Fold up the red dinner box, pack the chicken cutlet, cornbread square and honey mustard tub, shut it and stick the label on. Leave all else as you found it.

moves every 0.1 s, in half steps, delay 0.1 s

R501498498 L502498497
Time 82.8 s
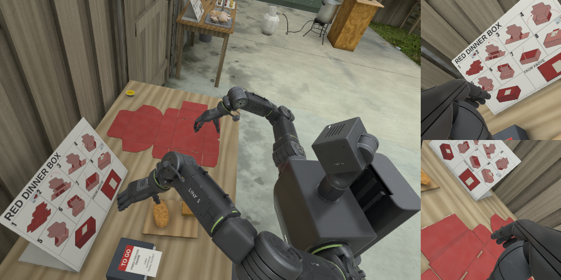C543 R528682456500600500400500491081t513490603i518589604m503590605r489590602l476588586e615670481 L478665349500600500600500509081t513510603i518411604m503410605r489410602l476412586e548616290

R501496498 L503496499
R501486498e500488500 L503488499e499490502
R504474498e500476500 L503474499e499476502
R504460498e500460500 L502460497e499460502
R504448498e500450500 L502448497e499452502
R501436498e494442501 L502436497e501446503
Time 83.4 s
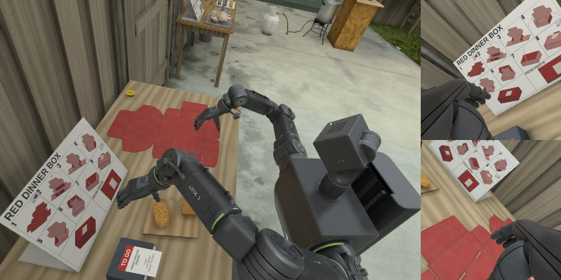C543 R528679456500600500400500491081t513490603i518589604m503590605r489590602l476588586e615667481 L478662349500600500600500509081t513510603i518411604m503410605r489410602l476412586e548612291

R501432498e493440503 L503432499e501444503
R501436498e494444501 L503436499e501446503
R504442498e497446501 L503442499e499448502
R504444498e500446500 L502446497e499448502
R504444498e500446500 L502444497e499448502
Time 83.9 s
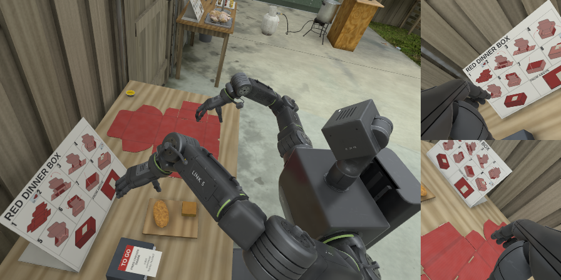C543 R528665456500600500400500491081t513490603i518589604m503590605r489590602l476588586e614655481 L478648349500600500600500509081t513510603i518411604m503410605r489410602l476412586e548601291

R501446498e500448500 L502448497e499448502
R501446498e498448499 L502446497e499448502
R501446498e500446500 L504446498e499448502
R502444497e500446500 L504446498e499448502
R504446498e500446500 L503446499e499448502
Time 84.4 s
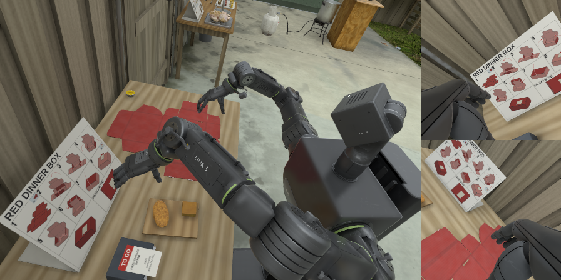C543 R528654456500600500400500491081t513490603i518589604m503590605r489590602l476588586e614644481 L478637349500600500600500509081t513510603i518411604m503410605r489410602l476412586e549589291

R504444498e500446500 L501446498e498448503
R503446499e500446500 L501446498e498448503
R501446498e500446500 L502446497e499448502
R501444498e497446501 L504444498e499448502
R502448497e500446500 L504448498e499448502
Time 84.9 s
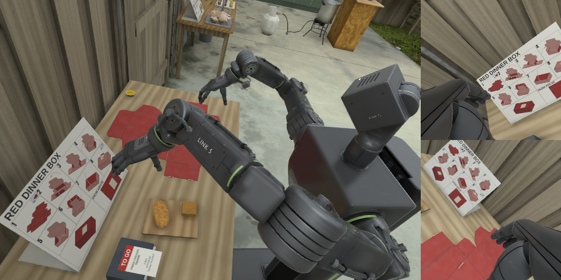C543 R528643456500600500400500491081t513490603i518589604m503590605r489590602l476588586e614633481 L478625349500600500600500509081t513510603i518411604m503410605r489410602l476412586e548578291

R504456498e504448498 L504456498e497450501
R504470498e506460499 L502470497e497462501
hold
hold
hold
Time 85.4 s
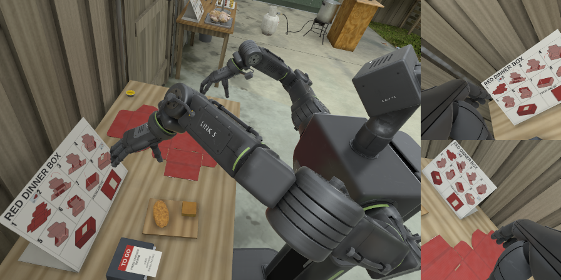C543 R528635456500600500400500491081t513490603i518589604m503590605r489590602l476588586e615623481 L478618349500600500600500509081t513510603i518411604m503410605r489410602l476412586e548569290

hold
B500498500
B500494499
B501488498
B501481497
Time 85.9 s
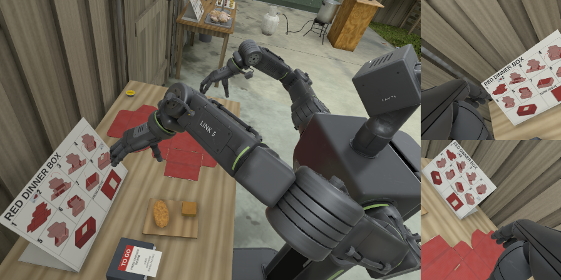C543 R528635456500600500400500491081t513490603i518589604m503590605r489590602l476588586e615623482 L478617350500600500600500509081t513510603i518411604m503410605r489410602l476412586e548568292

B501475496
B502469495
B502464494
B502458493
B502454493
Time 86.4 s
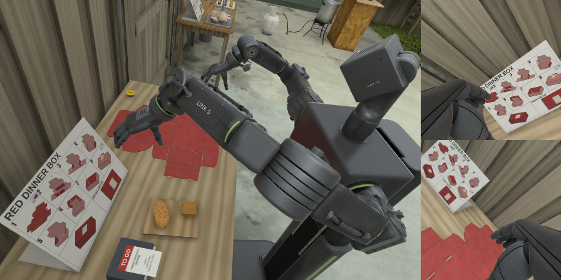C543 R528635470500600500400500493081t513490603i518589604m503590605r489590602l476588586e615623496 L476617363500600500600500507081t513510603i518411604m503410605r489410602l476412586e545568307

B503450492
B503446491
L503498499 B503442491
B503439491
R503498499 B503438490
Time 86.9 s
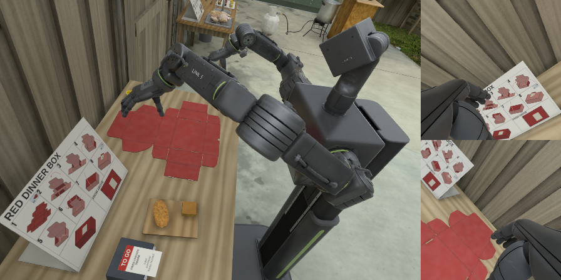C543 R528635501500600500400500496081t513490603i518589604m503590605r489590602l476588586e616623523 L472617397500600500600500504081t513510603i518411604m503410605r489410602l476412586e540568336

B503437489
B503436489
B503435490
B503436490
B503437490
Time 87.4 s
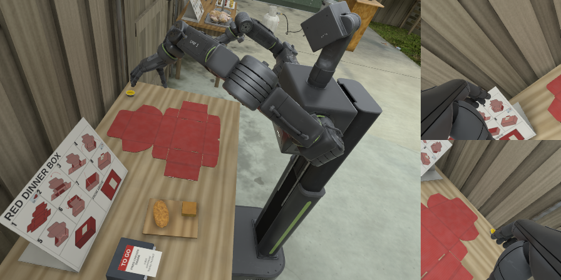C543 R529635538500600500400500500081t513490603i518589604m503590605r489590602l476588586e618623556 L470617436500600500600500500081t513510603i518411604m503410605r489410602l476412586e535568372

B503439490
B503441491
B502445491
B502449492
B502453492
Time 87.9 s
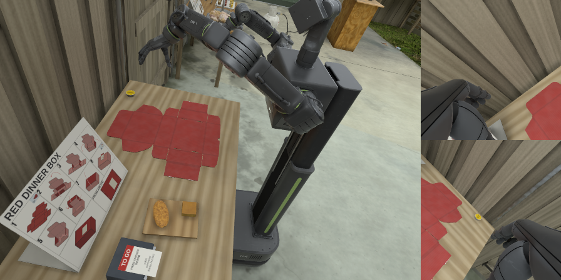C543 R532635573500600500400500503081t513490603i518589604m503590605r489590602l476588586e621623587 L469617473500600500600500497081t513510603i518411604m503410605r489410602l476412586e532568406

B503457493
B502462494
B502467495
B501473496
B501479497
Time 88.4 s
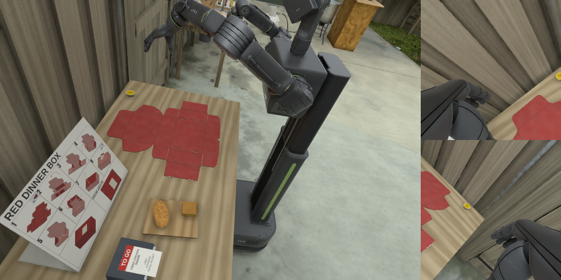C543 R534635596500600500400500505081t513490603i518589604m503590605r489590602l476588586e623623609 L469617498500600500600500495081t513510603i518411604m503410605r489410602l476412586e531568429

B501485498
B501492499
hold
hold
hold
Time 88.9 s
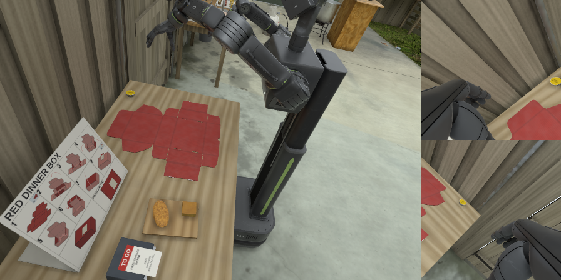C543 R535635604500600500400500506081t513490603i518589604m503590605r489590602l476588586e624623615 L469617506500600500600500494081t513510603i518411604m503410605r489410602l476412586e530568436

R503498499
hold
hold
hold
hold
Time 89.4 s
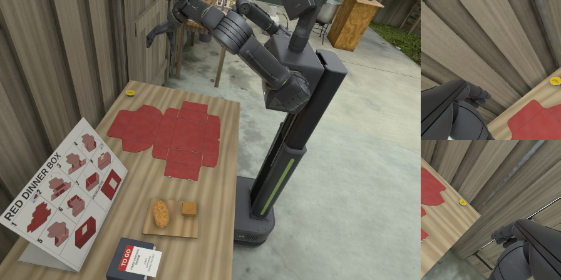C543 R535635603500600500400500506081t513490603i518589604m503590605r489590602l476588586e624623615 L469617505500600500600500494081t513510603i518411604m503410605r489410602l476412586e530568437

hold
Li499500500m500504500r500501500
Li498500500m500524497r500515501l500505502
Li496500500m501545480r500540492l503528506
Li496500500m501545466r502553468l506550491
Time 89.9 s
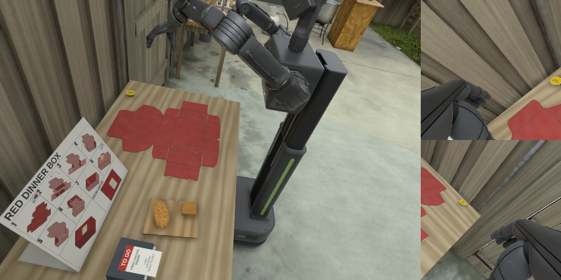C543 R535635603500600500400500506081t513490603i518589604m503590605r489590602l476588586e624623615 L469617505500600500600500494081t513510603i517411604m503418605r490414603l476413586e530568437

Lm501527462r502538454l506548467
Lm500510476l502527462
Lm501502490l501505473
Lm501500497l501499492
Lr500500498l501500498
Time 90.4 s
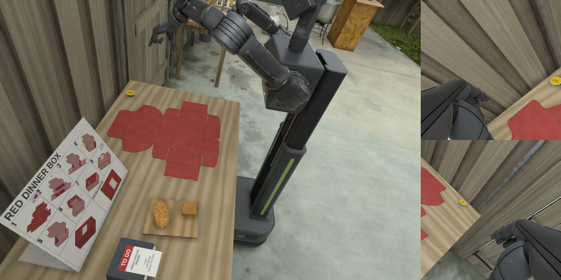C543 R535635603500600500400500506081t513490603i518589604m503590605r489590602l476588586e624623615 L469617505500600500600500494060t513511603i513412604m505463564r491466557l482468554e530568437

Ri499500500m500496500r500499500 Lm500500499l501500498
Ri498500500m500476497r500485501l500495502 Ll500499498
Ri496500500m501455480r501459492l503472506 Ll500500499
Ri496500500m502455466r502447467l506450491 Ll500500499
Rm501473462r502463457l506452467
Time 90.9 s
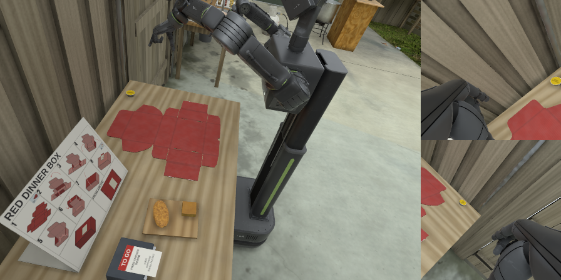C543 R535635603500600500400500506069t513490603i515589604m504554595r490560600l478570591e624623615 L469617505500600500600500494060t513511603i513412604m505463562r491466555l482468551e530568437

Rr501485466l501474462
Rl501495475
Rr500499494l501501490
Rr500500496l501500496
R501500498l500501498
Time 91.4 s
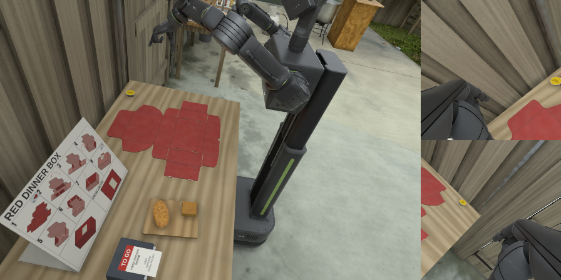C543 R535635603500600500400500506061t513489603i513588604m505537563r491533558l482532552e624623615 L469617505500600500600500494060t513511603i513412604m505463562r491466555l482468550e530568437

R501504498l500500499
R498510499497502501500
R495518497494502501500e494516498
R491526496492504502500e497524498
R486534495489504502500e492530497
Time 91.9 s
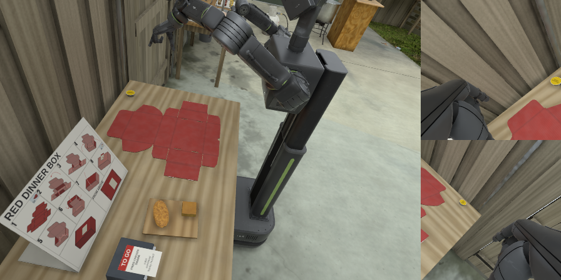C543 R534637603500600498400500507061t513489603i513588604m505537563r491534556l482533550e624624615 L469617505500600500600500494060t513511603i513412604m505463562r491466555l482468550e530568437

R483544493486504503500e489532495
R479552488484502501500e487540494
R475558480483502503500e484546492
R469564471482502502500e481550492
R463572462481500504500e473554489
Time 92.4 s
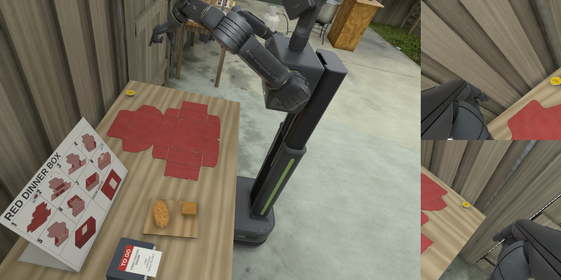C543 R529647601499599487400500509061t513489603i513588604m505537563r491534556l482532550e622631614 L469617505500600500600500494060t513511603i513412604m505463562r491466555l482468550e530568437

R456576451479498503500e466558489
R449578436478494504500e457562485
R445578421478492504500e451562483
R440578403479488505500e443562481
R439574388481484504500e434558479
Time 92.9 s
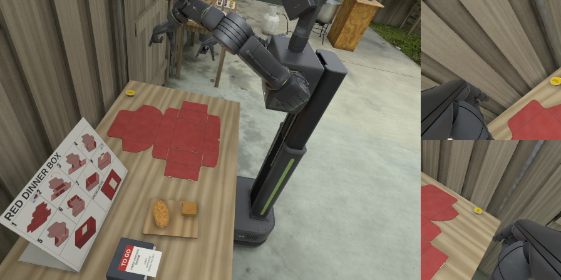C543 R520662590498596473400500507061t513489603i513588604m505537563r491534556l482532550e615643612 L469617505500600500600500494060t513511603i513412604m505463562r491466555l482468550e530568437

R438568371482480505500e426556476
R439562359484476506500e419550474
R444556348487472508500e414544473
R452548339492468509500e408534471
R462542336494466508500e404524473
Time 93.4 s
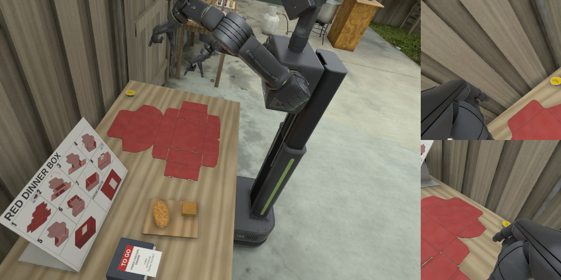C543 R506678560502592461401497489061t513489603i513588604m505537563r491534556l482532550e599654607 L469617505500600500600500494060t513511603i513412604m505463562r491466555l482468550e530568437

R472538335499464509500e403512472
R481536339503462509500e402502474
R493534350507462512500e403492472
R503534361511460512500e406482475
R512534380514462512500e410474475
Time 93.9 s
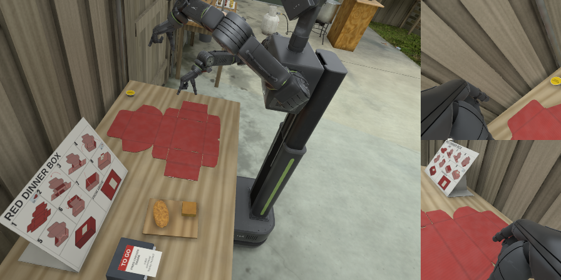C543 R501687527507593464407492463061t513489603i513588604m505537563r491534556l482532550e578657601 L469617505500600500600500494060t513511603i513412604m505463562r491466555l482468550e530568437

R518536396517462511500e415468476
R521538415518464512500e423462479
R523540434521466512500e429460480
R523540453522468510500e435456482
R521540469522472510500e441454484
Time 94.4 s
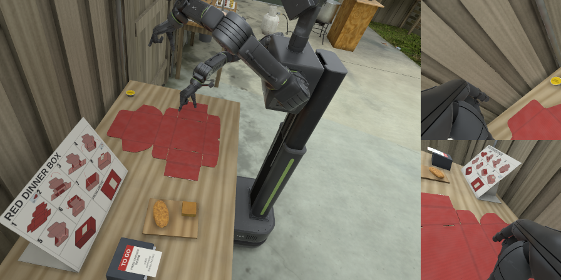C543 R505695508506597478421491439061t513489603i513588604m505537563r491534556l482532550e561650596 L469617505500600500600500494060t513511603i513412604m505463562r491466555l482468550e530568437

R518536484520474509500e449454487
R516534494520478509500e457458488
R511530502519482508500e463462487
R510524507517484507500e471466490
R507518507514488505500e477472491
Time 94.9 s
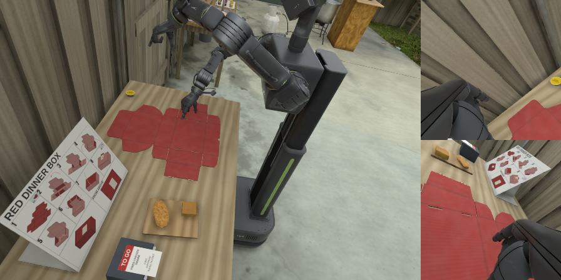C543 R507703506502600494433497426061t513489603i513588604m505537563r491534556l482532550e551641593 L469617505500600500600500494060t513511603i513412604m505463562r491466555l482468550e530568437

R505514506511492502500e483480493
R504508505506494502500e489486495
R503504502
hold
hold
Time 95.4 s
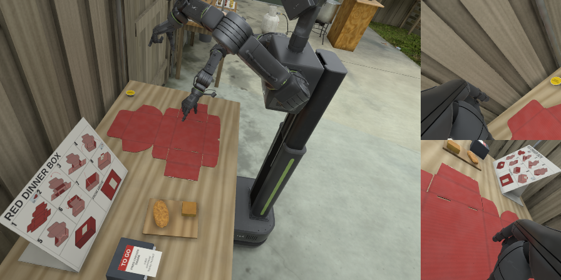C543 R508706508500600500438500422061t513489603i513588604m505537563r491534556l482532550e548637592 L469617505500600500600500494060t513511603i513412604m505463562r491466555l482468550e530568437

hold
hold
hold
R504498498
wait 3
R502504494 L524530480502514501500t500498501i500502501
R501508491 L544564460503528502500t500493501i500507499
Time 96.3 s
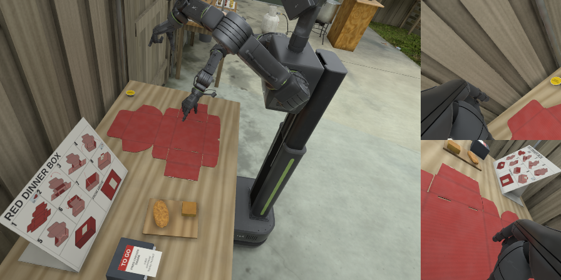C543 R508706508500600500438500422061t513489603i513588604m505537563r491534556l482532550e548637592 L469617505500600500600500494060t513511603i513412604m505463562r491466555l482468550e530568437

R502512489 L563588444505540503500t500490498i500512494
R502512487 L568596435505542503500t500488494i500513489e504528394
R502514489 L570596436505544503500i500511488
R501514491 L571598439503544502500i500503494
R500514493 L571598442503544502500i500502496
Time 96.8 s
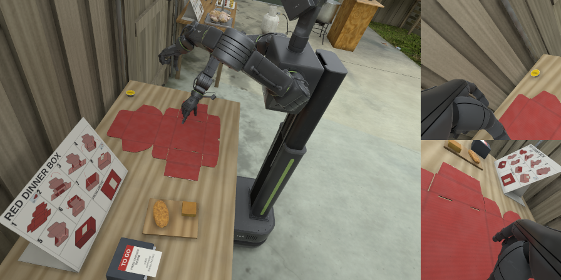C543 R508708506500600500438500422061t513489603i513588604m505537563r491534556l482532550e547639591 L481636494497600503594504466031t517491604i513431593m505463562r491466555l482468550e531572418

R501514491 L569598441504544501500t499504490
R501514491 L571598439504544501500t499500488e516560412
R502514489 L569596438504544501500e521562420
R501514491502502501500 L569596441503544502500t500496494e525568420
R502514494 L569598441503544502500t500499500i500502500e530582421
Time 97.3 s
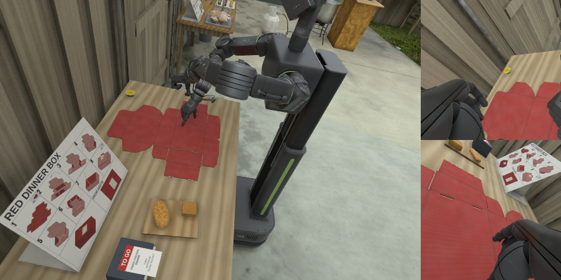C543 R508712504500600500438500422061t513489603i513588604m505537563r491534556l482532550e547641589 L496657481496600507578507438032t513492593i513431591m505463562r491466555l482468550e534584398

R502514494 L569598441503544502500t500495500i501506499m500500499r500500499l500499499e537594421
R502514494500500500500 L569598441503542502500t500499499i500500501m500500501r501500500l500499500e547598421
R502514494 L567596441505542503500t500499498i500498501m500500501e555594426
R502516497 L567596441505542503500r500500501e557586442
R501516498 L567596441505544503500e554564450
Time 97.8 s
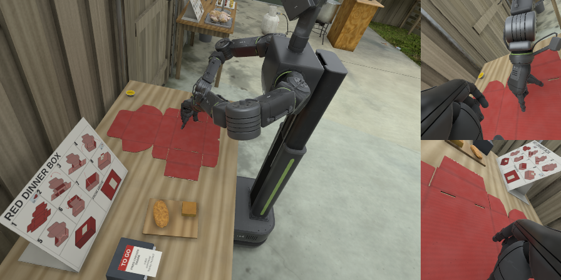C543 R508715503500600500437500422061t513489603i513588604m505537563r491534556l482532550e547644587 L510677469497599511555511417029t513489591i513432592m505463563r492466555l482467550e543604381

R503516499 L568596442503544502500m500500499e546548464
R502514501 L563590446503540502500e529526479
R502514501 L558586450503538502500e514514490
R502514501 L554582452502536504500e516524491
R503512499 L554582452502536504500
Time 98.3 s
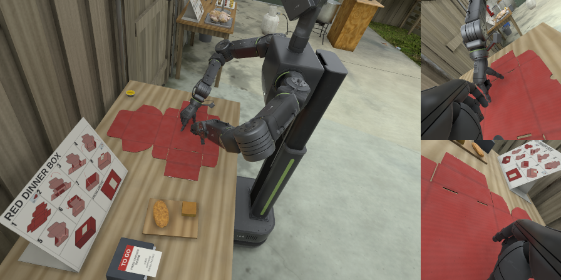C543 R508718502500600500437500422061t513489603i513588604m505537563r491534556l482532550e547646586 L523697457499599515528514405029t513490591i513432592m505463562r492466556l482467550e552614374

R503514499 L558582450504538505500
R503514499 L563586446505540503500
R502516501 L558584450505538503500
R502520501 L540574469503526502500
R501526503 L521560490
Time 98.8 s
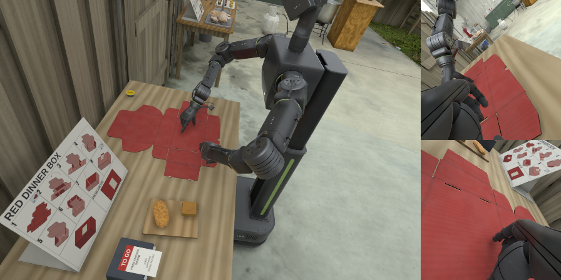C543 R508722502500600500437500422061t513489603i513588604m505537563r491534556l482532550e547647585 L535715447501599517501517401029t513490591i513432592m505463562r492466556l482467550e561626370

R501530503 L508550506
R503528502 L502542508499502502500
L502528508
R502526504
Rt501502501i501502500
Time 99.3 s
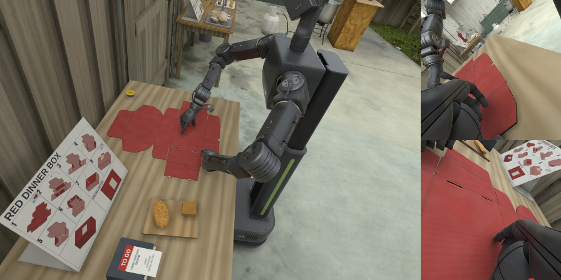C543 R508724502499600500437499422062t511488603i512588604m505537563r491534556l482532550e548649584 L537724447501598518497518402029t513490591i513432592m505463562r492466556l482467550e561634372

Rt502503501
Ri502502499
L498500499
Rt503504501i503501500
Rt503504502
hold
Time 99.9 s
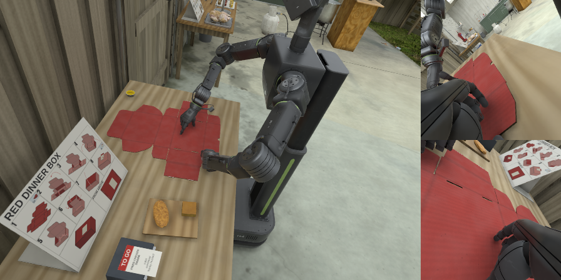C543 R508724502499600499437499422062t512488602i512589603m505537563r491534556l482532550e548649584 L537725447500598517497517402029t513490591i513432592m505463562r492466556l482467550e560634373

hold
Rt503505502
hold
Ri503500500
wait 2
Rt503506502i503498501
Ri503497501
Rt503507502i503495502
Ri503494502
Ri502492503
Rt502508502i502491503
Rt502509502i502489503
Ri502488503
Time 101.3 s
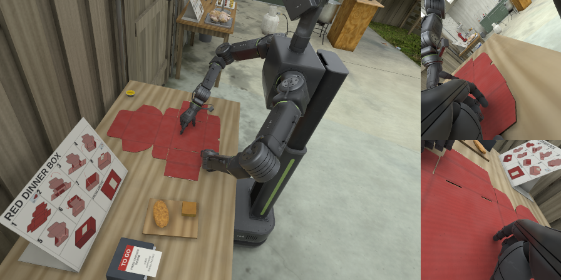C543 R508724502499600499437499422063t513487602i513589604m505537563r491534556l482532550e548649584 L537725447501598517497517402029t513490591i513432592m505463562r492466556l482467550e560634373

Rt502510503i502487503
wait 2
Rt503511503
hold
Rt503512504
Rt503513504
hold
Rt503513504
hold
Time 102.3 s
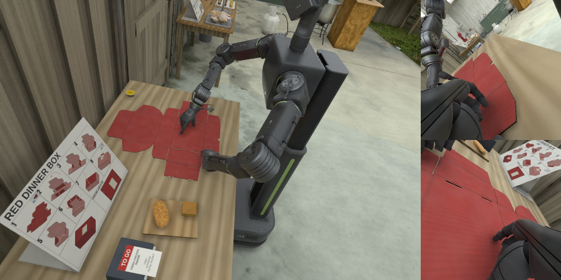C543 R508724502499600499437499422062t513488603i513588604m505537563r491534556l482532550e548649584 L537725447501598517497517402029t513490591i513432592m505463562r492466556l482467550e560634372

Rt502513504
Rt502514504
hold
hold
Rt503514504
hold
Rt503514503
Rt503515503
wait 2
Rt503516504
hold
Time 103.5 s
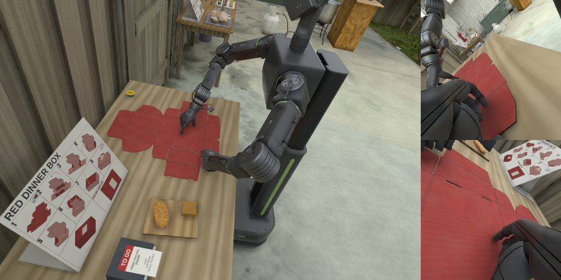C543 R508724502499600500437499422062t513488603i513589604m505537563r491534556l482532550e547649584 L537725447501598517497517402029t513490591i513432592m505463562r492466556l482467550e560634372

hold
Rt503516504
hold
Rt503517504
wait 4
Rt503517504
Rt503518504
hold
L499502502
R506522502 L498506506
R509518501 L500508510
hold
Ri503487504
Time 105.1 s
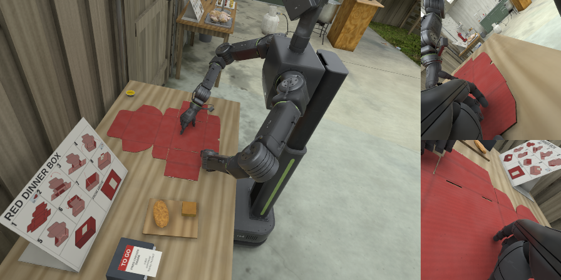C543 R508724502499600500437500422061t512489603i512589603m505537563r491534556l482532550e548649584 L537726448501598517497517402029t513490591i513432592m505463562r492466556l482467550e560635373

R506518502
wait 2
L503504502
L505504503
Ri504487503 L505504511502498501500
Rt505516503 L503504517e491504506
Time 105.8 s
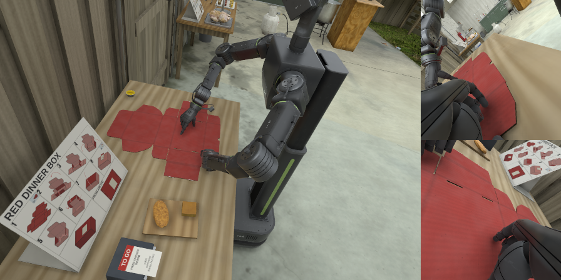C543 R508724502499600500437500422060t512490603i512588604m505537563r491534556l482532550e548649584 L537726448501599517497517401029t512489591i513432592m505463562r492466556l482467550e560635373

L503500517503498499500e487502508
L501496513504500498500e495502504
L502484511508500498500t502498500e508500496
Rt506516504 L502470511510500500500
L504460512513500499500t501496499
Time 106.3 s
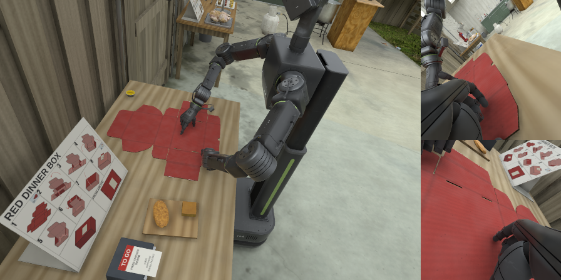C543 R508723502499600500437499422061t512490603i513588604m505537563r491534556l482532550e548649584 L537725450500598518498518402032t512492591i513432592m505463562r492466556l482467550e559634373

Rt506515504 L503458514513500499500t500495498
L501470513510500500500
Rt506514503i502488503 Lt500494498
Rt506513503 Lt499494498
hold
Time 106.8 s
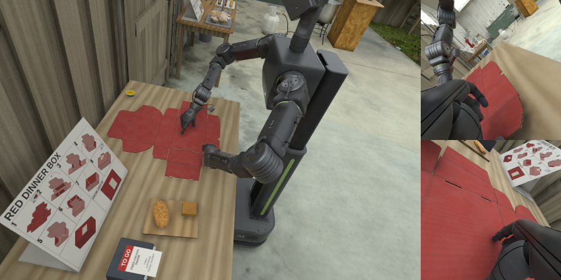C543 R508723502499600500437499422059t512491604i514587604m505537563r491534556l482532550e548649584 L537718451500597525498525403031t514491591i513432592m505463562r492466556l482467550e562632371

Rt506513503 Lt498495498
Rt506513503 Lt498495498
L501492516
Rt506512503i502489502 L501476527t498495498
L503464538
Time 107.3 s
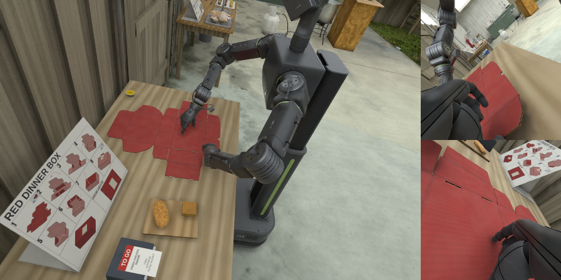C543 R508723502499600500437499422059t512490603i513586605m505537563r491534556l482532550e548649584 L537717451500597525498525403030t514490591i513432592m505463562r492466556l482467550e563632371

L502458540t500501500
Rt506512503i501489503 L502460543t501504501
L504464547
Rt506511503 L503470553
L503478556e443480531
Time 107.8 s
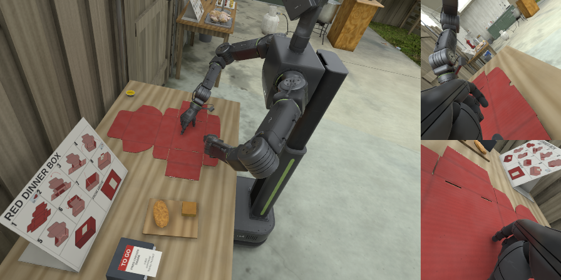C543 R508723502499600500437499422059t512491604i514587605m505537563r491534556l482532550e548649584 L538710460500597526498526403028t513488590i513432592m505463562r492466556l482467550e558629372

L504490561e431484545
Ri500489502 L505506564e422488558
L505522564e421498567
Rt506510502 L505534559e427510571
L504546551e443524570
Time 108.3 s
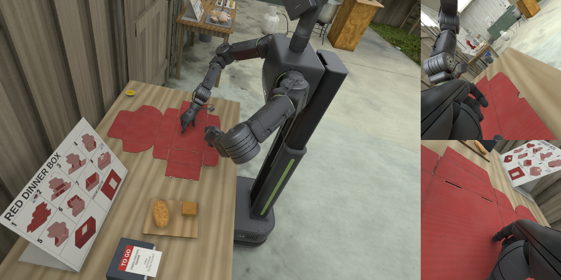C543 R508723502499600499438499422059t512491604i513587604m505537563r491534556l482532550e548649584 L538709472501597526498526403029t513489590i513432592m505463562r492466556l482467550e543626382

Rt507509502 L502554543e458534561
L501564530494500501500e467536555
L502568518492500502500e470532555
L502558508490500500500
L501536503
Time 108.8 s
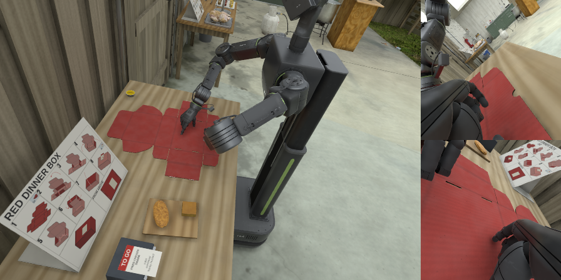C543 R508723502499600499438499422060t512490603i513587604m505537563r491534556l482532550e548649584 L539720481501597524498524403029t513489590i513432592m505463562r492466556l482467550e534632395

L499500497
L500462493
L499434484497500501500
Rt507509502 L498422474493500500500
L496424463490500500500e499412480
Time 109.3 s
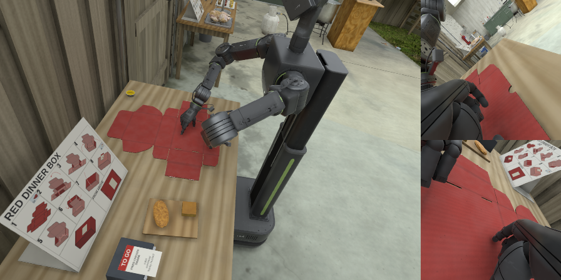C543 R508723502499600499438499422060t512490603i513587604m505537563r491534556l482532550e548649584 L539719480501598521498521402029t513489590i513432592m505463562r492466556l482467550e530627398

L497430454488500499500e522428454
Rt507508502 L487440455e536450444
L468454461
L445464470
L425474468e517476478
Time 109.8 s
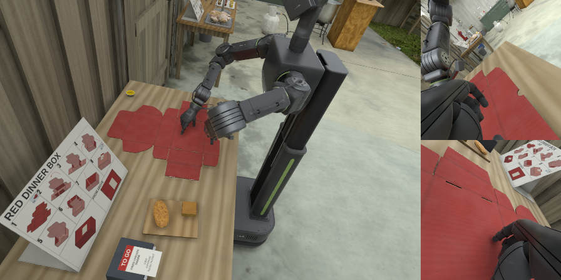C543 R508723502499600499438499422060t512490603i513587604m505537563r491534556l482532550e548649584 L537706471500599515498515401029t513489590i513432592m505463562r492466556l482467550e533612391

Rt507507502 L408486461e523500470
Re502508494 L395500455e531532465
L387516452499498502500e530560470
L386526454499494502500e526574479
Rt507506501 L385534456500492500500e515578496
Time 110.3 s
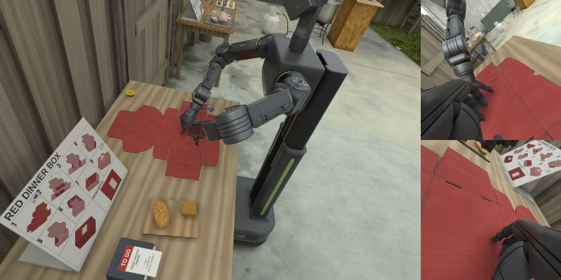C543 R508723502499600499438499422060t513489603i513586604m505537563r491534556l482532550e548649584 L518703464501599515498515401029t513489590i513432592m505463562r492466556l482467550e538614385

L386536458502490501500e501572513
Ri500489502 L386538461502490501500e492570526
L387538464503490502500e487570537
Rt507505501 L387540464503490502500e485574548
Rt506504501 L400552473503492502500e482580562
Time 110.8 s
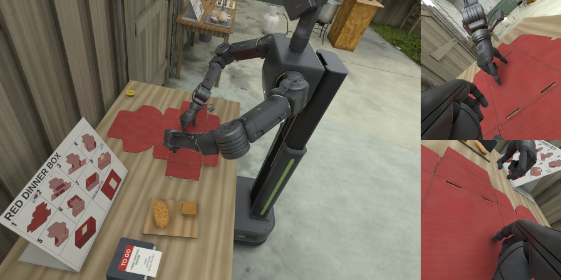C543 R508723502499600500438499422060t513490603i513587604m505537563r491534556l482532550e547649584 L493710454500599516503516401029t513489590i513432592m505463562r492466556l482467550e539629387

L422574486502492501500e481586577
Rt505504501 L451576498e485572572
Rt505504500 L476554503
hold
hold
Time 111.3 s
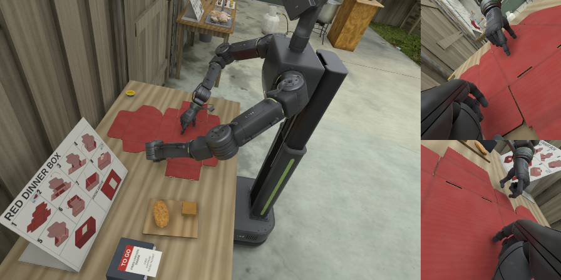C543 R508723502499600499438499422060t512489603i513587604m505537563r491534556l482532550e548649584 L478723450500598518508518402029t513489590i513432592m505463562r492466556l482467550e536645400

Rt503504500
hold
hold
Rt504504501
Rt505504501 L499500502
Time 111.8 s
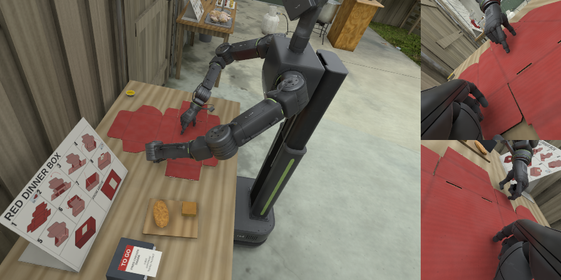C543 R508723502499600499438499422061t512489602i512587604m505537563r491534556l482532550e548649584 L478724451499598517508517402029t513489590i513432592m505463562r492466556l482467550e536645401

hold
Rt504505502 L499500502
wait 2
Ri501489503
hold
Rt504505501
hold
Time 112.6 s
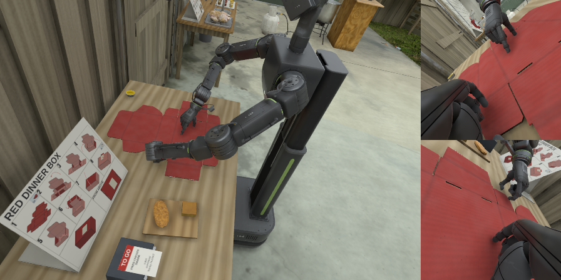C543 R508723502499600499438499422060t512489602i513586605m505537563r491534556l482532550e548649584 L477724451499598517508517402029t513489590i513432592m505463562r492466556l482467550e536645401

hold
Rt504504500
hold
hold
hold
Rt504504501
hold
Rt504505501
hold
Ri501489502
hold
hold
Rt504506502
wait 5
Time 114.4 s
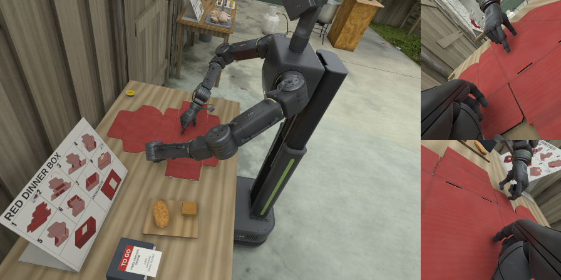C543 R508723502499600499438499422060t512489602i513586604m505537563r491534556l482532550e548649584 L477724451499598517508517402029t513489590i513432592m505463562r492466556l482467550e536645401

hold
hold
Rt504505501
hold
Rt504504501
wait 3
Rt504504500 L504506505
L508512510
L508512517
Rt504504501 L505506521502498501500
L503498517
L502492511504500501500
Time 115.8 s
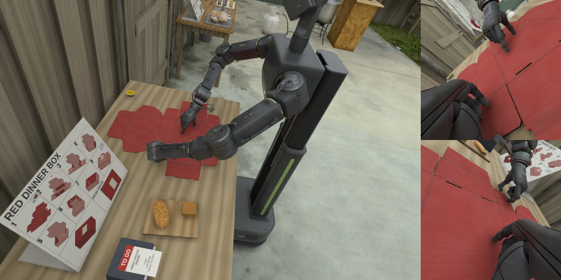C543 R508723502499600499438499422061t512489602i513587604m505537563r491534556l482532550e548649584 L478725453499598517508517402030t513490591i513432592m505463562r492466556l482467550e536646402

Rt504505502 L500482510507500500500
Ri502489503 L502468511509500501500
L501460513512500501500t501497499
Rt504506501 L501458516513500502500
Ri502490502 L503470514t501496499
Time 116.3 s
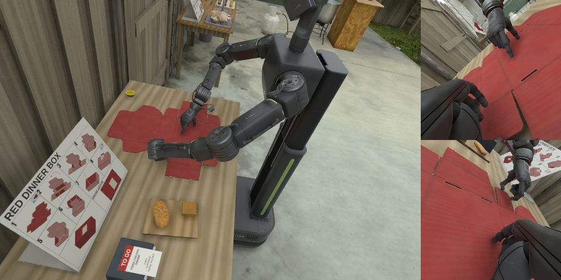C543 R508723501499600499438498422061t512488602i513586605m505537563r491534556l482532550e548649584 L478721454498598522509522403032t512492591i513432592m505463562r492466556l482467550e537645399

Rt504505501 Lt501495498
hold
Lt501495498
hold
Lt501496499
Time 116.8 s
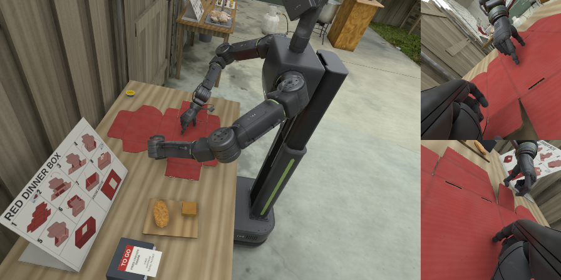C543 R508723502499600499437499422060t512489602i513586605m505537563r491534556l482532550e548649584 L478717454497597525508526404030t513490591i513432592m505463562r492466556l482467550e538644397

hold
hold
hold
hold
hold
hold
Lt502497499
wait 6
L503486521t502497499
L503470531
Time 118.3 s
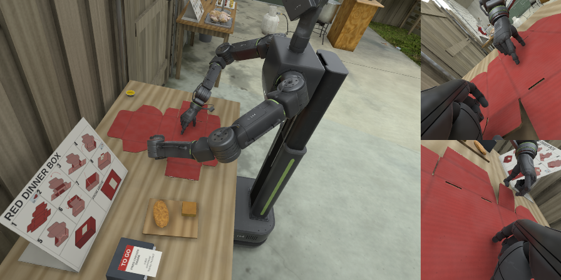C543 R508723502499600499437499422060t512489602i513586605m505537563r491534556l482532550e548649584 L478717454497597525508526404029t513489590i513432592m505463562r492466556l482467550e538644397

L504458544
L506460552
L505466557
L505474559
Ri503490502 L506484562t502500500
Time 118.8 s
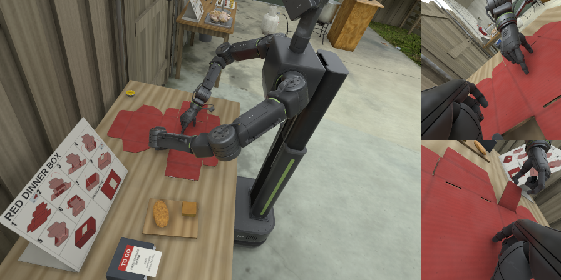C543 R508723502499600499437499422060t512489602i513586604m505537563r491534556l482532550e548649584 L479709461497597525509525404027t513487590i513432592m505463562r492466556l482467550e536640396

L507492565
L505506567t501503501
Ri502489503 L505520567
L505536564t501505501
L507550558
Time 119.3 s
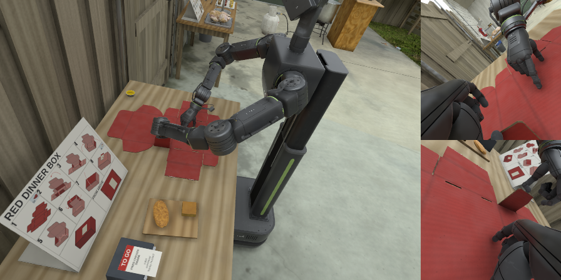C543 R508723502499600500437499422060t513489602i513587604m505537563r491534556l482532550e548649584 L479706475497597525508526404024t514484589i513432592m505463562r492466556l482467550e533639401

L503556548t500506501
L503560538498500499500t499503501
L502566526493500500500t499502500
Ri501489502 L501566516490500500500t499501500e495526550
L501548506t499500500
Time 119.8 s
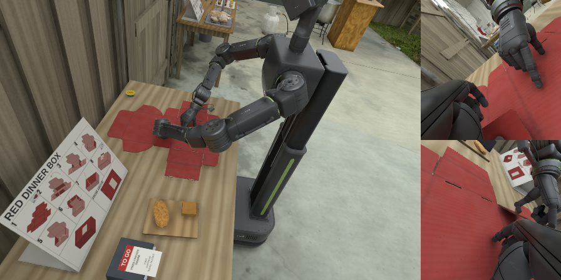C543 R508723502499600499437499422060t513489602i513586605m505537563r491534556l482532550e548649584 L480718484498597525508525403031t514492591i513432592m505463562r492466556l482467550e532647411

L500520500
L502488494497500501500t499499500
L500458490498500499500t499500500
L497432479496500499500
L499420470494500498500
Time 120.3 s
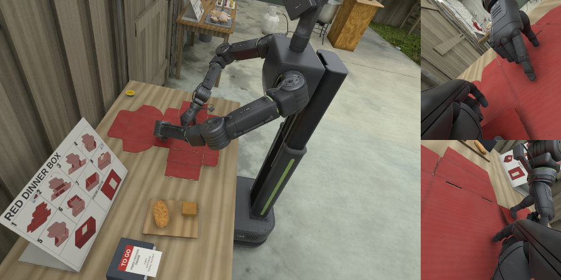C543 R508723502499600499437499422060t513489602i513586604m505537563r491534556l482532550e548649584 L480721484498598520508520402030t513490591i513432592m505463562r492466556l482467550e531647413

L499424456491500499500t500499500e492432451
L498432453491500499500
L499452463494500498500
hold
hold
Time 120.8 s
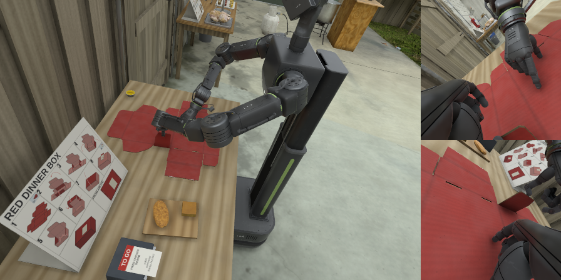C543 R508723502499600499437499422060t513489602i513586604m505537563r491534556l482532550e548649584 L479707477498599515509515402030t512490591i513432592m505463562r492466556l482467550e530634403

hold
hold
hold
hold
hold
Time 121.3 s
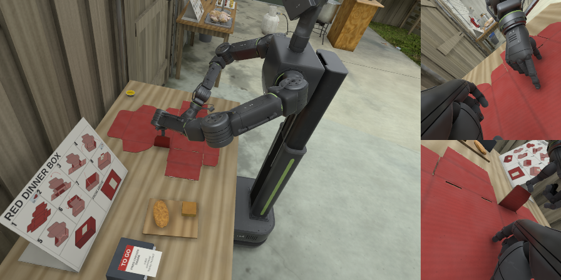C543 R508723502499600499437499422060t513489602i513586604m505537563r491534556l482532550e548649584 L480705475498599514509514401029t512490591i513432592m505463562r492466556l482467550e530633402

L501500498
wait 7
Ri501489502
hold
hold
hold
Ri501489503
hold
hold
hold
hold
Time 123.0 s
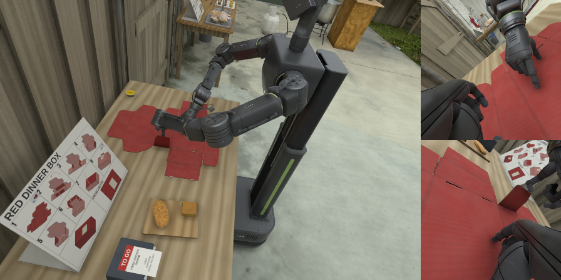C543 R508723502499600499437499422060t513489602i513586605m505537563r491534556l482532550e548649584 L480705475499599514509514401029t512490591i513432592m505463562r492466556l482467550e530633402

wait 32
R508490506501498498500t502506503i500488503 L509484516498498499500t500501500i499498500
R513464513501496498500t501510500i500488496 L519472530496494499500t500506506i499493507
R525448531500490500500t501516494i500486491 L536470536493486500500t500510511i499488513
R537444549497482501500t499511492i500494487 L552478533491480499500t500514512i500485511
R548456564496478502500t500505495i500496489 L561488527489478498500t500515506i501488504e480426511
R551468571493474503500i500499494 L562494523489476498500t501510502i501493500e474412528
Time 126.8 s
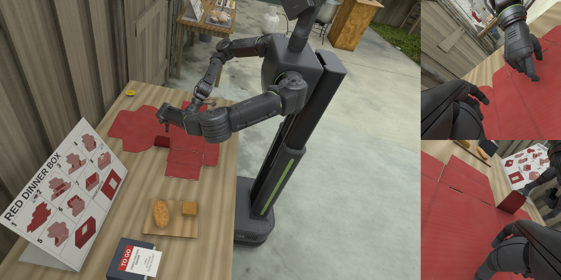C543 R510718505500600500440500420039t515503602i513571599m505537563r491534556l482532550e549644590 L483702479498599511514512402043t513497599i512421602m505463562r492466556l482467550e528626401

R549476570494476501500t497495490i500498498 L560500519491478496500t500505500e468406546
R544480566494476501500t498500488 L562504518492480494500t500502500
R545480565494476501500i500499500 L559508516492480494500
R550480568494476501500t500504495e523424540 L557516512491476496500e528586449
R553484565494476501500t500504500i500496499m500500499r500500499e519424532 L548524508493472500500e541636426
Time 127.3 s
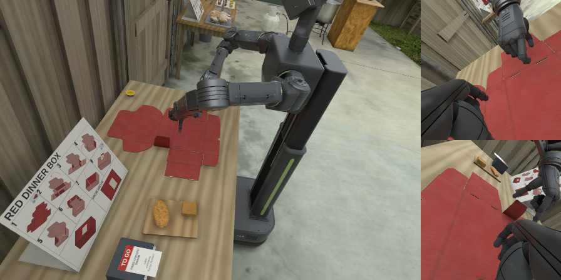C543 R520712519498600496455495411033t513507595i513568592m505537563r491534556l482532550e557632603 L495701484499600505529505404061t513510603i513411604m505463562r492466556l482467550e522607411

R552490552494476501500t501511499i502489497m500500497r500500498l501500498e510430521 L535530502496474502500e533606459
R550498544494476501500t500501498i500501500m500499500r501500500l501500500e494434505 L529536503498478503500e523576484
R550512544493478503500t500498498m500500501r500500501e528482519 L530546509499480502500e521572495
R555522547493476503500r500500501l500500501 L530556509501480503500e523574499
R563528546492472502500 L527566506502484501500
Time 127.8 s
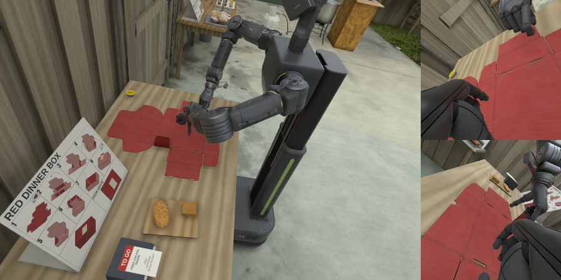C543 R531710532497599490473490404026t513513591i513565591m505536562r492533555l483532550e561619608 L505708486500600500546500411061t513510603i513411604m505463562r492466556l482467550e529629401

R570528543489470502500 L519570504502488501500
R556532528489476502500 L512564501
R531540511 L504552501
R511546498 L501540498
R503546492500498500500 L501532498
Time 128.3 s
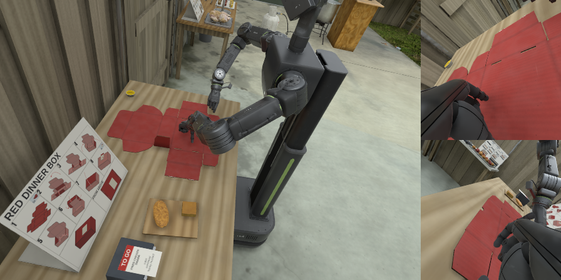C543 R543717540499599483490483402030t513510591i513568591m505537563r492533556l482532550e576628614 L508721488500600500553500415061t513510603i513411604m505463562r492466556l482467550e533642403

R500536493 L501522498
hold
hold
L502518494t501497501
hold
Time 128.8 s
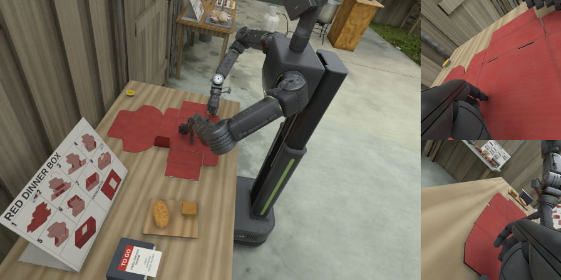C543 R543723539499598483491483402030t513510591i513568591m505537563r492533556l482532550e575633612 L508724488499600500553501415063t512512602i512411604m505463562r492466556l482467550e533643404

hold
Lt501496501i501501500
hold
Lt501495502
R498500499
Lt501494502i501502501
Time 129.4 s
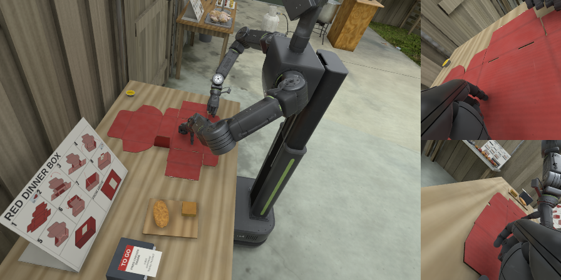C543 R543723539499599483491483402030t513510591i513568591m505537563r492533556l482532550e574633612 L508724488500600500553500415064t512513602i512410603m505463562r492466556l482467550e533643404

Li502502501
Li502503501
Lt502493502
hold
Li501504501
Lt501492503i501505502
Li501507503
Lt501491503i501509503
Li501511503
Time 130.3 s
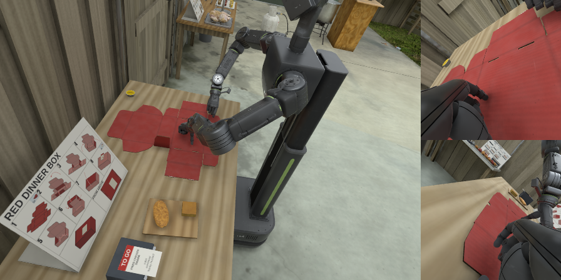C543 R543723539499599483491483402030t513510591i513568591m505537563r492533556l482532550e574633612 L508724488500600500553500415063t513512603i513410603m505463562r492466556l482467550e533643404

Li501512503
L503518495t501491502i501513503
Lt501490503i501514504
hold
hold
Lt502488503i502513503
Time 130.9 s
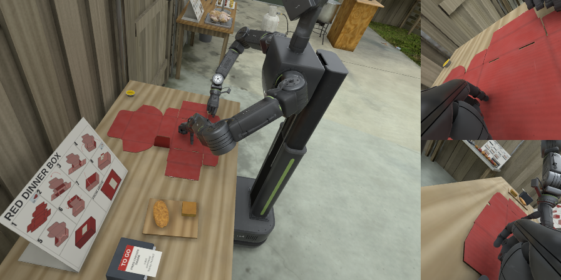C543 R543723539499599483491483402030t513510591i513568591m505537563r492533556l482532550e574633612 L508724488499600501553501415063t513513603i513412604m505463562r492466556l482467550e533644404

R500508493
R500516486
R500516478 Lt501487503
R500508478
R500498483499500502500 Lt501488503
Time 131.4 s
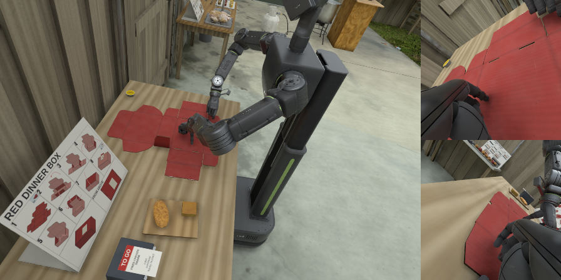C543 R543725536499599483491483402030t513510591i513568591m505537563r492533556l482532550e573635611 L508724488499600501553501415062t513513602i513412604m505463562r492466556l482467550e533644403

R500492490497500501500 Lt501489503
R501480491493500503500 Lt501490503
R501468491490500500500t500502499 Lt501490502
R501458488487500501500t500503499 Lt501491502
R500458486487500501500t500504498 Lt500492502
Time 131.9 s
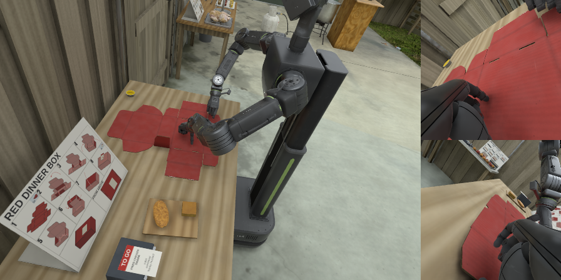C543 R543722535498598479491479403032t513508591i513568591m505537563r492533556l482532550e574635611 L508724488499600501553501415063t513513602i513412604m505463562r492466556l482467550e533644403

R499470487 Lt501492502
Rt500505498
Rt500502499 Lt501493501
Rt500499500
R501498498t500498501 Li501513503
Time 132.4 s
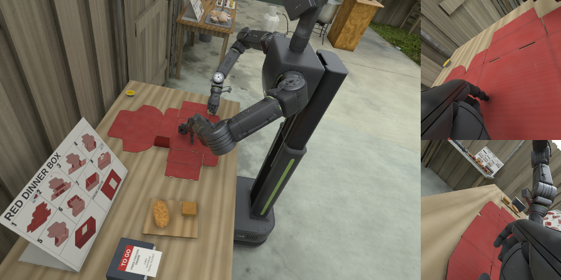C543 R542717533497597475491475404027t513513590i513568591m505537563r492533556l482532550e576634613 L508724488499600501553501415062t513512602i513412604m505463562r492466556l482467550e533643403

hold
Lt501494501
Li501513503
hold
R500500500 Lt501493502
Re496496499
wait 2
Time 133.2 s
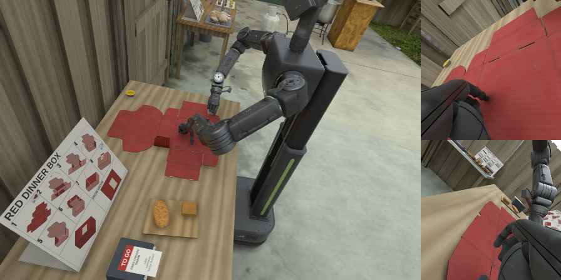C543 R543717534497597475491475404029t513511591i513568591m505537563r492533556l482532550e577634613 L508724488499600501553501415063t513513602i513412604m505463562r492466556l482467550e533643403

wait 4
Li501513503
Lt500494501
hold
R500498510506500499500
R501498530513500499500
R502512536516500499500 Lt501493502
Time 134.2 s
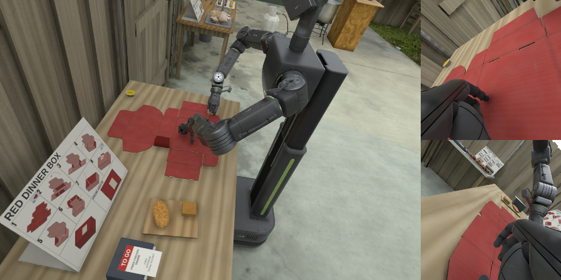C543 R543717534497597475491475404029t513511591i513568591m505537563r492533556l482532550e576633613 L508724488499600501553501415063t512513602i513412604m505463562r492466556l482467550e533643404

R501538523513500499500
R501546506
hold
Lt501493501
hold
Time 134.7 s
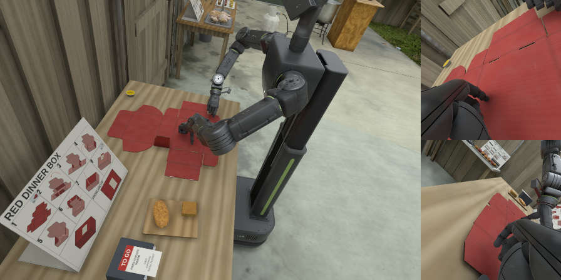C543 R543723538498598483491482402029t513511591i513568591m505537563r492533556l482532550e575633612 L508724488499600501553501415063t512513602i513412604m505463562r492466556l482467550e533643403

hold
hold
hold
hold
Lt500493502
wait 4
Lt501492502
hold
Lt501493502
hold
Lt501493501
hold
hold
hold
Lt501493502
hold
hold
hold
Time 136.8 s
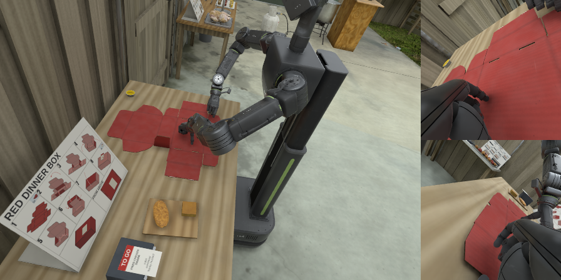C543 R543723538498598483491483402029t513511591i513568591m505537563r492533556l482532550e575634612 L508724488499600501553501415063t512513602i513412604m505463562r492466556l482467550e533643404

hold
hold
Li500513503
Lt500493501
hold
Li501513503
Lt501493502
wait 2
R499502497
R499506494
R500510493501502498500 Lt501493501
R500512490
R501512488
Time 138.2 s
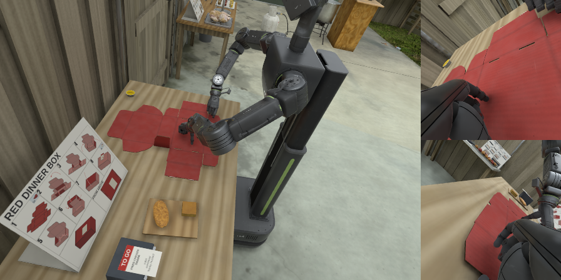C543 R543724538498598483491483402029t513511591i513568591m505537563r492533556l482532550e574634612 L508724488499600501553501415063t512513602i513412604m505463562r492466556l482467550e533643404

R500508483500502500500
R499504480
R500498483
R501494488497500501500
R500482490493500500500t500501499e507496505 Lt501493502
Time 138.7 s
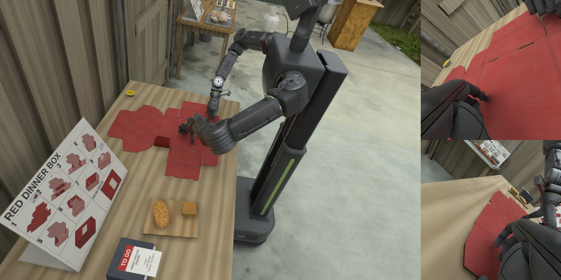C543 R543725536498599483489483402031t513510591i513568591m505537563r492533556l482532550e572635610 L508724488499600501553501415063t512513602i512412604m505463562r492466556l482467550e533643404

R500468490490500500500
R499460487487500501500t499503499
R500460486487500501500t500503499 Li502512503
R500470486t500504499 Lt502492502
Rt500504498 Lt502491502
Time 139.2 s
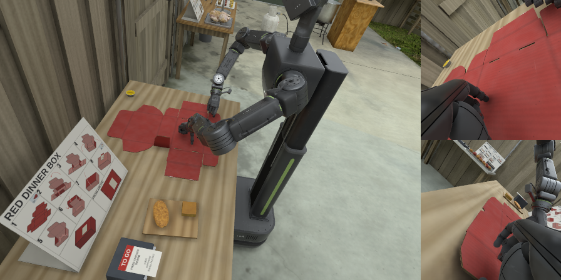C543 R543720534498597477490477403032t513508591i513568591m505537563r492533556l482532550e575634612 L508724488499600501553501415063t512513602i512412604m505463562r492466556l482467550e533644403

R500494490497498501500t500504498 Lt502492502
hold
hold
hold
hold
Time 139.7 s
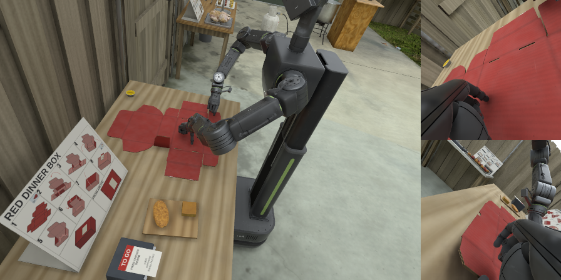C543 R543717534497597475490475404030t513511590i513568591m505537563r492533556l482532550e576633613 L508724488499600501553501415063t512513602i513412604m505463562r492466556l482467550e533643403

Rt499503499
Lt502493502
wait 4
Lt502493501
hold
Lt502494501
hold
hold
hold
R498484482
R499468470 Lt503493502
R497458459
R497460452
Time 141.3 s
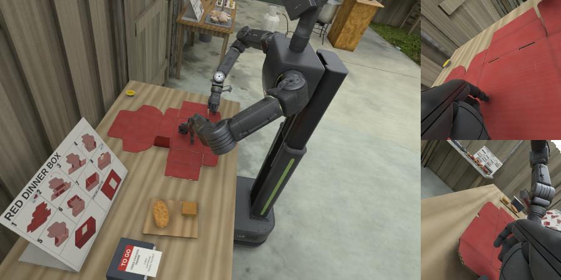C543 R543715533497597475490475404029t513511590i513568591m505537563r492533556l482532550e576632613 L508724488499600501553501415063t512513602i513412604m505463562r492466556l482467550e533643403

R494466445e451480483
R495472441t500502500
R495480436t500501500
R496486435498500499500t500499500
R496498435t500499500
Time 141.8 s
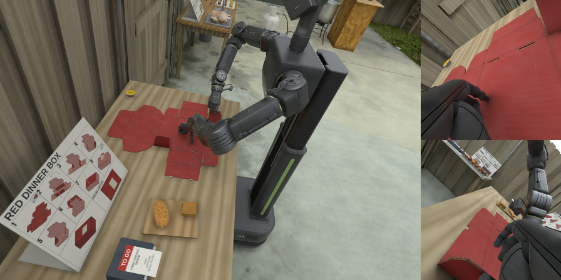C543 R542708524497597475490475404027t513513590i513568591m505537563r492533556l482532550e565627610 L508724488499600501553501415063t513513602i513412604m505463562r492466556l482467550e533643404

R496512435
R497528437t500499500
R495540443 Lt502494501
R496552453502500501500t500499500
R499560463504500501500t500499500 Lt501494501
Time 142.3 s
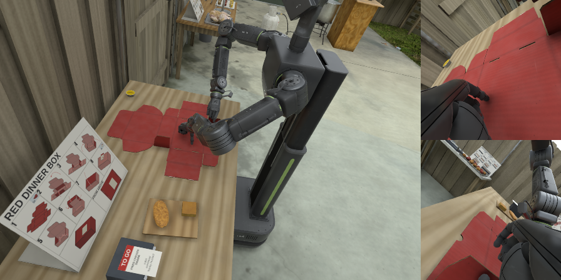C543 R541711509498597474490474404029t513512590i513568591m505537563r492533556l482532550e546623595 L508724488499600501553501415062t513513602i513412604m505463562r492466556l482467550e533643404

R500566476507500500500e472542452
R500564486510500500500t500499500e483542462 Li500513503
R499548494e493532478
R500520500t500499500e495510487
R499486504e492480497
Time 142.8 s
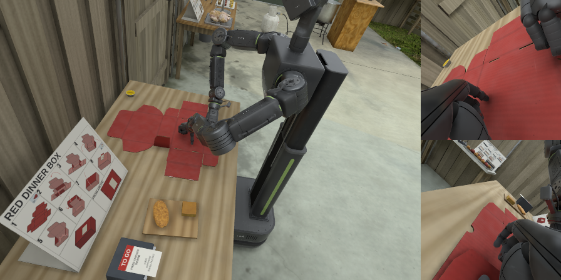C543 R541723504498598479490479403028t512512590i513568591m505537563r492533556l482532550e539630585 L508724488499600501553501415062t512513602i513412604m505463562r492466556l482467550e533643404

R500456507501500498500t501497501e492454504
R502432518503500499500t500497501e498432518
R501420530507500500500e509420533 Li501513503
R503424541510500500500t500499500e527428550
R499430548511500498500t500500499e539440556
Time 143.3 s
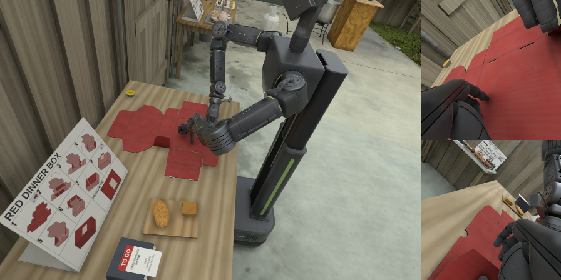C543 R541716506498598481490481402031t513510591i513568591m505537563r492533556l482532550e538620587 L508724488500600501553501415062t513513602i513412604m505463562r492466556l482467550e533643404

R472442551t500501499
R441454552
R411472556t500501500
R398488561
R392506562498502499500e526524525 Le505514503
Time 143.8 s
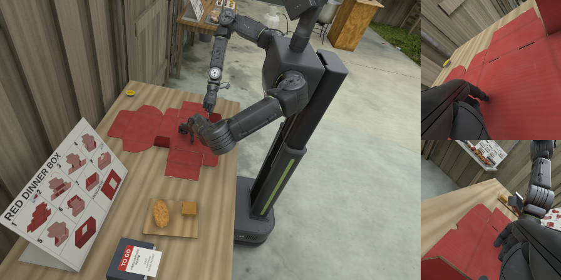C543 R533703518498599486490486402030t513510591i513568591m505537563r492533556l482532550e545609596 L508724488499600501553501415062t513513602i513412604m505463562r492466556l482467550e533643404

R392518562500504500500e526552525 Le507514500
R392528559499506502500e525574520 Lt501494501
R393534558499508502500e517584507
R394538556499510502500e512588496
R392540555497510501500e504586483
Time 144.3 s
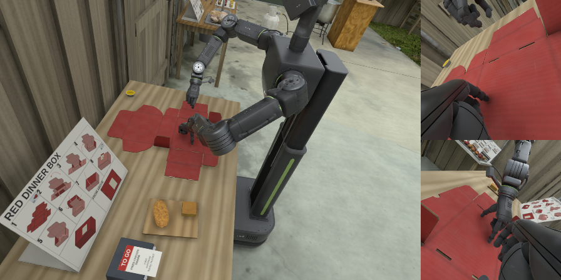C543 R512705529499599485488485402030t513511591i513568591m505537563r492533556l482532550e550619600 L508724488499600501553501415062t512513602i513412604m505463562r492466556l482467550e533644403

R393540553499510502500e496588471
R396546550498510503500e486584457
R415564536499510502500e482586442 Lt502493502
R438580520e481588432
R465566505
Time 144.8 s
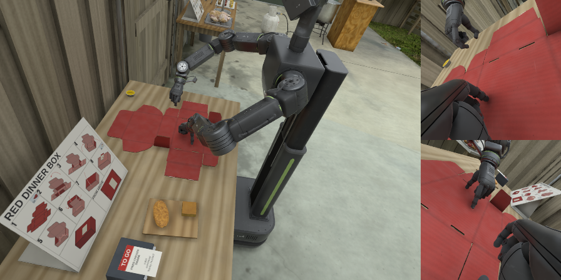C543 R488715541498599483481483403030t513511591i513568591m505537563r492533556l482532550e549637594 L508724488499600501553501415062t512513602i513412604m505463562r492466556l482467550e533644403

R485538497501502503500
Lt502492502
hold
Lt502492502
hold
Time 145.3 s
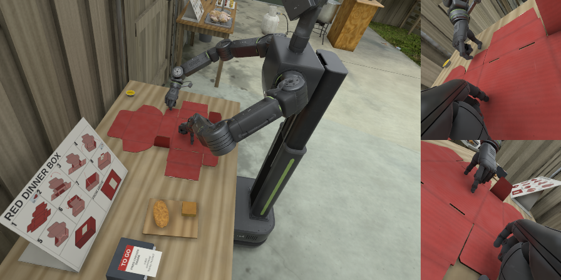C543 R483724542497599483479483404030t513511591i513568591m505537563r492533556l482532550e547645587 L508724488499600501553501415062t512513602i513412604m505463562r492466556l482467550e533644403

hold
hold
hold
Lt502493501
hold
hold
hold
hold
hold
Lt503492502
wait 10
Lt504492502
hold
hold
hold
hold
hold
hold
hold
hold
hold
R501508496
R500514490
R500514483499498502500
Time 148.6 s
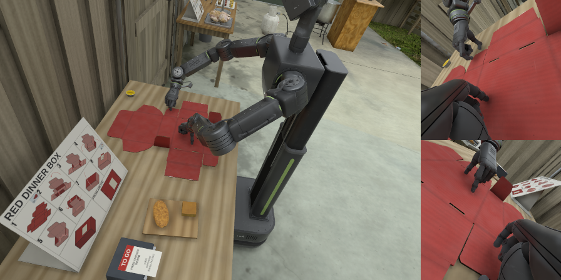C543 R483724542497599483479483404030t513511591i513568591m505537563r492533556l482532550e547645587 L508724488499600501553501415062t513512602i513412604m505463562r492466556l482467550e533644403

R499508480
R499498484
R500492490497500501500
R500480493493500500500
R500468490489500502500 Lt504493502
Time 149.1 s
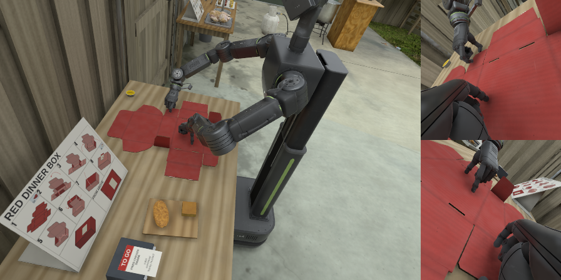C543 R483725539496598483480482404031t513509591i513568591m505537563r492533556l482532550e547646585 L508724488499600501553501415062t513513602i513412604m505463562r492466556l482467550e533644403

R501460488489500502500t500502499
R499458487488500504500
R499470487t500503498 Lt504493501i502512503
R500482490t501504498
hold
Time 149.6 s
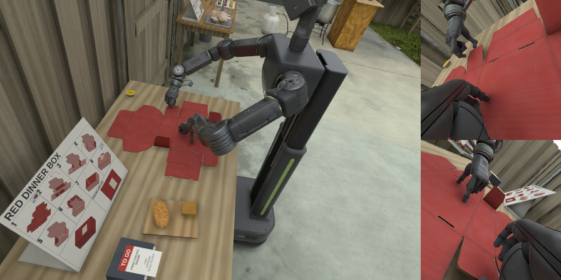C543 R483718538494597476481475405031t513509591i513568591m505537563r492533556l482532550e548645589 L508724488499600501553501415062t513513602i513412604m505463562r492466556l482467550e533644403

R500498493498500499500 Lt504493502
hold
hold
Lt504492502
hold
hold
hold
hold
Rt500502499
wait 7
R499484480
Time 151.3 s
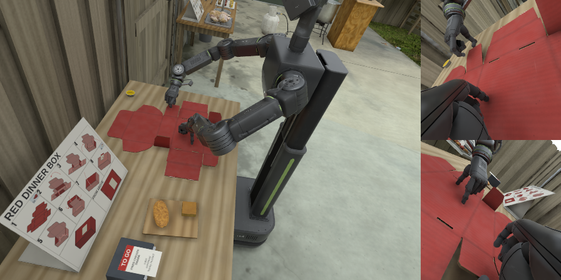C543 R483717538495597475480475405029t513511590i513568591m505537563r492533556l482532550e549644589 L508723488499600501553501415062t513513602i513412604m505463562r492466556l482467550e533644403

R499468470
R498458457
R498460450
R497466444
R496472439 Lt504493502
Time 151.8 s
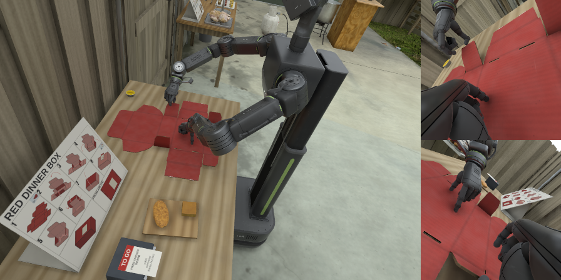C543 R483710533494597476480475405029t513511590i513568591m505537563r492533556l482532550e548641591 L508723488499600501553501415062t513513602i513412604m505463562r492466556l482467550e533644403

R495482436t500501500
R496490435
R496506432
R496522432t499498501e478514461 Lt503494501
R496538435t499497501e478522454
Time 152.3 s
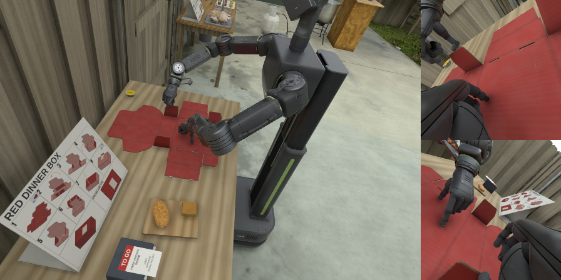C543 R482706520495597476480475405025t514515590i513568591m505537563r492533556l482532550e544639588 L508723488499600501553501415062t513512602i513412604m505463562r492466556l482467550e533644403

R496550442t498494501
R498554450t499495500 Lt503495501
R500558461502500501500 Li500513503
R501566477506500499500
R499566487510500500500
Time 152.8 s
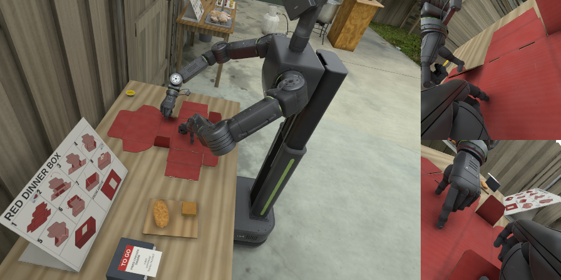C543 R481717509495597476481475405031t512509591i513568591m505537563r492533556l482532550e541645578 L508723488499600501553501415062t513512602i513412604m505463562r492466556l482467550e533644403

R499548494
R501522498
R502486504503500499500
R502458508t501499500e492462529
R499430519504500498500
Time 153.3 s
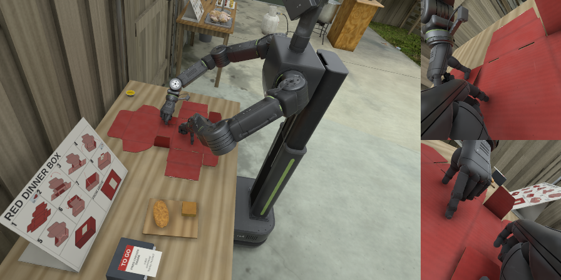C543 R481722509496598480480480404031t512510591i513568591m505537563r492533556l482532550e540648573 L508724488499600501553501415062t513512602i513412604m505463562r492466556l482467550e533643404

R503420531506500499500t501500500
R505422542509500497500t501501500 Lt503494501
R504432547509500497500t500501500
R502452536
R501476520
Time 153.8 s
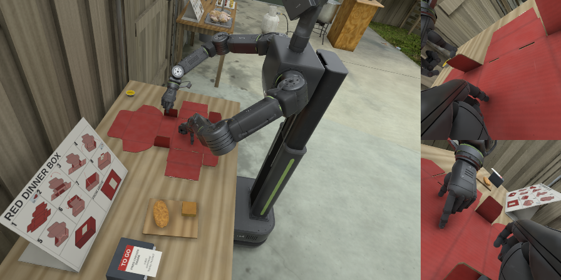C543 R482707516496599485480485403030t513510591i513568591m505537563r492533556l482532550e539635583 L508723488499600501553501415062t513512602i513412604m505463562r492466556l482467550e533643403

hold
hold
hold
hold
hold
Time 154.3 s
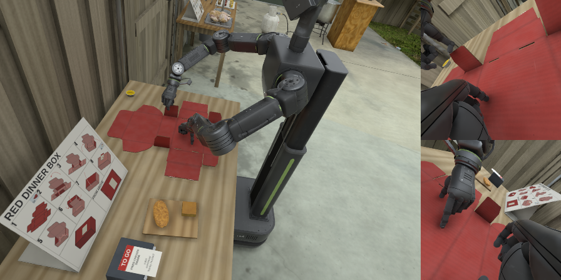C543 R482705518497599486480486403030t513510591i513568591m505537563r492533556l482532550e540633585 L508724488499600501553501415062t513512602i513412604m505463562r492466556l482467550e533643403

hold
Lt503493502
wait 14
Lt504494501
hold
hold
hold
hold
hold
hold
hold
hold
hold
hold
hold
hold
hold
Lt503493502
hold
hold
hold
hold
hold
Lt504494501
hold
hold
hold
hold
hold
hold
Lt503494501
hold
hold
hold
hold
Le512522501
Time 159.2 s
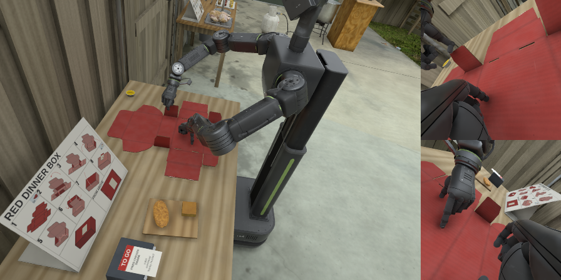C543 R482705518497599486480486403030t513510591i513568591m505537563r492533556l482532550e540633585 L508723488499600501553501415062t513512602i513412604m505463562r492466556l482467550e533643403

Le529544493
Le550566488
Le561578488
Le569584494
Lt503493502e574584502
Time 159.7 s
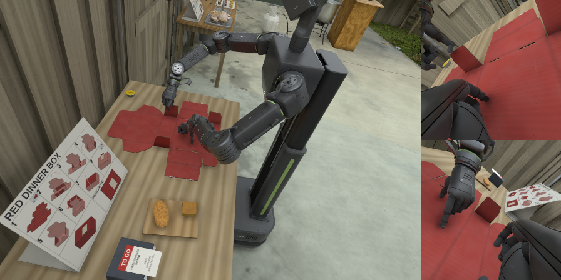C543 R482705518497599486480486403030t513510591i513568591m505537563r492533556l482532550e540633585 L508723488500600501553501415062t513512602i513412604m505463562r492466556l482467550e539651401

Le578584510
Le580582518
L504518498e583582528
R503494495502502501500t500497502i500504503 L503508495t501490503i500512501e573568528
R509480480503504499500t500492508i500510509 L507482490498502499500t500485499i500514493e546536510
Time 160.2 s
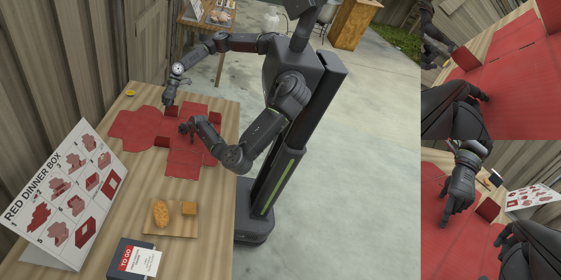C543 R482705518497599486480486403030t513510591i513568591m505537563r492533556l482532550e540633585 L508723488500600501553501415062t513512602i513413604m505463562r492466556l482467550e554667403

R518470466506508499500t500489512i500514513 L510458478500506500500t500479491i500516489e521502483
R535474459507514497500t498484510i500515509 L520446460502514501500t499483488i500513488
R550482462509520497500t502487505i500510503e482426498 L531448441503520502500t500491490i500502494
R560492466509524497500t500492500e474416482 L538462427505524503500t500497495i500502497
R557496469509524497500e468404466 L539472425506524502500t500495500i501506499r500500499
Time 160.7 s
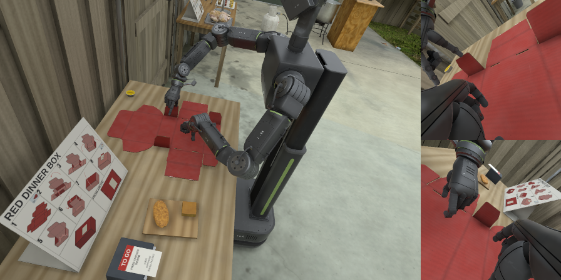C543 R486701512497599490473490404058t512492604i513588604m505537563r492533556l482532550e538625585 L510716482499600502547502412031t513491592i513431593m505463562r492466556l482467550e561668398

R553500476508520496500e464406449 L536478430506522502500t499502501i500501499r500500499e517462451
R555504477506514492500e484462477 L532482439504520501500t500501499r500501500e519454440
R548506482507516493500t500499500e510528517 L531484441504520501500r500500501e510468463
R546514483508522496500 L535482434506522502500e522438440
R542524485507528500500 L541484429506524502500
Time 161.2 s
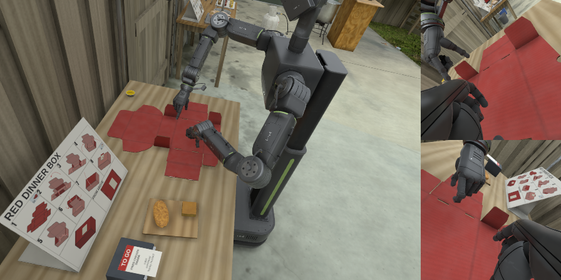C543 R499702506501600497459498409061t513489603i513589604m505537563r492533556l482532550e534611581 L518711467498600506531506405030t513490591i513432591m505463562r492467556l482467550e566658383

R543536483503530502500 L548490426508526503500
R541548482502528501500 L553504430509528501500
R536558486502526501500 L558516436510530500500
R528566490502520501500 L561526442512530501500
R521572495499514502500 L562532448512530501500
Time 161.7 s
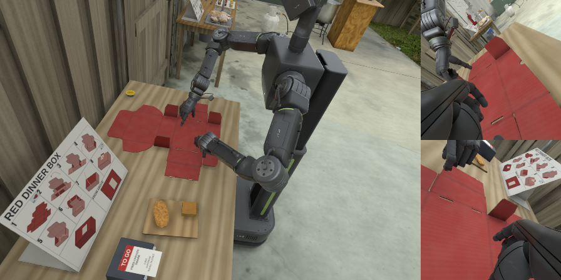C543 R507711503501600500441501419061t513489603i513589604m505537563r492533556l482532550e540630586 L529711452498599512512512401030t513490591i513432591m505463562r492466556l482467550e573645372

R512570496 L555536458510528500500
R508556498 L537540477
R504542501 L519544494
R502534501 L507546507
R502528501 L503540509
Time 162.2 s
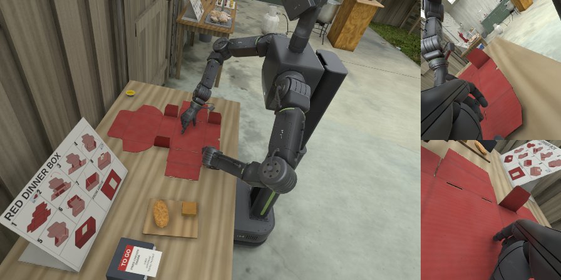C543 R509723502500600500438500422062t513489603i513589604m505537563r492533556l482532550e543642584 L537719446501598518497518402030t513490591i513432591m505463562r492466556l482467550e578643369

L503526507
R502520504
Rt501503501
Ri502500500
Rt501504501
hold
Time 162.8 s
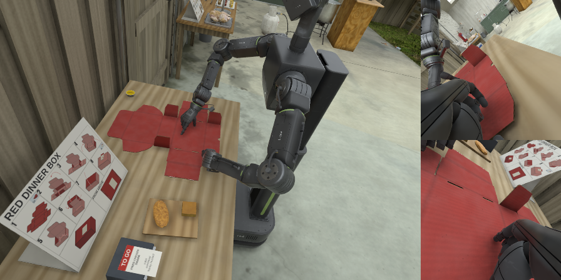C543 R509724502500600499438499422064t512487602i512588604m505537563r492533556l482532550e543644583 L538724447501598518497518402030t513490591i513432591m505463562r492466556l482467550e578647372

Rt501506502i502501500
hold
Rt502507502 L496498502
Ri503501500
Rt502507502
Rt502508502i502500500
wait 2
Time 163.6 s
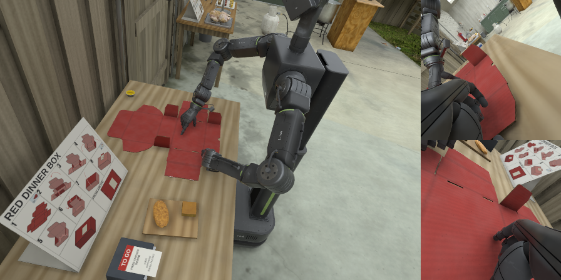C543 R509724502500600500438500422064t513488602i513590603m505537563r492533556l482532550e543643583 L537724447501598517497517402030t513490591i513432591m505463562r492466556l482467550e578647372

Rt502508502 L501508506
Ri502498501 L502516511
Rt502507501 L503516517
Rt502506501i502497502 L502508518
Rt502505501 L501498513502500501500
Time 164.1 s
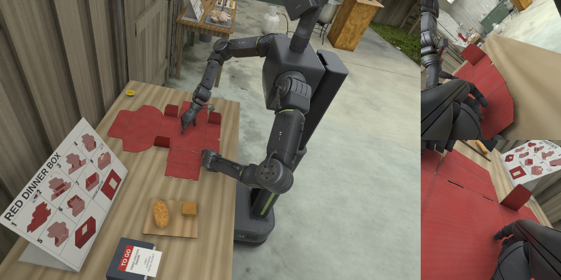C543 R509724502500600500438500422063t513488603i513591603m505537563r492533556l482532550e543643583 L538725449501598518497518402030t513490591i513432591m505463562r492466556l482467550e577649373

Ri502496502 L500490510504500501500
L500478510507500500500
R502520504500500500500 L500468510510500500500t499498500
Ri502497501 L501460513513500499500
L500458517513500499500t499497499
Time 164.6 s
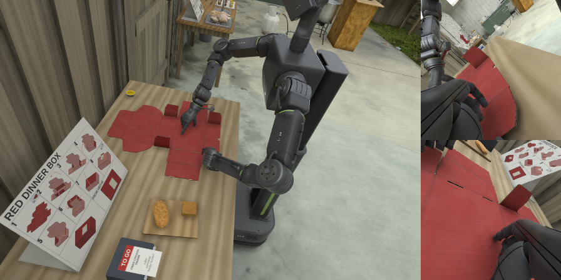C543 R509724502500600500438500422064t513487602i513590604m505537563r492533556l482532550e543643583 L538723450500598520497520402031t513491591i513432591m505463562r492466556l482467550e578648372

L500456524
L500454532t500496499
Ri502496502 L502454540
L503458546
Ri502495502 L502462550
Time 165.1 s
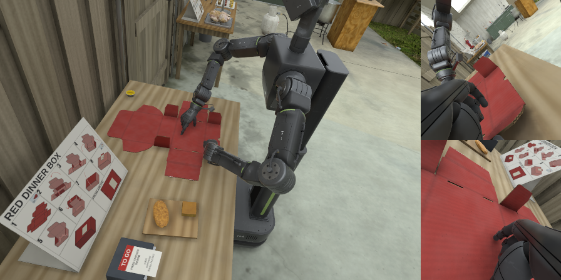C543 R509724502500600500438500422064t513487602i513590603m505537563r492533556l482532550e543643583 L538713455500597525497525403029t513489591i513432591m505463562r492466556l482467550e577645371

Rt501506501 L503468553
L503474556
L504482558e476522520
Ri501494502 L503498563
L504514565t500501500
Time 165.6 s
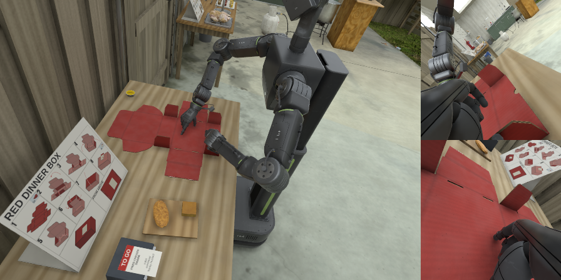C543 R509724502500600500438500422064t513488602i513590603m505537563r492533556l482532550e543643583 L539707466500597526497526403028t513488590i513432591m505463562r492466556l482467550e574648374

L503530563
Ri501493502 L504540558
L503552548t500501500
L503560538497500501500
Ri501492502 L500566524494500501500
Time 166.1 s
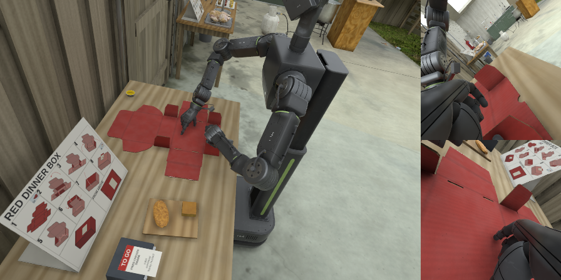C543 R509724502500600500438500422064t513487602i513591603m505537563r492533556l482532550e543643583 L539713478501597526497526403029t513489590i513432591m505463562r492466556l482467550e570658382

L500566514490500500500
Ri501490503 L501548506
Ri501488503 L500520500t500501500
Ri501487504 L499484494497500501500
Rt501506501i502485504 L497456491
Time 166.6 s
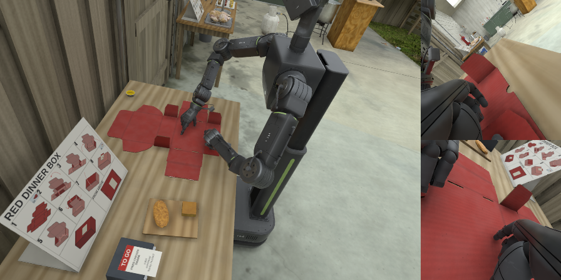C543 R509724502500600500438500422064t512487602i513590603m505537563r492533556l482532550e543643583 L540723481500598521497521402028t512488590i513432591m505463562r492466556l482467550e569664387

Ri502485504 L496430481497500501500t501502500
L497422469493500500500
L498424457490500500500
Rt500507502 L498432453490500500500
L498454464493500500500t500499500
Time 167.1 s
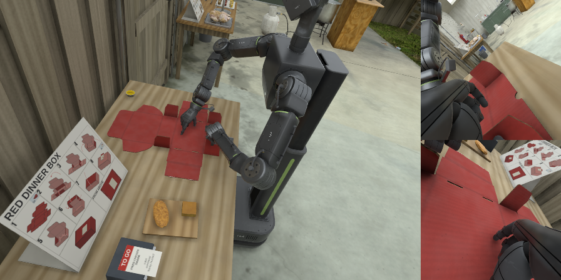C543 R509724502500600500438500422064t513487602i513590603m505537563r492533556l482532550e543643583 L539711476500598517497517402030t513490591i513432591m505463562r492466556l482467550e569657382

Ri501486504
Rt500508502
hold
Ri501486503
L500500500
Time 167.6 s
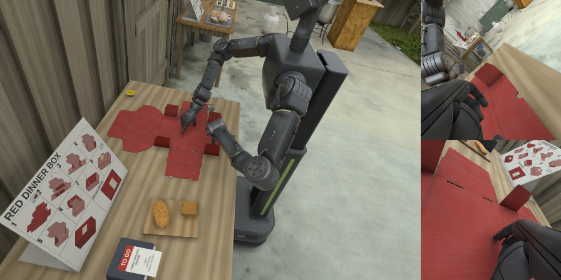C543 R509724502500600499438499422064t513487602i513589604m505537563r492533556l482532550e543643583 L539705472500599514497514401029t513489591i513432591m505463562r492466556l482467550e569652378

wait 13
Rt500507501
hold
hold
Rt499508502
R502520504
Rt499509502
hold
hold
hold
hold
hold
hold
Rt500510503
hold
hold
Rt500510502
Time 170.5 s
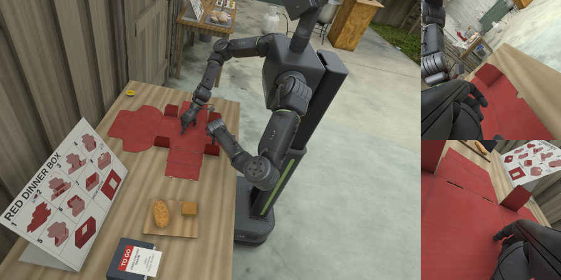C543 R509724502499600499438499422064t512486602i513589604m505537563r492533556l482532550e543644583 L539705472500599514497514401029t513489591i513432591m505463562r492466556l482467550e569652378

hold
Rt500509502
hold
hold
Rt500508501
Rt500507501
hold
hold
hold
hold
Rt500508502
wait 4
L470486484512490501500
L435474470522480500500
Rt500509502 L399474470522480500500
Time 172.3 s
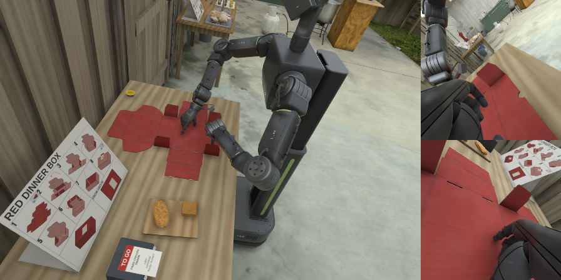C543 R509724502500600499438499422064t512487602i513589603m505537563r492533556l482532550e543643583 L537704471500598517500517402029t513489591i513432591m505463562r492466556l482467550e569652377

L379482483516486501500
L366492498
L362496507
L362496510
L362496510
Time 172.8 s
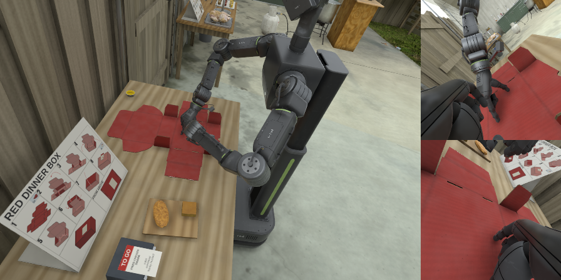C543 R509724502500600499438499422064t512487602i513589603m505537563r492533556l482532550e543643583 L511701468498596526507527404029t513489591i513432591m505463562r492466556l482467550e563652381

L363498513
L363500516
Ri502486503 L363502523e412498593
L368504526e414490601
L390510527507500512500e436494590
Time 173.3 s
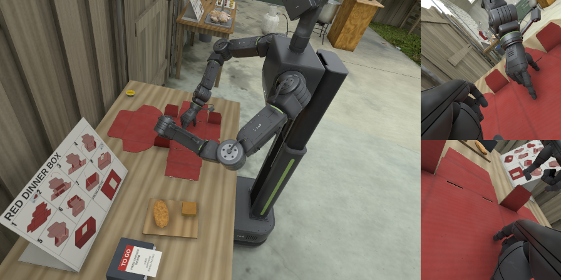C543 R509724502499600499438499422064t513487602i513589603m505537563r492533556l482532550e543643583 L482701471498596527507527404029t513489591i513432591m505463562r492466556l482467550e546656398

L415518522513500523500
L445522513521502534500
L467526506525502539500
L482532502525502541500
Rt499509502 L491540503525504541500
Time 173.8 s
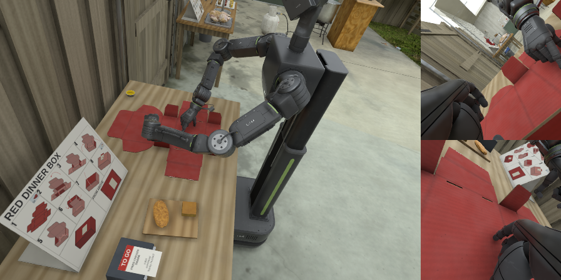C543 R509724502500600499438499422064t513487602i513589603m505537563r492533556l482532550e543643583 L466704475482590539499540408029t513489591i513432591m505463562r492466556l482467550e539658412

Ri501486504 L502558501525504541500
L513568499523506537500
L526542498516504526500
L533500498508502510500
L538464497502500497500
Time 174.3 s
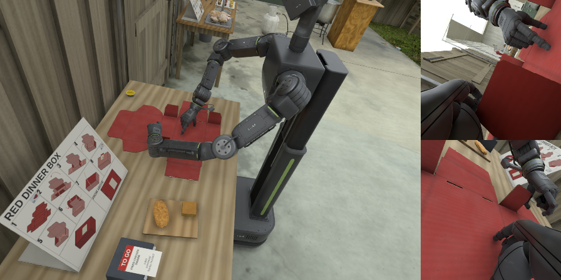C543 R509724502500600499438499422064t513487602i513589604m505537563r492533556l482532550e543643583 L467713475463576553485552416029t513489591i513432591m505463562r492466556l482467550e544666418

L541450497500500490500
Rt499508502 L546452497499500487500e531496437
L553456497499500487500t501501500e530492438
L557462498499500487500
L560468497501500488500t504501500
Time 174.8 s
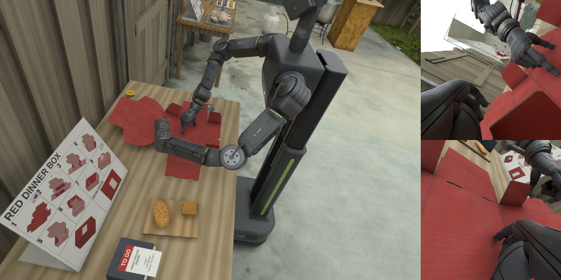C543 R509724502500600499438499422064t513487602i513589604m505537563r492533556l482532550e543644583 L476704475467578553488552416029t509489591i513432591m505463562r492466556l482467550e552667406

L547482498500500490500t506501500
Lt509501500
Rt499508501i501487503 Lt510501500
Rt499507501 L503506502502500497500t511502500
Lt512502500
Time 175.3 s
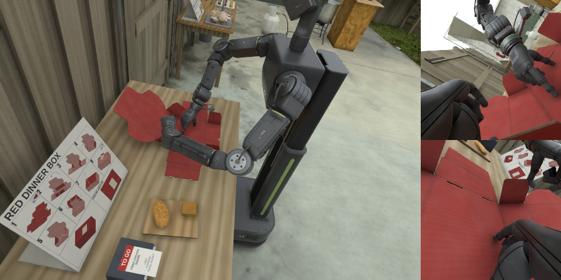C543 R509724502500600499438499422063t512487602i513589604m505537563r492533556l482532550e543644583 L483700474470580552490552415028t508488590i513432591m505463562r492466556l482467550e556666399

Rt499508502 Lt512503500
Lt512503500
Lt512503500
Ri501487503 Lt512504500
Lt512504500
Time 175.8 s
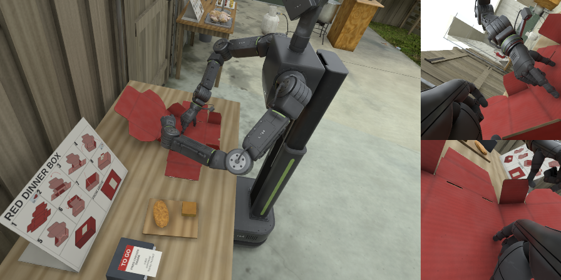C543 R509724502499600499438499422064t512487602i513589604m505537563r492533556l482532550e543644583 L483700474471580552490552415028t511488590i513432591m505463562r492466556l482467550e556666399

hold
Rt499507501 L517510500503498495500t512505499
L537508499503498492500
L557512498502498487500
Rt499508502 L567518497501500484500t512505499
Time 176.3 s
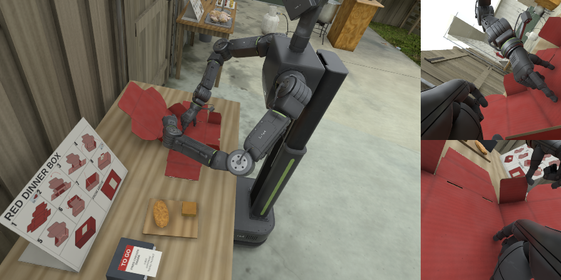C543 R509724502500600499438499422064t512487602i513589604m505537563r492533556l482532550e543643583 L486699474472581552491552415028t513488591i513432591m505463562r492466556l482467550e557665398

L567528497502500482500
L563536500504500483500t509506499
L529528500504500491500t504506499
L478508504505500503500t499506499e490506515
Rt501507501 L431496506504500515500t496505499e463506533
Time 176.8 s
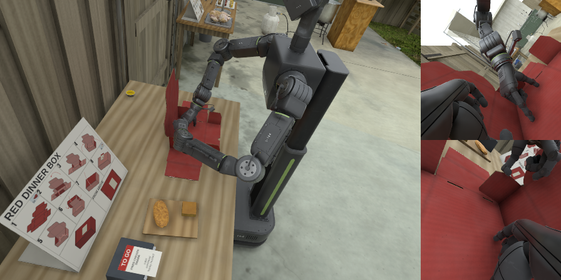C543 R509724502499600500438499422063t511487602i512589604m505537563r492533556l482532550e543644583 L498702473480583551497552415030t525490591i513432591m505463562r492466556l482467550e564665392

L404498510504500519500t494505499
L394516510505500521500t493505499
Rt502506502 L394536510505502518500t494506499
L414534492507502505500t499506499
L443512466506500485500
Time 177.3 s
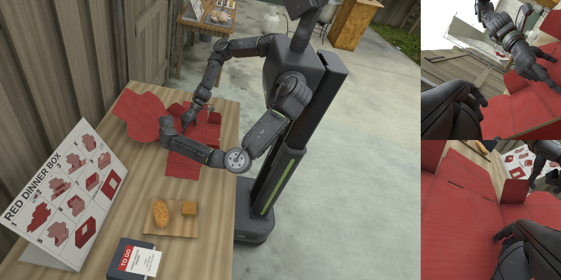C543 R509724502499600499438499422063t512487602i513588604m505537563r492533556l482532550e543643583 L479701474470580552490552415031t511491591i513432591m505463562r492466556l482467550e554666401

L466488440504498466500
L475472427503498456500t501499499
Rt500507501 L493476415502500458500t499497499
L517488405501500467500t498496499e500470461
L545504395500500478500e532482439
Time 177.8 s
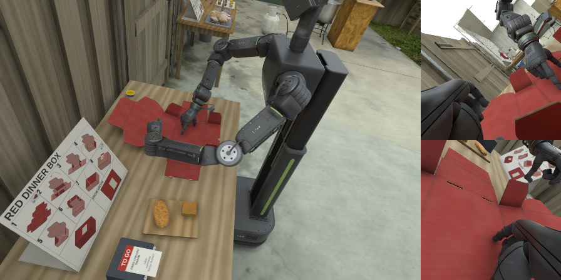C543 R509724502499600499438499422063t513487602i513588604m505537563r492533556l482532550e543644583 L473699461489583555503555417031t514491591i513432591m505463562r492466556l482467550e546661404

L568518394
Rt500507502i500487503 L581526395
L588530400498502499500
L594536409496504499500
L601542423491506499500
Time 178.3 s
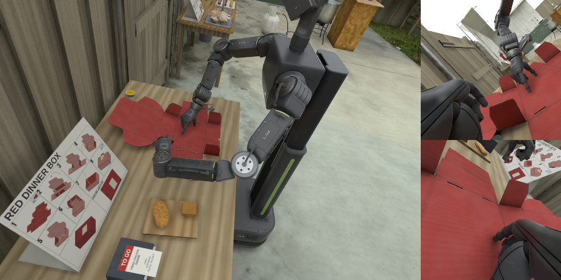C543 R509724502499600499438499422063t512487602i513588604m505537563r492533556l482532550e543644583 L487702441495584554507555417029t513489590i513432591m505463562r492466556l482467550e558659390

L606548434487506498500e577480441
L610550442485508497500e574472444
L601562451487508498500
Rt501507501 L584580463488506499500
L556574478491504499500
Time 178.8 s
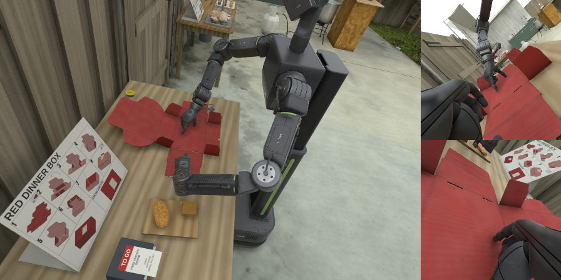C543 R509724502499600499438499422063t512487602i513588604m505537563r492533556l482532550e543644583 L511714425497588547503547412029t513489590i513432591m505463562r492466556l482467550e574655378

L530548491
L511520498
Rt501507502
hold
hold
hold
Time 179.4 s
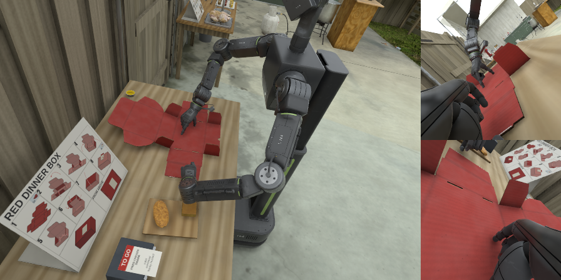C543 R509724502499600499438499422063t512487602i513587604m505537563r492533556l482532550e543644583 L516722423499590544502544410029t513489590i513432591m505463562r492466556l482467550e578657378

hold
hold
Rt501507501
hold
Rt501506501
hold
hold
hold
Rt501507502
hold
hold
Ri501488503
hold
hold
hold
Rt501507501
hold
hold
Rt501506501
hold
hold
hold
hold
Rt501507502
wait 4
Rt501508502
hold
hold
R484492506t501507501
R464466507e475458495
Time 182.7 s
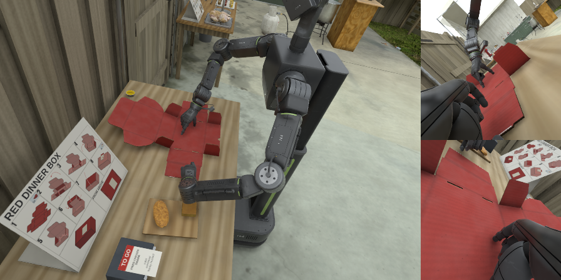C543 R509724502499600499438499422063t512487602i513588604m505537563r492533556l482532550e543644583 L516722423498590544502544410029t513489590i513432591m505463562r492466556l482467550e577657378

R431458509t501506501e461440483
R411462507t500499501i499500500e452436465
R398478508t499497501i499510498e448438448
R398492508t499497500i499512497
R423512506t500498500
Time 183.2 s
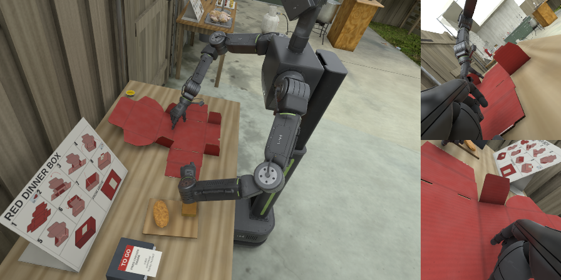C543 R493718503501600500438500422057t513491604i513583606m505537563r492533556l482532550e536633578 L516722423499590544502544410029t513489590i513432591m505463562r492466556l482467550e578656378

R458528505t500499500 L502500504
R488528504 L504500519
R501518503 L505502535
R503506502 L506502548
R506498502 L506504548
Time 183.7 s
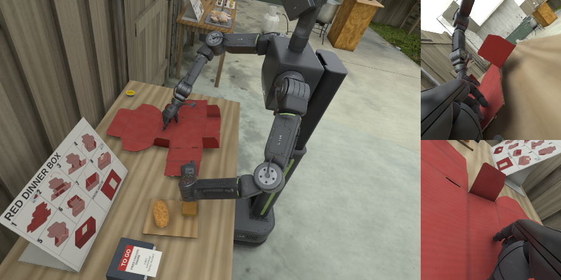C543 R485722504500600500438500422061t513490603i513589604m505537563r492533556l482532550e532631570 L516722426499590544502544410029t513489590i513431591m505463562r492466556l482467550e578657378

R522478500 L505502535
R543460498 L504500519
R565460496
R582476498
R590492496
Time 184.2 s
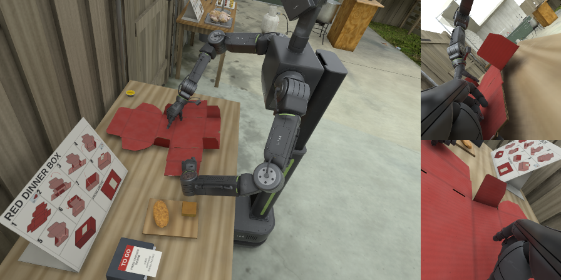C543 R492717503500600500438500422061t513490603i513589604m505537563r492533556l482532550e534632576 L516722431499590544502544410029t513489590i513431591m505463562r492466556l482467550e578658379

R590504496
R575526496
R558548496
R534556499
R517548500
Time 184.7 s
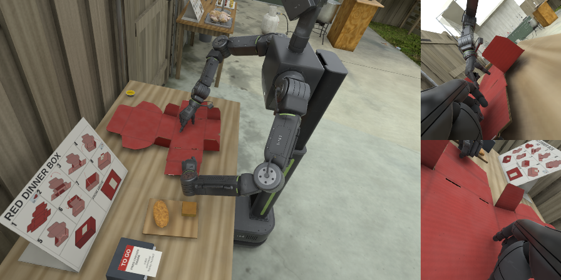C543 R508721502500600500438500422061t513490603i513589604m505537563r492533556l482532550e542640584 L516722431499590544502544410029t513489590i513431591m505463562r492466556l482467550e578658379

R506530502e501514491
hold
R504520505 Lt500501500
Ri502500500
Rt503501501
Ri503500501
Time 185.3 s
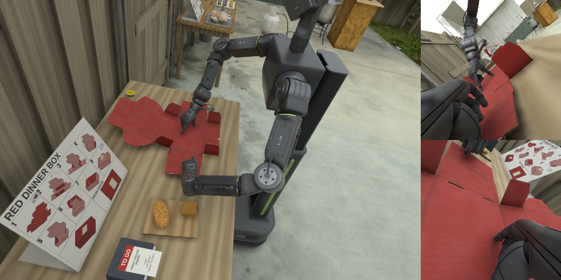C543 R509724502500600500438500422062t511489603i511589604m505537563r492533556l482532550e542643582 L517722431499590544502544410030t513490591i513431591m505463562r492466556l482467550e578658379

Rt503502501 L497480505503500499500t500499500
Rt503502501 L494444513504500501500
Rt504502501i503499501 L490412525e500460471
L492398540500500500500e498450467
L496400555496500499500
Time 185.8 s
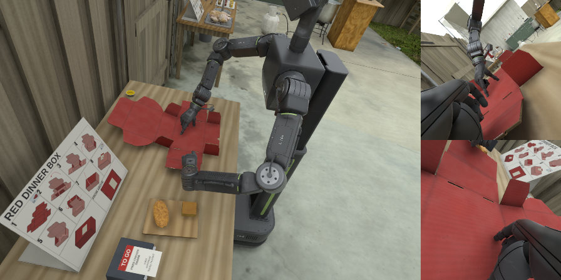C543 R508724502500600500438500422062t512489603i512590603m505537563r492533556l482532550e542643582 L515713434498589545502545411029t513489591i513431591m505463562r492466556l482467550e578656377

Rt504502501i503499501 L501406569496500499500
Ri504498501 L504414580496500499500
Rt505503501 L507426589
L507440599
L507456607500500500500
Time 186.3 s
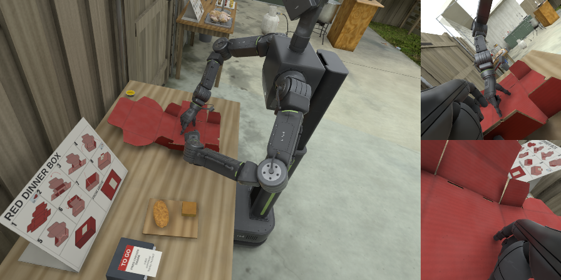C543 R508724502500600500438500422063t512488603i513590603m505537563r492533556l482532550e542642582 L516695449499591542503542409029t513489591i513431591m505463562r492466556l482467550e576648373

L508474612494500501500
L508492617487500501500
Rt505504502i503497502 L510498574486500500500
L511496495493500500500e499482487
L519498423503500499500m500500501r500501500e543452452
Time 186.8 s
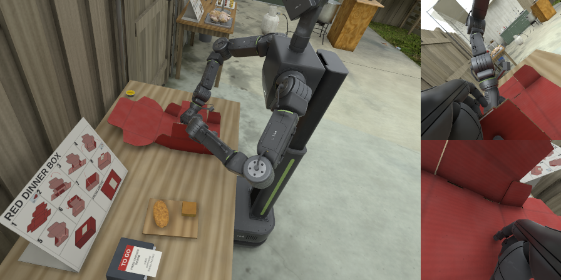C543 R508724502500600500438500422063t513489603i513590603m505537563r492533556l482532550e542642582 L517691469499593535503535407030t512490591i513431591m505463562r492466556l482467550e567653379

Ri502497501 L531504383512500501500t501500499
Rt504505501i502497501 L553510394514498500500
Ri502497501 L577514426516492501500
Rt504505502 L600512474514488500500
Rt505506502 L611512518512486501500
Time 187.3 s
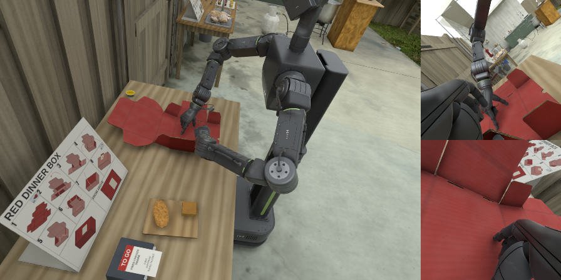C543 R508724502500600500438500422063t512488602i513589604m505537563r492533556l482532550e543642582 L525692451498591542504542409029t513489590i513431591m505463563r492467556l482467550e580641368

L609518553508488498500t500501500
Rt505506502 L595530577
Rt505507502 L578546587502498497500e505556521
L562564586503502495500e499580533
Ri502498501 L543586568505504486500
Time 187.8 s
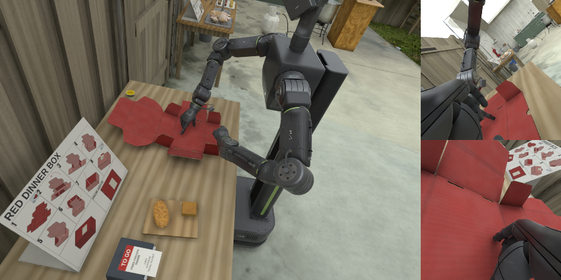C543 R508724502500600500438500422062t513488603i513589604m505537563r492533556l482532550e542642582 L548698463495588547511547412030t513490591i513431591m505463563r492467556l482467550e588639366

L521608543507506478500
L507598522507506476500
Rt505508502 L499564509
hold
hold
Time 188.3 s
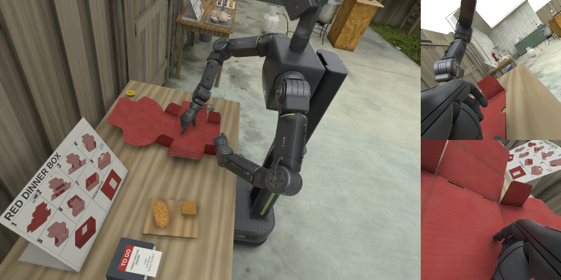C543 R508724502500600500438500422062t513489603i513589604m505537563r492533556l482532550e542642582 L552716470507586551514550414030t513490591i513431591m505463563r492467556l482467550e589657376

Rt505506501
Rt505505501
hold
Rt505504500 L500500500
Ri502496501
hold
Rt506504501i502495502
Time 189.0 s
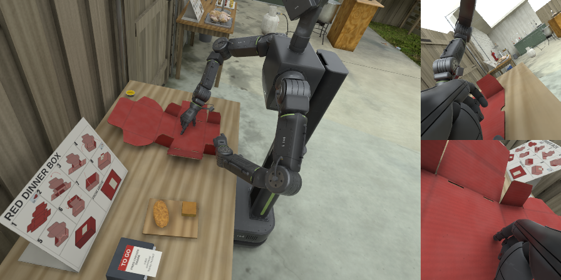C543 R508724502500600501438500422062t512489602i513590603m505537563r492533556l482532550e542642582 L551716470508586551514549414030t513490591i513431591m505463563r492467556l482467550e589658377

hold
Rt506505501
Rt504506501
Ri501495501
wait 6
Ri502495501
hold
Ri502495501
hold
hold
Ri502496501
Ri502496501
Ri502497501
hold
hold
Ri502498500
Ri502498500
hold
Ri502499500
Ri502499500
Ri502499500
Ri502499500
Ri502500500 L490490500
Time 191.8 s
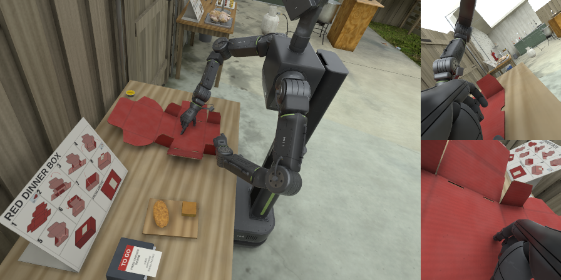C543 R509724502500600501438501422062t513489602i513590603m505537563r492533556l482532550e542642582 L551716470508586551514549414030t513490591i513431591m505463563r492467556l482467550e589658377

L473474504501500503500
L461458505501500506500
Ri502500500 L455448506501500506500
L453448504501500506500t499500500
L449450504501500506500t498499500
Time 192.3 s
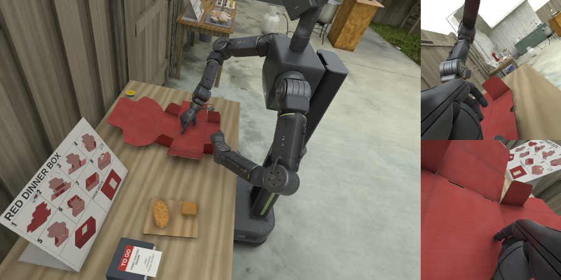C543 R509724502500600501438501422062t513489602i513590603m505537563r492533556l482532550e542642582 L546711471506586551513550414030t515490591i513431591m505463563r492467556l482467550e586656376

L442456504501500506500t497499500
Ri502501500 L435464504500500507500t496499500e463498504
Ri502501499 L430474503500500507500t494499500e463504511
L427484504500500507500e463512518
Ri502499500 L426496505502500508500t493499499e466520525
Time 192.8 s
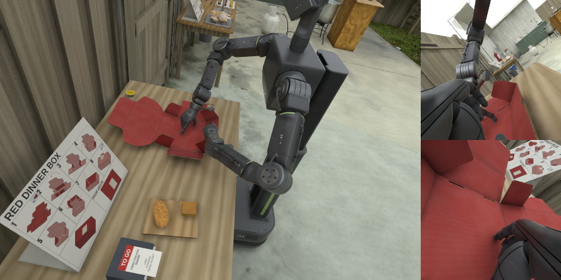C543 R509724502500600501438501422063t512489602i513591603m505537563r492533556l482532550e542642582 L535702472502586551512551414030t516489591i513431591m505463563r492467556l482467550e580655376

L426506505502500508500
L429516505502500508500t494500499
Ri502500500 L432524504502500508500
L464516502t497502500
L513498502500500500500t499502500
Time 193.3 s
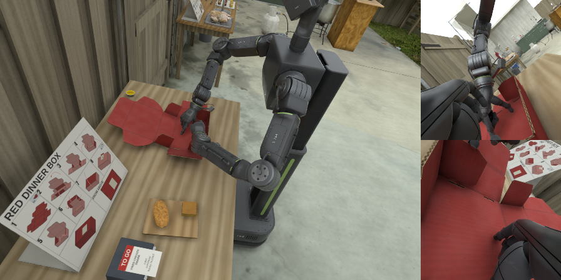C543 R509724502500600501438501422062t512489602i513591603m505537563r492533556l482532550e542642582 L521702472498586552509552415028t510488590i513431591m505463563r492467556l482467550e573659382

L560484497499500494500t500502500
L585486495500500490500t502502500
L595496495500502490500
L595510495501502488500t504504501
L564492498502502494500t504504501
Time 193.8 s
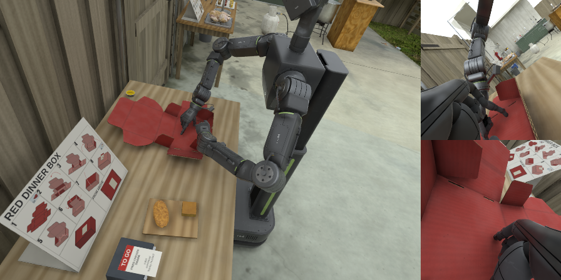C543 R509724502500600501438501422062t513489602i513591603m505537563r492533556l482532550e542642582 L529701472499586551510550414028t509488590i513431591m505463563r492467556l482467550e577656377

L516454501503500499500t503503500e499468480
L461434505502500508500t502500500
L416448506503500514500t500499500
L391472508502500518500
L381488508502500518500t499499500
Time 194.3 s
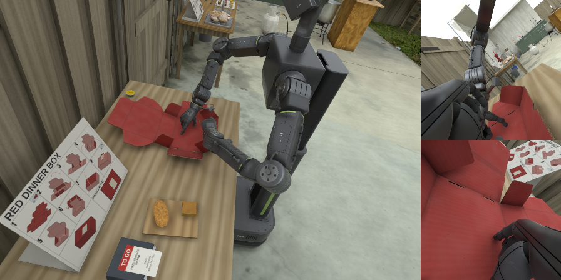C543 R509724502500600501438501422062t513489602i513591603m505537563r492533556l482532550e542642582 L531694472498586551509551414031t513491591i513431591m505463563r492467556l482467550e577651375

L376494508501500520500
L376496508501500520500
Ri502500499 L373496508501498523500e436526555
L376496508501498523500
L376498508501498523500
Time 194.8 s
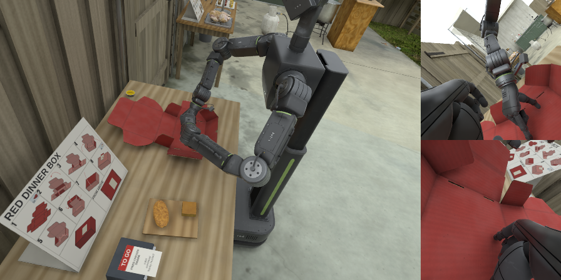C543 R509724502500600501438501422062t513489602i513591603m505537563r492533556l482532550e542642582 L504692473487584553501553415030t512490591i513431591m505463563r492467556l482467550e565659385

L376500508500498522500
L381516508499498523500
L389540507499498526500
Ri502501499 L412572505499498526500
Ri502501499 L435598504500498524500
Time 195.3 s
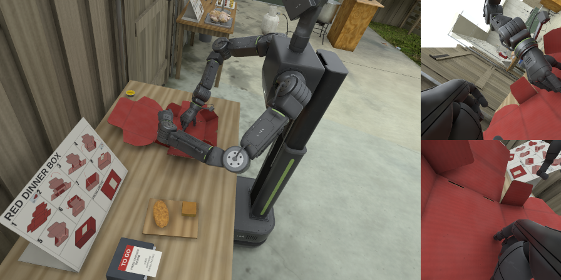C543 R509724502500600501438501422062t513489602i513591603m505537563r492533556l482532550e542642582 L478694475473580553493554416030t512490591i513431591m505463563r492467556l482467550e551663400

Ri502501499 L462590503499498519500
Ri502501499 L483560500
Ri502501499
Ri502501499
hold
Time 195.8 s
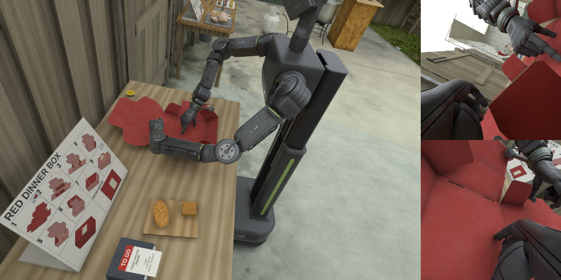C543 R509724502500600501438501422063t513489602i513591603m505537563r492533556l482532550e542642582 L469708475464576554487553416030t512490591i513431591m505463563r492467556l482467550e547667413

hold
hold
Ri501501499
Ri501501499 L503502499
Ri501501499
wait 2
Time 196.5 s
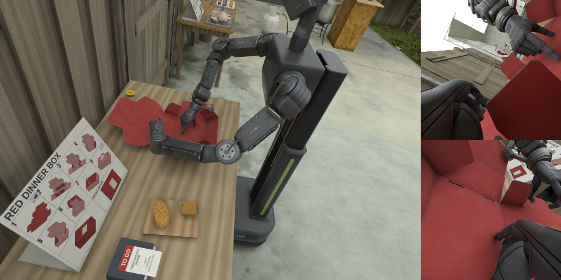C543 R509724502501600501438501422063t513489602i513591603m505537563r492533556l482532550e542642582 L469708475463576553487552416030t512490591i513431591m505463563r492467556l482467550e548667413

hold
Ri502501499
Ri502501499
Ri502501499
hold
hold
hold
hold
hold
hold
hold
hold
hold
hold
hold
hold
hold
Ri501501499
Ri501501499
Ri501501499
Ri502501499
Ri502501499
Ri502500499
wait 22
L521490497499500497500e512498475
L543478498499500494500e527500453
Ri501500499 L558468496500502490500e536498440
Ri501500499 L563464497501502488500e537496443
L564468498502502487500
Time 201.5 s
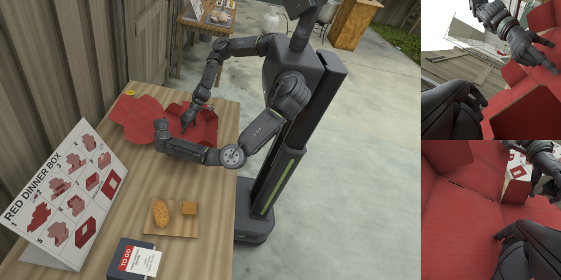C543 R509724502501600501438501422063t513489602i513591603m505537563r492533556l482532550e542642582 L476705475466578553489552415030t511489591i513431591m505463563r492467556l482467550e551667406

L567476497500500486500
L570488497501500484500
L573498496501500484500
L573510496500500483500t502500500
R503516502 L567516497500502483500t504501500
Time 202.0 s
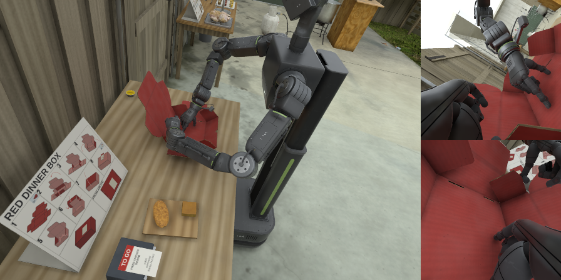C543 R509724502501600501438501422062t513489602i513591603m505537563r492533556l482532550e542642582 L490701474474581552494553415029t510489591i513431591m505463563r492467556l482467550e560666396

R502500504i502500499 L547516498
R501476506499496502500
R502436508499484502500 Lt504502500
R507398512499472502500t500500501
R512378518497460501500t497497501i499501500e474366524
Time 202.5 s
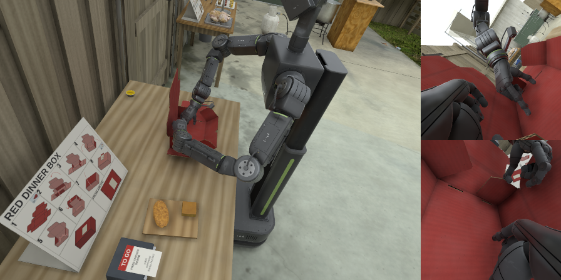C543 R509718503500600501442501419057t516494603i514588604m505537563r492533556l482532550e542639584 L497703473480583552497553415028t513488591i513431591m505463563r492467556l482467550e564665392

R517380524498456499500e475344515
R525398539499454497500t498497500e488348511 Le501502503
R532422553501454498500i499500500e504368515
R538444565496456499500t499499500e534426543
R541460567487458501500e566492574 Lt502502499
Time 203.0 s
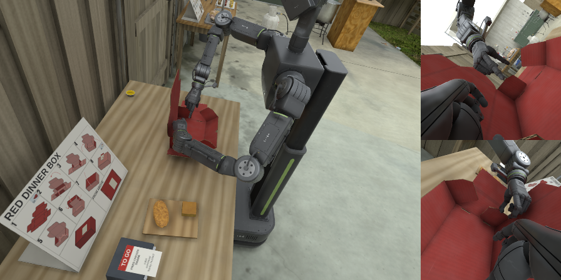C543 R513697511500600500471500404062t513489603i513589604m505537563r492533556l482532550e539611589 L498703473480583552497553415029t514489591i513431591m505463563r492467556l482467550e564665392

R542474563476462503500 L502502501
R540484559468468505500
R536494551463474508500 Lt501502500
R531498543461480515500
R525502534463484523500
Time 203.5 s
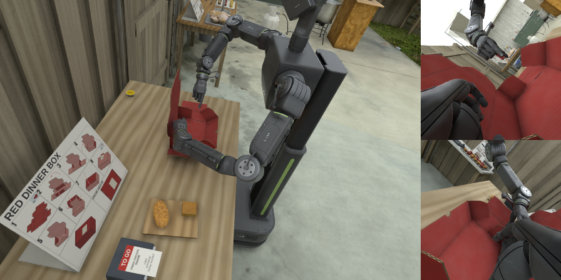C543 R521692522498598481495481402061t512489603i513589604m505537563r492533556l482532550e556618606 L498703474480583552497553415030t514490591i513431591m505463563r492467556l482467550e564665392

R520504528467488531500
R519506522471492536500
R516508518474494538500 Lt500501499
R516508516474494538500
R513508513477496537500
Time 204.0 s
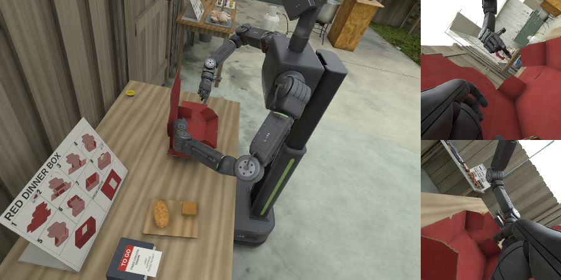C543 R524693527481590460508461408061t512489603i513589604m505537563r492533556l482532550e574629613 L498703474480583552497553415030t514490591i513431591m505463563r492467556l482467550e564665392

R508506510484498528500
hold
hold
R501500498499500502500
Lt501502500
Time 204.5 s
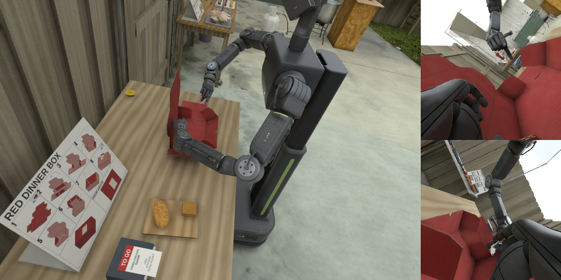C543 R525694529467580451517454413061t512489603i513589604m505537563r492533556l482532550e581633614 L498703474480583552497553415029t513489590i513431591m505463563r492467556l482467550e564665392

hold
hold
hold
hold
R504498498
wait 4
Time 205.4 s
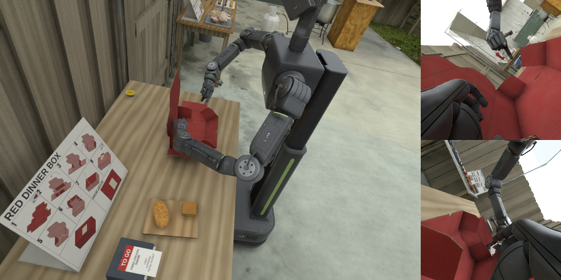C543 R525694528467580450517453413061t512489603i513589604m505537563r492533556l482532550e581633614 L498703474480583552497553415030t513490591i513431591m505463563r492467556l482467550e564665392

Rt504503501i500502499
Rt527519502i502511495m500501514r500500504l500500501
Rt547544492i505519490m498522537r499506526l500500511
Rt545566475i508529480m498566537r495540545l493518533
Rt516575461i508521484m499584513r495577529l484554531
Rt489559466i505513488m501570485r495578502l483567510
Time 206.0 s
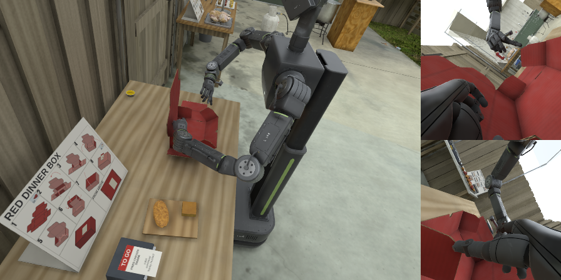C543 R525694528467580450517453413041t564540591i519611592m502577606r490552595l481539575e581633614 L498703474480583552497553415030t513490591i513431591m505463563r492467556l482467550e564665392

Rr497547485l490549492
Rt487512494l497520489
Rt493504499r499508492l501507494
R511516495497498508500i501504495l500505495
R528548490492494519500e527548489
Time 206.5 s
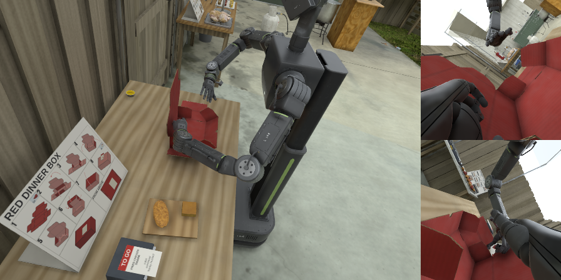C543 R525694528466580450517453413024t548586563i522616586m504628586r485619584l466601575e581633614 L498703474480583552497553415030t513490591i513431591m505463563r492467556l482467550e564665392

R533578486489492527500t499501499e539580478 Lt501501499
R520596489488494528500e536598464
R497588493491496520500t501500500e521590459
R478564497494498505500e503570461
R464538500499500487500t499500500e484546467
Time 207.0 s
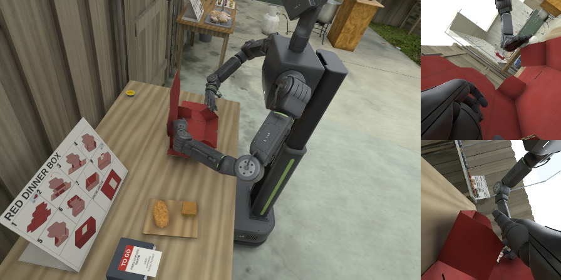C543 R528709526457570443529451418024t547587562i522618585m504628586r485621582l466603572e586648609 L498703474480583552497553415029t513489590i513431591m505463563r492467556l482467550e564665392

R456522501500500471500t498501500e469532471
R453516502500502461500t497501500e459526472 Lt502502500
R452520503499502456500t496501501e450526466
R453526502498502453500t500499502
R456530501498500453500t503498502
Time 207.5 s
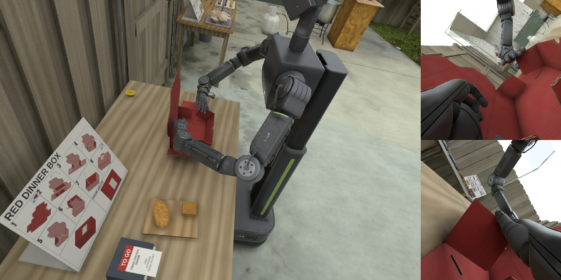C543 R519715527474577441516444419021t543590561i522618585m504628586r485621582l466603572e581656602 L498703474480583552497553415030t513489591i513431591m505463563r492467556l482467550e564665392

R466530501499500456500t502498503e450524456
R479526498500500461500t502497503e464522464
R492522497499500466500t503497503
R499518494500500468500t504497503
R501516496500500476500t505496503 Lt501502500
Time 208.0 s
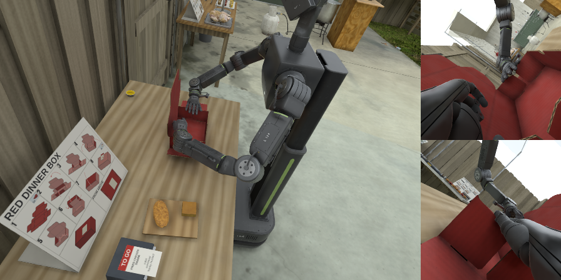C543 R514720526496580440500440420022t544589562i522618584m504628586r485621582l466603572e571661594 L498703474480583552497553415030t513489591i513431591m505463563r492467556l482467550e564665392

R502512497t505496503
R504508498502500494500 Lt500501500
R503508499t503497502
hold
Rt504497502i500502497
Rt507496502l499498502
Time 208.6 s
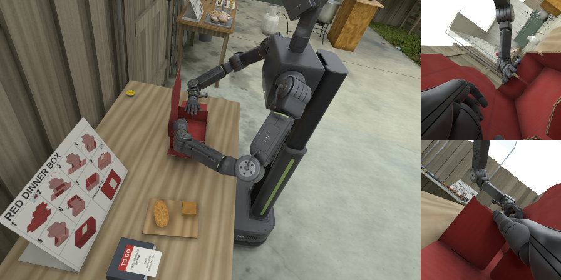C543 R515721526505580440494440420024t546587562i522618584m504628586r485621582l467605570e569661592 L498703474480583552497553415030t514490591i513431591m505463563r492467556l482467550e564665392

L498500499
Rt506496503l498498502 L500490500t499501499
L501480496501500498500
Rt502498503 L504468476499500487500
Rt500498503 L509464451496500473500t500499500e493460464
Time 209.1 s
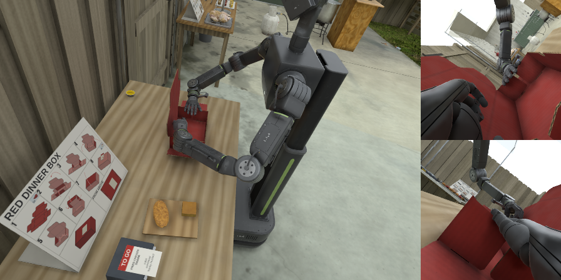C543 R514721526505580440494440420025t550586562i522618584m504628586r485621582l467604571e569661592 L498702473480583552497553415030t513490591i513431591m505463563r492467556l482467550e564665391

Rt498499503l499498502 L517466422495500468500e502450451
Rt500498503 L522470401495500472500e517448444
Rt500498503l499497502 L526476387e534452443
Rt500498503l499498502 L528482381498502492500e543454444
L527488378e543456452
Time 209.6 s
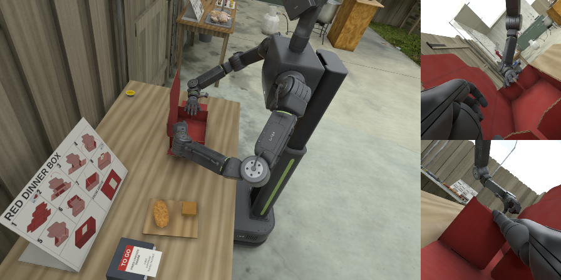C543 R514721526505580440494440420024t547587563i522618584m504628586r485621582l466603571e569661592 L502695457494586550507550414029t513489591i513431591m505463563r492467556l482467550e567655381

Rl500500501 L526494377501504498500e538458458
L523500378500508500500e529464469
Rl500498502 L519506377500510500500e517470478
Rl500497503 L516508378500512500500
Rl500497503 L514510384500512500500
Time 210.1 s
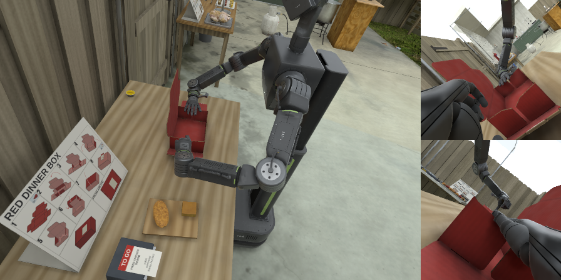C543 R514721526505580440494440420024t546587563i522618584m504628586r485621582l466604571e569661592 L507694431497586550504550414029t513489591i513431591m505463563r492467556l482467550e575647372

Rt501499502l500497503 L511508416500510500500
Rl500497503
Ri500500499
Rt502498502
Ri500500499l500499502
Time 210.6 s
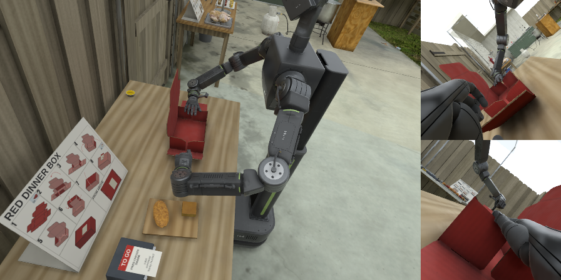C543 R514721526505580440494440420024t546587563i522618584m504628586r485621582l467601573e569661592 L509695415500586551499551414029t513489591i513431591m505463563r492467556l482467550e575645371

Ri500503496
Rl500498503
Rt503498501l499499502
L501498503
Rl499499501
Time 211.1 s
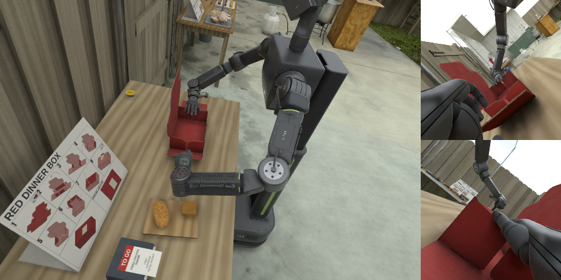C543 R514721526505580440494440420023t546587563i522617585m504628586r485621582l467603572e569661592 L509695415500586551499551414029t513489591i513431591m505463563r492467556l482467550e575645371

Rl499497504
Rt502498502l499496505
Rl499495505
Rl498498501
Rt501499502
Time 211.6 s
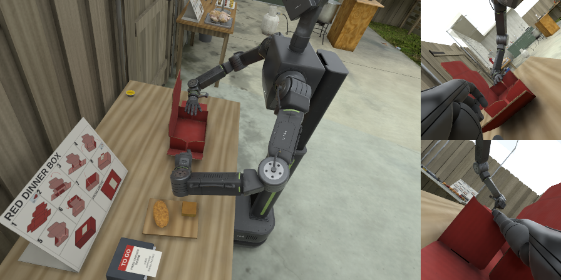C543 R515720526504580440495440420024t548587562i522618585m504628586r485621582l468603573e569661592 L509695416500586551499551414029t513489591i513431591m505463563r492467556l482467550e575645372

Rl497500499
Rt500499502 Lt500501501i500500502
Rt501498502 Lt501504506i500495507m500500509r500501504l500501501
Rt501498502l497499499 Lt502511512i502487513m499492527r499499521l501503511
Rt501498502l497499499 Lt499517512i503485511m498468540r497477542l499492532
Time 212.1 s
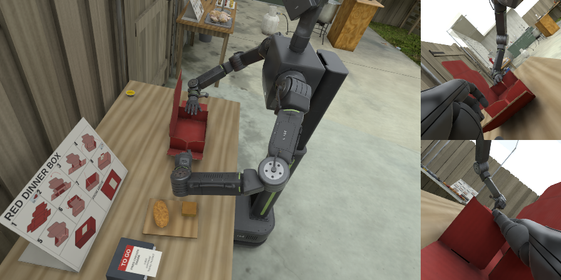C543 R515720526504580440495440420024t547587562i522618585m504628586r485621582l467603573e569661592 L509695416500586551499551414031t513490592i513430594m505464565r492467557l482467550e575645372

Rl497499499 Lt500517506i504489505m499450531r498454542l495465539
Rt500499502l497499499 Lt499509501i504496501m499456515r499446523l493447525
Rl497499499 Lt500504499i502496499m500476502l495457506
Rl497499498 Lm500491499r500483498l499477495
Rt501498502 Lm500497500r500494499l500490495
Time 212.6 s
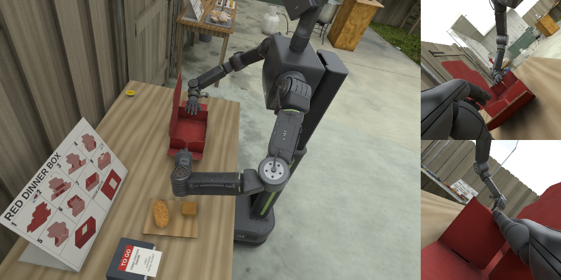C543 R515720526504580440495440420023t546588562i522618585m504628586r485621582l466603572e569661592 L509695416500586550499550414081t513509604i517412605m503413605r490414603l476419589e575645371

Rt502498502
Rt502498502l500502496
Rt503498502l500500501
Rl501499502
Rt501498503
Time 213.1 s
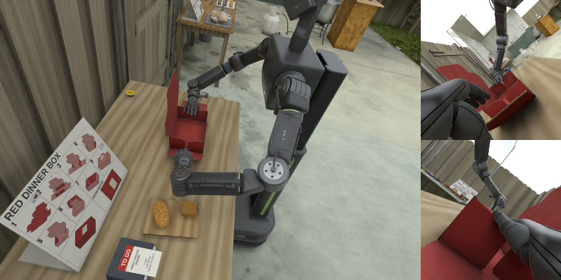C543 R514721526506580440494440420023t546588562i522618584m504628586r485621582l464604568e569661592 L509695416500586550499550414081t513510603i517411604m503410606r490410602l477414587e575645371

Rt502498502i500502497l502498503
hold
Rt502498502l502499503
hold
hold
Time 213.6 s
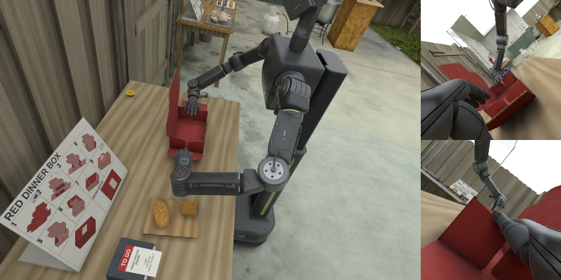C543 R514721526505580440494440420024t547587562i522618585m504628586r485621582l467604570e569661592 L509695416500586550499550414081t513510603i517411604m503410606r490410602l477414587e575645371

Rl500498503
hold
Rl499498503
Rl499497503
hold
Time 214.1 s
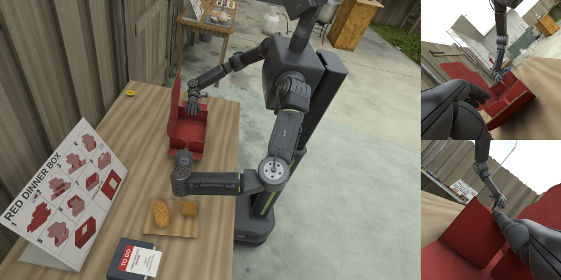C543 R514721526505580440494440420024t547587562i522618585m504628586r485621582l467604570e569661592 L509695416500586550499550414081t513510603i517411604m503410606r490410602l477414587e575645371

hold
Rl499498503
Rl499497503
Rl498498502
Rt502498502
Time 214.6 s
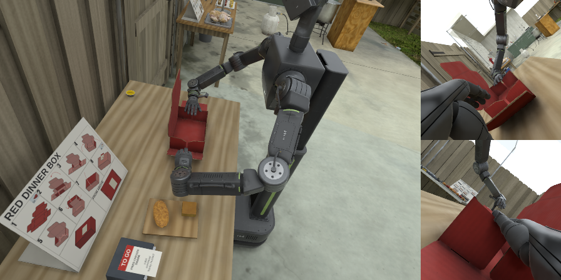C543 R515721526505580440494440420024t547587562i522618585m504628586r485621582l467603572e569661592 L509695416500586551499551414081t513510603i517411604m503410606r490410602l477414587e575645371

hold
hold
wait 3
Rl500499502
hold
hold
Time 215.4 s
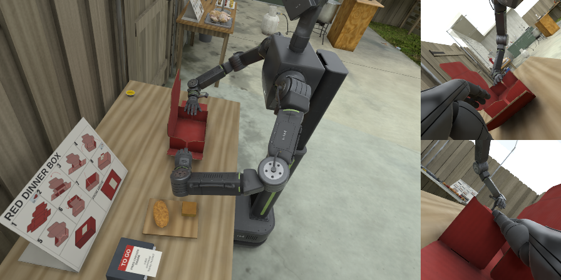C543 R514721526505580440494440420024t547587563i522618585m504628586r485621582l466604571e569661592 L509695416500586550499551414081t513510603i517411604m503410606r490410602l477414587e575645371

Rl499498502
Rl499497503
hold
Rt501498502l498498502
hold
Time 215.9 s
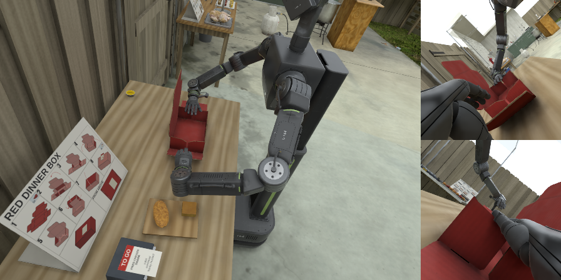C543 R515720526504580440495440420024t546587563i522618584m504628586r485621582l467603572e569661592 L509695416500586551499551414081t513510603i517411604m503410606r490410602l477414587e575645372

hold
Rt501498502
Rl497499500
Rl497499500
Rt502498502l497499500
Rt503498502l497498500
Rl498498500
Ri501500500l498499499
Rl498499499
Rl498500498
Rt502499501i500500499l498500497
Rt501499501 Lt500495501i500504501m500502500r500502500l500502501
Rt502498501l498501497 L500516500t500491501i500509501m500507499r500507500l500505502
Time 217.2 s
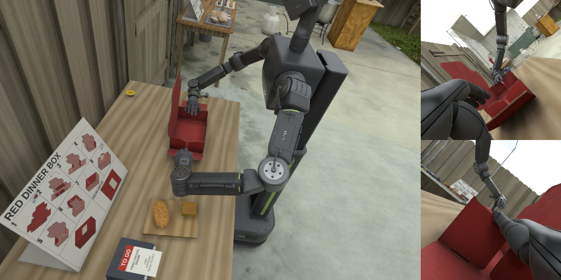C543 R514721526505580440494440420023t547588562i522617586m504628586r485621582l465604570e569661592 L509695416500586550499550414081t513510603i517411604m503410606r490410602l477414587e575645371

R503508499i500504495l499500498 L502536497i500509501m500510500r500510500
R503506499502500497500l500499500 L505556496t500495500m500505500r500504500l500502501
R503508499501500496500t504497502l501498502 L506562499500498500500m500501500r500504500
Rt505496503l501499503 L505560511m500502500
Rt505496503l501499503 L504552527
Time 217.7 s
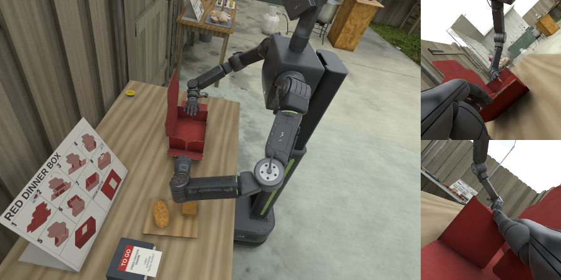C543 R514721526507580440493440420024t547587561i522618585m504628586r485621582l465605567e569661592 L510704415500586551500551414069t513501604i517420605m503418605r490419602l477420590e574649374

Rt500498503 L503522541
Rl500498504 L503486548e505494493
Rl500497504 L505458559503500499500
Rt498499503l500497505 L506448572507500500500
Rt503497503l500495506 L506450584510500500500
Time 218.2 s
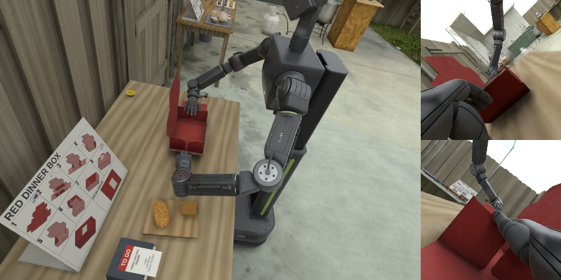C543 R514721526506579440493440420024t546587562i522618585m504628586r485621582l467605569e569662592 L510705424500586551500551414067t513501604i517420605m503421605r490420602l477420590e574652375

Rt497499503l499497504 L506454591510500500500
Rt501498502l499498503 L507462597509500501500
Rt497500503l498498503 L507470599507500500500e492512512
Rt502498502l498497503 L507482599e489518517
Rt498500502l498496504 L507492599504500501500e484524523
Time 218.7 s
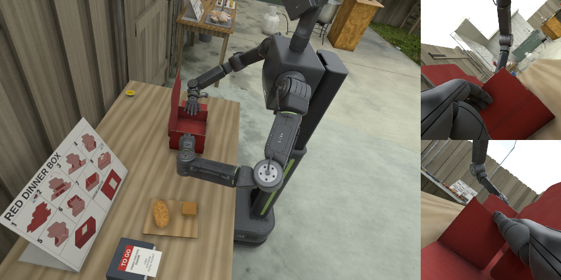C543 R514721526506579440493440420024t544587563i522618584m504628586r485621582l467605569e569662592 L511696444500583556500556417067t513501604i517420605m503421605r490420602l477420590e575653376

R502510501t499499502l498496504 L506504591504500501500e485530526
Rt500499502 L504516575
Rt499499502l499497504 L504528561
L504536554499500502500
Rt500499501 L504544547494500501500
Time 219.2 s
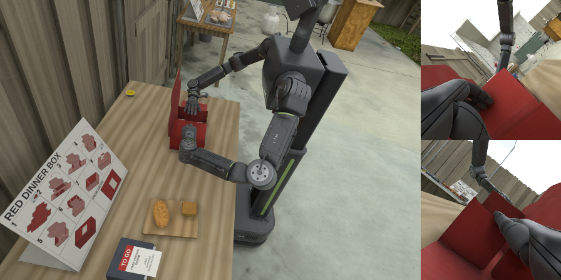C543 R515721526506579440494440420023t543588563i522618584m504628586r485621582l466604571e569662592 L512699461500582558500558418067t513501604i517421605m503421605r490420602l477420590e571658381

Rt500500501 L503548541490500500500
Rl499497503 L499554533484502499500
Ri500499500 L495556525480502501500
Rt499499501l499497503 L494544515483502500500
Rt498499501 L497524508487502501500
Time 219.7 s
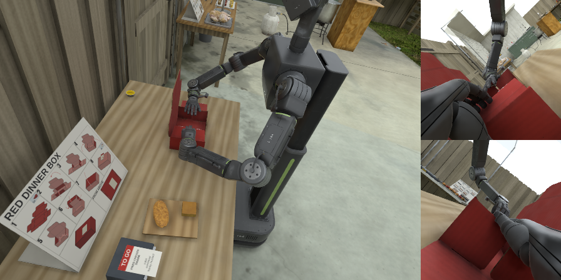C543 R515721526505579440494440420022t543588563i522617586m504628586r485621582l467603572e569662592 L512709468501586551499551414068t513501604i517420605m503420605r490420602l477420590e568663387

Ri500504495 L499510502i500501500
Rt498500502 L500504500497500501500
Rt500499502
Rl498497503 Li500502501
Rt498500502
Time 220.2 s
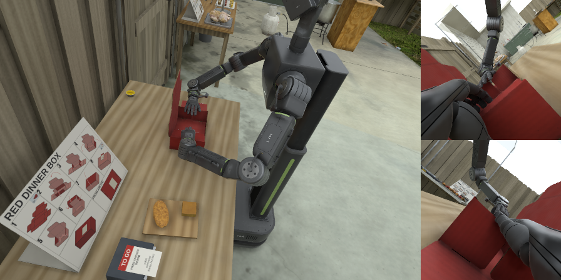C543 R515721526506579440494440420023t543588562i522618585m504628586r485621582l467603572e569662592 L512711468501588548498548412068t513501604i517420605m503420605r490420602l477420590e567664388

L499502502496500499500t500494500r500504500l500504502
Rt497500502 L501506503490500500500i501500500
Rt499499501 L499510504483500500500t500494500i500499500r500505500l500504502
Rt500498501 L499514504480500501500t499494500r500499500l500504501
Rt500499501 L501514503478500500500t499495500l500506501
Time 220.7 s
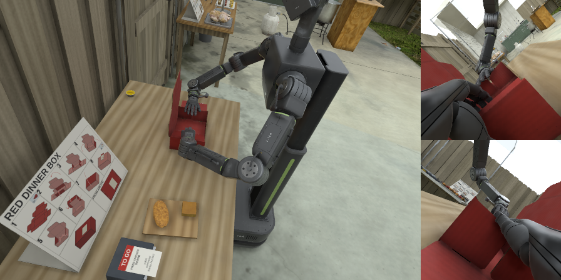C543 R515721526505579440494440420022t542589562i522618585m504628586r485621582l466602572e569662592 L512713468500591542498542409062t513495604i518420605m503420605r490424602l477424591e566663388

Rt499499502l499498503 L501514503478500500500t500495500l500504500
Rt500499502 L501512503478500500500i500502500m500502500r500501500l500495498
Rt499499502l499498503 L501512503478500500500t501493500i500504500m500503500e478484500
Rt499500502l499497503 L499510502480500501500i500504500m500504500l499495499
Rt499500502 L500510500480500501500t501493500i500504500m500505500r500502500
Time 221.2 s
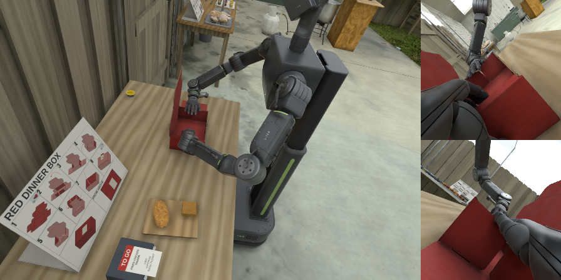C543 R515721526505580440494440420023t542588562i522618585m504628586r485621582l467604571e569662592 L512715468500596528498528404055t513489604i517422605m503422605r490422602l478427592e563661388

Rt498500502 L500510500480500501500r500501500
Rt500499501l498497503 L500510500478500500500t500494499i500504500m500504500r500501500
Rt499499501l497497503 L498508499478500500500t500494499i500504500m500504500r500501500
Rt501499500l497498502 L499508497478500500500t500493499i500505500m500505500
L499506497478500500500t500492499i500505500m500505500r500502500
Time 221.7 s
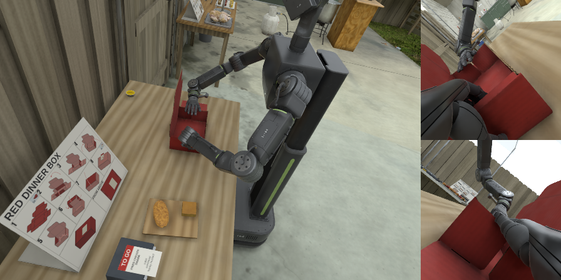C543 R515721526505579440494440420023t543588563i522618584m504628586r485621582l467603572e569661592 L512717467500599513498513401045t513484604i517426605m503426605r490424602l477425592e559658388

Rt501499501 L499508497478502500500t500491499i500505500m500505500
Rt500499501l497497502 L498506496481500499500t501491499i500506500m500505500r500502500
Ri501500500l497497502 L499504494486500500500t501490498i500506500m500505500r500502500
Rl497497502 L498504492490500500500t501489498i500506500m500505500r500502500
Rt502499501l497497502 L500502490493500500500t501488497i500507499m500506499r500502500
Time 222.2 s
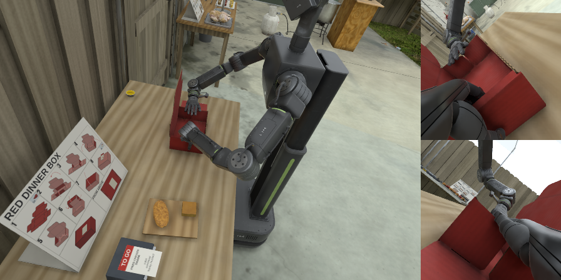C543 R515721526505580440494440420023t543588562i522618585m504628586r485621582l467604571e569661592 L512718466500600500498500400031t513477603i517433605m503433605r490427602l477425592e556657389

Ri500500499l497496502 L500502490497500501500t501489497i500507499m500506499r500502500
Rl497497501 L500500493507500500500t500489497i500508499m500507499r500503500l500501500
Rl496497501 L501498496517500500500t501490497i500507499m500506499
Rt500499501i500504495l496498500 L499498497522500500500t501489497i500508499m500506499r500503500
Rl496499499 L499498497523500499500t501487496i500507498m500505499r500503500l500501500
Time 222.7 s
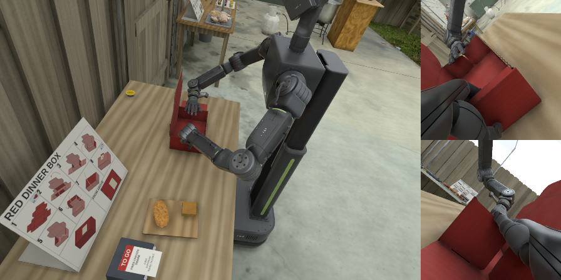C543 R515721526505580440494440420022t544588562i522616587m504628586r485621582l467604571e569661592 L512718464500600503498503400017t513469602i517440605m503440604r490430602l477426592e557657388

Rl497499499 L499498497520500499500t501486495i500507498m500505499r500503500
Rt501499502l497499499 L499496497520500499500t501486495i500506498m500504499r500503500l500501500
Rt503498501l497500498 L498496499519500501500t501486495i500506499m501504499r500503500l500501500
Rt502499502l497500498 L498496499517500500500t501486494i500506499m501504499r500504500l500502500
Rt501499502l497500497 Lt501484493i500507498m500504499l500503501
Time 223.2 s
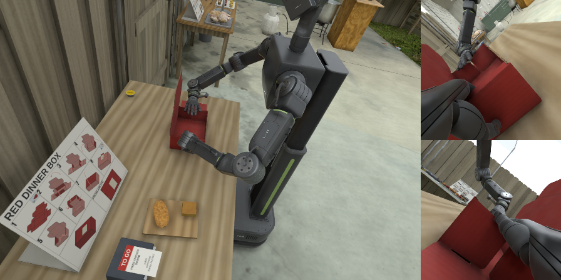C543 R515721526505579440494440420023t543588562i522618585m504628586r485621582l466605569e569661592 L512718464500598518497518402008t513465602i518446604m504445603r490435602l477427592e561658386

Rl498500498 Lt502482492i500507498m500504499r500504499
Rt499499502l498500497 Lt502480490r500504499l500503501
Rl498500497 L500498500t502478490i499506499m500503500l500502500
Rt499499502l498500497 Lt502477489i499507498r500503500
Rt499499502l498500497 Lt502476488i500508497m500504499l500502500
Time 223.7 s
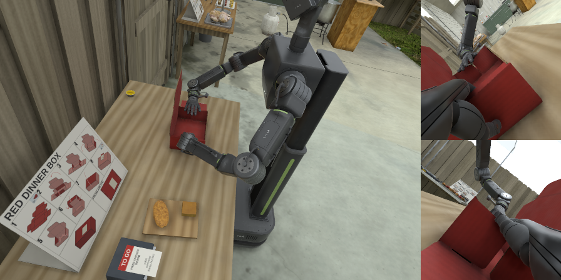C543 R515721526506579440494440420022t543588562i522618585m504628586r485621582l465607567e569661592 L512717463501598520497520402005t513465602i517448604m504447603r490440601l477428592e562658386

Rl498500497 L501500503490498500500t503475486i500511496m500506498r500503500l500503501
Rl498500498 L501504503476498500500t503474486m500507498r500503500
Rl499500498 L501506503466498501500t503473485i499512496r500503500
Rl499499499 L501508503461498500500m500508497r500503500l500501500
Rl499499499 L500506500474498502500i500514495r500503500
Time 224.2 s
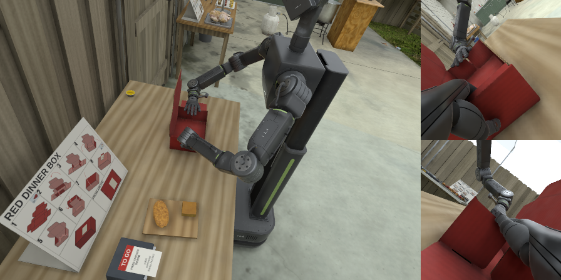C543 R515721526506579440493440420022t542589562i522618584m504628586r485621582l465608565e569661592 L512718463500600507497507400004t513463602i517447604m503447604r490444601l477430592e559657387

Rt500499503l499499499 L499504497494498501500i500514495e492492497
Rl499499499 L499502494513500499500r500503499
Rl498499499 L500500493520500499500
Rt499498502i500502497l498499499 L500498493523500499500
Rl498499499 L500496493522498500500
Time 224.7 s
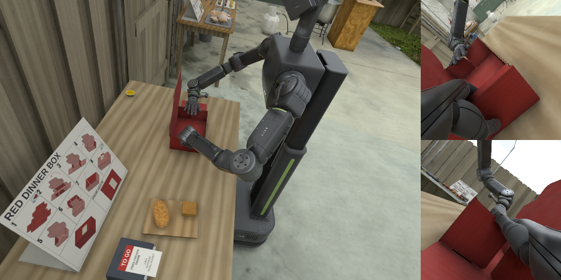C543 R515721526506579439493440420023t543589562i522618584m504628586r485621582l466608565e569662592 L512718463500600507497507400004t513463603i518447604m503446604r490445602l477430592e558656387

Rt500498502l498499500 L499498497513500499500
Rl498499500 L500500500500500500500i499515494m501510496r500504499l500501500
Rl498498500 L501502503493500500500
Rt501498503l499499500
Rl499499500
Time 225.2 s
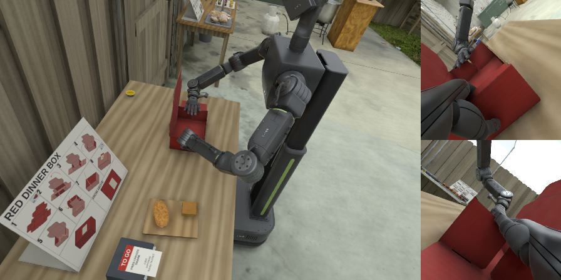C543 R515721526506579440493440420023t543588562i522618584m504628586r485621582l465607566e569661592 L512718463500599511497511401004t513463603i517447604m504447604r489445602l477431592e559656386

Rl499499500
Rl498499499
Rl498499499
Rl498499499 L501500503496498499500
Rt500499502l498499499 L499502504486498500500
Rl498499499 L500504507474498502500
Rl498499499 L500506507467500502500
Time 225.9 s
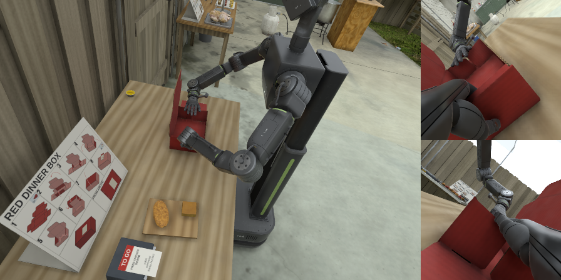C543 R515721526506579440493440420023t543588562i522618584m504628586r485621582l466607566e569661592 L512718463500600506498506400004t513463603i517448604m504447604r489446602l477431592e558656386

Rt499499502l498499499 L500508507466500501500
Rl498499499 L498514503466498501500i500513495m500508497r501504499
Rl498499499 L500518500470498501500
Rl499499499 L499522497478498500500
Rl499499499 L499526497486500500500t503472484i500511497m500507499
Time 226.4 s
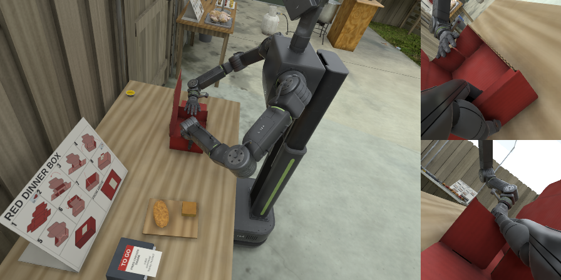C543 R515721526506579439493440420023t541588562i522618584m504628586r485621582l465607566e569661592 L512718464499599484498484401004t513465603i517449603m503448603r490447601l477431592e553655390

Ri500499500l499499499 L499528494489500498500t505470482i499512496r500502500
Rl499499499 L499530494491500499500
Rl499499499 L499528497
Ri501504495l500499499 L498526499
Rt501498502l500499499 L500524500
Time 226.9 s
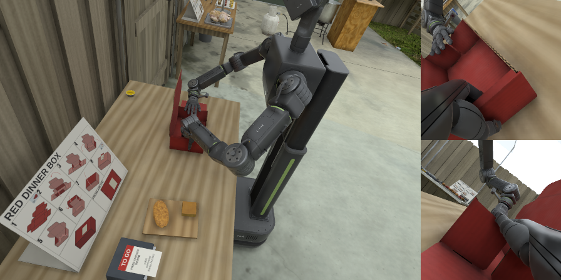C543 R515721526506579439493440420021t541588562i522616587m504628586r485621582l465607566e569662592 L512719464499598479498479402004t513465603i516450603m503448604r490448601l477431592e551656392

R498504496t500499502l500499499 L500522500
R497494486t502498502l499499499
R498480482t501499502l499499499
R497466483l499500498
R497446501502500501500t502500500l500500498
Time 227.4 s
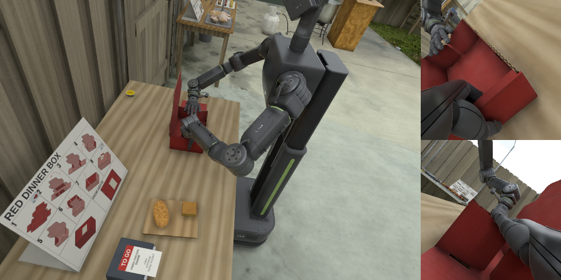C543 R515719524507580440493440420024t542587564i522618585m504628586r485621582l465606568e569661592 L512719464499598479498479402004t513466604i516450603m503449604r490448601l477431592e551656392

R498428528507500507500t504500499l501500500
R502416554511500512500t504500498l501499501e524434565
R504418575514500515500e530426569
R504432590511502512500e536430561
R508456602509504508500l500501499
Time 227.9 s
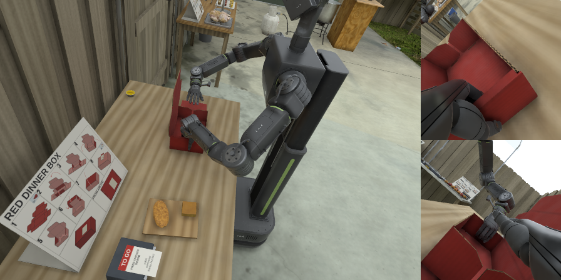C543 R515704533500584446496446416024t546587562i523618585m504628586r485621582l466603572e572651602 L512719464499598479498479402004t513466604i516451603m503449604r490448601l477431592e551656392

R508476612505506503500l500501499
R512490617504506501500
R511494619504508498500l500501498
R511496619504508498500
R509496603503508499500
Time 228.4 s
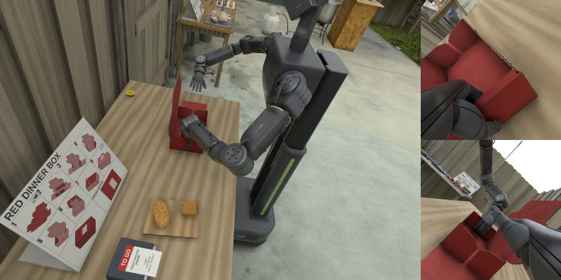C543 R517699557496586449494449414024t546587562i523618584m504628586r485621582l467604571e581642611 L512719464499598479498479402004t513466604i516451603m503449604r490448601l477431592e551656392

R507500568l500501499
Ri500502497
R499502509501500498500
Rl499501498
hold
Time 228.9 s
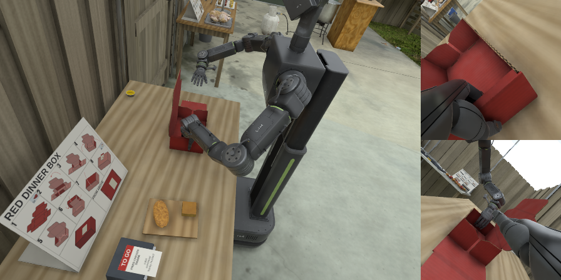C543 R518699568494586450491450414024t546587562i522618584m504628586r485621582l467604571e584639613 L512719464499598479498478402004t513466604i516451603m503449604r490448601l477431592e551656392

hold
Rl500501499
Rl500501499
R496502499
Rl500501499
R496502499
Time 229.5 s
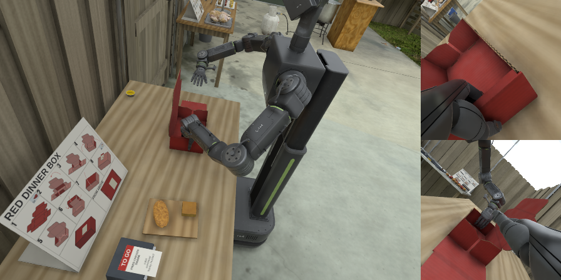C543 R518699568495587450491450414024t546587562i522618584m504628586r485621582l466604571e584639613 L512719464499598479498478402004t513466604i516451603m503449604r490448601l477431592e551656392

hold
hold
Rt501499501i500502498
Rt514488507i499496504m500497504r500499501
Rt519465522i497485513m500485512r501493507l501498502
Rt506440535i496475518m500476516r503483514l504493508
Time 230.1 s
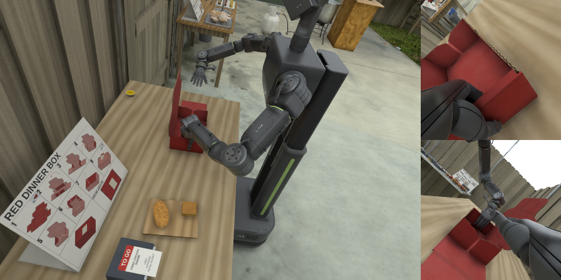C543 R518699568495587450491450414028t554582566i522617586m504627588r485621582l466604570e584639613 L512719464499598479498478402004t513466604i516451603m503449604r490448601l477431592e551656392

Rt472425536i496476515m500468514r504479516l507491510
Rt454434521i498484508m500477508r503476513l509486513
Rt460459507m500486503r502484507l506490508
Rt479479498m500494501r501491503
Rt492491498l501498502
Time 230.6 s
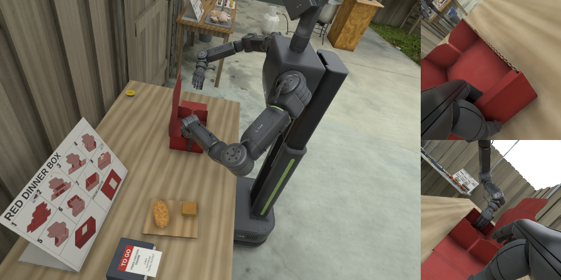C543 R518699568495587450491450414081t521495605i518589604m504591605r489592602l475590584e584639613 L512719464499598479498478402004t513466604i516451603m503449604r490448601l477431592e551656392

Rt494496499
R498504499t495505501i500491501m499495500r500495500l501496502 L501520498498504499500
R498510499m499490500r500490500l501492504e496500499 L503520499500518500500
R497518501t499508501i500492501m500495500r500495500e492502497 L503520499501532498500
R496520499m500495500r500495500 L504518501501540498500
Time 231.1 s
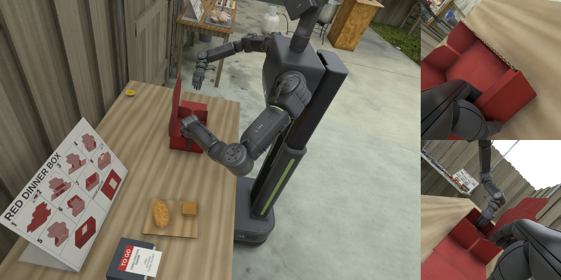C543 R518700568495587450491450414075t513494605i518581605m503583605r490583602l476583588e583639612 L512719464497598479493479403004t513466604i516450603m503450603r490449601l477431592e551656392

R496522499500498500500t500501500i500498500m500499500r500497500 L506516499508538496500r500502500
R497522501t500509501i500494500m500496500 L505512496521526495500
R499522502t499500500i500499500m500499500 L506508492533514491500
R500520500t500508501i500497501m500497500 L505506489540504488500t503470482m501503498r500502500
R500520500t500498499i500503500m500499500l500499501 L503504488542502488500t502471483
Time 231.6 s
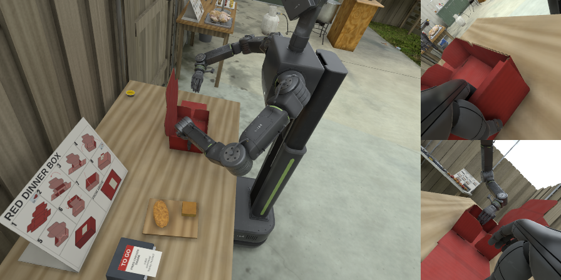C543 R517705569495587450492450414064t513501605i518576605m503580605r490580602l477580589e581641611 L512719464497600492473492404003t515465603i516448603m503450604r490451601l477431592e550655392

R500522500t500498499 L501504488543500486500t502474485i501514495m501506497
R500522500500498500500m500501500l500499500 L501504488543500486500i501517494r500503499
R498522499l500501500 L500502490545500487500i501518493m500508496
R499518497i500501500 L500500490538498490500
Rl500501500 L499500494526498494500
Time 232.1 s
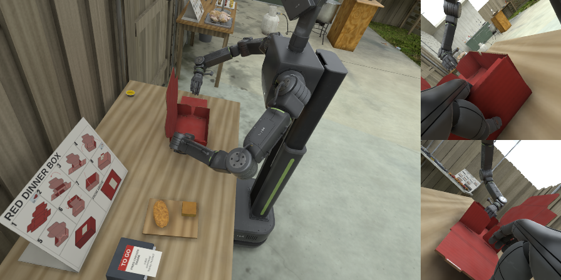C543 R516709569496586450492450414067t513500604i518578605m503579605r490580602l477579590e580645609 L512719463506598520473521406003t516462602i517446604m504448604r490451601l477431592e556658390

hold
L503502499506500499500
hold
Lt500476486
hold
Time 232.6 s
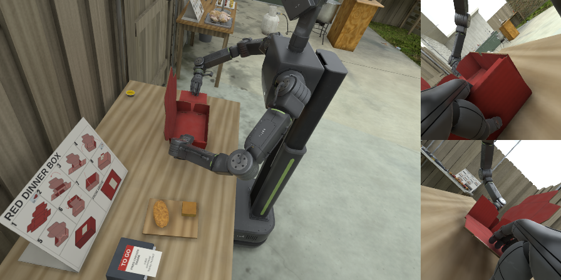C543 R516710569496586450493450414067t513500604i518579605m503579605r490580602l477580590e579646608 L512719463509595531474532409003t516463603i517446604m504449604r490451601l477431592e558660391

hold
R503500499
R504498501 L502500497
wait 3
R498502474499498502500
R494504452497496501500 Lt500477487
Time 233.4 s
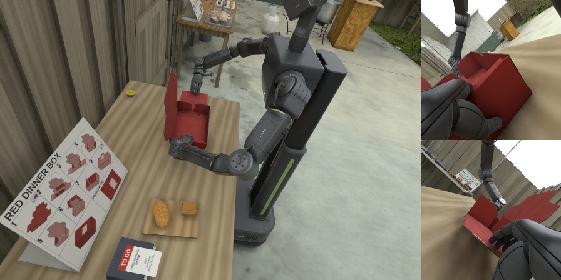C543 R516710569496586450493450414067t513500604i518579605m503579605r490580602l477580590e579645609 L512719463509595531474533409003t516463603i517446604m504449604r490451601l477431592e558660391

R489508434494496501500
R487506433496496499500 L503500499497500501500
R492504451500498500500 L503500502485500504500
R498500474504498501500 L504500505471500507500e481478492
R500496493507500500500 L505502506462500510500
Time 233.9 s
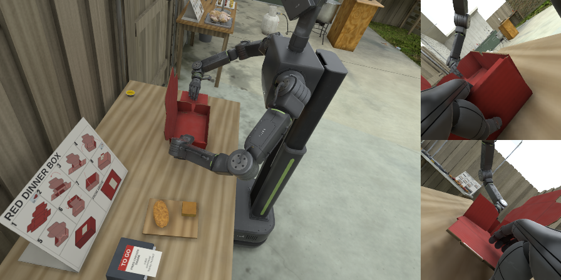C543 R514712558497585448495448415067t513500604i518579605m503579605r490580602l477580590e577649606 L512719463508595529474530408003t516463603i517446604m504449604r490451601l477431592e557660391

R501496498507502500500 L505504506458500512500
R500496500508502498500 L504508508455500513500
R501496498508502498500 L506510509455500513500
R501496498510502500500 L506516509454500514500t500475486i500518492
R499492497509502501500 L504518508457500514500
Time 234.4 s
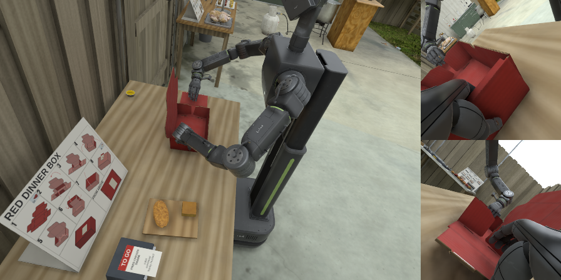C543 R514711557497588453494452412068t512499604i518579605m503579605r490580602l477580590e577648607 L512719464500600499473499404003t516464603i517447604m504449603r490452601l477431592e552655391

R500466483e503474514 L504520505467500509500t500473484i499517493m500506498
R498438467503500499500 L503518499t502470481i499513496m500504499r499500500
R499418456
R498414446t500502501
R498420438 Lr500499501
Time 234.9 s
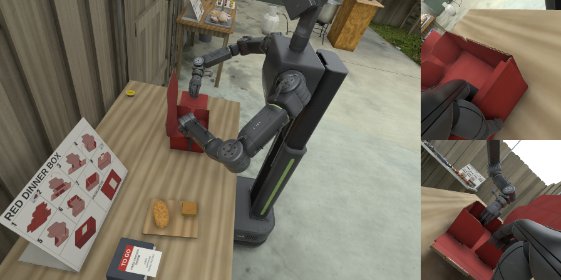C543 R514703553497590456494456410069t512498604i518579605m503579605r490580602l477580590e578642610 L512719465494598479474478406003t516465603i517448603m503450603r489453601l477431592e548654394

R498426428
R499438420
R499450410e477496494 Lt501470482r500498500
R498464404502500501500e467502487
R497476401504500501500t501502500e459504482
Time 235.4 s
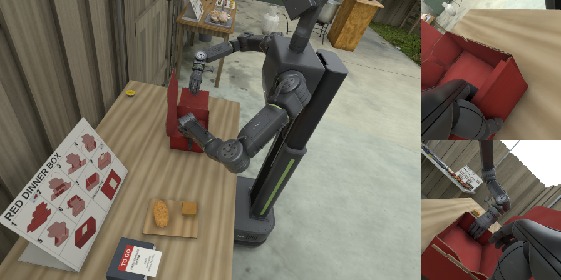C543 R514689539497590457494457410068t512499605i518579605m503579605r490580602l477580590e576639611 L512719465494598479474478406003t517465603i518448603m503450603r489452602l477431592e548654394

R498488397507500500500e451508476 Lr500503499
R498496407510500500500
R500496468503500499500
R502494540496500499500t501501500 Lr500499500
R505502593490500500500t500501499
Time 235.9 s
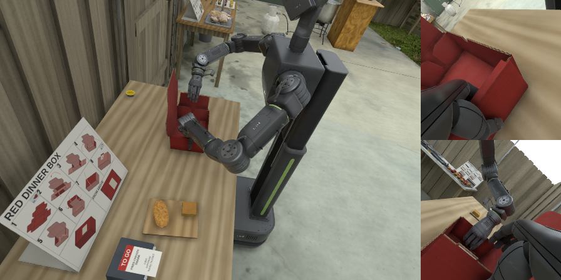C543 R513686520497592461494461408067t513500605i518579605m503579605r490580602l477580590e567640606 L512719465494598479474478406003t517465603i518448603m503450603r489453601l477431592e548654394

R504512612490500500500
R503528613 Lr500501500
R502538610497500501500
R504540612497500501500t500500501e528492512
R505534613494500501500t500499501e525492510
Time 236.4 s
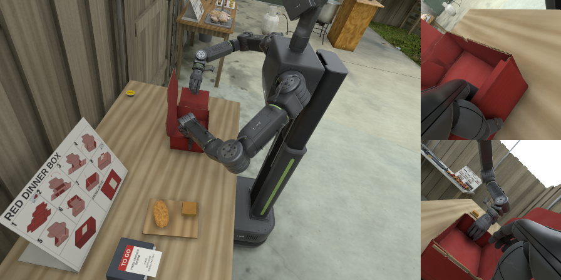C543 R514689542497590456494456410066t513501604i518579605m503579605r490580602l477580590e577638611 L512719465494598479474478406003t517465603i518448603m503450603r489453601l477431592e548654394

R508528617493500500500e519494508 Lr500499500
R508526617492500502500e512500503
R506526615493500500500
R506526608494500501500 Lr500501500
R504520575
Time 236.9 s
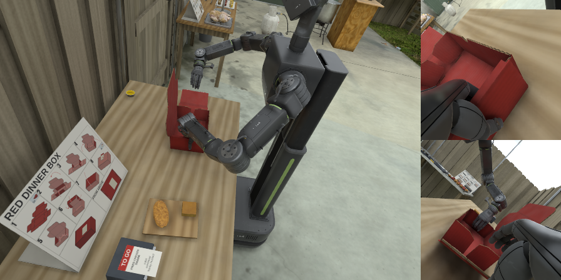C543 R515696566496587451494451413068t513500605i518579605m503579605r490580602l477580590e581638613 L512719465494598479474478406003t517465603i518448603m503450603r489452601l477431592e548654394

hold
hold
R500500500 Lr500499500
hold
hold
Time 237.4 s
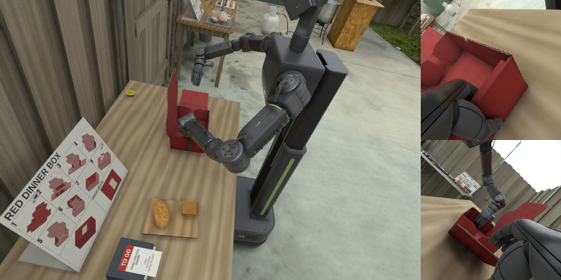C543 R515698576496587450494450414068t513500605i518579605m503579605r490580602l477580590e580639612 L512719465494598479474478406003t517465603i518448603m503450603r489453601l477431592e548654394

hold
Lr500501500
R498500499
hold
hold
Lr500499500
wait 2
L505516496508498498500t500475487i499510497m500503499
L508516496518494495500t499480490i499508498m500502500
L512514496524492492500t499483492i500506499m500501500
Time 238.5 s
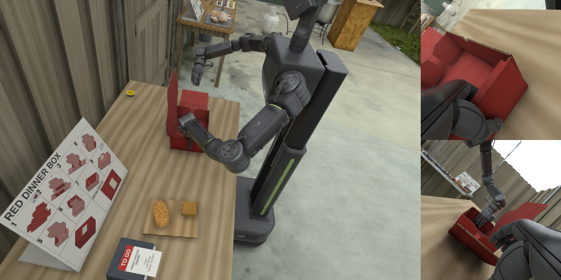C543 R515698576496587450494450414068t513500605i518579605m503579605r490580602l477580590e580639612 L512719465494598480474479406003t517465603i518448603m503450603r489452601l477431592e548654394

L513514499527492492500t499485494i500505500m500500501
L513518499522494493500t499487495i500504500l500499500
L508522498517498497500t499489496
L504526498511500498500t499490496m500501499
L504528498508500498500t500491496
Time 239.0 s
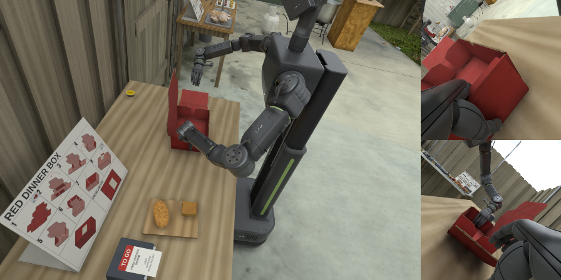C543 R515698576496587450494450414068t513500605i518579605m503579605r490580602l477580590e580639612 L514721465499600496478496403004t515465603i517447605m503448604r489451601l477430592e553655391

L504526498i500504499l500499500
R499500497 Li501503499m500499500
Lr500499501
hold
Lt499491497i500502499
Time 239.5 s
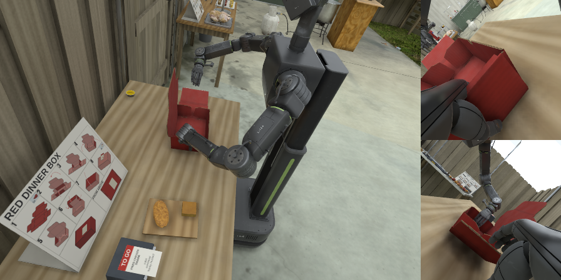C543 R515698576496587450494450414068t513500605i518579605m503579605r490580602l477580590e580639612 L514722465499600500478499402005t515466603i518447604m503448604r489450602l477429592e553656391

hold
hold
R504520505 L508518503487500501500t501482492i500507498m500503499
R507540512 L512516508473500504500t502472485i499513496m501506498r500502499l500501500
R509556516 L512516508475500505500t503470482i499515495m501506498
R508560513 L510516507485500504500t503470482
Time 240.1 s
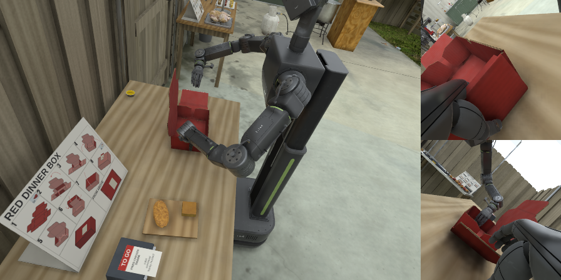C543 R516702577496587450494450414068t513500605i518579605m503579605r490580602l477580590e580640611 L514722465498600491479491403004t514465603i517448604m504449603r489451602l477430592e552656392

R509558497 Lm500505498l500501500
R507546476
R503514461 L507514500
R500478454500500500500e509482511
R499450441496500499500
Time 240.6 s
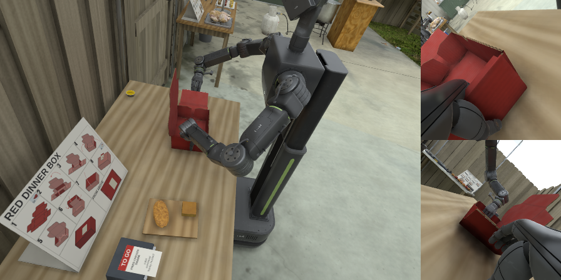C543 R517711574496587450494450414067t513500605i518579605m503579605r490580602l477580590e578646608 L514722466496599487479487403003t514465603i516448604m504450603r489452601l477431592e551656392

R497438426492500502500
R500440411490500500500
R499446402490500500500
R499456398492500502500 Lt503471483i501513495
R497466394492500502500e491504496
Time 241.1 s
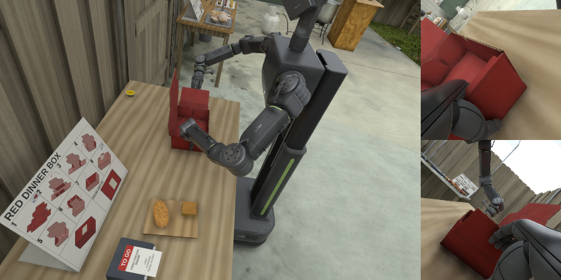C543 R517699557496584446494446416067t513500605i518579605m503579605r490580602l477580590e581642611 L514722466496599487479487403003t514465603i516448604m503450603r489452601l477431592e551656392

R498478392
R498492392494500501500
R498506407
R499520424
R500530440
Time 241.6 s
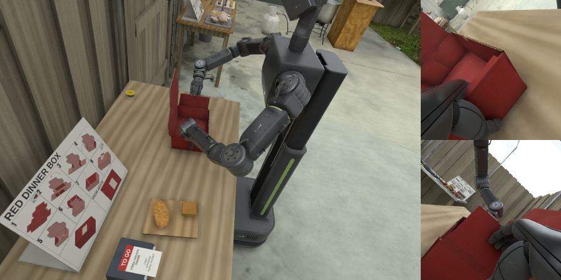C543 R516697535496582443495443418067t513500605i518579605m503579605r490580602l477580590e578645609 L514722466496599487479487403003t514465603i518448604m503450603r489452601l477431592e551656392

R502538448503502499500
R502544455507502500500
R500550461511500498500
R498554472516498499500e471514478
R495554479520496499500
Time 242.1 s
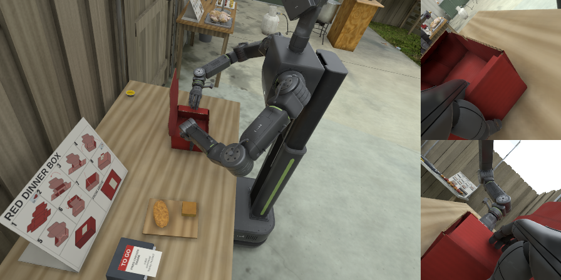C543 R516706525496584446494446416067t513500605i517579605m503579605r490580602l477580590e575651604 L514722466496599487479487403003t514465603i518448604m503450603r489452601l477431592e551656392

R493540488
R497520493510498500500
Ri500499500m500499500
hold
R500502500502500501500
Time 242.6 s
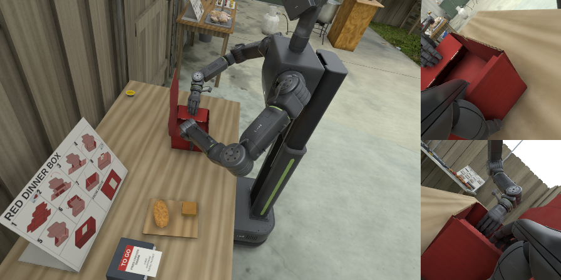C543 R515712524498588453495453412068t513500605i518580605m503580605r490580602l477580590e570652601 L514722466496599487479487403003t514465603i518448604m503450603r489452601l477431592e551656392

hold
R500504500504500501500t500504499r500495500l500496502
R501506498510500500500t500504500
R501510498517500500500t500504500r500495500l500496502
R501514498520500499500t500505500r500500501l500495501
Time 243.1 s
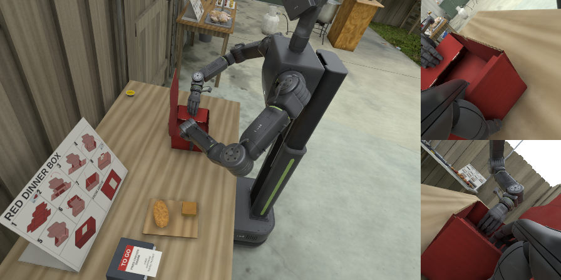C543 R515712523497589455495455411064t513503604i518579605m503579605r490577602l476577591e570652601 L514722466496599487479487403003t514465603i518448604m503450603r489452601l477431592e551656392

R499514497523500499500r500501500l500494500
R501512498521500497500t500504500
R499510497521500497500t500504500l500499499
R501510498521500497500t499504500l500496500
R501510498522500500500t499504500l500494500
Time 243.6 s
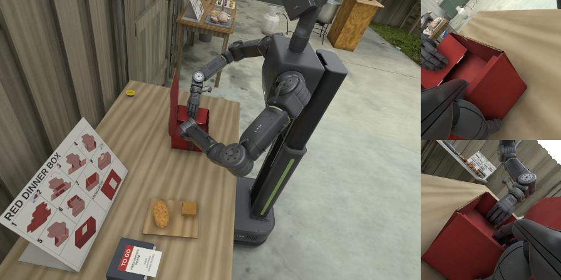C543 R515715523499595469495469405058t513509605i518579605m503579605r490578602l477571592e567649601 L514722466496599487479487403003t514465603i518448604m503450603r489452601l477431592e551656392

R502510501522500500500t500504500l500499500
R501508503521500497500l500501500
R501508503521500497500t500503500
R501508503521500497500t500503500e473478494
R502506504522500500500t500503500
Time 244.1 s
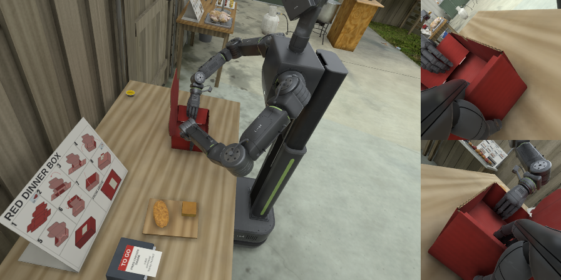C543 R515717524499599483495483402054t513513605i518579605m503579605r490578602l477570592e562646600 L514722466496599487479487403003t514465603i518448604m503450603r489452601l477431592e551656392

R501506506521500497500t500503500
R501506506521500497500
R500506507518500498500t500503500
R502504508514500500500
R500502510510500500500t500502500
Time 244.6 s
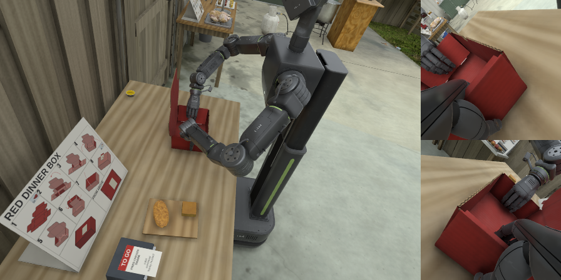C543 R515718526500600499495499400049t513517605i518579605m503579605r490578602l477570592e558642599 L514722466496599487479487403003t514465603i518448604m503450603r489452601l477431592e551656392

R502500511507500500500t500502500
R502500511501500498500t500502500
R502500508493500500500t500502500
R502498508483500500500t500502500
R503498507477500501500t500502500
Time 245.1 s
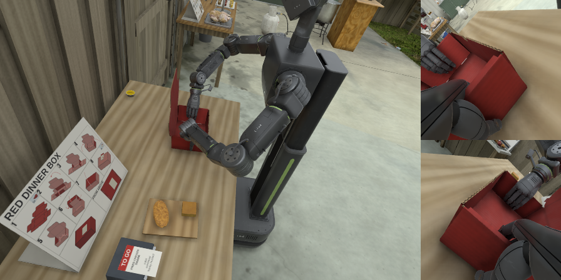C543 R515718527500600500495500400047t513520605i518579605m503579605r490578602l477571591e558641599 L514722466496599487479487403003t514465603i518448604m503450603r489452601l477431592e551656392

R502496508477500501500t500502500
R500498507479500503500t499502500
R500496507480500501500t499502500
R501496506482502502500t500503500
R501498506484502501500
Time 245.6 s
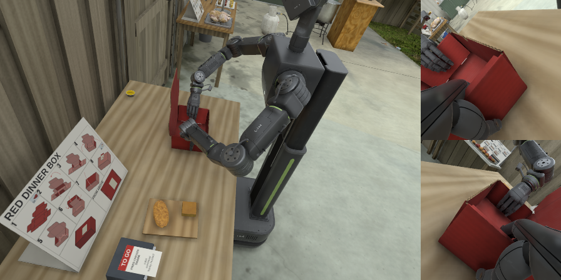C543 R515718528500599485496485401044t512523605i518579605m503579605r490578602l477572591e563644601 L514722466496599487479487403003t514465603i518448604m503450603r489452601l477431592e551656392

Rt500502500
Rt500502500
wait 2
Rt500501500
Rt500502500
Rt500502500
Rt500502500
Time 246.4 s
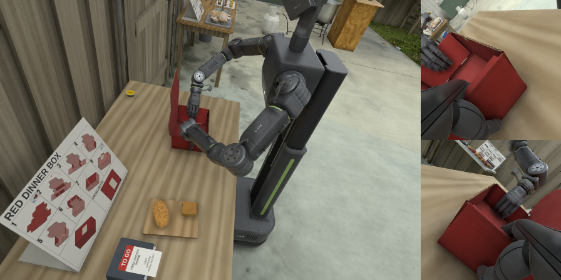C543 R515718528499598480495480402039t513527605i518579605m503579605r490578602l477573591e565645602 L514722466496599487479487403003t514465603i518448604m503450603r489452601l477431592e551656392

R499498502t500503500
hold
Rt500503500
Rt500503500
Rt500501499i500498500m500499500r500499500l500499501
R502502501510500500500t501514494i500490501m500495500r500497500l500502501
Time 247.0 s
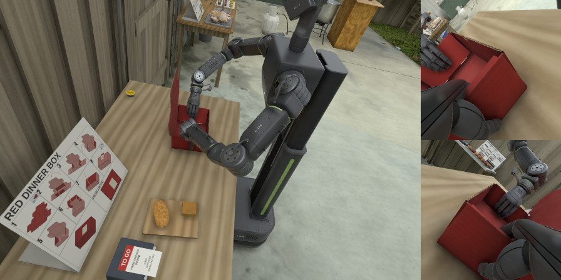C543 R515717528499598480495480402036t513531605i518579605m503579605r490578602l477573591e565645602 L514722466496599487479487403003t514465603i518448604m503450603r489452601l477431592e551656392

R501504503526500498500t503526486i500483500m500491500r500495500
R501506503538500497500t504530482i499480499m500489499r500494500e460466492
R502506501541500497500t504526485i500485499r500494500l500496501
R502504501526500498500t503525486i500485498m500493499r500494500
R502502504506502499500i500483498m500492499r500494500l500499500
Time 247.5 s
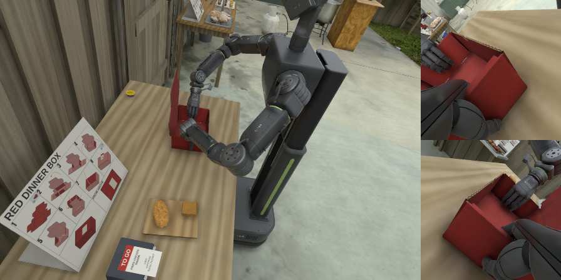C543 R515718529500600499495499400021t513539602i518572606m503572604r490572602l477573592e560641601 L514722466496599487479487403003t514465603i518448604m503450603r489452601l477431592e551656392

R501502506490502500500i499482498m500491499l500501500
R502500508482500502500t504525485
R502498508479500503500t504526485i500482498m500490499
R500496507479500503500
R498496499487502501500
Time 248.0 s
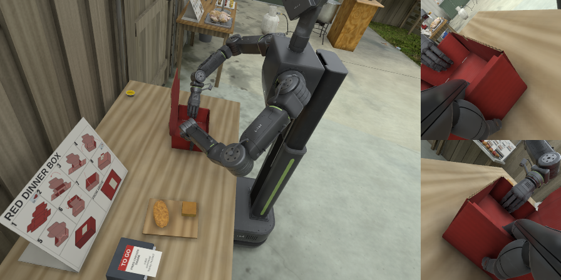C543 R516718530500600491496491401020t514539602i518571605m503572605r489572602l477574592e562642602 L514722466496599487479487403003t514464603i518447604m503449603r489451601l477431592e551656392

R497498493500502500500e492496497 Lt503471482i499514495
R497498491e486492495
hold
hold
Rt503528483m500493499r500496500
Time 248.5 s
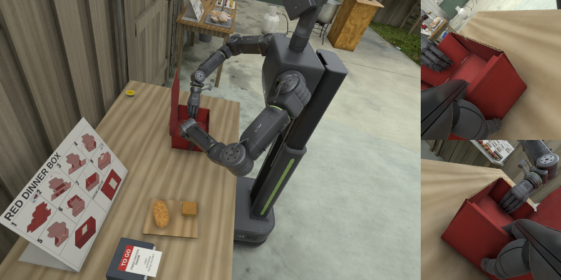C543 R515718530500600490496490401019t514538603i518569606m503570605r490570602l477574592e561642602 L515722466496599487479487403003t514464603i517447604m503449603r489451601l477431592e551656392

hold
hold
hold
R499500497507502500500
R500502500517502500500
R500504500524502500500
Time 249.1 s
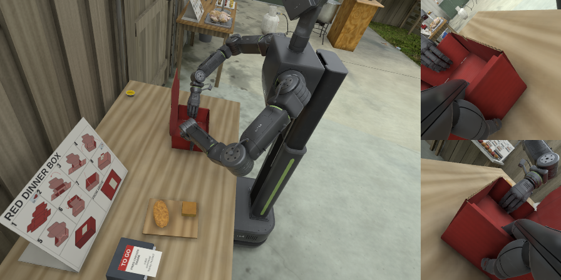C543 R515718530500600492495492400019t513538603i518569606m503570605r490570602l477573592e561641601 L515722466496599487479487403003t515464603i517447604m503449603r489451601l477431592e551656392

R501508503523502499500
R501506506510500500500t503526484l500501500
R500506507496500499500
R502504508486500500500
R502502508481500499500
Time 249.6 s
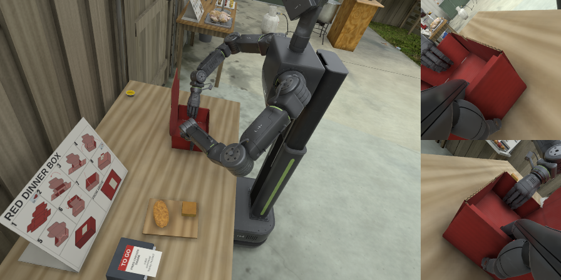C543 R515718530499600500495500400020t513539603i518570605m503571605r489571602l477573592e558639601 L515722466496599487479487403003t515464603i517447604m503449603r489451601l477431592e551656393

R502498508478500500500t503525485i499482497m501491498
R500496507480502501500
R499496497490502500500
R498498489500504500500m500491499r501495499l500497501
R498498489504504501500
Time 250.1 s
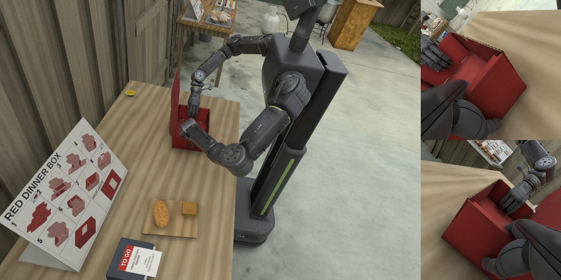C543 R516718530499599488496488401018t514539603i518569605m504569605r489570602l477576591e562642602 L515722466496599487479487403003t515464603i517447604m503449603r489451602l477431592e551656392

Rt503526485m500493499
R500498490t503527484
R500498493498500499500i499486498r500496500
R500498493m500495499
Rt503528484
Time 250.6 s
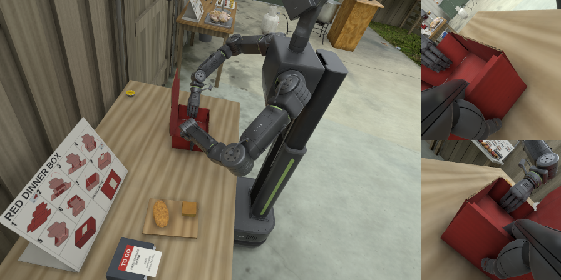C543 R515718530499600491495491401017t513538603i517567605m504568605r490568602l477574592e561641602 L515722466496599487479486403003t515464603i517447604m503449603r489451602l477431592e551656392

hold
R499500494503502499500i500487498e491492499
R499502497510502500500
R500504500518500498500r500496499
R499506504523500499500
R501508506t503526485i499485498m500494499
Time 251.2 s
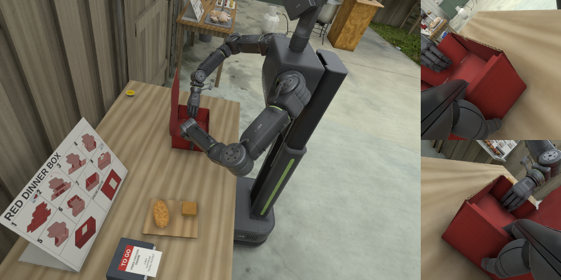C543 R515718530500600495495495400017t513539603i518567605m504568605r490568602l477573592e559640601 L515722466496599487479487403003t515464603i517447604m503449603r489451602l477431592e551656392

R500506507503502499500i499484497m500493499l499501500
R502504508490500500500i500482497m500491499r500495500
R502502508483500500500
R502500508480500501500
R500498507478502500500
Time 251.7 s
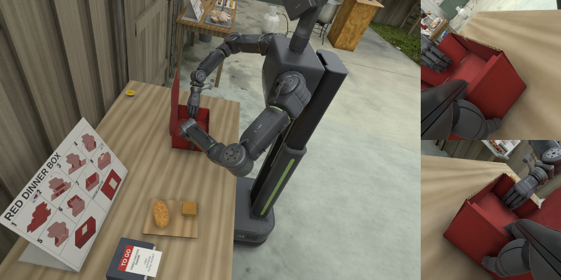C543 R515718531499600496496496400016t513541603i518568605m504569605r490569602l477574592e560639602 L515722466496599487479487403003t515464603i517447604m503449603r489451602l477431592e551656392

R499496502t503525486l501497501
R500498490496504499500
R499498484503504499500t503526485i499485497r500496499
Rt503528484m500495499
Ri499487497l499498500
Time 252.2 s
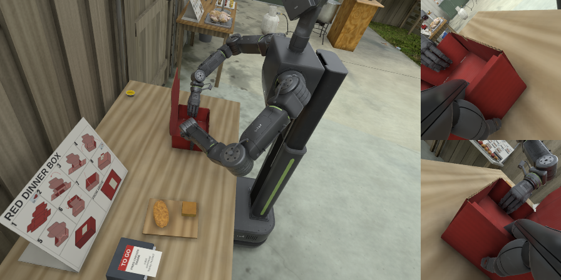C543 R515718530499600490496490401015t513539604i518565605m504566605r490566602l478575592e561641602 L515722466496599487479487403003t515463603i517447604m503449603r489451602l477431592e551656392

Rt503529483r500497500
hold
Rl500501500
R500500493
R501502496504502501500e489490498
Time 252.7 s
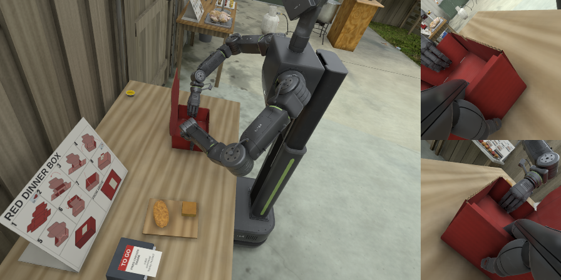C543 R515718530500600491495491400014t513538604i517564605m504565605r490565602l477573592e560641602 L515722466496599487479486403003t515464603i517447604m503449603r489451602l477431592e551656392

R500504500514502500500
R501506503520500499500t504529483
R499508504521500497500t504528484r500496499
R501506506509500497500t503526485m500494499
R501504506496502499500i500485497
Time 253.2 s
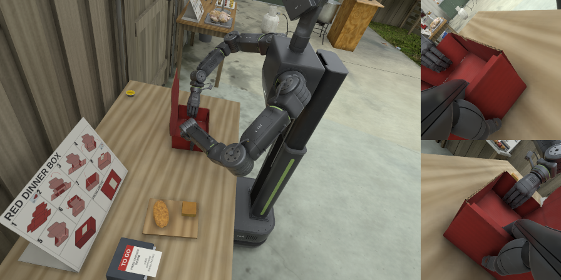C543 R515718530500600501496501400014t513541603i517566605m503567605r490567601l477574592e557638601 L515722466496599487479487403003t515463603i517447604m503449603r489451602l477431592e551656392

R503504507486502500500t503526486i500482497m500491499r500496500
R502502508480502501500
R502498508477500501500
R501498506477502501500t503527485m500492498r501495500l500498501
R499498497487502501500
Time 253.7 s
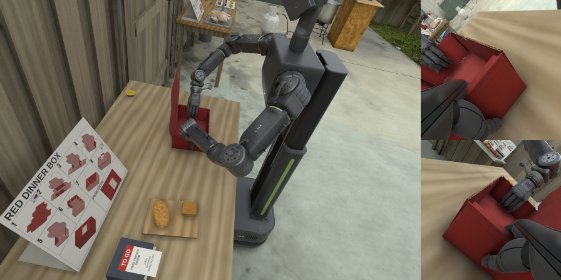C543 R516718531500600491496491400012t513541604i518564605m503565605r490566602l477577591e560639602 L515722466496599487479487403003t515463603i517447604m503449603r489451602l477431592e551656392

R499500487498504499500t503529484i499486497
R499500484t503530483m500495499l500495502
R499500487500504500500r500497499
Rt504531482i500488497l499497501
Rt504531483m500497499r500497499l499499500
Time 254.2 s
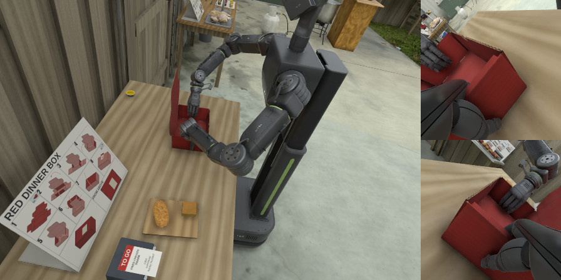C543 R516718530500600491496491400011t513539605i517562605m503563605r490563601l478573592e560640602 L515722466496599487479486403003t515464603i517447604m503449603r489451602l477431592e551656392

hold
hold
R501502491507502500500t503532482
R502504489518502498500l499501500e472480488
R502506489528502498500
R504510491531502497500t504532481
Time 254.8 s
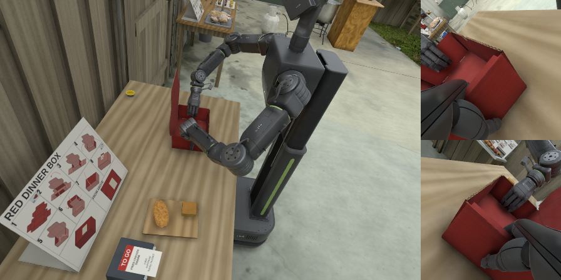C543 R516718530499600496496496400010t513539605i517561605m503563604r490563601l477572593e558638601 L515722466496599487479486403003t515464603i517447604m503449603r489451602l477431592e551656392

R503514492533502498500i500488497
R502520497530502499500
R502524497523500499500t505534478i500486497m500495499r500497501
R501526498517500497500
R503530499512500496500
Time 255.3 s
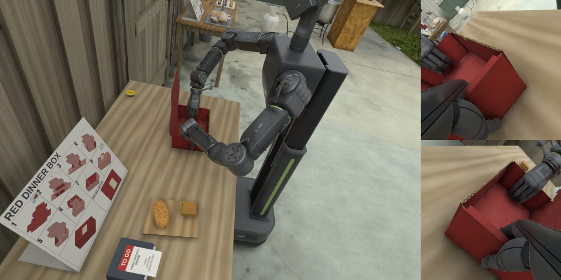C543 R516718530500599515494515401010t513540604i518562604m503563604r490563601l477574592e552634598 L515722466496599487479487403003t515464603i517447604m503449603r489451602l477431592e551656393

R503534499509500497500i499487498r500496500
R503532499
R502524494
R502514489t505532480r499501500
R503510488503500499500
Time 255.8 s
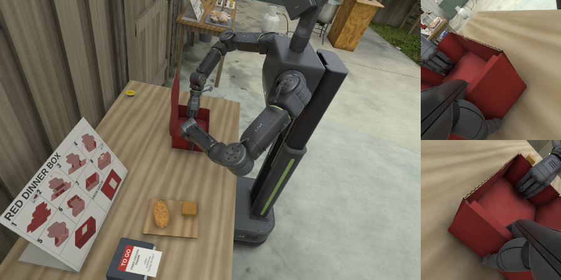C543 R516720531501598521495521402005t512543603i517559604m503561603r490561602l477574592e550635596 L515722466496599487479486403003t515464603i517447604m503449603r489451602l477431592e551656393

hold
Rr500499500
hold
hold
R503506488488496499500t505526485i500493498m501500500 L503506499507490497500t502476487i500512496m500504499
R503504488477492499500t504522489i500496499m500501501r500501500l500501500 L503500499515480496500t501481491i500509498m500503500
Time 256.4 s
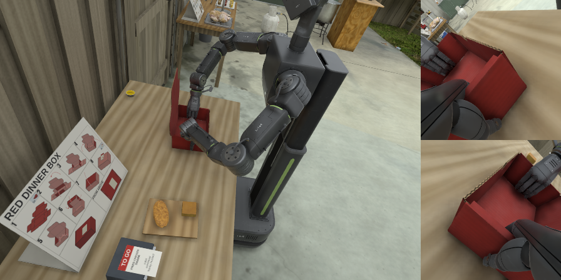C543 R516720530501598522494522403005t512542604i517559604m503560603r489561602l477574592e550635596 L515722466496599487479486403003t515464603i517447604m503449603r489451602l477431592e551656392

R503502488467490499500t503519491i500498500m500502501 L503492502522474496500t501484493i500507499m500502500
R502500489466492501500t503516492i500499500m500503501 L503488502524472497500t500484493i500504499m500501500r501500500
R504506491474494502500t502515493i501500500 L504496505518480498500t500485494i500502500m500499500r500499500
R503516492t502515493i500502500r500499500 L503508507t501485494i500499500l500499500
R505524493t502515494m500501500 L503518507t501485494
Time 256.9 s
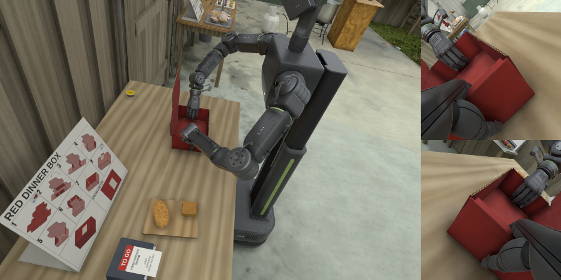C543 R516720529500600503499503400009t512539604i517559604m503563604r489562602l477574592e555638599 L515721466500600498495498400006t514468604i517450604m503449604r490450602l477431592e556656388

R503530495t502515494m500501500 L503522507t501486494i500501499r500501500
R503530495t502515494i500501500m500501500r500501500 L503522507t501486495
Rt502515494 Li500501500l501499500
R504524498497500498500l501501500 Lt500486495
hold
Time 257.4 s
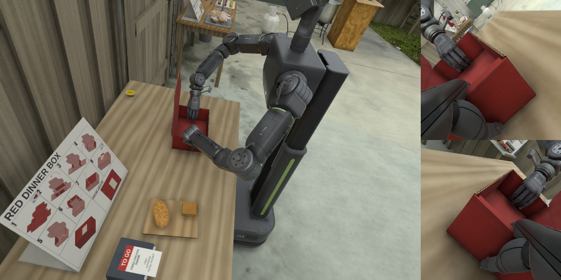C543 R516721528499600501500501400013t512537605i517561604m503564604r489562602l476574592e555639598 L515722466499600500496500400008t514469604i517450603m503448604r489451602l476430592e556657389

Ri500501500r500499500 Lt500486495l500499500
Rt502516494
hold
Rr500501500 Li500499500
Rr500501500 Lt500487496l501499500
Rt501515494m500501500
hold
Rr500499500 Ll500499500
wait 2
Rr500501500 Ll501499500
Rr500501500
hold
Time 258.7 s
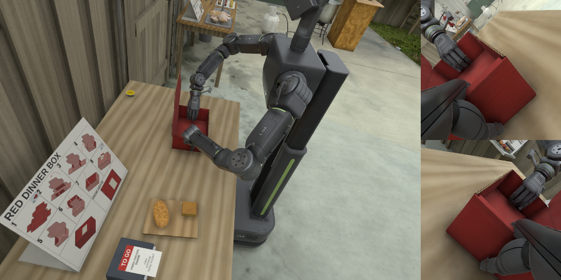C543 R516722528498600501500501400015t512536605i517562604m503565604r489562602l476575592e555640598 L515722466499600500496500400009t514470605i517449604m503448604r489451602l476426592e556657389

Rr500499500
hold
hold
Rr500501500
hold
hold
Rr500499500
hold
Rr500499500
Rr500501500
hold
hold
Rr500499500
hold
hold
Rr500501500
hold
Rr500501500
hold
Rr500499500
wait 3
Rr500501500
hold
hold
Rr500499500
hold
hold
Rr500501500
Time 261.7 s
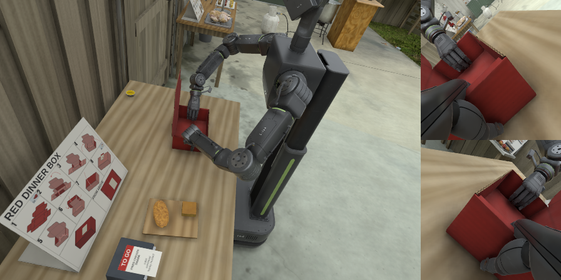C543 R516722528498600501500501400015t512536605i517562604m503565604r489562602l476575592e555640598 L515722466499600500496500400009t514470605i517449604m503448604r489451602l476426592e556657389

hold
hold
Rr500499500
hold
Rr500499500
Rr500501500
hold
hold
Rr500499500
hold
hold
Rr500501500
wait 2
Rt501512496i500501500m500501500r500501500 Lt500489497i500498501m500498501r500498501l500499500
Rt500493501i500509502m500507501r500508501l500504499 Lt499506501i500487503m500487503r500486502l501497499
Rt500471501i500515501m500514501r500515501l500507497 Lt499526501i500474502m500477502r500474501l501494498
Rt501466500i501518500m500516500r500515500l500508497 Lt499533499i500472500m500474500r500471500l501493497
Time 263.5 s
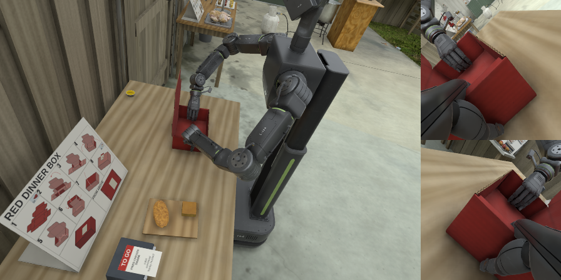C543 R516722528498600500500500400023t512533606i517567606m503569605r489567603l476577591e555640598 L515722466499600500496500400019t513473605i518441606m503441606r489443603l476424591e556657389

Rt500466498i501513499m500511500r500513499 Lt500528498i500477498m500480499l500494497
Rt500481498r500508499 Lt500515498i500488498m500484498r500489498
Li500497499m500494499r500496499
Li500501500m500499500
hold
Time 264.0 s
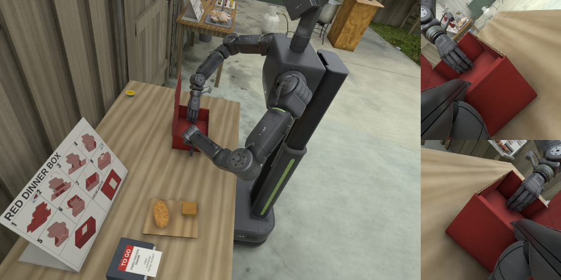C543 R516722528498600499500499400075t512496605i518583605m503583605r489583602l476583589e556640598 L515722467498600501496501400077t513505604i518416605m503415605r489417602l477420590e557657389

hold
R504514501501502496500 L501510498498498496500m500501500
R506498499501508496500e496490502 L505494493498492496500
R505474496502510497500 L506470492499488497500
R505444496 L505442493
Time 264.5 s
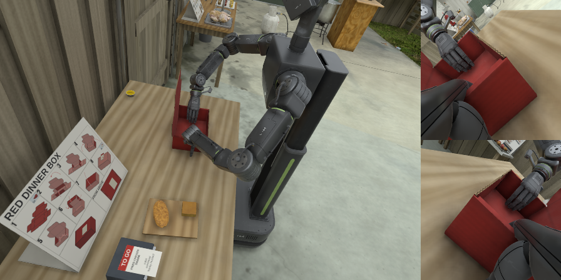C543 R516722528499600499498499400075t512495605i518583605m503583605r489583602l476583589e556640598 L515722466499600501498500400076t512505604i518417605m503417605r489417602l477420590e557657388

R505416496 L505416496
R507404497 L506404499e487458477
R505402506498500499500 L503402492
R501402523 L500402476
R498416552e537452538 L497416447
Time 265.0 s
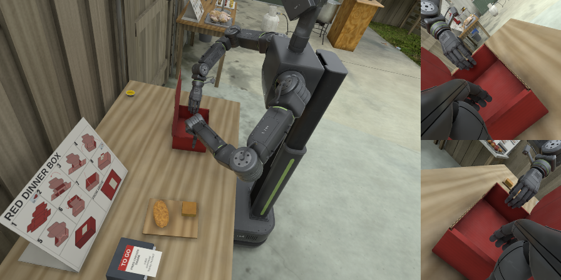C543 R516704528499600500495500400075t512495605i518583605m503583606r489584602l476583589e557631603 L516704465499600501502501400076t512505604i518417605m503417605r489417602l477420590e557650383

R497444585 L495444415
R491472610 L483472389
R473490617 L465492381
R450498616 L442498386498500499500
R430502607 L424502395
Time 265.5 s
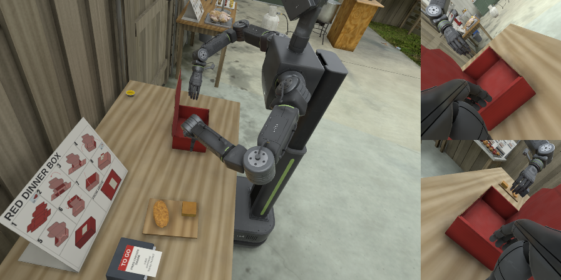C543 R514694544500600500495500400075t512495605i518583605m503583605r489584602l476583589e567624611 L513694448499600501502501400076t512505604i518417605m503417605r489417602l477420590e563639373

R419502597500506500500 L413496407498496499500
R419500583500516500500 L411484418500486500500
R426498566502528501500e477500487 L421468434499474502500
R440496546501536503500e484496492 L441454455501464503500
R453496531501542503500 L456446475501458503500
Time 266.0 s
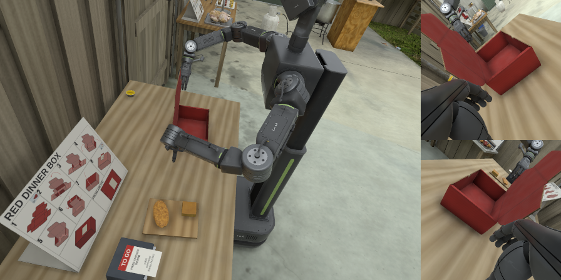C543 R497694565500600499485499401075t512495605i518583605m503583606r489584602l476583589e564625609 L494691428500600501511501401076t512505604i518417605m503417605r489417602l477420590e561637373

R463496518501546503500 L466442486501454503500
R467498514499548502500 L470442491502454501500
R469498510499548502500 L471442492502452501500
R470496509498546503500 L472442495502454501500
R471496507499546504500 L472442495502454501500
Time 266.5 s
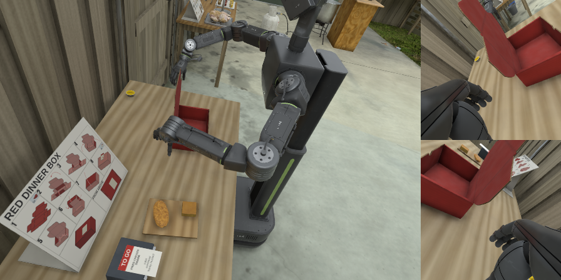C543 R488694569499600498453498412075t512495605i518583605m503583605r489584602l476583589e564624609 L487679425499600502543502410076t512505604i518417605m503417605r489417602l477420590e562632371

R472494505498546503500 L472442495503454502500
R472496505499546502500 L471442492502454504500
R473496508499546502500e489482498 L471442492502454504500
R471496507499546502500 L471440492502454501500
R473496508499546502500 L473440494502454501500
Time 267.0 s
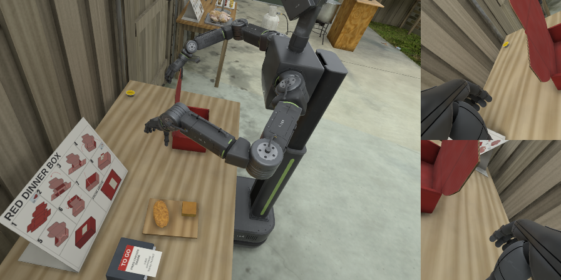C543 R482693571498600498427497432075t512495605i518583605m503583605r489584602l476583589e564622610 L480667423497600502571504429076t512505604i518417605m503417605r489417602l477420590e562628370

R474496506499546502500 L473440494502454501500
R474496506499546502500 L473442494502454501500e481484506
R472494505498546503500 L472442495502454501500
R476494503498538503500 L476448496501460503500
R486496503499524502500 L487468498501474503500
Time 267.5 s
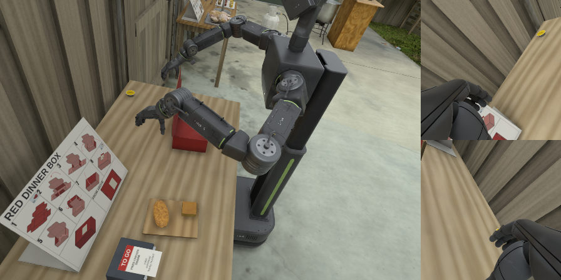C543 R476692572496600498408496460075t512495605i518583605m503583605r489584602l476583589e561618609 L474655422496600502590505457076t512505604i518417605m503417605r489417602l477420590e559625371

hold
R500498500502504501500 L501496498
hold
hold
hold
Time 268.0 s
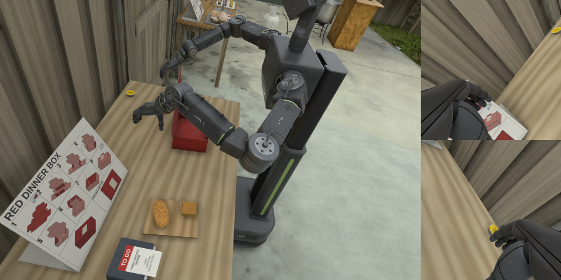C543 R474692572495600499406495467075t512495605i518583605m503583605r489584602l476583589e561618608 L472652422495600502593506464076t512505604i518417605m503417605r489417602l477420590e558624371

hold
R503500502 B500500501
R507498505 B500500502
R509498508500502500500 B500499504
R511498512 B500499506
R513500516500504500500 B500498509
R516500518500506500500 B500498510
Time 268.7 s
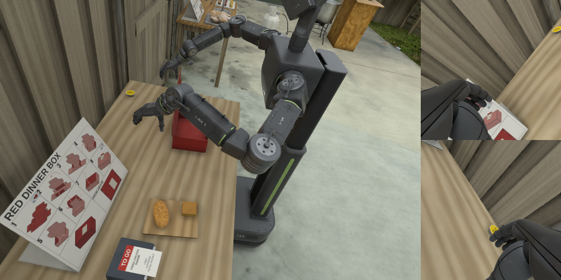C543 R474692572495600499406495467075t512495605i518583605m503583605r489584602l476583589e560618609 L473652420495600502594506465076t512505604i518417605m503417605r489417602l477420590e559624371

R517498521500506500500 B500498512
R521498526500506500500 B500498513
R524498529500508500500 B500498515
R526500532500508500500 B500497517
R527500535500510500500 B499497519
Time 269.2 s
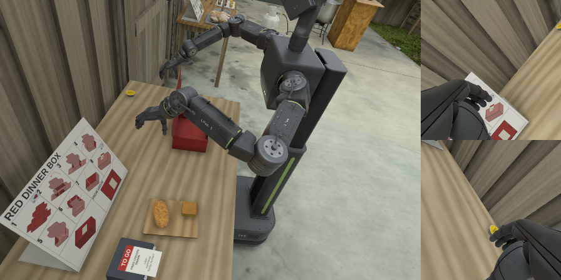C543 R474692572495600499406495467075t512495605i518583605m503583606r489584602l476583589e559618610 L476652416495600502595506469076t512505604i518417605m503417605r489417602l477420590e564624370

R528500536500508500500 B499497520
R532500539500510500500 B500497520
R532498541500510500500 B500496521
R533500544500512500500 B500496523
R534498545500512500500 B500496524
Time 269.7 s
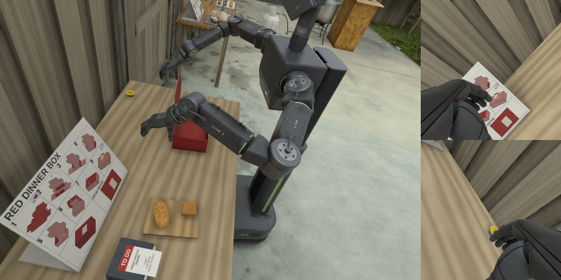C543 R474692572495600499406495467075t512495605i518583605m503583605r489584602l476583589e558618611 L482652407494600501597506476076t512505604i518417605m503417605r489417602l477420590e573624368

R538498548500512500500 B500496524
R538498548500512500500 B500496524
R537500549500512500500 B500496525
R537500549500512500500 B499495525
R537500549500512500500 B499495525
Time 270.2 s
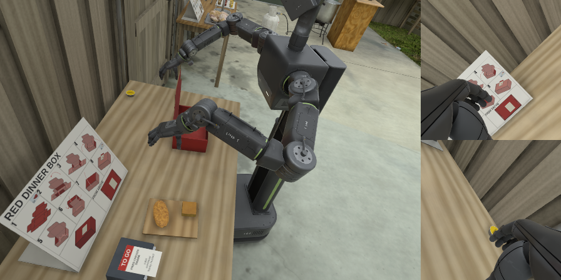C543 R473692571495600498406495467075t512495605i518583605m503583605r489584602l476583589e557617613 L490652398494600501599506485076t512505604i518417605m503417605r489417602l477420590e584624367

R539498549500512500500 B500496525
R537498549500512500500 B500496525
R536498546500512500500 B500496525
R536500546500512500500 B500496524
R536500546500512500500 B500496523
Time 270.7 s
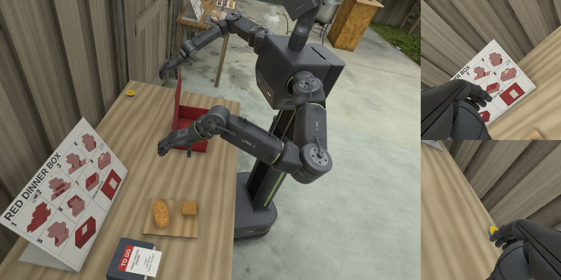C543 R473692571495600498406494467075t512495605i518583605m503583605r489584602l476583589e555615614 L499652389494600500600506494076t512505604i518417605m503417605r489417602l477420590e596624367

R533498544500510500500 B500496522
R531498543501510498500 B500496522
R531498540499510497500 B500497521
R530500537501510498500 B499497519
R528500536500510500500 B499497517
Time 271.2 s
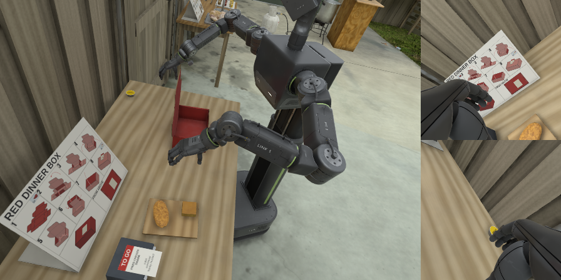C543 R473692572495600498406495466075t512495605i518583605m503583606r489584602l476583589e553614615 L507652383494600500600506501076t512505604i518417605m503417605r489417602l477420590e606624368

R526498532500508500500e533498508 B500497516
R523498530500508500500e529502508 B500498515
R519500525500506500500 B500498514
R519500522500506500500 B500498512
R518498520 B500498510
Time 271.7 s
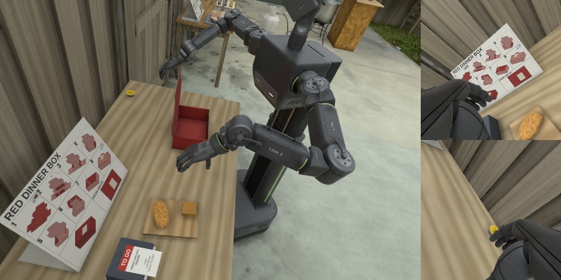C543 R474692572495600499406495467075t512495605i518583605m503583605r489584602l476583589e553613615 L514652377494600499600506508076t512505604i518417605m503417605r489417602l477420590e613624369

R515498517500504500500 B500499507
R511498512 B500499506
R508500510 B500499504
hold
hold
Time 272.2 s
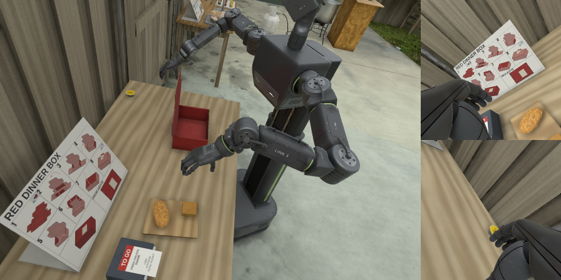C543 R474692572495600498406495467075t512495605i518583605m503583605r489584602l476583589e553613615 L518652375494600499599506511076t512505604i518417605m503417605r489417602l477420590e616624370

hold
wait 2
L503502499
Re502506501 L503506499e497510501
Re506512502 L503514499e497516501
R503496499e511520502 L502520501e497522501
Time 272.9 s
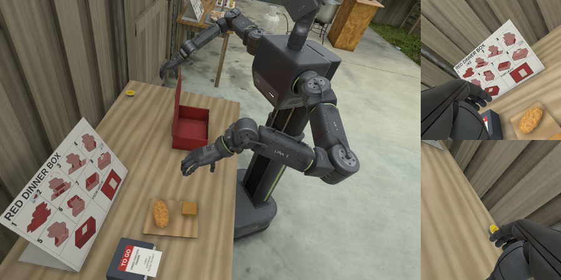C543 R474692572495600498406495467075t512495605i518583605m503583605r489584602l476583589e554613615 L518653375494600499599506511076t512505604i518417605m503417605r489417602l477420590e616625370

Re512524503 L502526501e498528499
Re514528505 L502532501e498534499
Re514534505 L503536499e500540500
Re517538504 L503540499e499544502
Re515538503 L503546499e500544500
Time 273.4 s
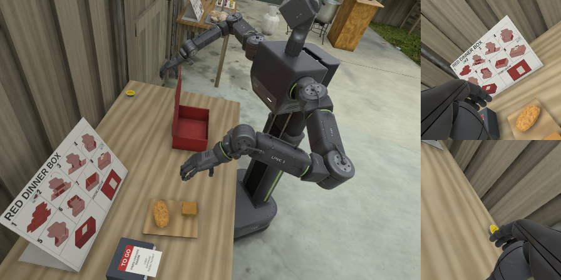C543 R474692572495600499406495467075t512495605i518583605m503583605r489584602l476583589e556618616 L517659375494600499599506511076t512505604i518417605m503417605r489417602l477420590e616631370

Re515544503 L503550499e500548500
Re515546503 L503552499e500552500
Re515548503 L503552499e500554500
Re513550502 L502554501e500554500
Re512552503 L502556501e500554500
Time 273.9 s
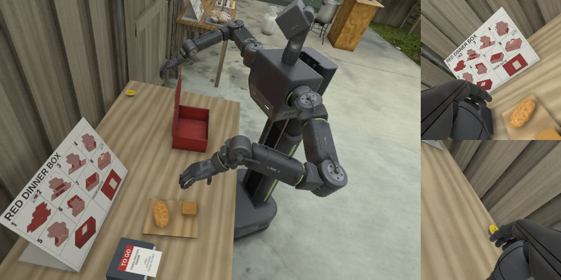C543 R474692572495600498406495467075t512495605i518583605m503583605r489584602l476583589e560627617 L518670375494600499599506511076t512505604i518417605m503417605r489417602l477420590e616641370

Re511550502 L502554501e500554500
Re509550501 L503552499e500554500
Re507552500 L503550499e498556499
Re506556502 L503548499e497556501
R502500501e504554501 L502544501e497552501
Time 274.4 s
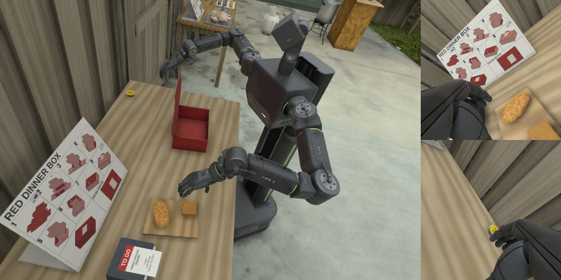C543 R474692572495600498406495467075t512495605i518583605m503583605r489584602l476583589e563638618 L518682375494600499599506511076t512505604i518417605m503417605r489417602l477420590e617652370

Re503548499 L502540501e497546501
Re500540500 L502536501e498540499
Re500532500 L503530499e500534500
Re498526499 L503524499e500526500
L503518499e500518500
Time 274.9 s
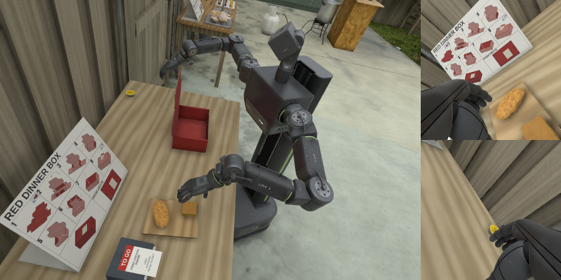C543 R474692573495600499406495467075t512495605i518583605m503583605r489584602l476583589e563647618 L518690375494600499599506511076t512505604i518417605m503417605r489417602l477420590e616662370

hold
hold
hold
hold
L467512499501494498500
L431522499501488496500
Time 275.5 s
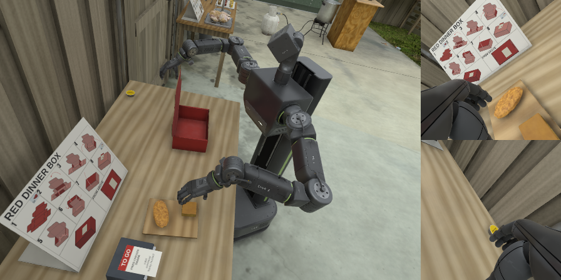C543 R474692572495600498406495467075t512495605i518583605m503583605r489584602l476583589e563650618 L518692375494600499599506511076t512505604i518417605m503417605r489417602l477420590e616664370

L401530500502484494500
R500502500 L392530502499484494500
L392528502499482494500
L400526502498484496500
L430518500499488497500
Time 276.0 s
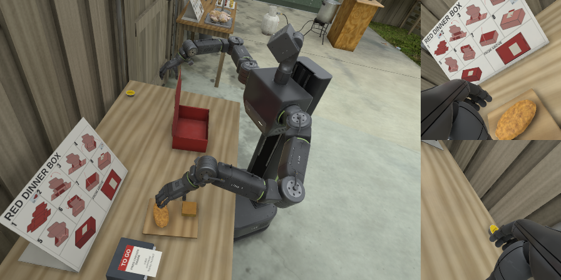C543 R474692572495600499406495467075t512495605i518583605m503583605r489584602l476583589e563650618 L497698375499600500598501522076t513505604i518417605m503417605r489417602l477420590e596669374

L463510501
hold
hold
hold
hold
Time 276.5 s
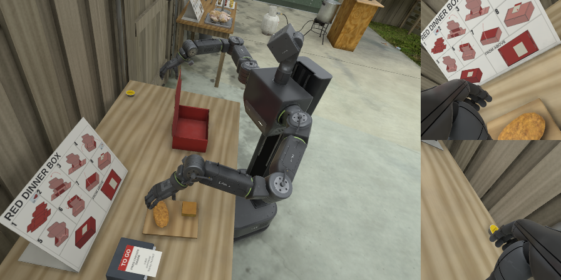C543 R474692573495600498406495467075t512495605i518583605m503583605r489584602l476583589e564650618 L490700375500600500597500526076t513505604i518417605m503417605r489417602l477420590e587670378

L501524498
L503548499
L503568499
L503570499
L503564499
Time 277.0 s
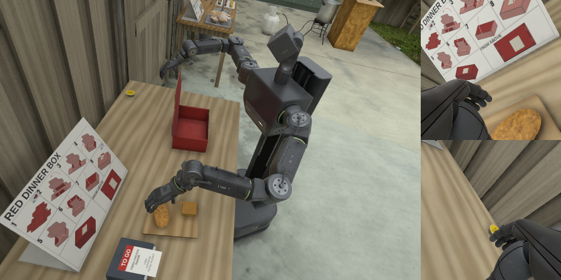C543 R474692573495600498406495467075t512495605i518583605m503583605r489584602l476583589e564650618 L490708375500600500597500526076t513505604i518417605m503417605r489417602l477420590e587673379

L503556499
L503552499
L503546499
L502532501
hold
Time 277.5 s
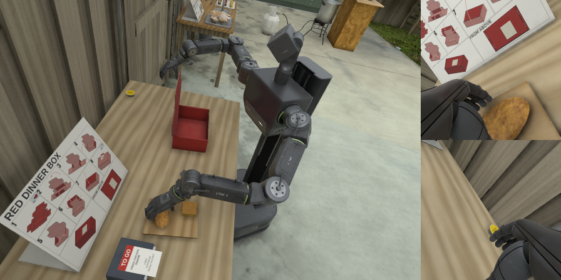C543 R474692573495600498406495467075t512495605i518583605m503583605r489584602l476583589e564650618 L490719375500600500597500525076t513505604i518417605m503417605r489417602l477420590e588678380

hold
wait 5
L504498498
Le499492497
L503498499
hold
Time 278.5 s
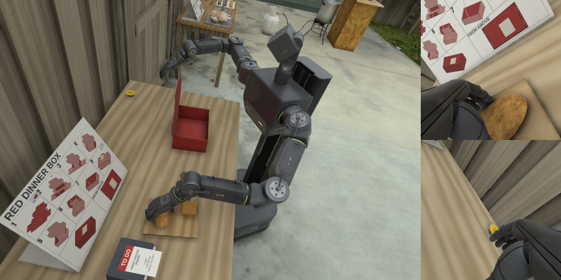C543 R474692573495600498406495467075t512495605i518583605m503583605r489584602l476583589e564650618 L490720375500600500597500526076t513505604i518417605m503417605r489417602l477420590e588678380

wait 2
Lt500493500i500507500m500506500r500505500l500506502
Lt500488500i500512500m500511500r500511500l500511502
Lt500488500i500513500m500512500r500512500l499506501
Lt500495500i500501500m500504500r500507500
Lt500495500i500503500m500501500r500506500l499501500
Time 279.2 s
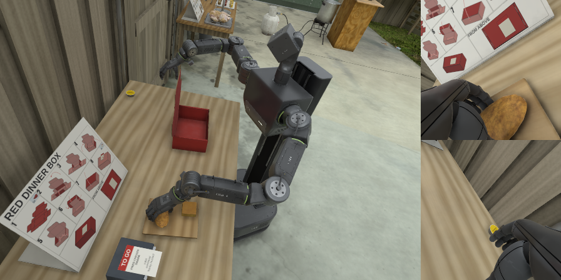C543 R474692573495600498406495467075t512495605i518583605m503583605r489584602l476583589e564650618 L490720375500600500597500526055t513495604i517428605m503427605r489426602l477430592e588678380

Lt500490500i500505500l500502500
Lt500488500i500507500m500502500
Lr500502500
L501492498t500488499i500508500m500504500l500502500
L501480498t500488499
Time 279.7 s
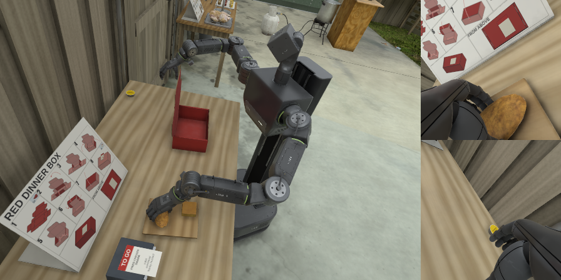C543 R474692573495600498406495467075t512495605i518583605m503583605r489584602l476583589e564650618 L490720375500600500597500526051t513492605i518428605m503428605r489430602l477431592e588678380

L501454498
L503422499
L503396499
L502384501
L502400501
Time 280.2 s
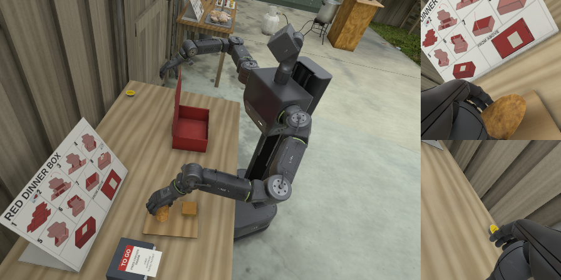C543 R474692573495600498406495467075t512495605i518583605m503583605r489584602l476583589e564650618 L490707375500600500597500526050t513492605i518429605m503429606r489430602l477432592e588674379

L503438499
hold
L503492499
L503498499
hold
L502498504500504500500
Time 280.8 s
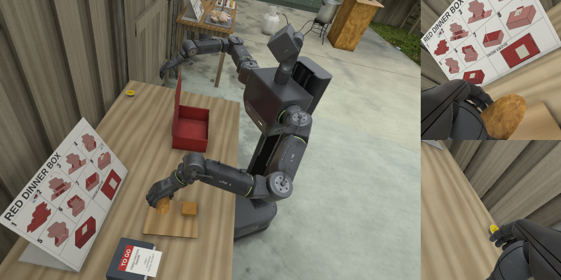C543 R474692572495600498406495467075t512495605i518583605m503583605r489584602l476583589e564650618 L490697375500600500597500526050t513492605i518429605m503429606r489430602l477432592e586669378

L504498522500516500500
L504496544500532500500
L504496561500542500500
L504494568500546500500
L505496571500548500500
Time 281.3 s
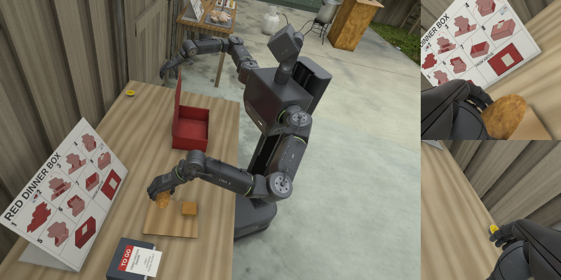C543 R474692573495600498406495467075t512495605i518583605m503583605r489584602l476583589e564650618 L491697381500600500599500511050t513492605i518429605m503429606r489430602l477432592e587669378

L505494571502548501500
L505496571502548501500e489500505
L506494569502548501500
L506494569500548500500
L506494569500548500500
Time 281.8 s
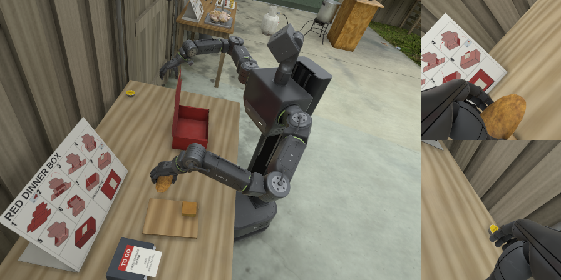C543 R474692573495600498406495467075t512495605i518583605m503583605r489584602l476583589e564650618 L491696397500600500596500473050t513492605i518429605m503429606r489430602l477432592e585670379

L506494569500548500500e476490510
L505496571501548498500e476484510
L504494568501548498500e472482512
L506494569503548499500e472480512
L508494571502548501500e471482514
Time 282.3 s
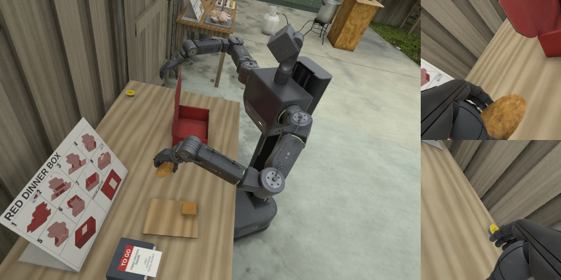C543 R474692573495600498406495467075t512495605i518583605m503583605r489584602l476583589e564650618 L492695412500600499581499441050t513492605i518429605m503429606r489430602l477432592e580668381

L513494574502546501500e472476512
L527496584500542500500e479482510
L545496594500536500500
L569496598500524500500
L585498599
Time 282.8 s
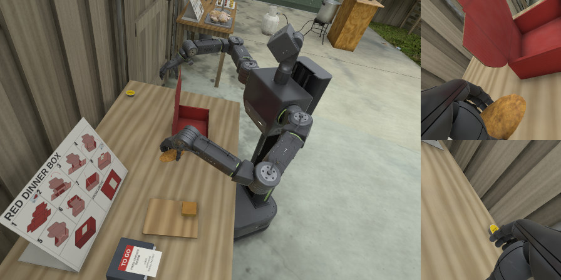C543 R474692573495600498406495467075t512495605i518583605m503583605r489584602l476583589e564650618 L496694430500600499559500419050t513492605i518429605m503429606r489430602l477432592e576664383

L587498600
L577498608
L551498620
L526498629e447502539
L508498634e427496557
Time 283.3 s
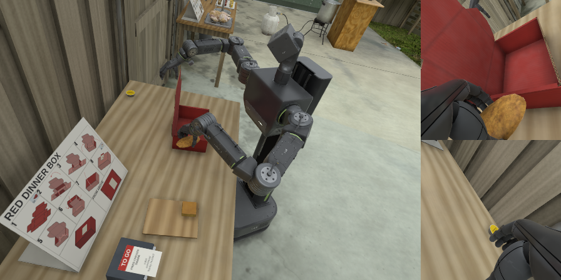C543 R474692573495600498406495467075t512495605i518583605m503583605r489584602l476583589e564650618 L511695453500600499556499417050t513492605i518429605m503429606r489430602l477432592e576666383

L500496635
L498496634
L498496634
L496496633
L497498636
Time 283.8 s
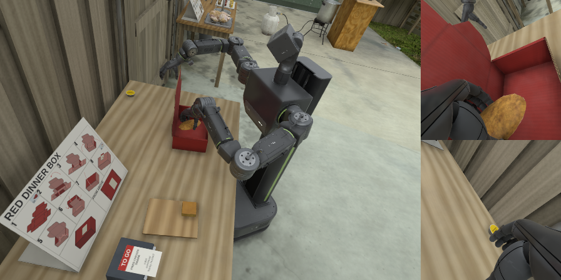C543 R474692573495600498406495467075t512495605i518583605m503583605r489584602l476583589e563650618 L510694482500600499556499417050t513492605i518429605m503429606r489430602l477432592e560665397

L495498635
L496506630
L498538605e467514584
L500574575e485534560
L500608539e502554533
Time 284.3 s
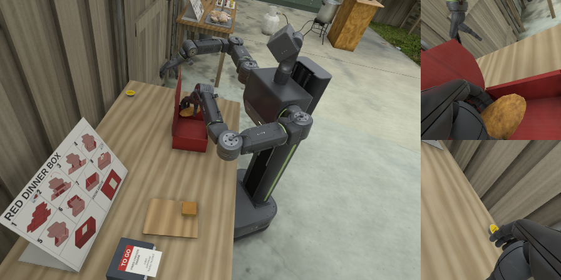C543 R474692573495600498406495467075t512495605i518583605m503583605r489584602l476583589e563650618 L509698508501600499556499417050t513492605i518429605m503429606r489430602l477432592e548665419

L501620516e513566516
L503602502e515556506
L504572498
L502548497
L501534498
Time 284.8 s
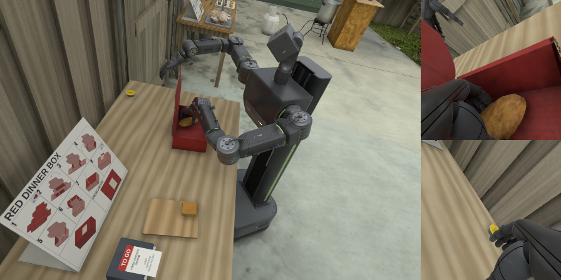C543 R474692573495600498406495467075t512495605i518583605m503583605r489584602l476583589e563650618 L509718512500600500556500417050t513492605i518429605m503429606r489430602l477432592e549676423

L501524498
hold
hold
hold
hold
Lt500494500i500504500m500501500
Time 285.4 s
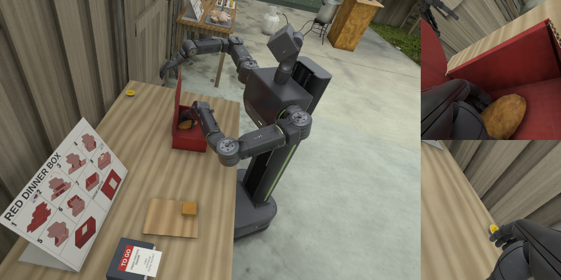C543 R474692573495600498406495467075t512495605i518583605m503583605r489584602l476583589e563650618 L508722512500600500556500417050t513492605i518429605m503429606r489430602l477432592e550678423

Lt500501500i500501500m500501500r500501500
Li500499500m500499500r500499500l500499500
Lt500501500i500498500m500498500r500498500l500498500
Lt500501500i500497500m500497500r500497500l500497500
Lt500502500i500497500m500497500r500496500l500497500
Lt500506500i500495500m500495500r500493500l500491499
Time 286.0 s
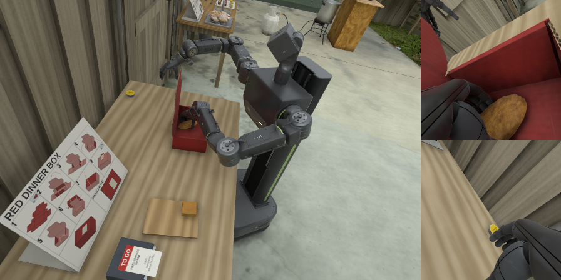C543 R474692573495600498406495467075t512495605i518583605m503583605r489584602l476583589e563650618 L508722512500600500556500417055t513495605i518427605m503427606r489428602l477430592e550678423

Lt500505500l500491498
Lt500503500
hold
L503486499
L503464499
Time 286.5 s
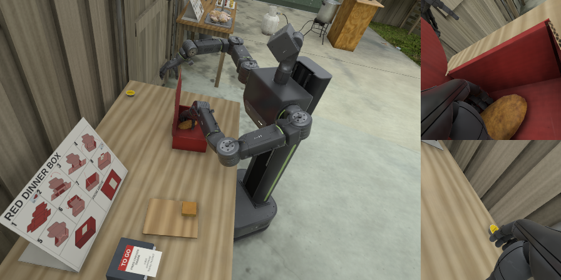C543 R474692573495600498406495467075t512495605i518583605m503583605r489584602l476583589e563650618 L508722512500600500556500417065t513500605i518422605m503422606r489422602l477423591e550678423

L503430499
L503400499
L503384499
L503384499
L504410473500494500500e494448481
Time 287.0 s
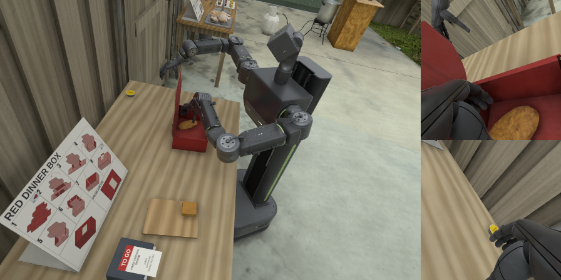C543 R474692573495600498406495467075t512495605i518583605m503583605r489584602l476583589e563650618 L509707512500600500556500417065t513500605i518422605m503422606r489421602l477423591e548671423

L507448430500484500500e514472444
L509480387500476500500e535490410
L511496367501472498500e551502394
L511502360501470498500e560502394
L511504360500470500500
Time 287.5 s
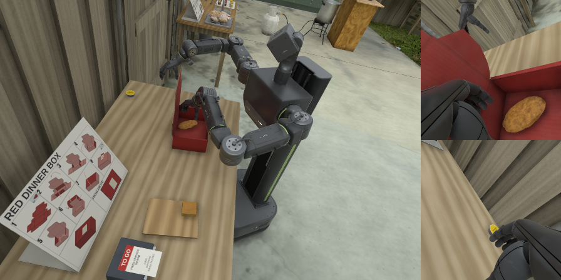C543 R474692573495600498406495467075t512495605i518583605m503583605r489584602l476583589e563650618 L509696500499600500564500423065t513500605i518422605m503422606r489421602l477423591e552666410

L511506360498468499500
L511506360498468499500
L509506359498468499500
L509506359498470499500
L510506357498470499500
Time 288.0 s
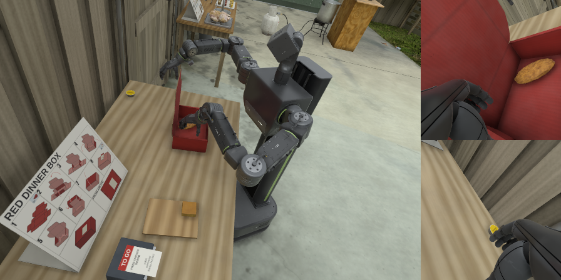C543 R474692573495600498406495467075t512495605i518583605m503583605r489584602l476583589e564650618 L511697468499600500581501441065t513500605i518422605m503422606r489421602l477423591e568666390

L512504358498470499500
L512504358498468499500e595488442
L511504360500468500500e591484451
L511504360500468500500
L511504360500470500500
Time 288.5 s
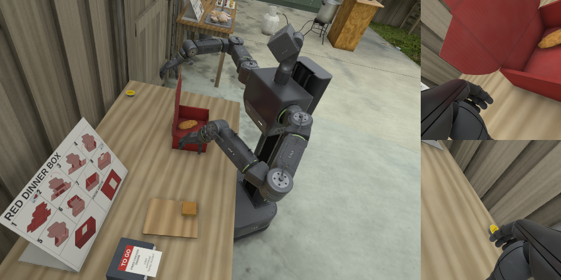C543 R474692573495600498406495467075t512495605i518583605m503583605r489584602l476583589e564650618 L513698438500600500592500461065t513500605i518422605m503422606r489421602l477423591e588665376

L510504361498470499500
L511504360498470499500
L510502361498468499500
L511502360500468500500
L511504363500468500500
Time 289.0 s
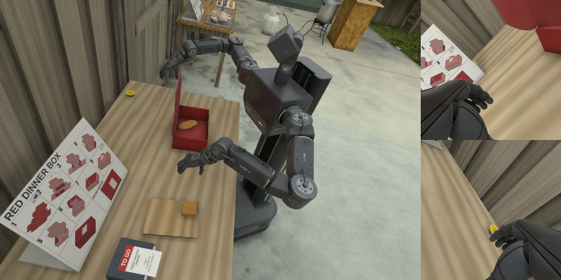C543 R474692573495600498406495467075t512495605i518583605m503583605r489584602l476583589e563650618 L515699409500600500598500482065t513500605i518422605m503422606r489421602l477423591e605662371

L513504361499470502500
L510502386497474501500e532486495
L507500430
hold
L502500494
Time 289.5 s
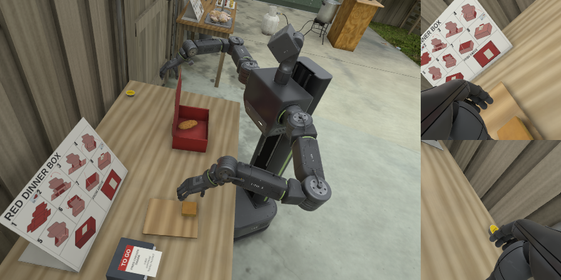C543 R474692572495600498406495467075t512495605i518583605m503583605r489584602l476583589e563650618 L517700383500600500600500502065t513500605i518422605m503422606r489421602l477423591e614660369

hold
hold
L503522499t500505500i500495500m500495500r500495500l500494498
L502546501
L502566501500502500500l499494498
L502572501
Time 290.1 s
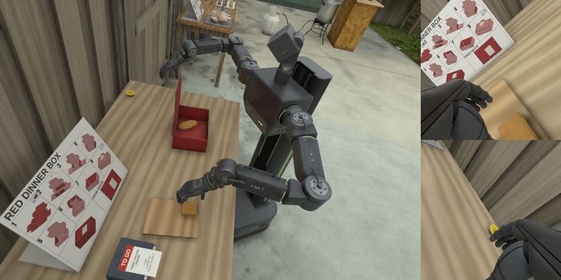C543 R474692573495600498406495467075t512495605i518583605m503583605r489584602l476583589e563650618 L517703382500600500600500503073t512503605i518418605m503418606r489418603l477420590e614661369

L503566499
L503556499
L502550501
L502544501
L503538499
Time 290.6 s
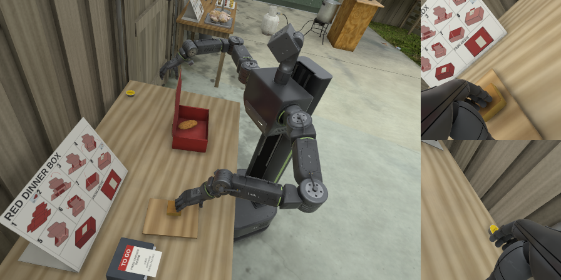C543 R474692572495600498406495467075t512495605i518583605m503583605r489584602l476583589e563650618 L517715382500600500600500502075t513505605i518417605m503417605r489417602l476417588e614665370

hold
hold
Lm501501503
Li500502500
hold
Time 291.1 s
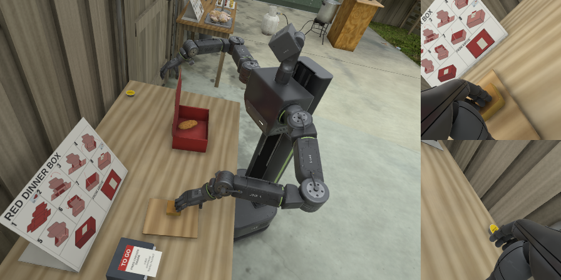C543 R475692573495600498406495467075t512495605i518583605m503583605r489584602l476583589e563650618 L517716382495600499600505502076t513505605i518416605m503416603r489417602l476417588e615666370

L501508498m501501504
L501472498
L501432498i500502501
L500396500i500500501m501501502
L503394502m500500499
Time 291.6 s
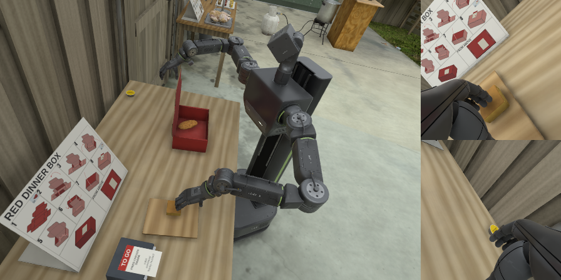C543 R474692572495600499406495467075t512495605i518583605m503583605r489584602l476583589e563650618 L517713382498600499600502502075t513505605i518418605m504417607r489417602l476417588e615665370

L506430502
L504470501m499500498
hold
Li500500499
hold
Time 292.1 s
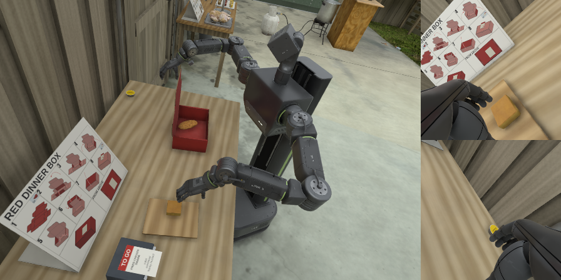C543 R474692572495600498406495467075t512495605i518583605m503583605r489584602l476583589e563650618 L517700382500600500600500502075t513505605i518417606m503417605r489417602l476417588e614661369

L497502501
L474522499e473508504
L445546499500498500500e446518509
L425566497e427528515
L421572499e423534520
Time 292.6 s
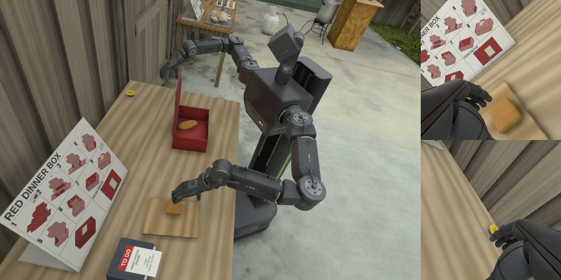C543 R474692573495600498406495467075t512495605i518583605m503583605r489584602l476583589e563650618 L512704382501600500600499502075t513505605i518417605m503417605r489417602l476417588e610662370

L445566499499498502500e447532517
L473556501e470524511
L494550498
L500546500
L501534498
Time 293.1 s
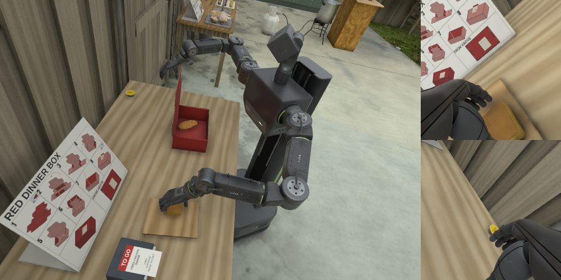C543 R474692573495600498406495467075t512495605i518583605m503583605r489584602l476583589e564650618 L502716382500600500600500503075t513505605i518417605m503417605r489417602l476417588e600668373

hold
hold
hold
hold
Lt500495500i500507500m500506500r500505500l501502501
Lt500489500i500512500m500511500r500510500l501506503
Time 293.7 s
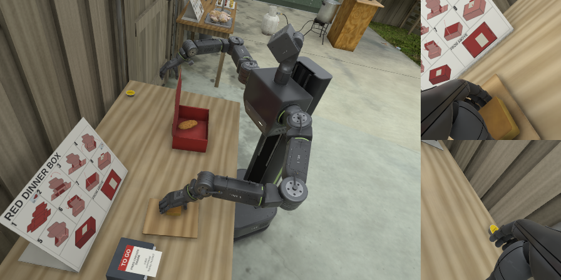C543 R474692573495600498406495467075t512495605i518583605m503583605r489584602l476583589e564650618 L502720382500600500600500503075t513505605i518417605m503417605r489417602l476417588e600669373

Lt500489500i500513500m500512500r500511500l501508503
Lt500490499i500506500m500507500r500511500l500510503
Lt500497500i500504500m500505500r500504500l500508501
Lt500499500i500502500m501500500r500506500l500508500
Lt500494500i500505500m500501500r501500500
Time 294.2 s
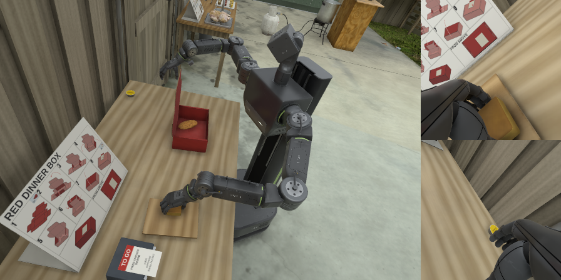C543 R474692573495600498406495467075t512495605i518583605m503583605r489584602l476583589e563650618 L502720382500600500600500503052t513495605i518430605m503429605r489429603l477429592e600669373

Lt500488500i500506500m500501500r500501500l500502500
L502492501t500487500m500502500
L502480501t500487499i500507499m500504499l500502500
L502454501i500508499
L503422499
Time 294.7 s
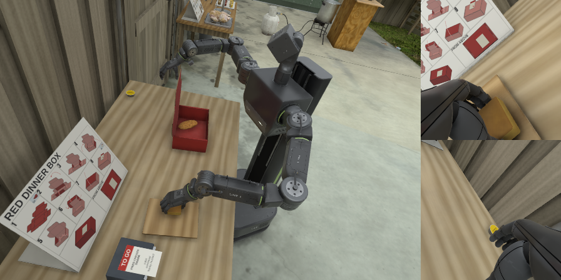C543 R474692572495600498406495467075t512495605i518583605m503583605r489584602l476583589e563650618 L502719382500600500600500503050t513493605i518431605m503430605r489430603l477433592e600669373

L503398499
L503384499r501502499
L502402501
L502438501
hold
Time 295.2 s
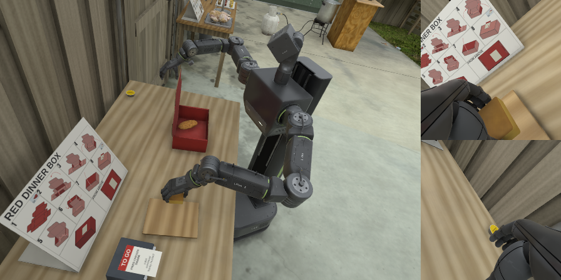C543 R474692573495600498406495467075t512495605i518583605m503583605r489584602l476583589e564650618 L502699382500600500600500503050t513493605i518431605m503430605r490430602l477434592e600663372

hold
hold
hold
R458506493500506500500 L506498545500512500500
R414514487501512498500 L508496591500526500500e488500504
R377520481499516497500 L510496628500538500500e482498505
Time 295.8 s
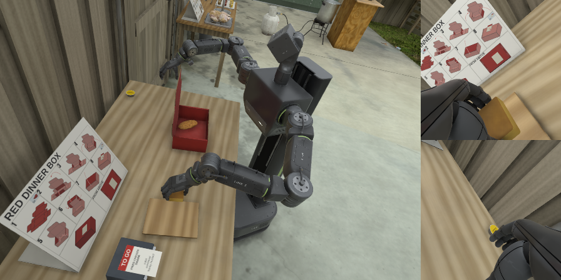C543 R473692572495600498406495468075t512495605i518583605m503583605r489584602l476583589e562650618 L503697383500600500600500502050t513493605i518431605m503430605r490430602l477434592e599662372

R365524481501516496500 L509496637501540498500
R365522481501516498500 L512494639501542498500
R367520479501518498500 L515492638503542499500
R368520478503518499500 L515494638502542501500
R368520478503518499500 L512494639502542501500
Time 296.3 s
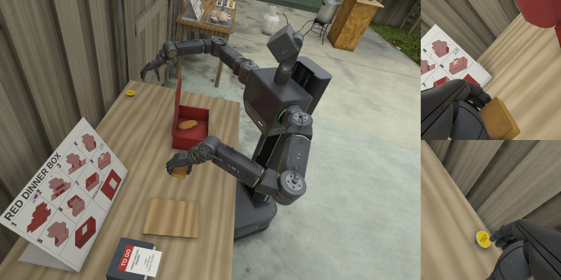C543 R445697569499600499402499478075t512495605i518583605m503583605r489584602l476583589e536652608 L504696411500600499597500474050t513493605i518431605m503430605r490430602l477434592e594662373

R367522479503518499500 L512494639500542500500
R373520481502516501500e395510385 L512494639501540498500e434504533
R411514485502512501500 L513494640501540498500e431502538
L513494637503540499500e429504544
R488498497 L515492638502542501500e426506551
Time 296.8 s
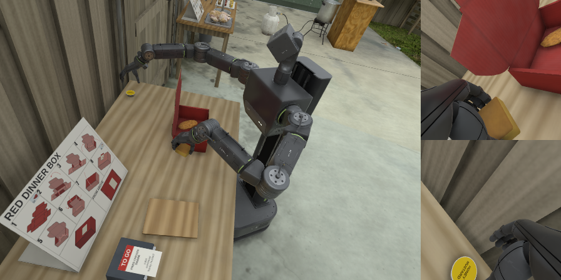C543 R419702564501600499401501490075t512495605i518583605m503583605r489584602l476583589e514654587 L506695440500600499585499447050t513493605i518431605m503430605r490430602l477434592e581663379

L515492638502542501500e423504559
L512496639502542501500t499488499r499501500e424504565
L512504632502538501500
L510536609500532500500
L509574579500524500500
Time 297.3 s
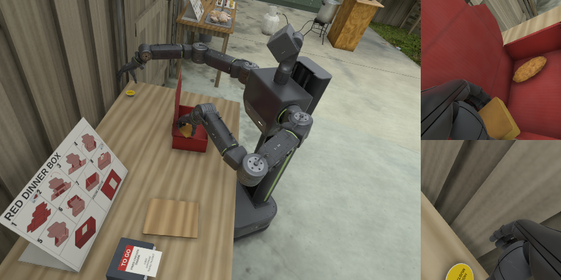C543 R417702564500600500400500491075t512495605i518583605m503583605r489584602l476583589e513654585 L508695470500600500565500424050t513493604i518431605m503430605r489430602l477434592e565664392

L507608543
L505620518
L503602502
L504572498
L503546499
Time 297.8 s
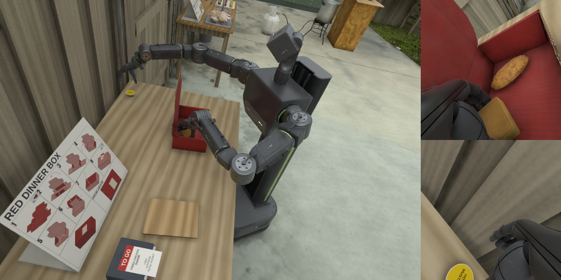C543 R417702564500600500400500491075t512495605i518583605m503583605r489584602l476583589e513654585 L509714480501600499556499417050t512493604i518431605m503430605r489430602l477434592e562675399

L503536499
L501524498
hold
hold
hold
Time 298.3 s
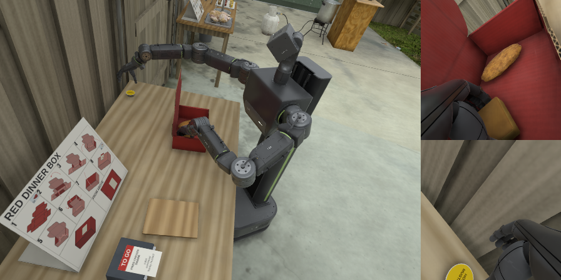C543 R417702564500600500400500491075t512495605i518583605m503583605r489584602l476583589e513654585 L508722480500600500557499418050t512493604i518431605m503430605r489430602l477434592e564679400

hold
hold
hold
R506496499 L503498499
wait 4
R507522500 Lt500494500i500503500m500501500r500501500
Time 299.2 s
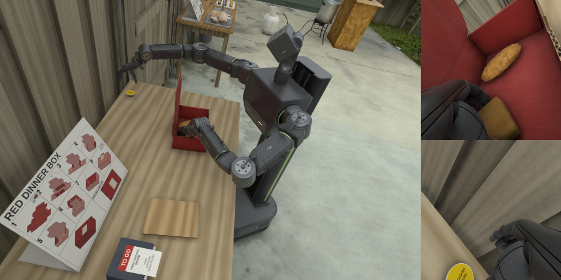C543 R417702564500600500400500491075t512495605i518583605m503583605r489584602l476583589e513654585 L509722480500600500557499418050t512493604i518431605m503430605r489430602l477434592e564679400

R511546498 L503494499t501500500i500501500m500501500r500501500
R516566499 L503474499t500501500i500499500m500499500r500499500l500499500
R516568499 L503448499t500501500i500498500m500498500r500498500l500498500e490468493
R512562501 L501414498t499501500i500497500m500497500r500497500l500497500
R507554500 L501390498t500502500i500497500m500497500r500496500l500496500
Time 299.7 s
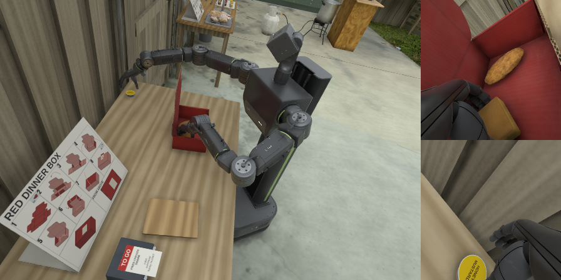C543 R419713564500600500400500491075t512495605i518583605m503583605r489584602l476583589e514657586 L509717480500600500557500418054t513496604i518429605m503429605r489429602l477433592e563677399

R504548498 L503384499t500504500i500494500m500495500r500494500l500491500
R503544499 L505392493t500503500l501492499
R504530498 L512424455502498501500m500497500l501495499
R503514499 L519454411503496502500l500497499
L524478376503494502500
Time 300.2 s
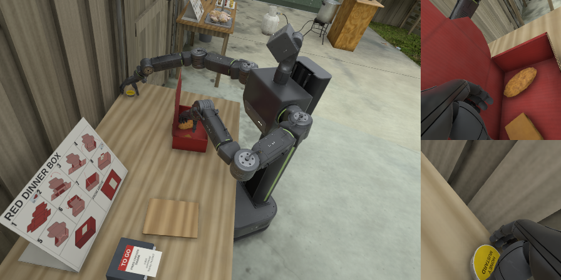C543 R419723564500600500400500491075t512495605i518583605m503583605r489584602l476583589e513661585 L509696477500600500557500418063t512499604i518423605m503423605r489423602l478425592e561666397

L528486364503492502500r501500500l499497499
L527488361503492502500t500499500e598492424
L529490362504492501500e603490430
L527490361504494501500
L527492368503494502500
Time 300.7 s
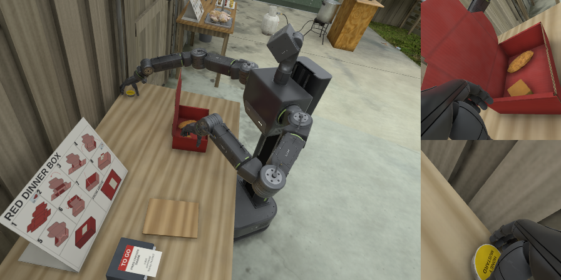C543 R419723564500600500400500491075t512495605i518583605m503583605r489584602l476583589e513662584 L514693449497600503561504421063t512499604i518423605m503423605r490423602l477421590e580665380

L519494404
hold
hold
L502500497
hold
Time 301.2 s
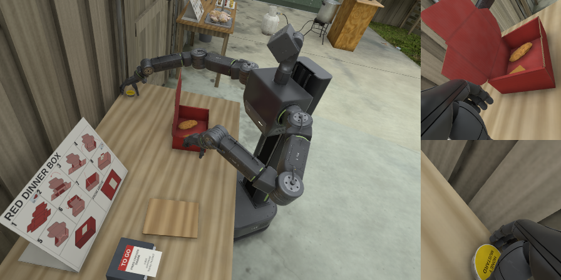C543 R419723564500600500400500491075t512495605i518583605m503583605r489584602l476583589e513662584 L517692434496600504563506423063t512498604i518423605m503423605r490423602l477421590e593664374

hold
hold
Rt500502500i500496500m500498500r500497500l500498501
Rt500507500i500491500m500492500r500491500l501493503
Rt500510500i500487500m500489500r500488500l501489503
Rt500510499i500487500m500488499r500488500l500489502
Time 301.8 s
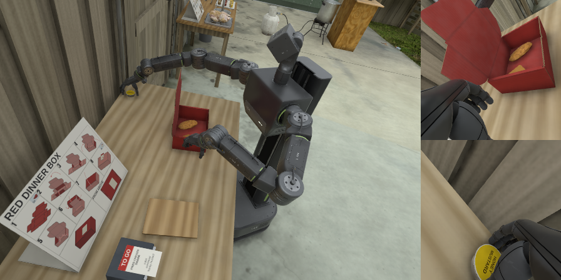C543 R419723564500600500400500491065t513500605i518577605m503578606r489578602l477579590e513662584 L517692434496600504563505423063t512498604i518423605m503423605r490423602l477421590e593664374

Rt500509499i500488500m500488499r500488500l500489500
Rt500510500i500495500m500490500r500495500l500496500
Rt500504500i500496500m500496500r500495500l500496500
Rt500501500i500499500m500501500r500495500l500496500
Rt500505500i499496500m500500499l500495500
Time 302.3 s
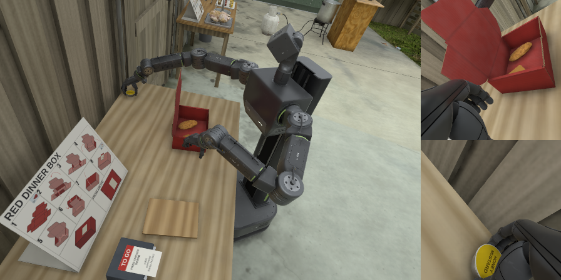C543 R419723564500600500400500491043t513510605i518565605m503565605r489565602l477566592e513662584 L517692434496600504563505423063t512498604i518423605m503423605r490423602l477421590e593664374

Rt500510499i499494499m500498499
R503496499t501512499i500493499m500497500
R503486499
R503468499t501512499i500492499m500495500r500497500l500498500
R503436499i499491499
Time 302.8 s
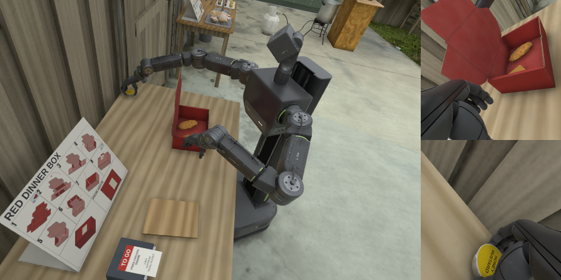C543 R419722564500600500400500491041t513512604i518564605m503566605r489561602l477562592e513662584 L517692434496600504563505423063t512498604i518423605m503423605r490423602l477421590e593664374

R503408499
R504388498
R504388498e500458507
R504418498
R503454499
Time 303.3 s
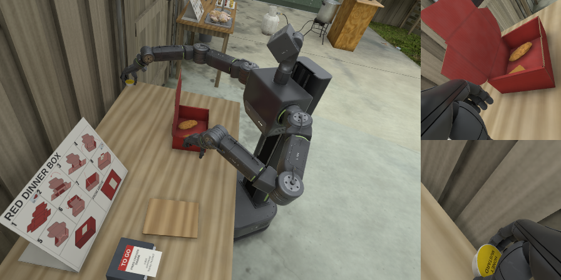C543 R419703564500600500400500491040t513512605i518564605m503565605r489559602l477560592e515656587 L517692434496600504563505423063t512498604i518423605m503423605r490423602l477421590e593664374

hold
hold
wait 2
R504494498e498498496 L503496499e497494501
R503486499e498490496 L503486499e497484501
R503472499e498476496 L503474499e499472502
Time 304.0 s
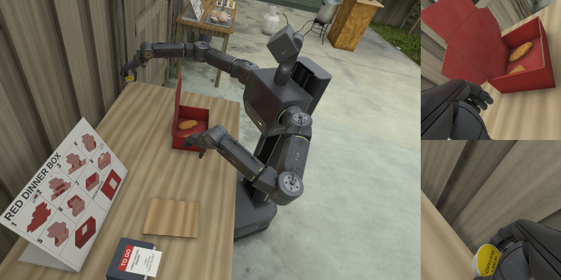C543 R419699564500600500400500491040t513512605i518564605m503565605r489559602l477560592e515653588 L517692434496600504563505423063t512498604i518423605m503423605r490423602l477421590e593664374

R503458499t500512498i500492499e498460496 L503458499e499460502
R504444498e498448496 L503446499e499448502
R504432498e498440496 L503434499e497440501
R503428499e498440496 L503430499e494436501
R503434499e498442496 L503434499e497442501
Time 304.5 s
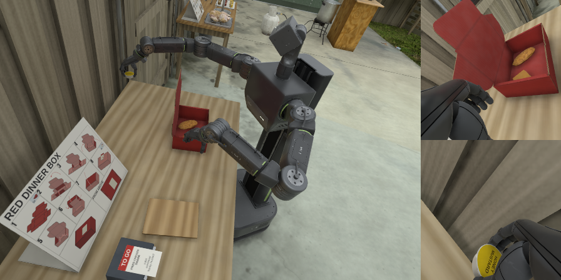C543 R419691564500600500400500491040t513512604i518563605m503565605r489559602l477560592e515645588 L517683434496600504563505423063t512498604i518423605m503423605r490423602l477421590e593655374

R503440499e498444496 L503440499e497444501
R503442499e498446496 L503444499e497448501
R503450499e498452496 L503452499e497452501
R503452499e498456496 L504454498e500456500
R503452499e498456496 L502454497e499456502
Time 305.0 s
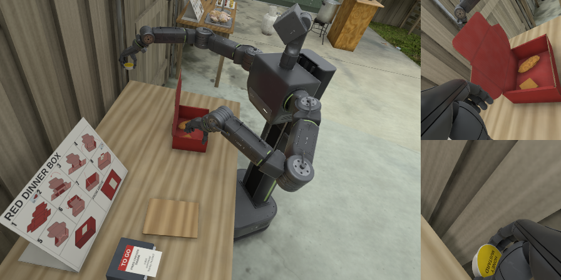C543 R419678564500600500400500491040t513512604i518563606m503565605r489559602l477560592e515633588 L517670434496600504563505423063t512498604i518423605m503423605r490423602l477421590e593643374

R503446499e498450496 L501448498e499450502
R503442499e498446496 L503446499e496444502
R504442498e498444496 L503444499e497444501
R504448498e498448496 L503448499e497450501
R504450498e498454496 L503452499e497454501
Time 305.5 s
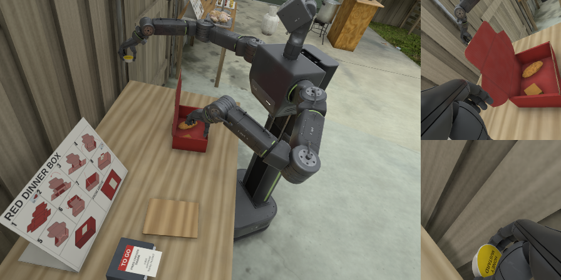C543 R419667564500600500400500491040t513512604i518563606m503565605r489559602l477560592e515622588 L517660434496600504563505423063t512498604i518423605m503423605r490423602l477421590e593632374

R503456499e496458495 L503458499e499458502
R503464499e496460495 L503466499e499460502
Re496472495
hold
hold
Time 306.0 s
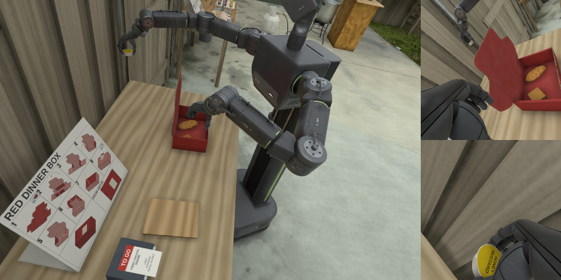C543 R419659564500600500400500491040t513512604i518563606m503565605r489559602l477560592e515613588 L517652434496600504563505423063t512498604i518423605m503423605r490423602l477421590e593623374

Rt499512499
hold
hold
R539512500500484500500
R575528500500468500500
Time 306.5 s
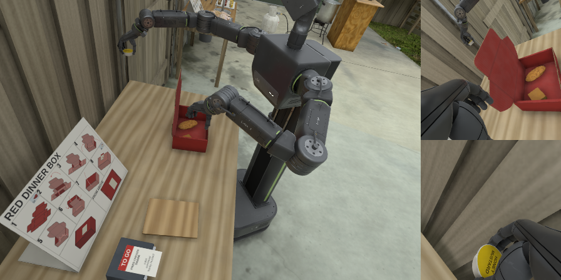C543 R419659564500600500400500491040t512512604i518563606m503565605r489559602l477560592e515613588 L517652434496600504563505423063t512498604i518423605m503423605r490423602l477421590e593623374

R604542503500456500500
R613546505500452500500 L504496501
R616546504500450500500
R614548503498448499500
R613548502498448499500
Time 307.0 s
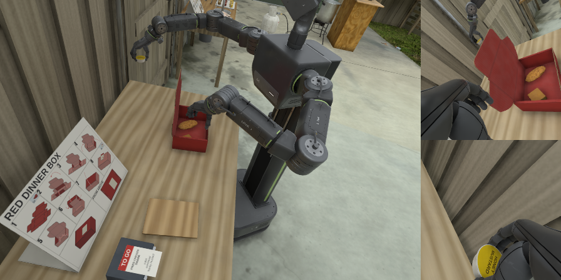C543 R437667565499600501407499464040t512512604i518563606m503565605r489559602l477560592e528614602 L517651434496600504563505423063t512498604i518423605m503423605r490423602l477421590e593623374

R613548502498450499500t501513499
R613548502498450499500
R614546503499450497500
R614548503499450497500
R614548503499450497500
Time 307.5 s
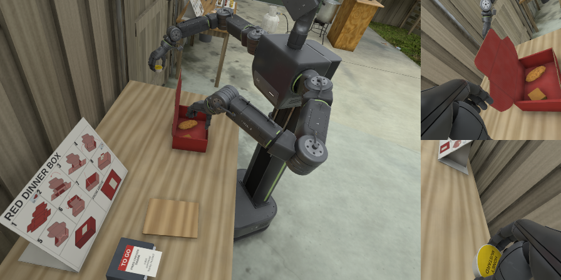C543 R458677566499600500424499435040t512512605i518563606m503565605r489559602l477560592e542612611 L517651434496600504563505423063t512498604i518423605m503423605r490423602l477421590e593623374

R613548502498450499500
R613548502498450499500e544494518
R615548498498450499500t502512498e540498515
R617546492500452500500
R616536468500462500500
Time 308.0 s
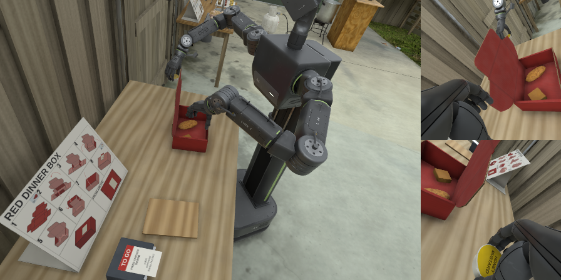C543 R484688566499600500455500411040t512512605i518563606m503565605r489559602l477560592e552609615 L517651434496600504563505423063t512498604i518423605m503423605r490423602l477421590e593623374

R614524442501474498500
R611512416499484497500
R601504402
R587500387
R567498376
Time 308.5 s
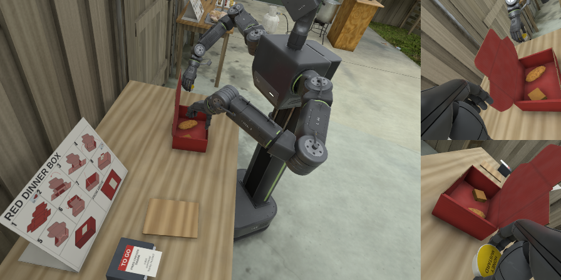C543 R507694555499600501472500404040t513512604i518563606m503564605r489559602l477560592e557607616 L517651434496600504563505423063t512498604i518423605m503423605r490423602l477421590e593623374

R548496366
R531496362
R521496359
R518498357499502502500e387564438
R516498359e385566419
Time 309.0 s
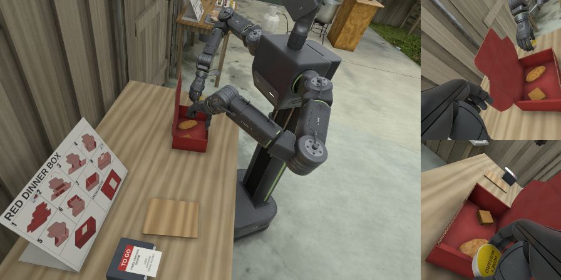C543 R517694528500600500473501404040t513512604i518563606m503564605r489559602l477560592e543614611 L517651434496600504563505423063t512498604i518423605m503423605r490423602l477421590e593623374

R516504363t499512499m500495499
R515536386
R511574416
R507610454
R505624482
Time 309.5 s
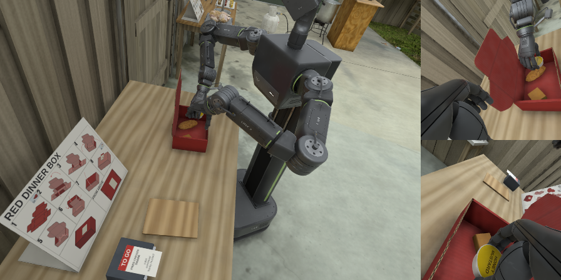C543 R520699501500600501473501404040t512512604i518563606m503564605r489559602l477560592e523629594 L517651434496600504563505423063t512498604i518423605m503423605r490423602l477421590e593623374

R504604498
R505574503
R502548504
R502536504
R502524501
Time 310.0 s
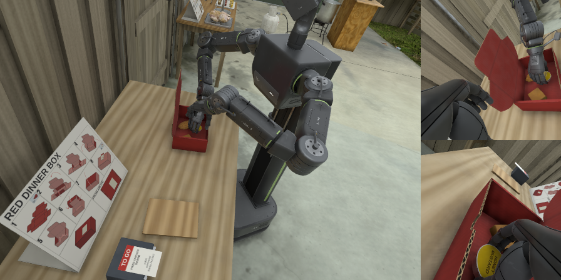C543 R520718498500600500473500404040t512512604i518563606m503564605r489559602l477560592e522640587 L517651434496600504563505423063t512498604i518423605m503423605r490423602l477421590e593623374

hold
hold
Rt501513499
hold
hold
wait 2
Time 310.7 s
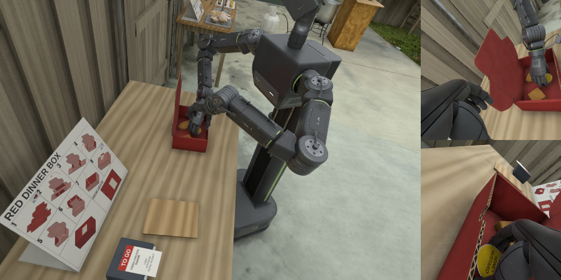C543 R520722498500600500473500404040t512512605i518563606m503564605r489559602l477560592e522642587 L517651434496600504563505423063t512498604i518423605m503423605r490423602l477421590e593623374

R501500503
hold
R501500503
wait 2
Rt501506499i500496499m500498499 L510538490500484500500
R500496500t499500500i500499500m500499500r500499500 L516578477500470500500
R502476501t500499500i500501500m500501500r500501500l500501500e492482502 L523608467500460500500
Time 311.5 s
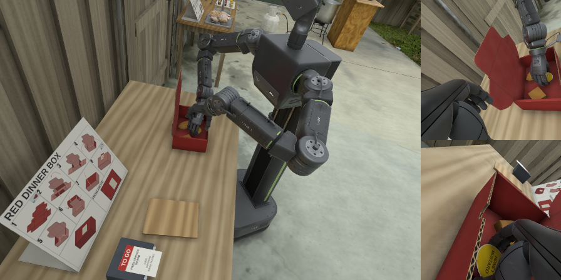C543 R520722499500600500472500404041t513511605i518563605m503564605r489559602l477560592e523642587 L518654433496600504566505425063t512498604i518423605m503423605r490423602l477421590e594623374

R503448499t500499500i500502500m500502500r500502500l500502500 L524616465500456500500
R503414499t500499500i500503500m500503500r500503500l500503500 L524616465500456500500
R503392499t500498500i500503500m500503500r500504500l500504500 L524618465500456500500
R502384501t500493500i500509500m500508500r500512500l500512500 L524616465500456500500
R501392506t500493500i500509500m500508500r500514500l500514499 L523610467500458500500
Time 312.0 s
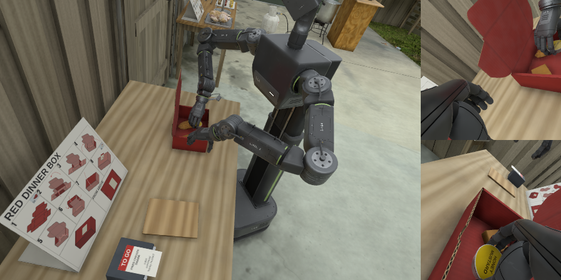C543 R520707499499600500472500404047t512508605i518567606m503568605r489563602l477564592e521635590 L522679425496600503586505450063t512498604i518423605m503423605r490423602l477421590e606631372

R496420531497504501500t500495500 L516578477499470502500
R488448560494508501500t500499500
R480468583492514502500 L504512498
R477476586492514502500
R484484562
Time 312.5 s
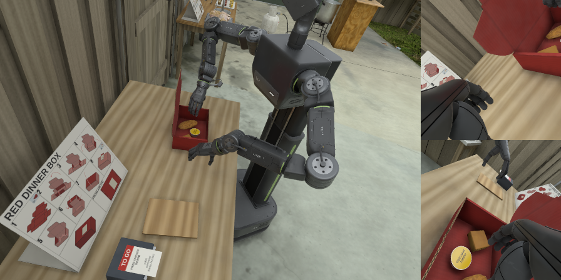C543 R518693508499600497467496406060t512503605i518576606m503575605r489576602l477577591e528624600 L524692422495600502593505465063t512498604i518423605m503423605r490423602l477421590e611637373

R493492532
R499498509499502502500
hold
hold
R504498501500500500500
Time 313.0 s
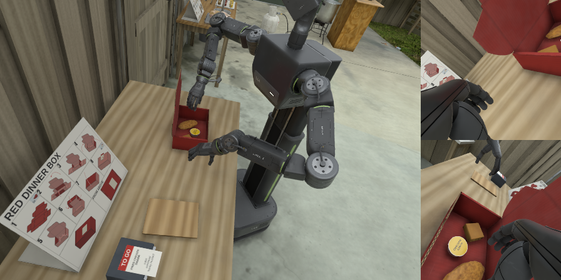C543 R516692514498600495464494407060t512503605i518576606m503575605r489576602l477577591e535619606 L524692421495600502593505465063t512498604i518423605m503423605r490423602l477421590e611637374

hold
hold
R499500497 B500500499
R498500496500498500500 B499500497
R496500492 B498501495
R495498489500496500500 B498501493
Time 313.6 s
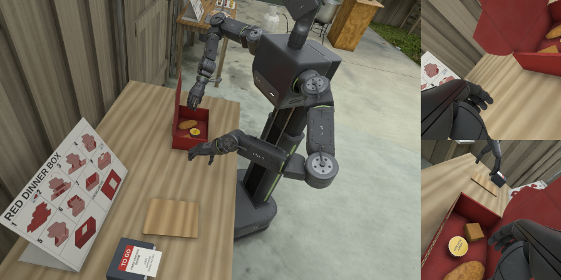C543 R516692514498600495464494407060t512503605i518576606m503575605r489576602l477577591e535619606 L524692422495600502593505464063t512498604i518423605m503423605r490423602l477421590e611637374

R493498486500496500500 B497502491
R491498482500494500500 B496502489
R489500478500494500500 B496502487
R488500475500492500500 B496502485
R485500473500492500500 B495502483
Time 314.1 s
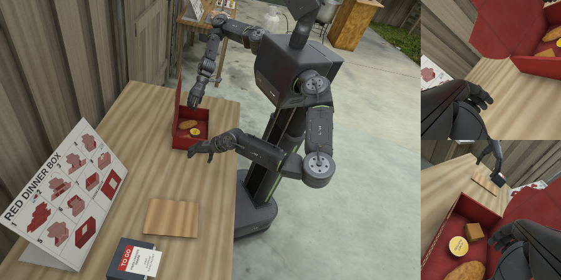C543 R516692514498600495464495407060t512503605i518576606m503575605r489576602l477577591e537621606 L523692425495600502592505461063t512498604i518423605m503423605r490423602l477421590e608637374

R481498470500490500500 B494503481
R481498468499490502500 B494503480
R480498465499490502500 B494503479
R479498464500490500500e461506469 B493503478
R477498463500488500500e458502466 B493504477
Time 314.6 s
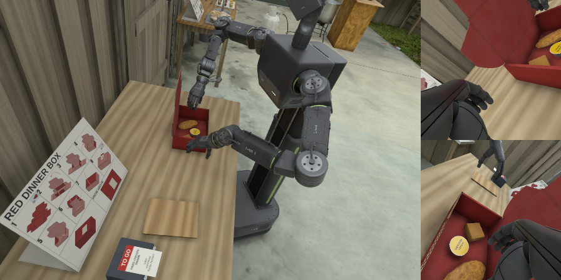C543 R516692515498600495464494407060t512503605i518576606m503575605r489576602l477577591e542623607 L521692431495600502589505455063t512498604i518423605m503423605r490423602l477421590e602637374

R478498461500488500500 B493504476
R478498458499488502500 B493504475
R476498457500488500500 B492504475
R476500457500488500500 B492504475
R478498458502488501500 B492504475
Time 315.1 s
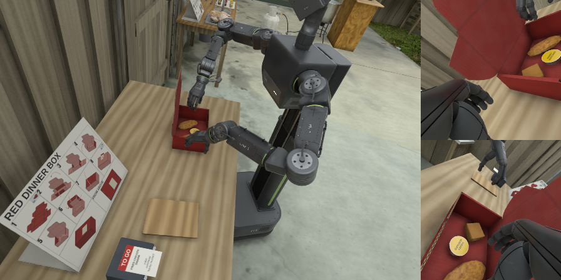C543 R516692515498600495464495407060t512503605i518576606m503575605r489576602l477577591e546624605 L520692439495600503585505447063t512498604i518423605m503423605r490423602l477421590e596637375

R478498458501488503500 B493504475
R477498460499488502500 B493503476
R477500460499488502500 B493503477
R475498461500488500500 B493504477
R479498464500488500500 B493504478
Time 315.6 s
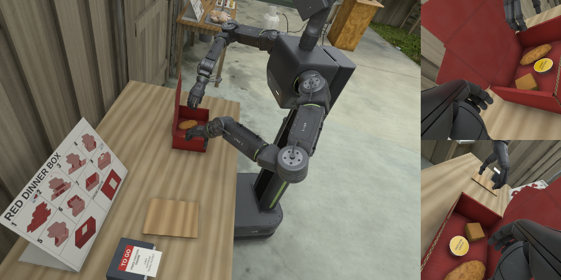C543 R516692514498600495464495407060t512503605i518576606m503575605r489576602l477577591e552625604 L519692447496600503580505440063t512498604i518423605m503423605r490423602l477421590e589637377

R482498463500490500500 B494503479
R482498466499490502500 B494503481
R483498469499492502500 B494503482
R483498472499492502500 B495502483
R486498474500492500500 B496502485
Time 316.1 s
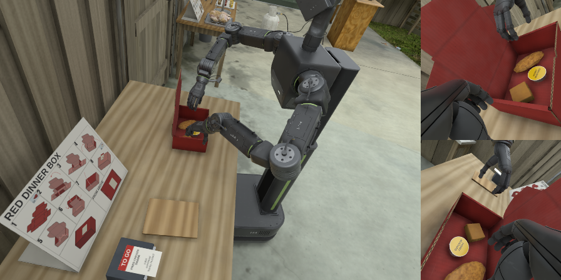C543 R516692514498600495465495407060t512503605i518576606m503575605r489576602l477577591e556626601 L519692454496600504575505434063t512498604i518423605m503423605r490423602l477421590e584637379

R487500479500494500500 B496502487
R488500482500494500500 B496502489
R494498484 B497501491
R496498488500496500500 B498501493
R496498492 B499501495
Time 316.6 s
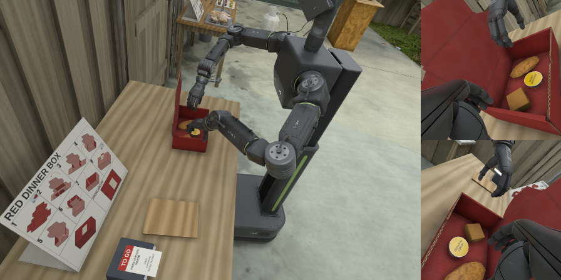C543 R516692514498600495465495406060t512503605i518576606m503575605r489576602l477577591e559626599 L519692458496600504572505431063t512498604i518423605m503423605r490423602l477421590e580637380

hold
R499498497
hold
hold
hold
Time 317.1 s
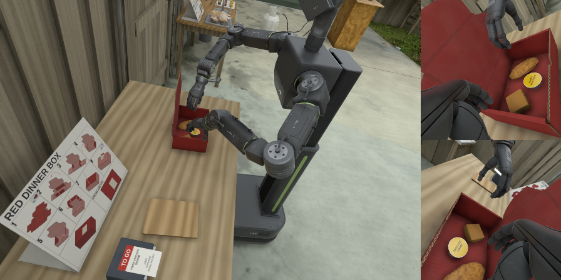C543 R516692513498600495465495406060t512503605i518576606m503575605r489576602l477577591e559626598 L519692459496600504571505430063t512498604i518423605m503423605r490423602l477421590e579637380

R513500492500494500500t501504500i499496500m501495500r500496500l500496501 L508498491507514505500t500495500i500507500m500505500r500506500l500505501
R521502483502490501500 L515498481514528507500
R530502474503484499500t500504500i500496500 L520496470521538512500t500495500m500505500l500504501
R531502473503484499500t500504500i500499500m500499500 L523496467523542513500t500495500i500503500m500501500
R531500473503482499500t500512500i500495500m500497500r500499500 L518496466524540514500t501488500i499506500m500503500
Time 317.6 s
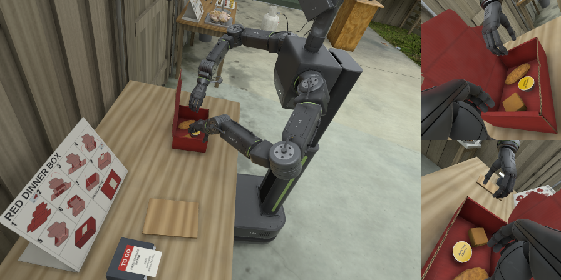C543 R519692511499600496471496404052t513507605i518571606m504571605r489572602l477573592e559627598 L522691457493599512559514421052t513493604i518429605m503428605r490428602l477426592e583634377

R531502473503484499500t500502500i500499500m500499500 L515496467524540514500t500499500i500499500m500501500
R531502473503484499500t500498500m500501500 L510498463524538514500i500498500
R531502473503484499500 L502498458528536516500
R532502474503484499500m500501500 L480500448532522517500
R532502474503482499500 L455502438536506518500
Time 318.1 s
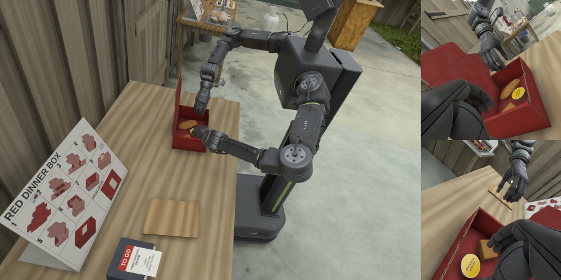C543 R525693505499600498483498402049t513509605i518570606m504571605r489571602l477573592e556628594 L524691449489594532533534412049t513491604i518430605m503429605r490428602l477427592e590632374

R532502474503482499500 L430506433538488519500
R530504474501484498500 L415508433536478518500e503574531
R530512474500484500500 L396508446530476513500e481586550
R527520478500486500500 L383506462520480509500e452584567
R520530485502490501500 L370502484511488505500e414562580
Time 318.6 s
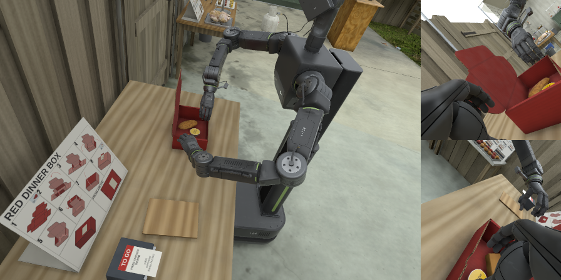C543 R531694499500600499495499400050t513508605i518570606m504571605r489571602l477573592e554629590 L506692436475581553534558426049t512492604i518430605m503429605r490428602l477427592e592644378

R512536493 L373498505505494503500e396536584
R506538499500498500500 L411496534503496502500e421518562
R503534502 L459496559503496502500
R504528501 L496498573503494502500
R504524501 L515498573
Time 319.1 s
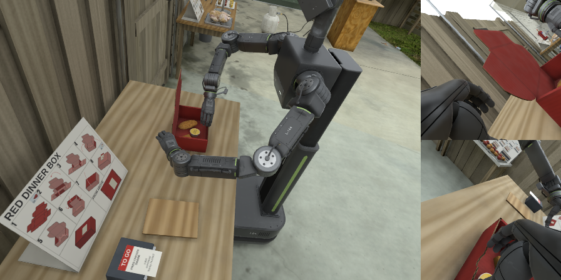C543 R533702497500600500498500400050t513508605i518570606m504571605r489571602l477573592e553633587 L487692440471578556536563431049t512492604i518430605m503429605r490428602l477427592e576653392

R503516499 L537498549503502502500
L559500523502512501500
L574502512502518501500
R502514504 L579502520500522500500
Ri500502500 L572504540500522500500e523496484
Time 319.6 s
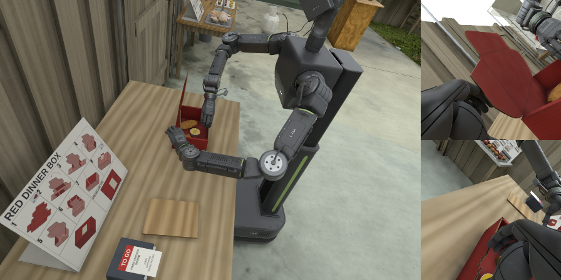C543 R533703497500600500499500400051t512507604i518569605m504571605r489571602l477573592e553634587 L497692448473576559532564431049t512492604i517430605m503429605r490428602l477427592e582655390

Rt500502500 L560502558500522500500
Rt500503500i500503500 L542504573500522500500i501499501
L528504572500520500500i501497501
Rt500503500 L511500530500508500500i501496501
Rt500503500i500503500 L497498476500496500500
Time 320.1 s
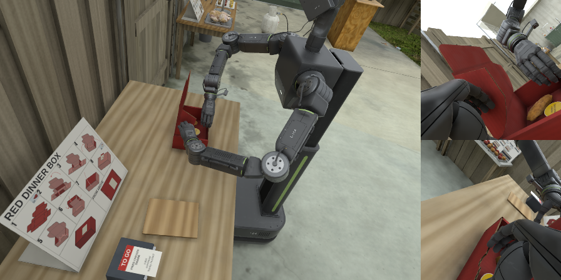C543 R533703497500600500499500400051t512507604i518570605m504571605r489571602l477573592e553634587 L507693460482576562521565427048t512492604i517432606m503429605r490428602l477427592e584655389

L480494438500484500500i501496500
R503512502 L466494429500482500500
R502498501 L468496440500484500500e501488488
R502480501t501503501 L478498451498488499500
R502464501e495476507 L488498460i500501499
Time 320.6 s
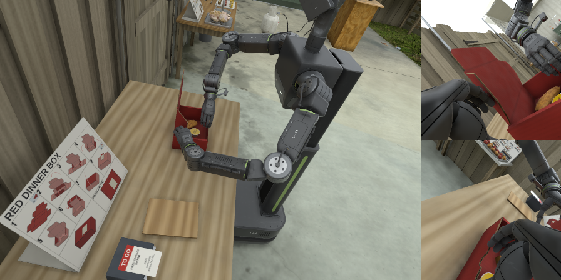C543 R533703497500600500498500400050t512508604i517571605m504571605r489571602l477573592e553633587 L502692449476576560528565429050t512492604i518428606m503429605r490428602l477427592e585655388

R503452502t501500500i500500501 L496496466500494500500
R506464502t500498500i500498500 L501496477i500502500
hold
R502494501
hold
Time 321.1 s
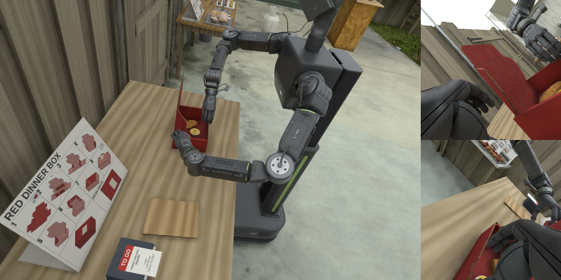C543 R533696497500600500498500400050t513508605i518571605m504571605r489571602l477573592e552629588 L501692443474576559531565430050t512492604i518430605m503429605r490428602l477427592e586653386

hold
hold
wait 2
R503500502 L502498504
hold
hold
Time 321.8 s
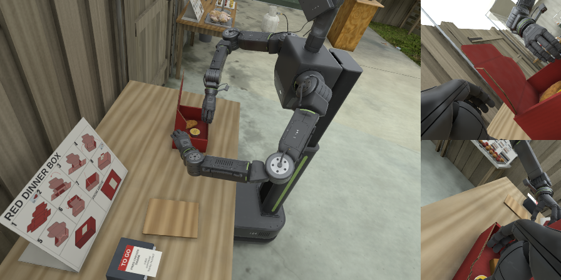C543 R533696497500600500498500400050t513508605i518570605m504571605r489571602l477573592e552629588 L501692443475576559531565430049t512492604i518430606m503429605r490428602l477427592e586653386

hold
hold
R499492548489506502500 L535496509488506497500
R493488595479514503500 L568492517476512493500
R492484632471520504500 L595488524468518490500
R493484645468522505500 L603488529466520489500
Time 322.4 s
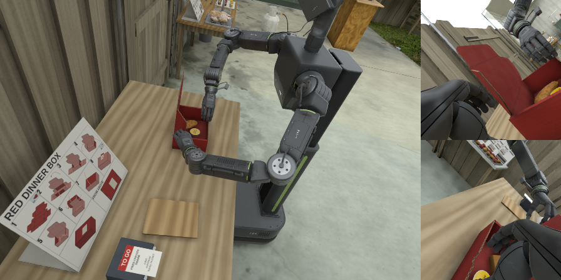C543 R532695503499600495495495400050t513508605i518570605m504571605r489571602l477573592e557629595 L505692444477580556530560426049t512492604i518430606m503429605r490428602l477427592e588650383

R490484646468522505500 L599490536466520489500
R487484644468524505500 L589494544466520489500
R481486642467524506500 L569498566468520490500e475468495
R476488638466526508500 L549500591468522493500
R456496625466526511500 L532502609470520494500
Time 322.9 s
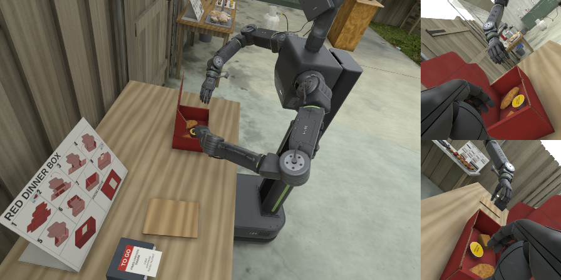C543 R530692532493596472480471406050t513508605i518570605m504571605r489571602l477573592e583629616 L525691452490593536522537410049t512492604i518430606m503429605r490428602l477427592e591640376

R437502607465528512500 L524504618471520497500
R421508591465530515500e523550491 L520504620472518498500
R410510579465530515500e510570478 L518506619472520498500
R397508563472526512500e490586462 L519504617472518498500
R385504545479520510500e461590444 L519508614473518496500
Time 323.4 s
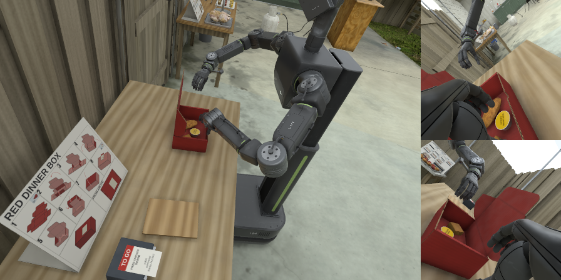C543 R516691554478585452467447422050t513508605i518570605m504571605r489571602l477573592e593636618 L530692476497599516509516402049t512492604i518430606m503429605r490428602l477427592e575643387

R372500524487514505500e431584427 L517528599477514499500
R374498504e413568414 L514548579482512498500
R413498472496506502500 L509552547490508500500
R459500443499506502500 L507542522
R495500426498506503500 L505530503
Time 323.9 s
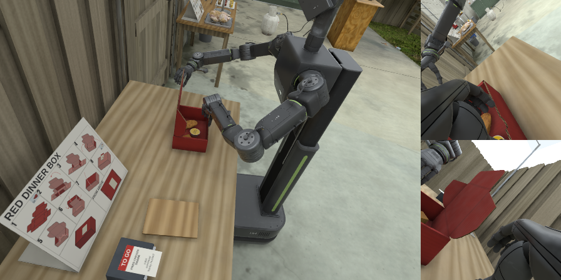C543 R491692559470578445462438432050t513508605i518570605m504571605r489571602l477573592e581651604 L533699495501600500499500400049t512492604i518430606m503429605r490428602l477427592e561649405

R512500426497504505500 L506524499
R535500449496498502500 L504518498
R556500475497488501500
R573502485500482500500
R576502477500478500500e535494524
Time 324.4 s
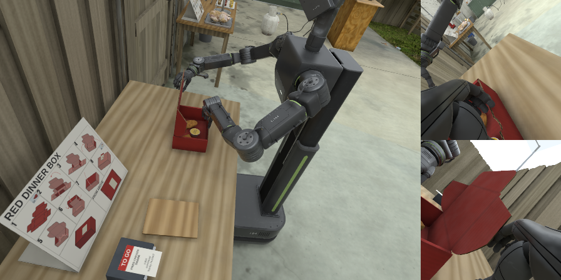C543 R494692547469577444463436433050t513508605i518570605m504571605r489571602l477573592e584655603 L534703496499600499498499400050t512493604i518430606m503429605r490428602l477427592e561651406

R570504458500478500500e523496516 Lt501499501
R558504440500478500500e509500504 Lt500498501
R540504423500478500500e491508489
R525502425500480500500i501503501
R510500468500492500500
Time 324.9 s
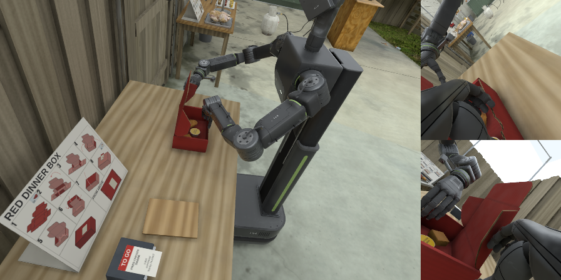C543 R508693538477577440474436428049t513508605i517568605m504571605r489571602l477573592e588654605 L533703496499600498498498400051t513493604i518430606m503429605r490428602l477427592e561650407

R499498523500506500500i502504501 Lt499498500
R483496561500516500500
R472494570500518500500i501503500
R472494551500514500500 Lt501498501
Ri500501499
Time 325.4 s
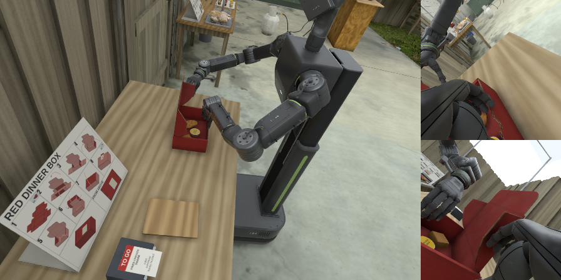C543 R507692541476576440472436429051t513508605i518571606m504571605r489571602l477573592e589654606 L533703496499600498498498400050t511493604i518430606m503429605r490428602l477427592e561650407

Ri499499499 Lt502497501
hold
Ri499499500
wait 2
R499500497
R499500494 Lt502497500
hold
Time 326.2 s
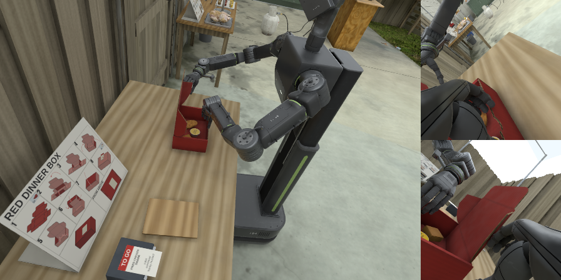C543 R504692545474576441469436430050t513508605i517571605m504571605r489571602l477573592e589654606 L533703496499600498498498400050t512492605i518430606m503429605r490428602l477427592e561650407

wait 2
Lt502497500
hold
Lt503497501
R499500504 L502504497
R499500516500502500500 L502488497
R496498527500504500500 L502472497
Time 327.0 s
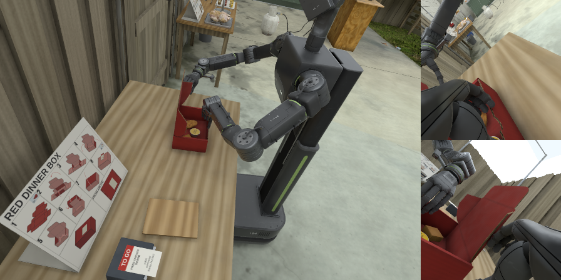C543 R504692545474576441469436430050t513508605i517571605m504571605r489571602l477573592e589654606 L533703496499600498498498400050t512492605i518430606m503429605r490428602l477427592e561650407

R498496535500506500500 L504456498
R498494528499506494500 L502452475507496500500t499501500
R493490514497506486500 L500458432514490500500t498502499
R487488501496504478500 L496466393523484501500
R486484493496504473500 L494470370527480504500
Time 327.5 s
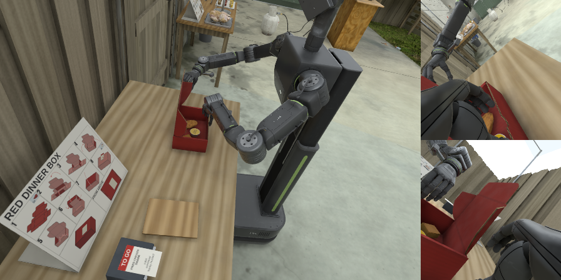C543 R503692550475577441464436432050t513508605i517571605m504571605r489571602l477573592e590653607 L533695491499600504501504400048t514491605i518430606m503429605r490428602l477427592e563648401

R485484490498504472500 L494472363529480503500t499501500
R487484491496504471500 L494472363528478502500
R487484494496504471500 L492472366528478502500
R487484494496504471500 L488472368527478499500
R486484493496506471500 L477472385527476492500
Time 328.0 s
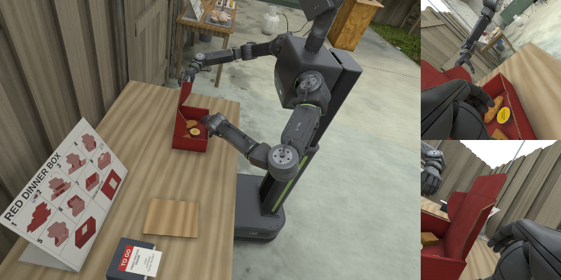C543 R500689549491579439449444435050t513508605i517571605m504571605r489571602l477573592e584650606 L531689463495597524516524404050t512492604i518430606m503429605r490428602l477427592e583639379

R486486493496506471500 L462476411522476481500
R486486493496506471500 L448480441519476472500
R485486494496504471500 L440484464515478464500e468508515
R485486494494504469500 L437486479514478461500e457512521
R485484494495504472500 L437486486513478460500
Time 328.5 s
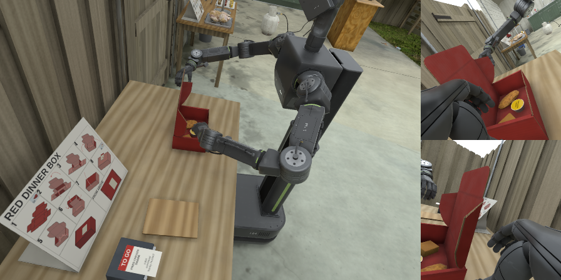C543 R497686547506577437436455438050t513508605i517571605m504571605r489571602l477573592e579647605 L522684448506592538537534413050t512492604i518430606m503429605r490428602l477427592e590635375

R487484494495504472500 L439488490513478460500
R487484494495504472500 L439488490513480460500
R488486492496504471500 L439488490513480460500
R487486494496506471500 L439488490512480462500
R486486493496506471500 L439488490512480462500
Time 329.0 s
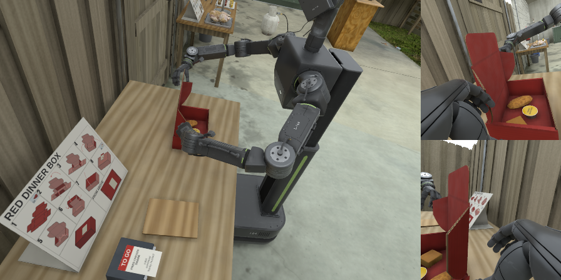C543 R494683545520572434425468442050t513508605i517571605m504571605r489571602l477573592e573645602 L510681446526583549558527423050t512492604i518430606m503429605r490428602l477427592e580638381

R487486494496506471500 L439490490512480462500
R487486494496504471500 L437490489513480460500
R487486494496504471500 L439490490513478460500
R486486493496504471500 L440490493512478462500
R487486494495504472500 L440490495512478462500
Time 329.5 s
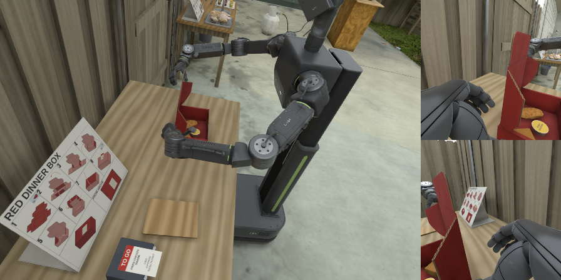C543 R491680544533564431418483446050t513508605i517571605m504571605r489571602l477573592e567643599 L496679444540568562575514435050t512492604i518430606m503429605r490428602l477427592e568640390

R487486494495504472500 L447490517509482465500
R487486494495504472500 L459492549508486471500e452494557
R490488493495504475500 L474494562504490481500e466496542
R495492497 L487496547502494489500e483496525
hold
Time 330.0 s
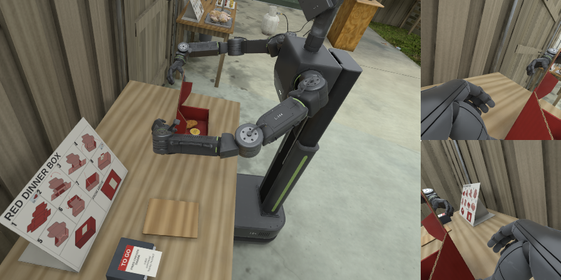C543 R488677543543554427414499448050t513508605i517571605m504571605r489571602l477573592e562641594 L487677451547554570583500445050t512492604i518430606m503429605r490428602l477427592e558640401

hold
hold
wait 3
R504498501 L504498501
R506498502
hold
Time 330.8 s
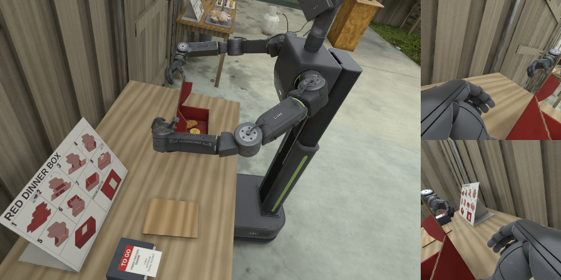C543 R488677543543553427414500449050t513508605i517571605m504571605r489571602l477573592e561641594 L486677452546553571584500445050t512492604i518430606m503429605r490428602l477427592e558639402

hold
hold
R505498460 L508498537
R510498425e494504491 L516498572
R523498416 L528498580
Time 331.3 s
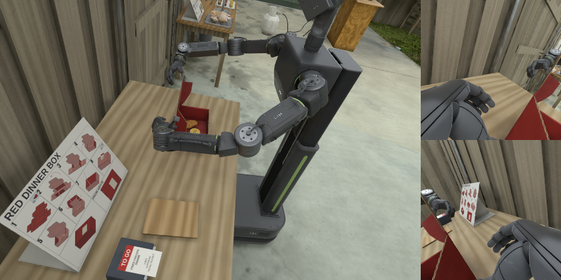C543 R488677540543553427414500449050t513508605i517571605m504571605r489571602l477573592e562641594 L487677455546553571584500445050t512492604i518430606m503429605r490428602l477427592e558640401

R533498438 L536498561
R536500454 L539500546
R531500458 L535500541501498503500
R526502455499500502500 L528502544t501500500
R524504454499500504500 L527504542501500506500
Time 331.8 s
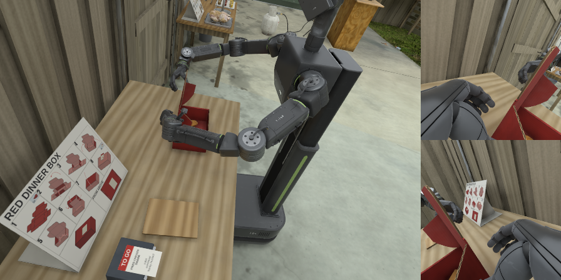C543 R494677527543553427414500449052t512507605i517571605m504571605r489571602l477573592e564642596 L493677468546554571584500446051t511493604i518430606m503429605r490428602l477427592e561642399

R538512465500500517500 L539514531500500517500
R557522481500500532500t501503500 L558524518502500533500t502498500
R569534491501500544500t502505500 L570534507502500543500t502497500e562526455
R573542496501500549500 L572542501502500547500t502496500
R564550498501500549500t502504500e565534525 L566548499502500547500t502496501
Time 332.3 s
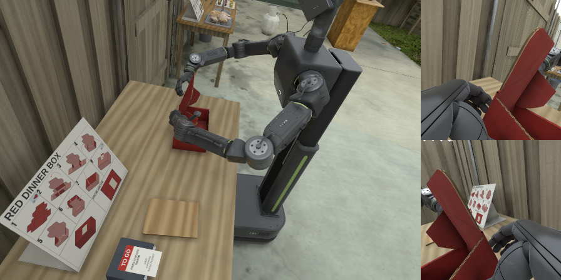C543 R503681522533561428416484448051t512507604i517571605m504571605r489571602l477573592e571646600 L502681472535561571582516445051t512494604i518429606m503429605r490428602l477427592e568645394

R557556498501500549500 L559556499501500549500
R549562499501500549500 L549562499502500550500
R542562499502500547500i500499500 L542562499502500547500t501497500i499501500
R529546500501500534500 L527546499502500533500t499496500m500501500r500505500l500504500
Ri500498500 L514526500t499492499i499504500m500502500r500506500l500506500
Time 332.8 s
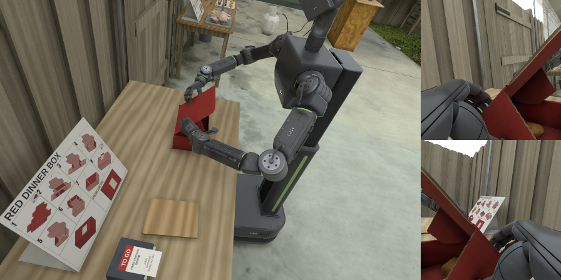C543 R513693522510569428427456448051t514508604i517572605m504571605r489571602l477573592e585654604 L513693472512569572572544446051t514492605i518428606m503429605r490429602l477427592e582654390

Rt500503500m499499500 Li500504500m500503500
Lr500501500
Ri500498500m499498500 Lt501493500i500504500m500504500l500501500
Lt502494500l500501500
R497490515504498498500t500497500i500504500m500504500r500506500l501503499 Lt502497500i500503500m500503500
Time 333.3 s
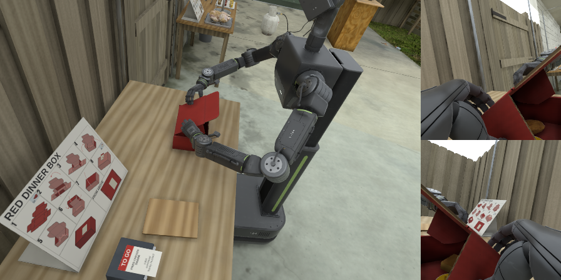C543 R514695522507569428429453448051t513508604i518571605m503572605r489571602l477573592e588658603 L514695472509569572569547446047t512489604i518430606m504430605r490431602l477433592e585658390

R492472543511496498500t500489500i500512500m500512500r500511500l500507498 Lt502498500i500502500
R482460555521492497500t501483499i500517499m500519499r501513500l500511496 Lt501499500i500501500m499502500
R474462545531490497500t501484498m500515500r501513499l500510495 Lt501499500
R466472525538486494500t500491499i500507499m500507500l500508496 Lt501499500i499500500
R462480510543486493500 Lt501500500
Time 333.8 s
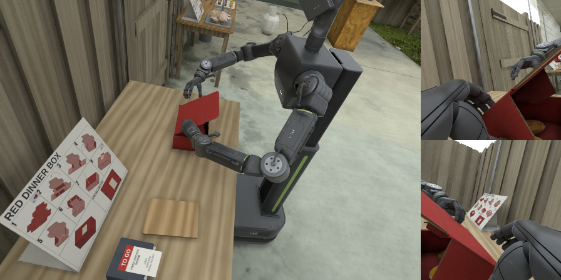C543 R511690530511577438431461439081t513490603i518588604m503590605r490587602l477584588e585651607 L513695472509569572569547446048t513490605i518430606m503430605r490431602l477434592e585658390

R459484503543484493500e426448484
R458484501545484494500 Lr499500500
R458486501545484494500t500501501
R460486499547484496500
R460486499547486496500
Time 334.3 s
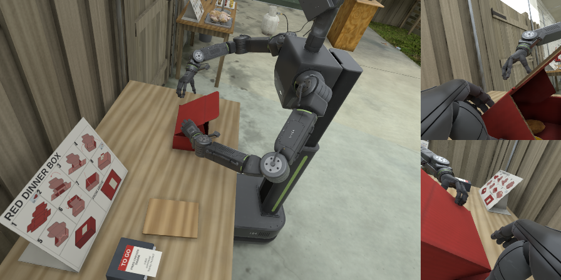C543 R503688531521592467438486423081t513490603i518589604m503590605r490590602l477588586e571640603 L513695472509569572569547446049t513491604i518430606m503430605r489431602l477434592e585658390

R461486497546486497500
R461488497544486496500
R462488498545484494500 Lm500501500
R461490497545484494500 Lt500499500
R462490496545484494500
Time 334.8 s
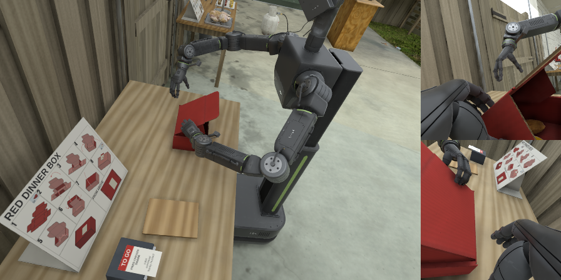C543 R495686532526597497446512417081t513490603i518589604m503590605r490590602l477588586e557633593 L513695472509569572569547446049t513491604i518429606m503430605r489431602l477434592e585658390

R464496485544484496500e441462416
R471504468542484495500e442458405
R482518444536488498500e449472400
R499534417523492499500e465496406
R513548395
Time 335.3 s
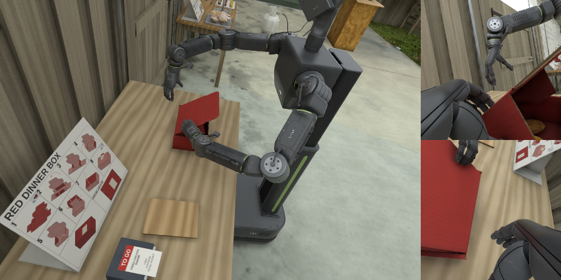C543 R488687527529590532457542420081t513490603i518589604m503590605r490590602l477588586e545626575 L513695472509569572569547446049t512491604i518429606m503429605r489431602l477434592e585658390

R521556384
R528560403 L501500496
R533564440 L501498484
R533556476 L502498479
R522536496
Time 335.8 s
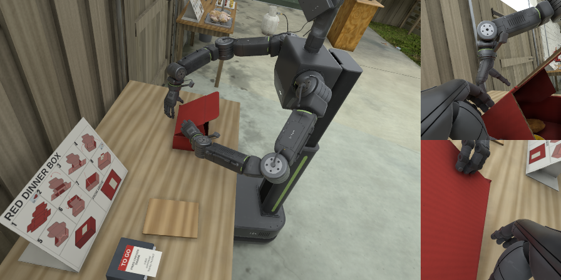C543 R492699508528589535458544421081t513490603i518589604m503590605r490590602l477588586e542631560 L513695470509569572570547446050t512492604i517429606m503429605r489431602l477434592e585657390

hold
Lt501499500m500502500
hold
hold
R506500502492504504500 L501488467t501492500i500505500m500505500
R508502506487510508500 L502476436499500504500
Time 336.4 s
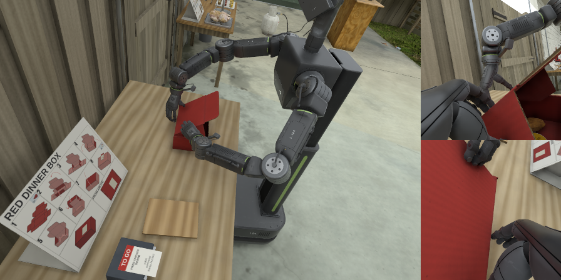C543 R494703507528590534458544421081t513490603i518589604m503590605r490590602l477588586e543634560 L513695469510569572570547446050t513491604i517429606m503429605r489431602l477434592e586657389

R510506507483510510500 L515472432499502516500t500493499r501501500l500501500e531478468
R510508507480508511500 L529474454500504532500t500493499i500505499m500504499l500504500e541490475
R509510508479506513500 L540480474501508542500t500493499i500506499m500505499r500501500l500505500
R509512508479506513500t501505502 L543482483500508546500t499501501i500502500m500502500r500502500l500501500
R508514510479506513500t501507503 L543482486500508546500t499498501i500505501m500506501r500508500l500505500
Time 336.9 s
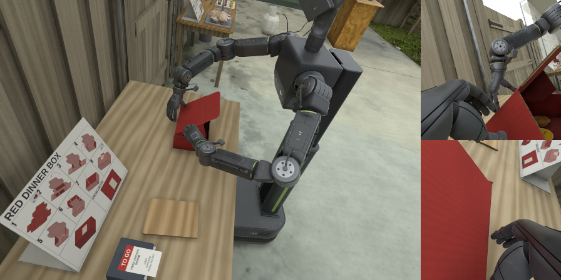C543 R495703507523594523451532419081t512484601i518589604m503590605r490590602l477588586e545635568 L517690458501570572561556444031t513480604i517437605m503436605r490432602l477437592e593654384

R508516510479506513500t501508503 L546482490500506546500t499493501i500510501m500510501r500512500e563522500
Rt501509503 L553484504497498544500t501489498i500506499m500503499r500509500
Rt500510503 L543490512497494532500t503474491i500514496m500507497r500509500l500505500
R504508505t499510503 L527494514t500499500i500503500m500504500r500502500l500505500
Lt500497499i500504499m500503500r500504500
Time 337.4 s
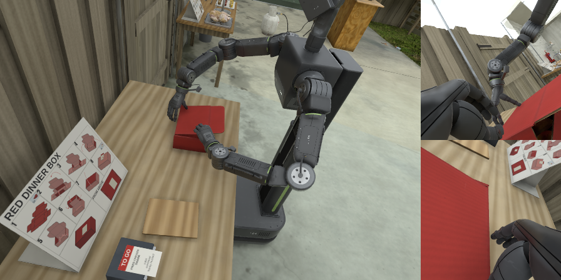C543 R496705508518598513446520418081t514486602i518589604m503590605r490590602l477588586e548638574 L526687457480568570540571442010t514468602i517447604m503444604r490444602l476443592e607657383

Rt498510503 L501498503500500500500t501491496i500508497m500505499
R502506501496500502500 Lt499505501i500499500m500499500
R503506502t498511503 L502500501t500497499i500502500m500502500
Lt499511504i500495502m500499501
Rt498512503 Lt500501501i500499500
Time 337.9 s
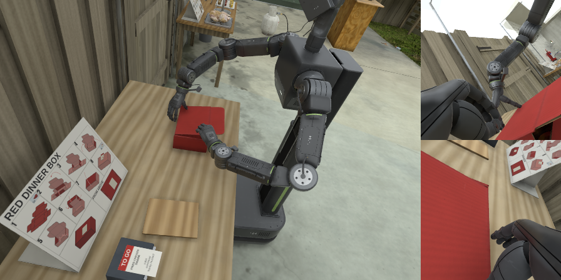C543 R496705508518598512446520418081t514487602i518589604m503590605r490590602l477588586e549638575 L527687458477568570539572443003t513466602i518452604m503448604r490448602l476446592e608658383

Lt499508503i500496502
R502500501500500500500t497512503 Lt500504501i500498501
hold
R500500500
hold
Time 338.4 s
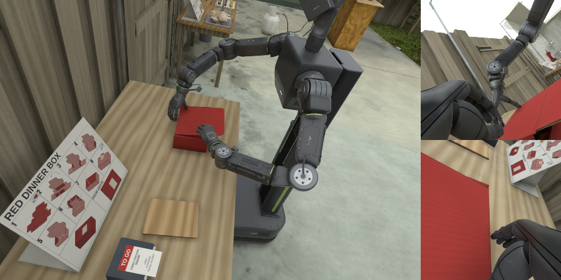C543 R496705508518598513446521418081t513490603i518589604m503590605r490590602l477588586e549638575 L527687458478568570539572443011t513472604i518448606m503448605r490448602l476446592e608658383

hold
R499506502496500502500 L526498532494482505500
R499510502493500503500 L551496564489466509500
L564494587487454508500
L562492591488452507500
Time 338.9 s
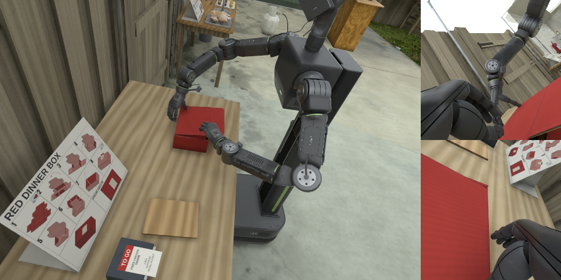C543 R496705508518598511446519418081t513489603i518589604m503590605r490590602l477588586e549638575 L531687464468570564543571444012t513473604i518448605m503448605r490448602l476446592e612657382

L556492589489452505500e478494497
L553494585491452503500
L553500582489452502500
L552504579488454499500
L545510572486454500500
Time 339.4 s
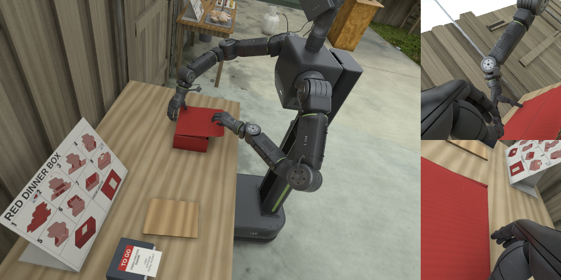C543 R496705508518598511446519418081t513489603i518589604m503590605r490590602l477588586e549638575 L542686482446572543559569457012t513473604i518448605m503448605r490448602l476446592e611659384

L536516564486456500500
L529522556486454500500
L524528553487454498500
L521530551485454497500
L519528547487458498500
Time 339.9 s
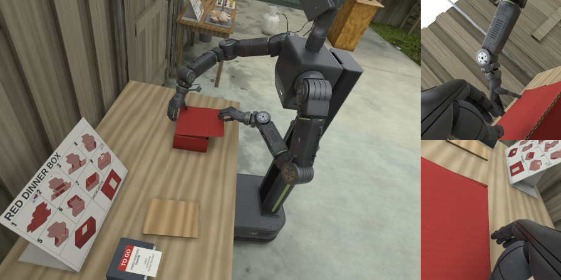C543 R496705508518598511446519418081t513489603i518589604m503590605r490590602l477588586e549638575 L548690493437575519570566471012t513473604i518448605m503448605r490448602l476446592e618678406

Rt497510502 L514518533490470500500
L509510518494484501500
L504502505
hold
Rt496510502
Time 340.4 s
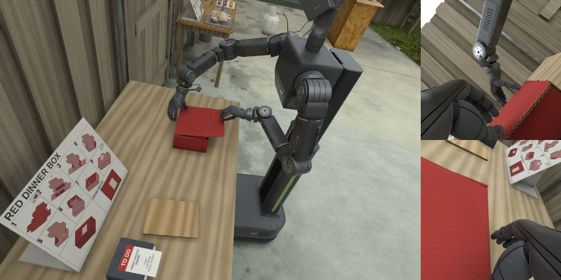C543 R496705508518598511446519418081t513490603i518589604m503590605r490590602l477588586e549638575 L550694498435576501575564481012t513473604i518448605m503448605r490448602l476446592e624684423

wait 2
R502506501t496510502
Rt496509502 L498500499
hold
Rt496508501
hold
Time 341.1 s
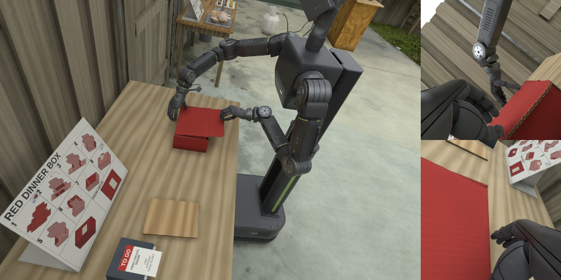C543 R496705508518598511446519418081t513490603i518589604m503590605r490590602l477588586e549638575 L550694498435576501575564481012t513473604i518448605m503448605r490448602l476446592e624684423

Rt496507501 L501500498
Rt496506501
Rt496505500
Rt496504500
hold
Rt494505500
Rt495505500
hold
Rt495505501
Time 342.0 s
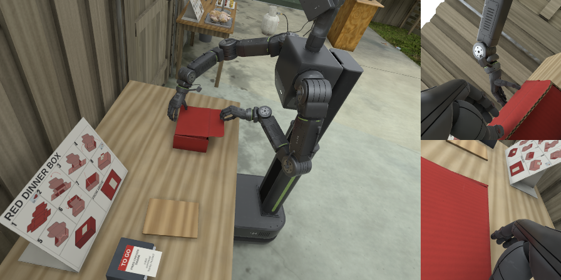C543 R496705508518598511446519418081t513490602i518589604m503590605r490590602l477588586e549638575 L550694498435576501575564481012t513473604i518448605m503448605r490448602l476446592e624684422

L500500500
hold
hold
R502504501499498502500
Rt496506501
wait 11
Rt497505500
hold
hold
R500506500t497505501
hold
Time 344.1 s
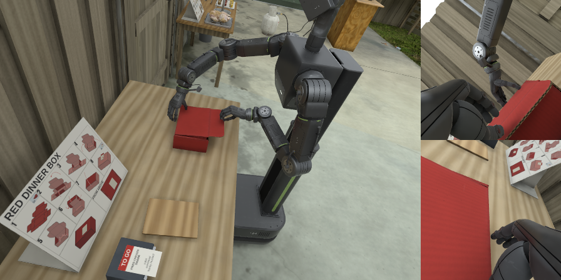C543 R496705508517598511446519418081t513490602i518589604m503590605r490590602l477588586e549638575 L550694498435576501575564481012t513473604i518448605m503448605r490448602l476446592e624684423

hold
Rt496506501 L506522499
L509544497500502500500
L513560495
L512566493499502497500
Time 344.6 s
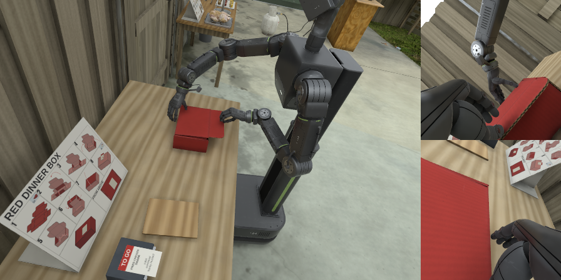C543 R496705508517598511446519418081t513490602i518589604m503590605r490590602l477588586e549638575 L551698498435576502575564481011t513472604i518448605m503448605r490448602l476446592e624684422

L508564496500502490500
L499566497500502483500t499503501
L491564499500502483500
L484562499
Rt499503501 L498548499499500494500t500501500i500503499
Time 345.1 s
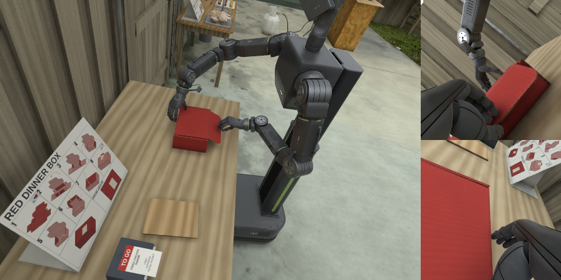C543 R496705508517598511446518418081t511491603i518589604m503590605r490590602l477588586e549638575 L551711497441581503579558480013t512473605i517445606m503448605r490448602l476446592e624684421

L520530499
Rt500504501 L539514500i500504499
L544506499
Rt500504501 L532500500i500501500m500499501
Li500499500
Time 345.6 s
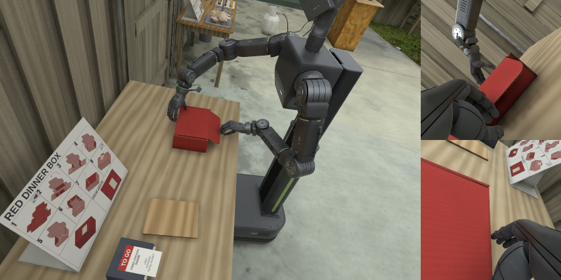C543 R496705508517598511446518418081t511491603i518589604m503590605r490590602l477588586e549638575 L556717497442582502580557480011t512473604i518450605m503449605r490448602l476446592e626683421

Rt501503501
hold
Rt501503500
hold
Rt501503500
Lm500499501
L501500498
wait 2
Rt502502501
hold
Lm500500499
hold
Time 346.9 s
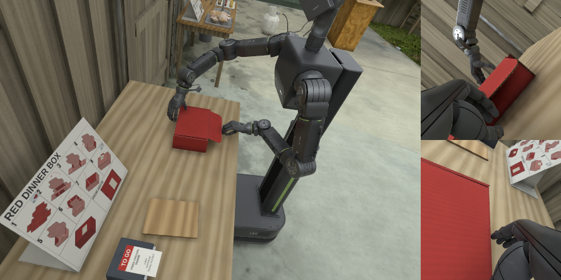C543 R495705508517598511446518418081t512490602i518589604m503590605r490590602l477588586e549638575 L558716497442582502580557480012t512473604i518449605m503448606r490448602l476446592e628683420

Rt502503500
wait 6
Lm500499501
hold
Rt502502501
hold
hold
hold
hold
hold
L488498499
R503502499500500500500t503502500 L480496501
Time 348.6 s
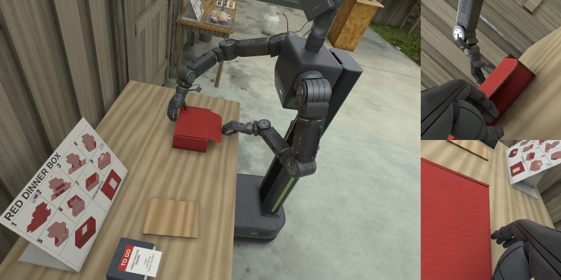C543 R495705508517598511446518418081t513491603i518589604m503590605r490590602l477588586e549638575 L558716497442582502580557480012t512473604i518449605m503448606r490448602l476446592e628683420

R502498497508498496500 L478494500m500499500
R502494497517494490500 L484494501
R502490494525490485500 L484482501
R503488492528488483500t499499501 L478468500m500496501
R503488492528488483500t498497501i502498501 L471458500
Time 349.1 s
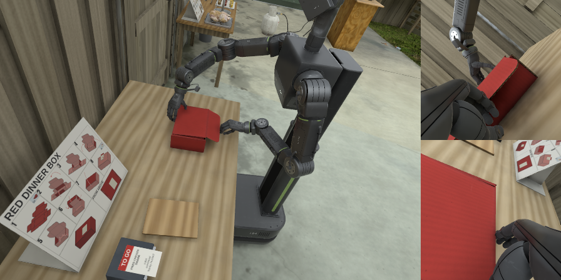C543 R495705508521596518449527418081t515493602i516591604m503590605r490590602l477588586e547637571 L554715497443582502580557480011t512473604i518449605m504451604r490449602l476446592e626683421

R503488492527488485500 L466454501m500494502r500497501
R506492495521490487500 L464454502m499493502r499497501
Rt499500500i504496502 L463454501
Ri504495502 L458462501m499493502r499497501
Ri505494503 L451472501m500493502
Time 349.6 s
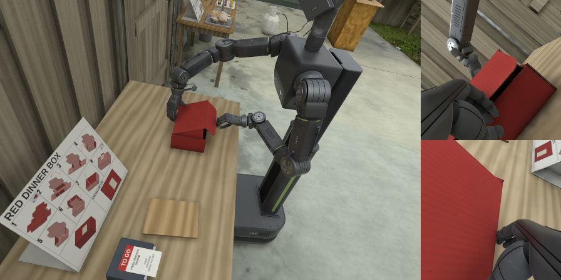C543 R495702508528589535458545421081t513489603i514592603m503590605r490590602l477588586e543634561 L547705497442582502580557480011t512473604i518449605m503450604r489448602l476446592e623684422

R506500499 L446484502
Ri505494503 L447492503m500494502r501500500
Ri505495502 L463496501r501501499
Ri505496501 L480498501m500496501
Ri505497501 Lm500497501
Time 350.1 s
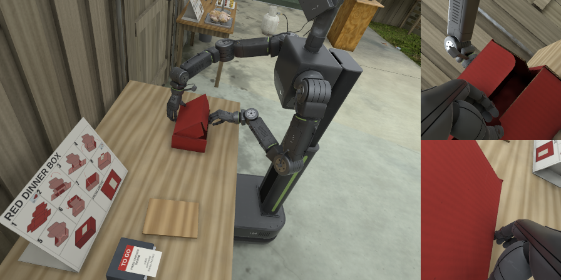C543 R495703508528589536458545421081t513489603i518588605m503590605r490590602l477588586e543634560 L537703498442582502580557480013t512473604i518449605m503446606r490447602l476446592e616685424

Lm500498501
hold
Ri502498501
Lm500499500
R506500499496502502500i501498501
R509502501492506504500 L501500498
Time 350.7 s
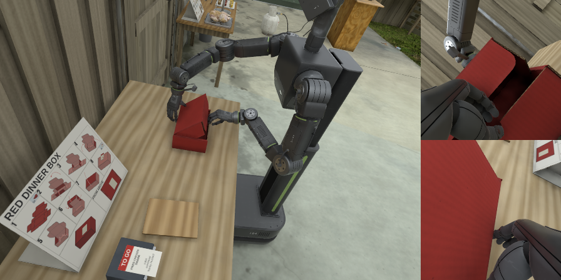C543 R495703508528589536458545421081t513489603i520589605m503590605r490590602l477588586e543634560 L537703498442582502580557480013t512473604i518449605m503447606r490448602l476446592e615685424

R509504504486510507500i500498501 L501500498500502500500m499499500
R511506505483512510500i500499500 L502502497m499499500
R511508505480514511500
R510510507480514511500t503503502i500501500 L501502498500502500500
R512512508482514509500i500502500 L501500498m500498501
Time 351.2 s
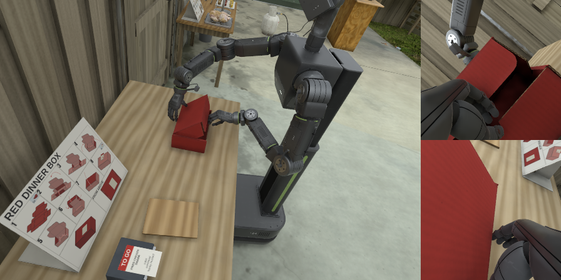C543 R496703508525593525450535421081t509485601i519586605m503590605r490590602l477588586e545635567 L537703497442582503580557479012t512473604i518449605m503449605r490448602l476446592e615685423

R512516508480516511500t506508504 L501500498500504500500
R511516505482514512500t507511505i499501500 L504498498m500496501
R508512506483512510500t507512505 L511500498
R507512505487506508500t507513505 L521494497
Rt508513505 L531482497m500494502
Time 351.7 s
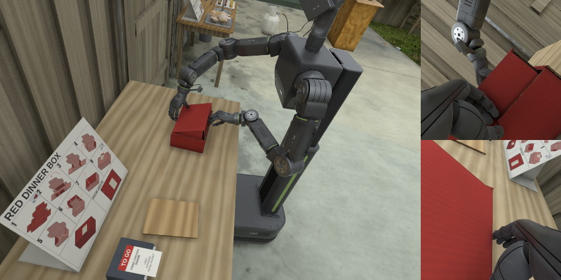C543 R498704508520597513441523423081t510485601i518588604m503590605r490590602l477588586e549637575 L538703497442582504579557478011t512473604i518449605m503451604r490448602l476446592e615684422

Rt508513505i500501500 L533478498m500495502
Rt507513504 Lm500498501
Lm500502499
Rt505512503 L504498498
Rt504512503
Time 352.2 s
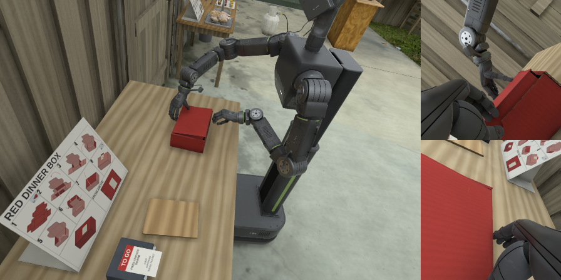C543 R498705509519598511440520422081t514489603i518589604m503590605r490590602l477588586e550638577 L543700497442582504579557477013t512473604i518449605m503447606r490448602l476446592e618684421

Lm500501500
hold
Rt503512503
L496482492506506499500
L486452481514516497500
Rt503513504 L464436478517522497500
L434442487514520497500
Rt502513504 L422482498508512498500
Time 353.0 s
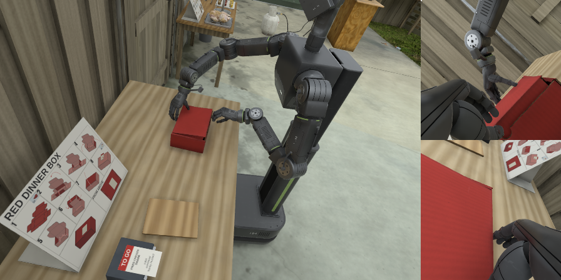C543 R498705509519598511440520422081t514489603i518588604m503590605r490590602l477588586e550638577 L541694495444582512578557475012t512473604i518449605m503448605r490448602l476446592e615682415

L432532504506506499500
R501502498 L456558504
R501498498 L480554501
R499492497e497492501 L494538501
R497488498 L500526500
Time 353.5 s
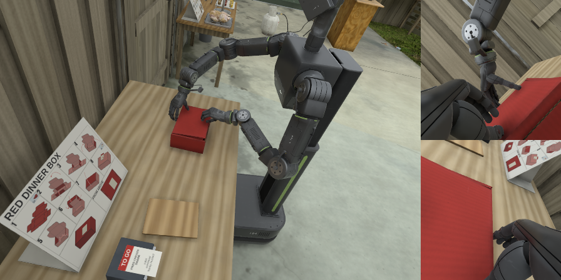C543 R498705509519598511440520422081t514492604i518588604m503590605r490590602l477588586e550638577 L528698495446582518577557473012t512473604i518449605m503448605r490448602l476446592e606681414

R496488499t500505501 L503520499
Rt498496499
R501474503t497490498 L503482499
R504440508t498490497 L500436500t501502501
R503426509t499493498 L500420500
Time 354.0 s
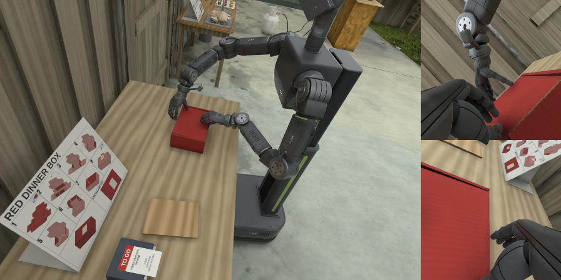C543 R497703509519598510440519422081t514496605i518588604m503590605r490590602l477588586e549636577 L528701495446582519577557473011t512472604i518449605m503448605r490448602l476446592e607681414

R504446508 L503440499
L504472501
R502492501
hold
hold
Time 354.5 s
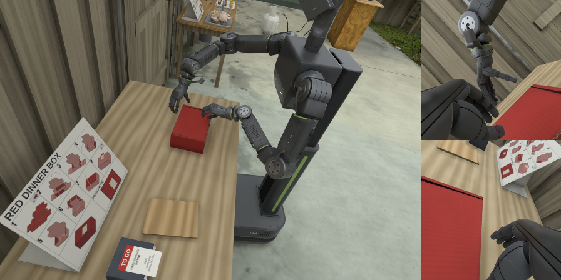C543 R497693510519598510440519422081t513490603i518588604m503590605r490590602l477588586e549632581 L528691495446582519577557473012t513473605i518449605m503448605r490448602l476446592e603680413

hold
hold
B499504498
B494515492
B489529485
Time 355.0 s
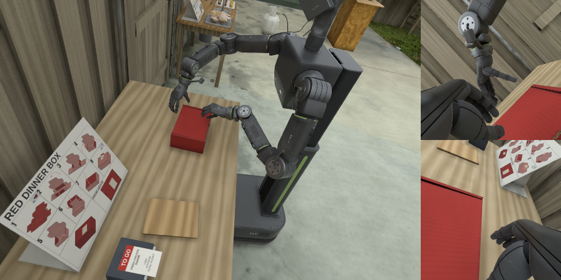C543 R497693510519598509440519423081t513489603i518588604m503590605r490590602l477588586e549632580 L528691495446582519577557473012t513473605i518449605m503448605r490448602l476446592e603680413

B484542478
B482550474
B481552473
B483547476
B486537481
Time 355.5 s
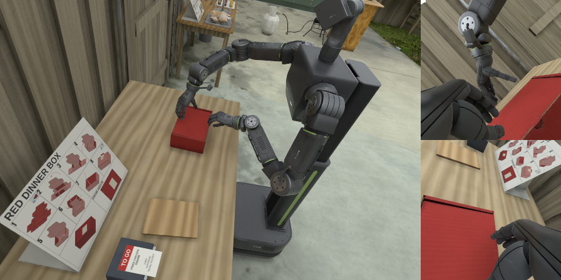C543 R507693497519598509433519428081t513489603i518588604m503590605r490590602l477588586e563632565 L537691479447582524575558467012t513473605i518449605m503448605r490448602l476446592e605680394

B492522488
hold
hold
hold
hold
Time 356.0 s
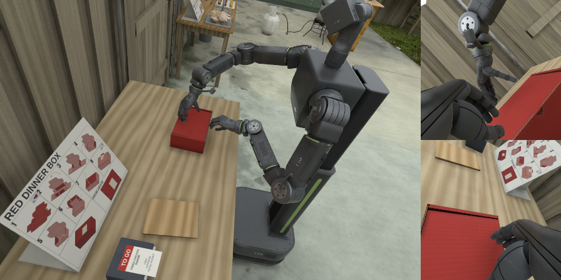C543 R510693494520598507431519430081t513489603i518588604m503590605r490590602l477588586e570632557 L539691476448582525574557464012t513473605i518449605m503448605r490448602l476446592e604680385

hold
hold
hold
hold
R498486503499496502500t500502501i500498501m500497500r500497500l500499501 L492488458501498503500t500502500i500498501m500498500r500498500l501498500
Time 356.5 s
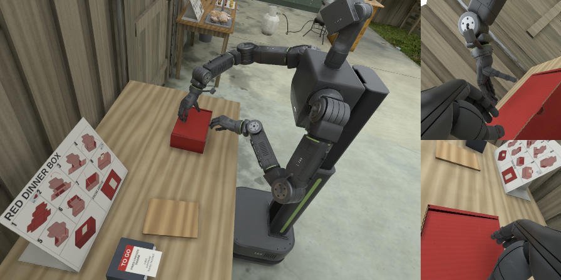C543 R510693493520598508431519430081t513489603i518588604m503590605r490590602l477588586e570632557 L539691475448582525574557465012t513473605i518449605m503448605r490448602l476446592e605680385

R496472502496490502500t500508501i500492501m500492500r500491500l500494503 L483476415501494506500t500508500i500492501m500492500r500493500l500492500
R493462503496486502500t500511501i500488501m500488500r499487500l500491504 L476466379502492508500t500508500i500491500m500492500r500492500l500492500
R493460500496484502500t500512501i500489500m500488500r499487500 L474464371503492509500m500494500l500493500
R493460503496484502500t500512500i500490500m500488500r500487500l500494503 L474464371503492509500e519426394
R492460504496484502500t500512500i500490500m500488500r500487500l500492502 L473464373502492508500e523418399
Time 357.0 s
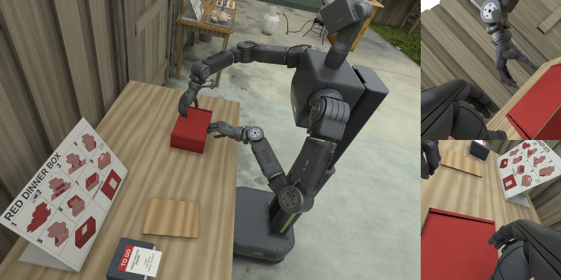C543 R508687494518598507437517424062t513502605i518575606m503577605r489575602l477579590e570631558 L535686456444579524573561468028t513481605i518440605m503440605r490440602l477438592e606673370

R491460506496486502500t500511500i500489500m500488500r500488500l500487502 L473464373502492508500e524410405
R491460506496486502500t500511500i500490500m500489500r500495500l500486501 L471464372502492508500e523402409
R492458504496486502500t500504499i500499499m500499499r500497500l500492500 L471464372502492508500
R492458504496484502500t501516497i500493499m500496499r500497500l500495500 L471462372502490508500
R491458506496484502500t500501500i500497500m500497500 L474464371502490508500
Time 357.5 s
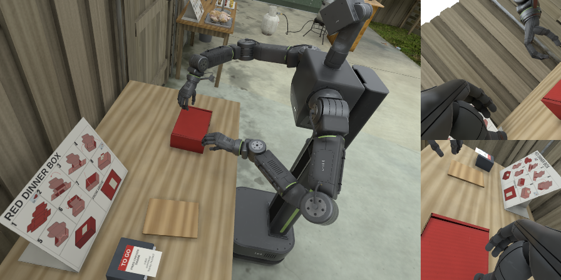C543 R506679495516599506445514417035t513516604i518563605m503563605r489563602l477563592e569628558 L529678428438576522571565473029t513481605i518439605m503440605r490439602l477437592e611653350

R493460507496486502500t500505500i500496500m500498500 L475464374502490508500e513372446
R494468505496488502500t501515496i499490498m500494499 L478470393502492508500e502386462
R497474505496490502500t499498500i499500500m500499500 L481476417e488398475
R497478505497492501500t499494501i500502500 L485480434501496506500e489422485
R497480505497492501500 L487480441501496506500e523468491
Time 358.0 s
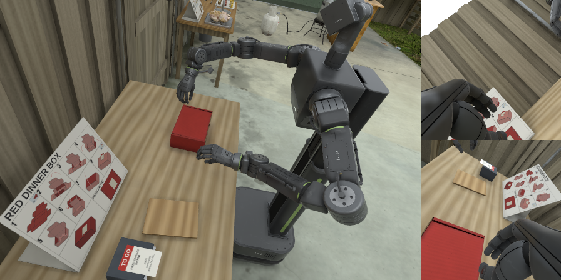C543 R504672496514599504453510412018t513527603i517556605m503558605r489560602l477562592e568626558 L524672405434572520569569478029t513481605i518439605m503440605r490439602l477437592e612627339

R495476504497490501500 L484476424501494506500e577528501
R495468504496488502500 L481470397502492508500e610566512
R495460504496486502500 L478464376500490510500e605570521
R494460505496486502500 L478464369502490508500e584566526
R491460506496486502500 L475464369502490508500e559566531
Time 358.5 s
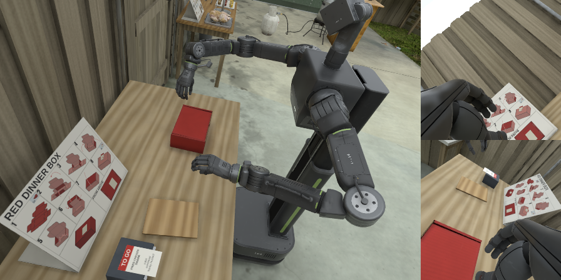C543 R503667496513599503460508409028t512519604i518559605m503559605r489560602l477562592e567624557 L519667389430569519566572481029t513481605i518439605m503440605r490439602l477437592e626630339

R490460508496486502500 L473464373502492508500
R491460506496484502500e491474489 L473464373502490508500
R493460507496484502500e490466490 L475464374502490508500
R493460507496484502500e491466489 L476464372503490509500
R493460507495486504500e490462490 L475464374503492509500
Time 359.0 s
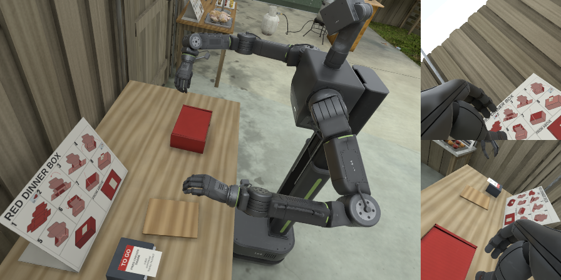C543 R500658497511599502471505404028t512519604i518559605m503559605r489560602l477562592e565619555 L513659358425564515563576486029t513481605i518439605m503440605r490439602l477437592e634646346

R493460507495486504500e489460488 L473464373503492509500
R493460507496486502500e493464486 L474464375502492508500
R493458507496484502500e490460479 L473462373502490508500
R493460507496484502500e490462479 L475462377502490508500
R494470505 L483470408
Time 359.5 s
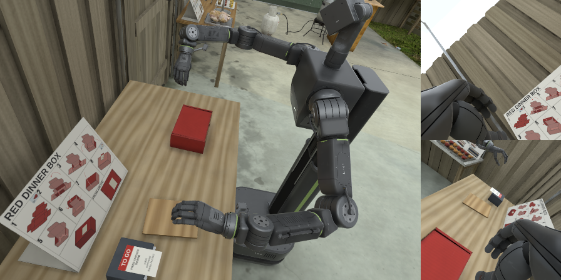C543 R498650498509600500481501402028t512519604i518559605m503559605r489560602l477562592e563611552 L507652334421560513559580491029t513481605i518439605m503440605r490439602l477437592e624654350

R498482503497494501500 L491482450499494504500
hold
hold
L503496502
hold
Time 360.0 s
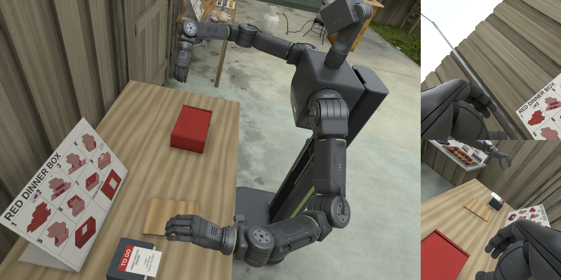C543 R497647499509600498486500401028t512519604i518559605m503559605r489560602l477562592e563608551 L505648322419557510557582493029t513481605i518439605m503440605r490439602l477437592e617653349

hold
hold
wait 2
R503500502
R503508502e499510497 L503506502e497508501
R503520502e499522497 L503518502e497522501
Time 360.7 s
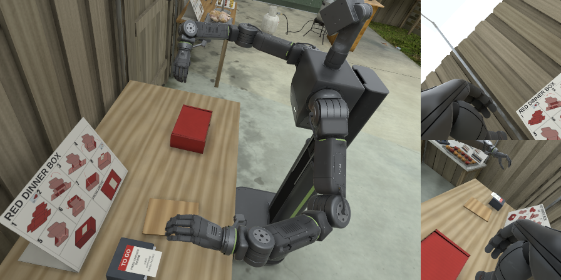C543 R497647499509600498486500401028t512519604i518559605m503559605r489560602l477562592e563608551 L505648322419557510557582493029t513481605i518439605m503440605r490439602l477437592e617652349

R503536502e499538497 L503536502e497538501
R503550502e499550497 L503548502e496550502
R503562502e499558497 L503562502e494558505
R503560502e499558497 L503560502e494558505
R503552502e498554496 L502552504e496552502
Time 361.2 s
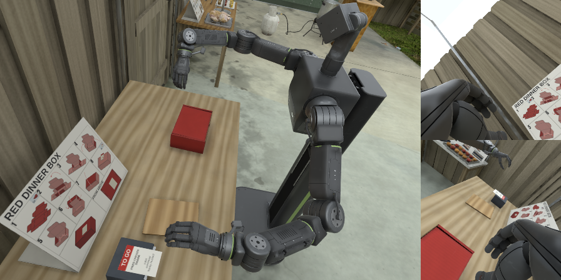C543 R497656499509600498486500401028t512519604i518559605m503559605r489560602l477562592e563616551 L505658322419557510557582493029t513481605i518439605m503440605r490439602l477437592e617660349

R503548502e498550496 L502548501e496548499
R503546502e498548496 L502544501e497546498
R502550501e498550496 L502548501e496550499
R502550501e498552496 L503548502e497552501
R502548501e498552496 L503548502e498550499
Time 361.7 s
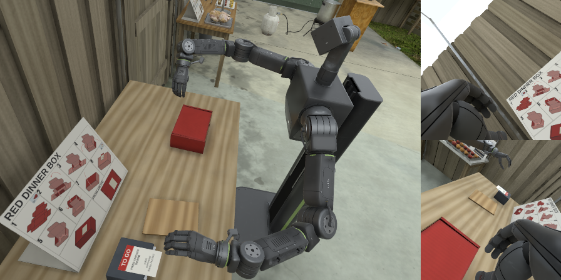C543 R497667499509600498486500401028t512519604i518559605m503559605r489560602l477562592e563627551 L505669322419557510557582493029t513481605i518439605m503440605r490439602l477437592e617671350

R503548502e499552497 L503546502e498550499
R503550502e499552497 L503548502e498550499
R503550502e499552497 L503548502e497552501
R503548502e498550496 L502548501e496550499
R502548501e498552496 L502548501e496550499
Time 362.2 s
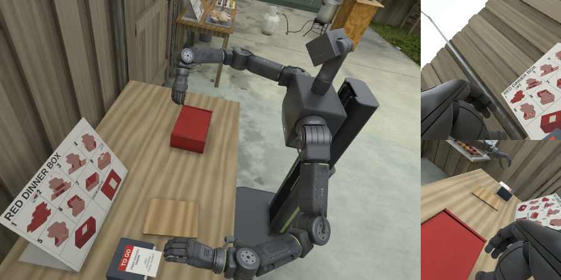C543 R497678499509600498486500401028t512519604i518559605m503559605r489560602l477562592e563637551 L505680322419557510557582493029t513481605i518439605m503440605r490439602l477437592e617682350

R502548501e498550496 L502548501e497550498
R502542501e498550496 L503542502e499548494
R503530502e499538497 L503528502e499536494
L503514502
hold
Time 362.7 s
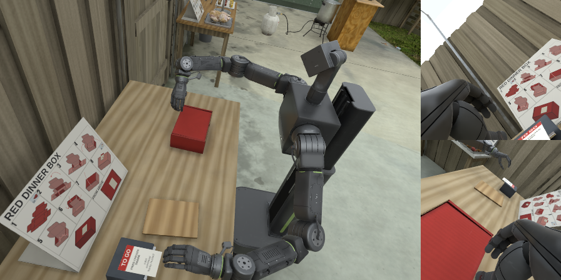C543 R497687499509600498486500401028t512519604i518559605m503559605r489560602l477562592e563648550 L505689322419557510557582493029t513481605i518439605m503440605r490439602l477437592e617692349

hold
hold
L502506501501500503500
L500542500502502511500
L494584501504502522500
L472602505504502527500
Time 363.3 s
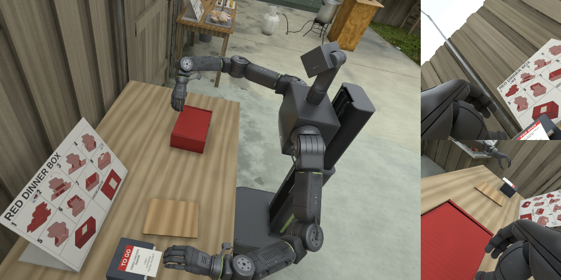C543 R497687499509600498486500401028t512519604i518559605m503559605r489560602l477562592e563648551 L505691321418556510555583493029t513481605i518439605m503440605r490439602l477437592e616695350

L448592513504502527500
R502500501 L439558514
L448526513
L470504509
hold
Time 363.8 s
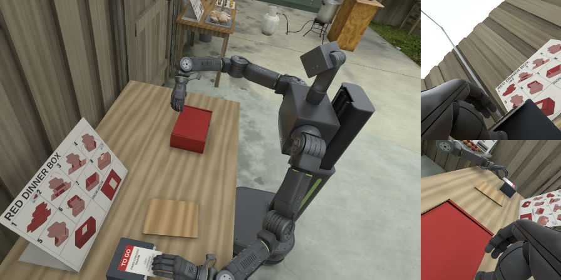C543 R497687499509600498486500401028t512519604i518559605m503559605r489560602l477562592e563648551 L495707323410542513542591494029t513481605i518439605m503440605r490439602l477437592e599705362

L499496502
hold
hold
Lt500496500i500502500m500503500r500502500l500502500
Lt500493500i500504500m500505500r500504500l500504500
Li500504500m500505500r500504500l500504500
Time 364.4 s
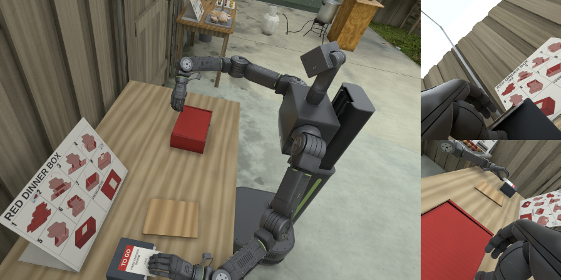C543 R497687499509600498486500401028t512519604i518559605m503559605r489560602l477562592e563649551 L493707323410543512542590494026t513480605i518440605m503441605r490440602l477438592e597704363

Lt500494500i500504500m500505500r500504500l500505500
Lt500495500i500504500m500505500r500504500l500505500
Lt500495500i500504500m500505500r500504500l500505500
Lt499495500i500504500m500505500r500504500l500506500
Lt499495500i500504500m500505500r500504500l500506500
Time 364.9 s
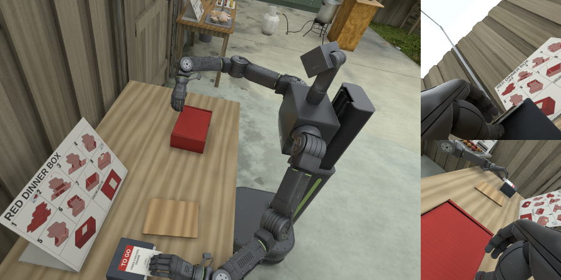C543 R497687499509600498486500401028t512519604i518559605m503559605r489560602l477562592e563649551 L493707323410543512542590494010t513471605i518447605m503449605r490447602l477446592e597704363

Lt500494500i500505500m500505500r500504500l500506500
Lt500494500i500505500m500506500r500505500l500506500
Li500505500m500506500r500505500l500506500
Lt500498499i500505500m500501499r500505500
Li500505500r500505500
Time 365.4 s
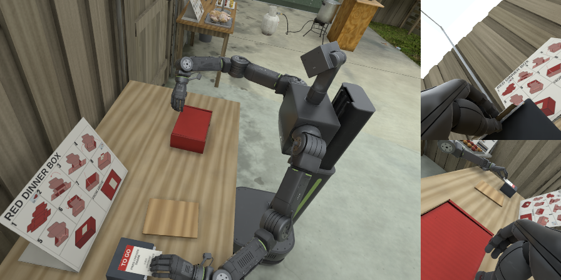C543 R497687499509600498486500401028t512519604i518559605m503559605r489560602l477562592e563649551 L494707323410542512542591494000t512466606i518453606m503454607r490454602l476455592e597704363

Lt501489496i500503498m501506497r500507500l501503499
L504498501t502481493i499506497m501508498r500501499
L517494500t503475489i499509495m501509497r500503498l500502500e519504494
L531488497t503477490i499510496r501505497e534506489
L544482496m500510495r501505498l500501500e547508488
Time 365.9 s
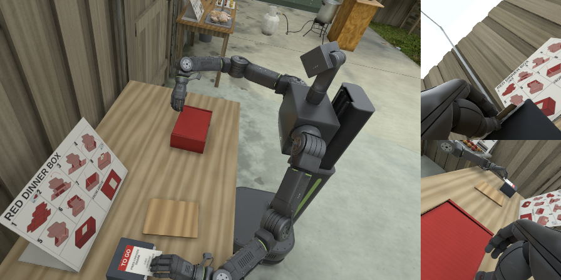C543 R497688499509600498485500401028t512519604i518559605m503559605r489560602l477562592e563649551 L494707323410543512542590494000t512463604i517454605m503453607r489455603l477458592e598704362

L555474494t503480491i500511495l501502499
L559472495t503479490r501504498
L549472495i499512495m502507497
L541476497
L541470497
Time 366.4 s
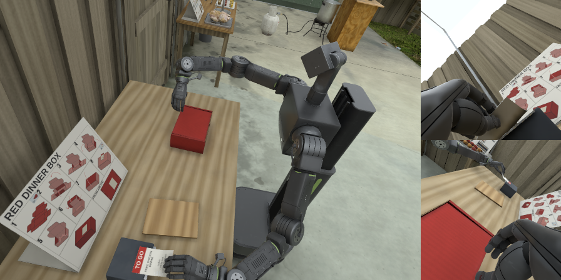C543 R498687499509600498486500401028t512519604i518559605m503559605r489560602l477562592e563649551 L504702321410543512543590494000t513461604i518453605m503455607r490459601l477460591e608706360

L544444496t501481491m500508496r500499500
L547412496e552476473
L547390496e554464464
L543388498e549458463
L530420499e532468474
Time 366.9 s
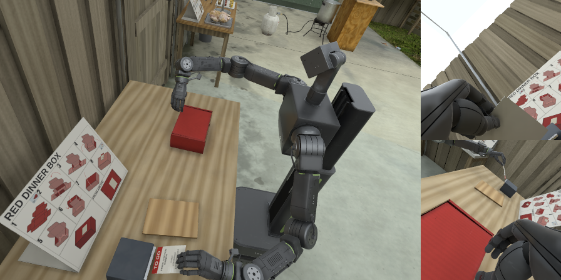C543 R497687499509600498486500401028t512519604i518559605m503559605r489560602l477562592e563649550 L513687320411543512543590495000t513461604i517453606m502455606r490458601l477460591e619703356

L516456501
hold
hold
hold
hold
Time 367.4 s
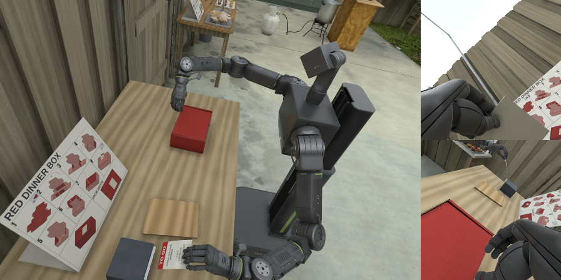C543 R497687499509600498486500401028t512519604i518559605m503559605r489560602l477562592e563649550 L516679320410543512542590494000t513461604i517453606m502455606r490458601l477460591e623699353

L504500547
L506500591501500503500
L507502628e553526529
L507500638e554518524
L508502641501502503500e550506515
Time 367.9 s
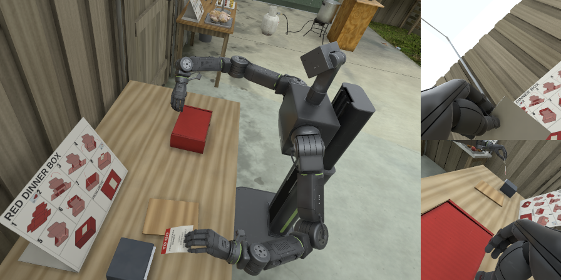C543 R497687499509600498486500401028t512519604i518559605m503559605r489560602l477562592e563649550 L516680334410542512542591495000t513461604i517453606m502455606r490458601l477460591e628702356

L509502639
L507502638501502503500
L507502638
L506502640501502503500t500481491i500513494
L508502641501502503500e497446459
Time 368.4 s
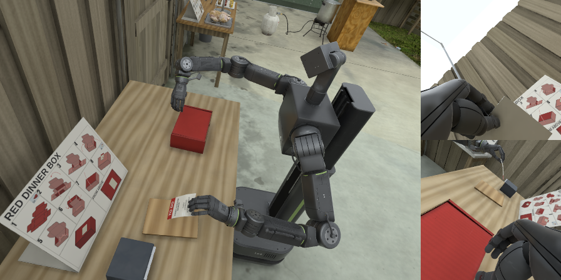C543 R497687499509600498486500401028t512519604i518559605m503559605r489560602l477562592e563649550 L517681360410541512541591495000t513461604i517453606m502455606r490458601l477460591e638700356

L508502641499502504500
L507502638501502503500
L507502638
L509502637e418486478
L509504637499502502500e409512498
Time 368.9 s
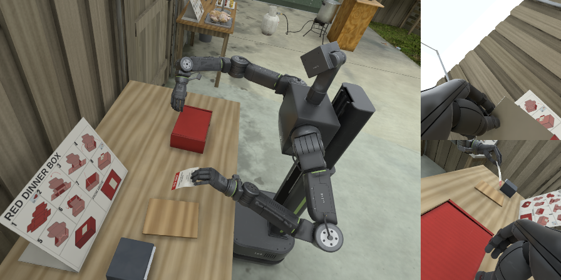C543 R497687499509600498486500401028t512519604i518559605m503559605r489560602l477562592e563649550 L518681393409539513538592495000t513461604i518453605m502455607r490458601l477460591e633690348

L509504637e409544523
L509502637499502502500e413570550
L507502638
L506500640
L505500642501504503500
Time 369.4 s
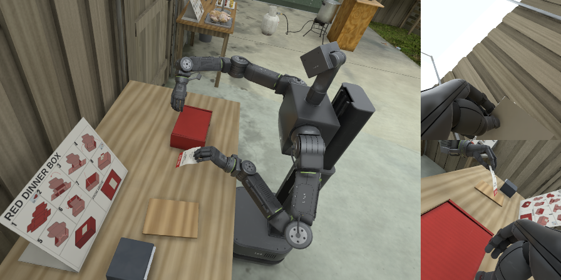C543 R497687499509600498486500401028t512519604i518559605m503559605r489560602l477562592e563649550 L519683421408538512538592495000t512461604i518453605m502455607r490458601l477460591e615700354

L507500643
L507500643e449580635
L508500641
L508500641501502503500
L506500640
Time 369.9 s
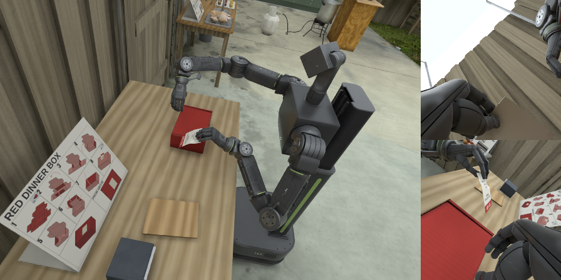C543 R497687499509600498486500401028t512519604i518559605m503559605r489560602l477562592e563649550 L520683451408537512537593495000t512461604i518453605m502455607r490458601l477460591e602718379

L506500640501502503500
L506500640501504503500
L506502640
L506502640501502503500
L506500630
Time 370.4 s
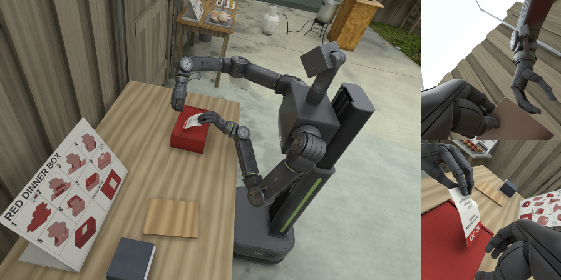C543 R497687499509600498486500401028t512519604i518559605m503559605r489560602l477562592e563649550 L521684480407535513535594495000t512461604i518453605m502455607r490458601l477460591e596724407

L505500593502502501500
L503498548
L501498516
hold
hold
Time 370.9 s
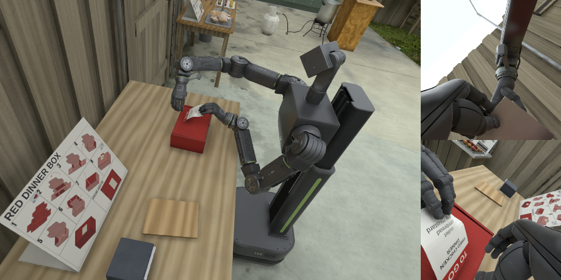C543 R497687499509600498486499401028t512519604i518559605m503559605r489560602l477562592e563649551 L521684495407535514534594495000t512461604i518453605m502455607r490458601l477460591e594723423

hold
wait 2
L501500496
hold
L501500496
hold
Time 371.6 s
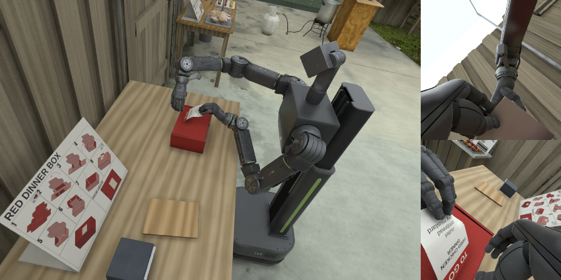C543 R497687499509600498486499401028t512519604i518559605m503559605r489560602l477562592e563649551 L521684495407535514534594495000t512461604i518453605m502455607r490458601l477460591e594723423

Lt499481491i499514494m502508496
hold
hold
L501516498
L501534498498500499500m500508496
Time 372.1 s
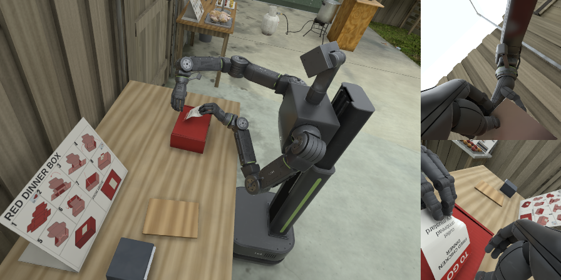C543 R497687499509600498486499401028t512519604i518559605m503559605r489560602l477562592e563649551 L521684495407535514534594495000t513461604i519454605m504454607r490458601l477460591e594723423

L507546497498500492500
R505502496 L512546496497500486500
R518518495e505502513 L514536497499500484500
R534538492e514504529 L511528498499500484500e516506501
R544552492e520510538 L508522498499500487500
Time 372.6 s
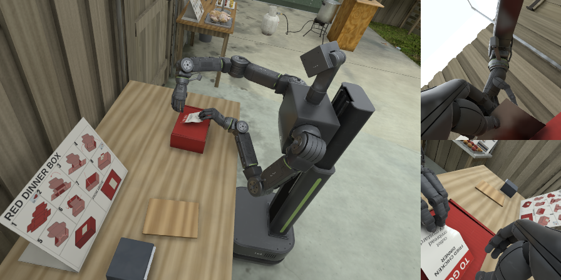C543 R498689499509600498486500401028t512519604i518559605m503559605r489560602l477562592e563649551 L522693495410541513541591494000t512461604i519454605m504454607r490458601l477460591e597724421

R548558489 L507518497498500489500
R537550492 L504510498
R527542492
R518536495
R515532496 Lt500480491
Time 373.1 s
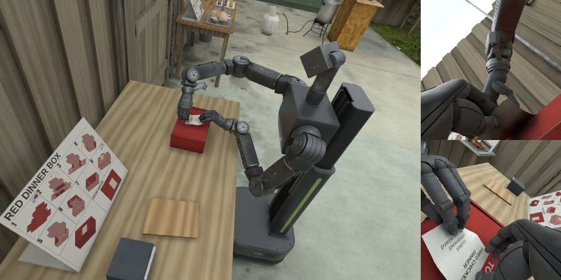C543 R506700497508600498485500401028t512519604i518559605m503559605r489560602l477562592e567652558 L523696495413547513546588493000t512461604i519454605m504454607r490458601l477460591e599725421

R511522498
hold
hold
Rt501500500
Rm501502501
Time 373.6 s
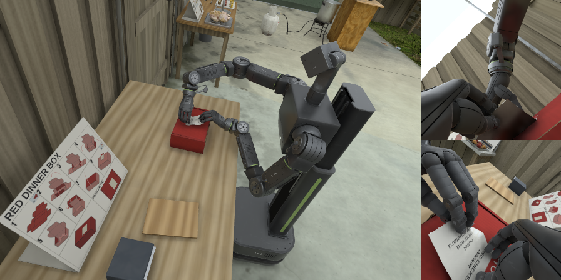C543 R507703497508600498485499401028t512519604i517559605m503559604r489560602l477562592e568654559 L523696495413547513546588493000t512461604i519454605m504453607r490458601l477460591e599725421

Ri500501501
Rm501502502 Lt500490496i498507497m500505498
Rt502500501 Lt501500500i500501500m500501500
R503508499503500499500i501501501 Lt500501500i500499500m500499500r500499500l500499500
Rm500503502 Lt500502500i501498500m500498500r500498500l500498500
Lt500502500i500498500m500497500r500497500l500497500
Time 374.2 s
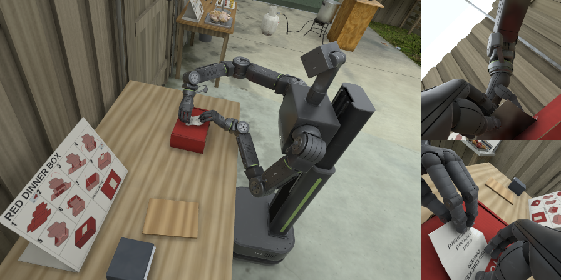C543 R507702497508600498485499401027t512519605i517559606m504559605r489560602l477562592e568654559 L523696495413547513546588493000t513463605i519453605m504452608r490458601l478460591e599725421

Lt500502500i500497500m500497500r500496500l500496500
Rt502500500i501502500m499504502 Lt500511499i500492500m500494499r500492501l498489501
Lt500519498i499487500m500490498r500490501l499484501
Lt500524497i499485500m500489498r500487501l499484501
R503508499t501500499 Lt500520497i499491500
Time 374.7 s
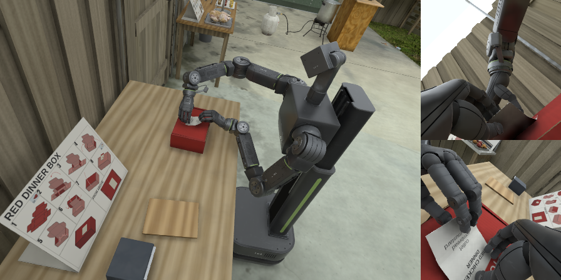C543 R507702497508600498485499401027t513519605i518559606m504559605r489560602l477562592e568654559 L523696495413547513546588493015t512473604i519445605m504445606r490449601l476448592e599725421

Ri500502499 Lt500514498i499497500r499492500l500493499
Rt500500499m499505502 Lt500507499i499501500
Ri499500500 Lt500503500
Rt499500500i499499500 Lt500499500
Rm500506503 Lt501497500
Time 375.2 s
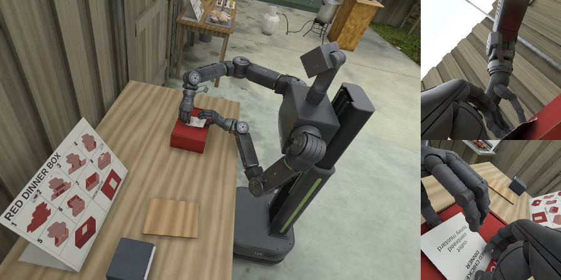C543 R508702497508600498485499401028t514519604i518561605m503558604r489560602l477562592e568654560 L523696495412546513546589493043t512493602i518437605m504438605r489438602l476436591e599725421

Ri500499500 Lt500494501
Rm500506503 Lt500493502
hold
Rm500507503 Lt500496501
hold
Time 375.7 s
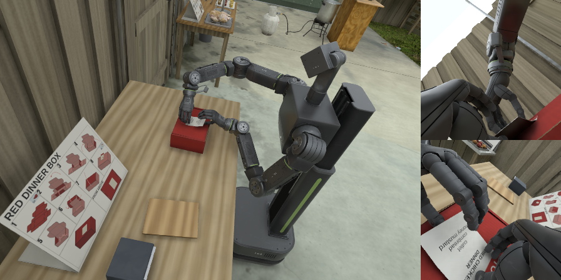C543 R508702497508600498485499401028t513519604i518560605m503559605r489560602l477562592e568654560 L523696495413547513546588493036t513486604i518437605m504438605r489437602l476436591e599725421

hold
hold
L509498497
Rm500508503 L522498496501500498500
L534500492499500497500
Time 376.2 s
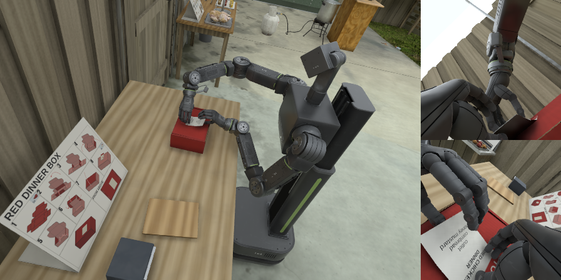C543 R508702497508600498485499401028t513519604i518560605m503559605r489560602l477562592e568654560 L524696495413547513546588493034t513484604i518437605m504438605r489437602l476436591e599725421

L542500492499500494500
L543500490498500492500
L543500493498500489500
L536500493500500490500
hold
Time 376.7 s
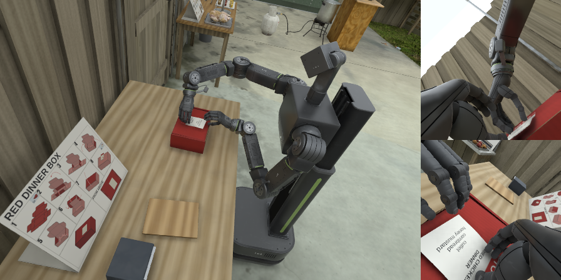C543 R508702497508600498485499401028t513519604i518560605m503559605r489560602l477562592e568654560 L532696493415551513550586492034t513484604i518437605m504438605r489437602l476436591e605726421

Rm500509503
hold
Rm500509504
hold
R501506498 L507504497498500499500
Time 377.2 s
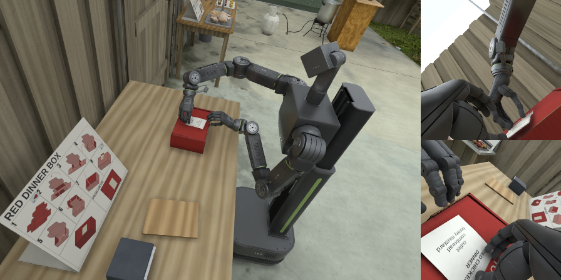C543 R508702497508600498485499401028t513519604i518560605m503559605r489560602l477562592e568654560 L535697493416553513552585492034t513484604i518437605m504438605r489437602l476436591e607727421

R497498501 L531524494494504491500
R492490502501502498500 L554548491487510484500
R479488503m499509503 L559576492478516483500
R472492502m499506501 L546590497472520484500
R477506501m500498498 L513574502478516490500
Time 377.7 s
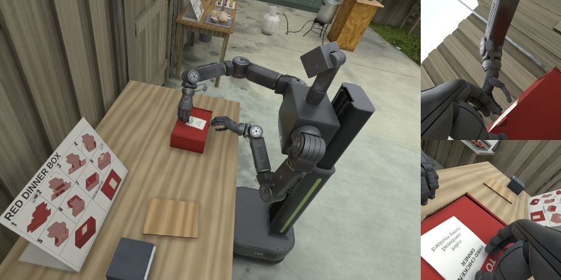C543 R505701498508600498484500401032t513519604i518560605m503567609r489560602l477562592e567653559 L542706492421560513558579482034t513484604i518437605m504438605r489437602l476436591e611728417

R493518500m500493497 L489544505
R515518496m500493497e504500508 L483518503
R535512495m500493498e513496523 Le490498500
R551510493
R558508493i500499500m501501501
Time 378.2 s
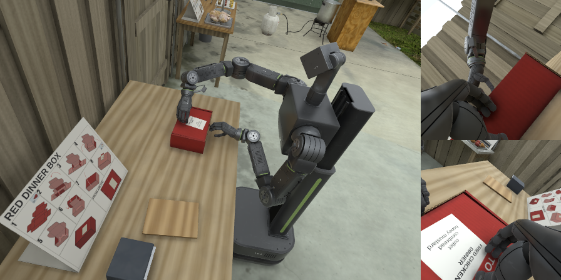C543 R506703497508600498484499401028t512520604i518560605m503560604r489560602l477562592e567654558 L541714493424564512560576473034t513484604i518437605m504438605r489437602l476436591e611728413

R559506492t501506499i500496499m500502501
R560506490t502511498i500493499m500501501
R558506489
R558504489t500494502i500504501m500501502
R557504491t500490502i500506501m500503502e521490526
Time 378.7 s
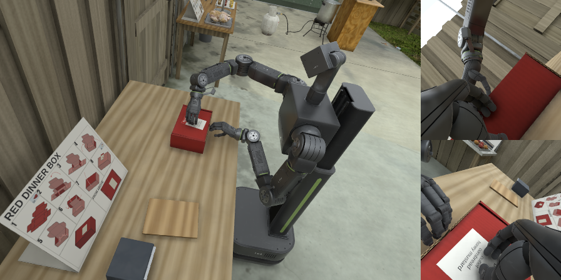C543 R516703496507600498484500401015t513529602i518554604m503558603r489560602l477562592e572653565 L541714493424564512560576473034t513484604i518437605m504438605r489437602l476436591e611728412

R554504491
R541504494m501504502
R525504495t501497500m501504502
Rm501504503
Rt500498501
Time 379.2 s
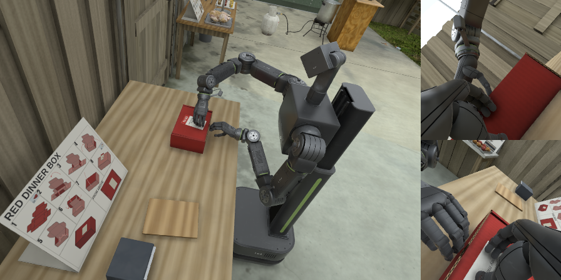C543 R526703494508600498484499401028t513519604i518560605m504558604r489560602l477562592e576651570 L542714493424564512560576473034t513484604i518437605m504438605r489437602l476436591e611728412

Rt500500501m500504503
Rt500501500m500505502
R504484501t500496500i500506500m500512502r500506500l500506500 L508492496t500506500i500494500m500494500r500493500l501496500
R505446503t500489500i500511500m501520501r500512500l500512500 L518478491t500512500i500489500m500488500r500488500l501490501
R509416523t500485500i500515500m501521500r500513501l501513499 L525464485t500512500i500488500m500488500r500488500l501490500
R517412553m500509499r500511500l501508499 L522456479
R526430583m499501499e553472546 L513452470l500497499
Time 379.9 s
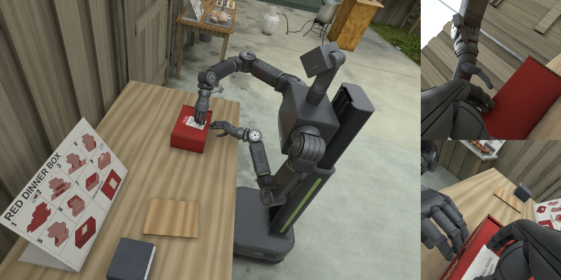C543 R526696495508600498484500401052t513509605i518570606m504576606r489570602l477573592e577649571 L543711492424564513560575473053t513494604i518428605m504428605r489427602l477426592e612728412

R531448604m499497500l500502499 L506454466e496498485
R531458611m500498500 L502460458
R533460612 L501464452
R534464613l500499500 L503470446
R534464613l500499501 L504472445
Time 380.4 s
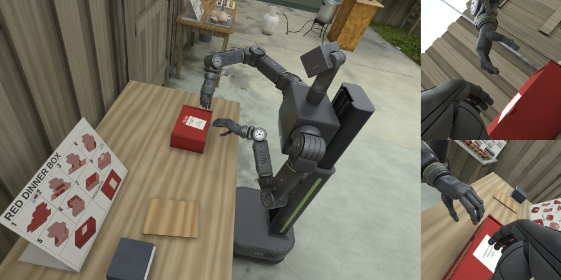C543 R531684516508600498484499401061t513503605i518576605m504576606r489576602l477577591e590644582 L545702485424564513560575473060t513497604i518424605m504425605r489424602l477423591e611728409

R533464615 L504476445
R533464615e561488527 L502476443
R528470594l500501500e550482519 L503482453
R519480557 L501488470
R509490523
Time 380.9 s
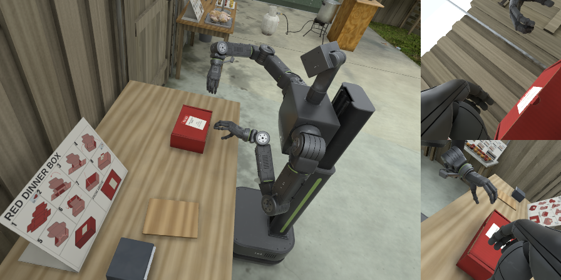C543 R538677540508600498484499401061t513503605i518576605m504576606r489576602l477576591e604643589 L546697474424564513560576473060t513497604i518424605m504425605r489424602l477423591e611726400

L501498496
hold
hold
hold
hold
hold
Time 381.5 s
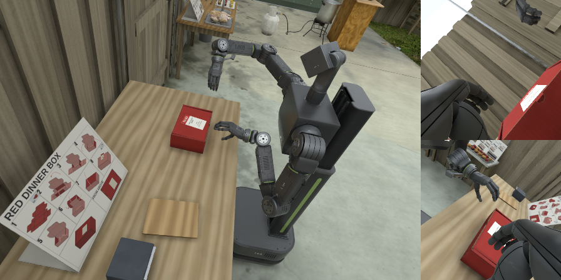C543 R539676543508600498484500401061t513503605i518576605m504576606r489576602l477577591e605643589 L546696472424564512560576473060t513497604i518424605m504425605r489424602l477423591e611726399

R501498496
hold
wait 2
R501500498
hold
hold
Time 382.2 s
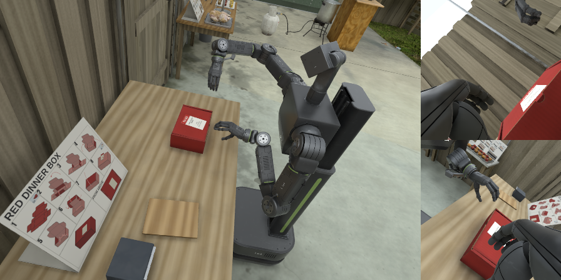C543 R539676543508600498484500401061t513503605i518576605m504576606r489576602l477577591e605643589 L546696472424564512560576473060t513497604i518424605m504425605r489424602l477423591e611726399

hold
hold
hold
hold
hold
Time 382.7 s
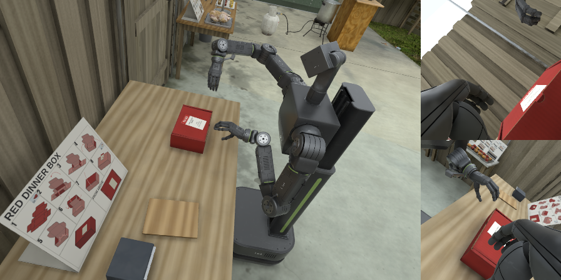C543 R538676543508600498484500401061t513503605i518576605m504576606r489576602l477577591e605643589 L546696472424564512560576473060t513497604i518424605m504425605r489424602l477423591e611726399

done
